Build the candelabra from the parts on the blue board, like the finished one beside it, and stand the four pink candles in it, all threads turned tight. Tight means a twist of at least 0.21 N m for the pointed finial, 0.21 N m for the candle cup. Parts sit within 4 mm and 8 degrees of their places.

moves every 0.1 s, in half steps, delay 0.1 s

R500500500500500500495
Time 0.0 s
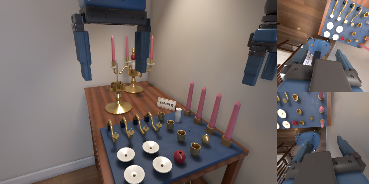C522 R585533348500600500586500551094e588498272 L492521317500600500586500551094e495488241

R495504495500496500500 L499498494504498501500
R489510485500490500484 L497496485508494500500
R479518473500482500500 L494494470515488499500
R469524463500472500484 L489494455518484500500
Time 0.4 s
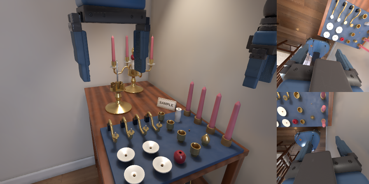C522 R582536346500600500582500557078e588499269 L492521314500600506584497555094e494491235

R464530456500468500500 L485502434516476499500
R460532455500466500491 L483514415511470498500
R460534455500466500500 L483520415505470497500
R460536455500466500492 L485522425500474498500
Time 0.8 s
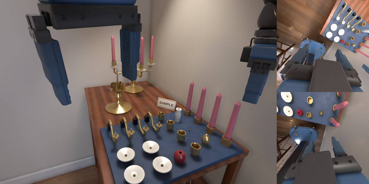C522 R573544334501600500562500579052e587501259 L488523295499599515569490572094e494499216

R462534457500466502500 L489518445498480498500
R467530462500468502500 L493510468496488499500
R474524470500476500500 L495510474496490499500
R482518478500484500496 L493512466498488498500
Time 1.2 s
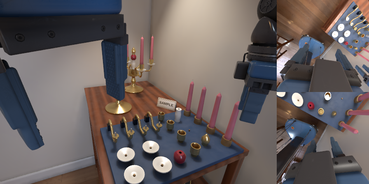C522 R566550327501600500545500589050e588502251 L486526287498599514561490578094e495501207

R487512485500490502500 L489518445498482498500
R489508485500490500496 L486526421496472497500
R482514478500484500500 L483532408495468497500
R474522468500476500495 L481534404495468497500
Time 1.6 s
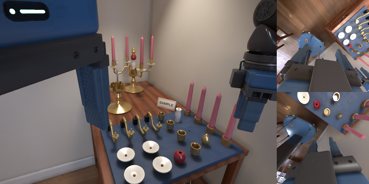C522 R563553323500600500535500594042e589502248 L483531271498599511545491589094e496502191

R467528460500472500500 L481536404495466497500
R462532457500468500495 L483538405493466496500
R460534457500466502500 L483538406493466496500
R462536455500466502500 L483540408494466499500
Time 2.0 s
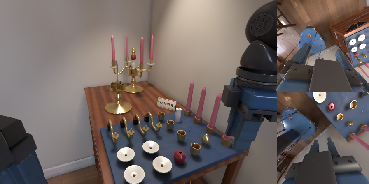C522 R555560314500600500512500599032e591502243 L479540250499600506520494598094e502500172

R462534455500466500500 L483540408494466499500
R464532458500466500500 L484538411492468498500
R469528465500472502500 L487532426494474499500
R477520475500480502500 L489524447496480499500
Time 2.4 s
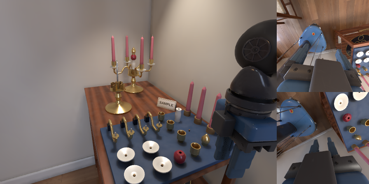C522 R547567305500600500487500599032e594502240 L475548231500600501496498600094e513495160

R487510485500488500500 L494514468498488500500
R495504495 L498504489498496500500
hold
hold
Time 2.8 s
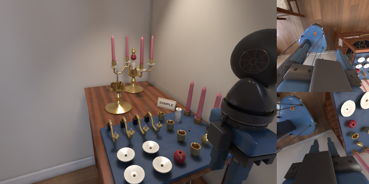C522 R545569303501600500482500598032e594502240 L475550227500600500490500600094e517494159

hold
L500500498 B502503500
B507509500
B514518500
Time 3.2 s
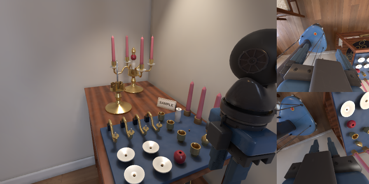C522 R544569303500600500482500598032e592502240 L473550227500600500490500600094e515494159

B522526500
B528534500
B532540500
B536544500
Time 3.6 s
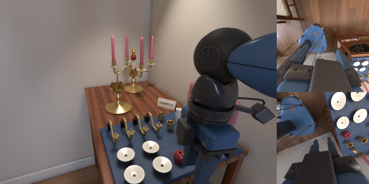C522 R525569306500600500482500598032e574502243 L455550230500600500490500600094e497494162

R498500500500500500500 B538547499
R502500498 B539548499
B538548500
B537546500
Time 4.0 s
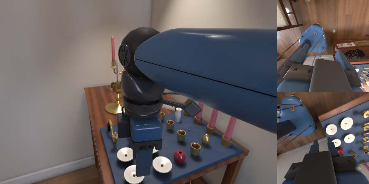C522 R498569310500600500482500598032e547502247 L427550234500600500491500600094e469494166

B535543500
B531538500
B525531500
B519524500
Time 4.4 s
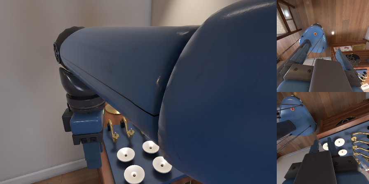C522 R475569313501600500482500598032e524502250 L404550237501600500491500600094e447494169

B513516500
B506507499
B502502498
B504504494
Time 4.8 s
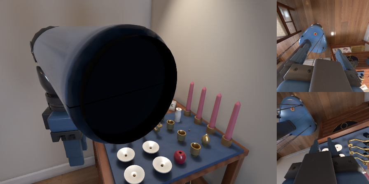C522 R470569314500600500482500598032e519502251 L399550238501600500491500600094e441494170

B508508487
B512513481
B516517475
B520520470
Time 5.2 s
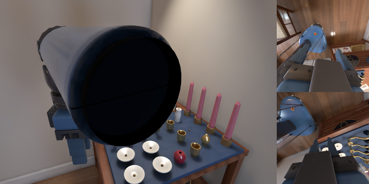C522 R470569316500600500488500599032e514502250 L395550244500600500496500600094e432494174

B523523464
B526526459
B529528454
B532531450
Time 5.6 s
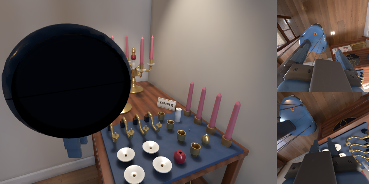C522 R467569321500600500500500600032e503502250 L383550259500600500509500600094e412494185

R498500502 B534533446
B537536442
B539538439
B541540435
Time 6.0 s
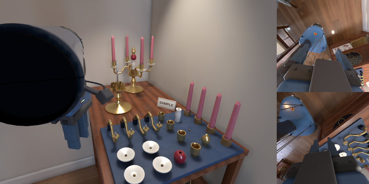C522 R464569329500600500521500598032e487502252 L370550285500600500529500596094e386494204

B543541433
B545542431
B546542430
B546543429
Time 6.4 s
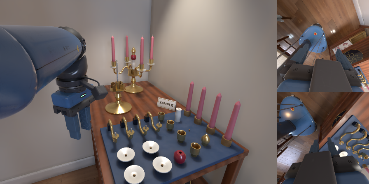C522 R463569338500600500541500591032e470502258 L362550316500600500549500587094e360494233

B546543429
B546543428
B546543428
B545543430
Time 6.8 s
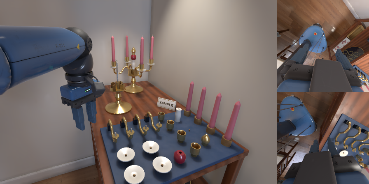C522 R464569346500600500558500581032e453502268 L360550345500600500565500576094e341494268

B544542432
B543541433
B541539435
B539537439
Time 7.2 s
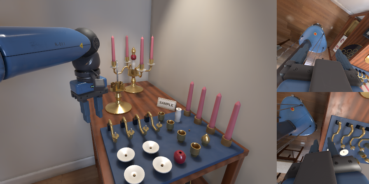C522 R467569355500600500574500567032e440502280 L365550375500600500580500560094e330494304

B537535443
B534534446
B531531450
B528528455
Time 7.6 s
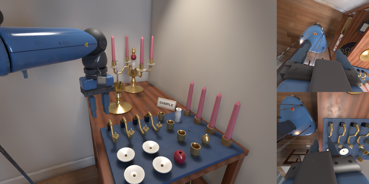C522 R471569361500600500584500554032e431502292 L374550398500600500589500546094e327494334

B525525460
B522522464
B519519470
B515516476
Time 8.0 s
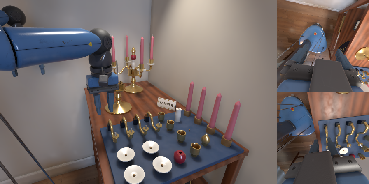C522 R474569365500600500590500544032e426502301 L382550413500600500593500536094e328494354

B511512482
B507508487
B504504493
hold
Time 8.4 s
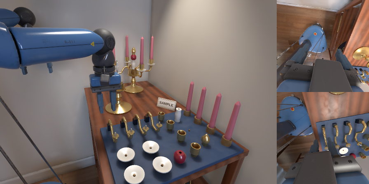C522 R475569366500600500592500540032e425502304 L385550418500600500595500532094e328494362

hold
hold
hold
hold
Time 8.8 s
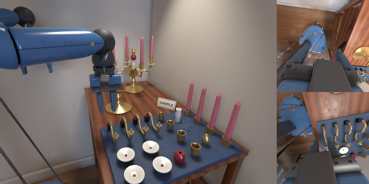C522 R475569366500600500592500540032e425502304 L385550417500600500595500532094e328494361

hold
R503510499
R505522498
R507522499
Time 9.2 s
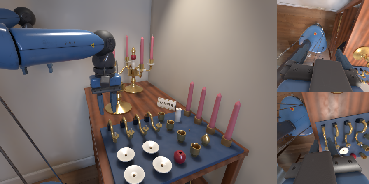C522 R476572366500600500592500540032e425502305 L385550418500600500595500532094e328494361

R507518499500502500500
R507520499
R506522501
R504514500
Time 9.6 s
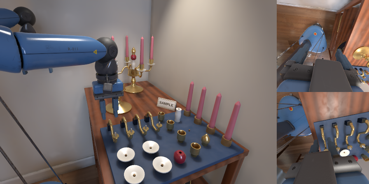C522 R477576366500600500592500539032e426502306 L385550418500600500595500532094e328494361

hold
hold
hold
hold
R498518499
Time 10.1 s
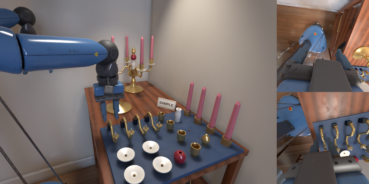C522 R477577365500600500592500539032e426502306 L385550418500600500595500532094e328494361

R498536499
R497540501
R500534500
R500518500
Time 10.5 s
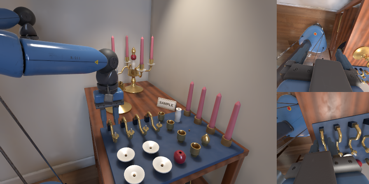C522 R477585365500600500592500539032e427502308 L385550418500600500595500532094e328494361

R500504500
hold
R500500500500500500468
hold
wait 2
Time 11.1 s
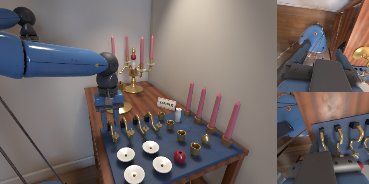C522 R477586365500600500592500539032e428502308 L385550418500600500595500532094e328494361

hold
hold
hold
hold
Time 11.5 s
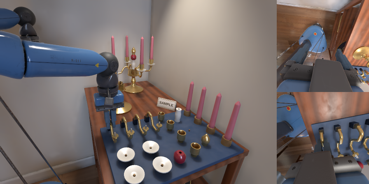C522 R477586365500600500592500539010e428502308 L385550418500600500595500532094e328494361

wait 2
R500480500
R500460500
R500448500
R500444504500502500500
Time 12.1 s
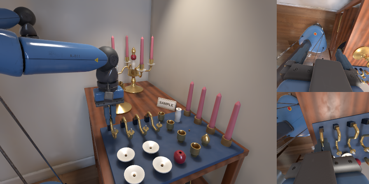C522 R477578366500600500592500539010e426502306 L385550418500600500595500532094e328494361

R499450517500510500500
R500458533500520500500
R502464547500526500500
R503466556500532500500
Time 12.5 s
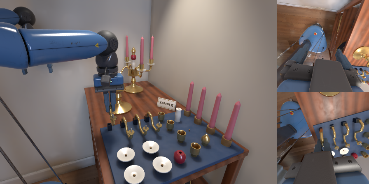C522 R477568372500600500597500526010e429502309 L385550418500600500595500532094e328494361

R502466558497532501500
R502468554497530501500
R500474542500526500500
R501480531500518500500
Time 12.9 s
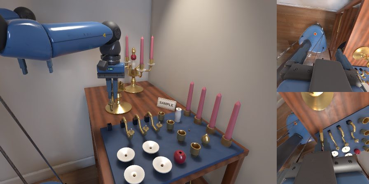C522 R477562384500600499600500503010e434502317 L385550418500600500595500532094e328494361

R501486521500512500500
R500490515500510500500
R501486522500514500500
R502478534500520500500
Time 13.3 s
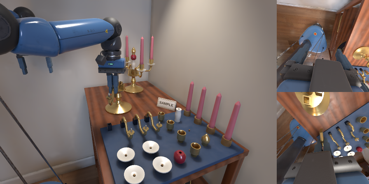C522 R478559389500600499600500493010e436501321 L385550418500600500595500532094e328494361

R500470547500526500500
R501466555500532500500
R503466556500532500500
R502468554500530500500
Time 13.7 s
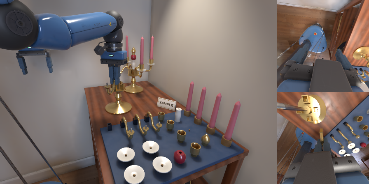C522 R478552400500600499596500470010e441499331 L385550418500600500595500532094e328494361

R501476540499524502500
R501482527499516502500
R500490513500508500500
R498496504
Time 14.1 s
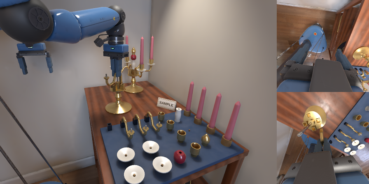C522 R478548407499600498591500458010e443497337 L385550418500600500595500532094e328494361

hold
hold
hold
R485506504500498500500
R471514511502496501500
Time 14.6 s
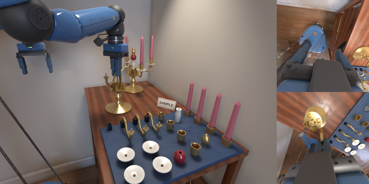C522 R478548407499600498591500458010e443497337 L385550418500600500595500532094e328494361

R467518513503496499500
R468520512503496499500
R480518506
R494514504
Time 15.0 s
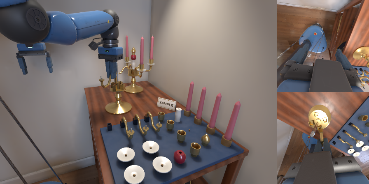C522 R471553410500600500592500461010e440498336 L385550418500600500595500532094e328494361

R502512501
R502510501
R500506500
hold
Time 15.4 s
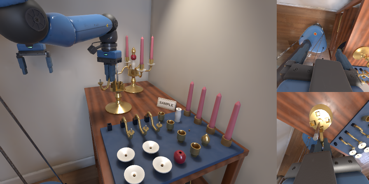C522 R471556410499600500592501461010e441498336 L385550418500600500595500532094e328494361

hold
hold
hold
R500508500
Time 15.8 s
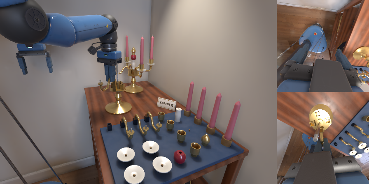C522 R471556410500600500592500461010e440498336 L385550418500600500595500532094e328494361

R500516500
R500520500
R500518500500500500512
R498510499
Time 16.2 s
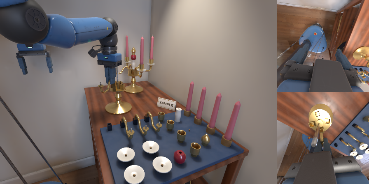C522 R471559410499600500592500461010e441498336 L385550418500600500595500532094e328494361

hold
hold
hold
R501500498
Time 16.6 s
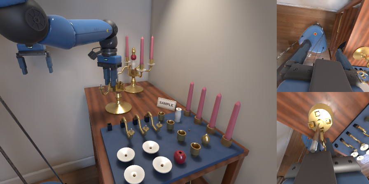C522 R470560410499600500592500461022e440498336 L385550418500600500595500532094e328494361

hold
hold
hold
R500480500
R500460500
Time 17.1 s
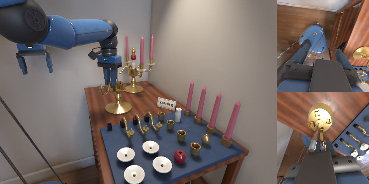C522 R471560410499600500592500461022e440498336 L385550418500600500595500532094e328494361

R502458496500496500500
R506466487500492500503
R514492474500484500500
R521518459498476499506
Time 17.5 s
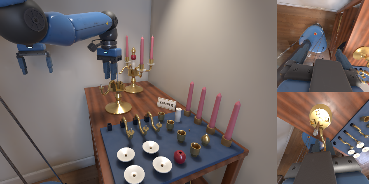C522 R472552408500600500594500465022e440498334 L385550418500600500595500532094e328494361

R525534446498470499500
R529538443500466500500
R527536446500468500500
R521530455500474500500
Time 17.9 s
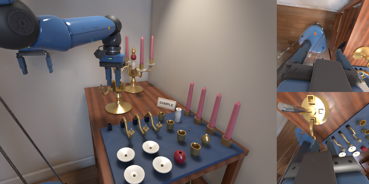C522 R477559396499600499599500488028e439500326 L385550418500600500595500532094e328494361

R515520467500482500500
R509514480501488498503
R509514480501488498500
R513520473500484500500
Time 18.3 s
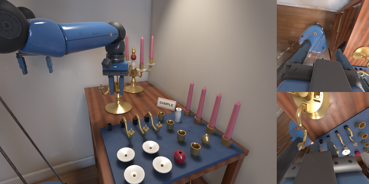C522 R481564389500600500600500502028e437501322 L385550418500600500595500532094e328494361

R521528459500476500500
R527534446500470500500
R528538440500468500500
R526538444501468498500
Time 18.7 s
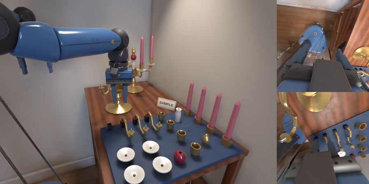C522 R486571380499600500598501521031e436502317 L385550418500600500595500532094e328494361

R520530456501474498500
R515520472500482500500
R508510484498490499500
R503502495
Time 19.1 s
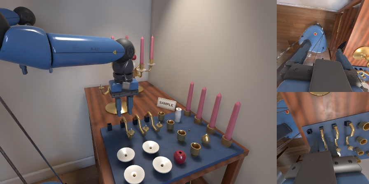C522 R490577371499600500592500538031e435502315 L385550418500600500595500532094e328494361

hold
hold
hold
R499518502
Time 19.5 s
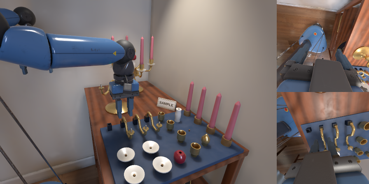C522 R490577371500600500592500539031e435502315 L385550418500600500595500532094e328494361

R499536502
R499540502
R499534502
R500518500
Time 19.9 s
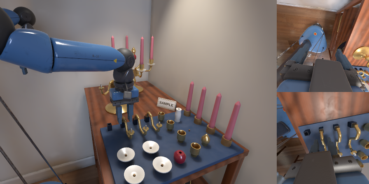C522 R490585371500600500592500539031e436502317 L385550418500600500595500532094e328494361

hold
hold
R498500499500498500469
hold
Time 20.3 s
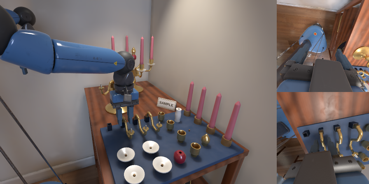C522 R490585371500600500592500539031e436502317 L385550418500600500595500532094e328494361

hold
hold
hold
hold
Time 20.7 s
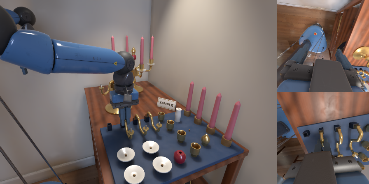C522 R490585371500600500592500540010e436502317 L385550418500600500595500532094e328494361

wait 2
R500480500
R500458500
R500444500500502500500
R498440504500506500500
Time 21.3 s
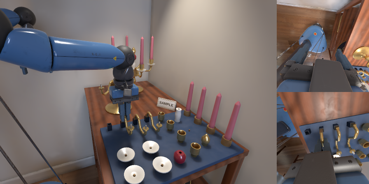C522 R490578371500600500592500539010e435502315 L385550418500600500595500532094e328494361

R496448509500516500500
R492458512499524502500
R490464517499530502500
R490464522500534500500
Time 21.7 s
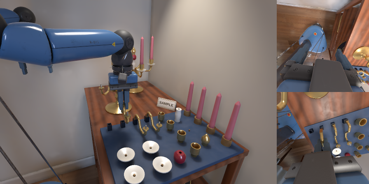C522 R488568374500600500597500523010e434502315 L385550418500600500595500532094e328494361

R489466519500536500500
R487466518500538500500
R488464521500538500500
R488464521500536500500
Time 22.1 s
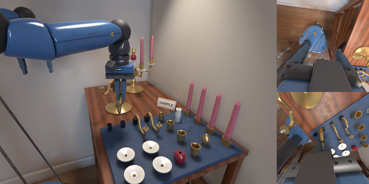C522 R485560378500600500600500494010e435502317 L385550418500600500595500532094e328494361

R488466521500536500500
R488468521499536502500
R485468522499536502500
R485470522500536500500
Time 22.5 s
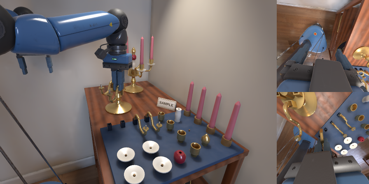C522 R483553383499600499594500466010e436502319 L385550418500600500595500532094e328494361

R486470525500536500500
R486472526500536500500
R484474526500536500500
R484476526499536502500
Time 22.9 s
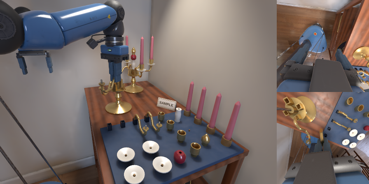C522 R479547389500600499581500441010e437501322 L385550418500600500595500532094e328494361

R482476529499536502500
R483480527500534500500
R486484525500528500500
R490488517500522500500
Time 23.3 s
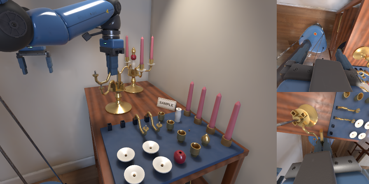C522 R476542395499600499563500422010e439500326 L385550418500600500595500532094e328494361

R492492512500514500500
R494494508502510501500
R492494512502514501500
R489492519500522500500
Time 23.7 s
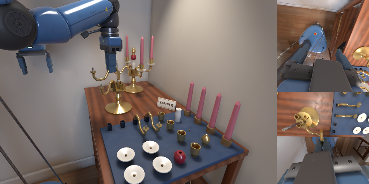C522 R474541398499600500552500415010e439500328 L385550418500600500595500532094e328494361

R483490527499530502500
R481492531499534502500
R480494533500536500500
R480496533500536500500
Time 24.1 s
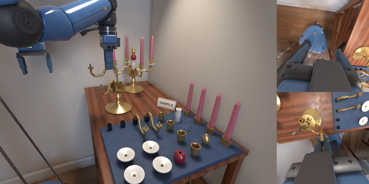C522 R469539405499600500528500404010e440499333 L385550418500600500595500532094e328494361

R481502531500536500500
R482506529500536500500
R482510529499536502500
R481512531502538501500
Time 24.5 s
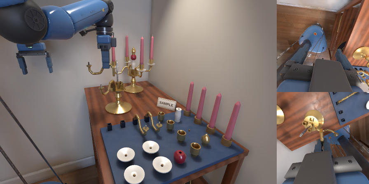C522 R466541411498600499503500400010e440497338 L385550418500600500595500532094e328494361

R481518531502538501500
R482520529500536500500
R482518529500534500500
R483518527502532501500
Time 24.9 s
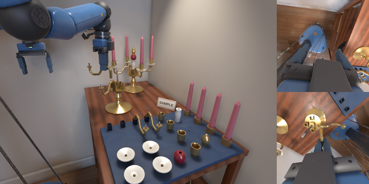C522 R462545418498600500475500403010e439496342 L385550418500600500595500532094e328494361

R488514521502526501500
R491510514500518500500
R495504506500510500500
R499500502
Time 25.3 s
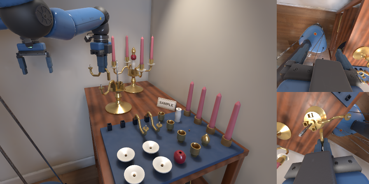C522 R460548421498600501461500408010e439495344 L385550418500600500595500532094e328494361

hold
hold
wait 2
R507506514
R512512530499498502500
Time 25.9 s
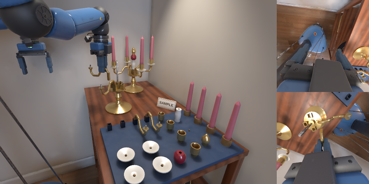C522 R460548422498600501461500408010e440495345 L385550418500600500595500532094e328494361

R514516535
R512518532500498500500
R507518519
R502514505
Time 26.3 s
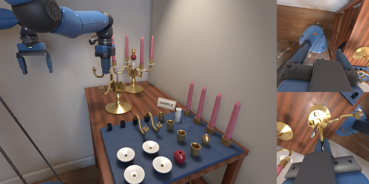C522 R463552429498600500462499408010e442491352 L385550418500600500595500532094e328494361

R500512500
R499510497
hold
hold
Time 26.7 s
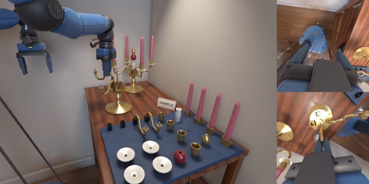C522 R463555429498600501462500407010e442491352 L385550418500600500595500532094e328494361

R500500500
hold
hold
R498506499
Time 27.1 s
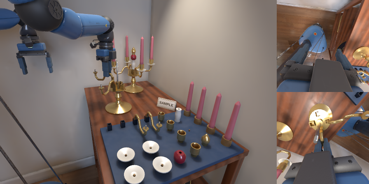C522 R463556429498600500462500408010e442491352 L385550418500600500595500532094e328494361

R498516499
R500520500
R500518500497500501512
R500510500
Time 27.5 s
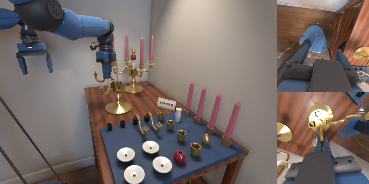C522 R463560429498600500462499407010e442491353 L385550418500600500595500532094e328494361

R498502499500500500500
hold
hold
hold
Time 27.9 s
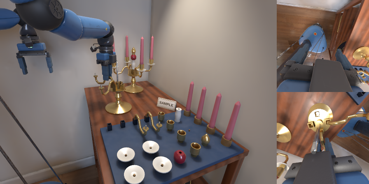C522 R463560429498600500462499407022e442491353 L385550418500600500595500532094e328494361

hold
hold
R500480500
R501460498
R502452490500502500500
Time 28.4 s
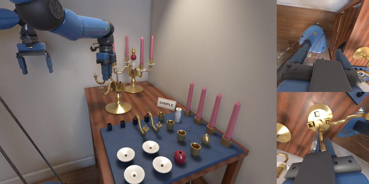C522 R463557429498600500462499407022e442491352 L385550418500600500595500532094e328494361

R505454476500506500503
R510466450500514500500
R516482423500522500506
R525494408500528500500
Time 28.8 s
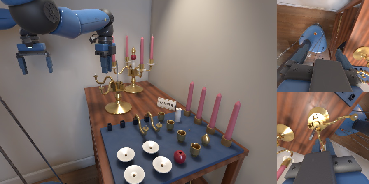C522 R465548421498600500455500411024e441496342 L385550418500600500595500532094e328494361

R533504405498530499500
R537514416498528499500
R536520433498524499500
R527516455498516499500
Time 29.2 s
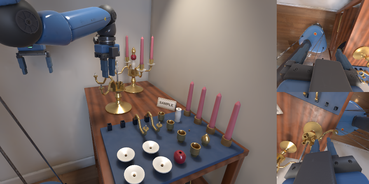C522 R472550401498600501437499422028e439500328 L385550418500600500595500532094e328494361

R519512474498510499503
R519514478500508500500
R524518472500512500500
R537530458498518499500
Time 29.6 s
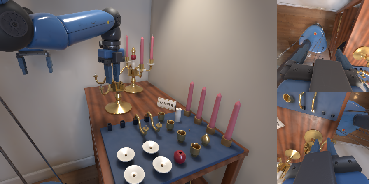C522 R477553394498600500430499428031e438501324 L385550418500600500595500532094e328494361

R553542447499524497500
R562554447501528498500
R566560453500530500500
R569562461498528499500
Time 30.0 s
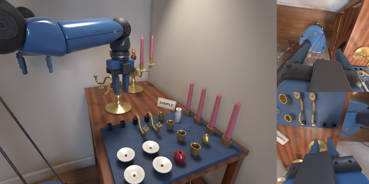C522 R489564383499600500418499443031e440501322 L385550418500600500595500532094e328494361

R565560469499526497500
R550548477499522497500
R534532485500514500500
R517514492500506500500
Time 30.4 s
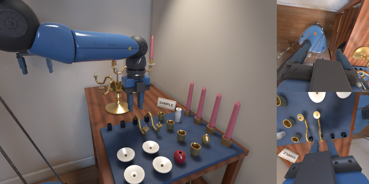C522 R501576377499600500409499459031e445500324 L385550418500600500595500532094e328494361

hold
hold
hold
R500500500
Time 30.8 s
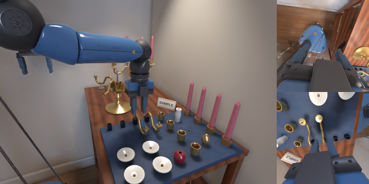C522 R503577376499600500408499461031e445500324 L385550418500600500595500532094e328494361

hold
R500502500
R500510500501500498500
R500520500
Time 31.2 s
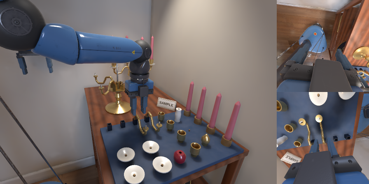C522 R503578376500600500408500461031e445500324 L385550418500600500595500532094e328494361

R500528500
R500530500
R500526500
R500520500
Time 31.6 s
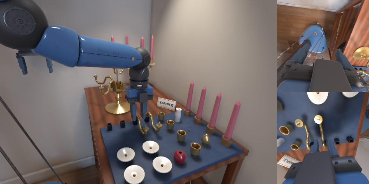C522 R503584376500600500408500461031e447499326 L385550418500600500595500532094e328494361

R500512500
hold
hold
R498500499500502500469
hold
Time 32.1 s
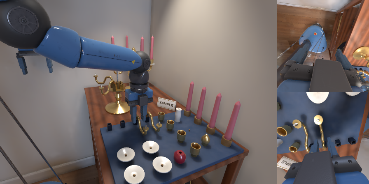C522 R503586376500600500408500461031e447499326 L385550418500600500595500532094e328494361

R500500500
hold
hold
hold
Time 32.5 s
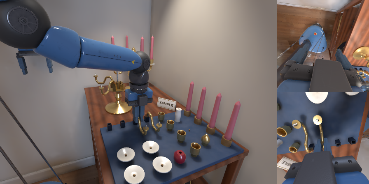C522 R503586376500600500408500461010e447499326 L385550418500600500595500532094e328494361

hold
hold
R500480500
R500458500
R499444502500498500500
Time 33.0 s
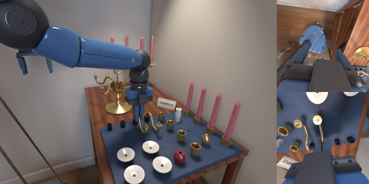C522 R503581376500600500408500461010e446500325 L385550418500600500595500532094e328494361

R498440508500496500500
R492446523500486500500
R487456542500476500500
R482460558498470499500
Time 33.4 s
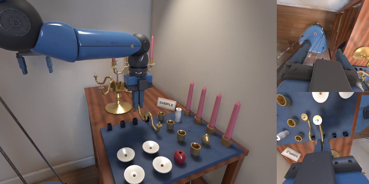C522 R501570381500600500412500452010e445500325 L385550418500600500595500532094e328494361

R481462564498466499500
R483464560500468500500
R484468550500474500500
R488478534500482500500
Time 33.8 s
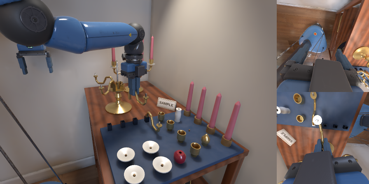C522 R497562395501600499426500433010e447498332 L385550418500600500595500532094e328494361

R494486522500488500500
R493486521500488500500
R491482529500484500500
R487474542500476500500
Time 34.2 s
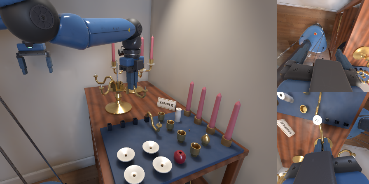C522 R495559400501600500434500425010e448497336 L385550418500600500595500532094e328494361

R483466556498470499500
R480462561499468497500
R481462560501468498500
R484470548500474500500
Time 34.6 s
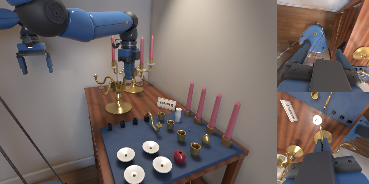C522 R491551413502600499454500411010e450493344 L385550418500600500595500532094e328494361

R491480533500482500500
R497490516
R498496504500498500500
hold
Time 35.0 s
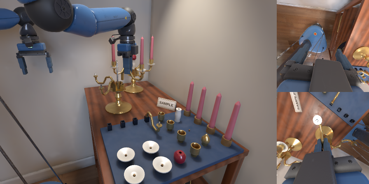C522 R490548418502600499461500408010e450491348 L385550418500600500595500532094e328494361

hold
hold
R498510499500498500500
R497520501
R499522502499498502500
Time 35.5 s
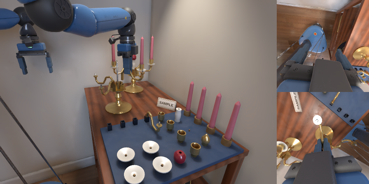C522 R490550418502600499462500407010e450492348 L385550418500600500595500532094e328494361

R500518500
R500514500
R500510500
R500508500
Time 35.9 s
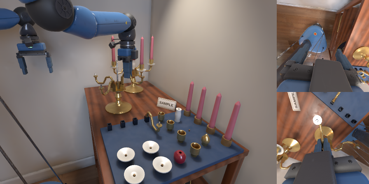C522 R490554418501600499463499407010e451491349 L385550418500600500595500532094e328494361

R500506500
R500504500
hold
hold
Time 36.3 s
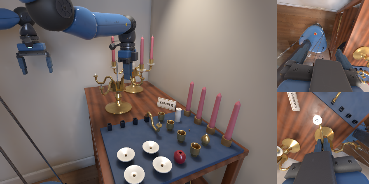C522 R490556418501600499463500407010e451491349 L385550418500600500595500532094e328494361

hold
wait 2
R497498497
hold
hold
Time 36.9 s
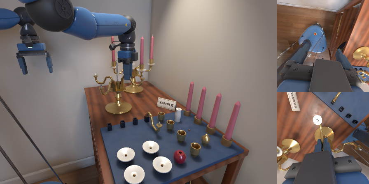C522 R490555418502600499463500407010e451491348 L385550418500600500595500532094e328494361

R498498499
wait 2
R498506499
R498516499
R498520499
R498518499500500500512
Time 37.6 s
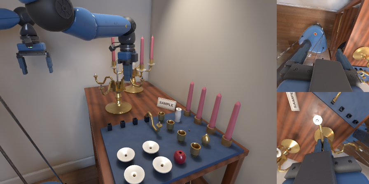C522 R490558418502600499463500407010e451491349 L385550418500600500595500532094e328494361

R498512499
hold
hold
hold
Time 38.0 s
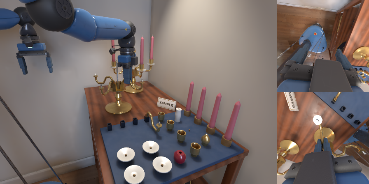C522 R490560418502600499463500407022e451491349 L385550418500600500595500532094e328494361

hold
hold
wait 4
R502500501
hold
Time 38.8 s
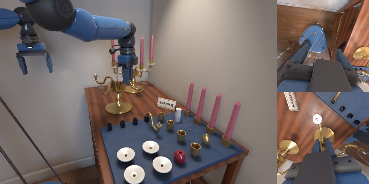C522 R490560418502600499463500407022e451491349 L385550418500600500595500532094e328494361

hold
hold
R499480497
R499460497
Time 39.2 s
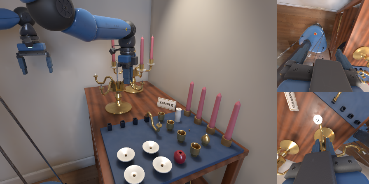C522 R490558418502600499463500407022e451491349 L385550418500600500595500532094e328494361

R506450492500504500500
R513450482500508500504
R526464463500518500500
R538484447499526502507
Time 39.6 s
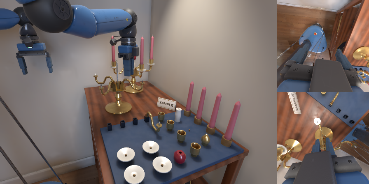C522 R493548413502600499456500410022e451493345 L385550418500600500595500532094e328494361

R541502440501530503500
R540514443500530500500
R529518456500524500500
R520516472500516500500
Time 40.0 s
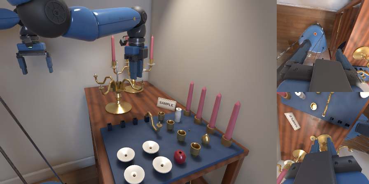C522 R501550401500600500438500422029e452495339 L385550418500600500595500532094e328494361

R514514480500512500500
R513514482500512500503
R520526472500516500500
R527540462500524500500
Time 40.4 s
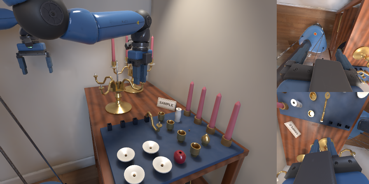C522 R505555396500600500430500429032e452496336 L385550418500600500595500532094e328494361

R530552454500530500500
R533562453500534500500
R531566457500534500500
R527562462501530498500
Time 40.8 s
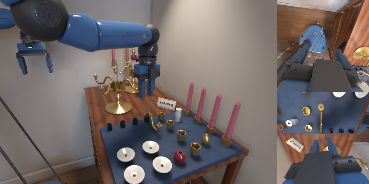C522 R512568386499600500414499449032e454496333 L385550418500600500595500532094e328494361

R520550472501524498500
R514534480500518500500
R507516490
hold
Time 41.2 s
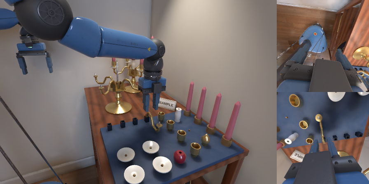C522 R515577382500600500408500461032e456495333 L385550418500600500595500532094e328494361

hold
R500498500500500500500
R500500500
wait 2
R500510500
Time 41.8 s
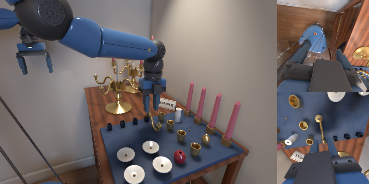C522 R515577382500600500408500461032e456495333 L385550418500600500595500532094e328494361

R500522500
R500528500
R500528500501502498500
R500526500
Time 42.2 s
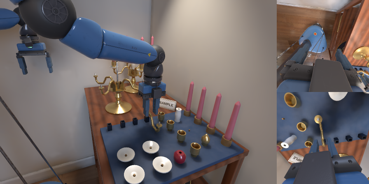C522 R515582382500600500408500461032e458494334 L385550418500600500595500532094e328494361

R500522500
R500512500
hold
hold
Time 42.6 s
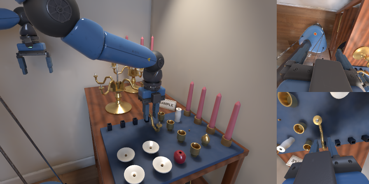C522 R515585382500600500408500462032e459494335 L385550418500600500595500532094e328494361

R500498500500500500468
hold
hold
R500500500
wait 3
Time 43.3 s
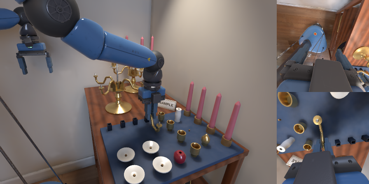C522 R515586382500600500408500462010e459494335 L385550418500600500595500532094e328494361

hold
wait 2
R500480500
R500458500
R499444502500498500500
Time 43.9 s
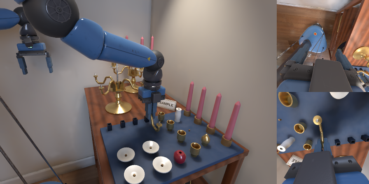C522 R515583382500600500408500462010e457495333 L385550418500600500595500532094e328494361

R497440503500494500500
R494446508500484500500
R491456514500476500500
R489460519499468502500
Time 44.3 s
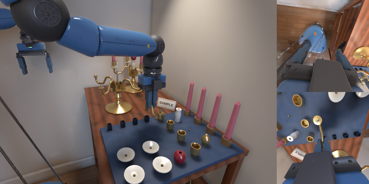C522 R514569383501600501413501451010e454496332 L385550418500600500595500532094e328494361

R488464521499464502500
R488464521500464500500
R488462521500464500500
R486462520498464499500
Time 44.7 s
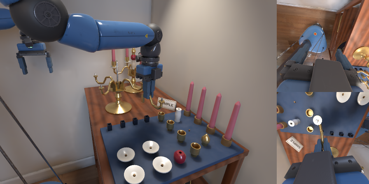C522 R512562387500600500427500432010e454496333 L385550418500600500595500532094e328494361

R486462520498464499500
R488464521500464500500
R487466523500464500500
R485468522500464500500
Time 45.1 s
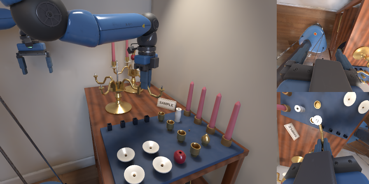C522 R509554392501600500449500414010e453496335 L385550418500600500595500532094e328494361

R485470524500464500500
R484472526500464500500
R486472526500464500500
R483474527500464500500
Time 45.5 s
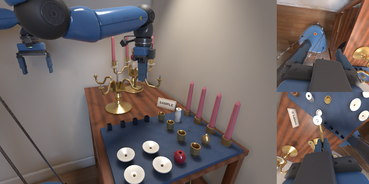C522 R505548398501600500476500403010e453495338 L385550418500600500595500532094e328494361

R482478529501464498500
R481482531500464500500
R481484531500466500500
R482486529500470500500
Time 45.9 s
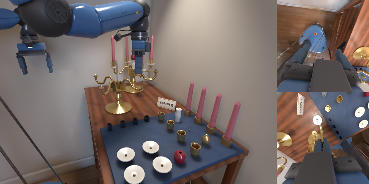C522 R501543404501600500504500400010e453494341 L385550418500600500595500532094e328494361

R485490524500474500500
R491496515500482500500
R493498510501490498500
R492496512501488498500
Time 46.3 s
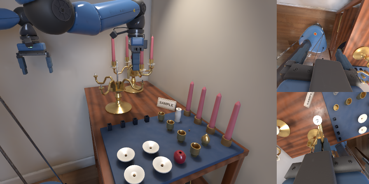C522 R499542409501600500521500402010e453493344 L385550418500600500595500532094e328494361

R490496517500482500500
R486496526500474500500
R480496533500468500500
R477498536500466500500
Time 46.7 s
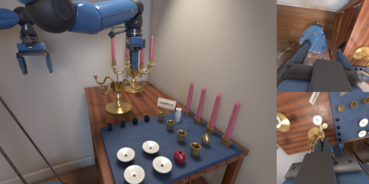C522 R496541414501600501537500407010e453491347 L385550418500600500595500532094e328494361

R478498538503464499500
R479502536501464498500
R478506534500464500500
R478508534500464500500
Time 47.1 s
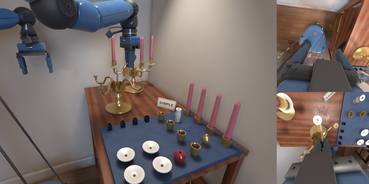C522 R491542422502600501561500421010e452489352 L385550418500600500595500532094e328494361

R480510535500464500500
R479512536503464499500
R478514534503464499500
R480514533500464500500
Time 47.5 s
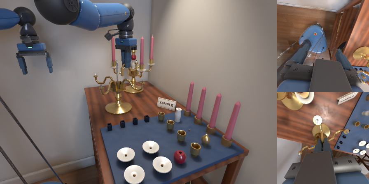C522 R485545431501600502583500444010e451486357 L385550418500600500595500532094e328494361

R480512533500468500500
R485510524500476500500
R488508516500482500500
R496502509503490499500
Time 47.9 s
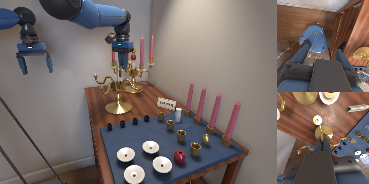C522 R482548436501600502592500460010e451483362 L385550418500600500595500532094e328494361

R499498502
R499498497500500500500
hold
hold
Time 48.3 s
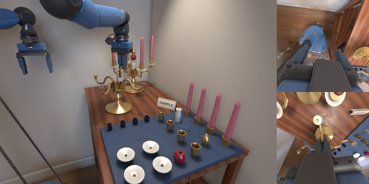C522 R482548437501600503593500463010e451483362 L385550418500600500595500532094e328494361

hold
R501512498
R499522497
R499524497
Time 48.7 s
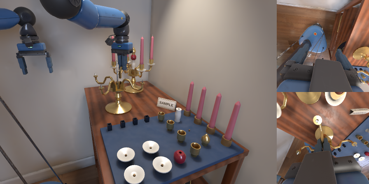C522 R482550437501600502593500463010e451483362 L385550418500600500595500532094e328494361

R500518500
R500514500
R500510500
R500508500
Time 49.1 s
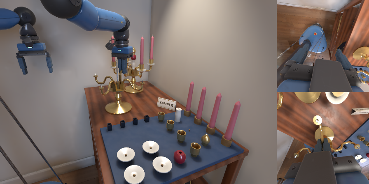C522 R482554437501600502593500463010e451483362 L385550418500600500595500532094e328494361

R500506500
R499504497
R499502497
hold
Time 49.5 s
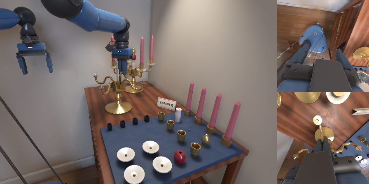C522 R482555437501600503593500463010e451483362 L385550418500600500595500532094e328494361

hold
R499508497500500500500
R499518497
R499520497
R499518497499500502512
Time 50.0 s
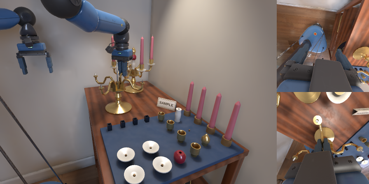C522 R482558437501600503593500463010e451483363 L385550418500600500595500532094e328494361

R499510497
hold
R499500497
hold
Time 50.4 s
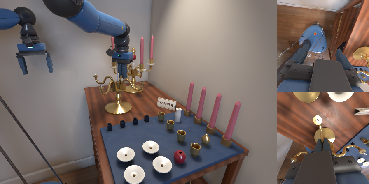C522 R482560437500600503593501463016e452482363 L385550418500600500595500532094e328494361

hold
R500498500
hold
hold
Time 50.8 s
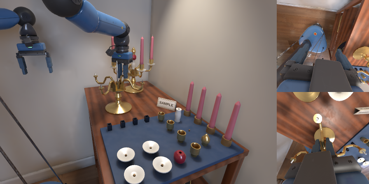C522 R482560436500600503593501463022e452482363 L385550418500600500595500532094e328494361

R500478500
R501458498500500500506
R510450492
R522450481498498499518
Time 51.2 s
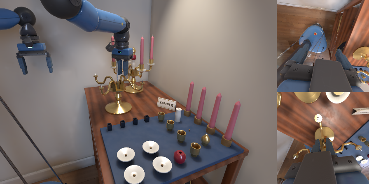C522 R483553436501600503593501463022e451484361 L385550418500600500595500532094e328494361

R537462462
R547480442500498500522
R544494419500496500500
R535504401497496501506
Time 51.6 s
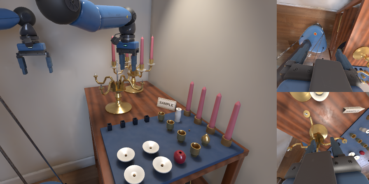C522 R492547423501600503594500465050e453489352 L385550418500600500595500532094e328494361

R525510395497496501500
R516512395500496500503
R511516395498496499500
R509520394498496499503
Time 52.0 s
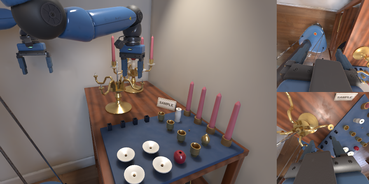C522 R496550400500600502595500468059e448497335 L385550418500600500595500532094e328494361

R507526395498496499500
R505534399497496501503
R502540402497496501500
R498546404498496499500
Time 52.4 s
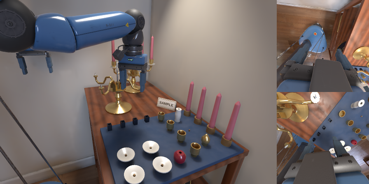C522 R497557377500600501596501471065e440501320 L385550418500600500595500532094e328494361

R495552405498496499500
R492554408498496499500
R491556410498496499500
R490558412498496499503
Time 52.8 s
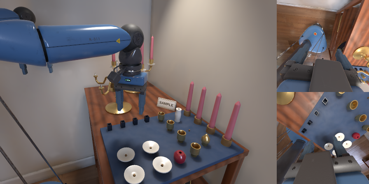C522 R496569356500600501597500474065e430502311 L385550418500600500595500532094e328494361

R492558413
R493554420500496500500
R494542438
R494528455498498499500
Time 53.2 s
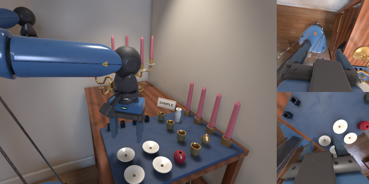C522 R494581339499600501597501477068e423502308 L385550418500600500595500532094e328494361

R498514477
hold
hold
hold
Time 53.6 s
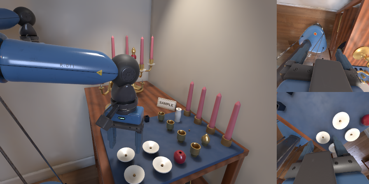C522 R494583336500600500597500477068e422502307 L385550418500600500595500532094e328494361

hold
R500512500
R503524499
R503530499
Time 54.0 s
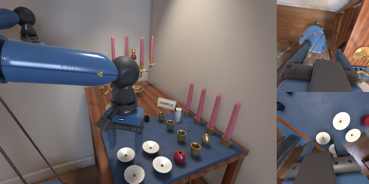C522 R494585336500600500597500477068e423502308 L385550418500600500595500532094e328494361

R500530500
R500528500
R500522500
R500512500
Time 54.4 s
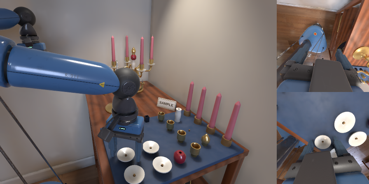C522 R494592336500600500597500477068e425502309 L385550418500600500595500532094e328494361

hold
hold
R500500500500500500478
hold
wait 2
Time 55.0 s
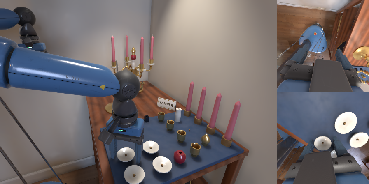C522 R494592336500600500597500477055e426502309 L385550418500600500595500532094e328494361

hold
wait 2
R498498499500500500490
hold
R500500500
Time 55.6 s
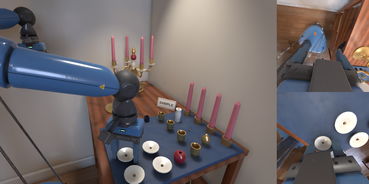C522 R494592336500600500597500477054e425502309 L385550418500600500595500532094e328494361

hold
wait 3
R500480500
R499460502
R496446509
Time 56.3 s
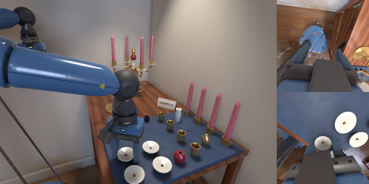C522 R494589336500600500597500477054e424502308 L385550418500600500595500532094e328494361

R492436518
R482432538499502502500
R476430557500504500500
R473430567502504501500
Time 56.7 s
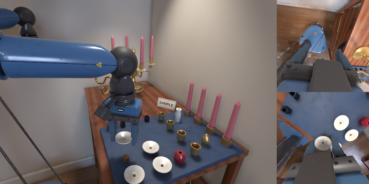C522 R491575342500600500597500476054e421502306 L385550418500600500595500532094e328494361

R469432572502504501500
R467438575502504501500
R468444573502504501500
R472456564502504501500
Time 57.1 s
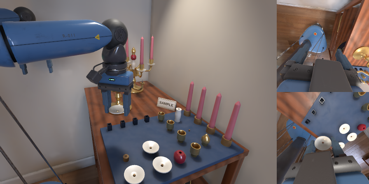C522 R484560358501600500596499473054e424502305 L385550418500600500595500532094e328494361

R478470552
R487482533
R491488524
R487486532502502501500
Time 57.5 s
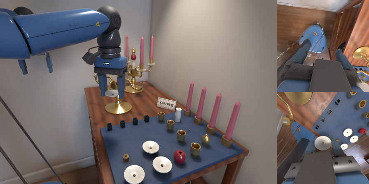C522 R480554368500600501596500472054e427502308 L385550418500600500595500532094e328494361

R480478548
R470476570500504500500
R463480584500504500500
R461488590502504501500
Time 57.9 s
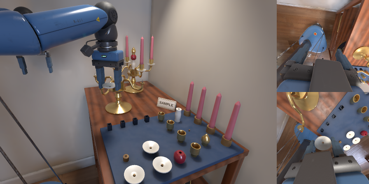C522 R475550380501600501595499470054e432502314 L385550418500600500595500532094e328494361

R463496584
R471502566502502501500
R479502545
R490502522
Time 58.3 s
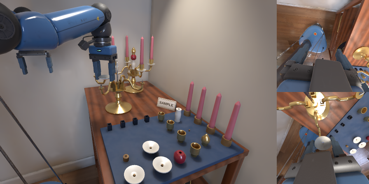C522 R467549397501600502595500468054e436501324 L385550418500600500595500532094e328494361

R497500505
hold
hold
hold
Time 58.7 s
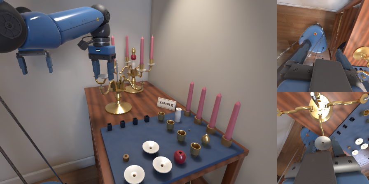C522 R466549399501600502595500468054e436501324 L385550418500600500595500532094e328494361

hold
R496504489501502498500
R490512478
R488516473501500498500
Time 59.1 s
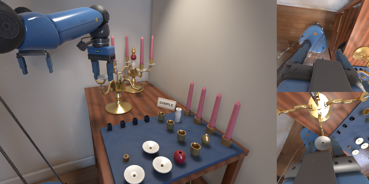C522 R465551396501600502594500467054e434501321 L385550418500600500595500532094e328494361

R488518473501500498500
R493516486
R497514497
R500512500
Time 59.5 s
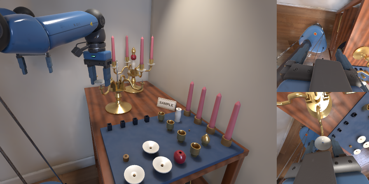C522 R464554393502600503594499467054e433502317 L385550418500600500595500532094e328494361

R502510501
R502506501
hold
hold
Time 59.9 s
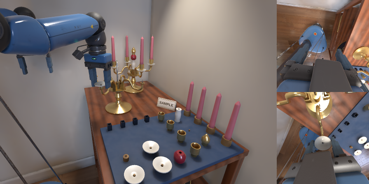C522 R464556393502600503594499467054e433502317 L385550418500600500595500532094e328494361

R500506500
R500514500501500498512
R500512500
hold
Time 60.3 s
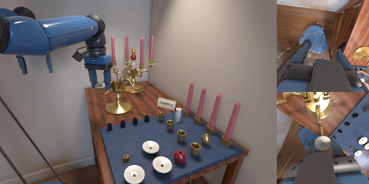C522 R464558393503600503594498467056e432502317 L385550418500600500595500532094e328494361

hold
hold
hold
R500480500
R501462498
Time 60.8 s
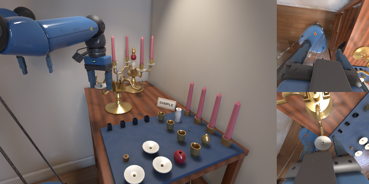C522 R464556393503600503594498467066e432502317 L385550418500600500595500532094e328494361

R512460492
R527470484499502502495
R549486470499504502500
R570500458500504500491
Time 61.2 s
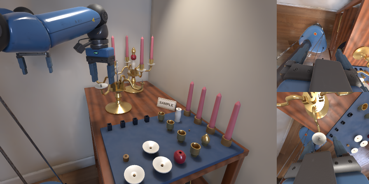C522 R470550389502600503594499465066e433502317 L385550418500600500595500532094e328494361

R581508449498506499500
R584512447497506501494
R586514447497506501500
R586516447498506499497
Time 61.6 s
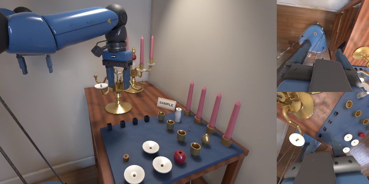C522 R489552377501600502592500461054e436502317 L385550418500600500595500532094e328494361

R582518452500506500500
R570518458500506500500
R552512469
R533508480499502497500
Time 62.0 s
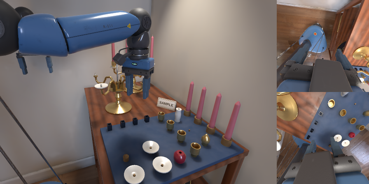C522 R504556368501600502591500458051e440501318 L385550418500600500595500532094e328494361

R526506486
R528508482498502499497
R546514473498504499500
R564522461500506500500
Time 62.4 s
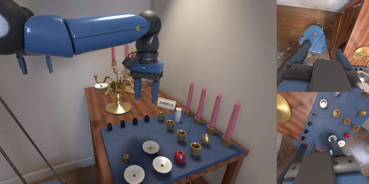C522 R514559362501600501590499456048e444501320 L385550418500600500595500532094e328494361

R577526452499506502500
R584530448497506501496
R584532448498506499500
R580534451500506500500
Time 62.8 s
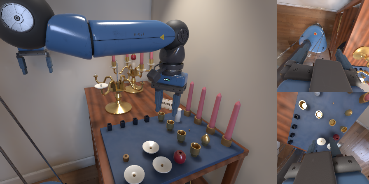C522 R530565352500600501588500452044e456498322 L385550418500600500595500532094e328494361

R577534452500506500500
R574532455498506499500
R558526465
R540518476499502497500
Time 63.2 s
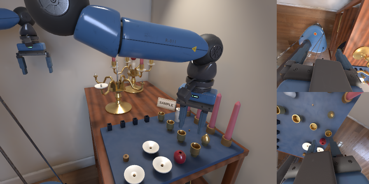C522 R546573343500600500586500449044e472491322 L385550418500600500595500532094e328494361

R518508489
hold
R500498500500500500500
hold
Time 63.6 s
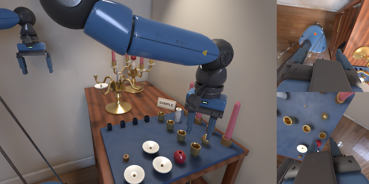C522 R548574341500600500586500448044e475490322 L385550418500600500595500532094e328494361

hold
hold
hold
R499504502 L500504500
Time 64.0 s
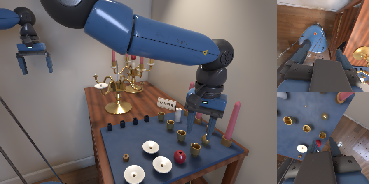C522 R548574341500600500586500448044e475490322 L385550418500600500595500532094e328494361

R499516502e500518500 L500516500e500516500
R500528500e498534499 L500530500e500532500
R498532499e498538499 L500532500e500536500
R500522500e498526499 L500522500e500524500
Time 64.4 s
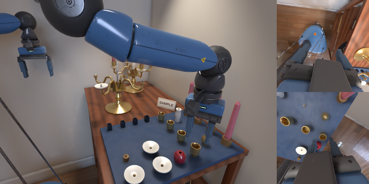C522 R548579341500600500586500448044e475495322 L385556418500600500595500532094e328499362

R500510500
hold
hold
hold
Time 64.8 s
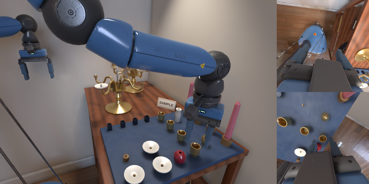C522 R548581341500600500586500448044e475496322 L385557418500600500595500532094e328500361

hold
R502514501
R502530501
R501536503
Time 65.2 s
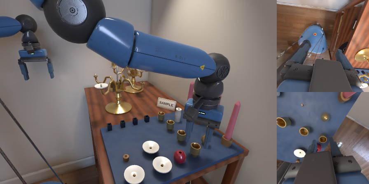C522 R548584342500600500586500448044e476495323 L385557418500600500595500532094e328500361

R501534503
R500532500
R500526500500500500500
R500514500
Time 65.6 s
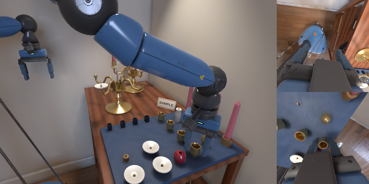C522 R548591342500600500586500448044e482491324 L385557418500600500595500532094e328500361

hold
hold
R498500499500500500474
hold
hold
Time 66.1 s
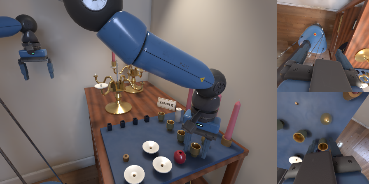C522 R548592342500600500586500448044e483491324 L385557418500600500595500532094e328500361

hold
hold
hold
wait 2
R500478500
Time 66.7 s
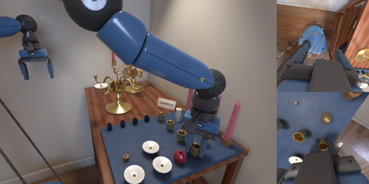C522 R548592342500600500586500448030e483491324 L385557418500600500595500532094e328500361

R500458500
R489448506500494500500
R475444515500488500500
R454448527500478500500
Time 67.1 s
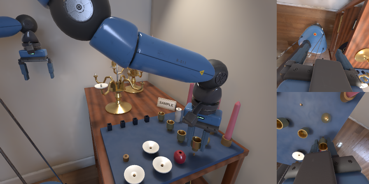C522 R546581343500600500588500452030e473497323 L385557418500600500595500532094e328500361

R438454538500470500500
R427458543500464500500
R423458546500462500500
R423458548500462500500
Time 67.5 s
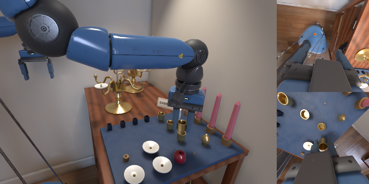C522 R533572351501600500596499472030e457504322 L385557418500600500595500532094e328500361

R423460548500462500500
R423462548500462500500
R425464547500462500500
R431470543499466502500
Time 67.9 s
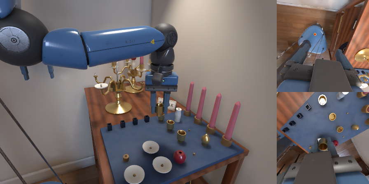C522 R516563362502600500600498501030e445507320 L385557418500600500595500532094e328500361

R441476537499472502500
R460484525500480500500
R475490515502486501500
R475490515502488501500
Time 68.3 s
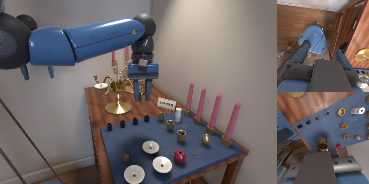C522 R504558369502600500598498521030e441508319 L385557418500600500595500532094e328500361

R466484522500484500500
R447478533500474500500
R429474544500466500500
R421474547500464500500
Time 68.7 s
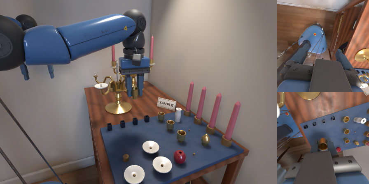C522 R495554375502600500593498536030e437508318 L385557418500600500595500532094e328500361

R420472549500464500500
R419474551500462500500
R419478551502462501500
R422482550502464501500
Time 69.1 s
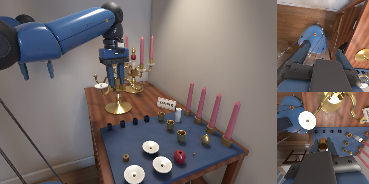C522 R477549386503600501579497561030e435508319 L385557418500600500595500532094e328500361

R425482547502466501500
R438486538500472500500
R459490527500482500500
R479494512502490501500
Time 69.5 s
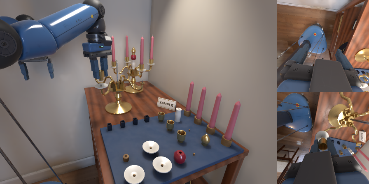C522 R461545395503600502562497579030e434508322 L385557418500600500595500532094e328500361

R495498502
hold
hold
hold
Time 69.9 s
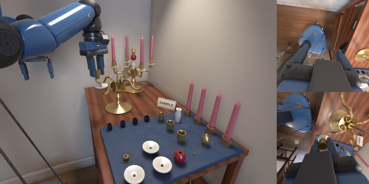C522 R460545396502600503560497580030e434508321 L385557418500600500595500532094e328500361

hold
R510510493
R520520485499500502500
R517522486
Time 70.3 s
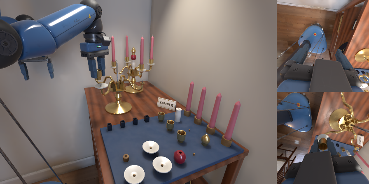C522 R463547394502600502560497580030e434508320 L385557418500600500595500532094e328500361

R510522492
R503518497
R501512498
R500506500
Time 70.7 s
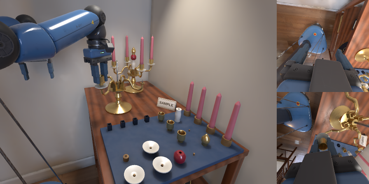C522 R464552393501600502560497580030e433508319 L385557418500600500595500532094e328500361

hold
hold
hold
R500502500
R500506500500504500500
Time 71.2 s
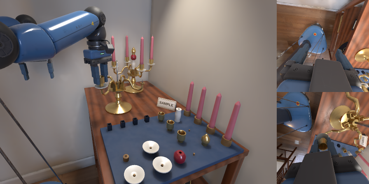C522 R464552393501600502560497580030e433508319 L385557418500600500595500532094e328500361

R500506500500526500500
R500502500501552503500
R500502500501576503500
R500502500501594503500
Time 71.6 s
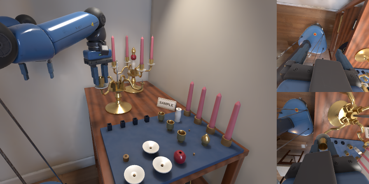C522 R464553393501600503585497552030e433508319 L385557418500600500595500532094e328500361

R502502501501602503500
R502502501501604503500
R500502500501606503500
R500502500501604503500
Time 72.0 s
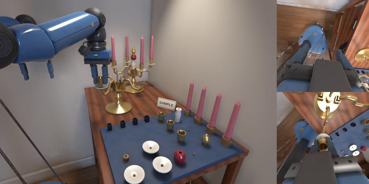C522 R464553393501600503597499476030e433508319 L385557418500600500595500532094e328500361

R500502500501604503500
R500502500501604503500
R500502500501604503500
R502502501501604503500
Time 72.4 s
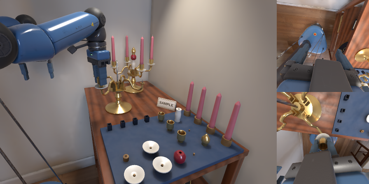C522 R464553393501600503550502413030e433508319 L385557418500600500595500532094e328500361

R502502501501604503500
R500502500501604503500
R500502500501606503500
R500502500501606503500
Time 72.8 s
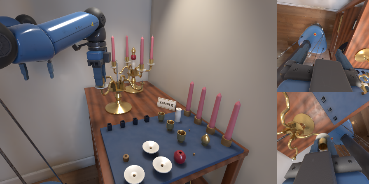C522 R464553393501600503472503404030e433508319 L385557418500600500595500532094e328500361

R500502500500604504500
R500502500500604504500
R500502500499604502500
R500502500499604502510
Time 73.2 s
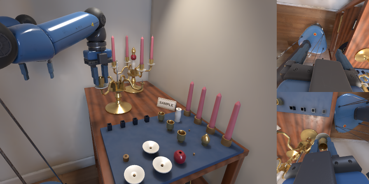C522 R464553393502600503412503453030e433508319 L385557418500600500595500532094e328500361

R502502501500604504508
R502502501501598503500
R500500500499560502500
R500498500500520500500
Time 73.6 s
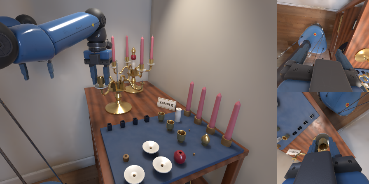C522 R464553393501600502402501517039e433508319 L385557418500600500595500532094e328500361

R500500500
hold
hold
hold
R500498500500456500500
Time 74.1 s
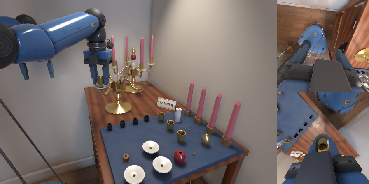C522 R464553393502600502402501519038e433508319 L385557418500600500595500532094e328500361

R500498500498412499500
R500500500499400497500
R500500500499400497500
R500500500499400497500
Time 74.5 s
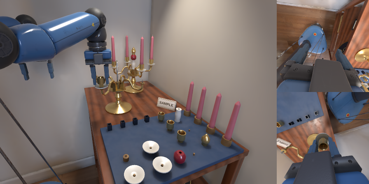C522 R464553393501600503409502458038e433508319 L385557418500600500595500532094e328500361

R500500500499400497500
R500500500499398497500
R500500500499398497500
R500500500499400497500
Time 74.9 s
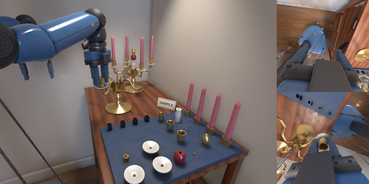C522 R464553393501600503465503406038e433508319 L385557418500600500595500532094e328500361

R500498500499400497500
R500498500499398497500
R500500500497398497500
R500500500497400497500
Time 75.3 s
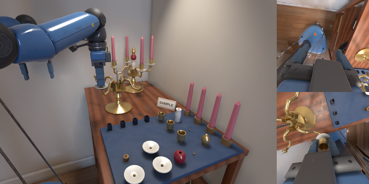C522 R464553393501600503541502409038e433508319 L385557418500600500595500532094e328500361

R500500500498400499500
R500500500498398499500
R500500500499398497500
R498500499499400497500
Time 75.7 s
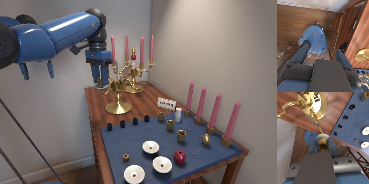C522 R464553393501600502596500473038e433508319 L385557418500600500595500532094e328500361

R498498499499400497500
R500498500499398497500
R500500500499398497500
R500500500499400497500
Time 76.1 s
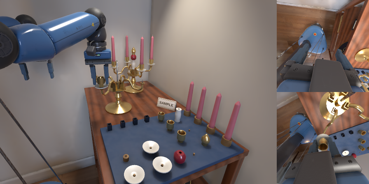C522 R464553393501600502592498540038e433508319 L385557418500600500595500532094e328500361

R501500498499400497500
R501500498499398497500
R500500500499398497500
R500500500499400497500
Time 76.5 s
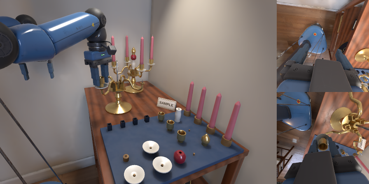C522 R464553393501600502537497593038e433508319 L385557418500600500595500532094e328500361

R500500500499400497500
R500500500499398497500
R500498500499402497481
R500498500499422497500
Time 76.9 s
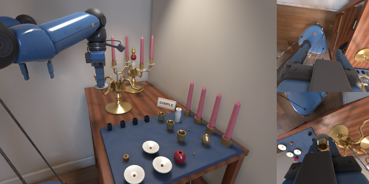C522 R464553393501600502461498592038e433508319 L385557418500600500595500532094e328500361

R500500500498448499500
R500500500500496500500
R500500500502542501500
R500500500502576501500
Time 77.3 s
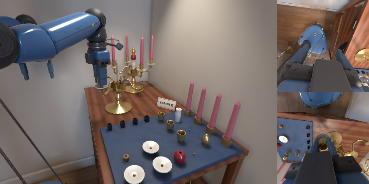C522 R464553393501600502442499582030e433508319 L385557418500600500595500532094e328500361

R500498500501600503500
R500498500501608503500
R500500500501608503500
R500500500501608503500
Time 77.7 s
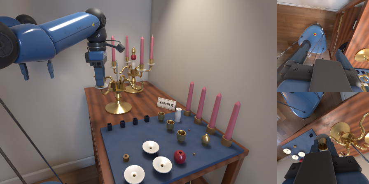C522 R464553393501600502524498597029e433508319 L385557418500600500595500532094e328500361

R500500500501608503500
R500500500501608503500
R500500500501608503500
R500500500501608503500
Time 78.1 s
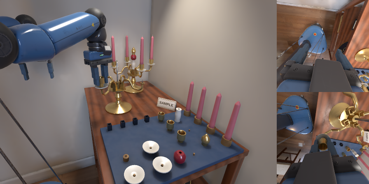C522 R464553393501600503582498556029e433508319 L385557418500600500595500532094e328500361

R500500500501608503500
R500500500501608503500
R500500500501608503500
R500500500501608503500
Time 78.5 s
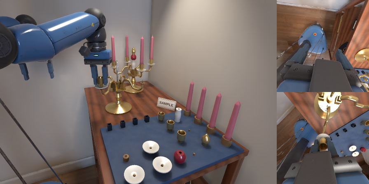C522 R464553393501600503597499477029e433508318 L385557418500600500595500532094e328500361

R500500500500608504500
R500500500500610504500
R502500501501610503500
R500500500501608503500
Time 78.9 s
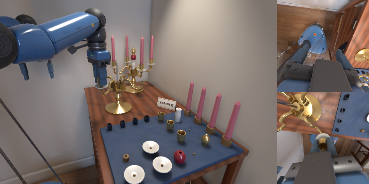C522 R464553393501600503548502412029e433508319 L385557418500600500595500532094e328500361

R500500500501608503500
R500498500501608503500
R500498500501608503500
R500498500501608503500
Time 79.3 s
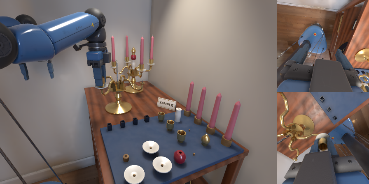C522 R464553393501600503467503406029e433508319 L385557418500600500595500532094e328500361

R500500500501608503500
R500500500501608503500
R500498500501608503510
R500498500501608503509
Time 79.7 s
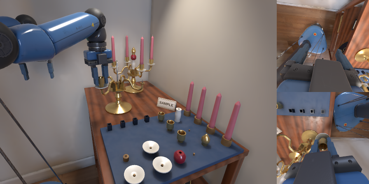C522 R464553393501600502408502461029e433508319 L385557418500600500595500532094e328500361

R500498500501602503500
R500498500502562501500
R501500498500520500500
R499500497
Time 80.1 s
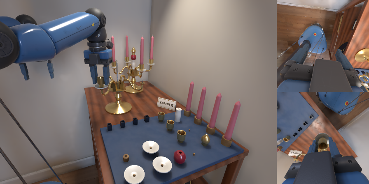C522 R464553393501600502402501519038e433508319 L385557418500600500595500532094e328500361

hold
hold
hold
R500500500500456500500
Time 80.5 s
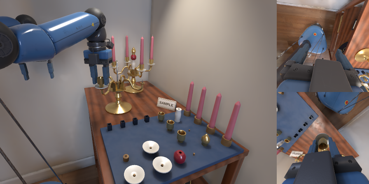C522 R464553393501600502401501514038e433508319 L385557418500600500595500532094e328500361

R500500500499414497500
R500500500499400497500
R500500500499400497500
R500500500499400497500
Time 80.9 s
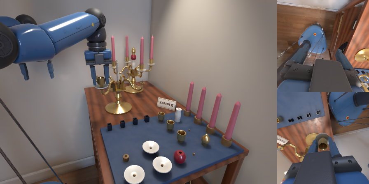C522 R464553393501600502414502450038e433508319 L385557418500600500595500532094e328500361

R500500500499398497500
R500500500498398499500
R500498500498400499500
R500498500499400497500
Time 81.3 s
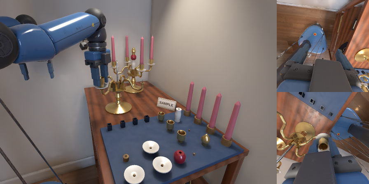C522 R464553393501600502474502403038e433508319 L385557418500600500595500532094e328500361

R500500500499398497500
R500500500499398497500
R500500500499400497500
R500500500499400497500
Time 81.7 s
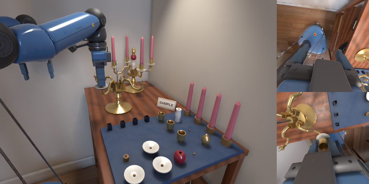C522 R464553393501600503550502413038e433508319 L385557418500600500595500532094e328500361

R500500500499398497500
R500500500499398497500
R500498500499400497500
R500498500499400497500
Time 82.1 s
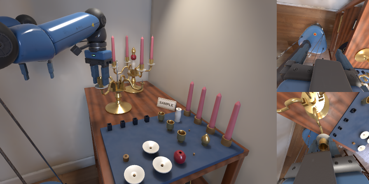C522 R464553393501600503596500473038e433508319 L385557418500600500595500532094e328500361

R500500500497398497500
R500500500497398497500
R498500499499400497500
R500500500499400497500
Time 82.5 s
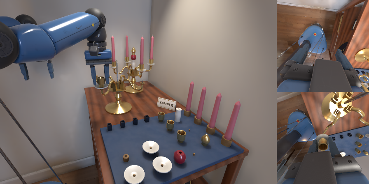C522 R464553393501600502587498549038e433508319 L385557418500600500595500532094e328500361

R500500500499400497500
R500498500499400497500
R501498498499398497500
R501500498499398497500
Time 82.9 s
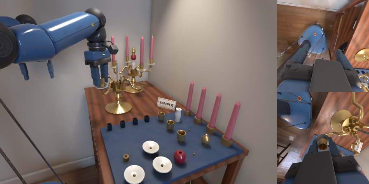C522 R464553393501600503527497596038e433508319 L385557418500600500595500532094e328500361

R500500500499400497500
R500500500499400497500
R500500500499402497480
R500500500498420499500
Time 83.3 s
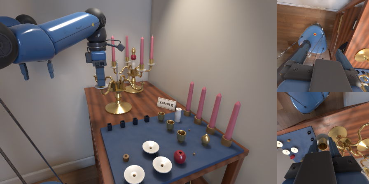C522 R464553393501600503453498588038e433508319 L385557418500600500595500532094e328500361

R498500499498448499500
R500500500500496500500
R500500500500542500500
R500500500502578501500
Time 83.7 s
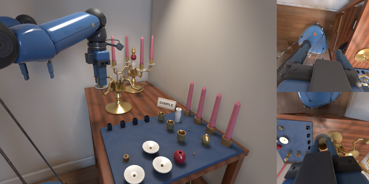C522 R464553393501600502454499589029e433508319 L385557418500600500595500532094e328500361

R500500500501600503500
R500498500501608503500
R500500500501608503500
R500500500501608503500
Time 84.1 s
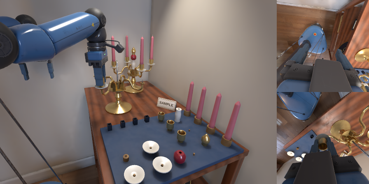C522 R464553393501600502524497597029e433508319 L385557418500600500595500532094e328500361

R500500500501608503500
R500500500501608503500
R500500500501608503500
R500500500501608503500
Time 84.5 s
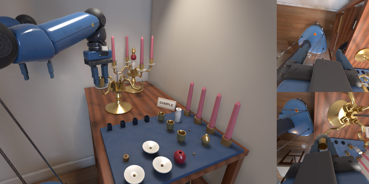C522 R464553393501600503588498548029e433508319 L385557418500600500595500532094e328500361

R500500500501608503500
R500500500501608503500
R500500500500608504500
R500500500500608504500
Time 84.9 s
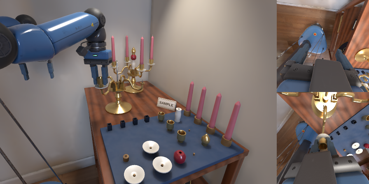C522 R464553393501600503594500467029e433508319 L385557418500600500595500532094e328500361

R502498501501608503500
R502500501501608503500
R499500502501608503500
R499500502501610503500
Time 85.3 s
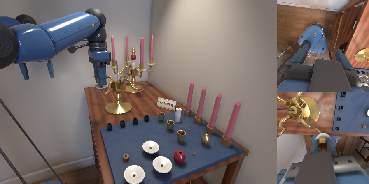C522 R464553393501600502539502408029e433508319 L385557418500600500595500532094e328500361

R500500500501608503500
R502500501501608503500
R500500500501610503500
R500500500501608503500
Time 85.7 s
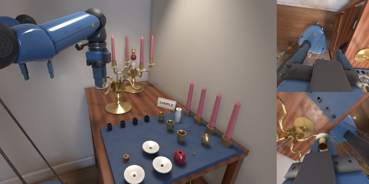C522 R464553393501600502458503409029e433508319 L385557418500600500595500532094e328500361

R500498500501608503500
R500498500501608503500
R500498500501608503510
R500500500501608503509
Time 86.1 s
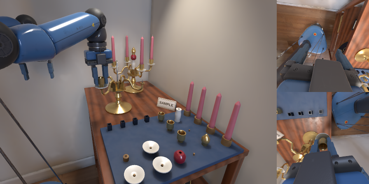C522 R464553393501600502405501470029e433508319 L385557418500600500595500532094e328500361

R501500498501602503500
R501498498500562500500
R500498500500520500500
hold
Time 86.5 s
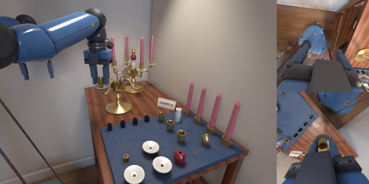C522 R464553393501600502402501519038e433508319 L385557418500600500595500532094e328500361

hold
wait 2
R500500500499456497500
R500500500499414497500
R498500499499402497500
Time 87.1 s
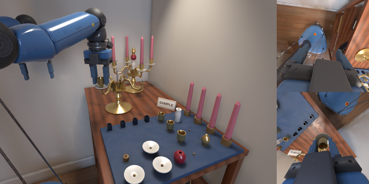C522 R464553393501600502400502495038e433508319 L385557418500600500595500532094e328500361

R500500500499400497500
R500500500499398497500
R500500500498398499500
R500500500498400499500
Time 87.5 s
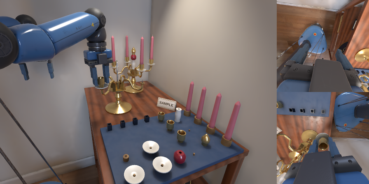C522 R464553393501600502440503420038e433508319 L385557418500600500595500532094e328500361

R500500500499400497500
R500500500499398497500
R500498500499398497500
R500498500499400497500
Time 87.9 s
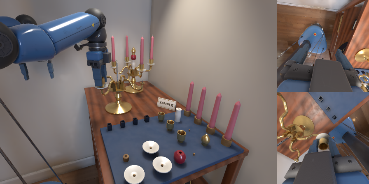C522 R464553393501600502503502400038e433508319 L385557418500600500595500532094e328500361

R500500500499400497500
R500500500499398497500
R500500500499398497500
R501500498499400497500
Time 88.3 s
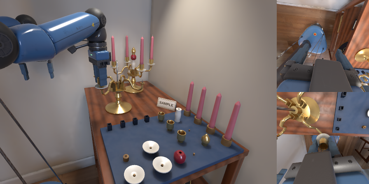C522 R464553393501600503573501432038e433508319 L385557418500600500595500532094e328500361

R499500497499400497500
R498498499499400497500
R499498502499400497500
R500500500499398497500
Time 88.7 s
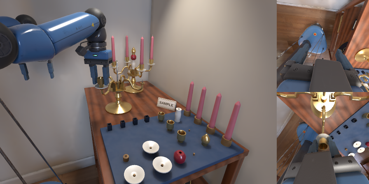C522 R464553393501600503600499502038e433508319 L385557418500600500595500532094e328500361

R500500500497398497500
R500500500497400497500
R500500500499400497500
R500500500499398497500
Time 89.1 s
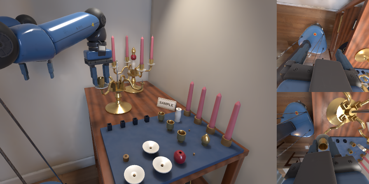C522 R464553393501600502570498572038e433508319 L385557418500600500595500532094e328500361

R500500500499398497500
R500500500499400497500
R500498500499400497500
R500498500499400497500
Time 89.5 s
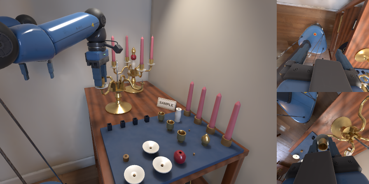C522 R464553393501600502499498600038e433508319 L385557418500600500595500532094e328500361

R500500500498402499480
R500500500498420499500
R500500500501448498500
R500500500500496500500
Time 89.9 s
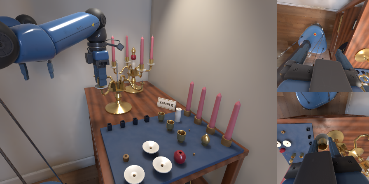C522 R464553393501600502438499578038e433508319 L385557418500600500595500532094e328500361

R501500498500542500500
R500500500502578501500
R500498500501598503500
R500498500501606503500
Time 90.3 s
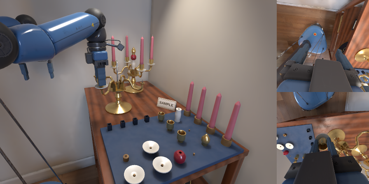C522 R464553393501600502472498596030e433508319 L385557418500600500595500532094e328500361

R500500500501608503500
R500500500501608503500
R500500500501608503500
R500500500501610503500
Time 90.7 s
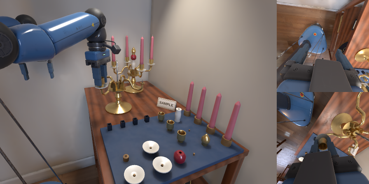C522 R464553393501600502561497580030e433508319 L385557418500600500595500532094e328500361

R500498500501610503500
R500498500501608503500
R500500500501608503500
R500500500501608503500
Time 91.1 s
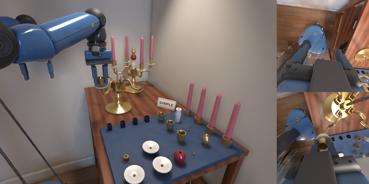C522 R464553393501600502598498518030e433508319 L385557418500600500595500532094e328500361

R500500500501608503500
R500500500501608503500
R500500500501608503500
R500500500501608503500
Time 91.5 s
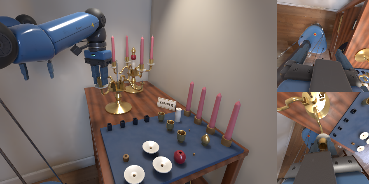C522 R464553393501600503580501439030e433508319 L385557418500600500595500532094e328500361

R500500500501608503500
R500498500501608503500
R500498500501608503500
R500498500501608503500
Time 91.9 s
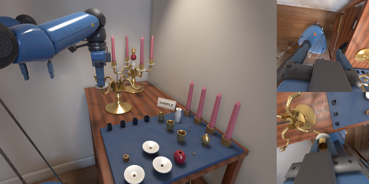C522 R464553393501600502509502400030e433508319 L385557418500600500595500532094e328500361

R500500500501608503500
R500500500501608503500
R500498500501608503500
R500498500501608503500
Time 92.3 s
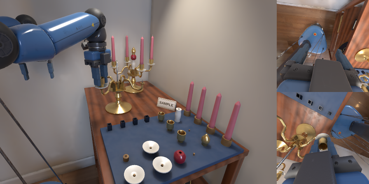C522 R464553393501600502432502427030e433508319 L385557418500600500595500532094e328500361

R501498498501608503510
R501498498502608501508
R500498500502602501500
R498498499502562501500
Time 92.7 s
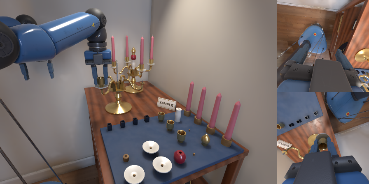C522 R464553393501600502400501500036e433508319 L385557418500600500595500532094e328500361

R498500499500520500500
R500500500500504500500
hold
hold
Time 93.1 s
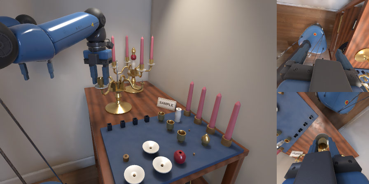C522 R464553393501600502402501519038e433508319 L385557418500600500595500532094e328500361

hold
R500500500498456499500
R500500500498412499500
R500500500499400497500
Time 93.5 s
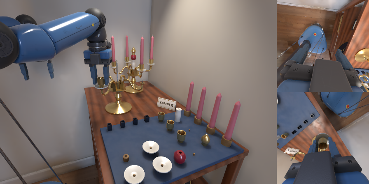C522 R464553393501600502401501486038e434508319 L385557418500600500595500532094e328500361

R500500500499400497500
R500500500499398497500
R500500500499398497500
R499498497499400497500
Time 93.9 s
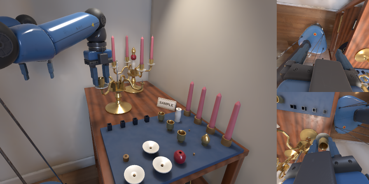C522 R464553393502600502440503420038e433508319 L385557418500600500595500532094e328500361

R498498499498400499500
R500500500498400499500
R502500501499398497500
R500500500499398497500
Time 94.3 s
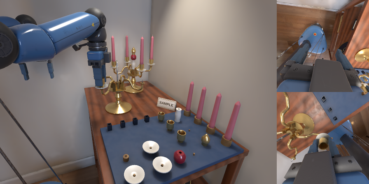C522 R464553393501600502513502401038e433508319 L385557418500600500595500532094e328500361

R500500500499400497500
R500500500499400497500
R500500500499398497500
R500500500499398497500
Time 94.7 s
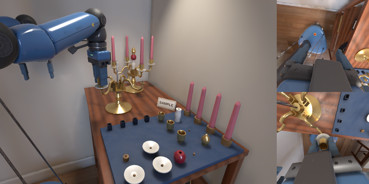C522 R464553393501600503579501439038e433508319 L385557418500600500595500532094e328500361

R500500500499400497500
R500498500499400497500
R500498500497398497500
R500500500497398497500
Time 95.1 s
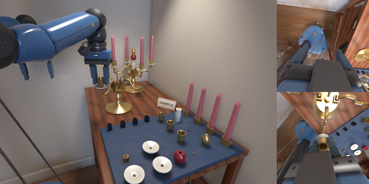C522 R464553393501600502599498512038e433508319 L385557418500600500595500532094e328500361

R498500499499400497500
R500500500499400497500
R500500500499400497500
R500500500499398497500
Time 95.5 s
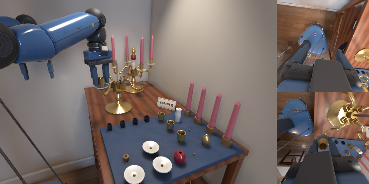C522 R464553393501600502562497578038e433508319 L385557418500600500595500532094e328500361

R501498498499398497500
R500498500499398497500
R500500500499400497500
R500500500499400497500
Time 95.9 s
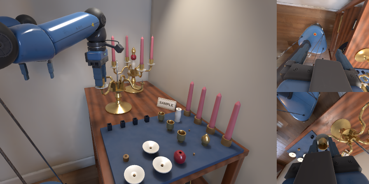C522 R464553393501600503489497599038e433508319 L385557418500600500595500532094e328500361

R500500500499402497481
R500500500498420499500
R500500500498448499500
R500500500500496500500
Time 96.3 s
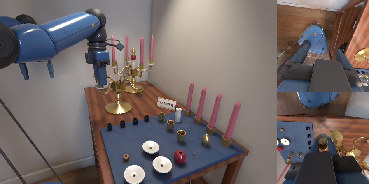C522 R464553393501600502435499576030e434508319 L385557418500600500595500532094e328500361

R500500500502542501500
R500498500502578501500
R500498500501598503500
R500498500501606503500
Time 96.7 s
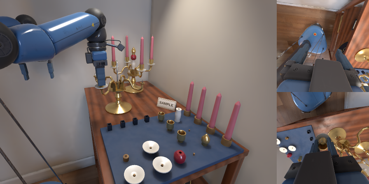C522 R464553393501600502482498598030e433508319 L385557418500600500595500532094e328500361

R500500500501608503500
R500500500501608503500
R500500500501608503500
R500500500501608503500
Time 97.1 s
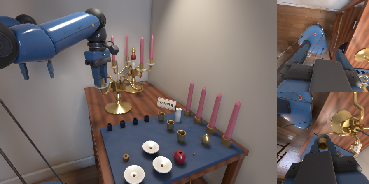C522 R464553393501600503561497580030e433508319 L385557418500600500595500532094e328500361

R500500500501608503500
R500500500501608503500
R500500500501608503500
R500500500501608503500
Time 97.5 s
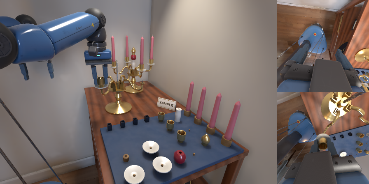C522 R464553393501600503600499509030e433508319 L385557418500600500595500532094e328500361

R500498500501608503500
R500498500501608503500
R500500500501608503500
R500500500501608503500
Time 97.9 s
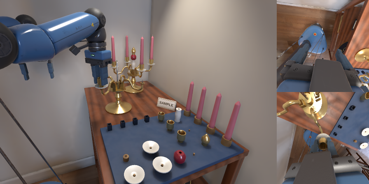C522 R464553393501600502573501432030e433508319 L385557418500600500595500532094e328500361

R500500500501608503500
R500500500501608503500
R500498500501608503500
R500498500501608503500
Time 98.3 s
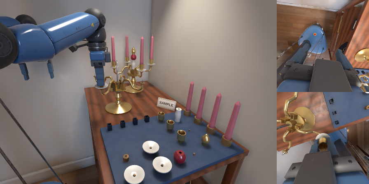C522 R464553393501600502499502400030e433508319 L385557418500600500595500532094e328500361

R500498500501608503500
R500500500501608503500
R500500500501604503500
R500498500501580503500
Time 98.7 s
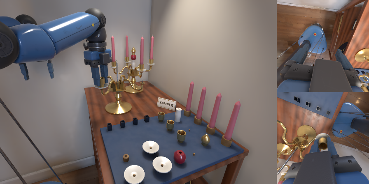C522 R464553393501600502426502432030e433508319 L385557418500600500595500532094e328500361

R500498500502552501500
R501498498500526500500
hold
hold
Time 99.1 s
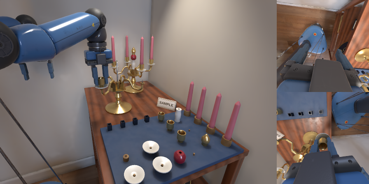C522 R464553393501600502412502452030e433508319 L385557418500600500595500532094e328500361

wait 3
R498498499
hold
hold
R499498497502538501500
R499498497501572503500
R499498497499552502500
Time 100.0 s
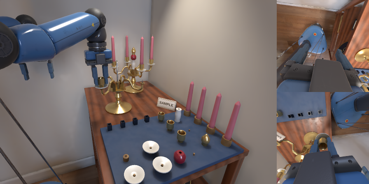C522 R464553393501600503405502470030e433508319 L385557418500600500595500532094e328500361

hold
hold
hold
R500498500500532500500
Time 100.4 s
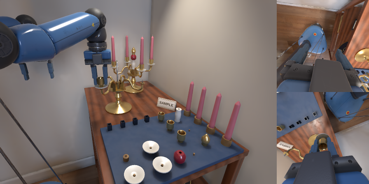C522 R464553393501600502401501484029e433508319 L385557418500600500595500532094e328500361

R500498500502560501500
R500498500502542501500
hold
R503498499501504498500
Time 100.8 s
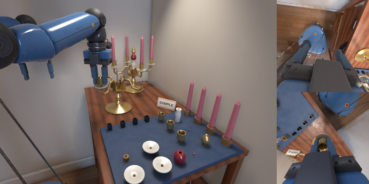C522 R464553393500600502401500512029e433508319 L385557418500600500595500532094e328500361

hold
R503498499501502498513
hold
hold
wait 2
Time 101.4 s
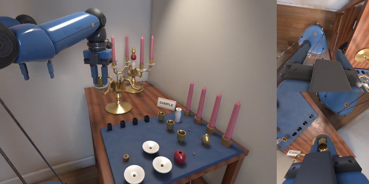C522 R464553393500600502401500513032e433508319 L385557418500600500595500532094e328500361

hold
hold
hold
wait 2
R499502502
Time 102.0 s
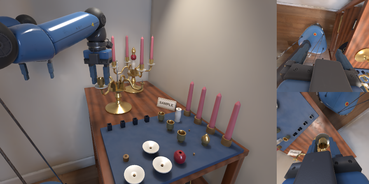C522 R464553393501600503401501513042e433508319 L385557418500600500595500532094e328500361

hold
hold
hold
R500480500503500499500
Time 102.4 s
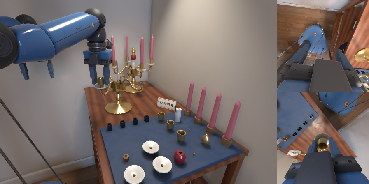C522 R464553393501600503401501513042e433508319 L385557418500600500595500532094e328500361

R500460500503500497500
R502454496505498498500
R506458492505496498503
R514482474503488499500
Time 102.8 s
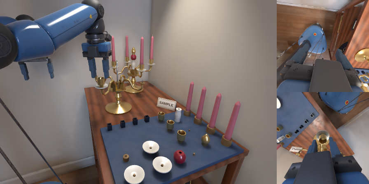C522 R465544392503600506401502512042e433508318 L385557418500600500595500532094e328500361

R523510455500480500508
R530530439498472499500
R535538426497468501505
R537542420497466501500
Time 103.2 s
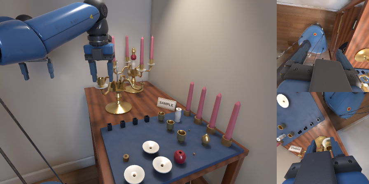C522 R471549379501600506400501492055e429509310 L385557418500600500595500532094e328500361

R539544421498464499504
R537544425496464498500
R534540427496468498500
R527532442498474499500
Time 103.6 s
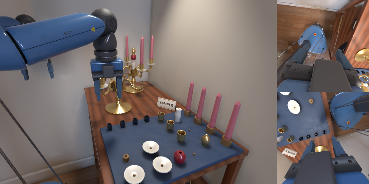C522 R479559362499600505406501466059e423508304 L385557418500600500595500532094e328500361

R521522459498480499500
R513514471498486499500
R510512478498490499503
R517518468498486499500
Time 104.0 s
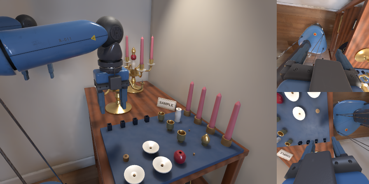C522 R483563355499600504411501455059e421508303 L385557418500600500595500532094e328500361

R525526452498480499506
R532534436498472499500
R537540425496466498505
R539542421496466498500
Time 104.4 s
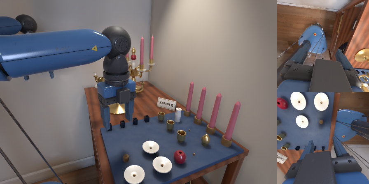C522 R489570341499600502422500437067e418508305 L385557418500600500595500532094e328500361

R539542421496466498500
R538542423497464497500
R536538428497466497500
R529530443496474498500
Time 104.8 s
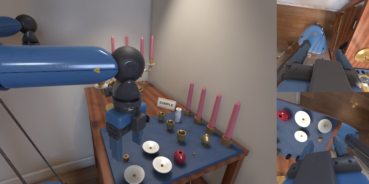C522 R498580324500600501441500419067e420508309 L385557418500600500595500532094e328500361

R520520461498484499500
R511510481498492499500
R503502495
hold
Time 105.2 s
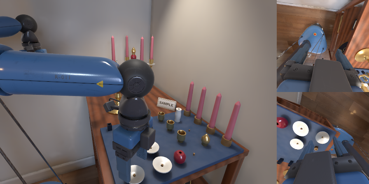C522 R500582319500600500448500415067e423509310 L385557418500600500595500532094e328500361

hold
hold
hold
R502512501
R504526502
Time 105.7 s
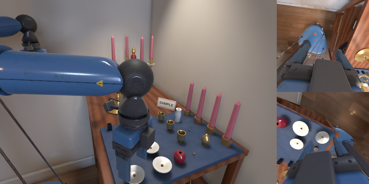C522 R500583319500600499448500415067e423509310 L385557418500600500595500532094e328500361

R504530502502498501500
R502530501
R500528500
R498524499
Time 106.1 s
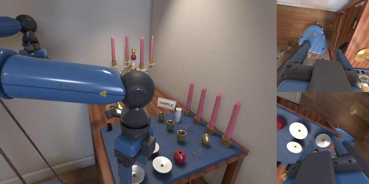C522 R501590319499600500449500414067e425509310 L385557418500600500595500532094e328500361

R500514500
hold
hold
R500498500500500500479
hold
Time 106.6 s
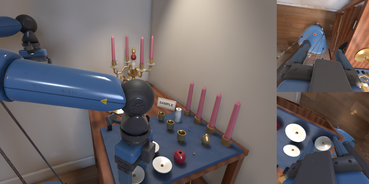C522 R501592319499600500449500414067e426509310 L385557418500600500595500532094e328500361

hold
hold
hold
hold
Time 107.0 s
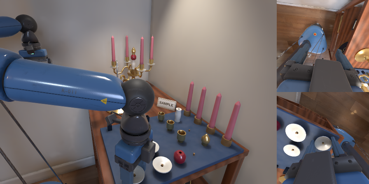C522 R501592319499600500449500414054e426509310 L385557418500600500595500532094e328500361

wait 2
R500480500
R499458502
R497448512500496500500
R494446528500490500500
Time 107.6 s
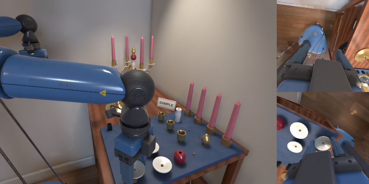C522 R501585320500600500450500414054e423509310 L385557418500600500595500532094e328500361

R491448553500480500500
R488452578500472500500
R487454591500468500500
R487452595500466500500
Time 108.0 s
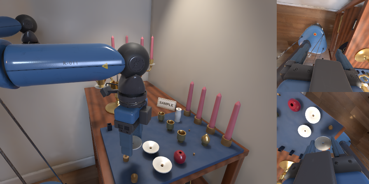C522 R498573336500600499467499405054e423509308 L385557418500600500595500532094e328500361

R484452596499464502500
R480454596501464503500
R477458597502466501500
R474460598500466500500
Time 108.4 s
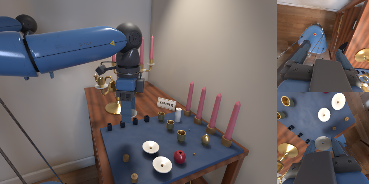C522 R494563357500600499494499400054e430509310 L385557418500600500595500532094e328500361

R470464598500464500500
R465468599501464503500
R463470600501466503500
R461472599500466500500
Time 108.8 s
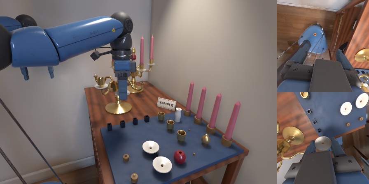C522 R486556379500600498521498402054e436508318 L385557418500600500595500532094e328500361

R459474598500466500500
R457476597500464500500
R455478596500464500500
R452482594499466502500
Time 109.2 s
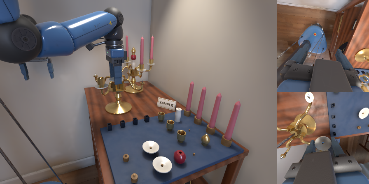C522 R475550404501600498550497413054e440506332 L385557418500600500595500532094e328500361

R448486593501466503500
R444490591502464501500
R441496589501466498500
R437500588500466500500
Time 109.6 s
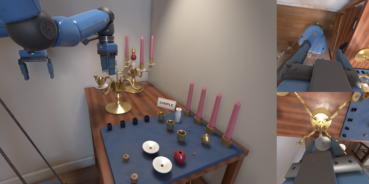C522 R464548422502600498569497427054e441501347 L385557418500600500595500532094e328500361

R437500583500466500500
R441500579502468501500
R453502562502476501500
R469500543502484501500
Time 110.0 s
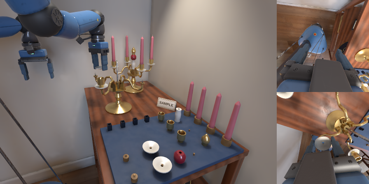C522 R451549438502600498584497445054e438493361 L385557418500600500595500532094e328500361

R484500521500492500500
R496500505
hold
R501498498502500501500
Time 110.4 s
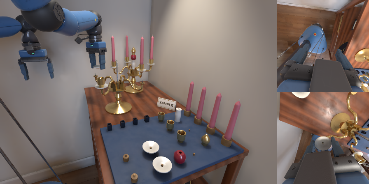C522 R449549441502600498586497448054e437492363 L385557418500600500595500532094e328500361

hold
hold
hold
R495506491498500499500
R490514480497500501500
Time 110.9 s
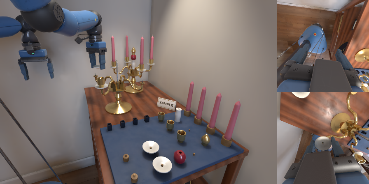C522 R449549441502600499586497448054e437492362 L385557418500600500595500532094e328500361

R487518476497500501500
R489520477497500501500
R493518486
R495516496
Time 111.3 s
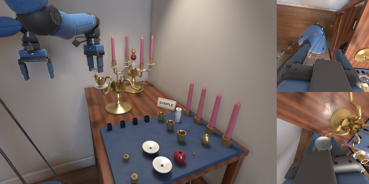C522 R447553436502600497586497448054e436495359 L385557418500600500595500532094e328500361

R498512499
R500508500
R502504501
hold
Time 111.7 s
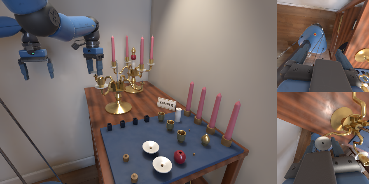C522 R446556436501600496586497448054e436495359 L385557418500600500595500532094e328500361

hold
hold
R500508500
R500516500500500500512
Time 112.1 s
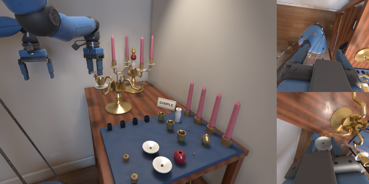C522 R446557436502600496586497448054e436495359 L385557418500600500595500532094e328500361

R501512498
hold
hold
hold
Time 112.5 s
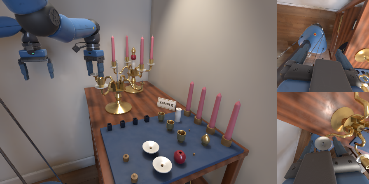C522 R446558436501600496586497448066e436495359 L385557418500600500595500532094e328500361

hold
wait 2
R500480500
R501460498
R509456486500498500500
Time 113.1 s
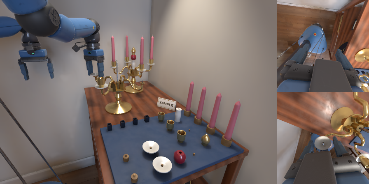C522 R447555436501600497586497448066e436495358 L385557418500600500595500532094e328500361

R521458470500494500496
R537466449503492499500
R552474431503488499493
R559478421503486499500
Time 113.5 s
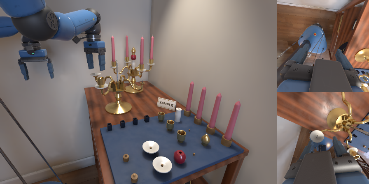C522 R453547428502600498588497453064e438500349 L385557418500600500595500532094e328500361

R560480418503486499497
R564486419503486499500
R567492423501486498497
R570500425498486499500
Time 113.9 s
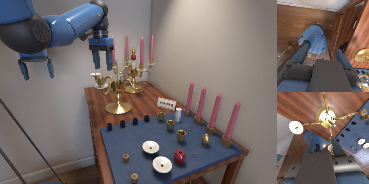C522 R467543410502600502593498463053e439505335 L385557418500600500595500532094e328500361

R574508426498486499497
R575514429498488499500
R576520432497488501500
R577524434497486501500
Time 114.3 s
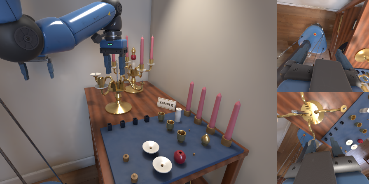C522 R483545394502600501596498472050e441507327 L385557418500600500595500532094e328500361

R578526437498486499497
R579530440498486499500
R579536444497486501500
R580540447497486501500
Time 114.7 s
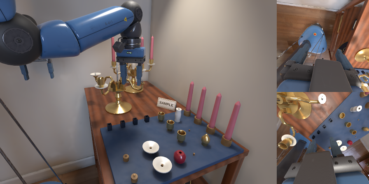C522 R500551379501600500599499483047e445507324 L385557418500600500595500532094e328500361

R580544451498486499497
R580550456498486499500
R580554460500486500500
R579558464501486498500
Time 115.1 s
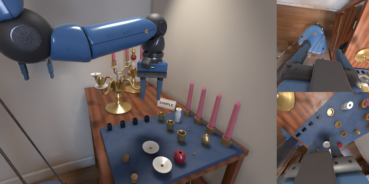C522 R518562369500600499600500494044e453505325 L385557418500600500595500532094e328500361

R576560465501488498500
R574558468500488500500
R571554471500488500500
R555542477501490498500
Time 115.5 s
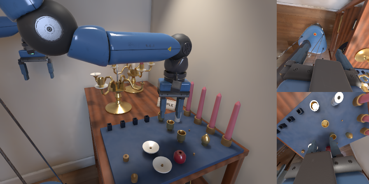C522 R535575361499600499600501504044e466500327 L385557418500600500595500532094e328500361

R538530485501494498500
R519514493
R505502498
hold
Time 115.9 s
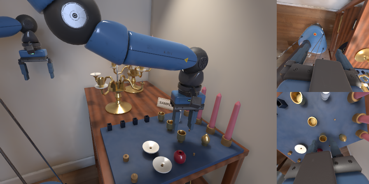C522 R542580358499600500600501508044e472497328 L385557418500600500595500532094e328500361

hold
hold
R499500502500498500500
hold
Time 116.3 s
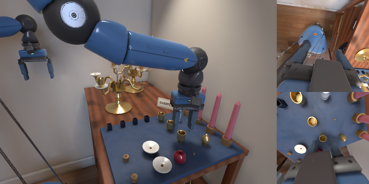C522 R541580358500600500600500508044e471497328 L385557418500600500595500532094e328500361

hold
R500514500
R500530500500502500500
R502536501
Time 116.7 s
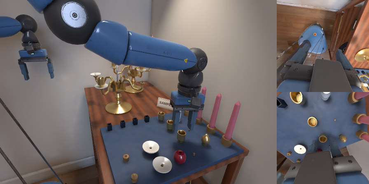C522 R541583358500600500600500509044e473496329 L385557418500600500595500532094e328500361

R502536501
R500532500
R498526499
R500514500
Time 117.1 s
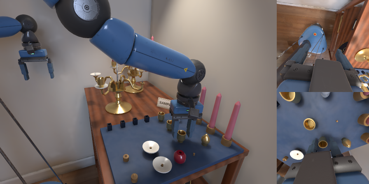C522 R541590358500600500600501508044e478493331 L385557418500600500595500532094e328500361

hold
hold
R500500500501500498474
hold
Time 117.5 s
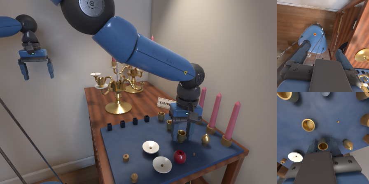C522 R542591358500600500600500508044e478492331 L385557418500600500595500532094e328500361

hold
hold
hold
hold
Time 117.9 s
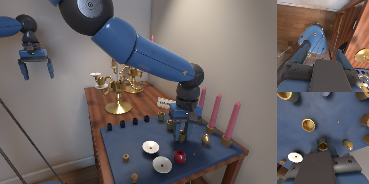C522 R542592358501600500600499508029e478493331 L385557418500600500595500532094e328500361

hold
hold
R500480500
R497458501
R490446507499496502500
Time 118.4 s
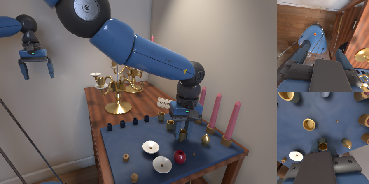C522 R541586358500600500600500508029e474495329 L385557418500600500595500532094e328500361

R480438515499490502500
R460436530500480500500
R442438544498472499500
R434438551497470501500
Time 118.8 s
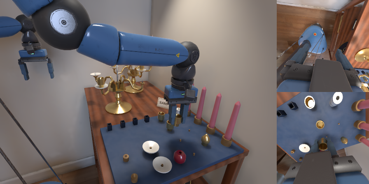C522 R533573364501600499598499522029e463501328 L385557418500600500595500532094e328500362

R434436553499468502500
R431438554499468502500
R430440556499468502500
R429444558500466500500
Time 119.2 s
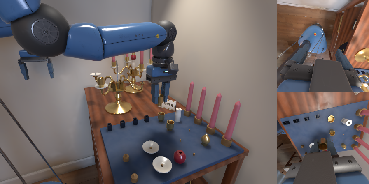C522 R518559376501600499589500545029e454504329 L385557418500600500595500532094e328500361

R427448558502466501500
R424454559502468501500
R423460561500468500500
R422464563501466498500
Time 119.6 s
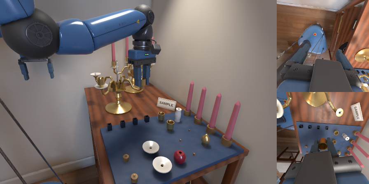C522 R501549389502600499575499566029e448505331 L385557418500600500595500532094e328500362

R421468565503468499500
R421472565503468499500
R420474567503468499500
R419478566500468500500
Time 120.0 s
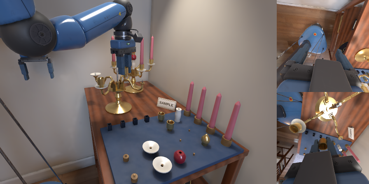C522 R483542404503600501556497583029e444504336 L385557418500600500595500532094e328500361

R417484565500468500500
R417492565500466500500
R417500565499466502500
R417506565497468501500
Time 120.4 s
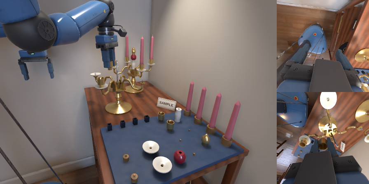C522 R465540418503600501533498594029e440502344 L385557418500600500595500532094e328500361

R418514563497468501500
R420518562497470501500
R425518558497472501500
R441514546497476501500
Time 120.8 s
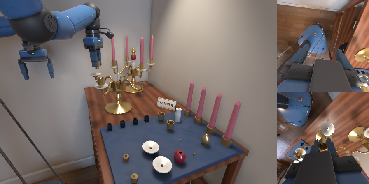C522 R447544432503600499510501599029e435497354 L385557418500600500595500532094e328500361

R462508531499484502500
R480504515500492500500
hold
hold
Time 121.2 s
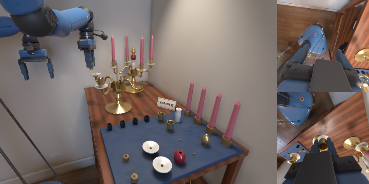C522 R441546436503600498502502600029e433495358 L385557418500600500595500532094e328500361

R503498499
hold
hold
hold
R514508498
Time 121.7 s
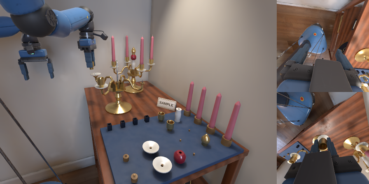C522 R442546436503600498502502600029e434495358 L385557418500600500595500532094e328500361

R528516497502500501500
R523520498
R512520499
R504516500
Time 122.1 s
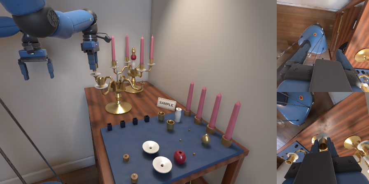C522 R446549436503600499502501600029e435496357 L385557418500600500595500532094e328500361

R500512500
hold
hold
hold
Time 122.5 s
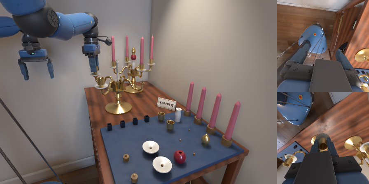C522 R446551436503600499502501600029e435496357 L385557418500600500595500532094e328500361

hold
hold
R500504500
R500508500500504500500
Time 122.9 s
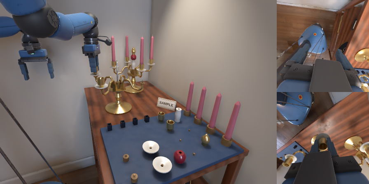C522 R446552436503600499502501600029e435496357 L385557418500600500595500532094e328500361

R503504499500526500500
R503502499503552499500
R503502499503576499500
R501502498503594499500
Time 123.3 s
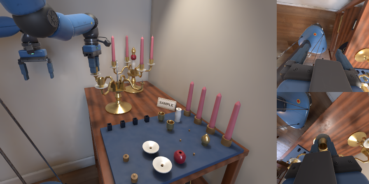C522 R446552436503600499530500595029e435496357 L385557418500600500595500532094e328500361

R501502498503602499500
R501502498503602499500
R503502499503602499500
R503502499503604499500
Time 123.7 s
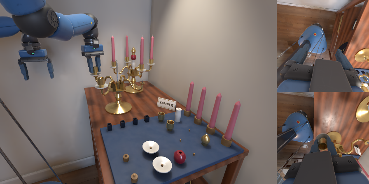C522 R446552436503600499588498548029e435496357 L385557418500600500595500532094e328500361

R503502499503604499500
R503502499503604499500
R503500499504604500500
R503500499504602500500
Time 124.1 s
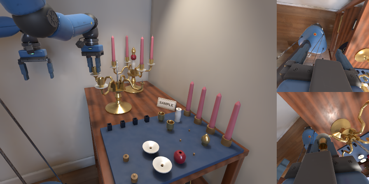C522 R446552436503600499595497470029e435496357 L385557418500600500595500532094e328500361

R500502500503604499500
R500502500503604499500
R501502498503604499500
R503500499503604499500
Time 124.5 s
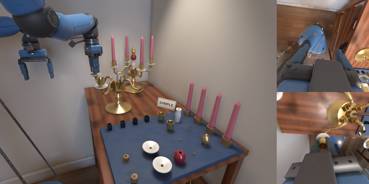C522 R446552436503600499545498411029e435496357 L385557418500600500595500532094e328500361

R502500501503602499500
R502500501503602499500
R503500499504604500500
R501500498504604500500
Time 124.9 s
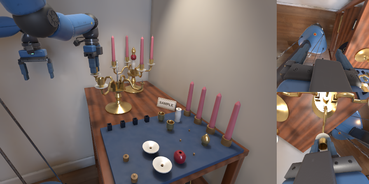C522 R446552436503600499468500405029e435496357 L385557418500600500595500532094e328500361

R501502498503604499500
R500502500501604498510
R500502500503602499509
R502500501503596499500
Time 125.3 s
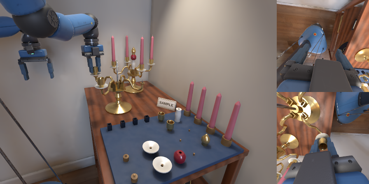C522 R446553436503600499410502457029e435496357 L385557418500600500595500532094e328500361

R502500501503560499500
hold
R498500499500502500500
hold
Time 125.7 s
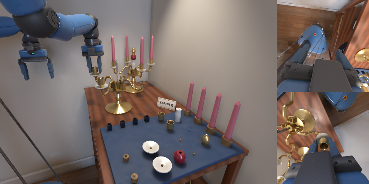C522 R446553436503600499400503492038e435496357 L385557418500600500595500532094e328500361

hold
hold
R500498500499456502500
R500498500497412501500
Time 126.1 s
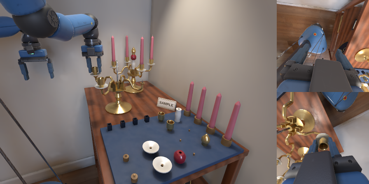C522 R446553436502600499402502479038e435496357 L385557418500600500595500532094e328500361

R501500498497400501500
R500500500497400501500
R500500500497400501500
R500500500497398501500
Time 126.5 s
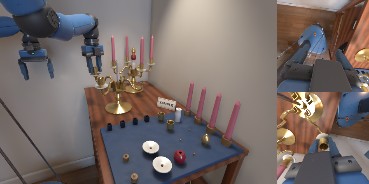C522 R446553436503600499445500416038e435496357 L385557418500600500595500532094e328500361

R500500500497398501500
R500500500497400501500
R500498500497400501500
R500498500497398501500
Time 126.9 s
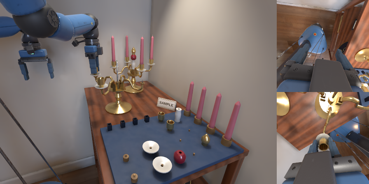C522 R446553436503600499529498404038e435496357 L385557418500600500595500532094e328500361

R500500500497398501500
R500500500497400501500
R501500498497400501500
R501500498497400501500
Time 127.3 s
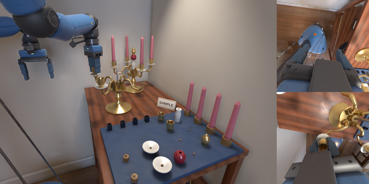C522 R446553436503600499583497445038e435496357 L385557418500600500595500532094e328500361

R498500499497400501500
R498500499497398501500
R500500500497398501500
R500498500497400501500
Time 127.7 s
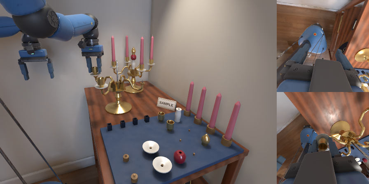C522 R446553436503600499598498519038e435496357 L385557418500600500595500532094e328500361

R500498500497400501500
R500500500497398501500
R500500500497398501500
R500500500497400501500
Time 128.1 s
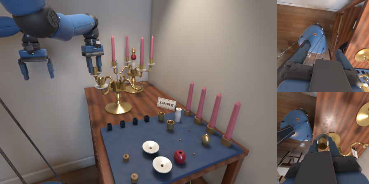C522 R446553436502600499556500583038e435496357 L385557418500600500595500532094e328500361

R500500500497400501500
R500498500497398501500
R500498500497398501500
R500500500497400501500
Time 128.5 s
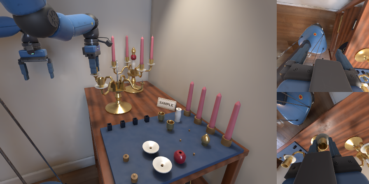C522 R446553436502600499482502598038e435496358 L385557418500600500595500532094e328500361

R500500500497400501500
R500498500499402502480
R500500500499420502500
R501500498500448500500
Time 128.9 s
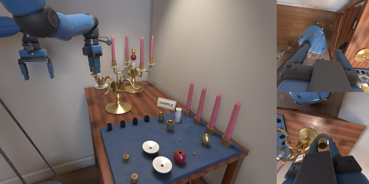C522 R446553436502600499422502563038e436496357 L385557418500600500595500532094e328500361

R500500500500496500500
R500500500501542498500
R501500498501578498500
R501500498503600499500
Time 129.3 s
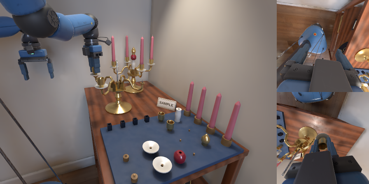C522 R446553436503600499440503580029e435496357 L385557418500600500595500532094e328500361

R500500500503606499500
R500500500503608499500
R500500500503608499500
R500500500503608499500
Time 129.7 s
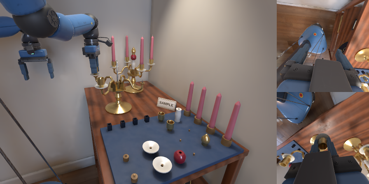C522 R446553436503600499518501598029e435496357 L385557418500600500595500532094e328500361

R500500500504608500500
R500500500504610500500
R500500500503608499500
R500500500503608499500
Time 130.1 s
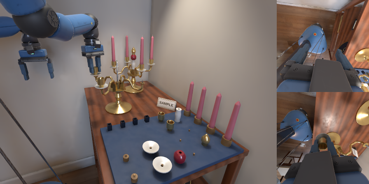C522 R446553436503600499585498553029e435496357 L385557418500600500595500532094e328500361

R500500500504608500500
R500500500504608500500
R500500500503608499500
R500500500503610499500
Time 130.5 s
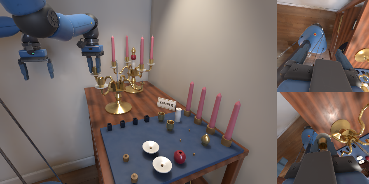C522 R446553436503600499596497473029e435496357 L385557418500600500595500532094e328500361

R500500500503608499500
R500500500503608499500
R502500501503608499500
R503500499503608499500
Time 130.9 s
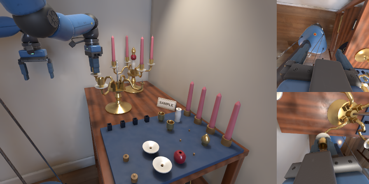C522 R446553436502600499544498410029e435496358 L385557418500600500595500532094e328500361

R503500499503608497500
R503500499503608497500
R503500499503608499500
R503500499501608498500
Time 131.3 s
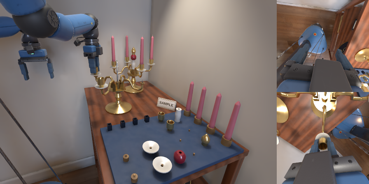C522 R446553436502600499463500407029e436496357 L385557418500600500595500532094e328500361

R503500499502608496500
R502500496502610496510
R502500496503610499509
R503500499503600499500
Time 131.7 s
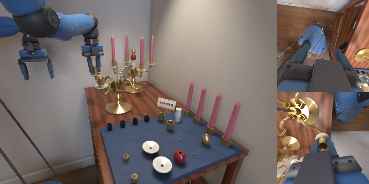C522 R446553436502600499406501465029e435496357 L385557418500600500595500532094e328500361

R503500499501562498500
hold
hold
hold
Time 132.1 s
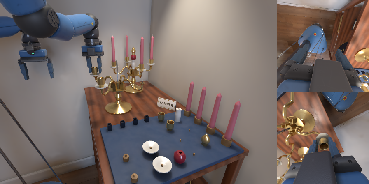C522 R446553436502600499400502492038e436496357 L385557418500600500595500532094e328500361

R498498499500500500500
hold
R500500500
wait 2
R500500500500456500500
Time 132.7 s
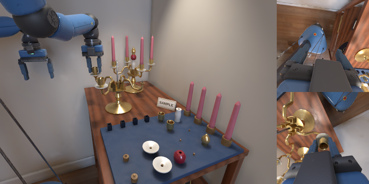C522 R446553436502600499400502492038e435496357 L385557418500600500595500532094e328500361

R500500500497414501500
R500500500497400501500
R500498500497398501500
R500498500497400501500
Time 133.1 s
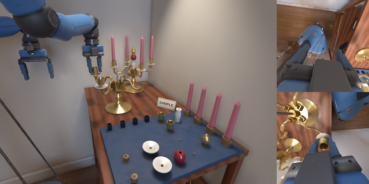C522 R446553436502600499424501436038e435496357 L385557418500600500595500532094e328500361

R500500500497400501500
R498500499497398501500
R498500499497398501500
R500500500497400501500
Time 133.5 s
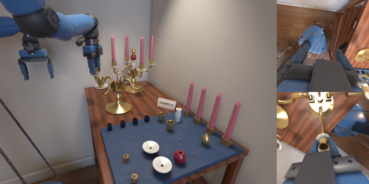C522 R446553436503600499491499400038e435496357 L385557418500600500595500532094e328500361

R500500500497400501500
R500498500497400501500
R500498500497398501500
R501500498497398501500
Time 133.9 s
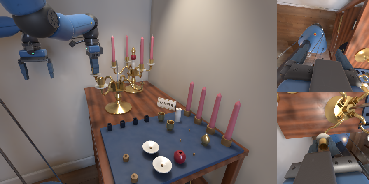C522 R446553436503600499563497423038e435496357 L385557418500600500595500532094e328500361

R501500498497400501500
R500500500497400501500
R500500500497400501500
R500500500497398501500
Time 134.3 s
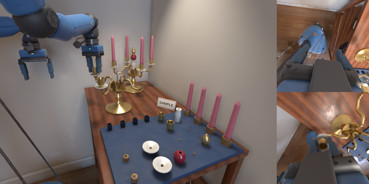C522 R446553436503600499599497490038e435496357 L385557418500600500595500532094e328500361

R500500500497398501500
R500498500497400501500
R500498500497400501500
R500500500497398501500
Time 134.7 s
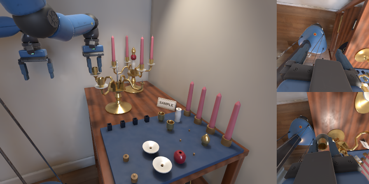C522 R446553436502600499578499563038e435496357 L385557418500600500595500532094e328500361

R500500500497398501500
R500500500497400501500
R500500500497400501500
R500498500497398501500
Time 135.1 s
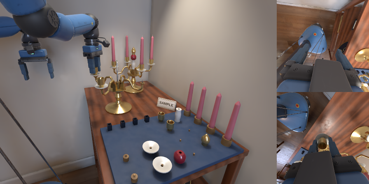C522 R446553436502600499511501599038e436496358 L385557418500600500595500532094e328500361

R500498500497400501500
R500500500499400502500
R498500499499402502480
R500500500498420499500
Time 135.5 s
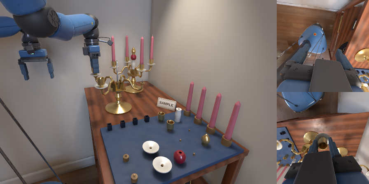C522 R446553436502600499438502579038e436496357 L385557418500600500595500532094e328500361

R500500500498448499500
R500498500500496500500
R501498498502542501500
R501500498503578499500
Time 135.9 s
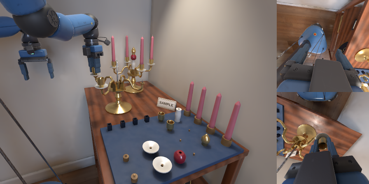C522 R446553436503600499423503563030e435496357 L385557418500600500595500532094e328500361

R500500500503598499500
R498500499503606499500
R498498499503608499500
R500498500503608499500
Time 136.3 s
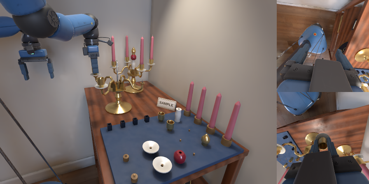C522 R446553436503600499487501599030e435496357 L385557418500600500595500532094e328500361

R499498502503608499500
R497498501503608499500
R498498499503610499500
R497498501504608500500
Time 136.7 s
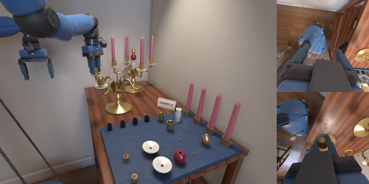C522 R446553436503600499564499576030e435496357 L385557418500600500595500532094e328500361

R499498502504608500500
R499498502503608499500
R499500502503608499500
R500500500503608499500
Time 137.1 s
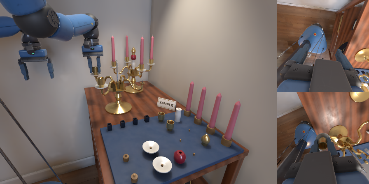C522 R446553436502600499600498504030e435496357 L385557418500600500595500532094e328500361

R500500500503608499500
R500500500503610499500
R500500500503610499500
R501500498503608497500
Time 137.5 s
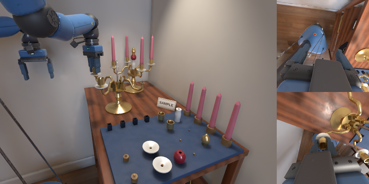C522 R446553436502600499569498428030e435496358 L385557418500600500595500532094e328500361

R501500498503608497500
R503500499503608499500
R503500499503608499500
R503500499501608498500
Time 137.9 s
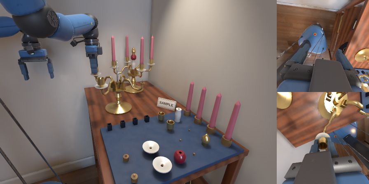C522 R446553436502600499493499400030e435496357 L385557418500600500595500532094e328500361

R503500497501608498500
R503500497502608496500
R503500497502608496510
R501500498503608499508
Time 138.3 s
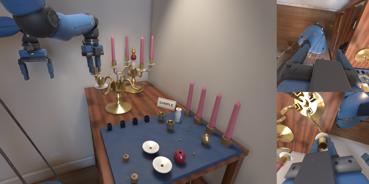C522 R446553436502600499422501438030e435496357 L385557418500600500595500532094e328500361

R503500499503602499500
R501500498501562498500
R501500498501520498500
hold
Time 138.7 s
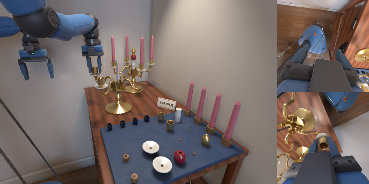C522 R446553436503600499400503492038e435496357 L385557418500600500595500532094e328500361

R500500500500500500500
hold
hold
R500500500497456501500
R500500500497414501500
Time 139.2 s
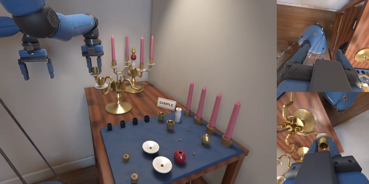C522 R446553436503600499401502487038e435496357 L385557418500600500595500532094e328500361

R500498500497400501500
R498498499497398501500
R498498499497398501500
R500500500497400501500
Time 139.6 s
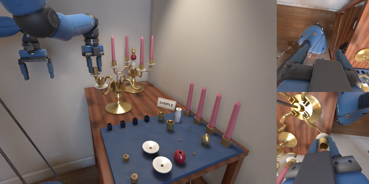C522 R446553436503600499438501422038e435496357 L385557418500600500595500532094e328500361

R500500500497400501500
R500500500497400501500
R500500500497398501500
R500500500497398501500
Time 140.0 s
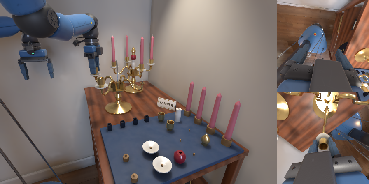C522 R446553436503600499510499401038e435496357 L385557418500600500595500532094e328500361

R501500498497400501500
R501500498497400501500
R500500500497400501500
R500498500497400501500
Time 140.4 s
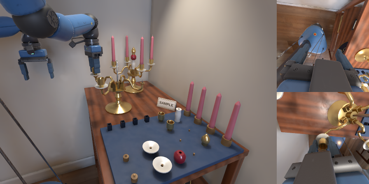C522 R446553436503600499577497437038e435496357 L385557418500600500595500532094e328500361

R500498500497398501500
R500500500497398501500
R500500500496400500500
R500500500497400501500
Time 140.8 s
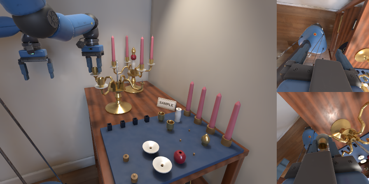C522 R446553436503600499600498509038e435496357 L385557418500600500595500532094e328500361

R500500500497398501500
R500500500497398501500
R498498499497400501500
R500498500497400501500
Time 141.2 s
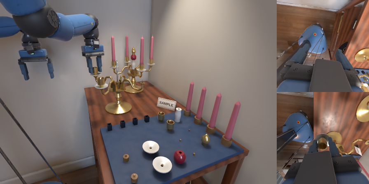C522 R446553436502600499564499577038e435496357 L385557418500600500595500532094e328500361

R500500500497398501500
R500500500497398501500
R500500500497400501500
R500500500497400501500
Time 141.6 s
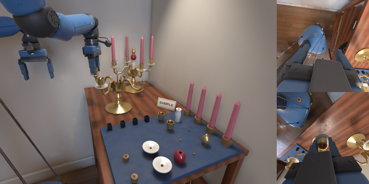C522 R446553436502600499492502600038e435496358 L385557418500600500595500532094e328500361

R500498500497398501500
R500498500499402502481
R500500500499422502500
R501500498498448499500
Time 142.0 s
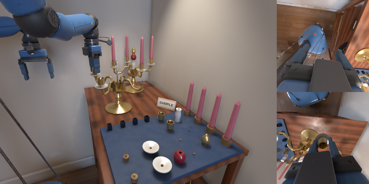C522 R446553436502600499426502568038e436496357 L385557418500600500595500532094e328500361

R500498500500494500500
R500500500502542501500
R500500500503578499500
R499500497503600499500
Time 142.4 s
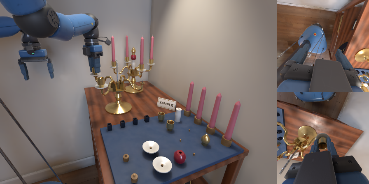C522 R446553436503600499432502574029e435496357 L385557418500600500595500532094e328500361

R498500499503608499500
R500500500503608499500
R500500500503606499500
R500500500504608500500
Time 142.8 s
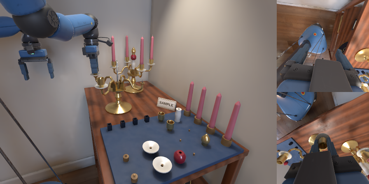C522 R446553436503600499507501600029e435496357 L385557418500600500595500532094e328500361

R499498502504608500500
R499498502503608499500
R499500502503610499500
R498500499503610499500
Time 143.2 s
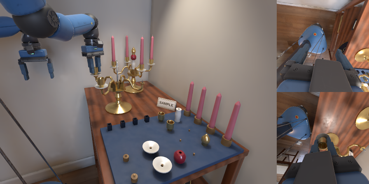C522 R446553436503600499579498562029e435496357 L385557418500600500595500532094e328500361

R498500499503608499500
R500498500504608500500
R500498500504608500500
R500500500503608499500
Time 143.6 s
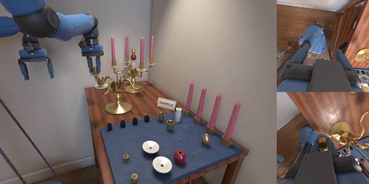C522 R446553436502600499598498482029e435496357 L385557418500600500595500532094e328500361

R500500500503608499500
R502500501503608499500
R502500501503608499500
R501500498501608498500
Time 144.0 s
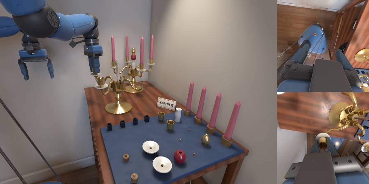C522 R446553436502600499553498415029e436496357 L385557418500600500595500532094e328500361

R501500498501608498500
R503500499503608497500
R503500499503608497500
R503500497501608498500
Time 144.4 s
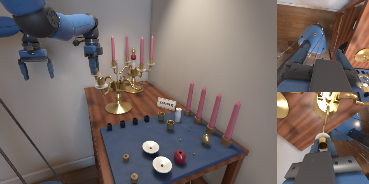C522 R446553436502600499473500404029e435496357 L385557418500600500595500532094e328500361

R503500497501610498500
R503500499502608496510
R503500499502608496509
R503500499503600499500
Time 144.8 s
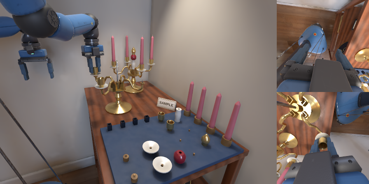C522 R446553436502600499411502455029e435496357 L385557418500600500595500532094e328500361

R501498498501562498500
R501498498501522498500
hold
hold
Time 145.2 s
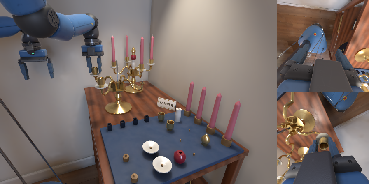C522 R447553436503600499400503493038e435496357 L385557418500600500595500532094e328500361

hold
hold
R500500500497456501500
R498500499497412501500
R498500499497400501500
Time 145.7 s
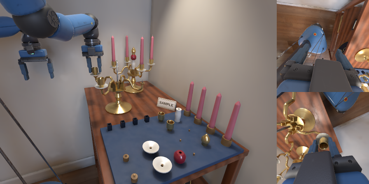C522 R446553436503600499405502469038e435496357 L385557418500600500595500532094e328500361

R500500500497400501500
R500500500497400501500
R500500500497400501500
R500498500497398501500
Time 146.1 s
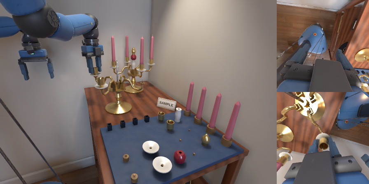C522 R446553436503600499453500412038e435496357 L385557418500600500595500532094e328500361

R500498500497398501500
R500500500497400501500
R500500500497400501500
R500500500497398501500
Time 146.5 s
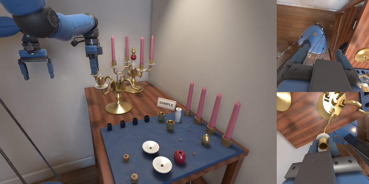C522 R446553436503600499529498404038e435496357 L385557418500600500595500532094e328500361

R500500500497398501500
R501500498497400501500
R501500498497400501500
R500498500497400501500
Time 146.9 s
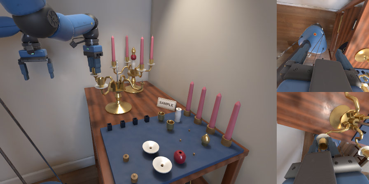C522 R446553436503600499588497453038e435496357 L385557418500600500595500532094e328500361

R500498500497398501500
R500500500497398501500
R500500500497400501500
R500500500497400501500
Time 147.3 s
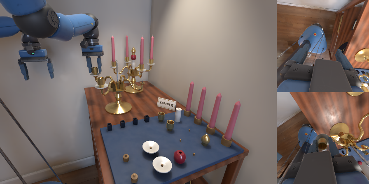C522 R446553436502600499596498529038e436496357 L385557418500600500595500532094e328500361

R500500500497398501500
R500500500497398501500
R500498500498400499500
R500498500498400499500
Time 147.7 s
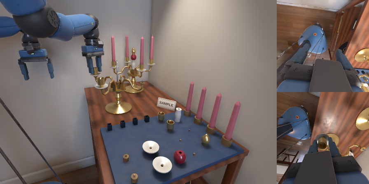C522 R446553436502600499548500588038e435496357 L385557418500600500595500532094e328500361

R498500499497398501500
R498500499497398501500
R500500500497400501500
R500500500497400501500
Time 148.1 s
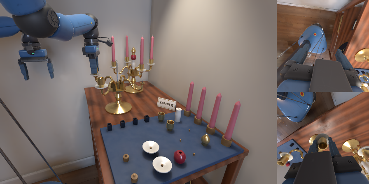C522 R446553436503600499472502596038e435496357 L385557418500600500595500532094e328500361

R500498500497402501481
R500498500497420501500
R500500500499448502500
R500500500500496500500
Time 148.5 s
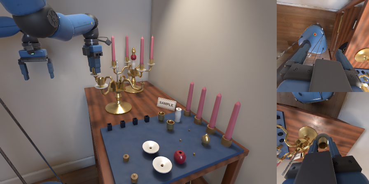C522 R446553436503600499419503559030e435496357 L385557418500600500595500532094e328500361

R501500498501542498500
R501500498503578499500
R500500500503600499500
R500500500503606499500
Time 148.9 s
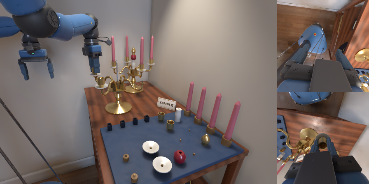C522 R446553436503600499448502586029e435496357 L385557418500600500595500532094e328500361

R500500500503606499500
R500500500503608499500
R500500500503610499500
R500500500503608499500
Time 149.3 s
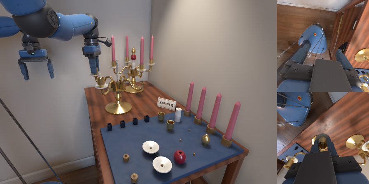C522 R446553436503600499528500596029e435496357 L385557418500600500595500532094e328500361

R500500500504608500500
R500500500504608500500
R500500500503608499500
R500500500503608499500
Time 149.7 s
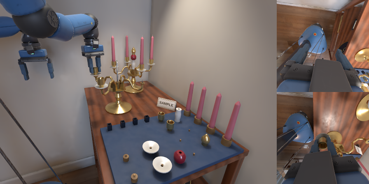C522 R446553436503600499594498534029e435496357 L385557418500600500595500532094e328500361

R500500500503608499500
R500500500503608499500
R500500500503608499500
R500500500503608499500
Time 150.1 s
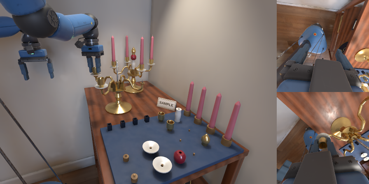C522 R446553436503600499593497463029e435496357 L385557418500600500595500532094e328500361

R502500501504610500500
R502500501504610500500
R501500498503608499500
R501502498503608499500
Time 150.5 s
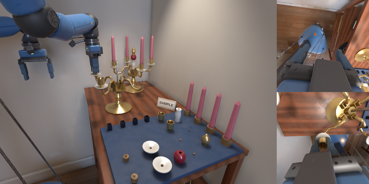C522 R446552436502600499535498406029e435496357 L385557418500600500595500532094e328500361

R503502499503608499500
R503502499503608499500
R503500499503604499500
R503500497501580498500
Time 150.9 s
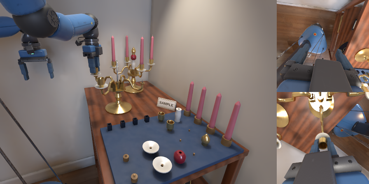C522 R446553436502600499454500411029e435496357 L385557418500600500595500532094e328500361

R502502496501552498500
R502502496500526500500
hold
R500500496498504499500
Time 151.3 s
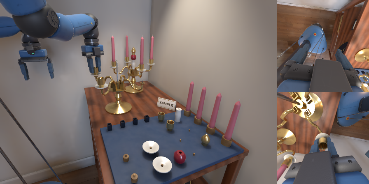C522 R446553436502600500428501430029e436496357 L385557418500600500595500532094e328500361

R500500496498502499500
hold
R501502498500502500512
hold
hold
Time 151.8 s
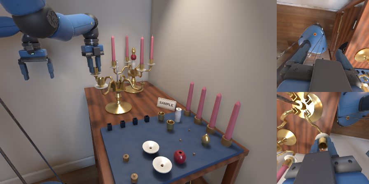C522 R446553436503600500428502431029e435496357 L385557418500600500595500532094e328500361

R501500498497500501500
hold
hold
hold
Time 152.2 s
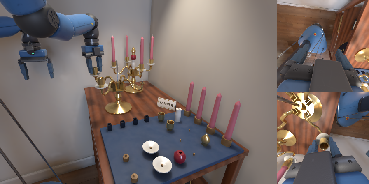C522 R446553436502600499428501431041e435496357 L385557418500600500595500532094e328500361

hold
R498478499
R501458498500500500503
R506450492
R513452482500498500511
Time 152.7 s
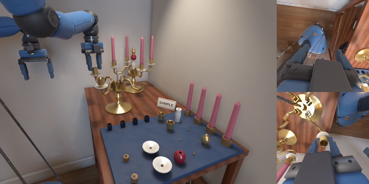C522 R447547436503600499428501431041e436496357 L385557418500600500595500532094e328500361

R530470459500496500500
R547490436500496500505
R557500421503494499500
R562502414503494499503
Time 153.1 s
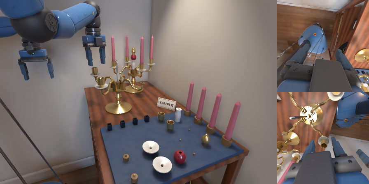C522 R454541425503600500430502429057e438501346 L385557418500600500595500532094e328500361

R565500411501494498500
R565500413501494498500
R564504415501494498500
R564506415501494498504
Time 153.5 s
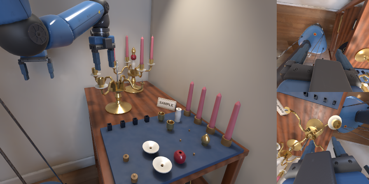C522 R469541405503600502433504426060e439506331 L385557418500600500595500532094e328500361

R562514414501492498500
R562524414500492500500
R561534416500494500500
R559542420500494500503
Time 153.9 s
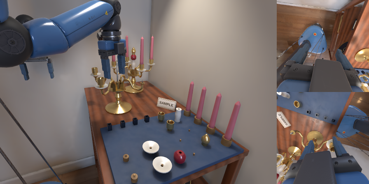C522 R483545386503600503437504422064e437508320 L385557418500600500595500532094e328500361

R555552424498494499500
R553562428497494501500
R551568429497494501500
R550568431497494501500
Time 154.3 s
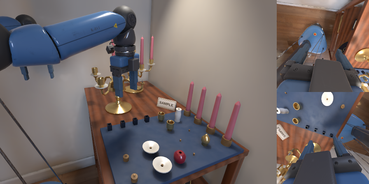C522 R496559367502600503442503419067e434509314 L385557418500600500595500532094e328500361

R550568431497492501500
R551568433497492501500
R548568434496494500500
R547564438496496498500
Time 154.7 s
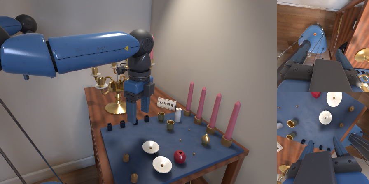C522 R506573354500600501446501416067e437508314 L385557418500600500595500532094e328500361

R538550451498496499500
R527534466
R513518482498498499500
hold
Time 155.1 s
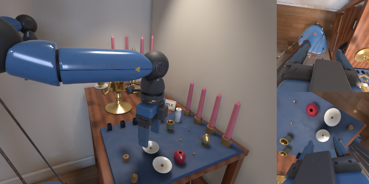C522 R513583344500600500448500415067e440508315 L385557418500600500595500532094e328500361

R500500500500500500500
hold
hold
R502510501
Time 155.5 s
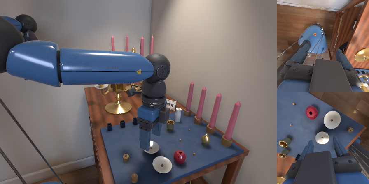C522 R513583344500600500448500415067e440508315 L385557418500600500595500532094e328500361

R503524503
R503530503
R500530500
R500526500
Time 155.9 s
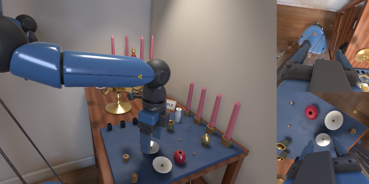C522 R513588344500600500448500414067e442508315 L385557418500600500595500532094e328500361

R500522500
R500512500
hold
hold
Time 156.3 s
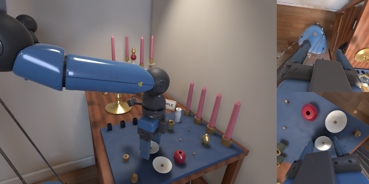C522 R513592344500600500448500415067e443508316 L385557418500600500595500532094e328500361

R500500500500498500479
hold
hold
hold
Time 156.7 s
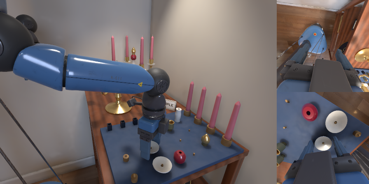C522 R513592344500600500449500414061e443508316 L385557418500600500595500532094e328500361

hold
hold
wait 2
R500480500500500500490
R499458502
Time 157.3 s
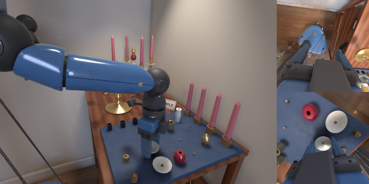C522 R513592344500600500449500414054e443508316 L385557418500600500595500532094e328500361

R499448511500496500500
R500444524500490500500
R500444548500480500500
R499446572502472501500
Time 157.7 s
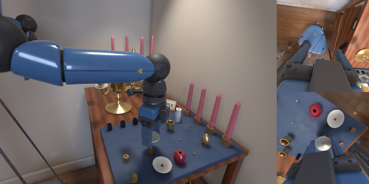C522 R513578350500600500456500410054e442508316 L385557418500600500595500532094e328500361

R502446587501466503500
R501446589501464503500
R500446590502464501500
R500448590502464501500
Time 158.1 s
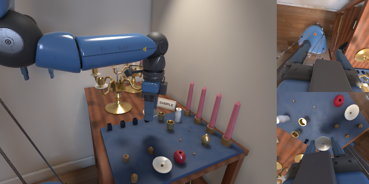C522 R513568367499600501479500402054e448506323 L385557418500600500595500532094e328500361

R501450589502466501500
R501454584502468501500
R500464566501474503500
R500476548502482501500
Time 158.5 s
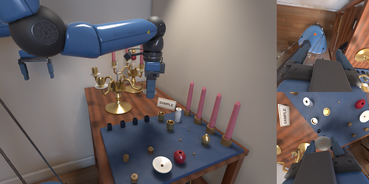C522 R513556388498600501506501400054e456502334 L385557418500600500595500532094e328500361

R501484531500488500500
R502486525500490500500
R499482539502484501500
R499474559502478501500
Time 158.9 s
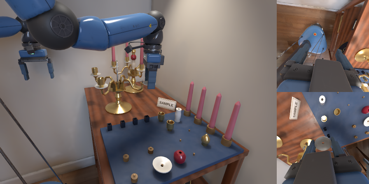C522 R513554394498600501515501401054e458499339 L385557418500600500595500532094e328500361

R499472572500474500500
R500478575500472500500
R500490562502478501500
R500502542502484501500
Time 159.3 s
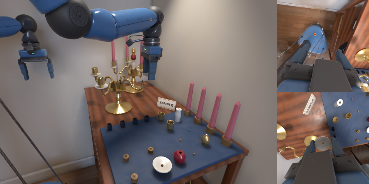C522 R514548410497600501534502406054e463493350 L385557418500600500595500532094e328500361

R500504520
hold
hold
R500498500
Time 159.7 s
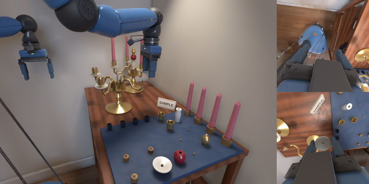C522 R513549414497600501539502408054e464491352 L385557418500600500595500532094e328500361

hold
hold
hold
hold
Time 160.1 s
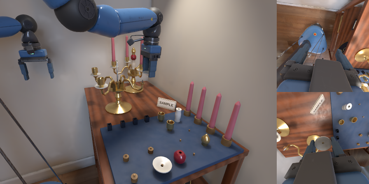C522 R514549414497600501539502408054e464491352 L385557418500600500595500532094e328500361

hold
hold
R489506495499500502500
R476514489
R471518487499498502500
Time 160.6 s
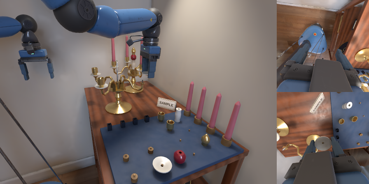C522 R511551413496600501539502408054e463493350 L385557418500600500595500532094e328500361

R471518487498498504500
R482516492
R495516497
R500514500
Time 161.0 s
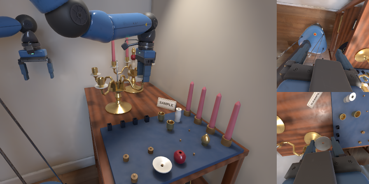C522 R507554411494600500540502408054e460495349 L385557418500600500595500532094e328500361

R500510500
hold
hold
hold
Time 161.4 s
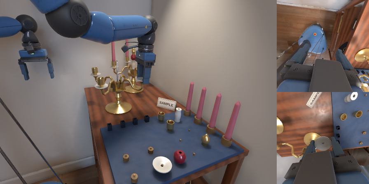C522 R507556411494600500540502408054e460495349 L385557418500600500595500532094e328500361

hold
R500508500
R500516500500500500512
R500512500
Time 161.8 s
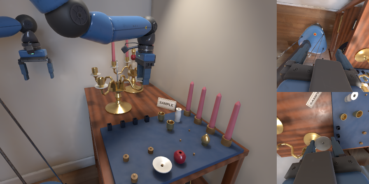C522 R507558411494600500540502408054e460495349 L385557418500600500595500532094e328500361

hold
hold
hold
hold
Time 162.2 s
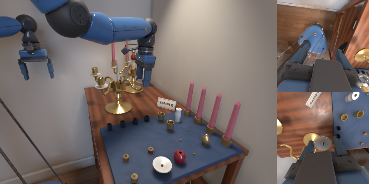C522 R507558411494600500540502408066e460495349 L385557418500600500595500532094e328500361

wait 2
R500480500
R501460498500500500497
R507458490500494500500
R514464480498486499500
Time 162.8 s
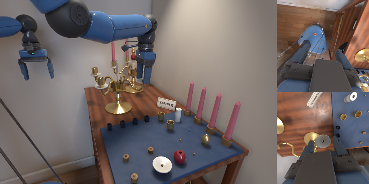C522 R508552410495600500541502409065e460495348 L385557418500600500595500532094e328500361

R523476469498476499494
R530490459500470500491
R534502454501466498500
R532510455501464498497
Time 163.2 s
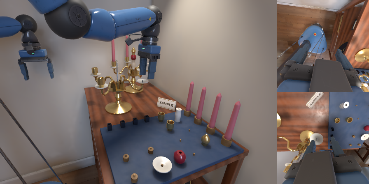C522 R513548403495600499557502418054e462496344 L385557418500600500595500532094e328500361

R530516459501466498500
R528520462501470498500
R520518472500476500500
R514514480498482499500
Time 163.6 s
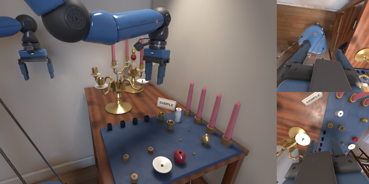C522 R519552394497600499576502435051e463497341 L385557418500600500595500532094e328500361

R510510487499488497500
R508510488500490500497
R511518481500484500500
R518526475501476498495
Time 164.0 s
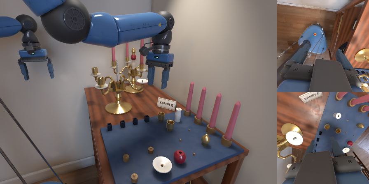C522 R522555391497600498582501443051e463497339 L385557418500600500595500532094e328500361

R523532469501470498500
R524538467503466499500
R524542467503464499500
R523544469501464498500
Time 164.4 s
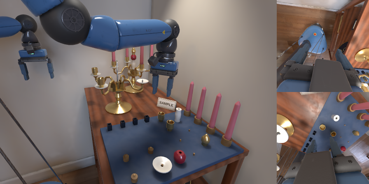C522 R527563384498600499594501465046e465498336 L385557418500600500595500532094e328500361

R522544473501466498500
R519546474501466498500
R519546474501466498497
R518544475501468498500
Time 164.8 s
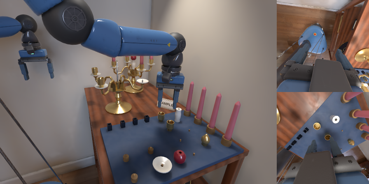C522 R531574378499600499600501491046e467497335 L385557418500600500595500532094e328500361

R514534480500474500500
R508522488500482500497
R505510494501492498497
R501502498501498498497
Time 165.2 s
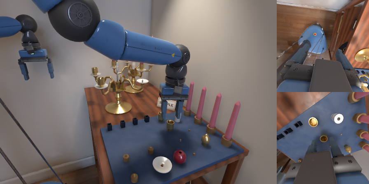C522 R534581374499600500600501509046e470496335 L385557418500600500595500532094e328500361

R500500500500500500497
R498500499500500500497
hold
R500500500
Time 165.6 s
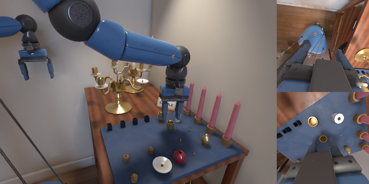C522 R534581374500600500600500509043e470496335 L385557418500600500595500532094e328500361

hold
hold
hold
R500512500500502500500
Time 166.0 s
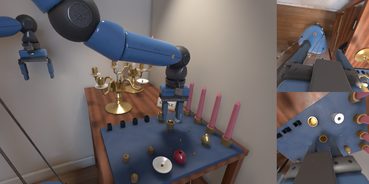C522 R534581374500600500600500509043e470496335 L385557418500600500595500532094e328500361

R502528501
R502534501
R502534501
R500532500
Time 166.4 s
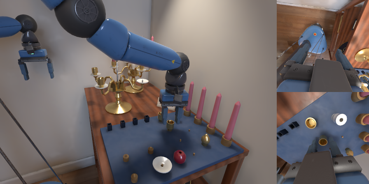C522 R535588374500600500600500508043e474493337 L385557418500600500595500532094e328500361

R500524500
R498514499
hold
hold
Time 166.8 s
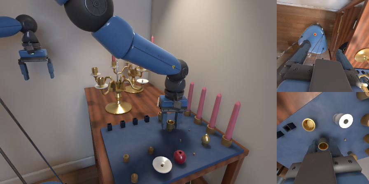C522 R535591374500600500600500508043e476491339 L385557418500600500595500532094e328500361

R500498500500500500475
hold
hold
hold
R500500500
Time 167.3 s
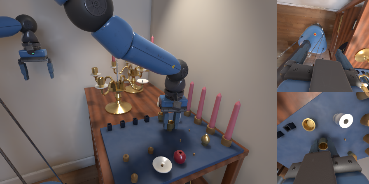C522 R535591374500600500600500508029e476491339 L385557418500600500595500532094e328500361

hold
hold
hold
R500480500
R499458502
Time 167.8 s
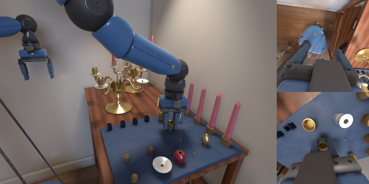C522 R535590374500600500600500508029e475492338 L385557418500600500595500532094e328500361

R495442506500494500500
R487434514500486500500
R477436525502476501500
R473438534501468503500
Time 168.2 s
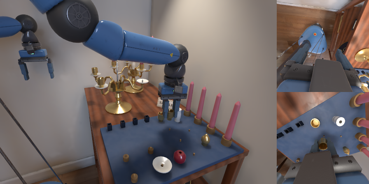C522 R532576377500600501598500519029e467497335 L385557418500600500595500532094e328500361

R471438539499464502500
R468438540500462500500
R468440540502462501500
R465444541501462503500
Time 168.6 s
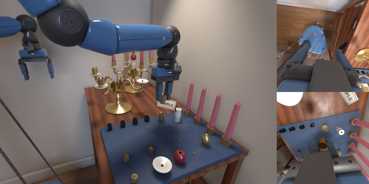C522 R525562386500600501589500546029e463499336 L385557418500600500595500532094e328500362

R464448545501462503500
R463452547502464501500
R464462545502468501500
R468472540500472500500
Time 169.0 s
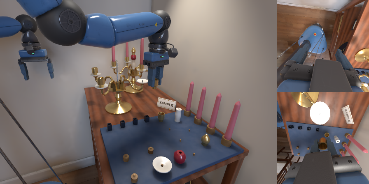C522 R517552396498600501573500569029e460498340 L385557418500600500595500532094e328500361

R478482529500480500500
R484490519501488503500
R484492519501488503500
R478490527500482500500
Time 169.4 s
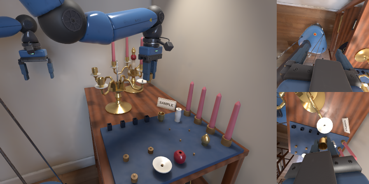C522 R512549402497600501563501578029e460497343 L385557418500600500595500532094e328500361

R469484538500476500500
R461482546502472501500
R465484543502474501500
R475488530500480500500
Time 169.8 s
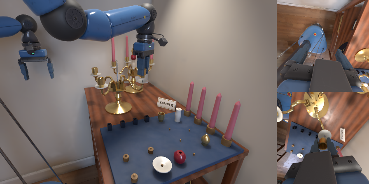C522 R505546411497600501547500588029e458496347 L385557418500600500595500532094e328500361

R486492516
hold
hold
hold
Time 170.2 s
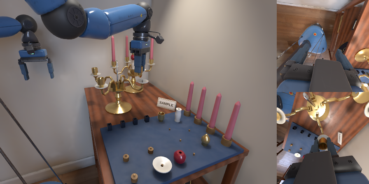C522 R503545413497600501543500590029e458496349 L385557418500600500595500532094e328500361

hold
R500500500
hold
hold
hold
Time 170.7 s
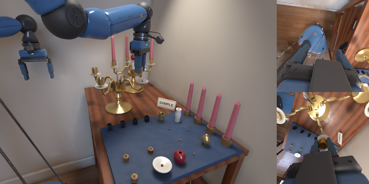C522 R504545413497600501543500590029e458496349 L385557418500600500595500532094e328500361

hold
hold
R501498498
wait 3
R511510494500498500500
R520520490
R518522491
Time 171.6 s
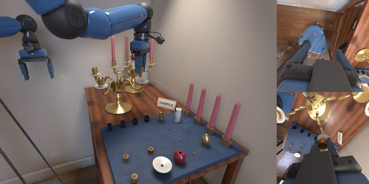C522 R505546412497600501542501591029e459495348 L385557418500600500595500532094e328500361

R509522495
R503518497
R500512500
hold
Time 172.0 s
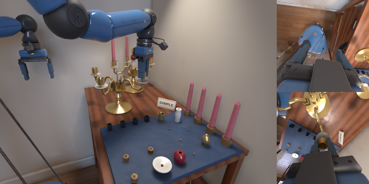C522 R507551411497600501542501591029e459495348 L385557418500600500595500532094e328500361

R498500499
hold
hold
R500504500
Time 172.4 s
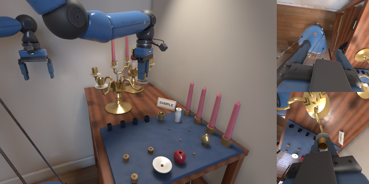C522 R507551411497600501542500591029e459496348 L385557418500600500595500532094e328500361

R500508500500504500500
R500504500500524500500
R500502500500550500500
R500502500497578501500
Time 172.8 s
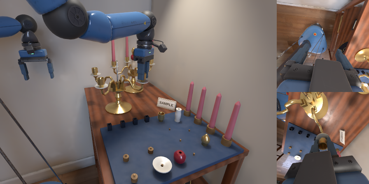C522 R507552411497600501559501581029e459496348 L385557418500600500595500532094e328500361

R500502500497598501500
R500502500497604501500
R500502500496606500500
R500502500496606500500
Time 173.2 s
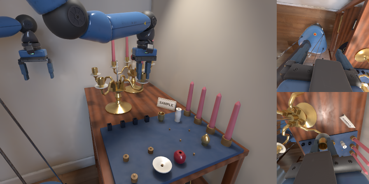C522 R507552411497600501599503516029e459495348 L385557418500600500595500532094e328500361

R500502500496606500500
R500502500496606500500
R500502500496606500500
R500502500496608500500
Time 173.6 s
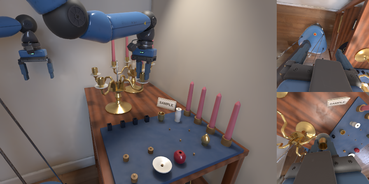C522 R507552411496600501579504439029e459495348 L385557418500600500595500532094e328500361

R500502500496608500500
R501502498496606500500
R501502498496606500500
R500502500496606500500
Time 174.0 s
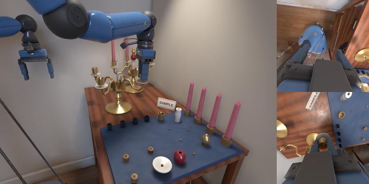C522 R507552411496600501510502400029e459495348 L385557418500600500595500532094e328500361

R500502500496606500500
R501502498496606500500
R501502498496606500500
R501502498496606500500
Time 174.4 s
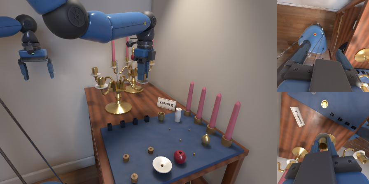C522 R507552411497600501434499425029e459496348 L385557418500600500595500532094e328500361

R500502500496606500500
R500500500497606501500
R500502500497606501510
R500502500497606501509
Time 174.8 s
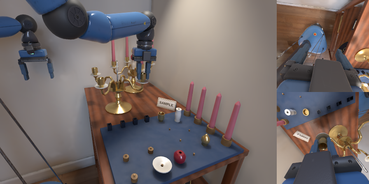C522 R507553411497600501400497497029e459496348 L385557418500600500595500532094e328500361

R498500499497598501500
R500500500497560501500
R500500500500520500500
R500498500500504500500
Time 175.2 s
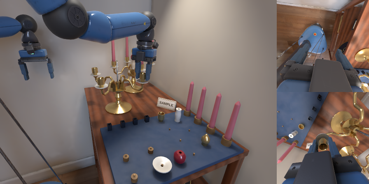C522 R507553411497600501410497543038e459496347 L385557418500600500595500532094e328500361

hold
R500500500
hold
hold
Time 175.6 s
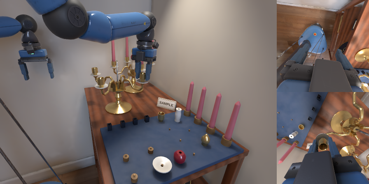C522 R507553411497600501410497543038e459496348 L385557418500600500595500532094e328500361

hold
R500498500503456499500
R500498500503412499500
R500500500503400499500
R500500500503400499500
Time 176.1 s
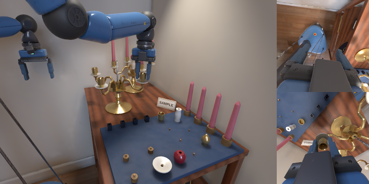C522 R507553411497600501400497502038e459496348 L385557418500600500595500532094e328500361

R500500500503400499500
R500500500503400499500
R500500500503398499500
R500498500503398499500
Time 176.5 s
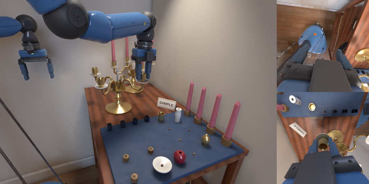C522 R507553411497600501428498431038e459495348 L385557418500600500595500532094e328500361

R500498500503400499500
R500500500504400500500
R498500499504398500500
R499500497503400499500
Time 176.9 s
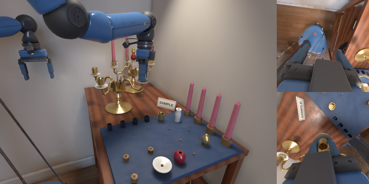C522 R507553411497600501497501400038e459496348 L385557418500600500595500532094e328500361

R500500500503400497500
R500500500503398499500
R500498500503398499500
R500498500503400499500
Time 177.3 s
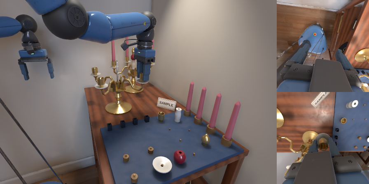C522 R507553411497600501569503427038e459496348 L385557418500600500595500532094e328500361

R500500500503400499500
R500500500503398499500
R500500500503398499500
R500500500503400499500
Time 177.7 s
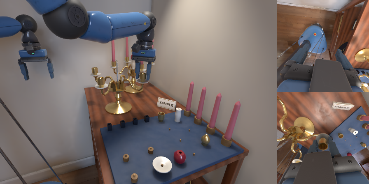C522 R507553411497600501600503497038e459495348 L385557418500600500595500532094e328500361

R500498500505400498500
R500498500505400498500
R498500499503398499500
R498500499501398498500
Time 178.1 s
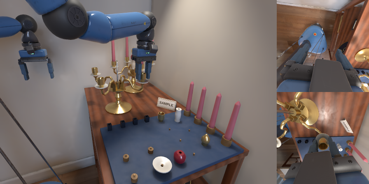C522 R507553411497600502574501568038e459496348 L385557418500600500595500532094e328500361

R500500500503400499500
R500500500503400499500
R500500500503400499500
R500498500503402499480
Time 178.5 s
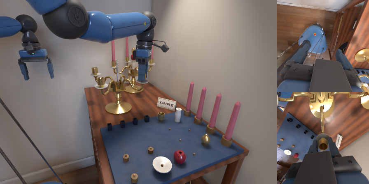C522 R507553411497600501505500600038e459495348 L385557418500600500595500532094e328500361

R500498500503420499500
R500500500503448499500
R500500500502496501500
R501500498500542500500
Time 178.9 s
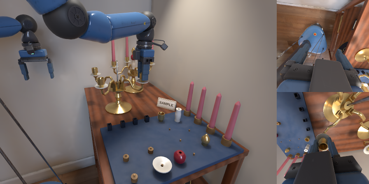C522 R507553411497600501457498590029e459496348 L385557418500600500595500532094e328500361

R500500500497578501500
R500500500497598501500
R500500500497606501500
R500500500497608501500
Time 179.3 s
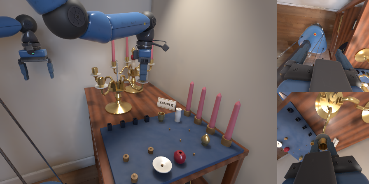C522 R507553411497600501518499598029e459496348 L385557418500600500595500532094e328500361

R500500500497608501500
R500498500497608501500
R500498500497608501500
R501500498497608501500
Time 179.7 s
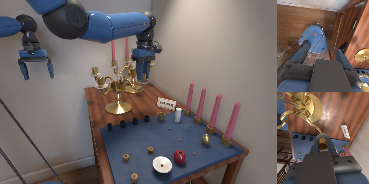C522 R507553411497600501590502544029e459496348 L385557418500600500595500532094e328500361

R501500498497610503500
R500500500497610503500
R500498500497608501500
R500498500497608501500
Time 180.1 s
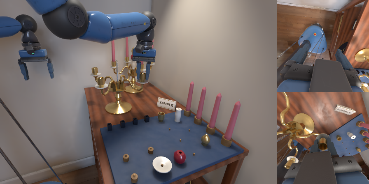C522 R507553411497600501593503462029e459496347 L385557418500600500595500532094e328500361

R500500500497608501500
R500500500497608503500
R500498500497608503500
R500498500496608500500
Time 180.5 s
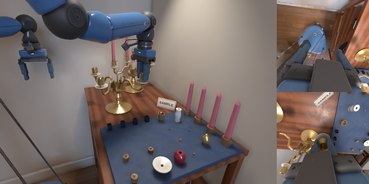C522 R507553411497600501544503410029e459496348 L385557418500600500595500532094e328500361

R500498500496608500500
R500500500497608501500
R500500500497608501500
R501498498497608501500
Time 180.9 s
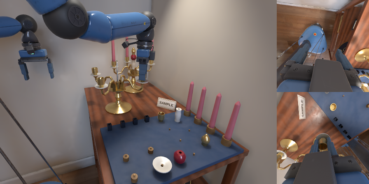C522 R507553411497600501463500407029e459495348 L385557418500600500595500532094e328500361

R500498500497608501500
R500498500497608501500
R500498500497608501500
R500498500497608501510
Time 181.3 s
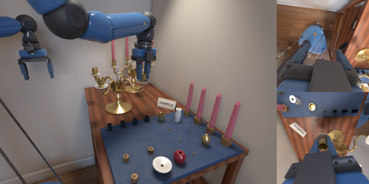C522 R507553411497600501406498465029e459496348 L385557418500600500595500532094e328500361

R500498500497608501509
R500498500497600501500
R500498500499564502500
hold
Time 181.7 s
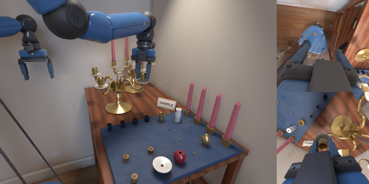C522 R507553411497600501408497539039e459496348 L385557418500600500595500532094e328500361

hold
hold
hold
hold
R499500497501458498500
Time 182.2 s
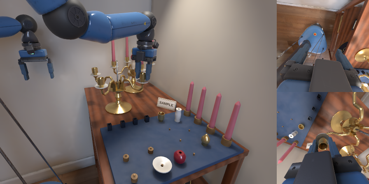C522 R507553411497600501410496543038e459496348 L385557418500600500595500532094e328500361

R499500497501414498500
R500500500503400499500
R499500502503398499500
R500500500503398499500
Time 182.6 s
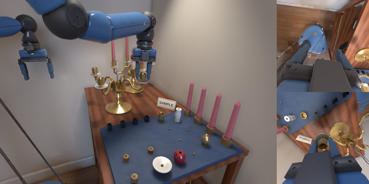C522 R507553411497600501404498473038e459496348 L385557418500600500595500532094e328500361

R500498500503400499500
R500498500503400499500
R500500500503398499500
R500500500503398499500
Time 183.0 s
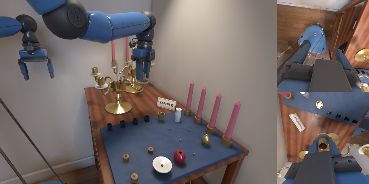C522 R507553411497600501451499413038e459496348 L385557418500600500595500532094e328500361

R500500500503400499500
R500498500503400499500
R500498500503400499500
R500500500504398500500
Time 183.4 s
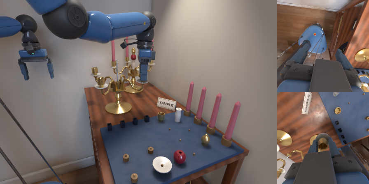C522 R507553411497600501526502403038e459496348 L385557418500600500595500532094e328500361

R500500500503398499500
R499500497503400499500
R500500500503400499500
R500500500503400499500
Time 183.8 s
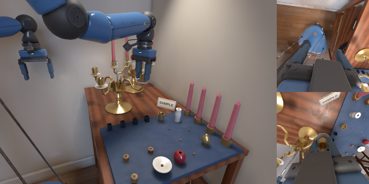C522 R507553411497600501586503450038e459496348 L385557418500600500595500532094e328500361

R500498500503400499500
R500498500503398499500
R500500500503398499500
R500500500503400499500
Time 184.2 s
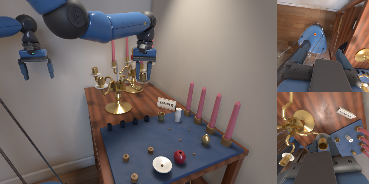C522 R507553411497600501594503534038e459495348 L385557418500600500595500532094e328500361

R500500500503400497500
R500500500503398497500
R498500499503398499500
R498498499503400499500
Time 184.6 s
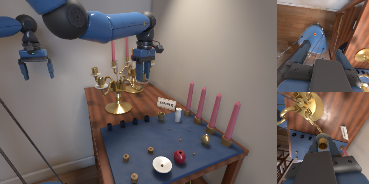C522 R507553411497600501551501586038e459496348 L385557418500600500595500532094e328500361

R500498500503400499500
R500500500503400499500
R500500500503402499480
R500500500503420499500
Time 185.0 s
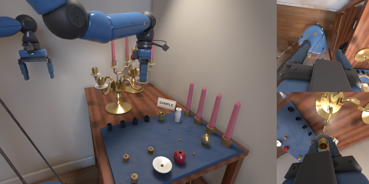C522 R507553411497600501477498597038e459496348 L385557418500600500595500532094e328500361

R500500500502448501500
R500500500500496500500
R501498498500542500500
R501498498497578501500
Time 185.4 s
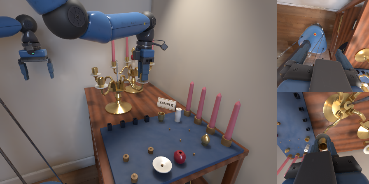C522 R507553411497600501478498598029e459496347 L385557418500600500595500532094e328500361

R500500500497600501500
R500498500497606501500
R500498500497608503500
R500500500497608503500
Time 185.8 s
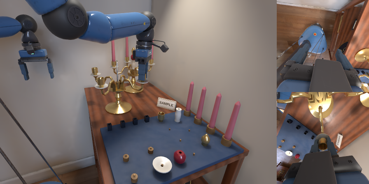C522 R507553411497600501547500588029e459496348 L385557418500600500595500532094e328500361

R500498500497608501500
R500498500497608501500
R500498500497608501500
R501500498497608503500
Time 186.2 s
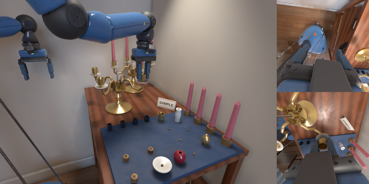C522 R507553411497600501597502524029e459496348 L385557418500600500595500532094e328500361

R501500498497608503500
R500498500497608501500
R500498500497610501500
R500498500497610501500
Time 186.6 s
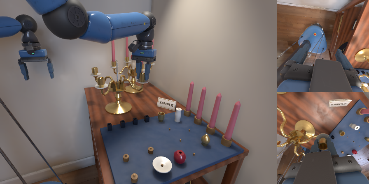C522 R507553411497600501583503444029e459496348 L385557418500600500595500532094e328500361

R500498500497608501500
R500498500497608501500
R500498500497608501500
R500500500497608501500
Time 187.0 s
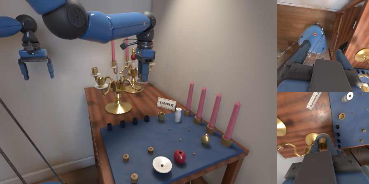C522 R507553411497600501514501401029e459496348 L385557418500600500595500532094e328500361

R500500500497608501500
R501498498497608501500
R501498498497608501500
R500498500497608501500
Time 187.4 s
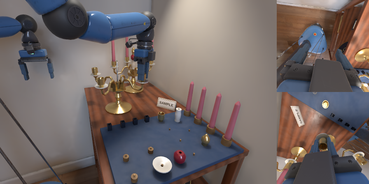C522 R507553411497600501436499423029e459496347 L385557418500600500595500532094e328500361

R500498500497608501500
R500498500497608503500
R500498500497608503510
R500498500497608501509
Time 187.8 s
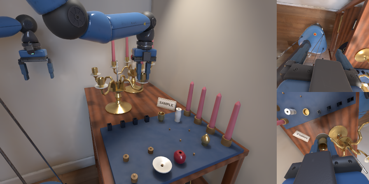C522 R507553411497600501400497506029e459496348 L385557418500600500595500532094e328500361

R500498500497602501500
R501498498497564501500
hold
R498500499500502500500
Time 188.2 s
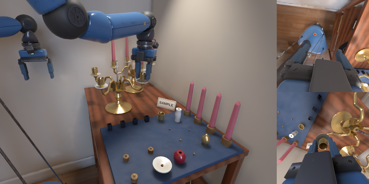C522 R507553411497600501410497543038e459495348 L385557418500600500595500532094e328500361

hold
hold
R500500500
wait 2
R500498500502456501500
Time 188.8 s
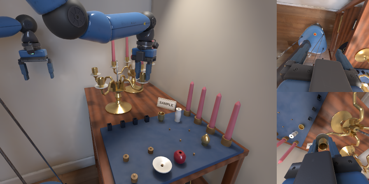C522 R507553411497600501408497538038e459496348 L385557418500600500595500532094e328500361

R500498500503414499500
R500500500503402499500
R500500500503400499500
R500500500503398499500
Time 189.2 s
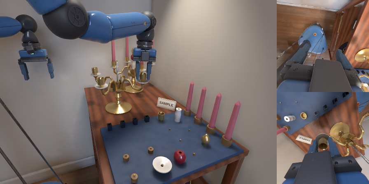C522 R507553411497600501404497473038e459495348 L385557418500600500595500532094e328500361

R500500500503398499500
R500500500504398500500
R500498500504400500500
R500498500503400499500
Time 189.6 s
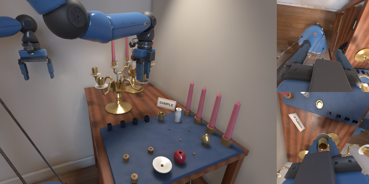C522 R507553411497600501459500409038e459496348 L385557418500600500595500532094e328500361

R498500499503400499500
R498500499503400499500
R500500500503398497500
R500500500503398499500
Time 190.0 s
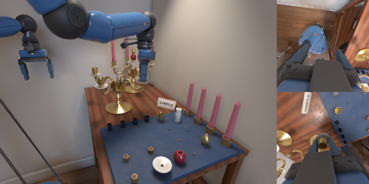C522 R507553411497600501526502404038e459496348 L385557418500600500595500532094e328500361

R500500500503400499500
R500498500503400499500
R500498500503398499500
R500500500503398499500
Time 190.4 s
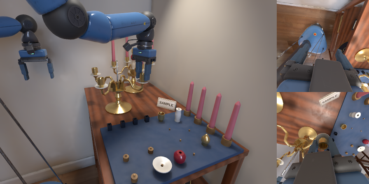C522 R507553411497600501587503450038e459496348 L385557418500600500595500532094e328500361

R500500500503400499500
R500500500503400499500
R500498500503398499500
R500498500504400500500
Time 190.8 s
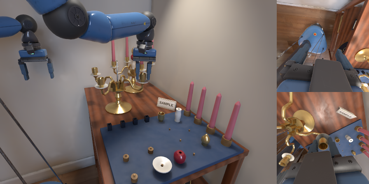C522 R507553411497600501597503526038e459495348 L385557418500600500595500532094e328500361

R500500500504400500500
R501500498503398499500
R501500498503400497500
R500500500503400497500
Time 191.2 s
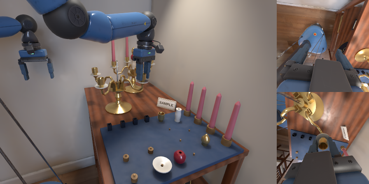C522 R507553411497600501551500586038e459496348 L385557418500600500595500532094e328500361

R498500499503400499500
R498498499503398499500
R500498500503402499480
R500500500503422499500
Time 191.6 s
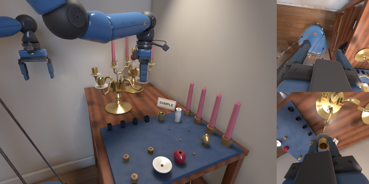C522 R507553411497600501477498597038e459496348 L385557418500600500595500532094e328500361

R500500500503448499500
R500500500500494500500
R500500500497542501500
R500500500497578501500
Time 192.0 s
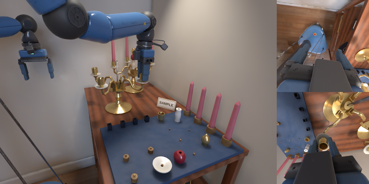C522 R507553411497600501470498596038e459495348 L385557418500600500595500532094e328500361

R500498500497598501500
R500498500497606501500
R500498500497608501500
R500500500497608501500
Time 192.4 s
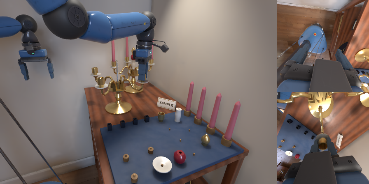C522 R507553411497600501547500588030e459496348 L385557418500600500595500532094e328500361

R500500500497608501500
R500498500497608501500
R500498500497608501500
R500498500497610503500
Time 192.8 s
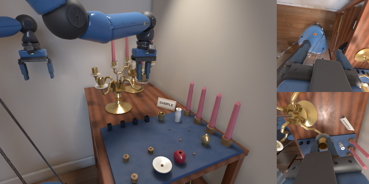C522 R507553411497600501597502524029e459496347 L385557418500600500595500532094e328500361

R500500500497608503500
R500498500497608501500
R501498498497608501500
R501498498497608501500
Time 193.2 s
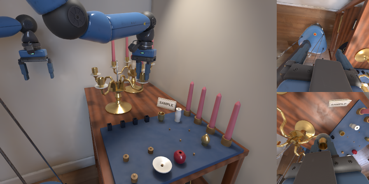C522 R507553411497600501583503444029e459496348 L385557418500600500595500532094e328500361

R500498500497608501500
R500498500497610501500
R500498500497608503500
R501498498497608503500
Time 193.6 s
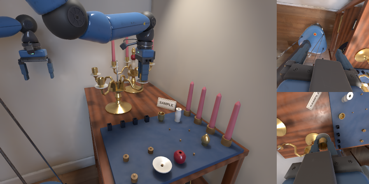C522 R507553411497600501514501401029e459496348 L385557418500600500595500532094e328500361

R501498498497608501500
R500498500497608501500
R500498500497608501500
R501498498497608501500
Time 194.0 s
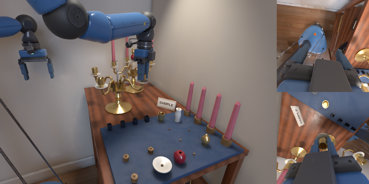C522 R507553411497600501429499430029e459496348 L385557418500600500595500532094e328500361

R501498498497608501500
R500498500497610501500
R500498500497608501510
R500498500497608501509
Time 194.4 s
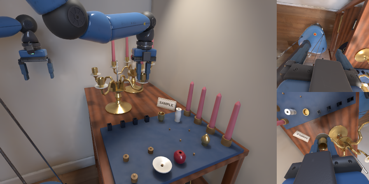C522 R507553411497600501400497496029e459496348 L385557418500600500595500532094e328500361

R501498498497600501500
R501498498499562502500
R500498500500522500500
hold
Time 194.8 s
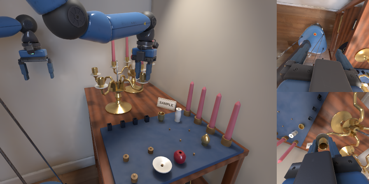C522 R507553411497600501410497543038e459496348 L385557418500600500595500532094e328500361

hold
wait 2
R500500500502456501500
R501500498503414499500
R501498498503400499500
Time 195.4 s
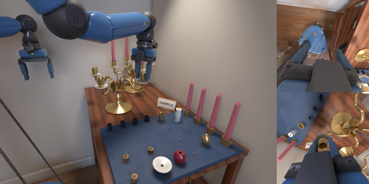C522 R507553411497600501402497521038e459496347 L385557418500600500595500532094e328500361

R498500499503398499500
R500500500503400499500
R500500500503400499500
R500498500503400499500
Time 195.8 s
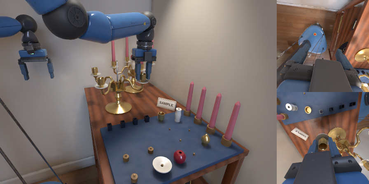C522 R507553411497600501416498446038e459496348 L385557418500600500595500532094e328500361

R500498500503398499500
R500500500503398499500
R500500500503400499500
R500498500504400500500
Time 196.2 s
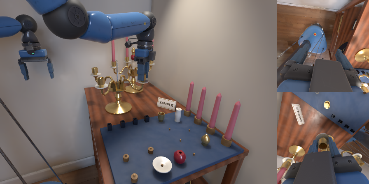C522 R507553411497600501478500402038e459495348 L385557418500600500595500532094e328500361

R500498500504398500500
R500500500503398499500
R500500500503400499500
R500500500503400497500
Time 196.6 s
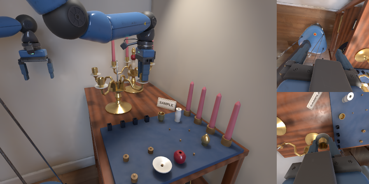C522 R507553411497600501553503415038e459495348 L385557418500600500595500532094e328500361

R500500500503398497500
R498500499503400499500
R498498499503400499500
R500500500503398499500
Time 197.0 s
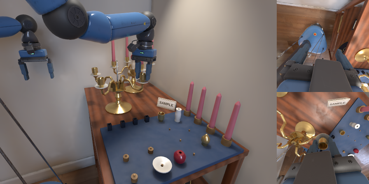C522 R507553411497600501597503477038e459496347 L385557418500600500595500532094e328500361

R500500500503398499500
R500500500503400499500
R500498500503400499500
R500498500503398499500
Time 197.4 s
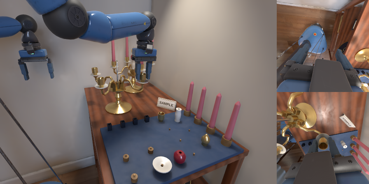C522 R507553411497600501586502552038e459495348 L385557418500600500595500532094e328500361

R500500500503398497500
R500500500503400497500
R500500500503400499500
R500500500503398499500
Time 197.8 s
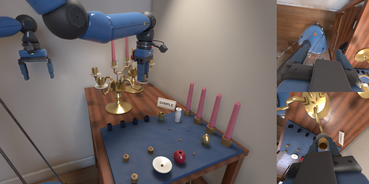C522 R507553411497600501524500597038e459496348 L385557418500600500595500532094e328500361

R500498500503402499480
R498498499503422499500
R500500500502448501500
R500500500500496500500
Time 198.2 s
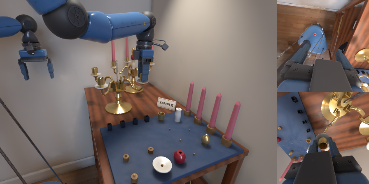C522 R507553411497600501460498592035e459496348 L385557418500600500595500532094e328500361

R501498498500542500500
R501500498497576501500
R500500500497596501500
R500498500497604501500
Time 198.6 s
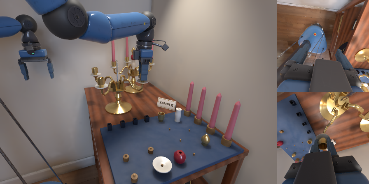C522 R507553411497600501497499600029e459496348 L385557418500600500595500532094e328500361

R500500500497606501500
R500500500497606501500
R501498498497606501500
R501498498496604500500
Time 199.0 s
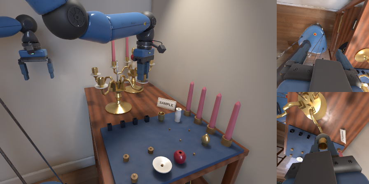C522 R507553411497600502571501571029e459496347 L385557418500600500595500532094e328500361

R500500500495604502500
R500500500497606503500
R501500498497606501500
R500498500497606501500
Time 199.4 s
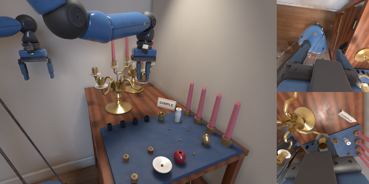C522 R507553411497600501600503498029e459496347 L385557418500600500595500532094e328500361

R500498500497606501500
R500498500497606501500
R500498500497606503500
R500498500497606503500
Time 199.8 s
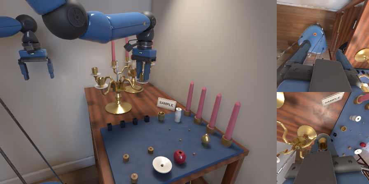C522 R507553411497600501567503426029e459496348 L385557418500600500595500532094e328500361

R500498500497604501500
R500498500497604501500
R500498500497606501500
R498498499497606501500
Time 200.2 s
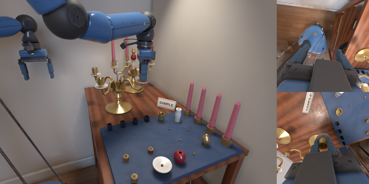C522 R507553411497600501492501400029e459496348 L385557418500600500595500532094e328500361

R498498499497606501500
R500498500499606502500
R500498500499600502500
R500498500499578502500
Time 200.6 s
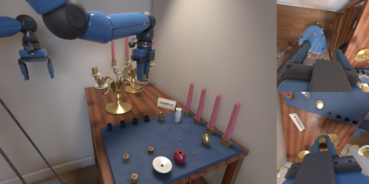C522 R507553411498600501422499437029e459496347 L385557418500600500595500532094e328500361

R500498500499552502500
R500498500499526502500
hold
hold
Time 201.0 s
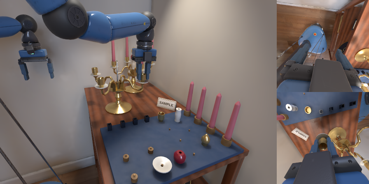C522 R507553411497600501406498466029e459496348 L385557418500600500595500532094e328500361

R500498500499534502500
R500498500499564502500
R500498500500546500500
R500498500500518500500
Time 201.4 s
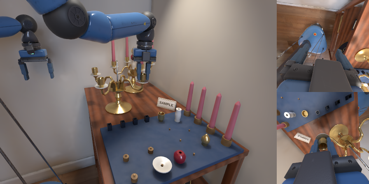C522 R507553411497600501400497493029e459496348 L385557418500600500595500532094e328500361

hold
hold
R502500501500500500512
hold
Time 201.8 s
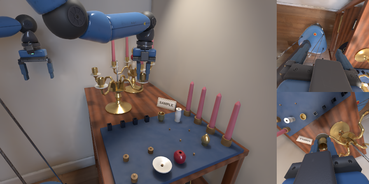C522 R507553411497600501400497496029e459495348 L385557418500600500595500532094e328500361

hold
hold
hold
hold
hold
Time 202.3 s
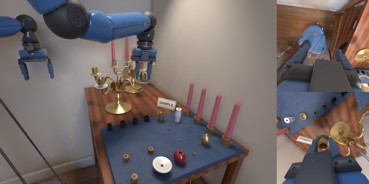C522 R507553411497600501400497496041e459495348 L385557418500600500595500532094e328500361

R498480499
R498460499
R500454496500498500500
R501460487500494500504
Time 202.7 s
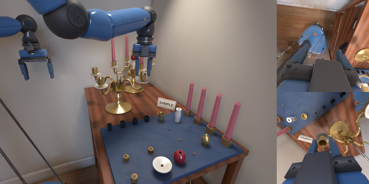C522 R507545410497600501400497495041e459495348 L385557418500600500595500532094e328500361

R505484469500488500500
R508510453500480500508
R510528436500472500500
R513536424501466498505
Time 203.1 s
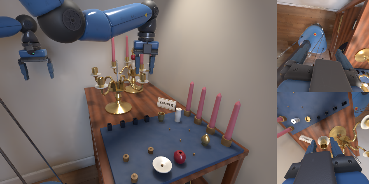C522 R509546401497600501402497481049e458499341 L385557418500600500595500532094e328500361

R513538420501464498500
R512538422498464499504
R512540422498464499500
R513538424500466500500
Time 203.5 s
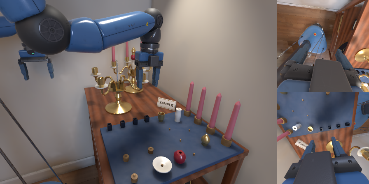C522 R511555383498600500411498454058e453504331 L385557418500600500595500532094e328500361

R512534431501470498500
R510528441499474497503
R506520459498480499500
R503512475500488500500
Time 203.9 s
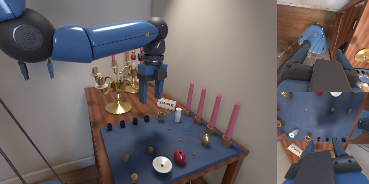C522 R514562370498600500422498437061e449506324 L385557418500600500595500532094e328500361

R504512478500490500500
R505516469500486500500
R508524451500478500500
R511532433499470497504
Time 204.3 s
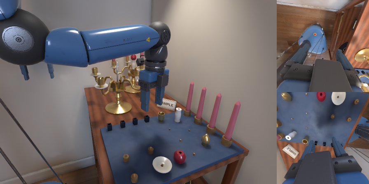C522 R515566362498600500430499428061e448506321 L385557418500600500595500532094e328500361

R511536424499466497500
R512538422500466500506
R512538422500464500500
R514536423501464498500
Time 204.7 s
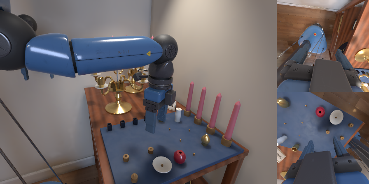C522 R518574345499600500452499412067e444507316 L385557418500600500595500532094e328500361

R513536424501466498500
R511534430498468499500
R508528444498474499500
R506518463500482500500
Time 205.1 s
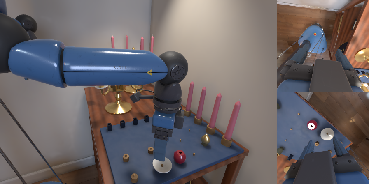C522 R520582330499600500474500403067e444508313 L385557418500600500595500532094e328500361

R504508482
R501502494498498499500
hold
hold
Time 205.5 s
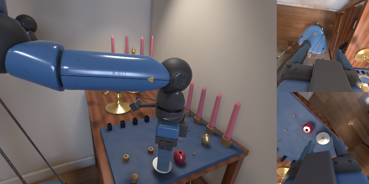C522 R521583327500600500478500403067e444508313 L385557418500600500595500532094e328500361

hold
hold
R499512502
R497524501503500499500
R497528501
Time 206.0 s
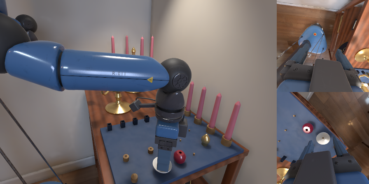C522 R521585328500600500478500403067e444508313 L385557418500600500595500532094e328500361

R498530499500500500500
R500528500
R500524500
R500512500
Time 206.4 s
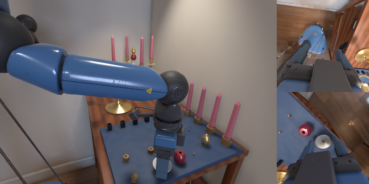C522 R520591328500600500478500403067e446507313 L385557418500600500595500532094e328500361

R500502500
hold
R498500499500500500479
hold
hold
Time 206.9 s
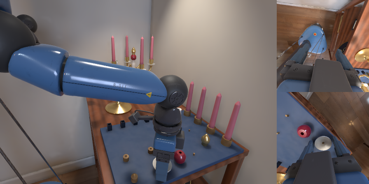C522 R520592327500600500478500403066e446507313 L385557418500600500595500532094e328500361

hold
hold
hold
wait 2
R502480501
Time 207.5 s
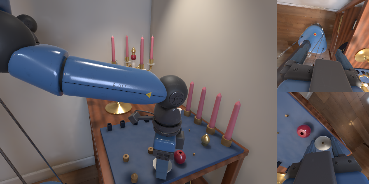C522 R520592327500600500478500403052e446507313 L385557418500600500595500532094e328500361

R501458503
R497446512500502500500
R492442523500506500500
R487440547500514500500
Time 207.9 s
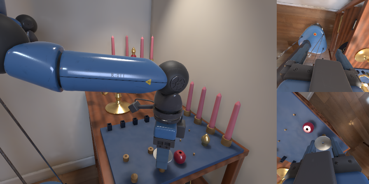C522 R520581330500600500476500403052e442508313 L385557418500600500595500532094e328500361

R483438569499520502500
R481438579499522502500
R480438581500522500500
R479440583502524501500
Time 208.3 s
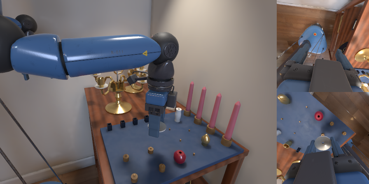C522 R515567347500600499460500408052e442508316 L385557418500600500595500532094e328500361

R480442586502524501500
R479442587500524500500
R479446587502524501500
R478448589502522501500
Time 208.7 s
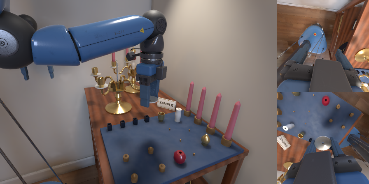C522 R511554366501600500444500417052e445507321 L385557418500600500595500532094e328500361

R478452591502522501500
R479454594503524499500
R479456594503524499500
R476456595503522499500
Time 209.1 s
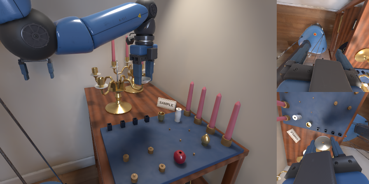C522 R506544387501600501430501429052e450504331 L385557418500600500595500532094e328500361

R476458595503522499500
R478462595503522499500
R478464595502524501500
R475468596501524503500
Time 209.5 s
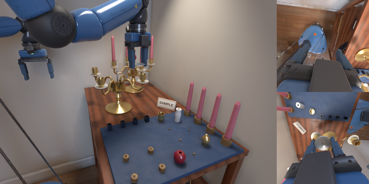C522 R500535408502600501418502443052e455498345 L385557418500600500595500532094e328500361

R475472596499522502500
R476476599499522502500
R476480599499524502500
R475482596497522501500
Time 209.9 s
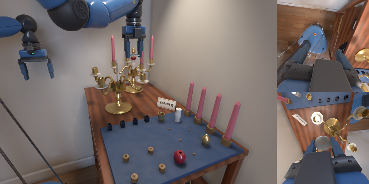C522 R495530431500600499409500458052e458488362 L385557418500600500595500532094e328500361

R476484590497520501500
R481488570499516502500
R486492549501512503500
R495496524
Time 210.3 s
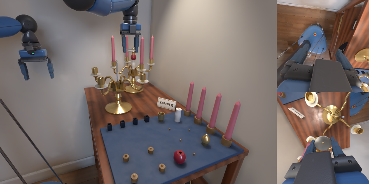C522 R490528447499600497405498470052e459475375 L385557418500600500595500532094e328500361

R499498506
R501498498500500500500
hold
R500500500
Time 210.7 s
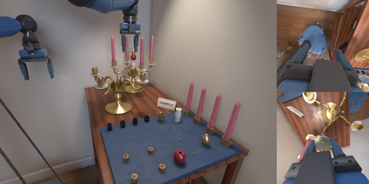C522 R490527448499600498404498471052e459474376 L385557418500600500595500532094e328500361

R500510500e500510500 L500508500e500510500
R500524500e500526500 L500524500e500526500
R500538500e500540500 L500538500e500538500
R500546500e500544500 L500548500e500542500
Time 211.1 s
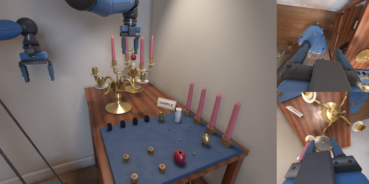C522 R490533448499600498404498471052e459479376 L385562418500600500595500532094e328505361

R500550500e500544500 L500552500e500542500
R500546500e500542500 L500544500e500540500
R500542500e500540500 L500540500e500540500
R500538500e500540500 L500538500e500540500
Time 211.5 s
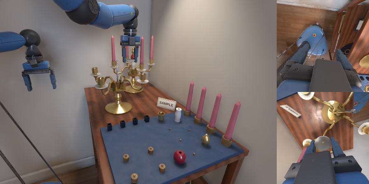C522 R490544448499600498404498471052e459488376 L385573418500600500595500532094e328515361

R500534500e500540500 L500534500e500540500
R500522500e500538500 L500522500e500538500
L500508500
hold
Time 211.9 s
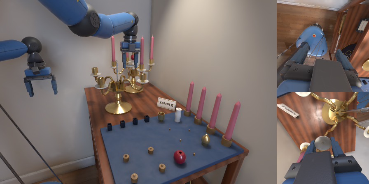C522 R490549448499600498404498471052e459496376 L385578418500600500595500532094e328522361

hold
R499502497
hold
hold
hold
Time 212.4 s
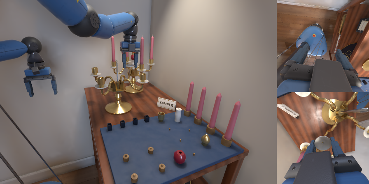C522 R490549448499600498404498471052e459495376 L385578418500600500595500532094e328522361

hold
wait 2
R497506512502500501500
R494514522503500503500
R494518528503500503500
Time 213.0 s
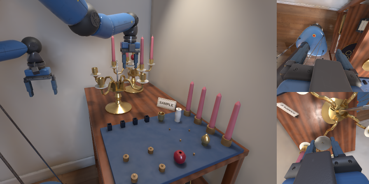C522 R490550450497600499404497471052e459493378 L385578418500600500595500532094e328522361

R494520528504500502500
R494518517
R497516505
R500514500
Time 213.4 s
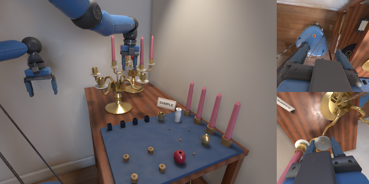C522 R489555454497600500404497471052e460489380 L385578418500600500595500532094e328522361

R500508500
R500504500
hold
hold
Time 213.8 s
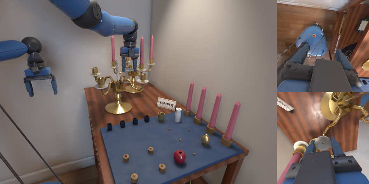C522 R489556454497600500404497471052e460489381 L385578418500600500595500532094e328522361

hold
R500508500
R498516499500500500512
hold
R500502500
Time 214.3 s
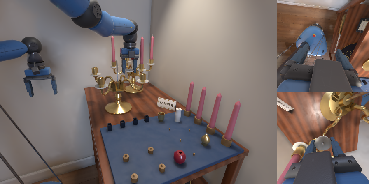C522 R488558454497600500404497471052e460489381 L385578418500600500595500532094e328522361

hold
hold
hold
hold
hold
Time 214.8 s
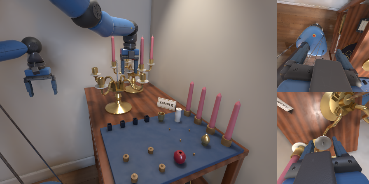C522 R489558454497600500404497471064e460489381 L385578418500600500595500532094e328522361

R500480500
R502460496
R509454485503496499500
R519454469503490497496
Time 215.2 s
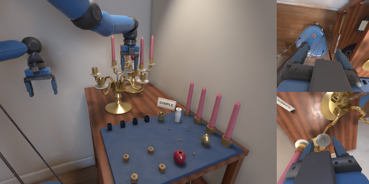C522 R490550452497600502405498468064e459492379 L385578418500600500595500532094e328522362

R533458447505482494500
R546462429509474491492
R552466421510472489500
R554470417510472489497
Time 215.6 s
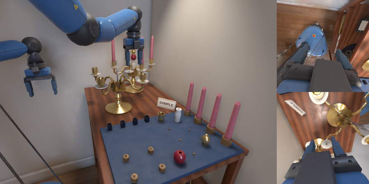C522 R499542439503600508412506454056e460504366 L385578418500600500595500532094e328522361

R555478415507470490500
R555484415502470490497
R553494419500474491500
R547500427499476493500
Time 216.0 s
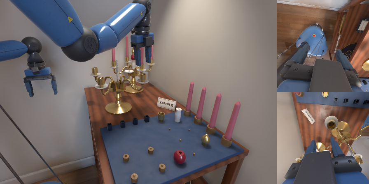C522 R511538420508599513425514436050e462512354 L385578418500600500595500532094e328522361

R534504445498482495500
R520504465497490497500
R514506474496492498500
R518510471496490498497
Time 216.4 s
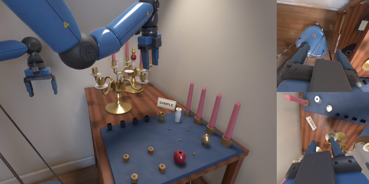C522 R517540410509599512433515427050e463515349 L385578418500600500595500532094e328522361

R527522457497484497500
R535538444495476497500
R534560441494470499500
R529576447493468501497
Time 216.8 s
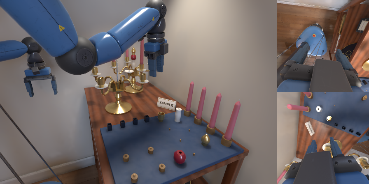C522 R523548400509599510446513417047e464518342 L385578418500600500595500532094e328522361

R521592459489468504500
R513596473489470506500
R507596479490472507500
R508590484491476505500
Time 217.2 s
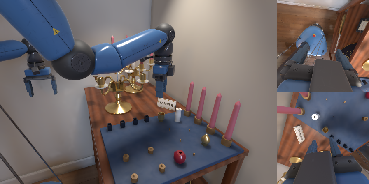C522 R527569392502600504467505406044e464519339 L385578418500600500595500532094e328522361

R506570487494480504500
R504546491497486503500
R503522495497494501500
hold
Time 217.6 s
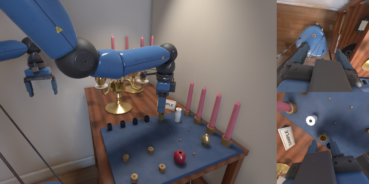C522 R528581390500600500477500403044e466518340 L385578418500600500595500532094e328522361

hold
hold
hold
R500514500
R500528500
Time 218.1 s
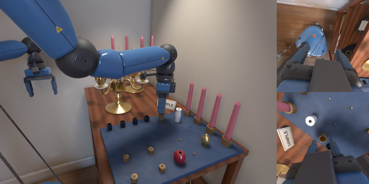C522 R528581390500600500477500403044e466518340 L385578418500600500595500532094e328522361

R499534502
R499534502
R500532500
R500526500
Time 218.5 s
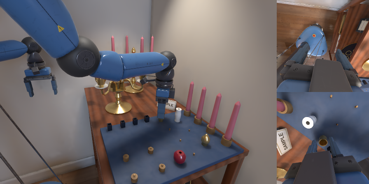C522 R528589390500600500477500403044e467517341 L385578418500600500595500532094e328522361

R500514500
hold
hold
R500500500500500500474
hold
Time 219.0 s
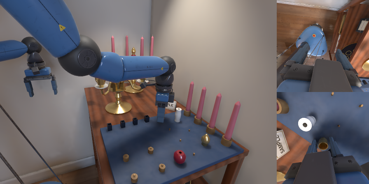C522 R528592390500600500477500403044e467517341 L385578418500600500595500532094e328522361

hold
hold
hold
hold
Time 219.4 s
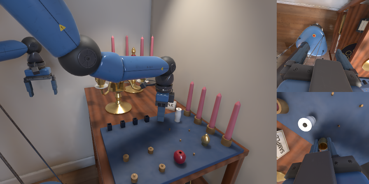C522 R528592390500600500477500403030e467517341 L385578418500600500595500532094e328522361

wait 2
R500480500
R498458499
R492444498501496498500
R482434496503492497500
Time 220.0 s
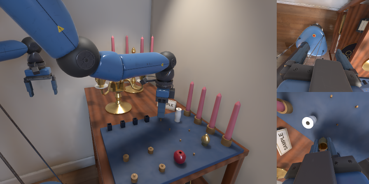C522 R527584390501600500479501402030e465518339 L385578418500600500595500532094e328522362

R467424496504484495500
R450420494506478492500
R443418495507474490500
R441418499509472491500
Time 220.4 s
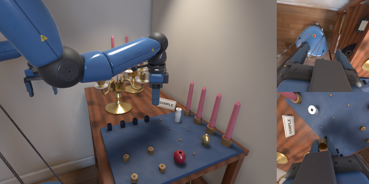C522 R517566389506600506494506400030e455524333 L385578418500600500595500532094e328522362

R441420512509472491500
R444422527509472491500
R445430543509472491500 L500500500
R449440553509472491500
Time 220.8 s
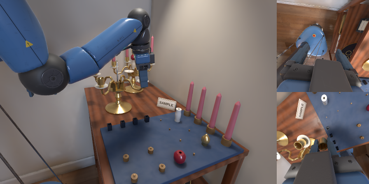C522 R505549395512598515516513402030e449526332 L385578418500600500595500532094e328522361

R463456551507478494500
R476470542506486496500
R485482528505490498500
R490488522503492497500
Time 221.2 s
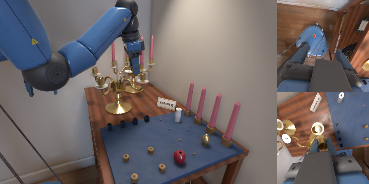C522 R498542404513597521529517406030e449525336 L385578418500600500595500532094e328522361

R486484535503490497500
R479480554503484497500
R475480577501478498500
R475486592496474500500
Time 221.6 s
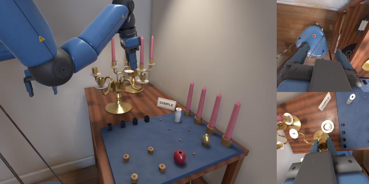C522 R494538415512596524541517410030e450522343 L385578418500600500595500532094e328522361

R481494597490472502500
R488504596487472505500
R495514592483472508500
R502520587481474507500
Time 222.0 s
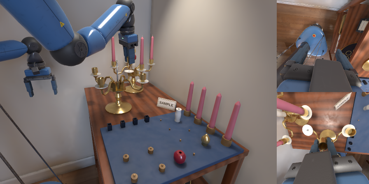C522 R491539437504599515559510420030e455510361 L385578418500600500595500532094e328522361

R503520574484480506500
R502518563486484507500
R503516556487484505500
R504512548489486504500
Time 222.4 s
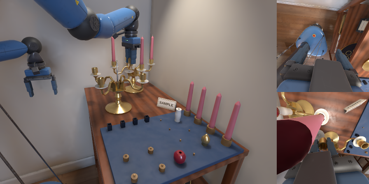C522 R492544452498600503570503428030e460493378 L385578418500600500595500532094e328522361

R503508537492490503500
R502504519495494502500
hold
hold
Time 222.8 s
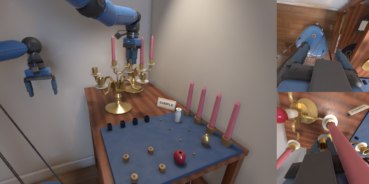C522 R492545457497600498573501432030e462480385 L385578418500600500595500532094e328522361

R501500498
hold
hold
R489510490499500497500
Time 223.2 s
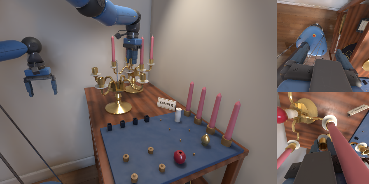C522 R492545457497600498573501432030e462480385 L385578418500600500595500532094e328522361

R480520482497500497500
R482524483
R492522490
R496518494
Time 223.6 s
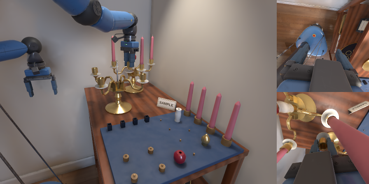C522 R489550454498600497573499432030e459487382 L385578418500600500595500532094e328522361

R499514497
hold
hold
R500498500
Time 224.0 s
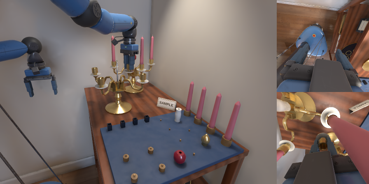C522 R489552454498600497573499432030e459488382 L385578418500600500595500532094e328522361

hold
hold
R500504500
R502508501499504497500
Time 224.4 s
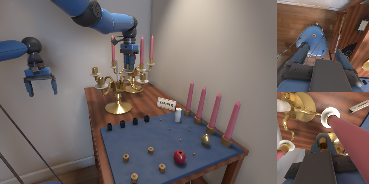C522 R489552454498600497573499432030e459488382 L385578418500600500595500532094e328522361

R502504501499524497500
R500502500501550498500
R500502500499576497500
R500502500499594497500
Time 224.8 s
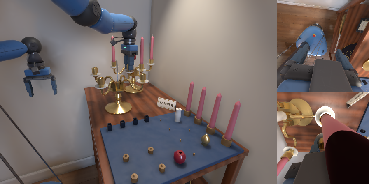C522 R489553454499600497535497406030e459487382 L385578418500600500595500532094e328522361

R500502500499600497500
R500502500499600497500
R500502500499600497500
R500502500499600497500
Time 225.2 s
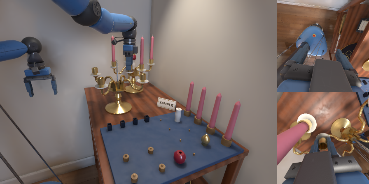C522 R489553454499600497469497405030e459487382 L385578418500600500595500532094e328522361

R500502500499602497500
R500502500499602497500
R499502497499602497500
R499502497500602496510
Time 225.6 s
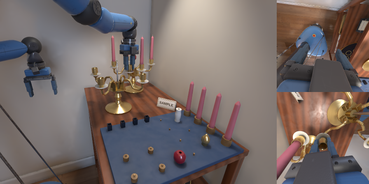C522 R489553454499600497411497455030e459487382 L385578418500600500595500532094e328522361

R499502497499600497508
R499504497499594497500
R499504497501558498500
R499502497500520500500
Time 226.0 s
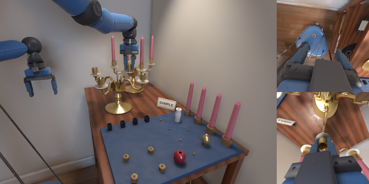C522 R489553454499600497401499517040e459488382 L385578418500600500595500532094e328522361

hold
hold
hold
hold
R500500500502456501500
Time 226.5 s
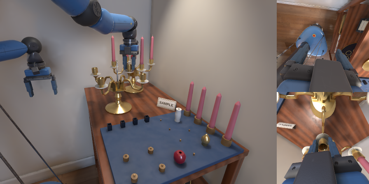C522 R489553454499600497402499518038e459487382 L385578418500600500595500532094e328522361

R500500500501414503500
R500500500501402503500
R500498500501402503500
R498500499501402503500
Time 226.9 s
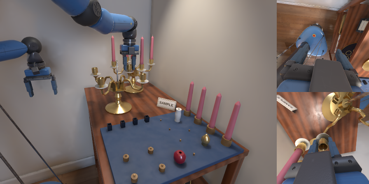C522 R489553454499600497413497450038e459487382 L385578418500600500595500532094e328522361

R500500500501402503500
R500500500501400503500
R500498500501400503500
R500498500501402503500
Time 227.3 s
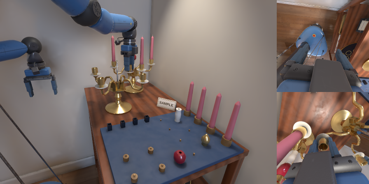C522 R489553454499600497472497404038e459487382 L385578418500600500595500532094e328522361

R500500500501402503500
R500500500501402503500
R498500499500400504500
R498500499500400504500
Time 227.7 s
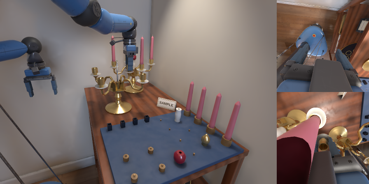C522 R489553454499600497547498412038e459487382 L385578418500600500595500532094e328522361

R501498498501402503500
R501498498501402503500
R500500500501402503500
R500500500501400503500
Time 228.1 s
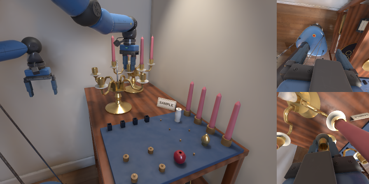C522 R489553454499600497595500468038e459487382 L385578418500600500595500532094e328522361

R500500500501400503500
R500500500501402503500
R500498500501402503500
R500498500501402503500
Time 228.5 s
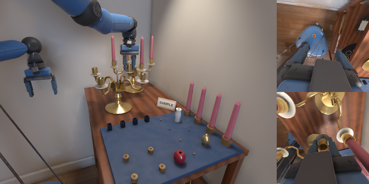C522 R489553454499600497586502551038e459487382 L385578418500600500595500532094e328522361

R500500500501404503481
R500500500501422503500
R500500500501448503500
R500500500500496500500
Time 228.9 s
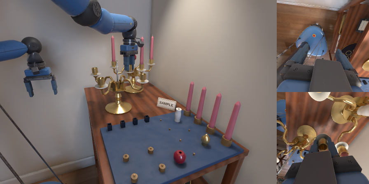C522 R489553454499600497552503586030e459487382 L385578418500600500595500532094e328522361

R500500500499542497500
R500500500499576497500
R500500500499598497500
R500500500499608497500
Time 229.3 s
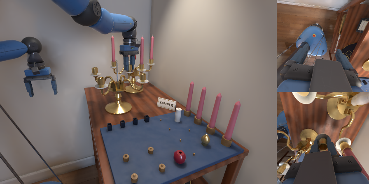C522 R489553454499600497587502548030e459487382 L385578418500600500595500532094e328522361

R498500499499608497500
R498500499499608497500
R500500500499608497500
R500500500499608497500
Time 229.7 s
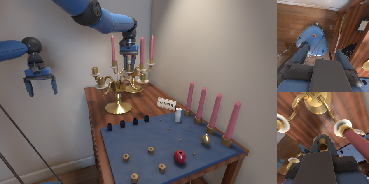C522 R489553454499600497595500468030e459487382 L385578418500600500595500532094e328522361

R500498500499610497500
R500498500499610497500
R500500500499608497500
R500500500499608497500
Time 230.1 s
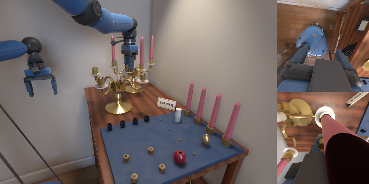C522 R489553454499600497539498408030e459487382 L385578418500600500595500532094e328522361

R498498499500608496500
R498498499500608496500
R500500500499608497500
R500500500499608497500
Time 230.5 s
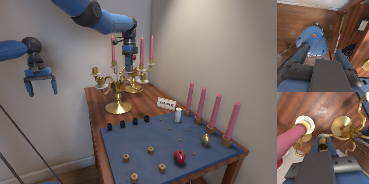C522 R489553454499600497458497409030e459487382 L385578418500600500595500532094e328522361

R500498500499608497500
R500498500499608497500
R500498500499608497510
R500498500499608497508
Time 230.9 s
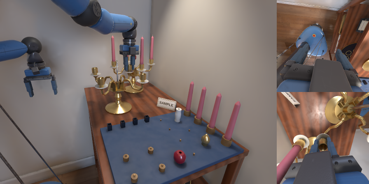C522 R489553454499600497405498470030e459487382 L385578418500600500595500532094e328522361

R500498500499600497500
R500498500499562497500
R500500500498522499500
hold
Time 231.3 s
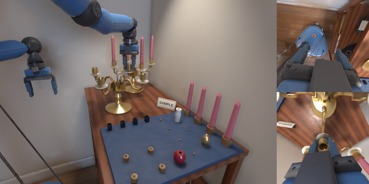C522 R489553454499600497402500518038e459487382 L385578418500600500595500532094e328522361

hold
hold
hold
R498500499502456501500
R498500499501414503500
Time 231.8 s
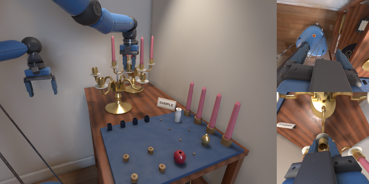C522 R489553454499600497400499505038e459487382 L385578418500600500595500532094e328522361

R500500500501402503500
R500498500501402503500
R500500500501402503500
R500500500501400503500
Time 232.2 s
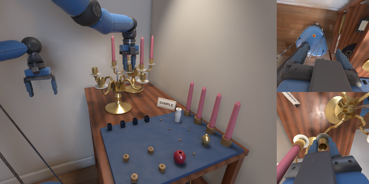C522 R489553454499600497424497435038e459487382 L385578418500600500595500532094e328522361

R500498500501400503500
R500498500500402504500
R500500500500402504500
R501500498501400503500
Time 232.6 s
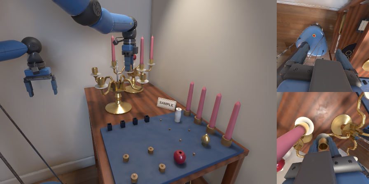C522 R489553454499600497491497400038e459487382 L385578418500600500595500532094e328522361

R501500498503400503500
R498500499501402503500
R500498500501402503500
R500498500501400503500
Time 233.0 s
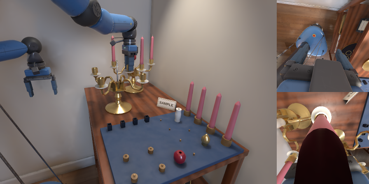C522 R489553454499600497562498422038e459487382 L385578418500600500595500532094e328522361

R500500500501402503500
R498500499501402503500
R500498500501400503500
R500500500501400503500
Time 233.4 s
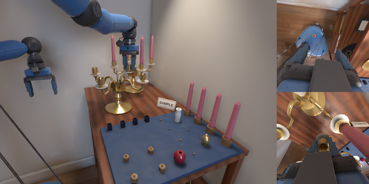C522 R489553454499600497599501487038e459487382 L385578418500600500595500532094e328522361

R500500500501402503500
R500500500501402503500
R500500500501400503500
R500498500501404503481
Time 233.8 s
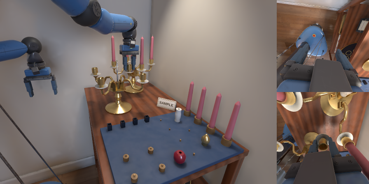C522 R489553454499600497580502559038e459487382 L385578418500600500595500532094e328522361

R500498500501422503500
R500500500501448503500
R501500498500496500500
R501500498499542497500
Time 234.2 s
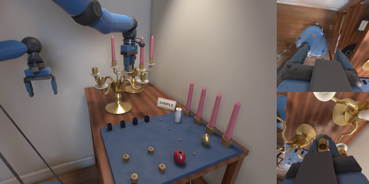C522 R489553454499600497555503584038e459487382 L385578418500600500595500532094e328522361

R498500499499578497500
R498500499499598497500
R500498500499606497500
R500500500499608497500
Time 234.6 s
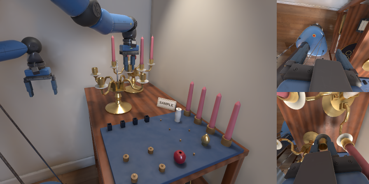C522 R489553454499600497596502529030e459487382 L385578418500600500595500532094e328522361

R500498500499608497500
R500498500499608497500
R500498500499608497500
R500498500499608497500
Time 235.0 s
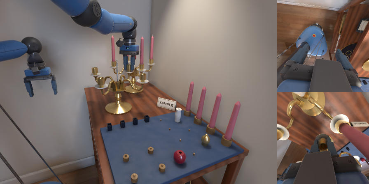C522 R489553454499600497580499440030e459487382 L385578418500600500595500532094e328522361

R500498500499610497500
R500498500499608497500
R500498500499608497500
R500498500499608497500
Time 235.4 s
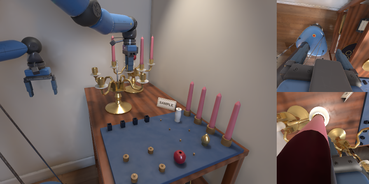C522 R489553454499600497519497402030e459487382 L385578418500600500595500532094e328522361

R500498500499608497500
R500498500499608497500
R500498500499608497500
R500498500499608497500
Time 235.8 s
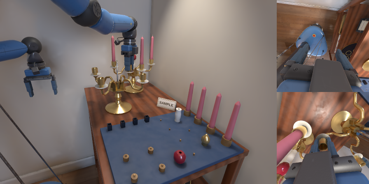C522 R489553454499600497440497420030e459488382 L385578418500600500595500532094e328522361

R500498500499608497500
R500498500497608497510
R500498500497608497508
R497498501499600497500
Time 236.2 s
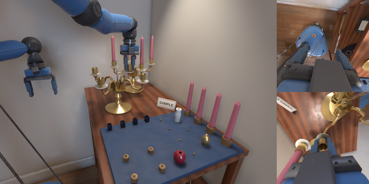C522 R489553454499600497401498490030e459487382 L385578418500600500595500532094e328522361

R498498499499562497500
R500498500500522500500
R500500500500504500500
hold
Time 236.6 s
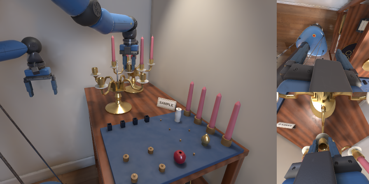C522 R489553454499600497402499518038e459487382 L385578418500600500595500532094e328522361

hold
hold
R500500500500456500500
R500500500501414503500
R498500499501402503500
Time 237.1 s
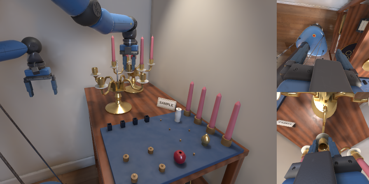C522 R489553454499600497400499495038e459487382 L385578418500600500595500532094e328522361

R501500498501402503500
R500500500501402503500
R500498500501400503500
R498498499500400504500
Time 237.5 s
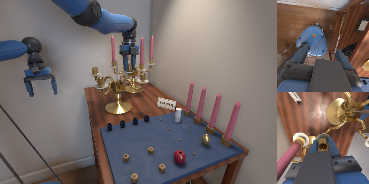C522 R489553454499600497431497428038e459487382 L385578418500600500595500532094e328522361

R500500500500402504500
R500500500501402503500
R500500500501402503500
R500498500501400503500
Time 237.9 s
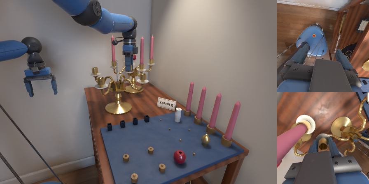C522 R489553454499600497500497400038e459487382 L385578418500600500595500532094e328522361

R501498498503400503500
R499500497501402503500
R500500500501402503500
R499498502501402503500
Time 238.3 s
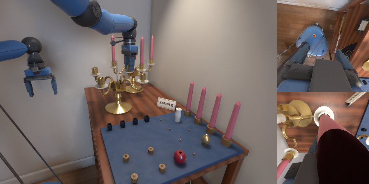C522 R489553454499600497570498428038e459488382 L385578418500600500595500532094e328522361

R500500500501402503500
R500500500501400503500
R500500500501400503500
R500498500501402503500
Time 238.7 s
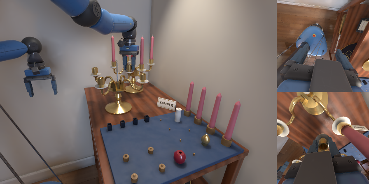C522 R489553454499600497600501497038e459487382 L385578418500600500595500532094e328522361

R501498498501402503500
R500500500501400503500
R500500500501404503481
R500498500501422503500
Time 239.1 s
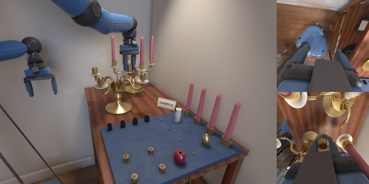C522 R489553454499600497575503566038e459487382 L385578418500600500595500532094e328522361

R498500499499448502500
R498500499500496500500
R500500500501542498500
R501500498499578497500
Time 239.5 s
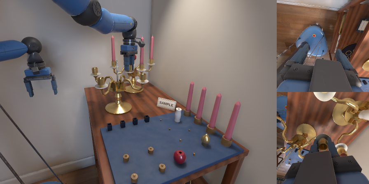C522 R489553454499600497559503581030e459487382 L385578418500600500595500532094e328522361

R500500500499600497500
R500500500499606497500
R500500500499608497500
R500500500499608497500
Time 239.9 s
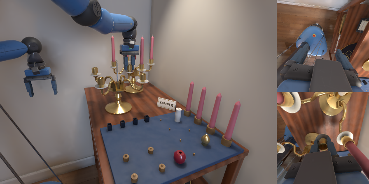C522 R489553454499600497598502519030e459487382 L385578418500600500595500532094e328522361

R498500499499608497500
R498500499499608497500
R501500498499608497500
R501500498499608497500
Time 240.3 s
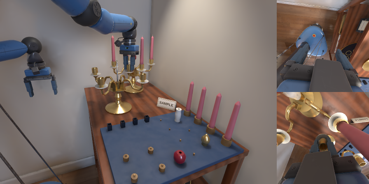C522 R489553454499600497580499440030e459487382 L385578418500600500595500532094e328522361

R498500499499608497500
R498500499499608497500
R498500499499608497500
R500500500499608497500
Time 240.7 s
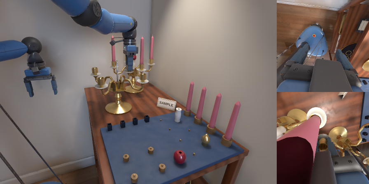C522 R489553454499600497509497400030e459487382 L385578418500600500595500532094e328522361

R500498500499608497500
R500498500499608497500
R500498500499608497500
R500498500499608497500
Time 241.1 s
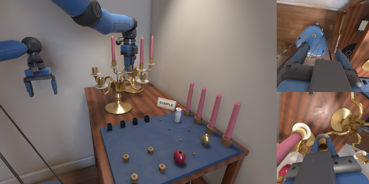C522 R489553454499600497433497426030e459487382 L385578418500600500595500532094e328522361

R500498500499608497510
R500498500499608497508
R499498502499602497500
R499498502499562497500
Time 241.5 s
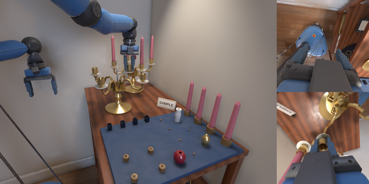C522 R489553454499600497400499499030e459488382 L385578418500600500595500532094e328522361

R500498500500520500500
R500500500500504500500
R500500500
hold
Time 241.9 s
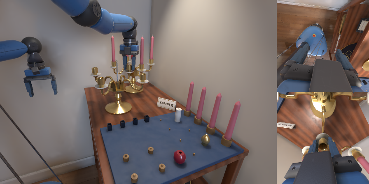C522 R489553454499600497402500518038e459487382 L385578418500600500595500532094e328522361

hold
R500500500499456502500
R500500500501414503500
R500500500501402503500
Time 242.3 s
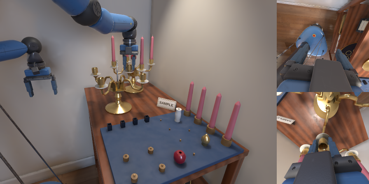C522 R489553454499600497401499486038e459487382 L385578418500600500595500532094e328522361

R499500497501402503500
R500498500501402503500
R500500500501402503500
R500498500501400503500
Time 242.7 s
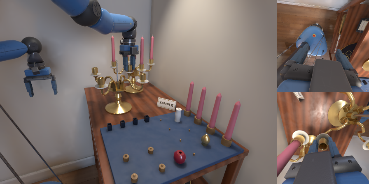C522 R489553454499600497438497421038e459487382 L385578418500600500595500532094e328522361

R499500497500400504500
R500500500500402504500
R500500500501402503500
R500498500501400503500
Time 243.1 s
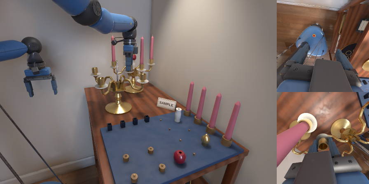C522 R489553454499600497510497401038e459487382 L385578418500600500595500532094e328522361

R500500500501400503500
R500500500503402503500
R499500497501402503500
R501498498501402503500
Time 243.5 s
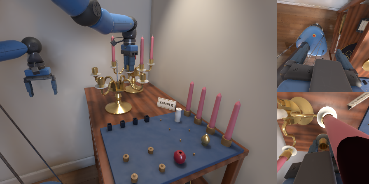C522 R489553454499600497576499435038e459488382 L385578418500600500595500532094e328522361

R500498500501402503500
R500500500501400503500
R500500500501400503500
R500500500501402503500
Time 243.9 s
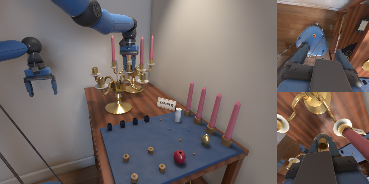C522 R489553454499600497600501506038e459487382 L385578418500600500595500532094e328522361

R500498500501402503500
R500498500501400503500
R500500500501404503481
R500500500501422503500
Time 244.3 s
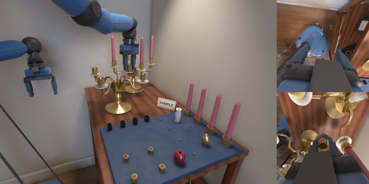C522 R489553454499600497569503573038e459487382 L385578418500600500595500532094e328522361

R500500500501448503500
R500500500500496500500
R500500500499542497500
R500500500499578497500
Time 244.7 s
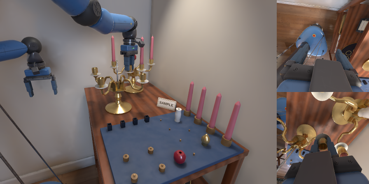C522 R489553454499600497564503577030e459487382 L385578418500600500595500532094e328522361

R500500500499600497500
R500500500499606497500
R500498500499606497500
R500498500499608497500
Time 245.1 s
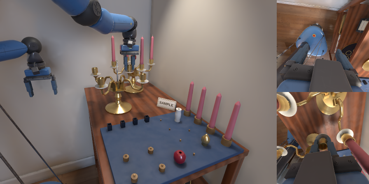C522 R489553454499600497600501509030e459487382 L385578418500600500595500532094e328522361

R500500500499608497500
R500500500499608497500
R500498500499608497500
R500498500499608497500
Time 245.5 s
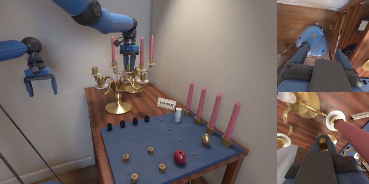C522 R489553454499600497573499432030e459487382 L385578418500600500595500532094e328522361

R500498500499608497500
R500498500499608497500
R500498500499608497500
R500498500499610497500
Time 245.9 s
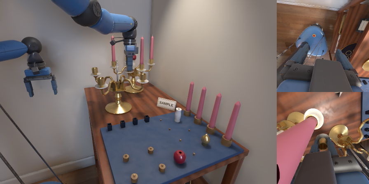C522 R489553454499600497499497400030e459487382 L385578418500600500595500532094e328522361

R500498500497610497500
R500498500497608497500
R498498499499608497500
R498498499499608497500
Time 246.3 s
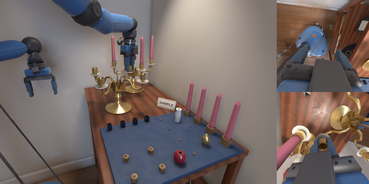C522 R489553454499600497425497434030e459488382 L385578418500600500595500532094e328522361

R500498500497608497510
R500498500497608497508
R500498500499600497500
R500498500499562497500
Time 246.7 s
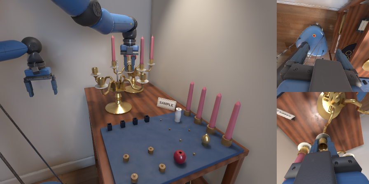C522 R489553454499600497400499508036e459487382 L385578418500600500595500532094e328522361

R498500499498522499500
R498500499
hold
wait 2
R500500500502456501500
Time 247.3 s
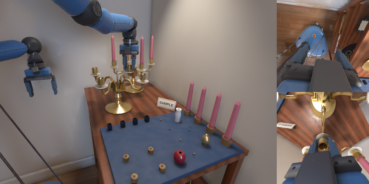C522 R489553454499600497402499518038e459487382 L385578418500600500595500532094e328522361

R500500500501414503500
R500500500501402503500
R500498500501402503500
R498500499501402503500
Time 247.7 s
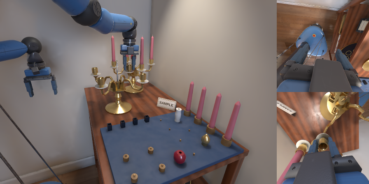C522 R489553454499600497409498458038e459487382 L385578418500600500595500532094e328522361

R500500500501402503500
R501500498501400503500
R500498500501400503500
R500500500500402504500
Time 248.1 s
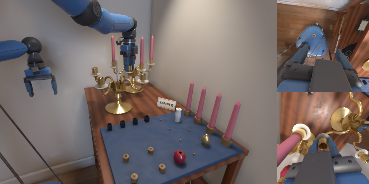C522 R489553454499600497463497407038e459487382 L385578418500600500595500532094e328522361

R500500500500402504500
R500500500501400503500
R500498500503400503500
R498498499501402503500
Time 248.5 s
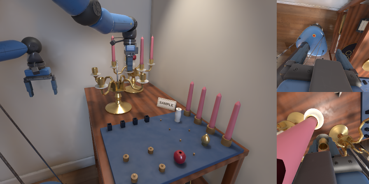C522 R489553454499600497538498408038e459487382 L385578418500600500595500532094e328522361

R499500497501402503500
R500500500501402503500
R500500500501402503500
R500498500501400503500
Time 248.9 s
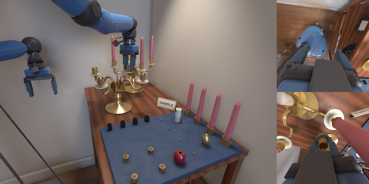C522 R489553454499600497595500468038e459487382 L385578418500600500595500532094e328522361

R500500500501400503500
R500500500501402503500
R500498500501402503500
R500498500501402503500
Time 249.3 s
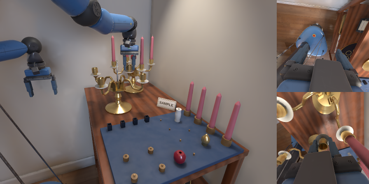C522 R489553454499600497594502534038e459487382 L385578418500600500595500532094e328522361

R500500500501404503481
R501500498501422503500
R501500498501448503500
R500500500500496500500
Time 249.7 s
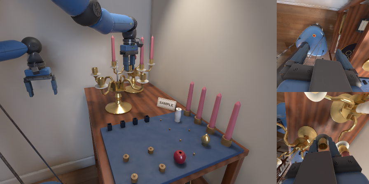C522 R489553454499600497555503584037e459487382 L385578418500600500595500532094e328522361

R500498500499542497500
R500498500499576497500
R500498500499598497500
R500498500499608497500
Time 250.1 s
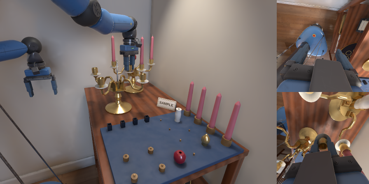C522 R489553454499600497582503557030e459487382 L385578418500600500595500532094e328522361

R500498500499608497500
R500498500499608497500
R499498502499608497500
R499498502499608497500
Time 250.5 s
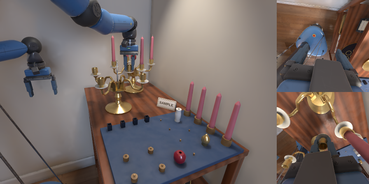C522 R489553454499600497597500478030e459488382 L385578418500600500595500532094e328522361

R500498500499610497500
R500498500499610497500
R500498500499608497500
R500498500499608497500
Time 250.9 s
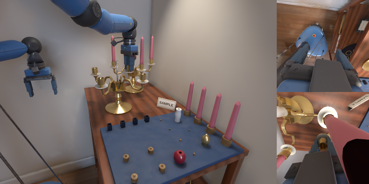C522 R489553454499600497549498413030e459488382 L385578418500600500595500532094e328522361

R500498500499608497500
R500498500499608497500
R500498500499608497500
R500498500499608497500
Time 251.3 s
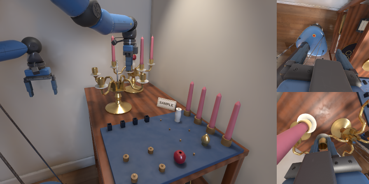C522 R489553454499600497468497405030e459488382 L385578418500600500595500532094e328522361

R500498500499608497500
R500498500499608497500
R500498500499608497510
R500498500497608497508
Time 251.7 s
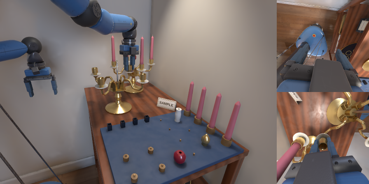C522 R489553454499600497408498460030e459488382 L385578418500600500595500532094e328522361

R498498499499600497500
R498500499499562497500
hold
R500500500500502500500
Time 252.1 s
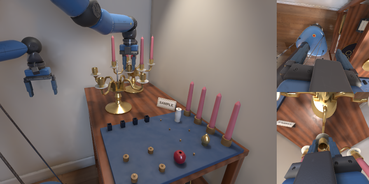C522 R489553454499600497402500518038e459487382 L385578418500600500595500532094e328522361

hold
hold
hold
R500498500501458503500
R500498500501416503500
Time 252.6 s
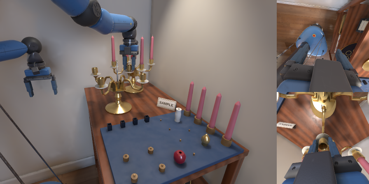C522 R489553454499600497401499513038e459487382 L385578418500600500595500532094e328522361

R500500500501402503500
R498500499501402503500
R500498500501402503500
R500500500501400503500
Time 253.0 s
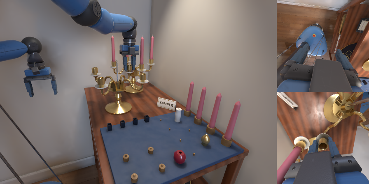C522 R489553454499600497418497442038e459487382 L385578418500600500595500532094e328522361

R500500500501400503500
R500500500501402503500
R500498500501402503500
R500498500501400503500
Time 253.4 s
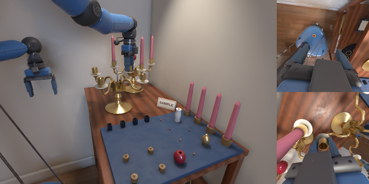C522 R489553454499600497481497402038e459487382 L385578418500600500595500532094e328522361

R498500499500400504500
R498500499500402504500
R501500498501402503500
R501500498501402503500
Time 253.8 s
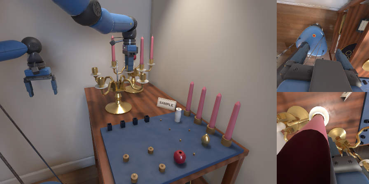C522 R489553454499600497562498422038e459487382 L385578418500600500595500532094e328522361

R500500500501400503500
R500498500501400503500
R500498500501402503500
R500500500501402503500
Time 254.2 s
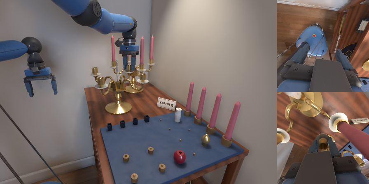C522 R489553454499600497597500478038e459487382 L385578418500600500595500532094e328522361

R500500500501402503500
R500500500501400503500
R500500500501400503500
R500498500501404503481
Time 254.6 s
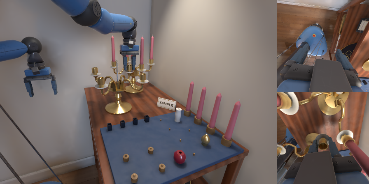C522 R489553454499600497586502551038e459487382 L385578418500600500595500532094e328522361

R498498499501424503500
R498500499501450503500
R500500500500496500500
R502498501499540497500
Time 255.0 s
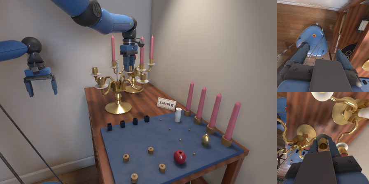C522 R489553454499600497552503585033e459487382 L385578418500600500595500532094e328522361

R500500500499574497500
R500498500499596497500
R500498500499604497500
R500498500499604497500
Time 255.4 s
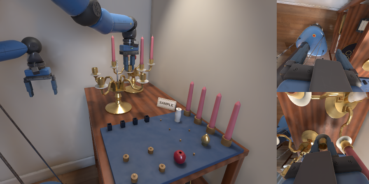C522 R489553454499600497592502540029e459487382 L385578418500600500595500532094e328522361

R500498500499604497500
R500498500499604497500
R500498500499604497500
R498498499499604497500
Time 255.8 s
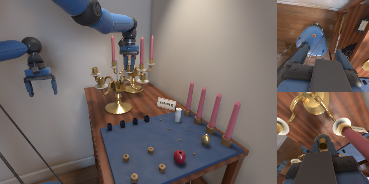C522 R489553454499600497593500462029e459487382 L385578418500600500595500532094e328522361

R498498499499604497500
R500500500499604497500
R500500500499604497500
R500498500499600497500
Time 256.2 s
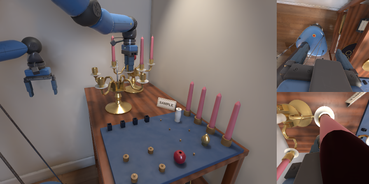C522 R489553454499600497537498407029e459487382 L385578418500600500595500532094e328522361

R500498500499578497500
R498498499501550498500
R497498501500526500500
hold
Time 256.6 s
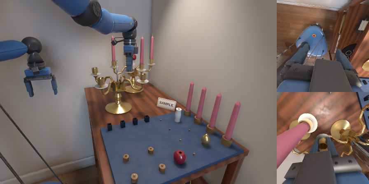C522 R489553454499600497488497401029e459487382 L385578418500600500595500532094e328522361

R497500501500504500500
hold
hold
R499500502500502500512
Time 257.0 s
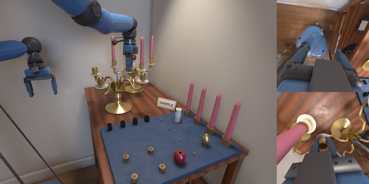C522 R489553454499600497486497401029e459487382 L385578418500600500595500532094e328522361

hold
hold
hold
hold
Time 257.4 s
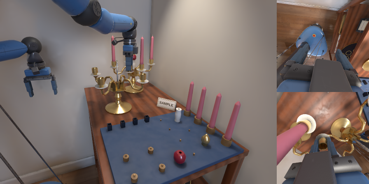C522 R489553454499600497486497401041e459487382 L385578418500600500595500532094e328522361

hold
hold
hold
R499478497
R499458497
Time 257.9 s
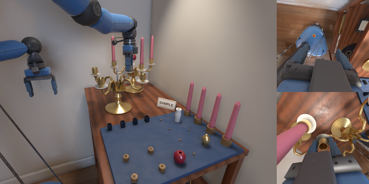C522 R489553454499600497485497401041e459488382 L385578418500600500595500532094e328522361

R503450493501498498500
R508452482501494498500
R519468458503488495500
R529488432503484488500
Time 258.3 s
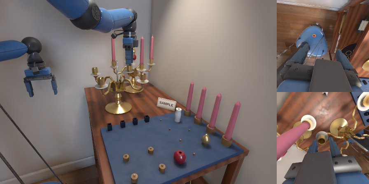C522 R490542451501600498489498401041e459494377 L385578418500600500595500532094e328522361

R540498415502480486500
R547500407502476486500
R555502406502474486500
R559502411501476487500
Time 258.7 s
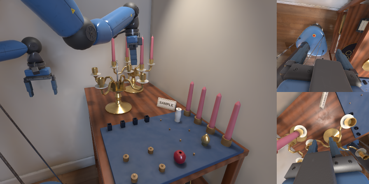C522 R500541432511599502505502400041e458509362 L385578418500600500595500532094e328522361

R554500426501480489500
R546500444498484490500
R531500466498488495500
R521500479499492497500
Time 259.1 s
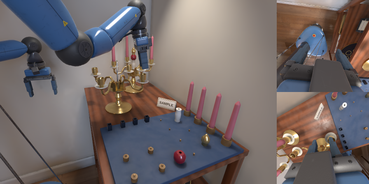C522 R511541417518598505520501402041e459514353 L385578418500600500595500532094e328522361

R525504474500492496500
R539508463499488493500
R556520451502480492500
R567538445502476490500
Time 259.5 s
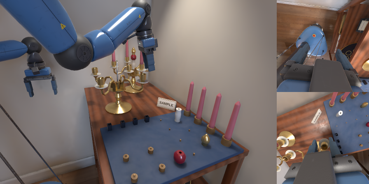C522 R518543411522597507529500404041e460517347 L385578418500600500595500532094e328522361

R572554450503474488500
R569566457506474487500
R564574466508474488500
R561578473508474488500
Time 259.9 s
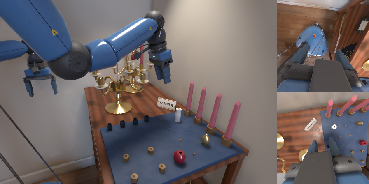C522 R533556400527595515547500412041e461520338 L385578418500600500595500532094e328522361

R557580476508476488500
R553574476507478490500
R542558482504482491500
R529540489503488493500
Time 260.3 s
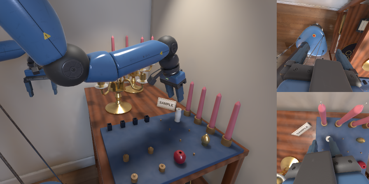C522 R546573394531592525562500422041e463521333 L385578418500600500595500532094e328522361

R515520496
R503504499501498498500
hold
hold
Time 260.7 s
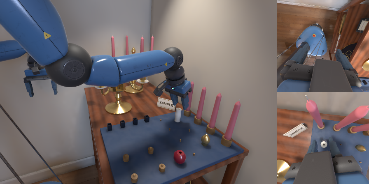C522 R549577393532591527566500425041e463521333 L385578418500600500595500532094e328522361

R500500500
hold
R500502500
R502516501
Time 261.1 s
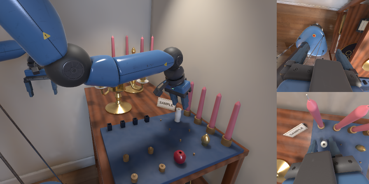C522 R549577393532591527566500425041e463521333 L385578418500600500595500532094e328522361

R502532501
R501538498502502501500
R501538498
R500536500
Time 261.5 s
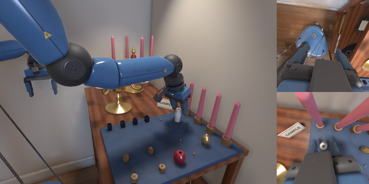C522 R549585393532591528565500424041e464520333 L385578418500600500595500532094e328522361

R500530500
R498516499
hold
hold
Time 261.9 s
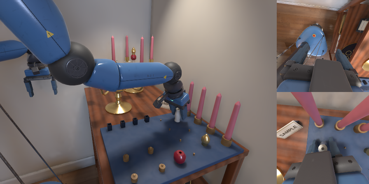C522 R549589393532591528565500424041e465520334 L385578418500600500595500532094e328522361

R500500500500500500476
R500500500
hold
hold
hold
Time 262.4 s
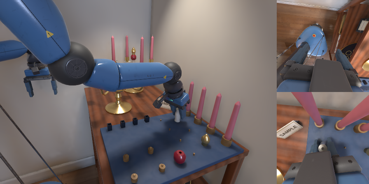C522 R549589393532591528565500424025e465520334 L385578418500600500595500532094e328522361

hold
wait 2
R500478500
R497456501
R491438505500498500500
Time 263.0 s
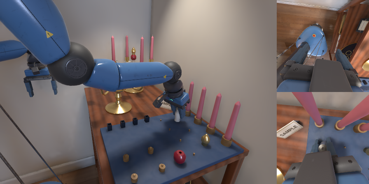C522 R549586393532591528565500424025e464521333 L385578418500600500595500532094e328522361

R482424509500496500500
R470412517500494500500
R456408524500490500500
R450406527500490500500
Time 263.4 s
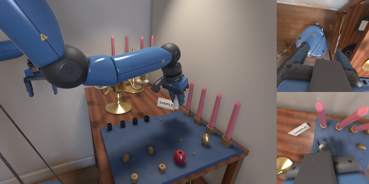C522 R544568396531591529568500426025e460522333 L385578418500600500595500532094e328522361

R449406529499490502500
R444410529499490502500
R438416533500490500500
R432426537500488500500
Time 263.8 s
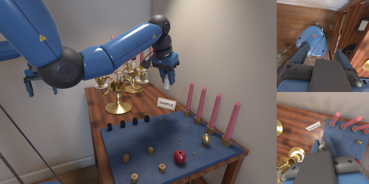C522 R531548402529591531573500432025e458522335 L385578418500600500595500532094e328522361

R429436540500488500500
R437454535500492500500
R450472527499494502500
R467484520
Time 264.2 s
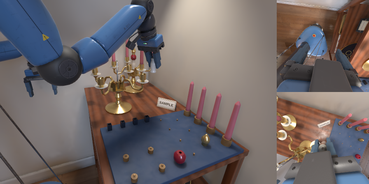C522 R516535410526591533578500438025e455522339 L385578418500600500595500532094e328522361

R475490515502496501500
R461486522
R439480531500494500500
R422474541500492500500
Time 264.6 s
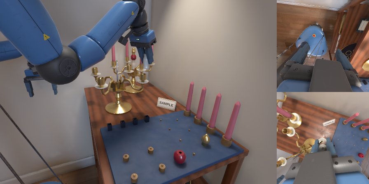C522 R509533415525591534579501439025e452522341 L385578418500600500595500532094e328522361

R409470548500490500500
R409470548500490500500
R415470546500490500500
R433478535499492502500
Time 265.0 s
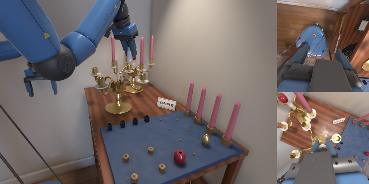C522 R489526425523591536584500445025e447521347 L385578418500600500595500532094e328522361

R453484525
R475492511502498501500
hold
R500500500
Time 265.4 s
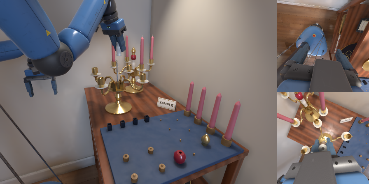C522 R480524429522591537585501448025e445520349 L385578418500600500595500532094e328522361

hold
R500498500
hold
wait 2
R494508489498498499500
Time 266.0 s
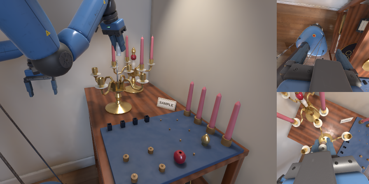C522 R480523429522590537585501448025e445520350 L385578418500600500595500532094e328522361

R487518481
R488522483
R493520490
R499516497
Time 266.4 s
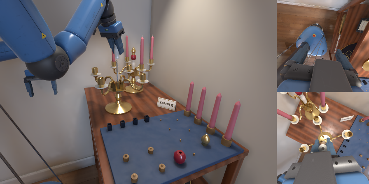C522 R478527426522591536586500449025e443522345 L385578418500600500595500532094e328522361

R500512500
R500506500
R500502500
hold
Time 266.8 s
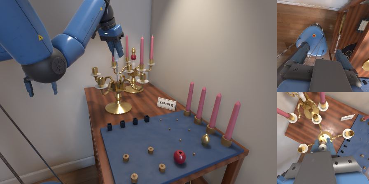C522 R478530426522591536586500449025e443523344 L385578418500600500595500532094e328522361

hold
R500516500
R500534500
R500542500
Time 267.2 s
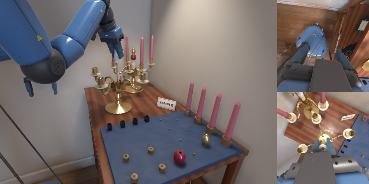C522 R478534426522591536586500449025e442524342 L385578418500600500595500532094e328522361

R499546497
R499548497
R500546500
R500546500
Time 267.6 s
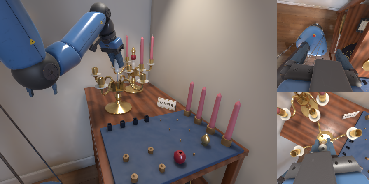C522 R478545426522591536586500449025e440525338 L385578418500600500595500532094e328522361

R500546500
R501542498
R500536500500500500512
R499522497
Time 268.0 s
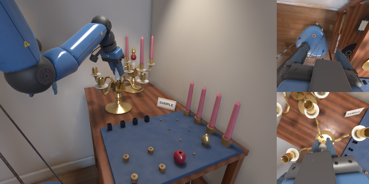C522 R478554426522591536586500449025e439527334 L385578418500600500595500532094e328522361

hold
R500498500
hold
hold
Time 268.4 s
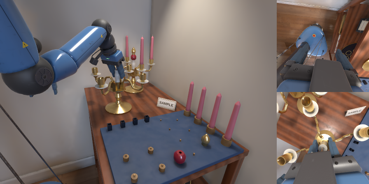C522 R478555426522591536586500449037e439527334 L385578418500600500595500532094e328522361

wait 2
R500480500
R500458500
R499440497
R496434494498502499503
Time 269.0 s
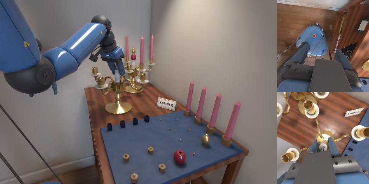C522 R478548426522591536586500449037e440526336 L385578418500600500595500532094e328522361

R485444475500508500500
R474460451500512500505
R467472428500516500500
R469478411500520500500
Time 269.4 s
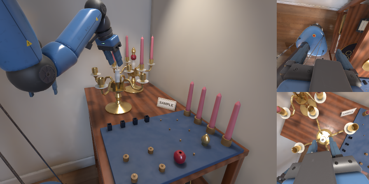C522 R474537418524591535582500443042e437527333 L385578418500600500595500532094e328522361

R491494401500524500500
R514512398497526501504
R534526403497524501500
R547534409500524500500
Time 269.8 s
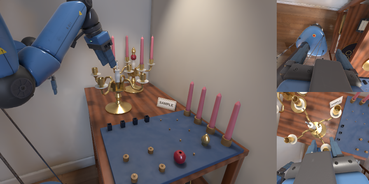C522 R474537397530591529570500429046e432530316 L385578418500600500595500532094e328522361

R554536413500522500500
R557538416498522499500
R559540420498522499500
R562542423500522500503
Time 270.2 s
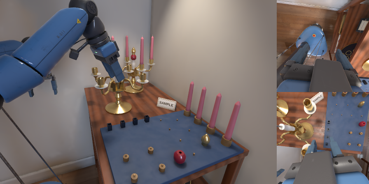C522 R486545377534591524557500418046e426530305 L385578418500600500595500532094e328522361

R567544427501522498500
R570546431499522497500
R572548436498522499500
R575550442498522499500
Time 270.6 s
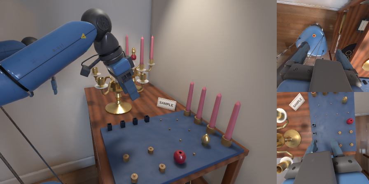C522 R501555361538591518543500410049e421530303 L385578418500600500595500532094e328522361

R578550446499522497500
R580552447499522497500
R581552449500520500500
R581552449500520500500
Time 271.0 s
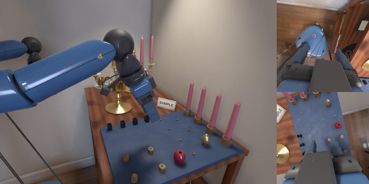C522 R518567349540591511527500404049e425530308 L385578418500600500595500532094e328522361

R578550450498522499500
R572546454498520499500
R559536463499516497500
R540524475501510498500
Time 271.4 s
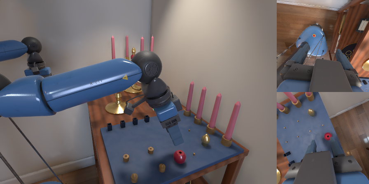C522 R534578338541591505512500401049e434530312 L385578418500600500595500532094e328522361

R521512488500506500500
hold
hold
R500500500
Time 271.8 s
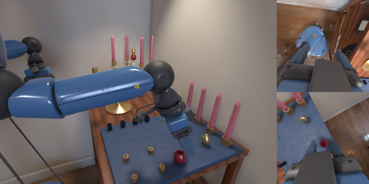C522 R538580336542591503508500400049e437530312 L385578418500600500595500532094e328522361

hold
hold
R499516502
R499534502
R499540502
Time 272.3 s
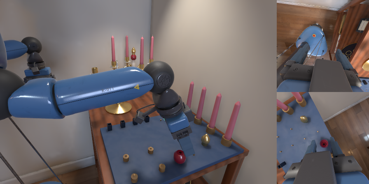C522 R538583336542591503508500400049e437530312 L385578418500600500595500532094e328522361

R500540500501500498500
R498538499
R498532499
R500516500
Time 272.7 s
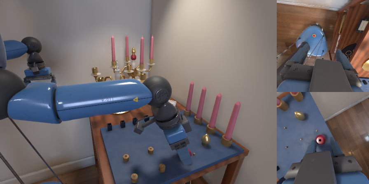C522 R538591336542591503508500400049e436530312 L385578418500600500595500532094e328522361

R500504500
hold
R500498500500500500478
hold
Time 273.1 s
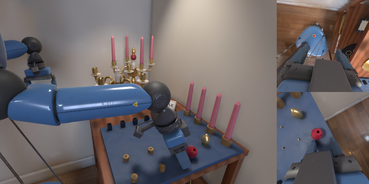C522 R538593336542591503508500400049e437530312 L385578418500600500595500532094e328522361

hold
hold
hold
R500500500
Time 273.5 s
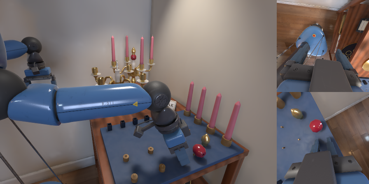C522 R538592336542591503508500400027e437530312 L385578418500600500595500532094e328522361

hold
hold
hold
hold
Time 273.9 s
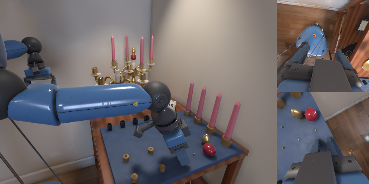C522 R538592336542591503508500400027e437530312 L385578418500600500595500532094e328522361

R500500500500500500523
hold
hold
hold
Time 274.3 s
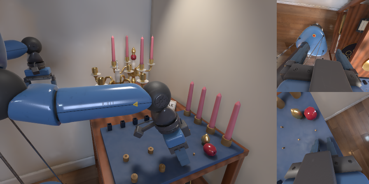C522 R538593336542591503508500400027e437530312 L385578418500600500595500532094e328522361

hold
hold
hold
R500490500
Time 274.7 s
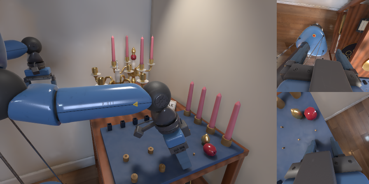C522 R538593336542591503508500400050e437530312 L385578418500600500595500532094e328522361

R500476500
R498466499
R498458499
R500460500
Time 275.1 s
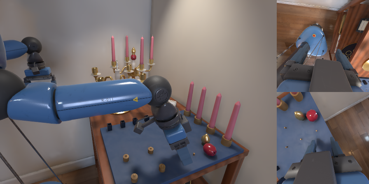C522 R538587336542590503508500400050e436530312 L385578418500600500595500532094e328522361

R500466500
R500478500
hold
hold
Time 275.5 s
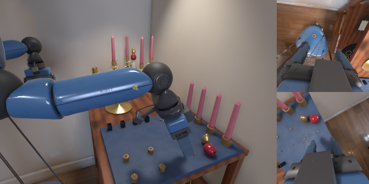C522 R538580336542591503508500400050e436530312 L385578418500600500595500532094e328522361

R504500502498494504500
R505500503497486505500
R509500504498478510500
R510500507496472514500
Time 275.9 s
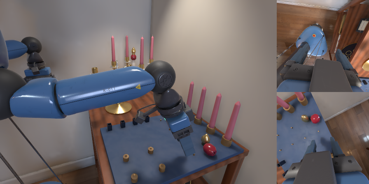C522 R538581337539592505516499401050e440530313 L385578418500600500595500532094e328522361

R510500507493470515500
R510502507493470515500
R513500506495468515500
R513500506493468515500
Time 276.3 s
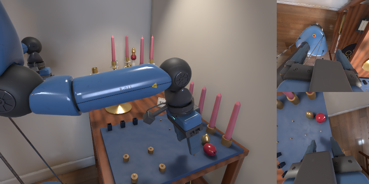C522 R541581338527596509539498408050e449528315 L385578418500600500595500532094e328522361

R511500505491468514500
R511500505492468512500
R511500505490468511500
R512500503488468512497
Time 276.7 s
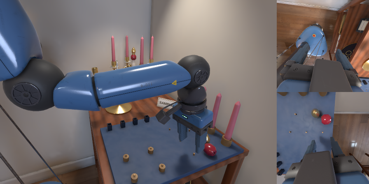C522 R544581339515599508561498421050e458525317 L385578418500600500595500532094e328522361

R514500504488468512500
R514500504489468510497
R512500503488470508500
R511498501488474508500
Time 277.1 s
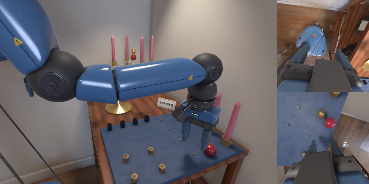C522 R547581340505600501579497439047e467522320 L385578418500600500595500532094e328522361

R508498502493480506500
R506498501495486502500
R504500500495490502500
R504500500494490504500
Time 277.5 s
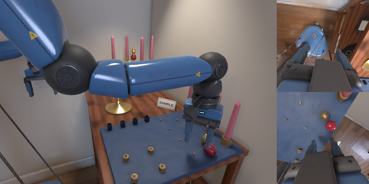C522 R548581340501600495587496451047e471520322 L385578418500600500595500532094e328522361

R508500502491482505500
R512498503491474505500
R513498501489472506500
R514498502484470506500
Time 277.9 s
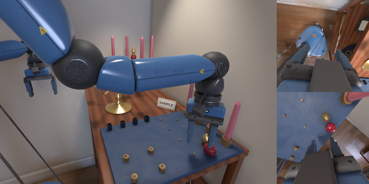C522 R550581341499599489594497465047e475517324 L385578418500600500595500532094e328522361

R517498501485468504500
R517498501485468504500
R516498503485468504500
R516498503484468501500
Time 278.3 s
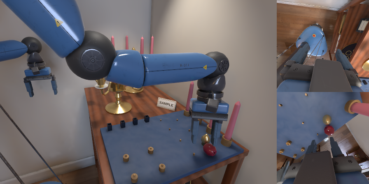C522 R554581341499597477599498489047e480513329 L385578418500600500595500532094e328522361

R519498502485468500500
R517498501485468500500
R519498502486468498500
R519498502484468497500
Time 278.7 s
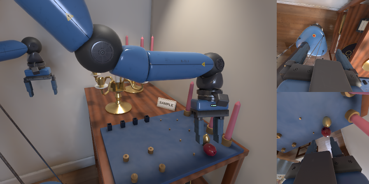C522 R558581342506594466599499515047e482511332 L385578418500600500595500532094e328522361

R519498502484470497500
R516498503486472498500
R514498502490476498500
R510500502492484498500
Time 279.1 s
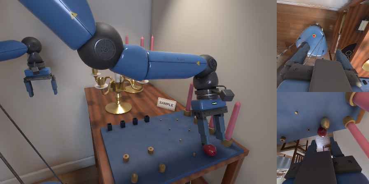C522 R562580342517589458593500537047e481511334 L385578418500600500595500532094e328522361

R504500502496492500500
hold
hold
hold
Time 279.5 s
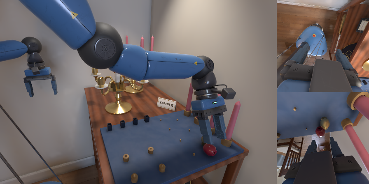C522 R563580342519588457591501542047e481510335 L385578418500600500595500532094e328522361

R496514498499500497500
R495530497497498497500
R495538497497498497500
R496538498497498497500
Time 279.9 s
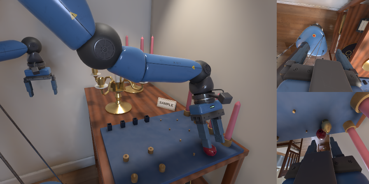C522 R562586342521587456590500543047e481510335 L385578418500600500595500532094e328522361

R498534499
R499528502
R500514500
R500504500
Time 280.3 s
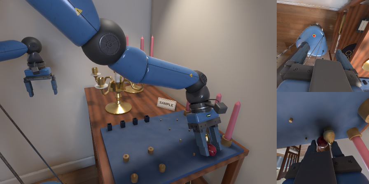C522 R562592342522587455590499544047e483508336 L385578418500600500595500532094e328522361

hold
R500498500500500500480
hold
hold
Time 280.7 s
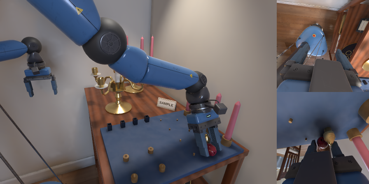C522 R562592342522587455590499544040e483508336 L385578418500600500595500532094e328522361

hold
hold
hold
hold
R500500500500500500490
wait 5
R500480500
R497460501
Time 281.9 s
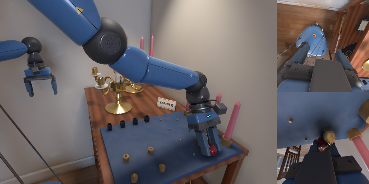C522 R562592342522587455590499544035e482509336 L385578418500600500595500532094e328522361

R490450507504502502500
R482446516509502504500
R464448534516504508500
R448454551525506512500
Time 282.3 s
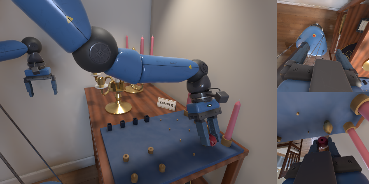C522 R559580345520589460590499543035e476515333 L385578418500600500595500532094e328522361

R439456560529508513500
R435454565531508514500
R434454566533508513500
R434454566533508513500
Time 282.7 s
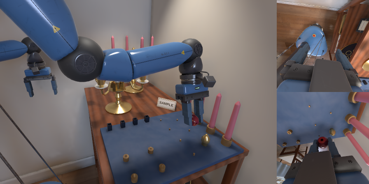C522 R545570358510598480593498537035e469519332 L385578418500600500595500532094e328522361

R434454566533508513500
R433456568533508513500
R433456568533508513500
R435456569534508512500
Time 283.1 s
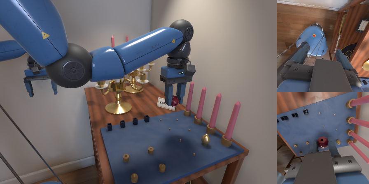C522 R531560373500600506595498531035e463522330 L385578418500600500595500532094e328522361

R432458570534508512500
R432458570534508512500
R432458570535508510500
R434456571535508510500
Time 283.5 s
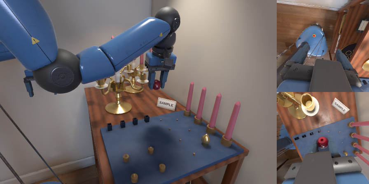C522 R514549390494594534597498525035e456524329 L385578418500600500595500532094e328522361

R433458573537508511500
R433460573537510511500
R433460573536510508500
R431460572536508508500
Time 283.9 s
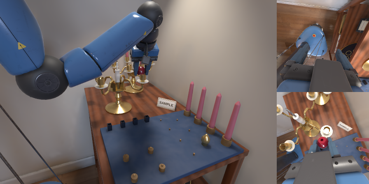C522 R501541404491583556598498518035e449527326 L385578418500600500595500532094e328522361

R431460572536508508500
R434462571537508506500
R435464569535508505500
R440468563533508504500
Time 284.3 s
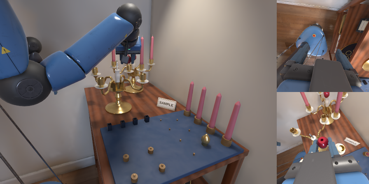C522 R486532419492565576599498512035e440529322 L385578418500600500595500532094e328522361

R452474551527506504500
R468482536518504504500
R484490519510502502500
R496498505
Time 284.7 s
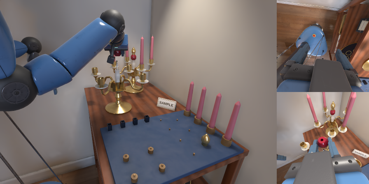C522 R476527429493551586600499508035e437530320 L385578418500600500595500532094e328522361

hold
hold
hold
R501510487
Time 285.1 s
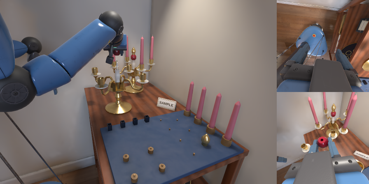C522 R476527429493550586600499508035e437530320 L385578418500600500595500532094e328522361

R503518475
R502520477502500501500
R500522487
R500518496
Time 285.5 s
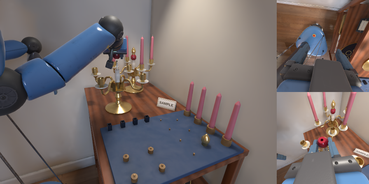C522 R476531425493549587600500508035e434530315 L385578418500600500595500532094e328522361

R500512500
hold
R500502500
hold
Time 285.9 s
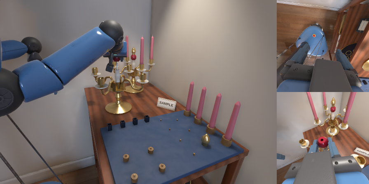C522 R476533425493549587600500508035e433530315 L385578418500600500595500532094e328522361

hold
R500512500
R500524500
R500530500
R500530500
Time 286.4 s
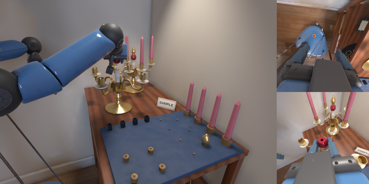C522 R476537425493549587600500508035e433530314 L385578418500600500595500532094e328522361

R500528500
R500526500499500502512
R500516500
hold
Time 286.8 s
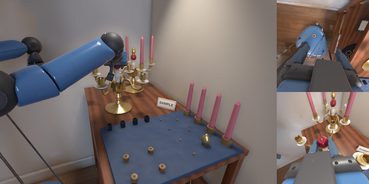C522 R476543425492549587600501508036e432530313 L385578418500600500595500532094e328522361

hold
hold
hold
R500492480
R502486461
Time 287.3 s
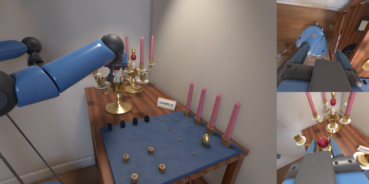C522 R476543425492550587600501508047e431530312 L385578418500600500595500532094e328522361

R507482448
R511482439498500499500
R527494437492502498500
R546514440483504499500
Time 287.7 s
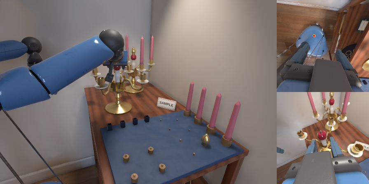C522 R479539412493551586600500508047e427530308 L385578418500600500595500532094e328522361

R565532442476506500500
R578542441471508500497
R583546439470508499500
R583546439470510499500
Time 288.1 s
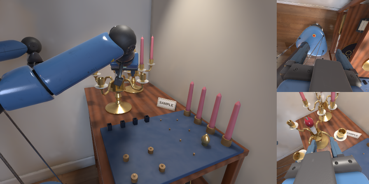C522 R493547399497565576600501503047e432530312 L385578418500600500595500532094e328522361

R581544439470510499500
R579542440470508499500
R572540445473508501500
R564534453478508501500
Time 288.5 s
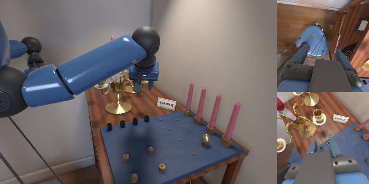C522 R511556385501580559600501497044e442529316 L385578418500600500595500532094e328522361

R545524466482506501500
R525514479487502500500
R524512481489502499500
R531516477489504499500
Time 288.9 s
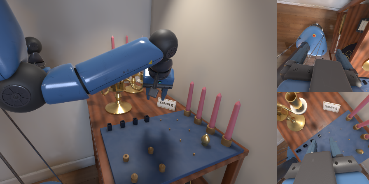C522 R520561378502587549600501493044e448528318 L385578418500600500595500532094e328522361

R548526463482506501500
R563534450477508502500
R573538442474508503500
R577540439471508502497
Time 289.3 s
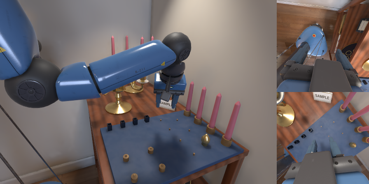C522 R534569367503594534599501488044e458525321 L385578418500600500595500532094e328522361

R578540437470508504497
R578538437470508504500
R574536440472508503500
R568536443474508503497
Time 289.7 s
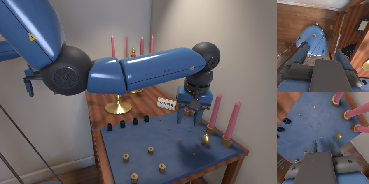C522 R549577355501599514598501482042e474518324 L385578418500600500595500532094e328522361

R556528455479506503500
R538518469484504501500
R518508484
R504500495
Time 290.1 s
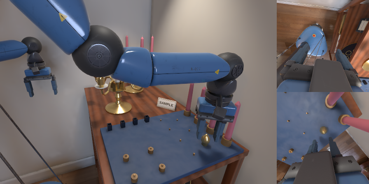C522 R560583346499600500598501478041e484511325 L385578418500600500595500532094e328522361

hold
hold
hold
hold
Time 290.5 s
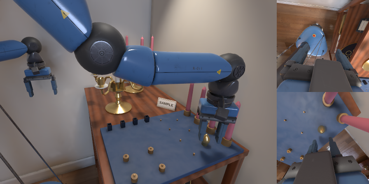C522 R560582346500600500598500478041e484511325 L385578418500600500595500532094e328522361

hold
R504512515
R509526528498502499500
R510532531
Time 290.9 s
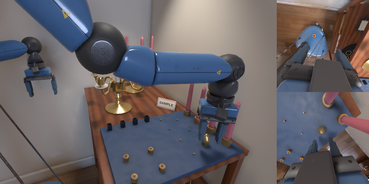C522 R560585348500600500598500478041e486509327 L385578418500600500595500532094e328522361

R509534528
R506532520
R502528514
R501516507
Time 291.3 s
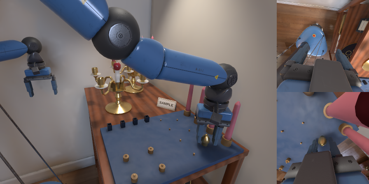C522 R562592354500600499597500477041e493502331 L385578418500600500595500532094e328522361

R501504503
hold
R500500500500500500474
hold
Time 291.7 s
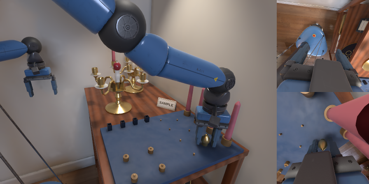C522 R562594354500600499597500477041e494501332 L385578418500600500595500532094e328522361

hold
hold
hold
hold
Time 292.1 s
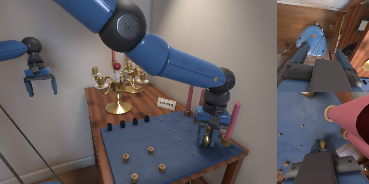C522 R562594354500600499597500477027e494501332 L385578418500600500595500532094e328522361

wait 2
R498494499e496498498 L500496500
R498484499e496488498 L500484500e500484500
R500470500e500470500 L500470500e500470500
R500456500e496466498 L498458499e500462500
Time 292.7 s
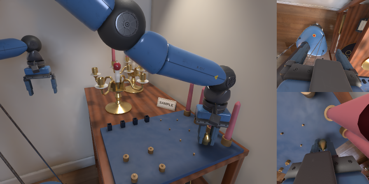C522 R562590354500600499597500477027e493498332 L385574418500600500595500532094e328518361

R500446500e489472495 L498448499e500460500
R498452499e493470497 L500452500e500462500
R500458500e498462499 L500462500e500462500
R500462500e502460501 L500466500e500462500
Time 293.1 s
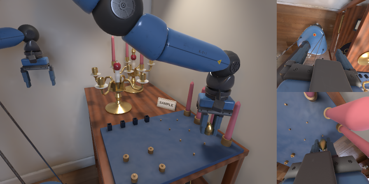C522 R562579354500600499597500477027e492490331 L385564418500600500595500532094e328509362

R500462500e500462500 L500462500e500462500
R500462500e500462500 L500460500e500462500
R500462500e500462500 L500462500e500462500
R500462500e500460500 L498464499e500462500
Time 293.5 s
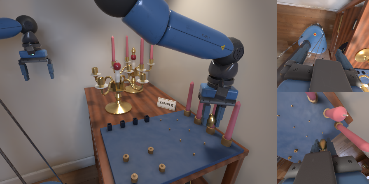C522 R562571354500600499597500477027e492482331 L385555418500600500595500532094e328501362

R500470500e506454501 L498472499e500460500
R500486500e510462502 L500486500e500472500
R500496500e506484501
Re498500499 L500500500
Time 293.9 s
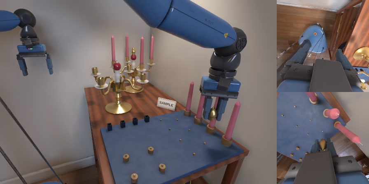C522 R562567354500600499597500477027e494474332 L385552418500600500595500532094e328495362

hold
hold
R486490511500492500500
R469480523500484500500
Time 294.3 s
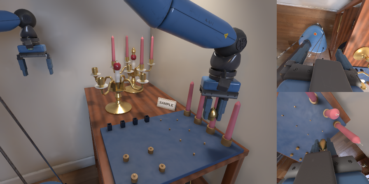C522 R561567355500600499598500480027e491477332 L385552418500600500595500532094e328495361

R450470536500476500500
R436462547500468500500
R429458553500464500500
R428458555502462501500
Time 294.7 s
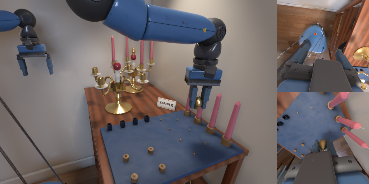C522 R548559365501600499600499502027e476488332 L385552418500600500595500532094e328495361

R430460556502462501500
R429462558500462500500
R427464557499462502500
R426464556499462502500
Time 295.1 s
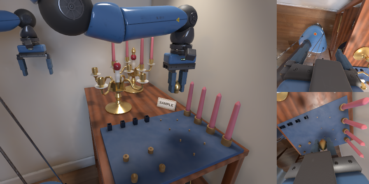C522 R532550377501600500595499531027e465494334 L385552418500600500595500532094e328495361

R427464558500462500500
R427466558502464501500
R425468558501464503500
R425470558499462502500
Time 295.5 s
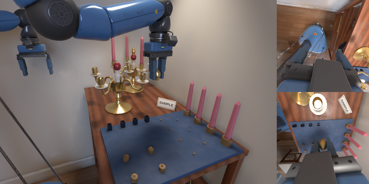C522 R513542392501600500580500560027e457496336 L385552418500600500595500532094e328495361

R427472558500462500500
R426472560502462501500
R424474559502464501500
R424474559500464500500
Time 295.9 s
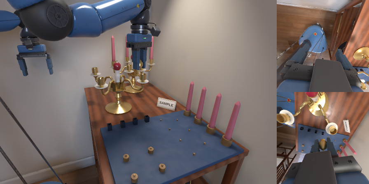C522 R499537404501600501562499579027e452496341 L385552418500600500595500532094e328495361

R425478558499462502500
R424478559499462502500
R425480558500464500500
R428484555502466501500
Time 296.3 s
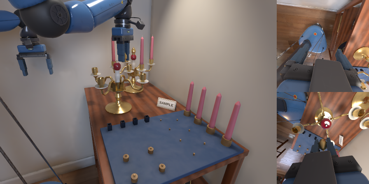C522 R481532417501600500537500593027e448494347 L385552418500600500595500532094e328495361

R445486543502474501500
R462490529500482500500
R480494515500490500500
hold
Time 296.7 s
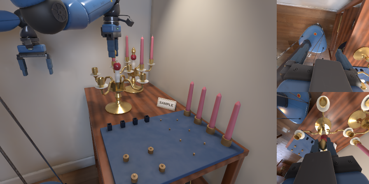C522 R472530424501600500522500598027e445493352 L385552418500600500595500532094e328495361

hold
hold
hold
hold
R514504498
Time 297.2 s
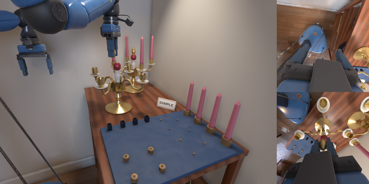C522 R472530424501600500522500598027e445493351 L385552418500600500595500532094e328495361

R528508497499500502500
R522512499
R510514498
R503514499
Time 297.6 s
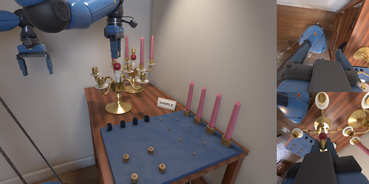C522 R476532424499600500522500598027e447492352 L385552418500600500595500532094e328495361

R500510500
R498506499
hold
hold
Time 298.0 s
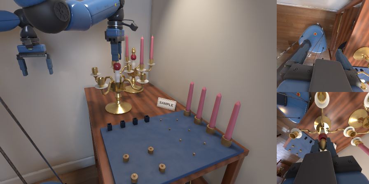C522 R476534423500600500522500598027e447493351 L385552418500600500595500532094e328495361

hold
R501502498
R501506498500504500500
R500506500500526500500
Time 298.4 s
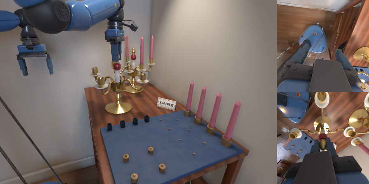C522 R476535423500600500522500597027e447493351 L385552418500600500595500532094e328495361

R503502499500552500500
R503502499500578500500
R503502499500596500500
R503502499500604500500
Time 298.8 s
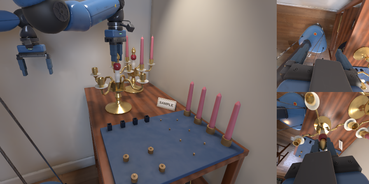C522 R476535424500600500564500577027e447493351 L385552418500600500595500532094e328495361

R503502499500606500500
R503502499500606500500
R503502499500606500500
R503502499499606502500
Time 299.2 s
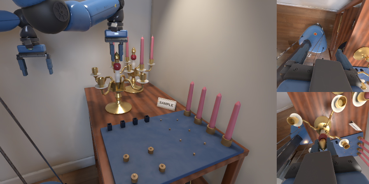C522 R476535424500600500600500508027e447493351 L385552418500600500595500532094e328495361

R503502499499606502500
R501502498500604500500
R501502498500606500500
R501502498499606502500
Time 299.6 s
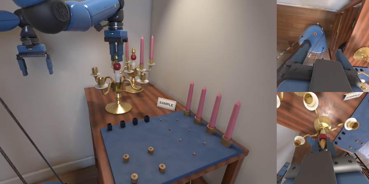C522 R477535424500600500574500433027e447493351 L385552418500600500595500532094e328495361

R501502498499604502500
R501502498500604500500
R502502501500606500500
R502502501499606502500
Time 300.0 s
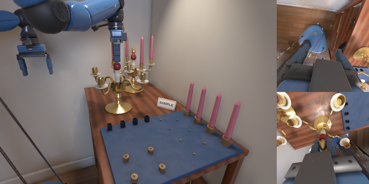C522 R477535423500600500503500400027e447493351 L385552418500600500595500532094e328495361

R502502501500604500500
R502502501500604500500
R502502501500606500500
R502502501500606500500
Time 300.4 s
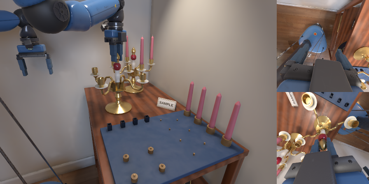C522 R477535423500600500430500429027e447493351 L385552418500600500595500532094e328495361

R502502501500604500510
R502502501500604500509
R502502501500598500500
R502502501500560500500
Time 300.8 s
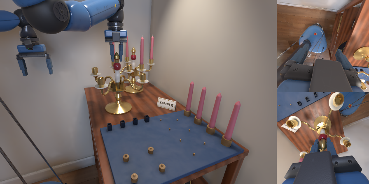C522 R476535423500600500400500501027e447493351 L385552418500600500595500532094e328495361

R502502501500520500500
hold
hold
hold
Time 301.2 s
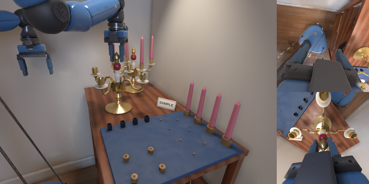C522 R477536424500600500402500519036e447493351 L385552418500600500595500532094e328495361

hold
hold
R500500500500456500500
R500500500500414500500
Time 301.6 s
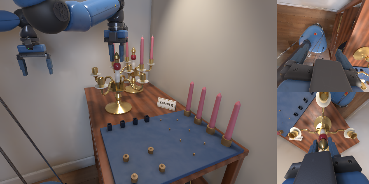C522 R477536423500600500401500513036e447493351 L385552418500600500595500532094e328495361

R500500500500400500500
R500498500500400500500
R500498500500400500500
R500500500500398500500
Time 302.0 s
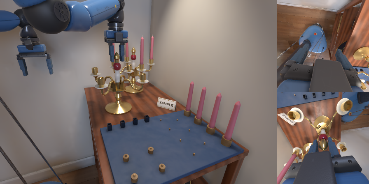C522 R477536424500600500419500441036e447493351 L385552418500600500595500532094e328495361

R501500498500398500500
R501500498500400500500
R498500499500400500500
R498500499500398500500
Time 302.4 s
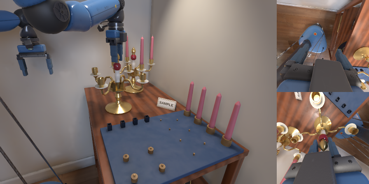C522 R477536423500600500484500401036e447493351 L385552418500600500595500532094e328495361

R500498500500398500500
R500498500500400500500
R500500500500400500500
R500500500500398500500
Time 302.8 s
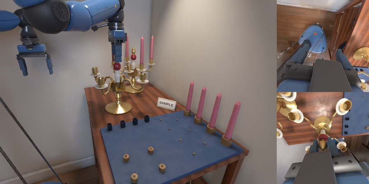C522 R477536423500600500558500419036e447493351 L385552418500600500595500532094e328495361

R500500500500398500500
R500500500500400500500
R500500500500400500500
R500498500500400500500
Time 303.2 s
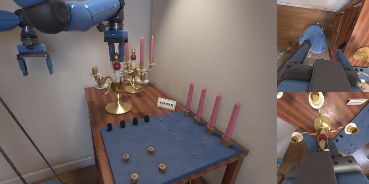C522 R477536423500600500599500483036e447493351 L385552418500600500595500532094e328495361

R500498500500400500500
R500500500500398500500
R500500500500398500500
R500500500502400501500
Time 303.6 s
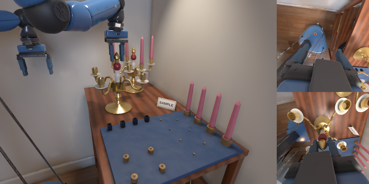C522 R477536423500600500582501558036e447493351 L385552418500600500595500532094e328495361

R500500500502400501500
R501500498501398498500
R500498500501398498500
R498500499500400500500
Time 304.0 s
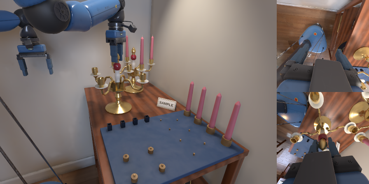C522 R477536423500600500518500598036e447493351 L385552418500600500595500532094e328495361

R498500499500400500500
R500500500500402500479
R500498500500420500500
R500498500500448500500
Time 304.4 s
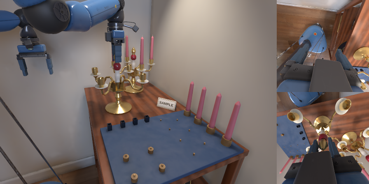C522 R477536423500600500446500584036e447493351 L385552418500600500595500532094e328495361

R500500500500496500500
R500500500500542500500
R501500498500578500500
R501500498500600500500
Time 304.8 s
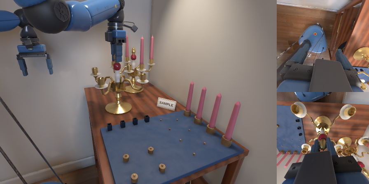C522 R477536424500600500454500589027e447493351 L385552418500600500595500532094e328495361

R500500500500606500500
R500500500500608500500
R500500500500608500500
R500500500500608500500
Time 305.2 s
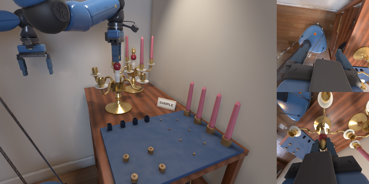C522 R477536423500600500533500594027e447493351 L385552418500600500595500532094e328495361

R500500500500608500500
R500500500500608500500
R502500501500608500500
R502500501499608502500
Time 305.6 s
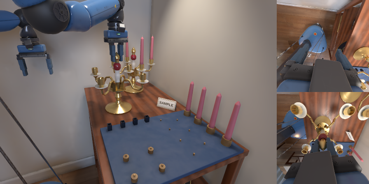C522 R477536423500600500592500539027e447493351 L385552418500600500595500532094e328495361

R502500501500610500500
R502500501500610500500
R502500501499608502500
R502500501500608500500
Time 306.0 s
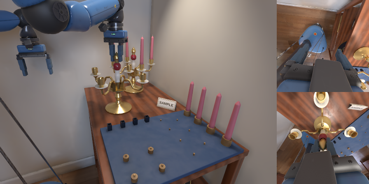C522 R476536423500600500590500457027e447493351 L385552418500600500595500532094e328495361

R502500501500608500500
R502500501500608500500
R502500501500608500500
R502500501500608500500
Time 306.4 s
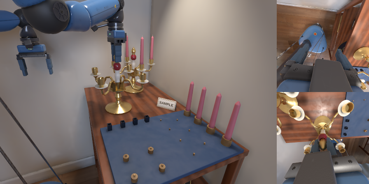C522 R476536423500600500529500404027e447493351 L385552418500600500595500532094e328495361

R503500499500608500500
R503500499500608500500
R503498499500608500500
R503498499500610500500
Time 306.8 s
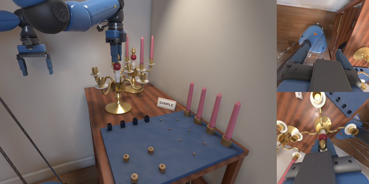C522 R476536424500600500449500414027e447493351 L385552418500600500595500532094e328495361

R503498499500610500500
R503498499500608500510
R503498499500608500509
R503498499500600500500
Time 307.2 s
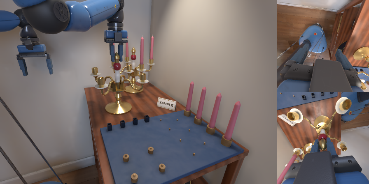C522 R476536424500600500402500480027e447493351 L385552418500600500595500532094e328495361

R501498498500562500500
R500500500500522500500
hold
hold
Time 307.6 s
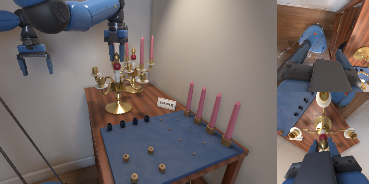C522 R477536423500600500402500519036e447493351 L385552418500600500595500532094e328495361

R498500499
hold
hold
hold
R500500500500456500500
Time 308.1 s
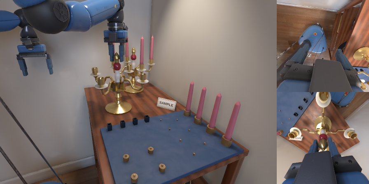C522 R477536423500600500402500518036e447493351 L385552418500600500595500532094e328495361

R500500500500414500500
R500498500500400500500
R500498500500398500500
R500500500500398500500
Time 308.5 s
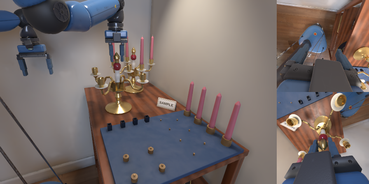C522 R477536423500600500409500458036e447493351 L385552418500600500595500532094e328495361

R500500500500400500500
R500500500500400500500
R500498500500398500500
R500498500500398500500
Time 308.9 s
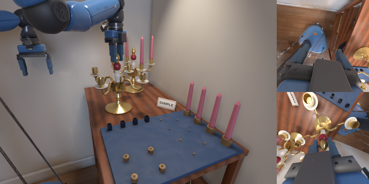C522 R477536424500600500465500406036e447493351 L385552418500600500595500532094e328495361

R500500500500400500500
R501500498500400500500
R501500498500400500500
R500500500500398500500
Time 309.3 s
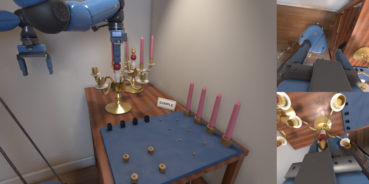C522 R477536423500600500541500409036e447493351 L385552418500600500595500532094e328495361

R500500500500398500500
R500498500500400500500
R498498499500400500500
R500500500500398500500
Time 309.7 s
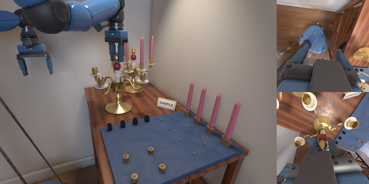C522 R477536423500600500593500464036e447493351 L385552418500600500595500532094e328495361

R500500500500398500500
R500500500500400500500
R500500500501400498500
R500500500501398498500
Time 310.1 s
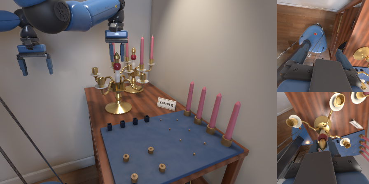C522 R477536423500600500592500540036e447493351 L385552418500600500595500532094e328495361

R498498499500398500500
R498498499500400500500
R500500500500400500500
R500500500500398500500
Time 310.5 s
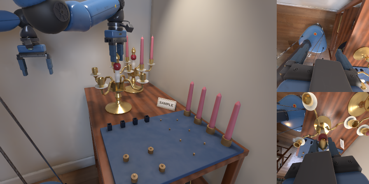C522 R477536423500600500537500593036e447493351 L385552418500600500595500532094e328495361

R500500500500398500500
R500500500500400500500
R500500500500404500480
R500498500502420501500
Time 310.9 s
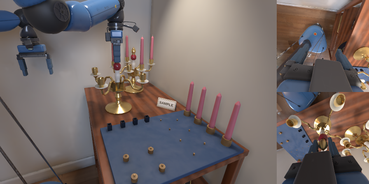C522 R477536424500600500461500592036e447493351 L385552418500600500595500532094e328495361

R500498500502448501500
R501500498500496500500
R501500498500542500500
R501500498500578500500
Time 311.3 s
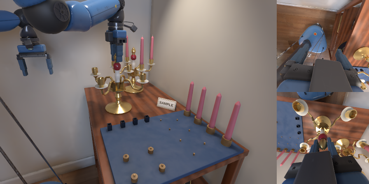C522 R477536424499600500447499585027e447493351 L385552418500600500595500532094e328495361

R501500498498600499500
R500500500498606499500
R500500500500608500500
R500500500500608500500
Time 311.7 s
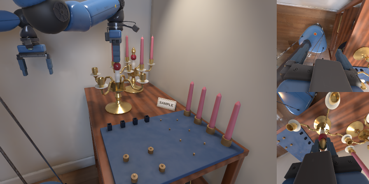C522 R477536423500600500513500599027e447493351 L385552418500600500595500532094e328495361

R500500500500608500500
R500500500499608502500
R500500500499608502500
R500500500500608500500
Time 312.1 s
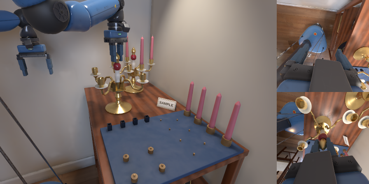C522 R477536423500600500582500557027e447493351 L385552418500600500595500532094e328495361

R502500501500610500500
R502500501499608502500
R502500501499608502500
R502500501500608500500
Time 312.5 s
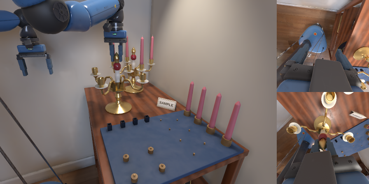C522 R476536423500600500595500467027e447493351 L385552418500600500595500532094e328495361

R502500501500608500500
R502500501500608500500
R502500501500610500500
R502500501500610500500
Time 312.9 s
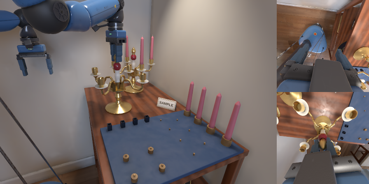C522 R476536423500600500549500413027e447493351 L385552418500600500595500532094e328495361

R502500501500608500500
R503500499500608500500
R503500499500608500500
R503498499500608500500
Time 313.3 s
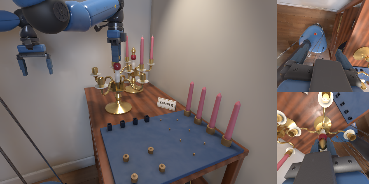C522 R476536424500600500468500405027e447493351 L385552418500600500595500532094e328495361

R503498499500608500500
R503498499500608500500
R503498499500608500510
R503498499500610500509
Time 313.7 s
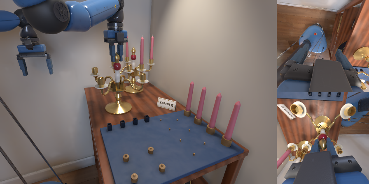C522 R476536424500600500408500460027e447493351 L385552418500600500595500532094e328495361

R503498499500602500500
R501498498500562500500
hold
hold
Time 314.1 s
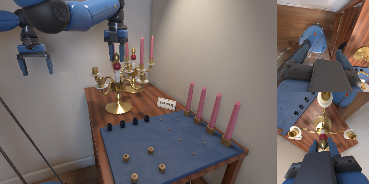C522 R477535423500600500402500518036e447493351 L385552418500600500595500532094e328495361

hold
hold
R500500500
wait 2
R500500500500458500500
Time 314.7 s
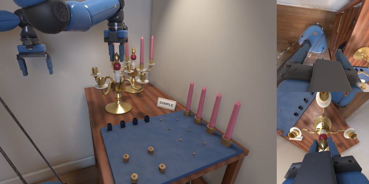C522 R477536423500600500402500518036e447493351 L385552418500600500595500532094e328495361

R500500500500414500500
R500500500500400500500
R500500500500400500500
R500500500500400500500
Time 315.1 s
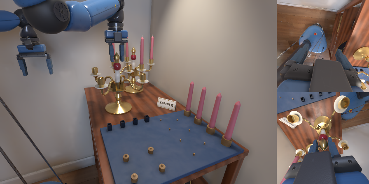C522 R477536424500600500414500450036e447493351 L385552418500600500595500532094e328495361

R500498500500398500500
R500498500500398500500
R500500500500398500500
R500500500500398500500
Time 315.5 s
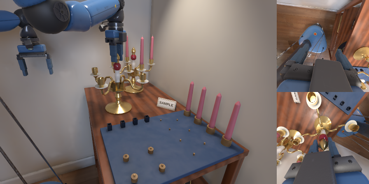C522 R477536424500600500475500403036e447493351 L385552418500600500595500532094e328495361

R498500499500400500500
R498500499500400500500
R500500500500400500500
R501498498500398500500
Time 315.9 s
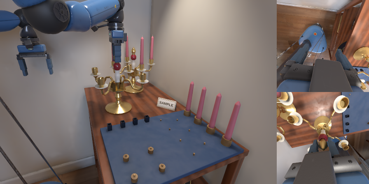C522 R477536424500600500550500413036e447493351 L385552418500600500595500532094e328495361

R501498498500398500500
R500500500500400500500
R500500500500400500500
R500500500500398500500
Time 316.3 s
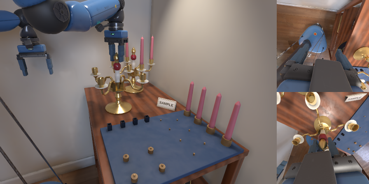C522 R477536423500600500596500473036e447493351 L385552418500600500595500532094e328495361

R500500500500398500500
R500498500500400500500
R500498500501400498500
R500500500501398498500
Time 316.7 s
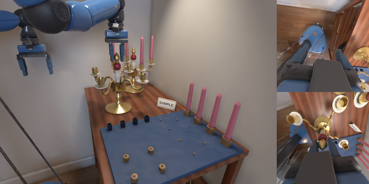C522 R477535423500600500587500549036e447493351 L385552418500600500595500532094e328495361

R498500499500398500500
R500500500500398500500
R500500500500400500500
R500500500500400500500
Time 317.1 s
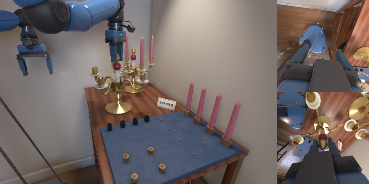C522 R477536423500600500528500596036e447493351 L385552418500600500595500532094e328495361

R500498500500398500500
R500498500500400500500
R500500500502402501480
R500500500502420501500
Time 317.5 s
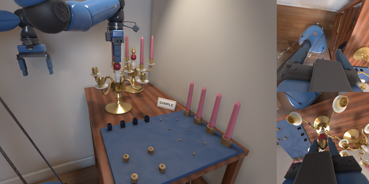C522 R477536424499600500453500588036e447493351 L385552418500600500595500532094e328495361

R501500498501448498500
R500500500501496498500
R498500499500542500500
R501498498499578502500
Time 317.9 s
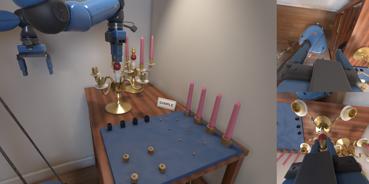C522 R477536424500600501447499585027e447493351 L385552418500600500595500532094e328495361

R501498498499600502500
R500498500500608500500
R500498500498608499500
R500498500498608499500
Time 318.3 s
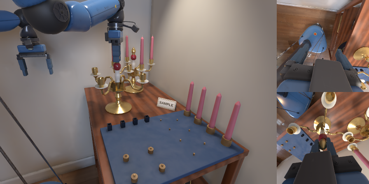C522 R477536423500600500533500594027e447493351 L385552418500600500595500532094e328495361

R500498500499608502500
R500498500499608502500
R500498500499608502500
R500498500499608502500
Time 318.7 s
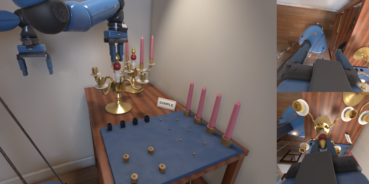C522 R477536423500600501588500548027e447493351 L385552418500600500595500532094e328495361

R502498501499608502500
R502498501499608502500
R502498501499608502500
R502498501499608502500
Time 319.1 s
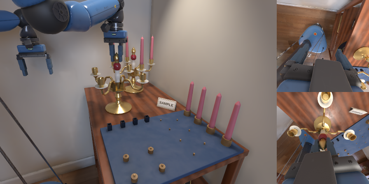C522 R476536423500600500595500467027e447493351 L385552418500600500595500532094e328495361

R502498501500608500500
R502498501500610500500
R502498501500610500500
R502498501500608500500
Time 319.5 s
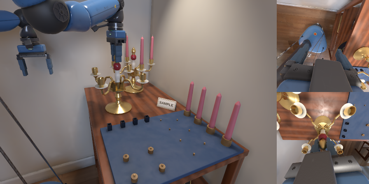C522 R476536423500600500539500408027e447493351 L385552418500600500595500532094e328495361

R502498501500608500500
R503498499500608500500
R503498499500608500500
R503498499500608500500
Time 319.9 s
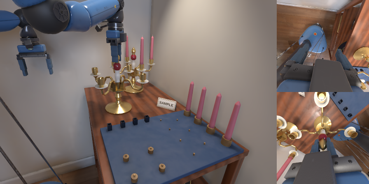C522 R476536424500600500449500414027e447493351 L385552418500600500595500532094e328495361

R503498499500608500500
R503498499500608500500
R503498499500610500510
R503498499500610500509
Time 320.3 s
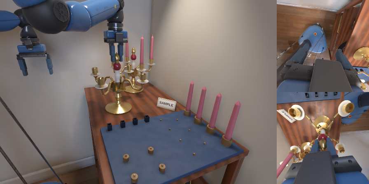C522 R476536424500600500404500470027e447493351 L385552418500600500595500532094e328495361

R503498499500600500500
R501498498500562500500
hold
hold
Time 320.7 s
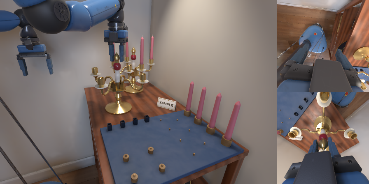C522 R477536423500600500402500518036e447493351 L385552418500600500595500532094e328495361

hold
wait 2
R500500500502458501500
R500500500502414501500
R500498500500400500500
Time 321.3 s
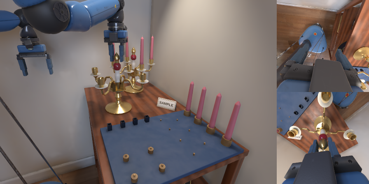C522 R477536424500600501400500495036e447493351 L385552418500600500595500532094e328495361

R500498500500400500500
R500500500500398500500
R501500498500398500500
R500498500500400500500
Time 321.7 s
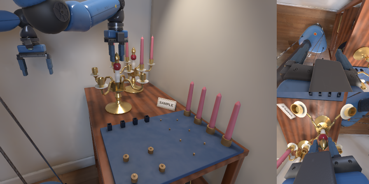C522 R477536423499600500432500426036e447493351 L385552418500600500595500532094e328495361

R500500500501400498500
R500500500501398498500
R498500499500398500500
R500498500500400500500
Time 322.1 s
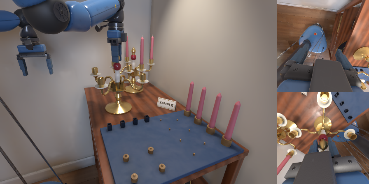C522 R477536423500600500504500400036e447493351 L385552418500600500595500532094e328495361

R500500500500400500500
R500500500500398500500
R500500500500398500500
R500498500500400500500
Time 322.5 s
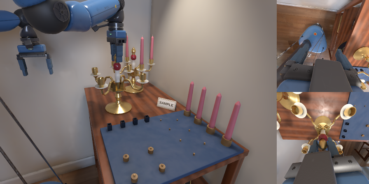C522 R477536424500600500573501432036e447493351 L385552418500600500595500532094e328495361

R500498500500400500500
R500500500501398498500
R500500500501400498500
R500500500500400500500
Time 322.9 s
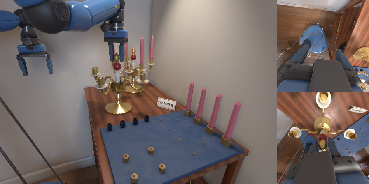C522 R477536424500600500600500503036e447493351 L385552418500600500595500532094e328495361

R500498500500398500500
R501500498500398500500
R499500497500400500500
R498500499500400500500
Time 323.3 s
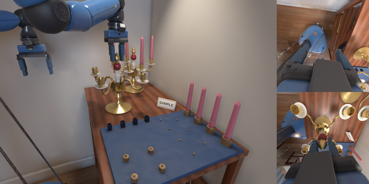C522 R477536423500600500569500572036e447493351 L385552418500600500595500532094e328495361

R500500500501400498500
R500498500501400498500
R500498500500398500500
R500500500500398500500
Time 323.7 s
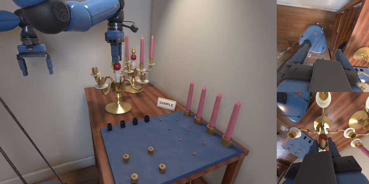C522 R477536423500600500499500600036e447493351 L385552418500600500595500532094e328495361

R500500500500402500480
R500500500500422500500
R500500500500448500500
R500500500500496500500
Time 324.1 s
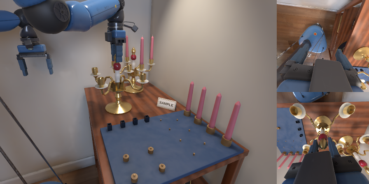C522 R477536423500600500438500578036e447493351 L385552418500600500595500532094e328495361

R500498500500542500500
R501498498500574500500
R501498498500592500500
R500498500500600500500
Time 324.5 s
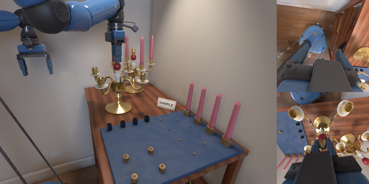C522 R477536424500600500470500595027e447493351 L385552418500600500595500532094e328495361

R500498500500600500500
R500498500500600500500
R500498500500600500500
R500498500500600500500
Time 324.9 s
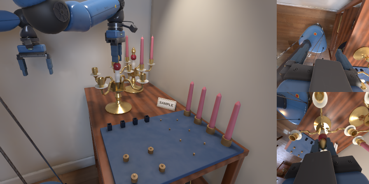C522 R477536423500600500545500589027e447493351 L385552418500600500595500532094e328495361

R500498500500600500500
R500498500500600500500
R502498501500600500500
R502498501499602502500
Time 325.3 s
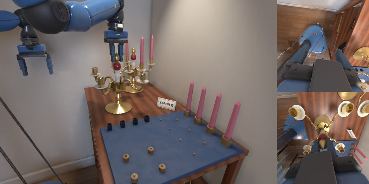C522 R477536423500600500595500533027e447493351 L385552418500600500595500532094e328495361

R502498501499602502500
R502498501500600500500
R502498501500600500500
R502498501500600500500
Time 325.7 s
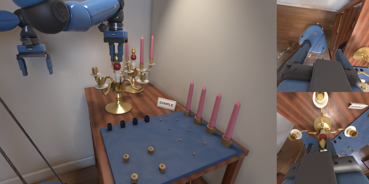C522 R476536423500600500590500457027e447493351 L385552418500600500595500532094e328495361

R502498501500600500500
R502498501500600500500
R502498501500600500500
R502498501500602500500
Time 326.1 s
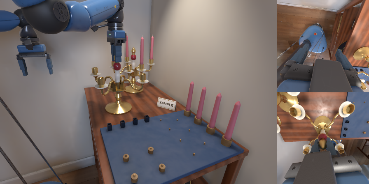C522 R476536423500600500535500406027e447493351 L385552418500600500595500532094e328495361

R503498499500602500500
R503498499500600500500
R503498499500600500500
R503498499500600500500
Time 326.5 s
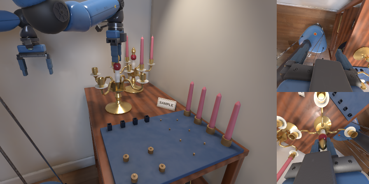C522 R476536424500600500459500409027e447493351 L385552418500600500595500532094e328495361

R503498499500596500500
R503498499500574500500
R503498499500550500500
R503498499500528500500
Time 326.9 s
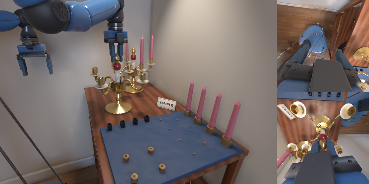C522 R476536424500600500414500450027e447493351 L385552418500600500595500532094e328495361

hold
hold
R502498501500502500512
hold
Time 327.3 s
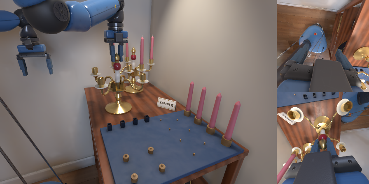C522 R477536423500600500410500456027e447493351 L385552418500600500595500532094e328495361

hold
hold
hold
hold
hold
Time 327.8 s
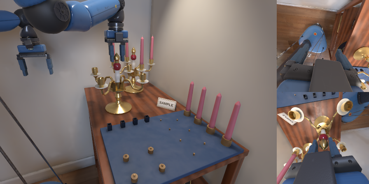C522 R477536424500600500410500457039e447493351 L385552418500600500595500532094e328495361

R500480500505500498500
R501458503513500495500
R501442503517500492500
R504438502517498492500
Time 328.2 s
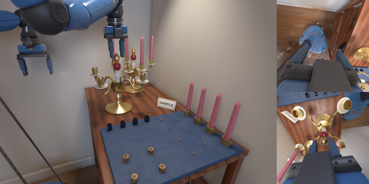C522 R477528424503600508410507457039e446494349 L385552418500600500595500532094e328495361

R514458498512492492500
R526484492503486493500
R537506486493478492500
R548522483486472491500
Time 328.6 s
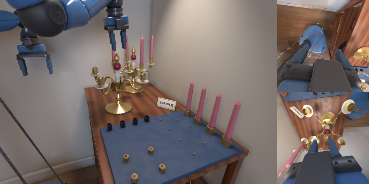C522 R482523422508599512416513448039e447494348 L385552418500600500595500532094e328495361

R553528481486470491500
R554528479486470491500
R555528477485470489500
R554528479486470487500
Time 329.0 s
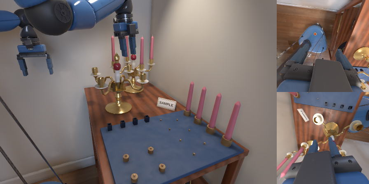C522 R494529418513599503431512428039e450493348 L385552418500600500595500532094e328495361

R554528479488468488500
R555528481488468488500
R555526481489470486500
R552524482492472485500
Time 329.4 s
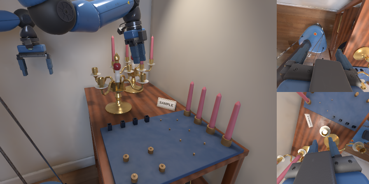C522 R507536413522597498452510413039e453493347 L385552418500600500595500532094e328495361

R543522484492476488500
R532516488495482491500
R521508492497488492500
R514506493498492495500
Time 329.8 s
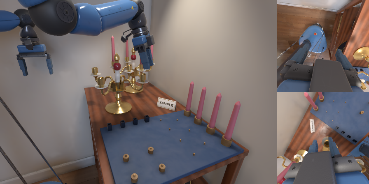C522 R515540411530595498467509406039e453494346 L385552418500600500595500532094e328495361

R520510494498490495500
R531516490495484491500
R542522486494476489500
R551524484494470484500
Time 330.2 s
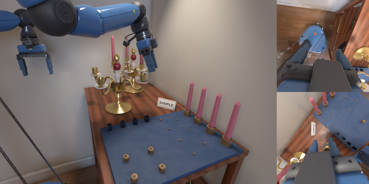C522 R521543409536593499479508403039e454494344 L385552418500600500595500532094e328495361

R557526482495470482500
R556526484495470482500
R554526483495468482500
R553526485497468483500
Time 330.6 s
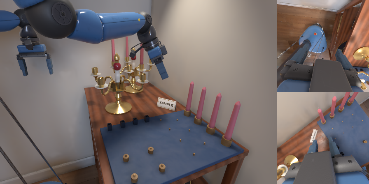C522 R534549405548588506504505400039e455495340 L385552418500600500595500532094e328495361

R555526486499470482500
R555524486501470483500
R551524486501470483500
R548522487501472483500
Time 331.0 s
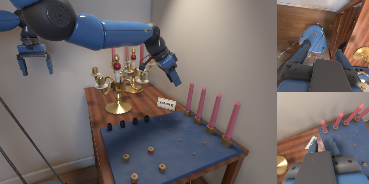C522 R546555402556581518527502404039e456496336 L385552418500600500595500532094e328495361

R537518491501478487500
R526512492500484491500
R512506497
R503500499501498498500
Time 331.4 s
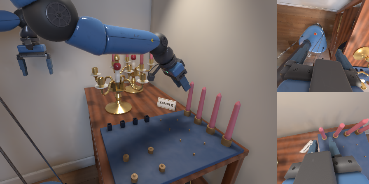C522 R552558400559577525539500408039e458496335 L385552418500600500595500532094e328495361

hold
hold
R500500500 L500500500
R500510500e500510500 L500510500e500510500
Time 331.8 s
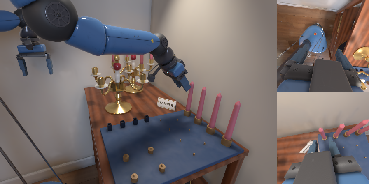C522 R552558400559577526540500408039e458496335 L385552418500600500595500532094e328495361

R500526500e500526500 L500526500e500526500
R500538500e500538500 L500536500e500538500
R500536500e500540500 L500536500e500540500
R500526500e500530500 L500526500e500530500
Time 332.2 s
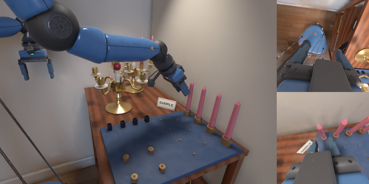C522 R552565400559577526539500408039e458503335 L385559418500600500595500532094e328502361

hold
hold
hold
hold
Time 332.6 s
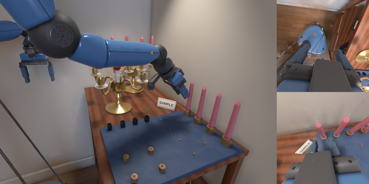C522 R552567400559577526539500408039e458505335 L385560418500600500595500532094e328504361

hold
R511506505
R524512511
R535514514
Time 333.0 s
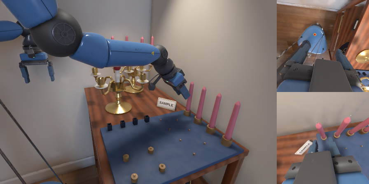C522 R555568401559577526539500408039e461503337 L385560418500600500595500532094e328504361

R537516515
R534514516
R529510513
R525506512
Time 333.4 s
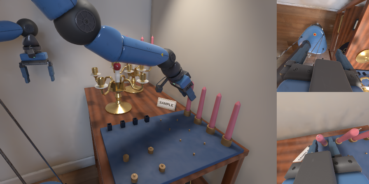C522 R563571405559577526539500408039e470496343 L385560418500600500595500532094e328504361

R521506507
R514502504
L500500500
hold
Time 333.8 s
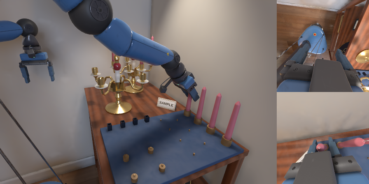C522 R566572406559577526539500408039e475492346 L385560418500600500595500532094e328504361

R498500499500500500476
hold
hold
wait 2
R500498500
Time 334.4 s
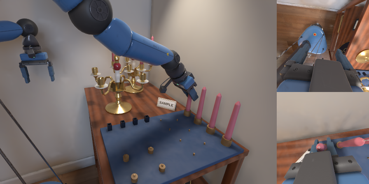C522 R565572406559577526540500408021e475493346 L385560418500600500595500532094e328504361

hold
R500498500500500500494
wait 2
R500480500
R500460500
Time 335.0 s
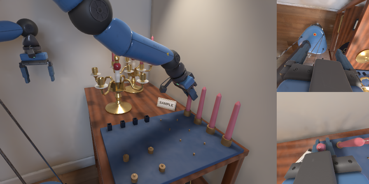C522 R566572406559577525539500408021e474494345 L385560418500600500595500532094e328504361

R497446501
R492438503
R472446509500494500500
R449458516498490499500
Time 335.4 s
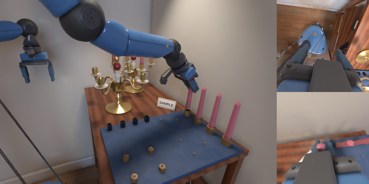C522 R564559407559577526540500408021e468498341 L385560418500600500595500532094e328504361

R425460525500486500500
R411458531500482500500
R408458537499480502500
R410458542499480502500
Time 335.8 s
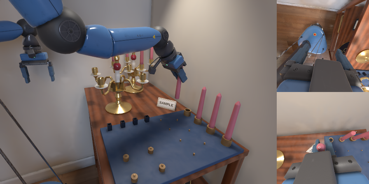C522 R547550412555577532551500414021e456505337 L385560418500600500595500532094e328504361

R414460548499480502500
R422462550500482500500
R438468544500484500500
R455476534499488502500
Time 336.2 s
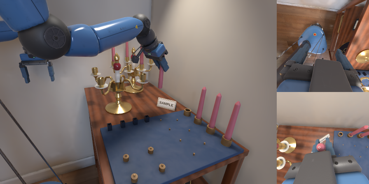C522 R528541422550577539562500422021e450506337 L385560418500600500595500532094e328504361

R472484522499492502500
R479488517500494500500
R469482525500492500500
R455474539500490500500
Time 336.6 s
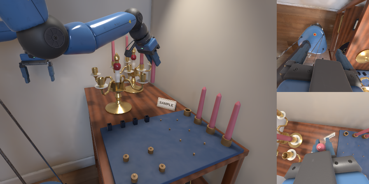C522 R522538428547578542567500426021e449506339 L385560418500600500595500532094e328504361

R442464554500486500500
R434458566499482502500
R434456575499480502500
R440458578499480502500
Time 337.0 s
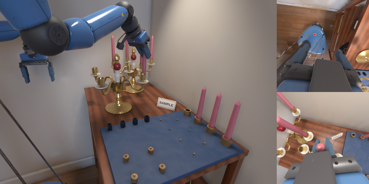C522 R508529440541578547576500435021e448503346 L385560418500600500595500532094e328504361

R444460578500480500500
R450464574500482500500
R461470559500486500500
R473478540499490502500
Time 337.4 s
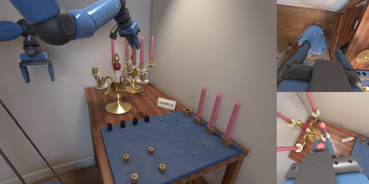C522 R497521457534579552584499446021e448498357 L385560418500600500595500532094e328504361

R486488520
R497496505
hold
R501498498
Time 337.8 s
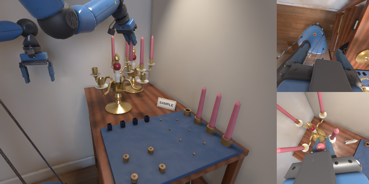C522 R494519462532579552586500449021e448496359 L385560418500600500595500532094e328504361

hold
hold
hold
R493508492501500498500
R486518487
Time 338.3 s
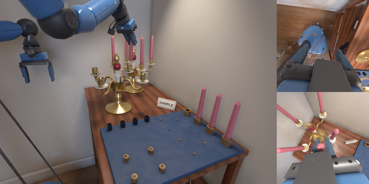C522 R494519461532579553586500448021e448497358 L385560418500600500595500532094e328504361

R486522487
R491520491
R495518496498500499500
R498512499
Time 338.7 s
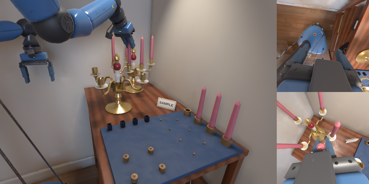C522 R491524459532579553586499448021e446499356 L385560418500600500595500532094e328504361

R500510500
R500510500
hold
hold
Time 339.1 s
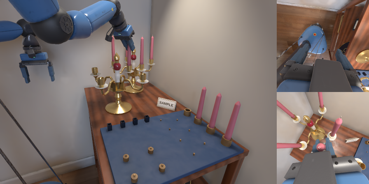C522 R491526459533579552586499448021e446499355 L385560418500600500595500532094e328504361

hold
R500508500
R500516500
R501518498
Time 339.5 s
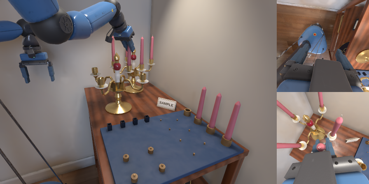C522 R491528459533579552586499448021e446499355 L385560418500600500595500532094e328504361

R501516498500500500512
R499510497
hold
hold
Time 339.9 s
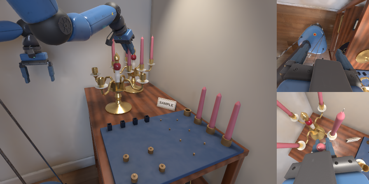C522 R491530459533579552586499448021e446500354 L385560418500600500595500532094e328504361

hold
hold
hold
hold
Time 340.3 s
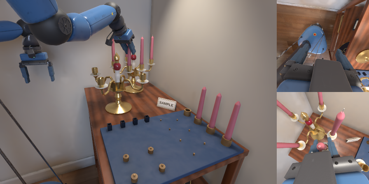C522 R491530459533579552586499448033e446500354 L385560418500600500595500532094e328504361

hold
hold
hold
hold
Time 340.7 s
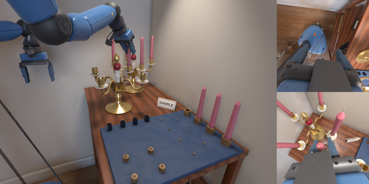C522 R491530459533579552586499448033e446500354 L385560418500600500595500532094e328504361

hold
R492492485
R481486469
R474482457
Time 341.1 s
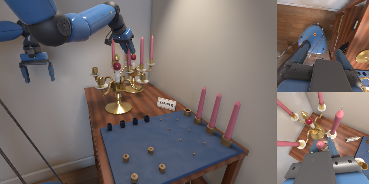C522 R489529455533579552586499448033e444502351 L385561418500600500595500532094e328504361

R473480448
R492492446500504500500
R518508447500508500503
R545522446500512500500
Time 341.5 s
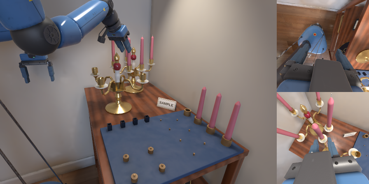C522 R488527443534579551584499446033e442506342 L385560418500600500595500532094e328504361

R564534444502516501500
R573540442503518499500
R574542440501518498500
R574540440500518500500
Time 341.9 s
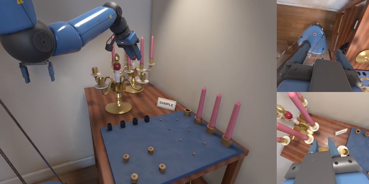C522 R503536430541578547576499436036e443509334 L385560418500600500595500532094e328504361

R572538441501518498500
R566538443501516498500
R559532453500514500503
R542522467500510500500
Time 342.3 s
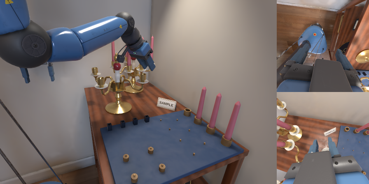C522 R518544418546578542568500427036e444509330 L385560418500600500595500532094e328504361

R526514477501506498500
R522512481500506500500
R525514479500508500500
R540522466501510498500
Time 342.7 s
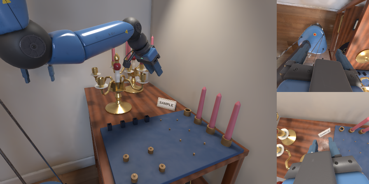C522 R524547413549578540564500423039e445510329 L385560418500600500595500532094e328504361

R555532453500514500500
R567536445500516500500
R573538442501516498500
R573540437501518498500
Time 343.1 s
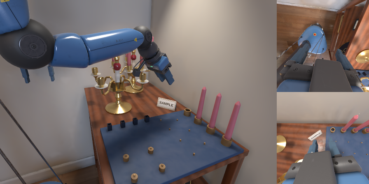C522 R539555402553577535555500416039e448509327 L385560418500600500595500532094e328504361

R573538439501518498500
R570538440501518498500
R566536444500516500500
R551526457500512500500
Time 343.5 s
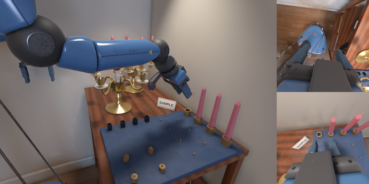C522 R554564388558577528543500410039e455507327 L385560418500600500595500532094e328504361

R536518470501510498500 L500500500
R517510483
hold
hold
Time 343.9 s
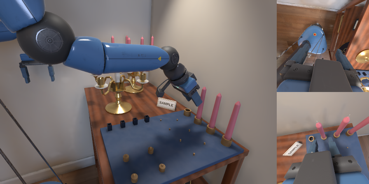C522 R559567384559576526540500408039e458507328 L385561418500600500595500532094e328504361

hold
hold
R513506506499500502500
R526512510
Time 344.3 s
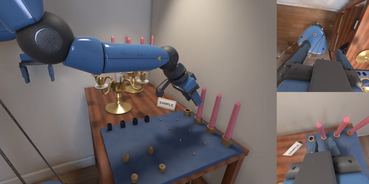C522 R560567385559577526540500408039e459506328 L385561418500600500595500532094e328504361

R533514513
R535516514
R535514514
R529510513
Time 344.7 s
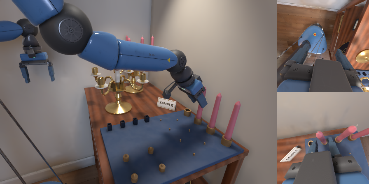C522 R568571388559577525539500408039e468501334 L385561418500600500595500532094e328504361

R525506512
R523504508
R513502506
hold
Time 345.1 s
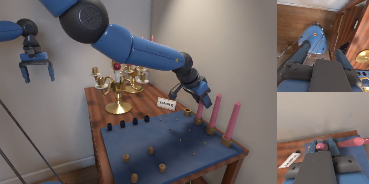C522 R573572390559577525539500408039e475496337 L385561418500600500595500532094e328504361

R498500499
R498500499499500502476
hold
hold
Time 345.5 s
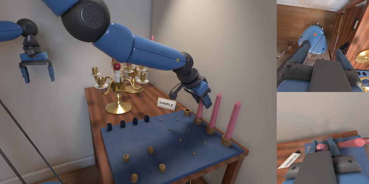C522 R572572390558577525539500408039e475496337 L385561418500600500595500532094e328504361

hold
hold
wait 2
R500498500501500498494
hold
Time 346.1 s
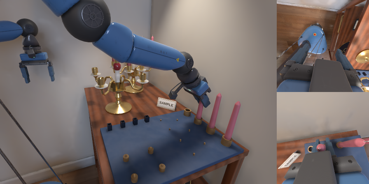C522 R572572390558577525539500408021e475496337 L385561418500600500595500532094e328504361

hold
R500480500
R500460500
R498446499
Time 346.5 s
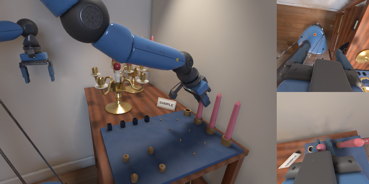C522 R573569390559577525539500408021e473498336 L385561418500600500595500532094e328504361

R495438502
R474440512499496502500
R452446522499490502500
R436448530500486500500
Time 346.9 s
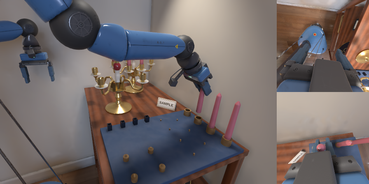C522 R568556392558577527542500409021e466502334 L385561418500600500595500532094e328504361

R423446537500484500500
R419446537502484501500
R422448534502484501500
R438458529501486503500
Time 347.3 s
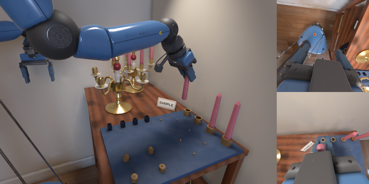C522 R552544399554577534552501415021e456506331 L385561418500600500595500532094e328504361

R455470521501490503500
R472482513500494500500
R479486512500494500500
R468476516500492500500
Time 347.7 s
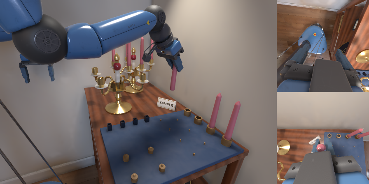C522 R542538403551578537558501418021e453507330 L385561418500600500595500532094e328504361

R450464523500490500500
R431454530502488501500
R422448534501484503500
R420446535499484502500
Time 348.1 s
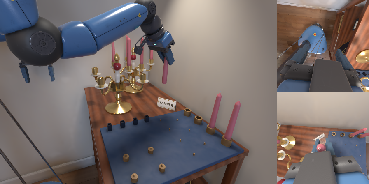C522 R530530409547578542565502424021e449509330 L385561418500600500595500532094e328504361

R425450533499484502500
R442462526501488503500
R461472517502492501500
R481484509500494500500
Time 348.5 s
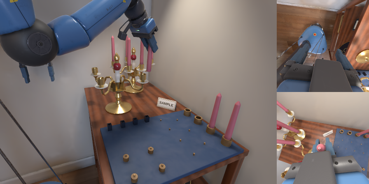C522 R515520415542578547572503431021e446509331 L385561418500600500595500532094e328504361

R494496504
hold
hold
hold
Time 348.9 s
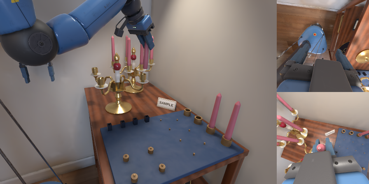C522 R513519416541578547573503432021e446509332 L385561418500600500595500532094e328504361

R494508495
R489518490
R488524492
R492522494
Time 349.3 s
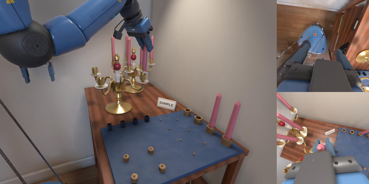C522 R511523415541578547573503432021e444510329 L385561418500600500595500532094e328504361

R497516497
R498512499501500503500
R500510500
R500508500500500500500
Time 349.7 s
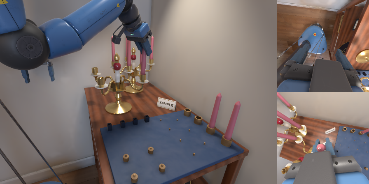C522 R511525415540578547573504432021e443510328 L385561418500600500595500532094e328504361

R500506500
hold
hold
hold
R500506500
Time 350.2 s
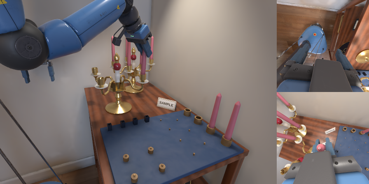C522 R511526415540578547573503432021e443510328 L385561418500600500595500532094e328504361

R500514500
R497518501
R497516501500500500512
R498510499
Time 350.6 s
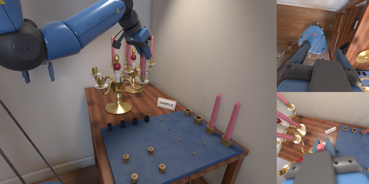C522 R511530415540578547573503432021e442510327 L385561418500600500595500532094e328504361

hold
hold
hold
hold
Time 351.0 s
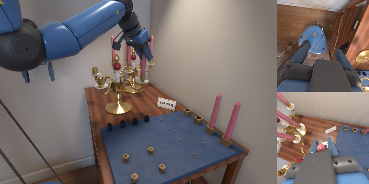C522 R511530415540578547573503432033e442510327 L385561418500600500595500532094e328504361

hold
hold
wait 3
R499498497
R489492486
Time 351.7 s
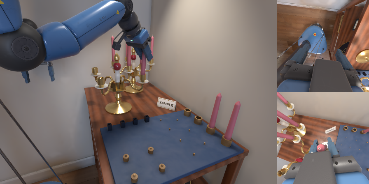C522 R511530415540578547573503432033e442510326 L385561418500600500595500532094e328504361

R478486472
R468482461
R466482454500502500500
R488494455500504500500
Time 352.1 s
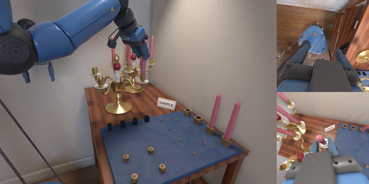C522 R505527408540578547573503432033e437512320 L385561418500600500595500532094e328504361

R515510458501506498503
R545528461501510498500
R567544460498514499504
R578550459498514499500
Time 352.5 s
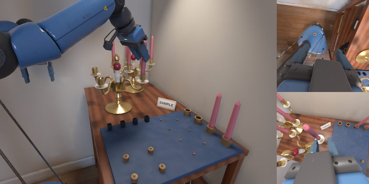C522 R511531398544578545569503427037e435512316 L385560418500600500595500532094e328504361

R582552456501514498500
R575548458501514498500
R564542461499514497500
R548530474499510497500
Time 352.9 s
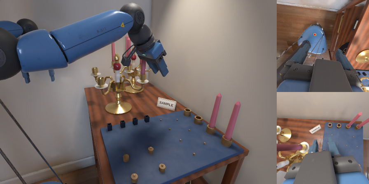C522 R530543388550578539560502420037e438512317 L385560418500600500595500532094e328504361

R532518484500506500500
R526516486500506500500
R527518484498506499503
R543528474499508497500
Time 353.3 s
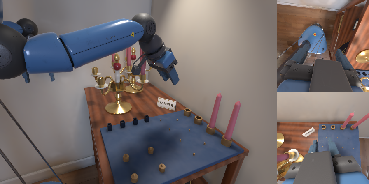C522 R536547385551578537556502417037e441512318 L385561418500600500595500532094e328504361

R563540465501512498500
R574546459500514500500
R577550457498516499500
R576550456499516497500
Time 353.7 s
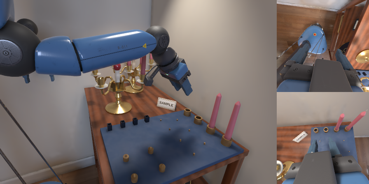C522 R550556377555577532549502413040e449510321 L385560418500600500595500532094e328504361

R572546459499514497500
R557536467498510499500
R538524476500508500500
R518512489
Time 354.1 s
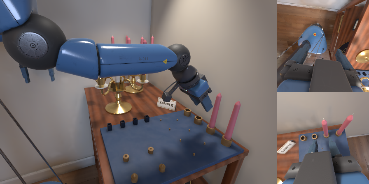C522 R564566369558577526540501408040e458507322 L385561418500600500595500532094e328504361

R505502498
hold
hold
hold
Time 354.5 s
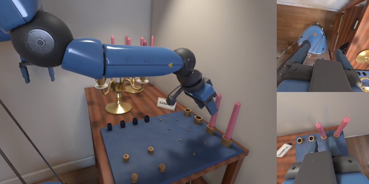C522 R566567368559577526539501408040e459507323 L385561418500600500595500532094e328504361

hold
R512506503498500499500
R524512509
R533514515
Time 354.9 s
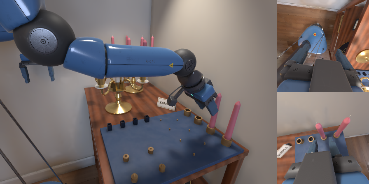C522 R568568369559577525539500408040e462506324 L385560418500600500595500532094e328504361

R536514517
R535512514
R530510512
R526506510
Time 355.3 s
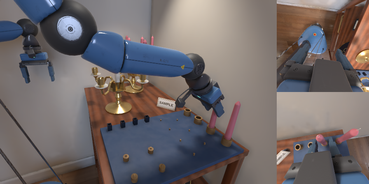C522 R576571372559577525539500408040e472501328 L385561418500600500595500532094e328504361

R522504510
R513502506
hold
hold
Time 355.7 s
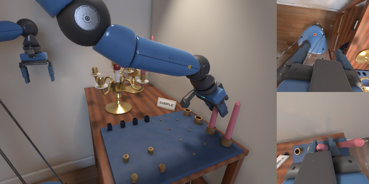C522 R579572374559577525539500408040e476498330 L385561418500600500595500532094e328504361

R498500499500500500475
hold
hold
hold
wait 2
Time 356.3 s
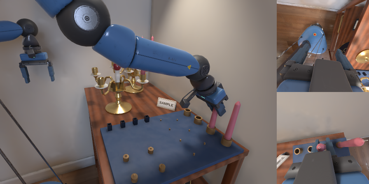C522 R579572374559577525539500408021e476498330 L385561418500600500595500532094e328504361

hold
hold
R500478500
R500458500
R497444501
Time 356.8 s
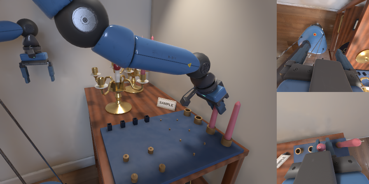C522 R579568374559577525539500408021e474499329 L385561418500600500595500532094e328504361

R492436503
R470440512500494500500
R446446521498486499500
R426448527499482497500
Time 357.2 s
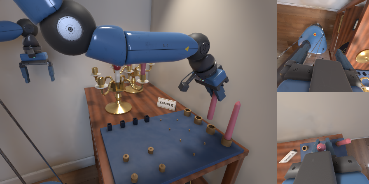C522 R573554376558577527544499410021e466504327 L385561418500600500595500532094e328504361

R415446531501480498500
R409446535500480500500
R411444536499480502500
R411444534500478500500
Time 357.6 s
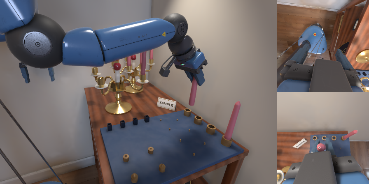C522 R553542383553577535556499417021e453509323 L385561418500600500595500532094e328504361

R411446534500478500500
R411448536500480500500
R411446536500478500500
R408450537499478502500
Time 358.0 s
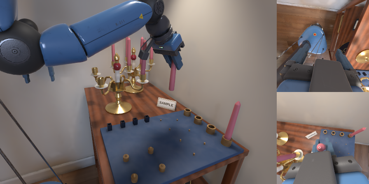C522 R533530391547576544569498428021e444511321 L385561418500600500595500532094e328504361

R405456538499478502500
R405462542500478500500
R404470546500478500500
R401478547500478500500
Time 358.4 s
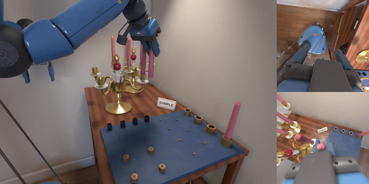C522 R509520401539577551581498441021e438512319 L385561418500600500595500532094e328504361

R400484549500478500500
R400492553500478500500
R402498554500480500500
R400500553500480500500
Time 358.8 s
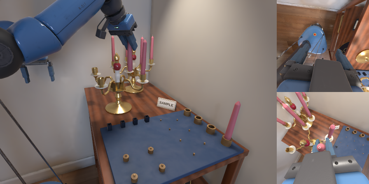C522 R490519411532577555588497453021e435512318 L385561418500600500595500532094e328504361

R400500553500478500500
R402502554499478502500
R404502555499478502500
R406500560500478500500
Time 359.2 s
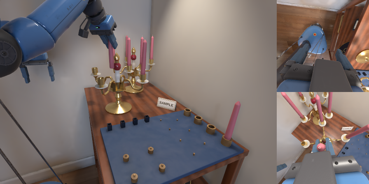C522 R468519422523577559595497468021e433512321 L385561418500600500595500532094e328504361

R410498566500478500500
R421500571500480500500
R436500576500482500500
R454500565500484500500
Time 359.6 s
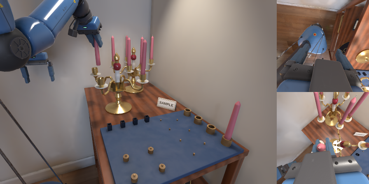C522 R450519438514577562598496482021e433510331 L385561418500600500595500532094e328504361

R472500546502488501500
R486498525
hold
R501498498500500500500
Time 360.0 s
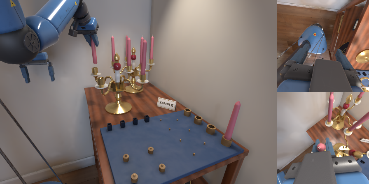C522 R446519445510577563599497488021e433509336 L385561418500600500595500532094e328504361

hold
R502500501
hold
hold
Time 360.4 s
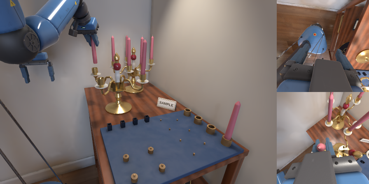C522 R446519444510577563599497488021e433509336 L385561418500600500595500532094e328504361

hold
R499508488
R496516480
R497518483498500499500
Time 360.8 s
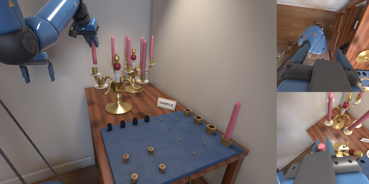C522 R446521442510577563599497488021e432510334 L385561418500600500595500532094e328504361

R499520488
R500518496
R500512500
R500508500
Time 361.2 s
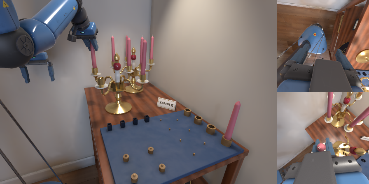C522 R446525441511578562599496488021e432510331 L385561418500600500595500532094e328504361

R501508498
hold
R500502500
hold
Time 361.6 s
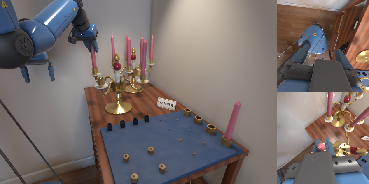C522 R446526441511578562599496488021e432510331 L385561418500600500595500532094e328504361

hold
R500506500
R501514498
R501518498
R501518498500500500512
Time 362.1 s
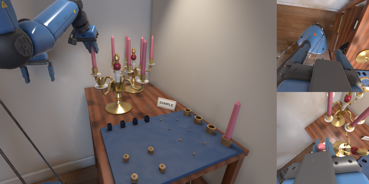C522 R446528441511578562599496488021e432511330 L385561418500600500595500532094e328504361

R500510500
hold
hold
hold
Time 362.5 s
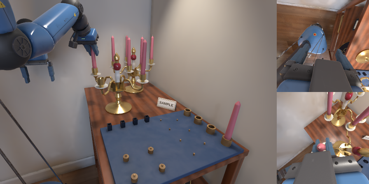C522 R446530441511578562599496488027e432511329 L385561418500600500595500532094e328504361

hold
hold
hold
hold
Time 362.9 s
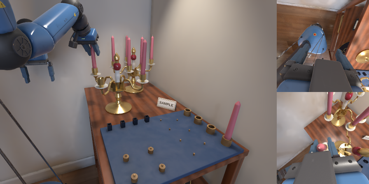C522 R446530441511578562599496488033e432511329 L385561418500600500595500532094e328504361

hold
hold
hold
R498492481
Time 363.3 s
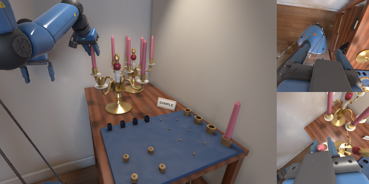C522 R446530441511578562599496488033e432511329 L385561418500600500595500532094e328504361

R494486462
R491480447
R497480441500502500500
R516490441500506500500
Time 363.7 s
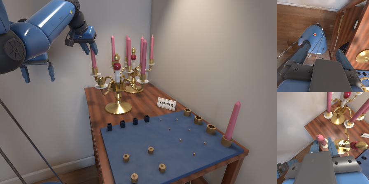C522 R445527432511578562599496487033e431512321 L385561418500600500595500532094e328504361

R540504446500510500500
R566516449499514502500
R583526450499520502503
R587530450500522500500
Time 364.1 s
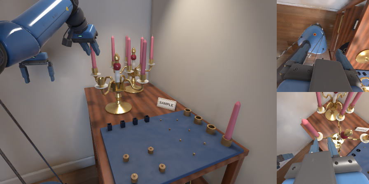C522 R456528420515578561598497479033e430513311 L385561418500600500595500532094e328504361

R590528449501520498500
R590528449500520500500
R588530448500522500500
R589530451500522500500
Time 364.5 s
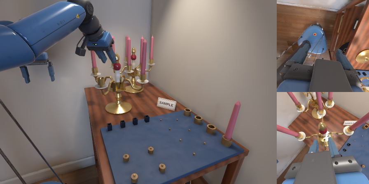C522 R476535408525578558593498463036e427512305 L385560418500600500595500532094e328504361

R589528451500522500500
R590528449501522498500
R590528449501522498503
R590528449500522500500
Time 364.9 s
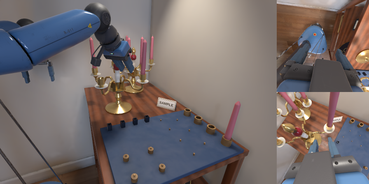C522 R496541397534577554586498449036e426512306 L385561418500600500595500532094e328504361

R590528449500520500500
R589528446500520500500
R588528448500522500500
R590528449501522498500
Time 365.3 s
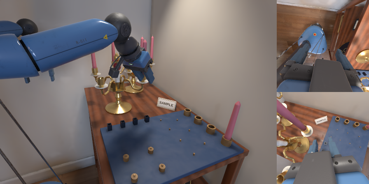C522 R518549384542577547575499434039e429513310 L385561418500600500595500532094e328504361

R590528449501522498500
R588528448500522500500
R588528448500520500500
R590528449498520499500
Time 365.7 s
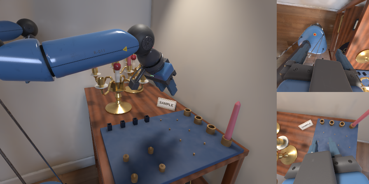C522 R535554374549577541565500424039e437512314 L385561418500600500595500532094e328504361

R590528449498522499500
R588528448500522500500
R588528448500522500500
R584526451500520500500
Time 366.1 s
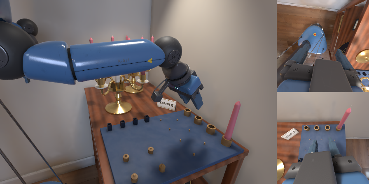C522 R555561362554577533552500415039e450510317 L385561418500600500595500532094e328504361

R578522455500518500500
R563518463500516500500
R542512476501512498500
R521506488
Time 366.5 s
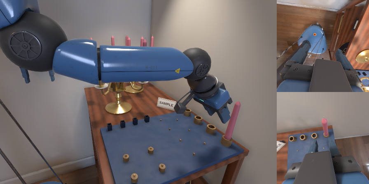C522 R571566352558577526541500409039e461507318 L385561418500600500595500532094e328504361

hold
hold
R499498502
hold
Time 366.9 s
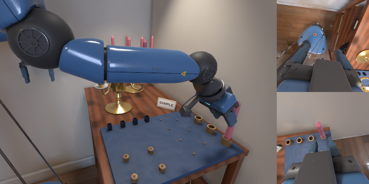C522 R572567352559576526539500408039e461507318 L385561418500600500595500532094e328504361

hold
hold
hold
R513504506
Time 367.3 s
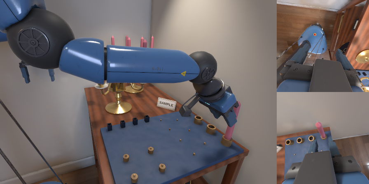C522 R572567352559577526539500408039e461507318 L385561418500600500595500532094e328504361

R525510512
R534516516497500501500
R538518518
R534514516
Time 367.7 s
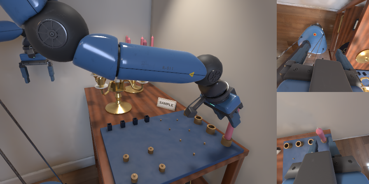C522 R580570355559577525539499408039e471502321 L385561418500600500595500532094e328504361

R530510512
R526506510
R522504510
R513502506
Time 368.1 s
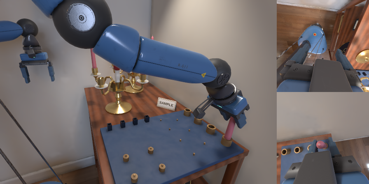C522 R586572358559577525539499408039e480497324 L385561418500600500595500532094e328504361

hold
hold
R498500499500500500476
hold
hold
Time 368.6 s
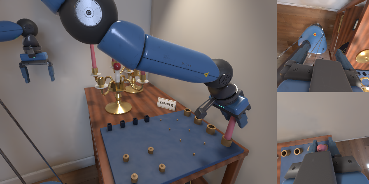C522 R586572358559577525539499408039e480496324 L385561418500600500595500532094e328504361

hold
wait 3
R500498500500500500494
hold
hold
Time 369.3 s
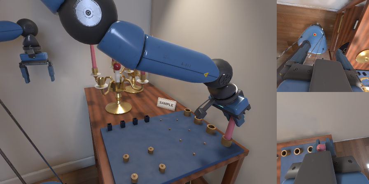C522 R586572358559577525539499408021e480496324 L385561418500600500595500532094e328504361

R500500500
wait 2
R500480500
R500458500
R498446499
R492440503
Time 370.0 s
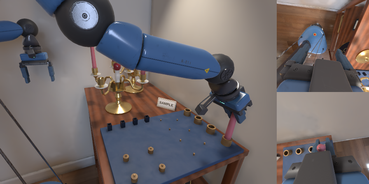C522 R586566358559577525539499408021e477498323 L385561418500600500595500532094e328504361

R473450512502496501500
R451460519500490500500
R426468525501484498500
R410468533501482498500
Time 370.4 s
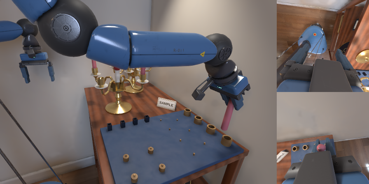C522 R578556361557577528544499410021e466505321 L385561418500600500595500532094e328504361

R404468537500480500500
R404466537500480500500
R404468535502480501500
R404470537502478501500
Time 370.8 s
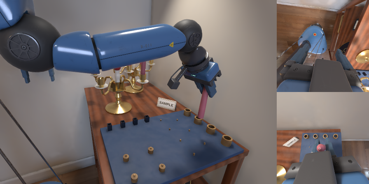C522 R557548368553577536557499418021e449510318 L385561418500600500595500532094e328504361

R404470537500478500500
R404468537500480500500
R402468536502480501500
R402468536502480501500
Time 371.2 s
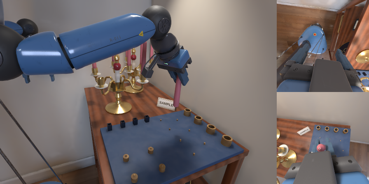C522 R535541376547577544569499427021e436512314 L385561418500600500595500532094e328504361

R402468536502480501500
R404468537502478501500
R404470535500478500500
R403470534500480500500
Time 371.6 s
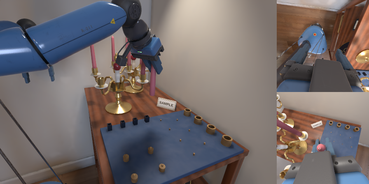C522 R513534384540576551579500439021e427513308 L385561418500600500595500532094e328504361

R402468536502480501500
R402468536502480501500
R402468536502480501500
R402468536502478501500
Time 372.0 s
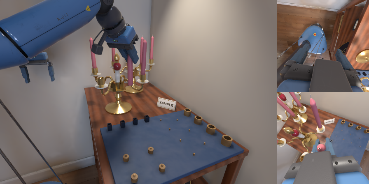C522 R491526391532576556587500451021e423512302 L385561418500600500595500532094e328504361

R406470536502478501500
R411472534500482500500
R428478526500486500500
R451484519502488501500
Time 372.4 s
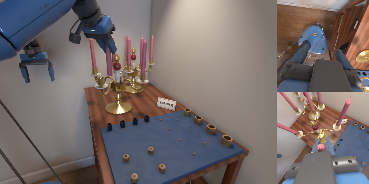C522 R471520398524576561593499464021e424512299 L385561418500600500595500532094e328504361

R475492511
hold
R499500502
hold
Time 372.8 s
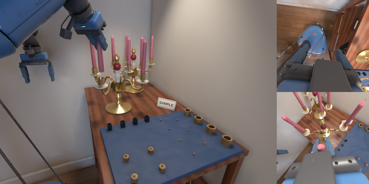C522 R466518400521576562595500467021e425512299 L385561418500600500595500532094e328504361

hold
R497510492
R494520484499500497500
R494522484
R496522489
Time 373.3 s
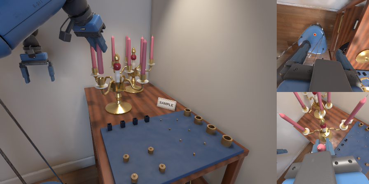C522 R466521398522576562595499467021e423511295 L385561418500600500595500532094e328504361

R498518495
R501512498
R502510501
R500510500
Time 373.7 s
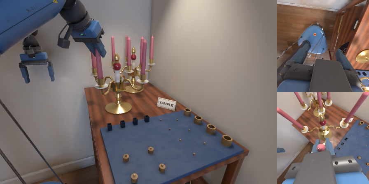C522 R466525397522576562595499467021e422511293 L385561418500600500595500532094e328504361

hold
R500500500
hold
R500500500
R500502500
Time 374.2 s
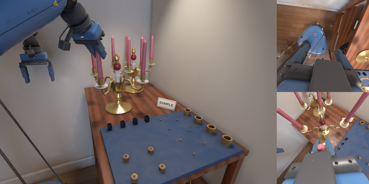C522 R466526397522576562595499467021e422511293 L385560418500600500595500532094e328504361

R500508500
R500514500
R500516500
R500516500500500500512
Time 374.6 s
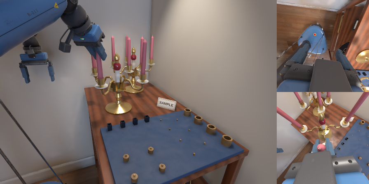C522 R466528397522576562595499467021e422510292 L385561418500600500595500532094e328504361

R500510500
hold
hold
hold
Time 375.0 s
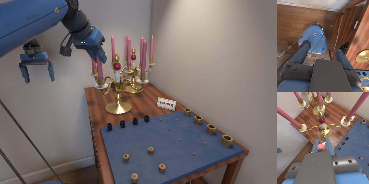C522 R466530397522576562595499467028e421510292 L385561418500600500595500532094e328504361

hold
hold
hold
hold
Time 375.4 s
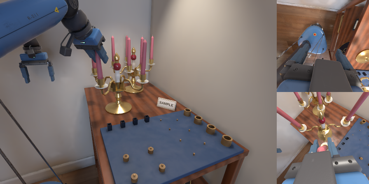C522 R466530397522576562595499467033e421510292 L385561418500600500595500532094e328504361

hold
hold
R494494484
R488486468
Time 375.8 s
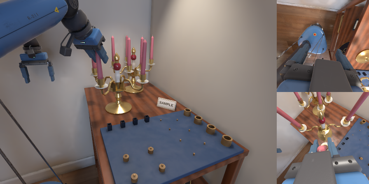C522 R465530397522576562595499467033e421510290 L385561418500600500595500532094e328504361

R483482455
R481480447502500501508
R480482449504500500500
R482484458506500496514
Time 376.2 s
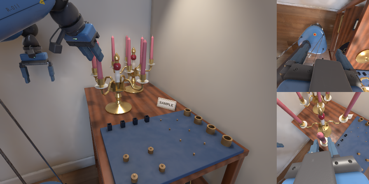C522 R462526386522575562595500467033e415506280 L385561418500600500595500532094e328504361

R487492472506500496500
R491496482508500497525
R492498485511500494500
R491498482514500493503
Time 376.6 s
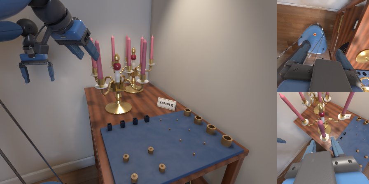C522 R459524380524570567594499467058e410501270 L385561418500600500595500532094e328504361

R491498482513500495500
R492496488511500496505
R491498487511500496500
R489498482513500495504
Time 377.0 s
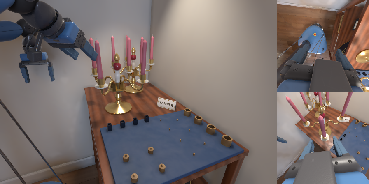C522 R457523377527563573594498467066e407495261 L385560418500600500595500532094e328504361

R487498476512500497500
R486496474508500497500
R489498482505500498500
hold
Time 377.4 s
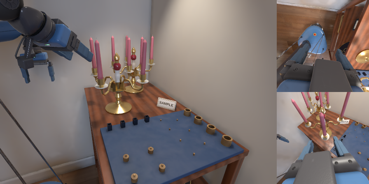C522 R454523372528556578594498467070e403487254 L385561418500600500595500532094e328504361

hold
hold
hold
hold
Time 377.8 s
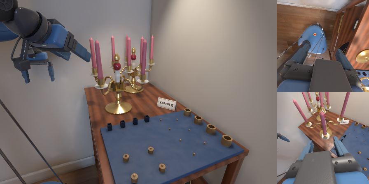C522 R454523372528556578594498467070e403487253 L385561418500600500595500532094e328504361

R499500502
hold
hold
hold
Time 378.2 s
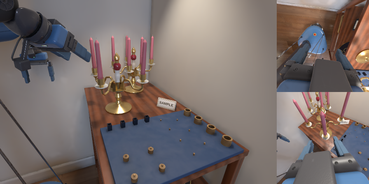C522 R454523372528556578594498467070e404488253 L385560418500600500595500532094e328504361

hold
hold
hold
hold
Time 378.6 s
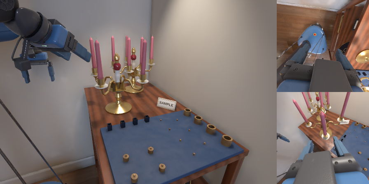C522 R454523372528556578594498467070e404488254 L385561418500600500595500532094e328504361

hold
hold
hold
hold
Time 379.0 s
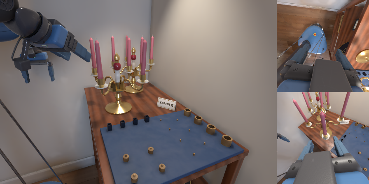C522 R454523372528556578594498467070e404488254 L385561418500600500595500532094e328504361

done
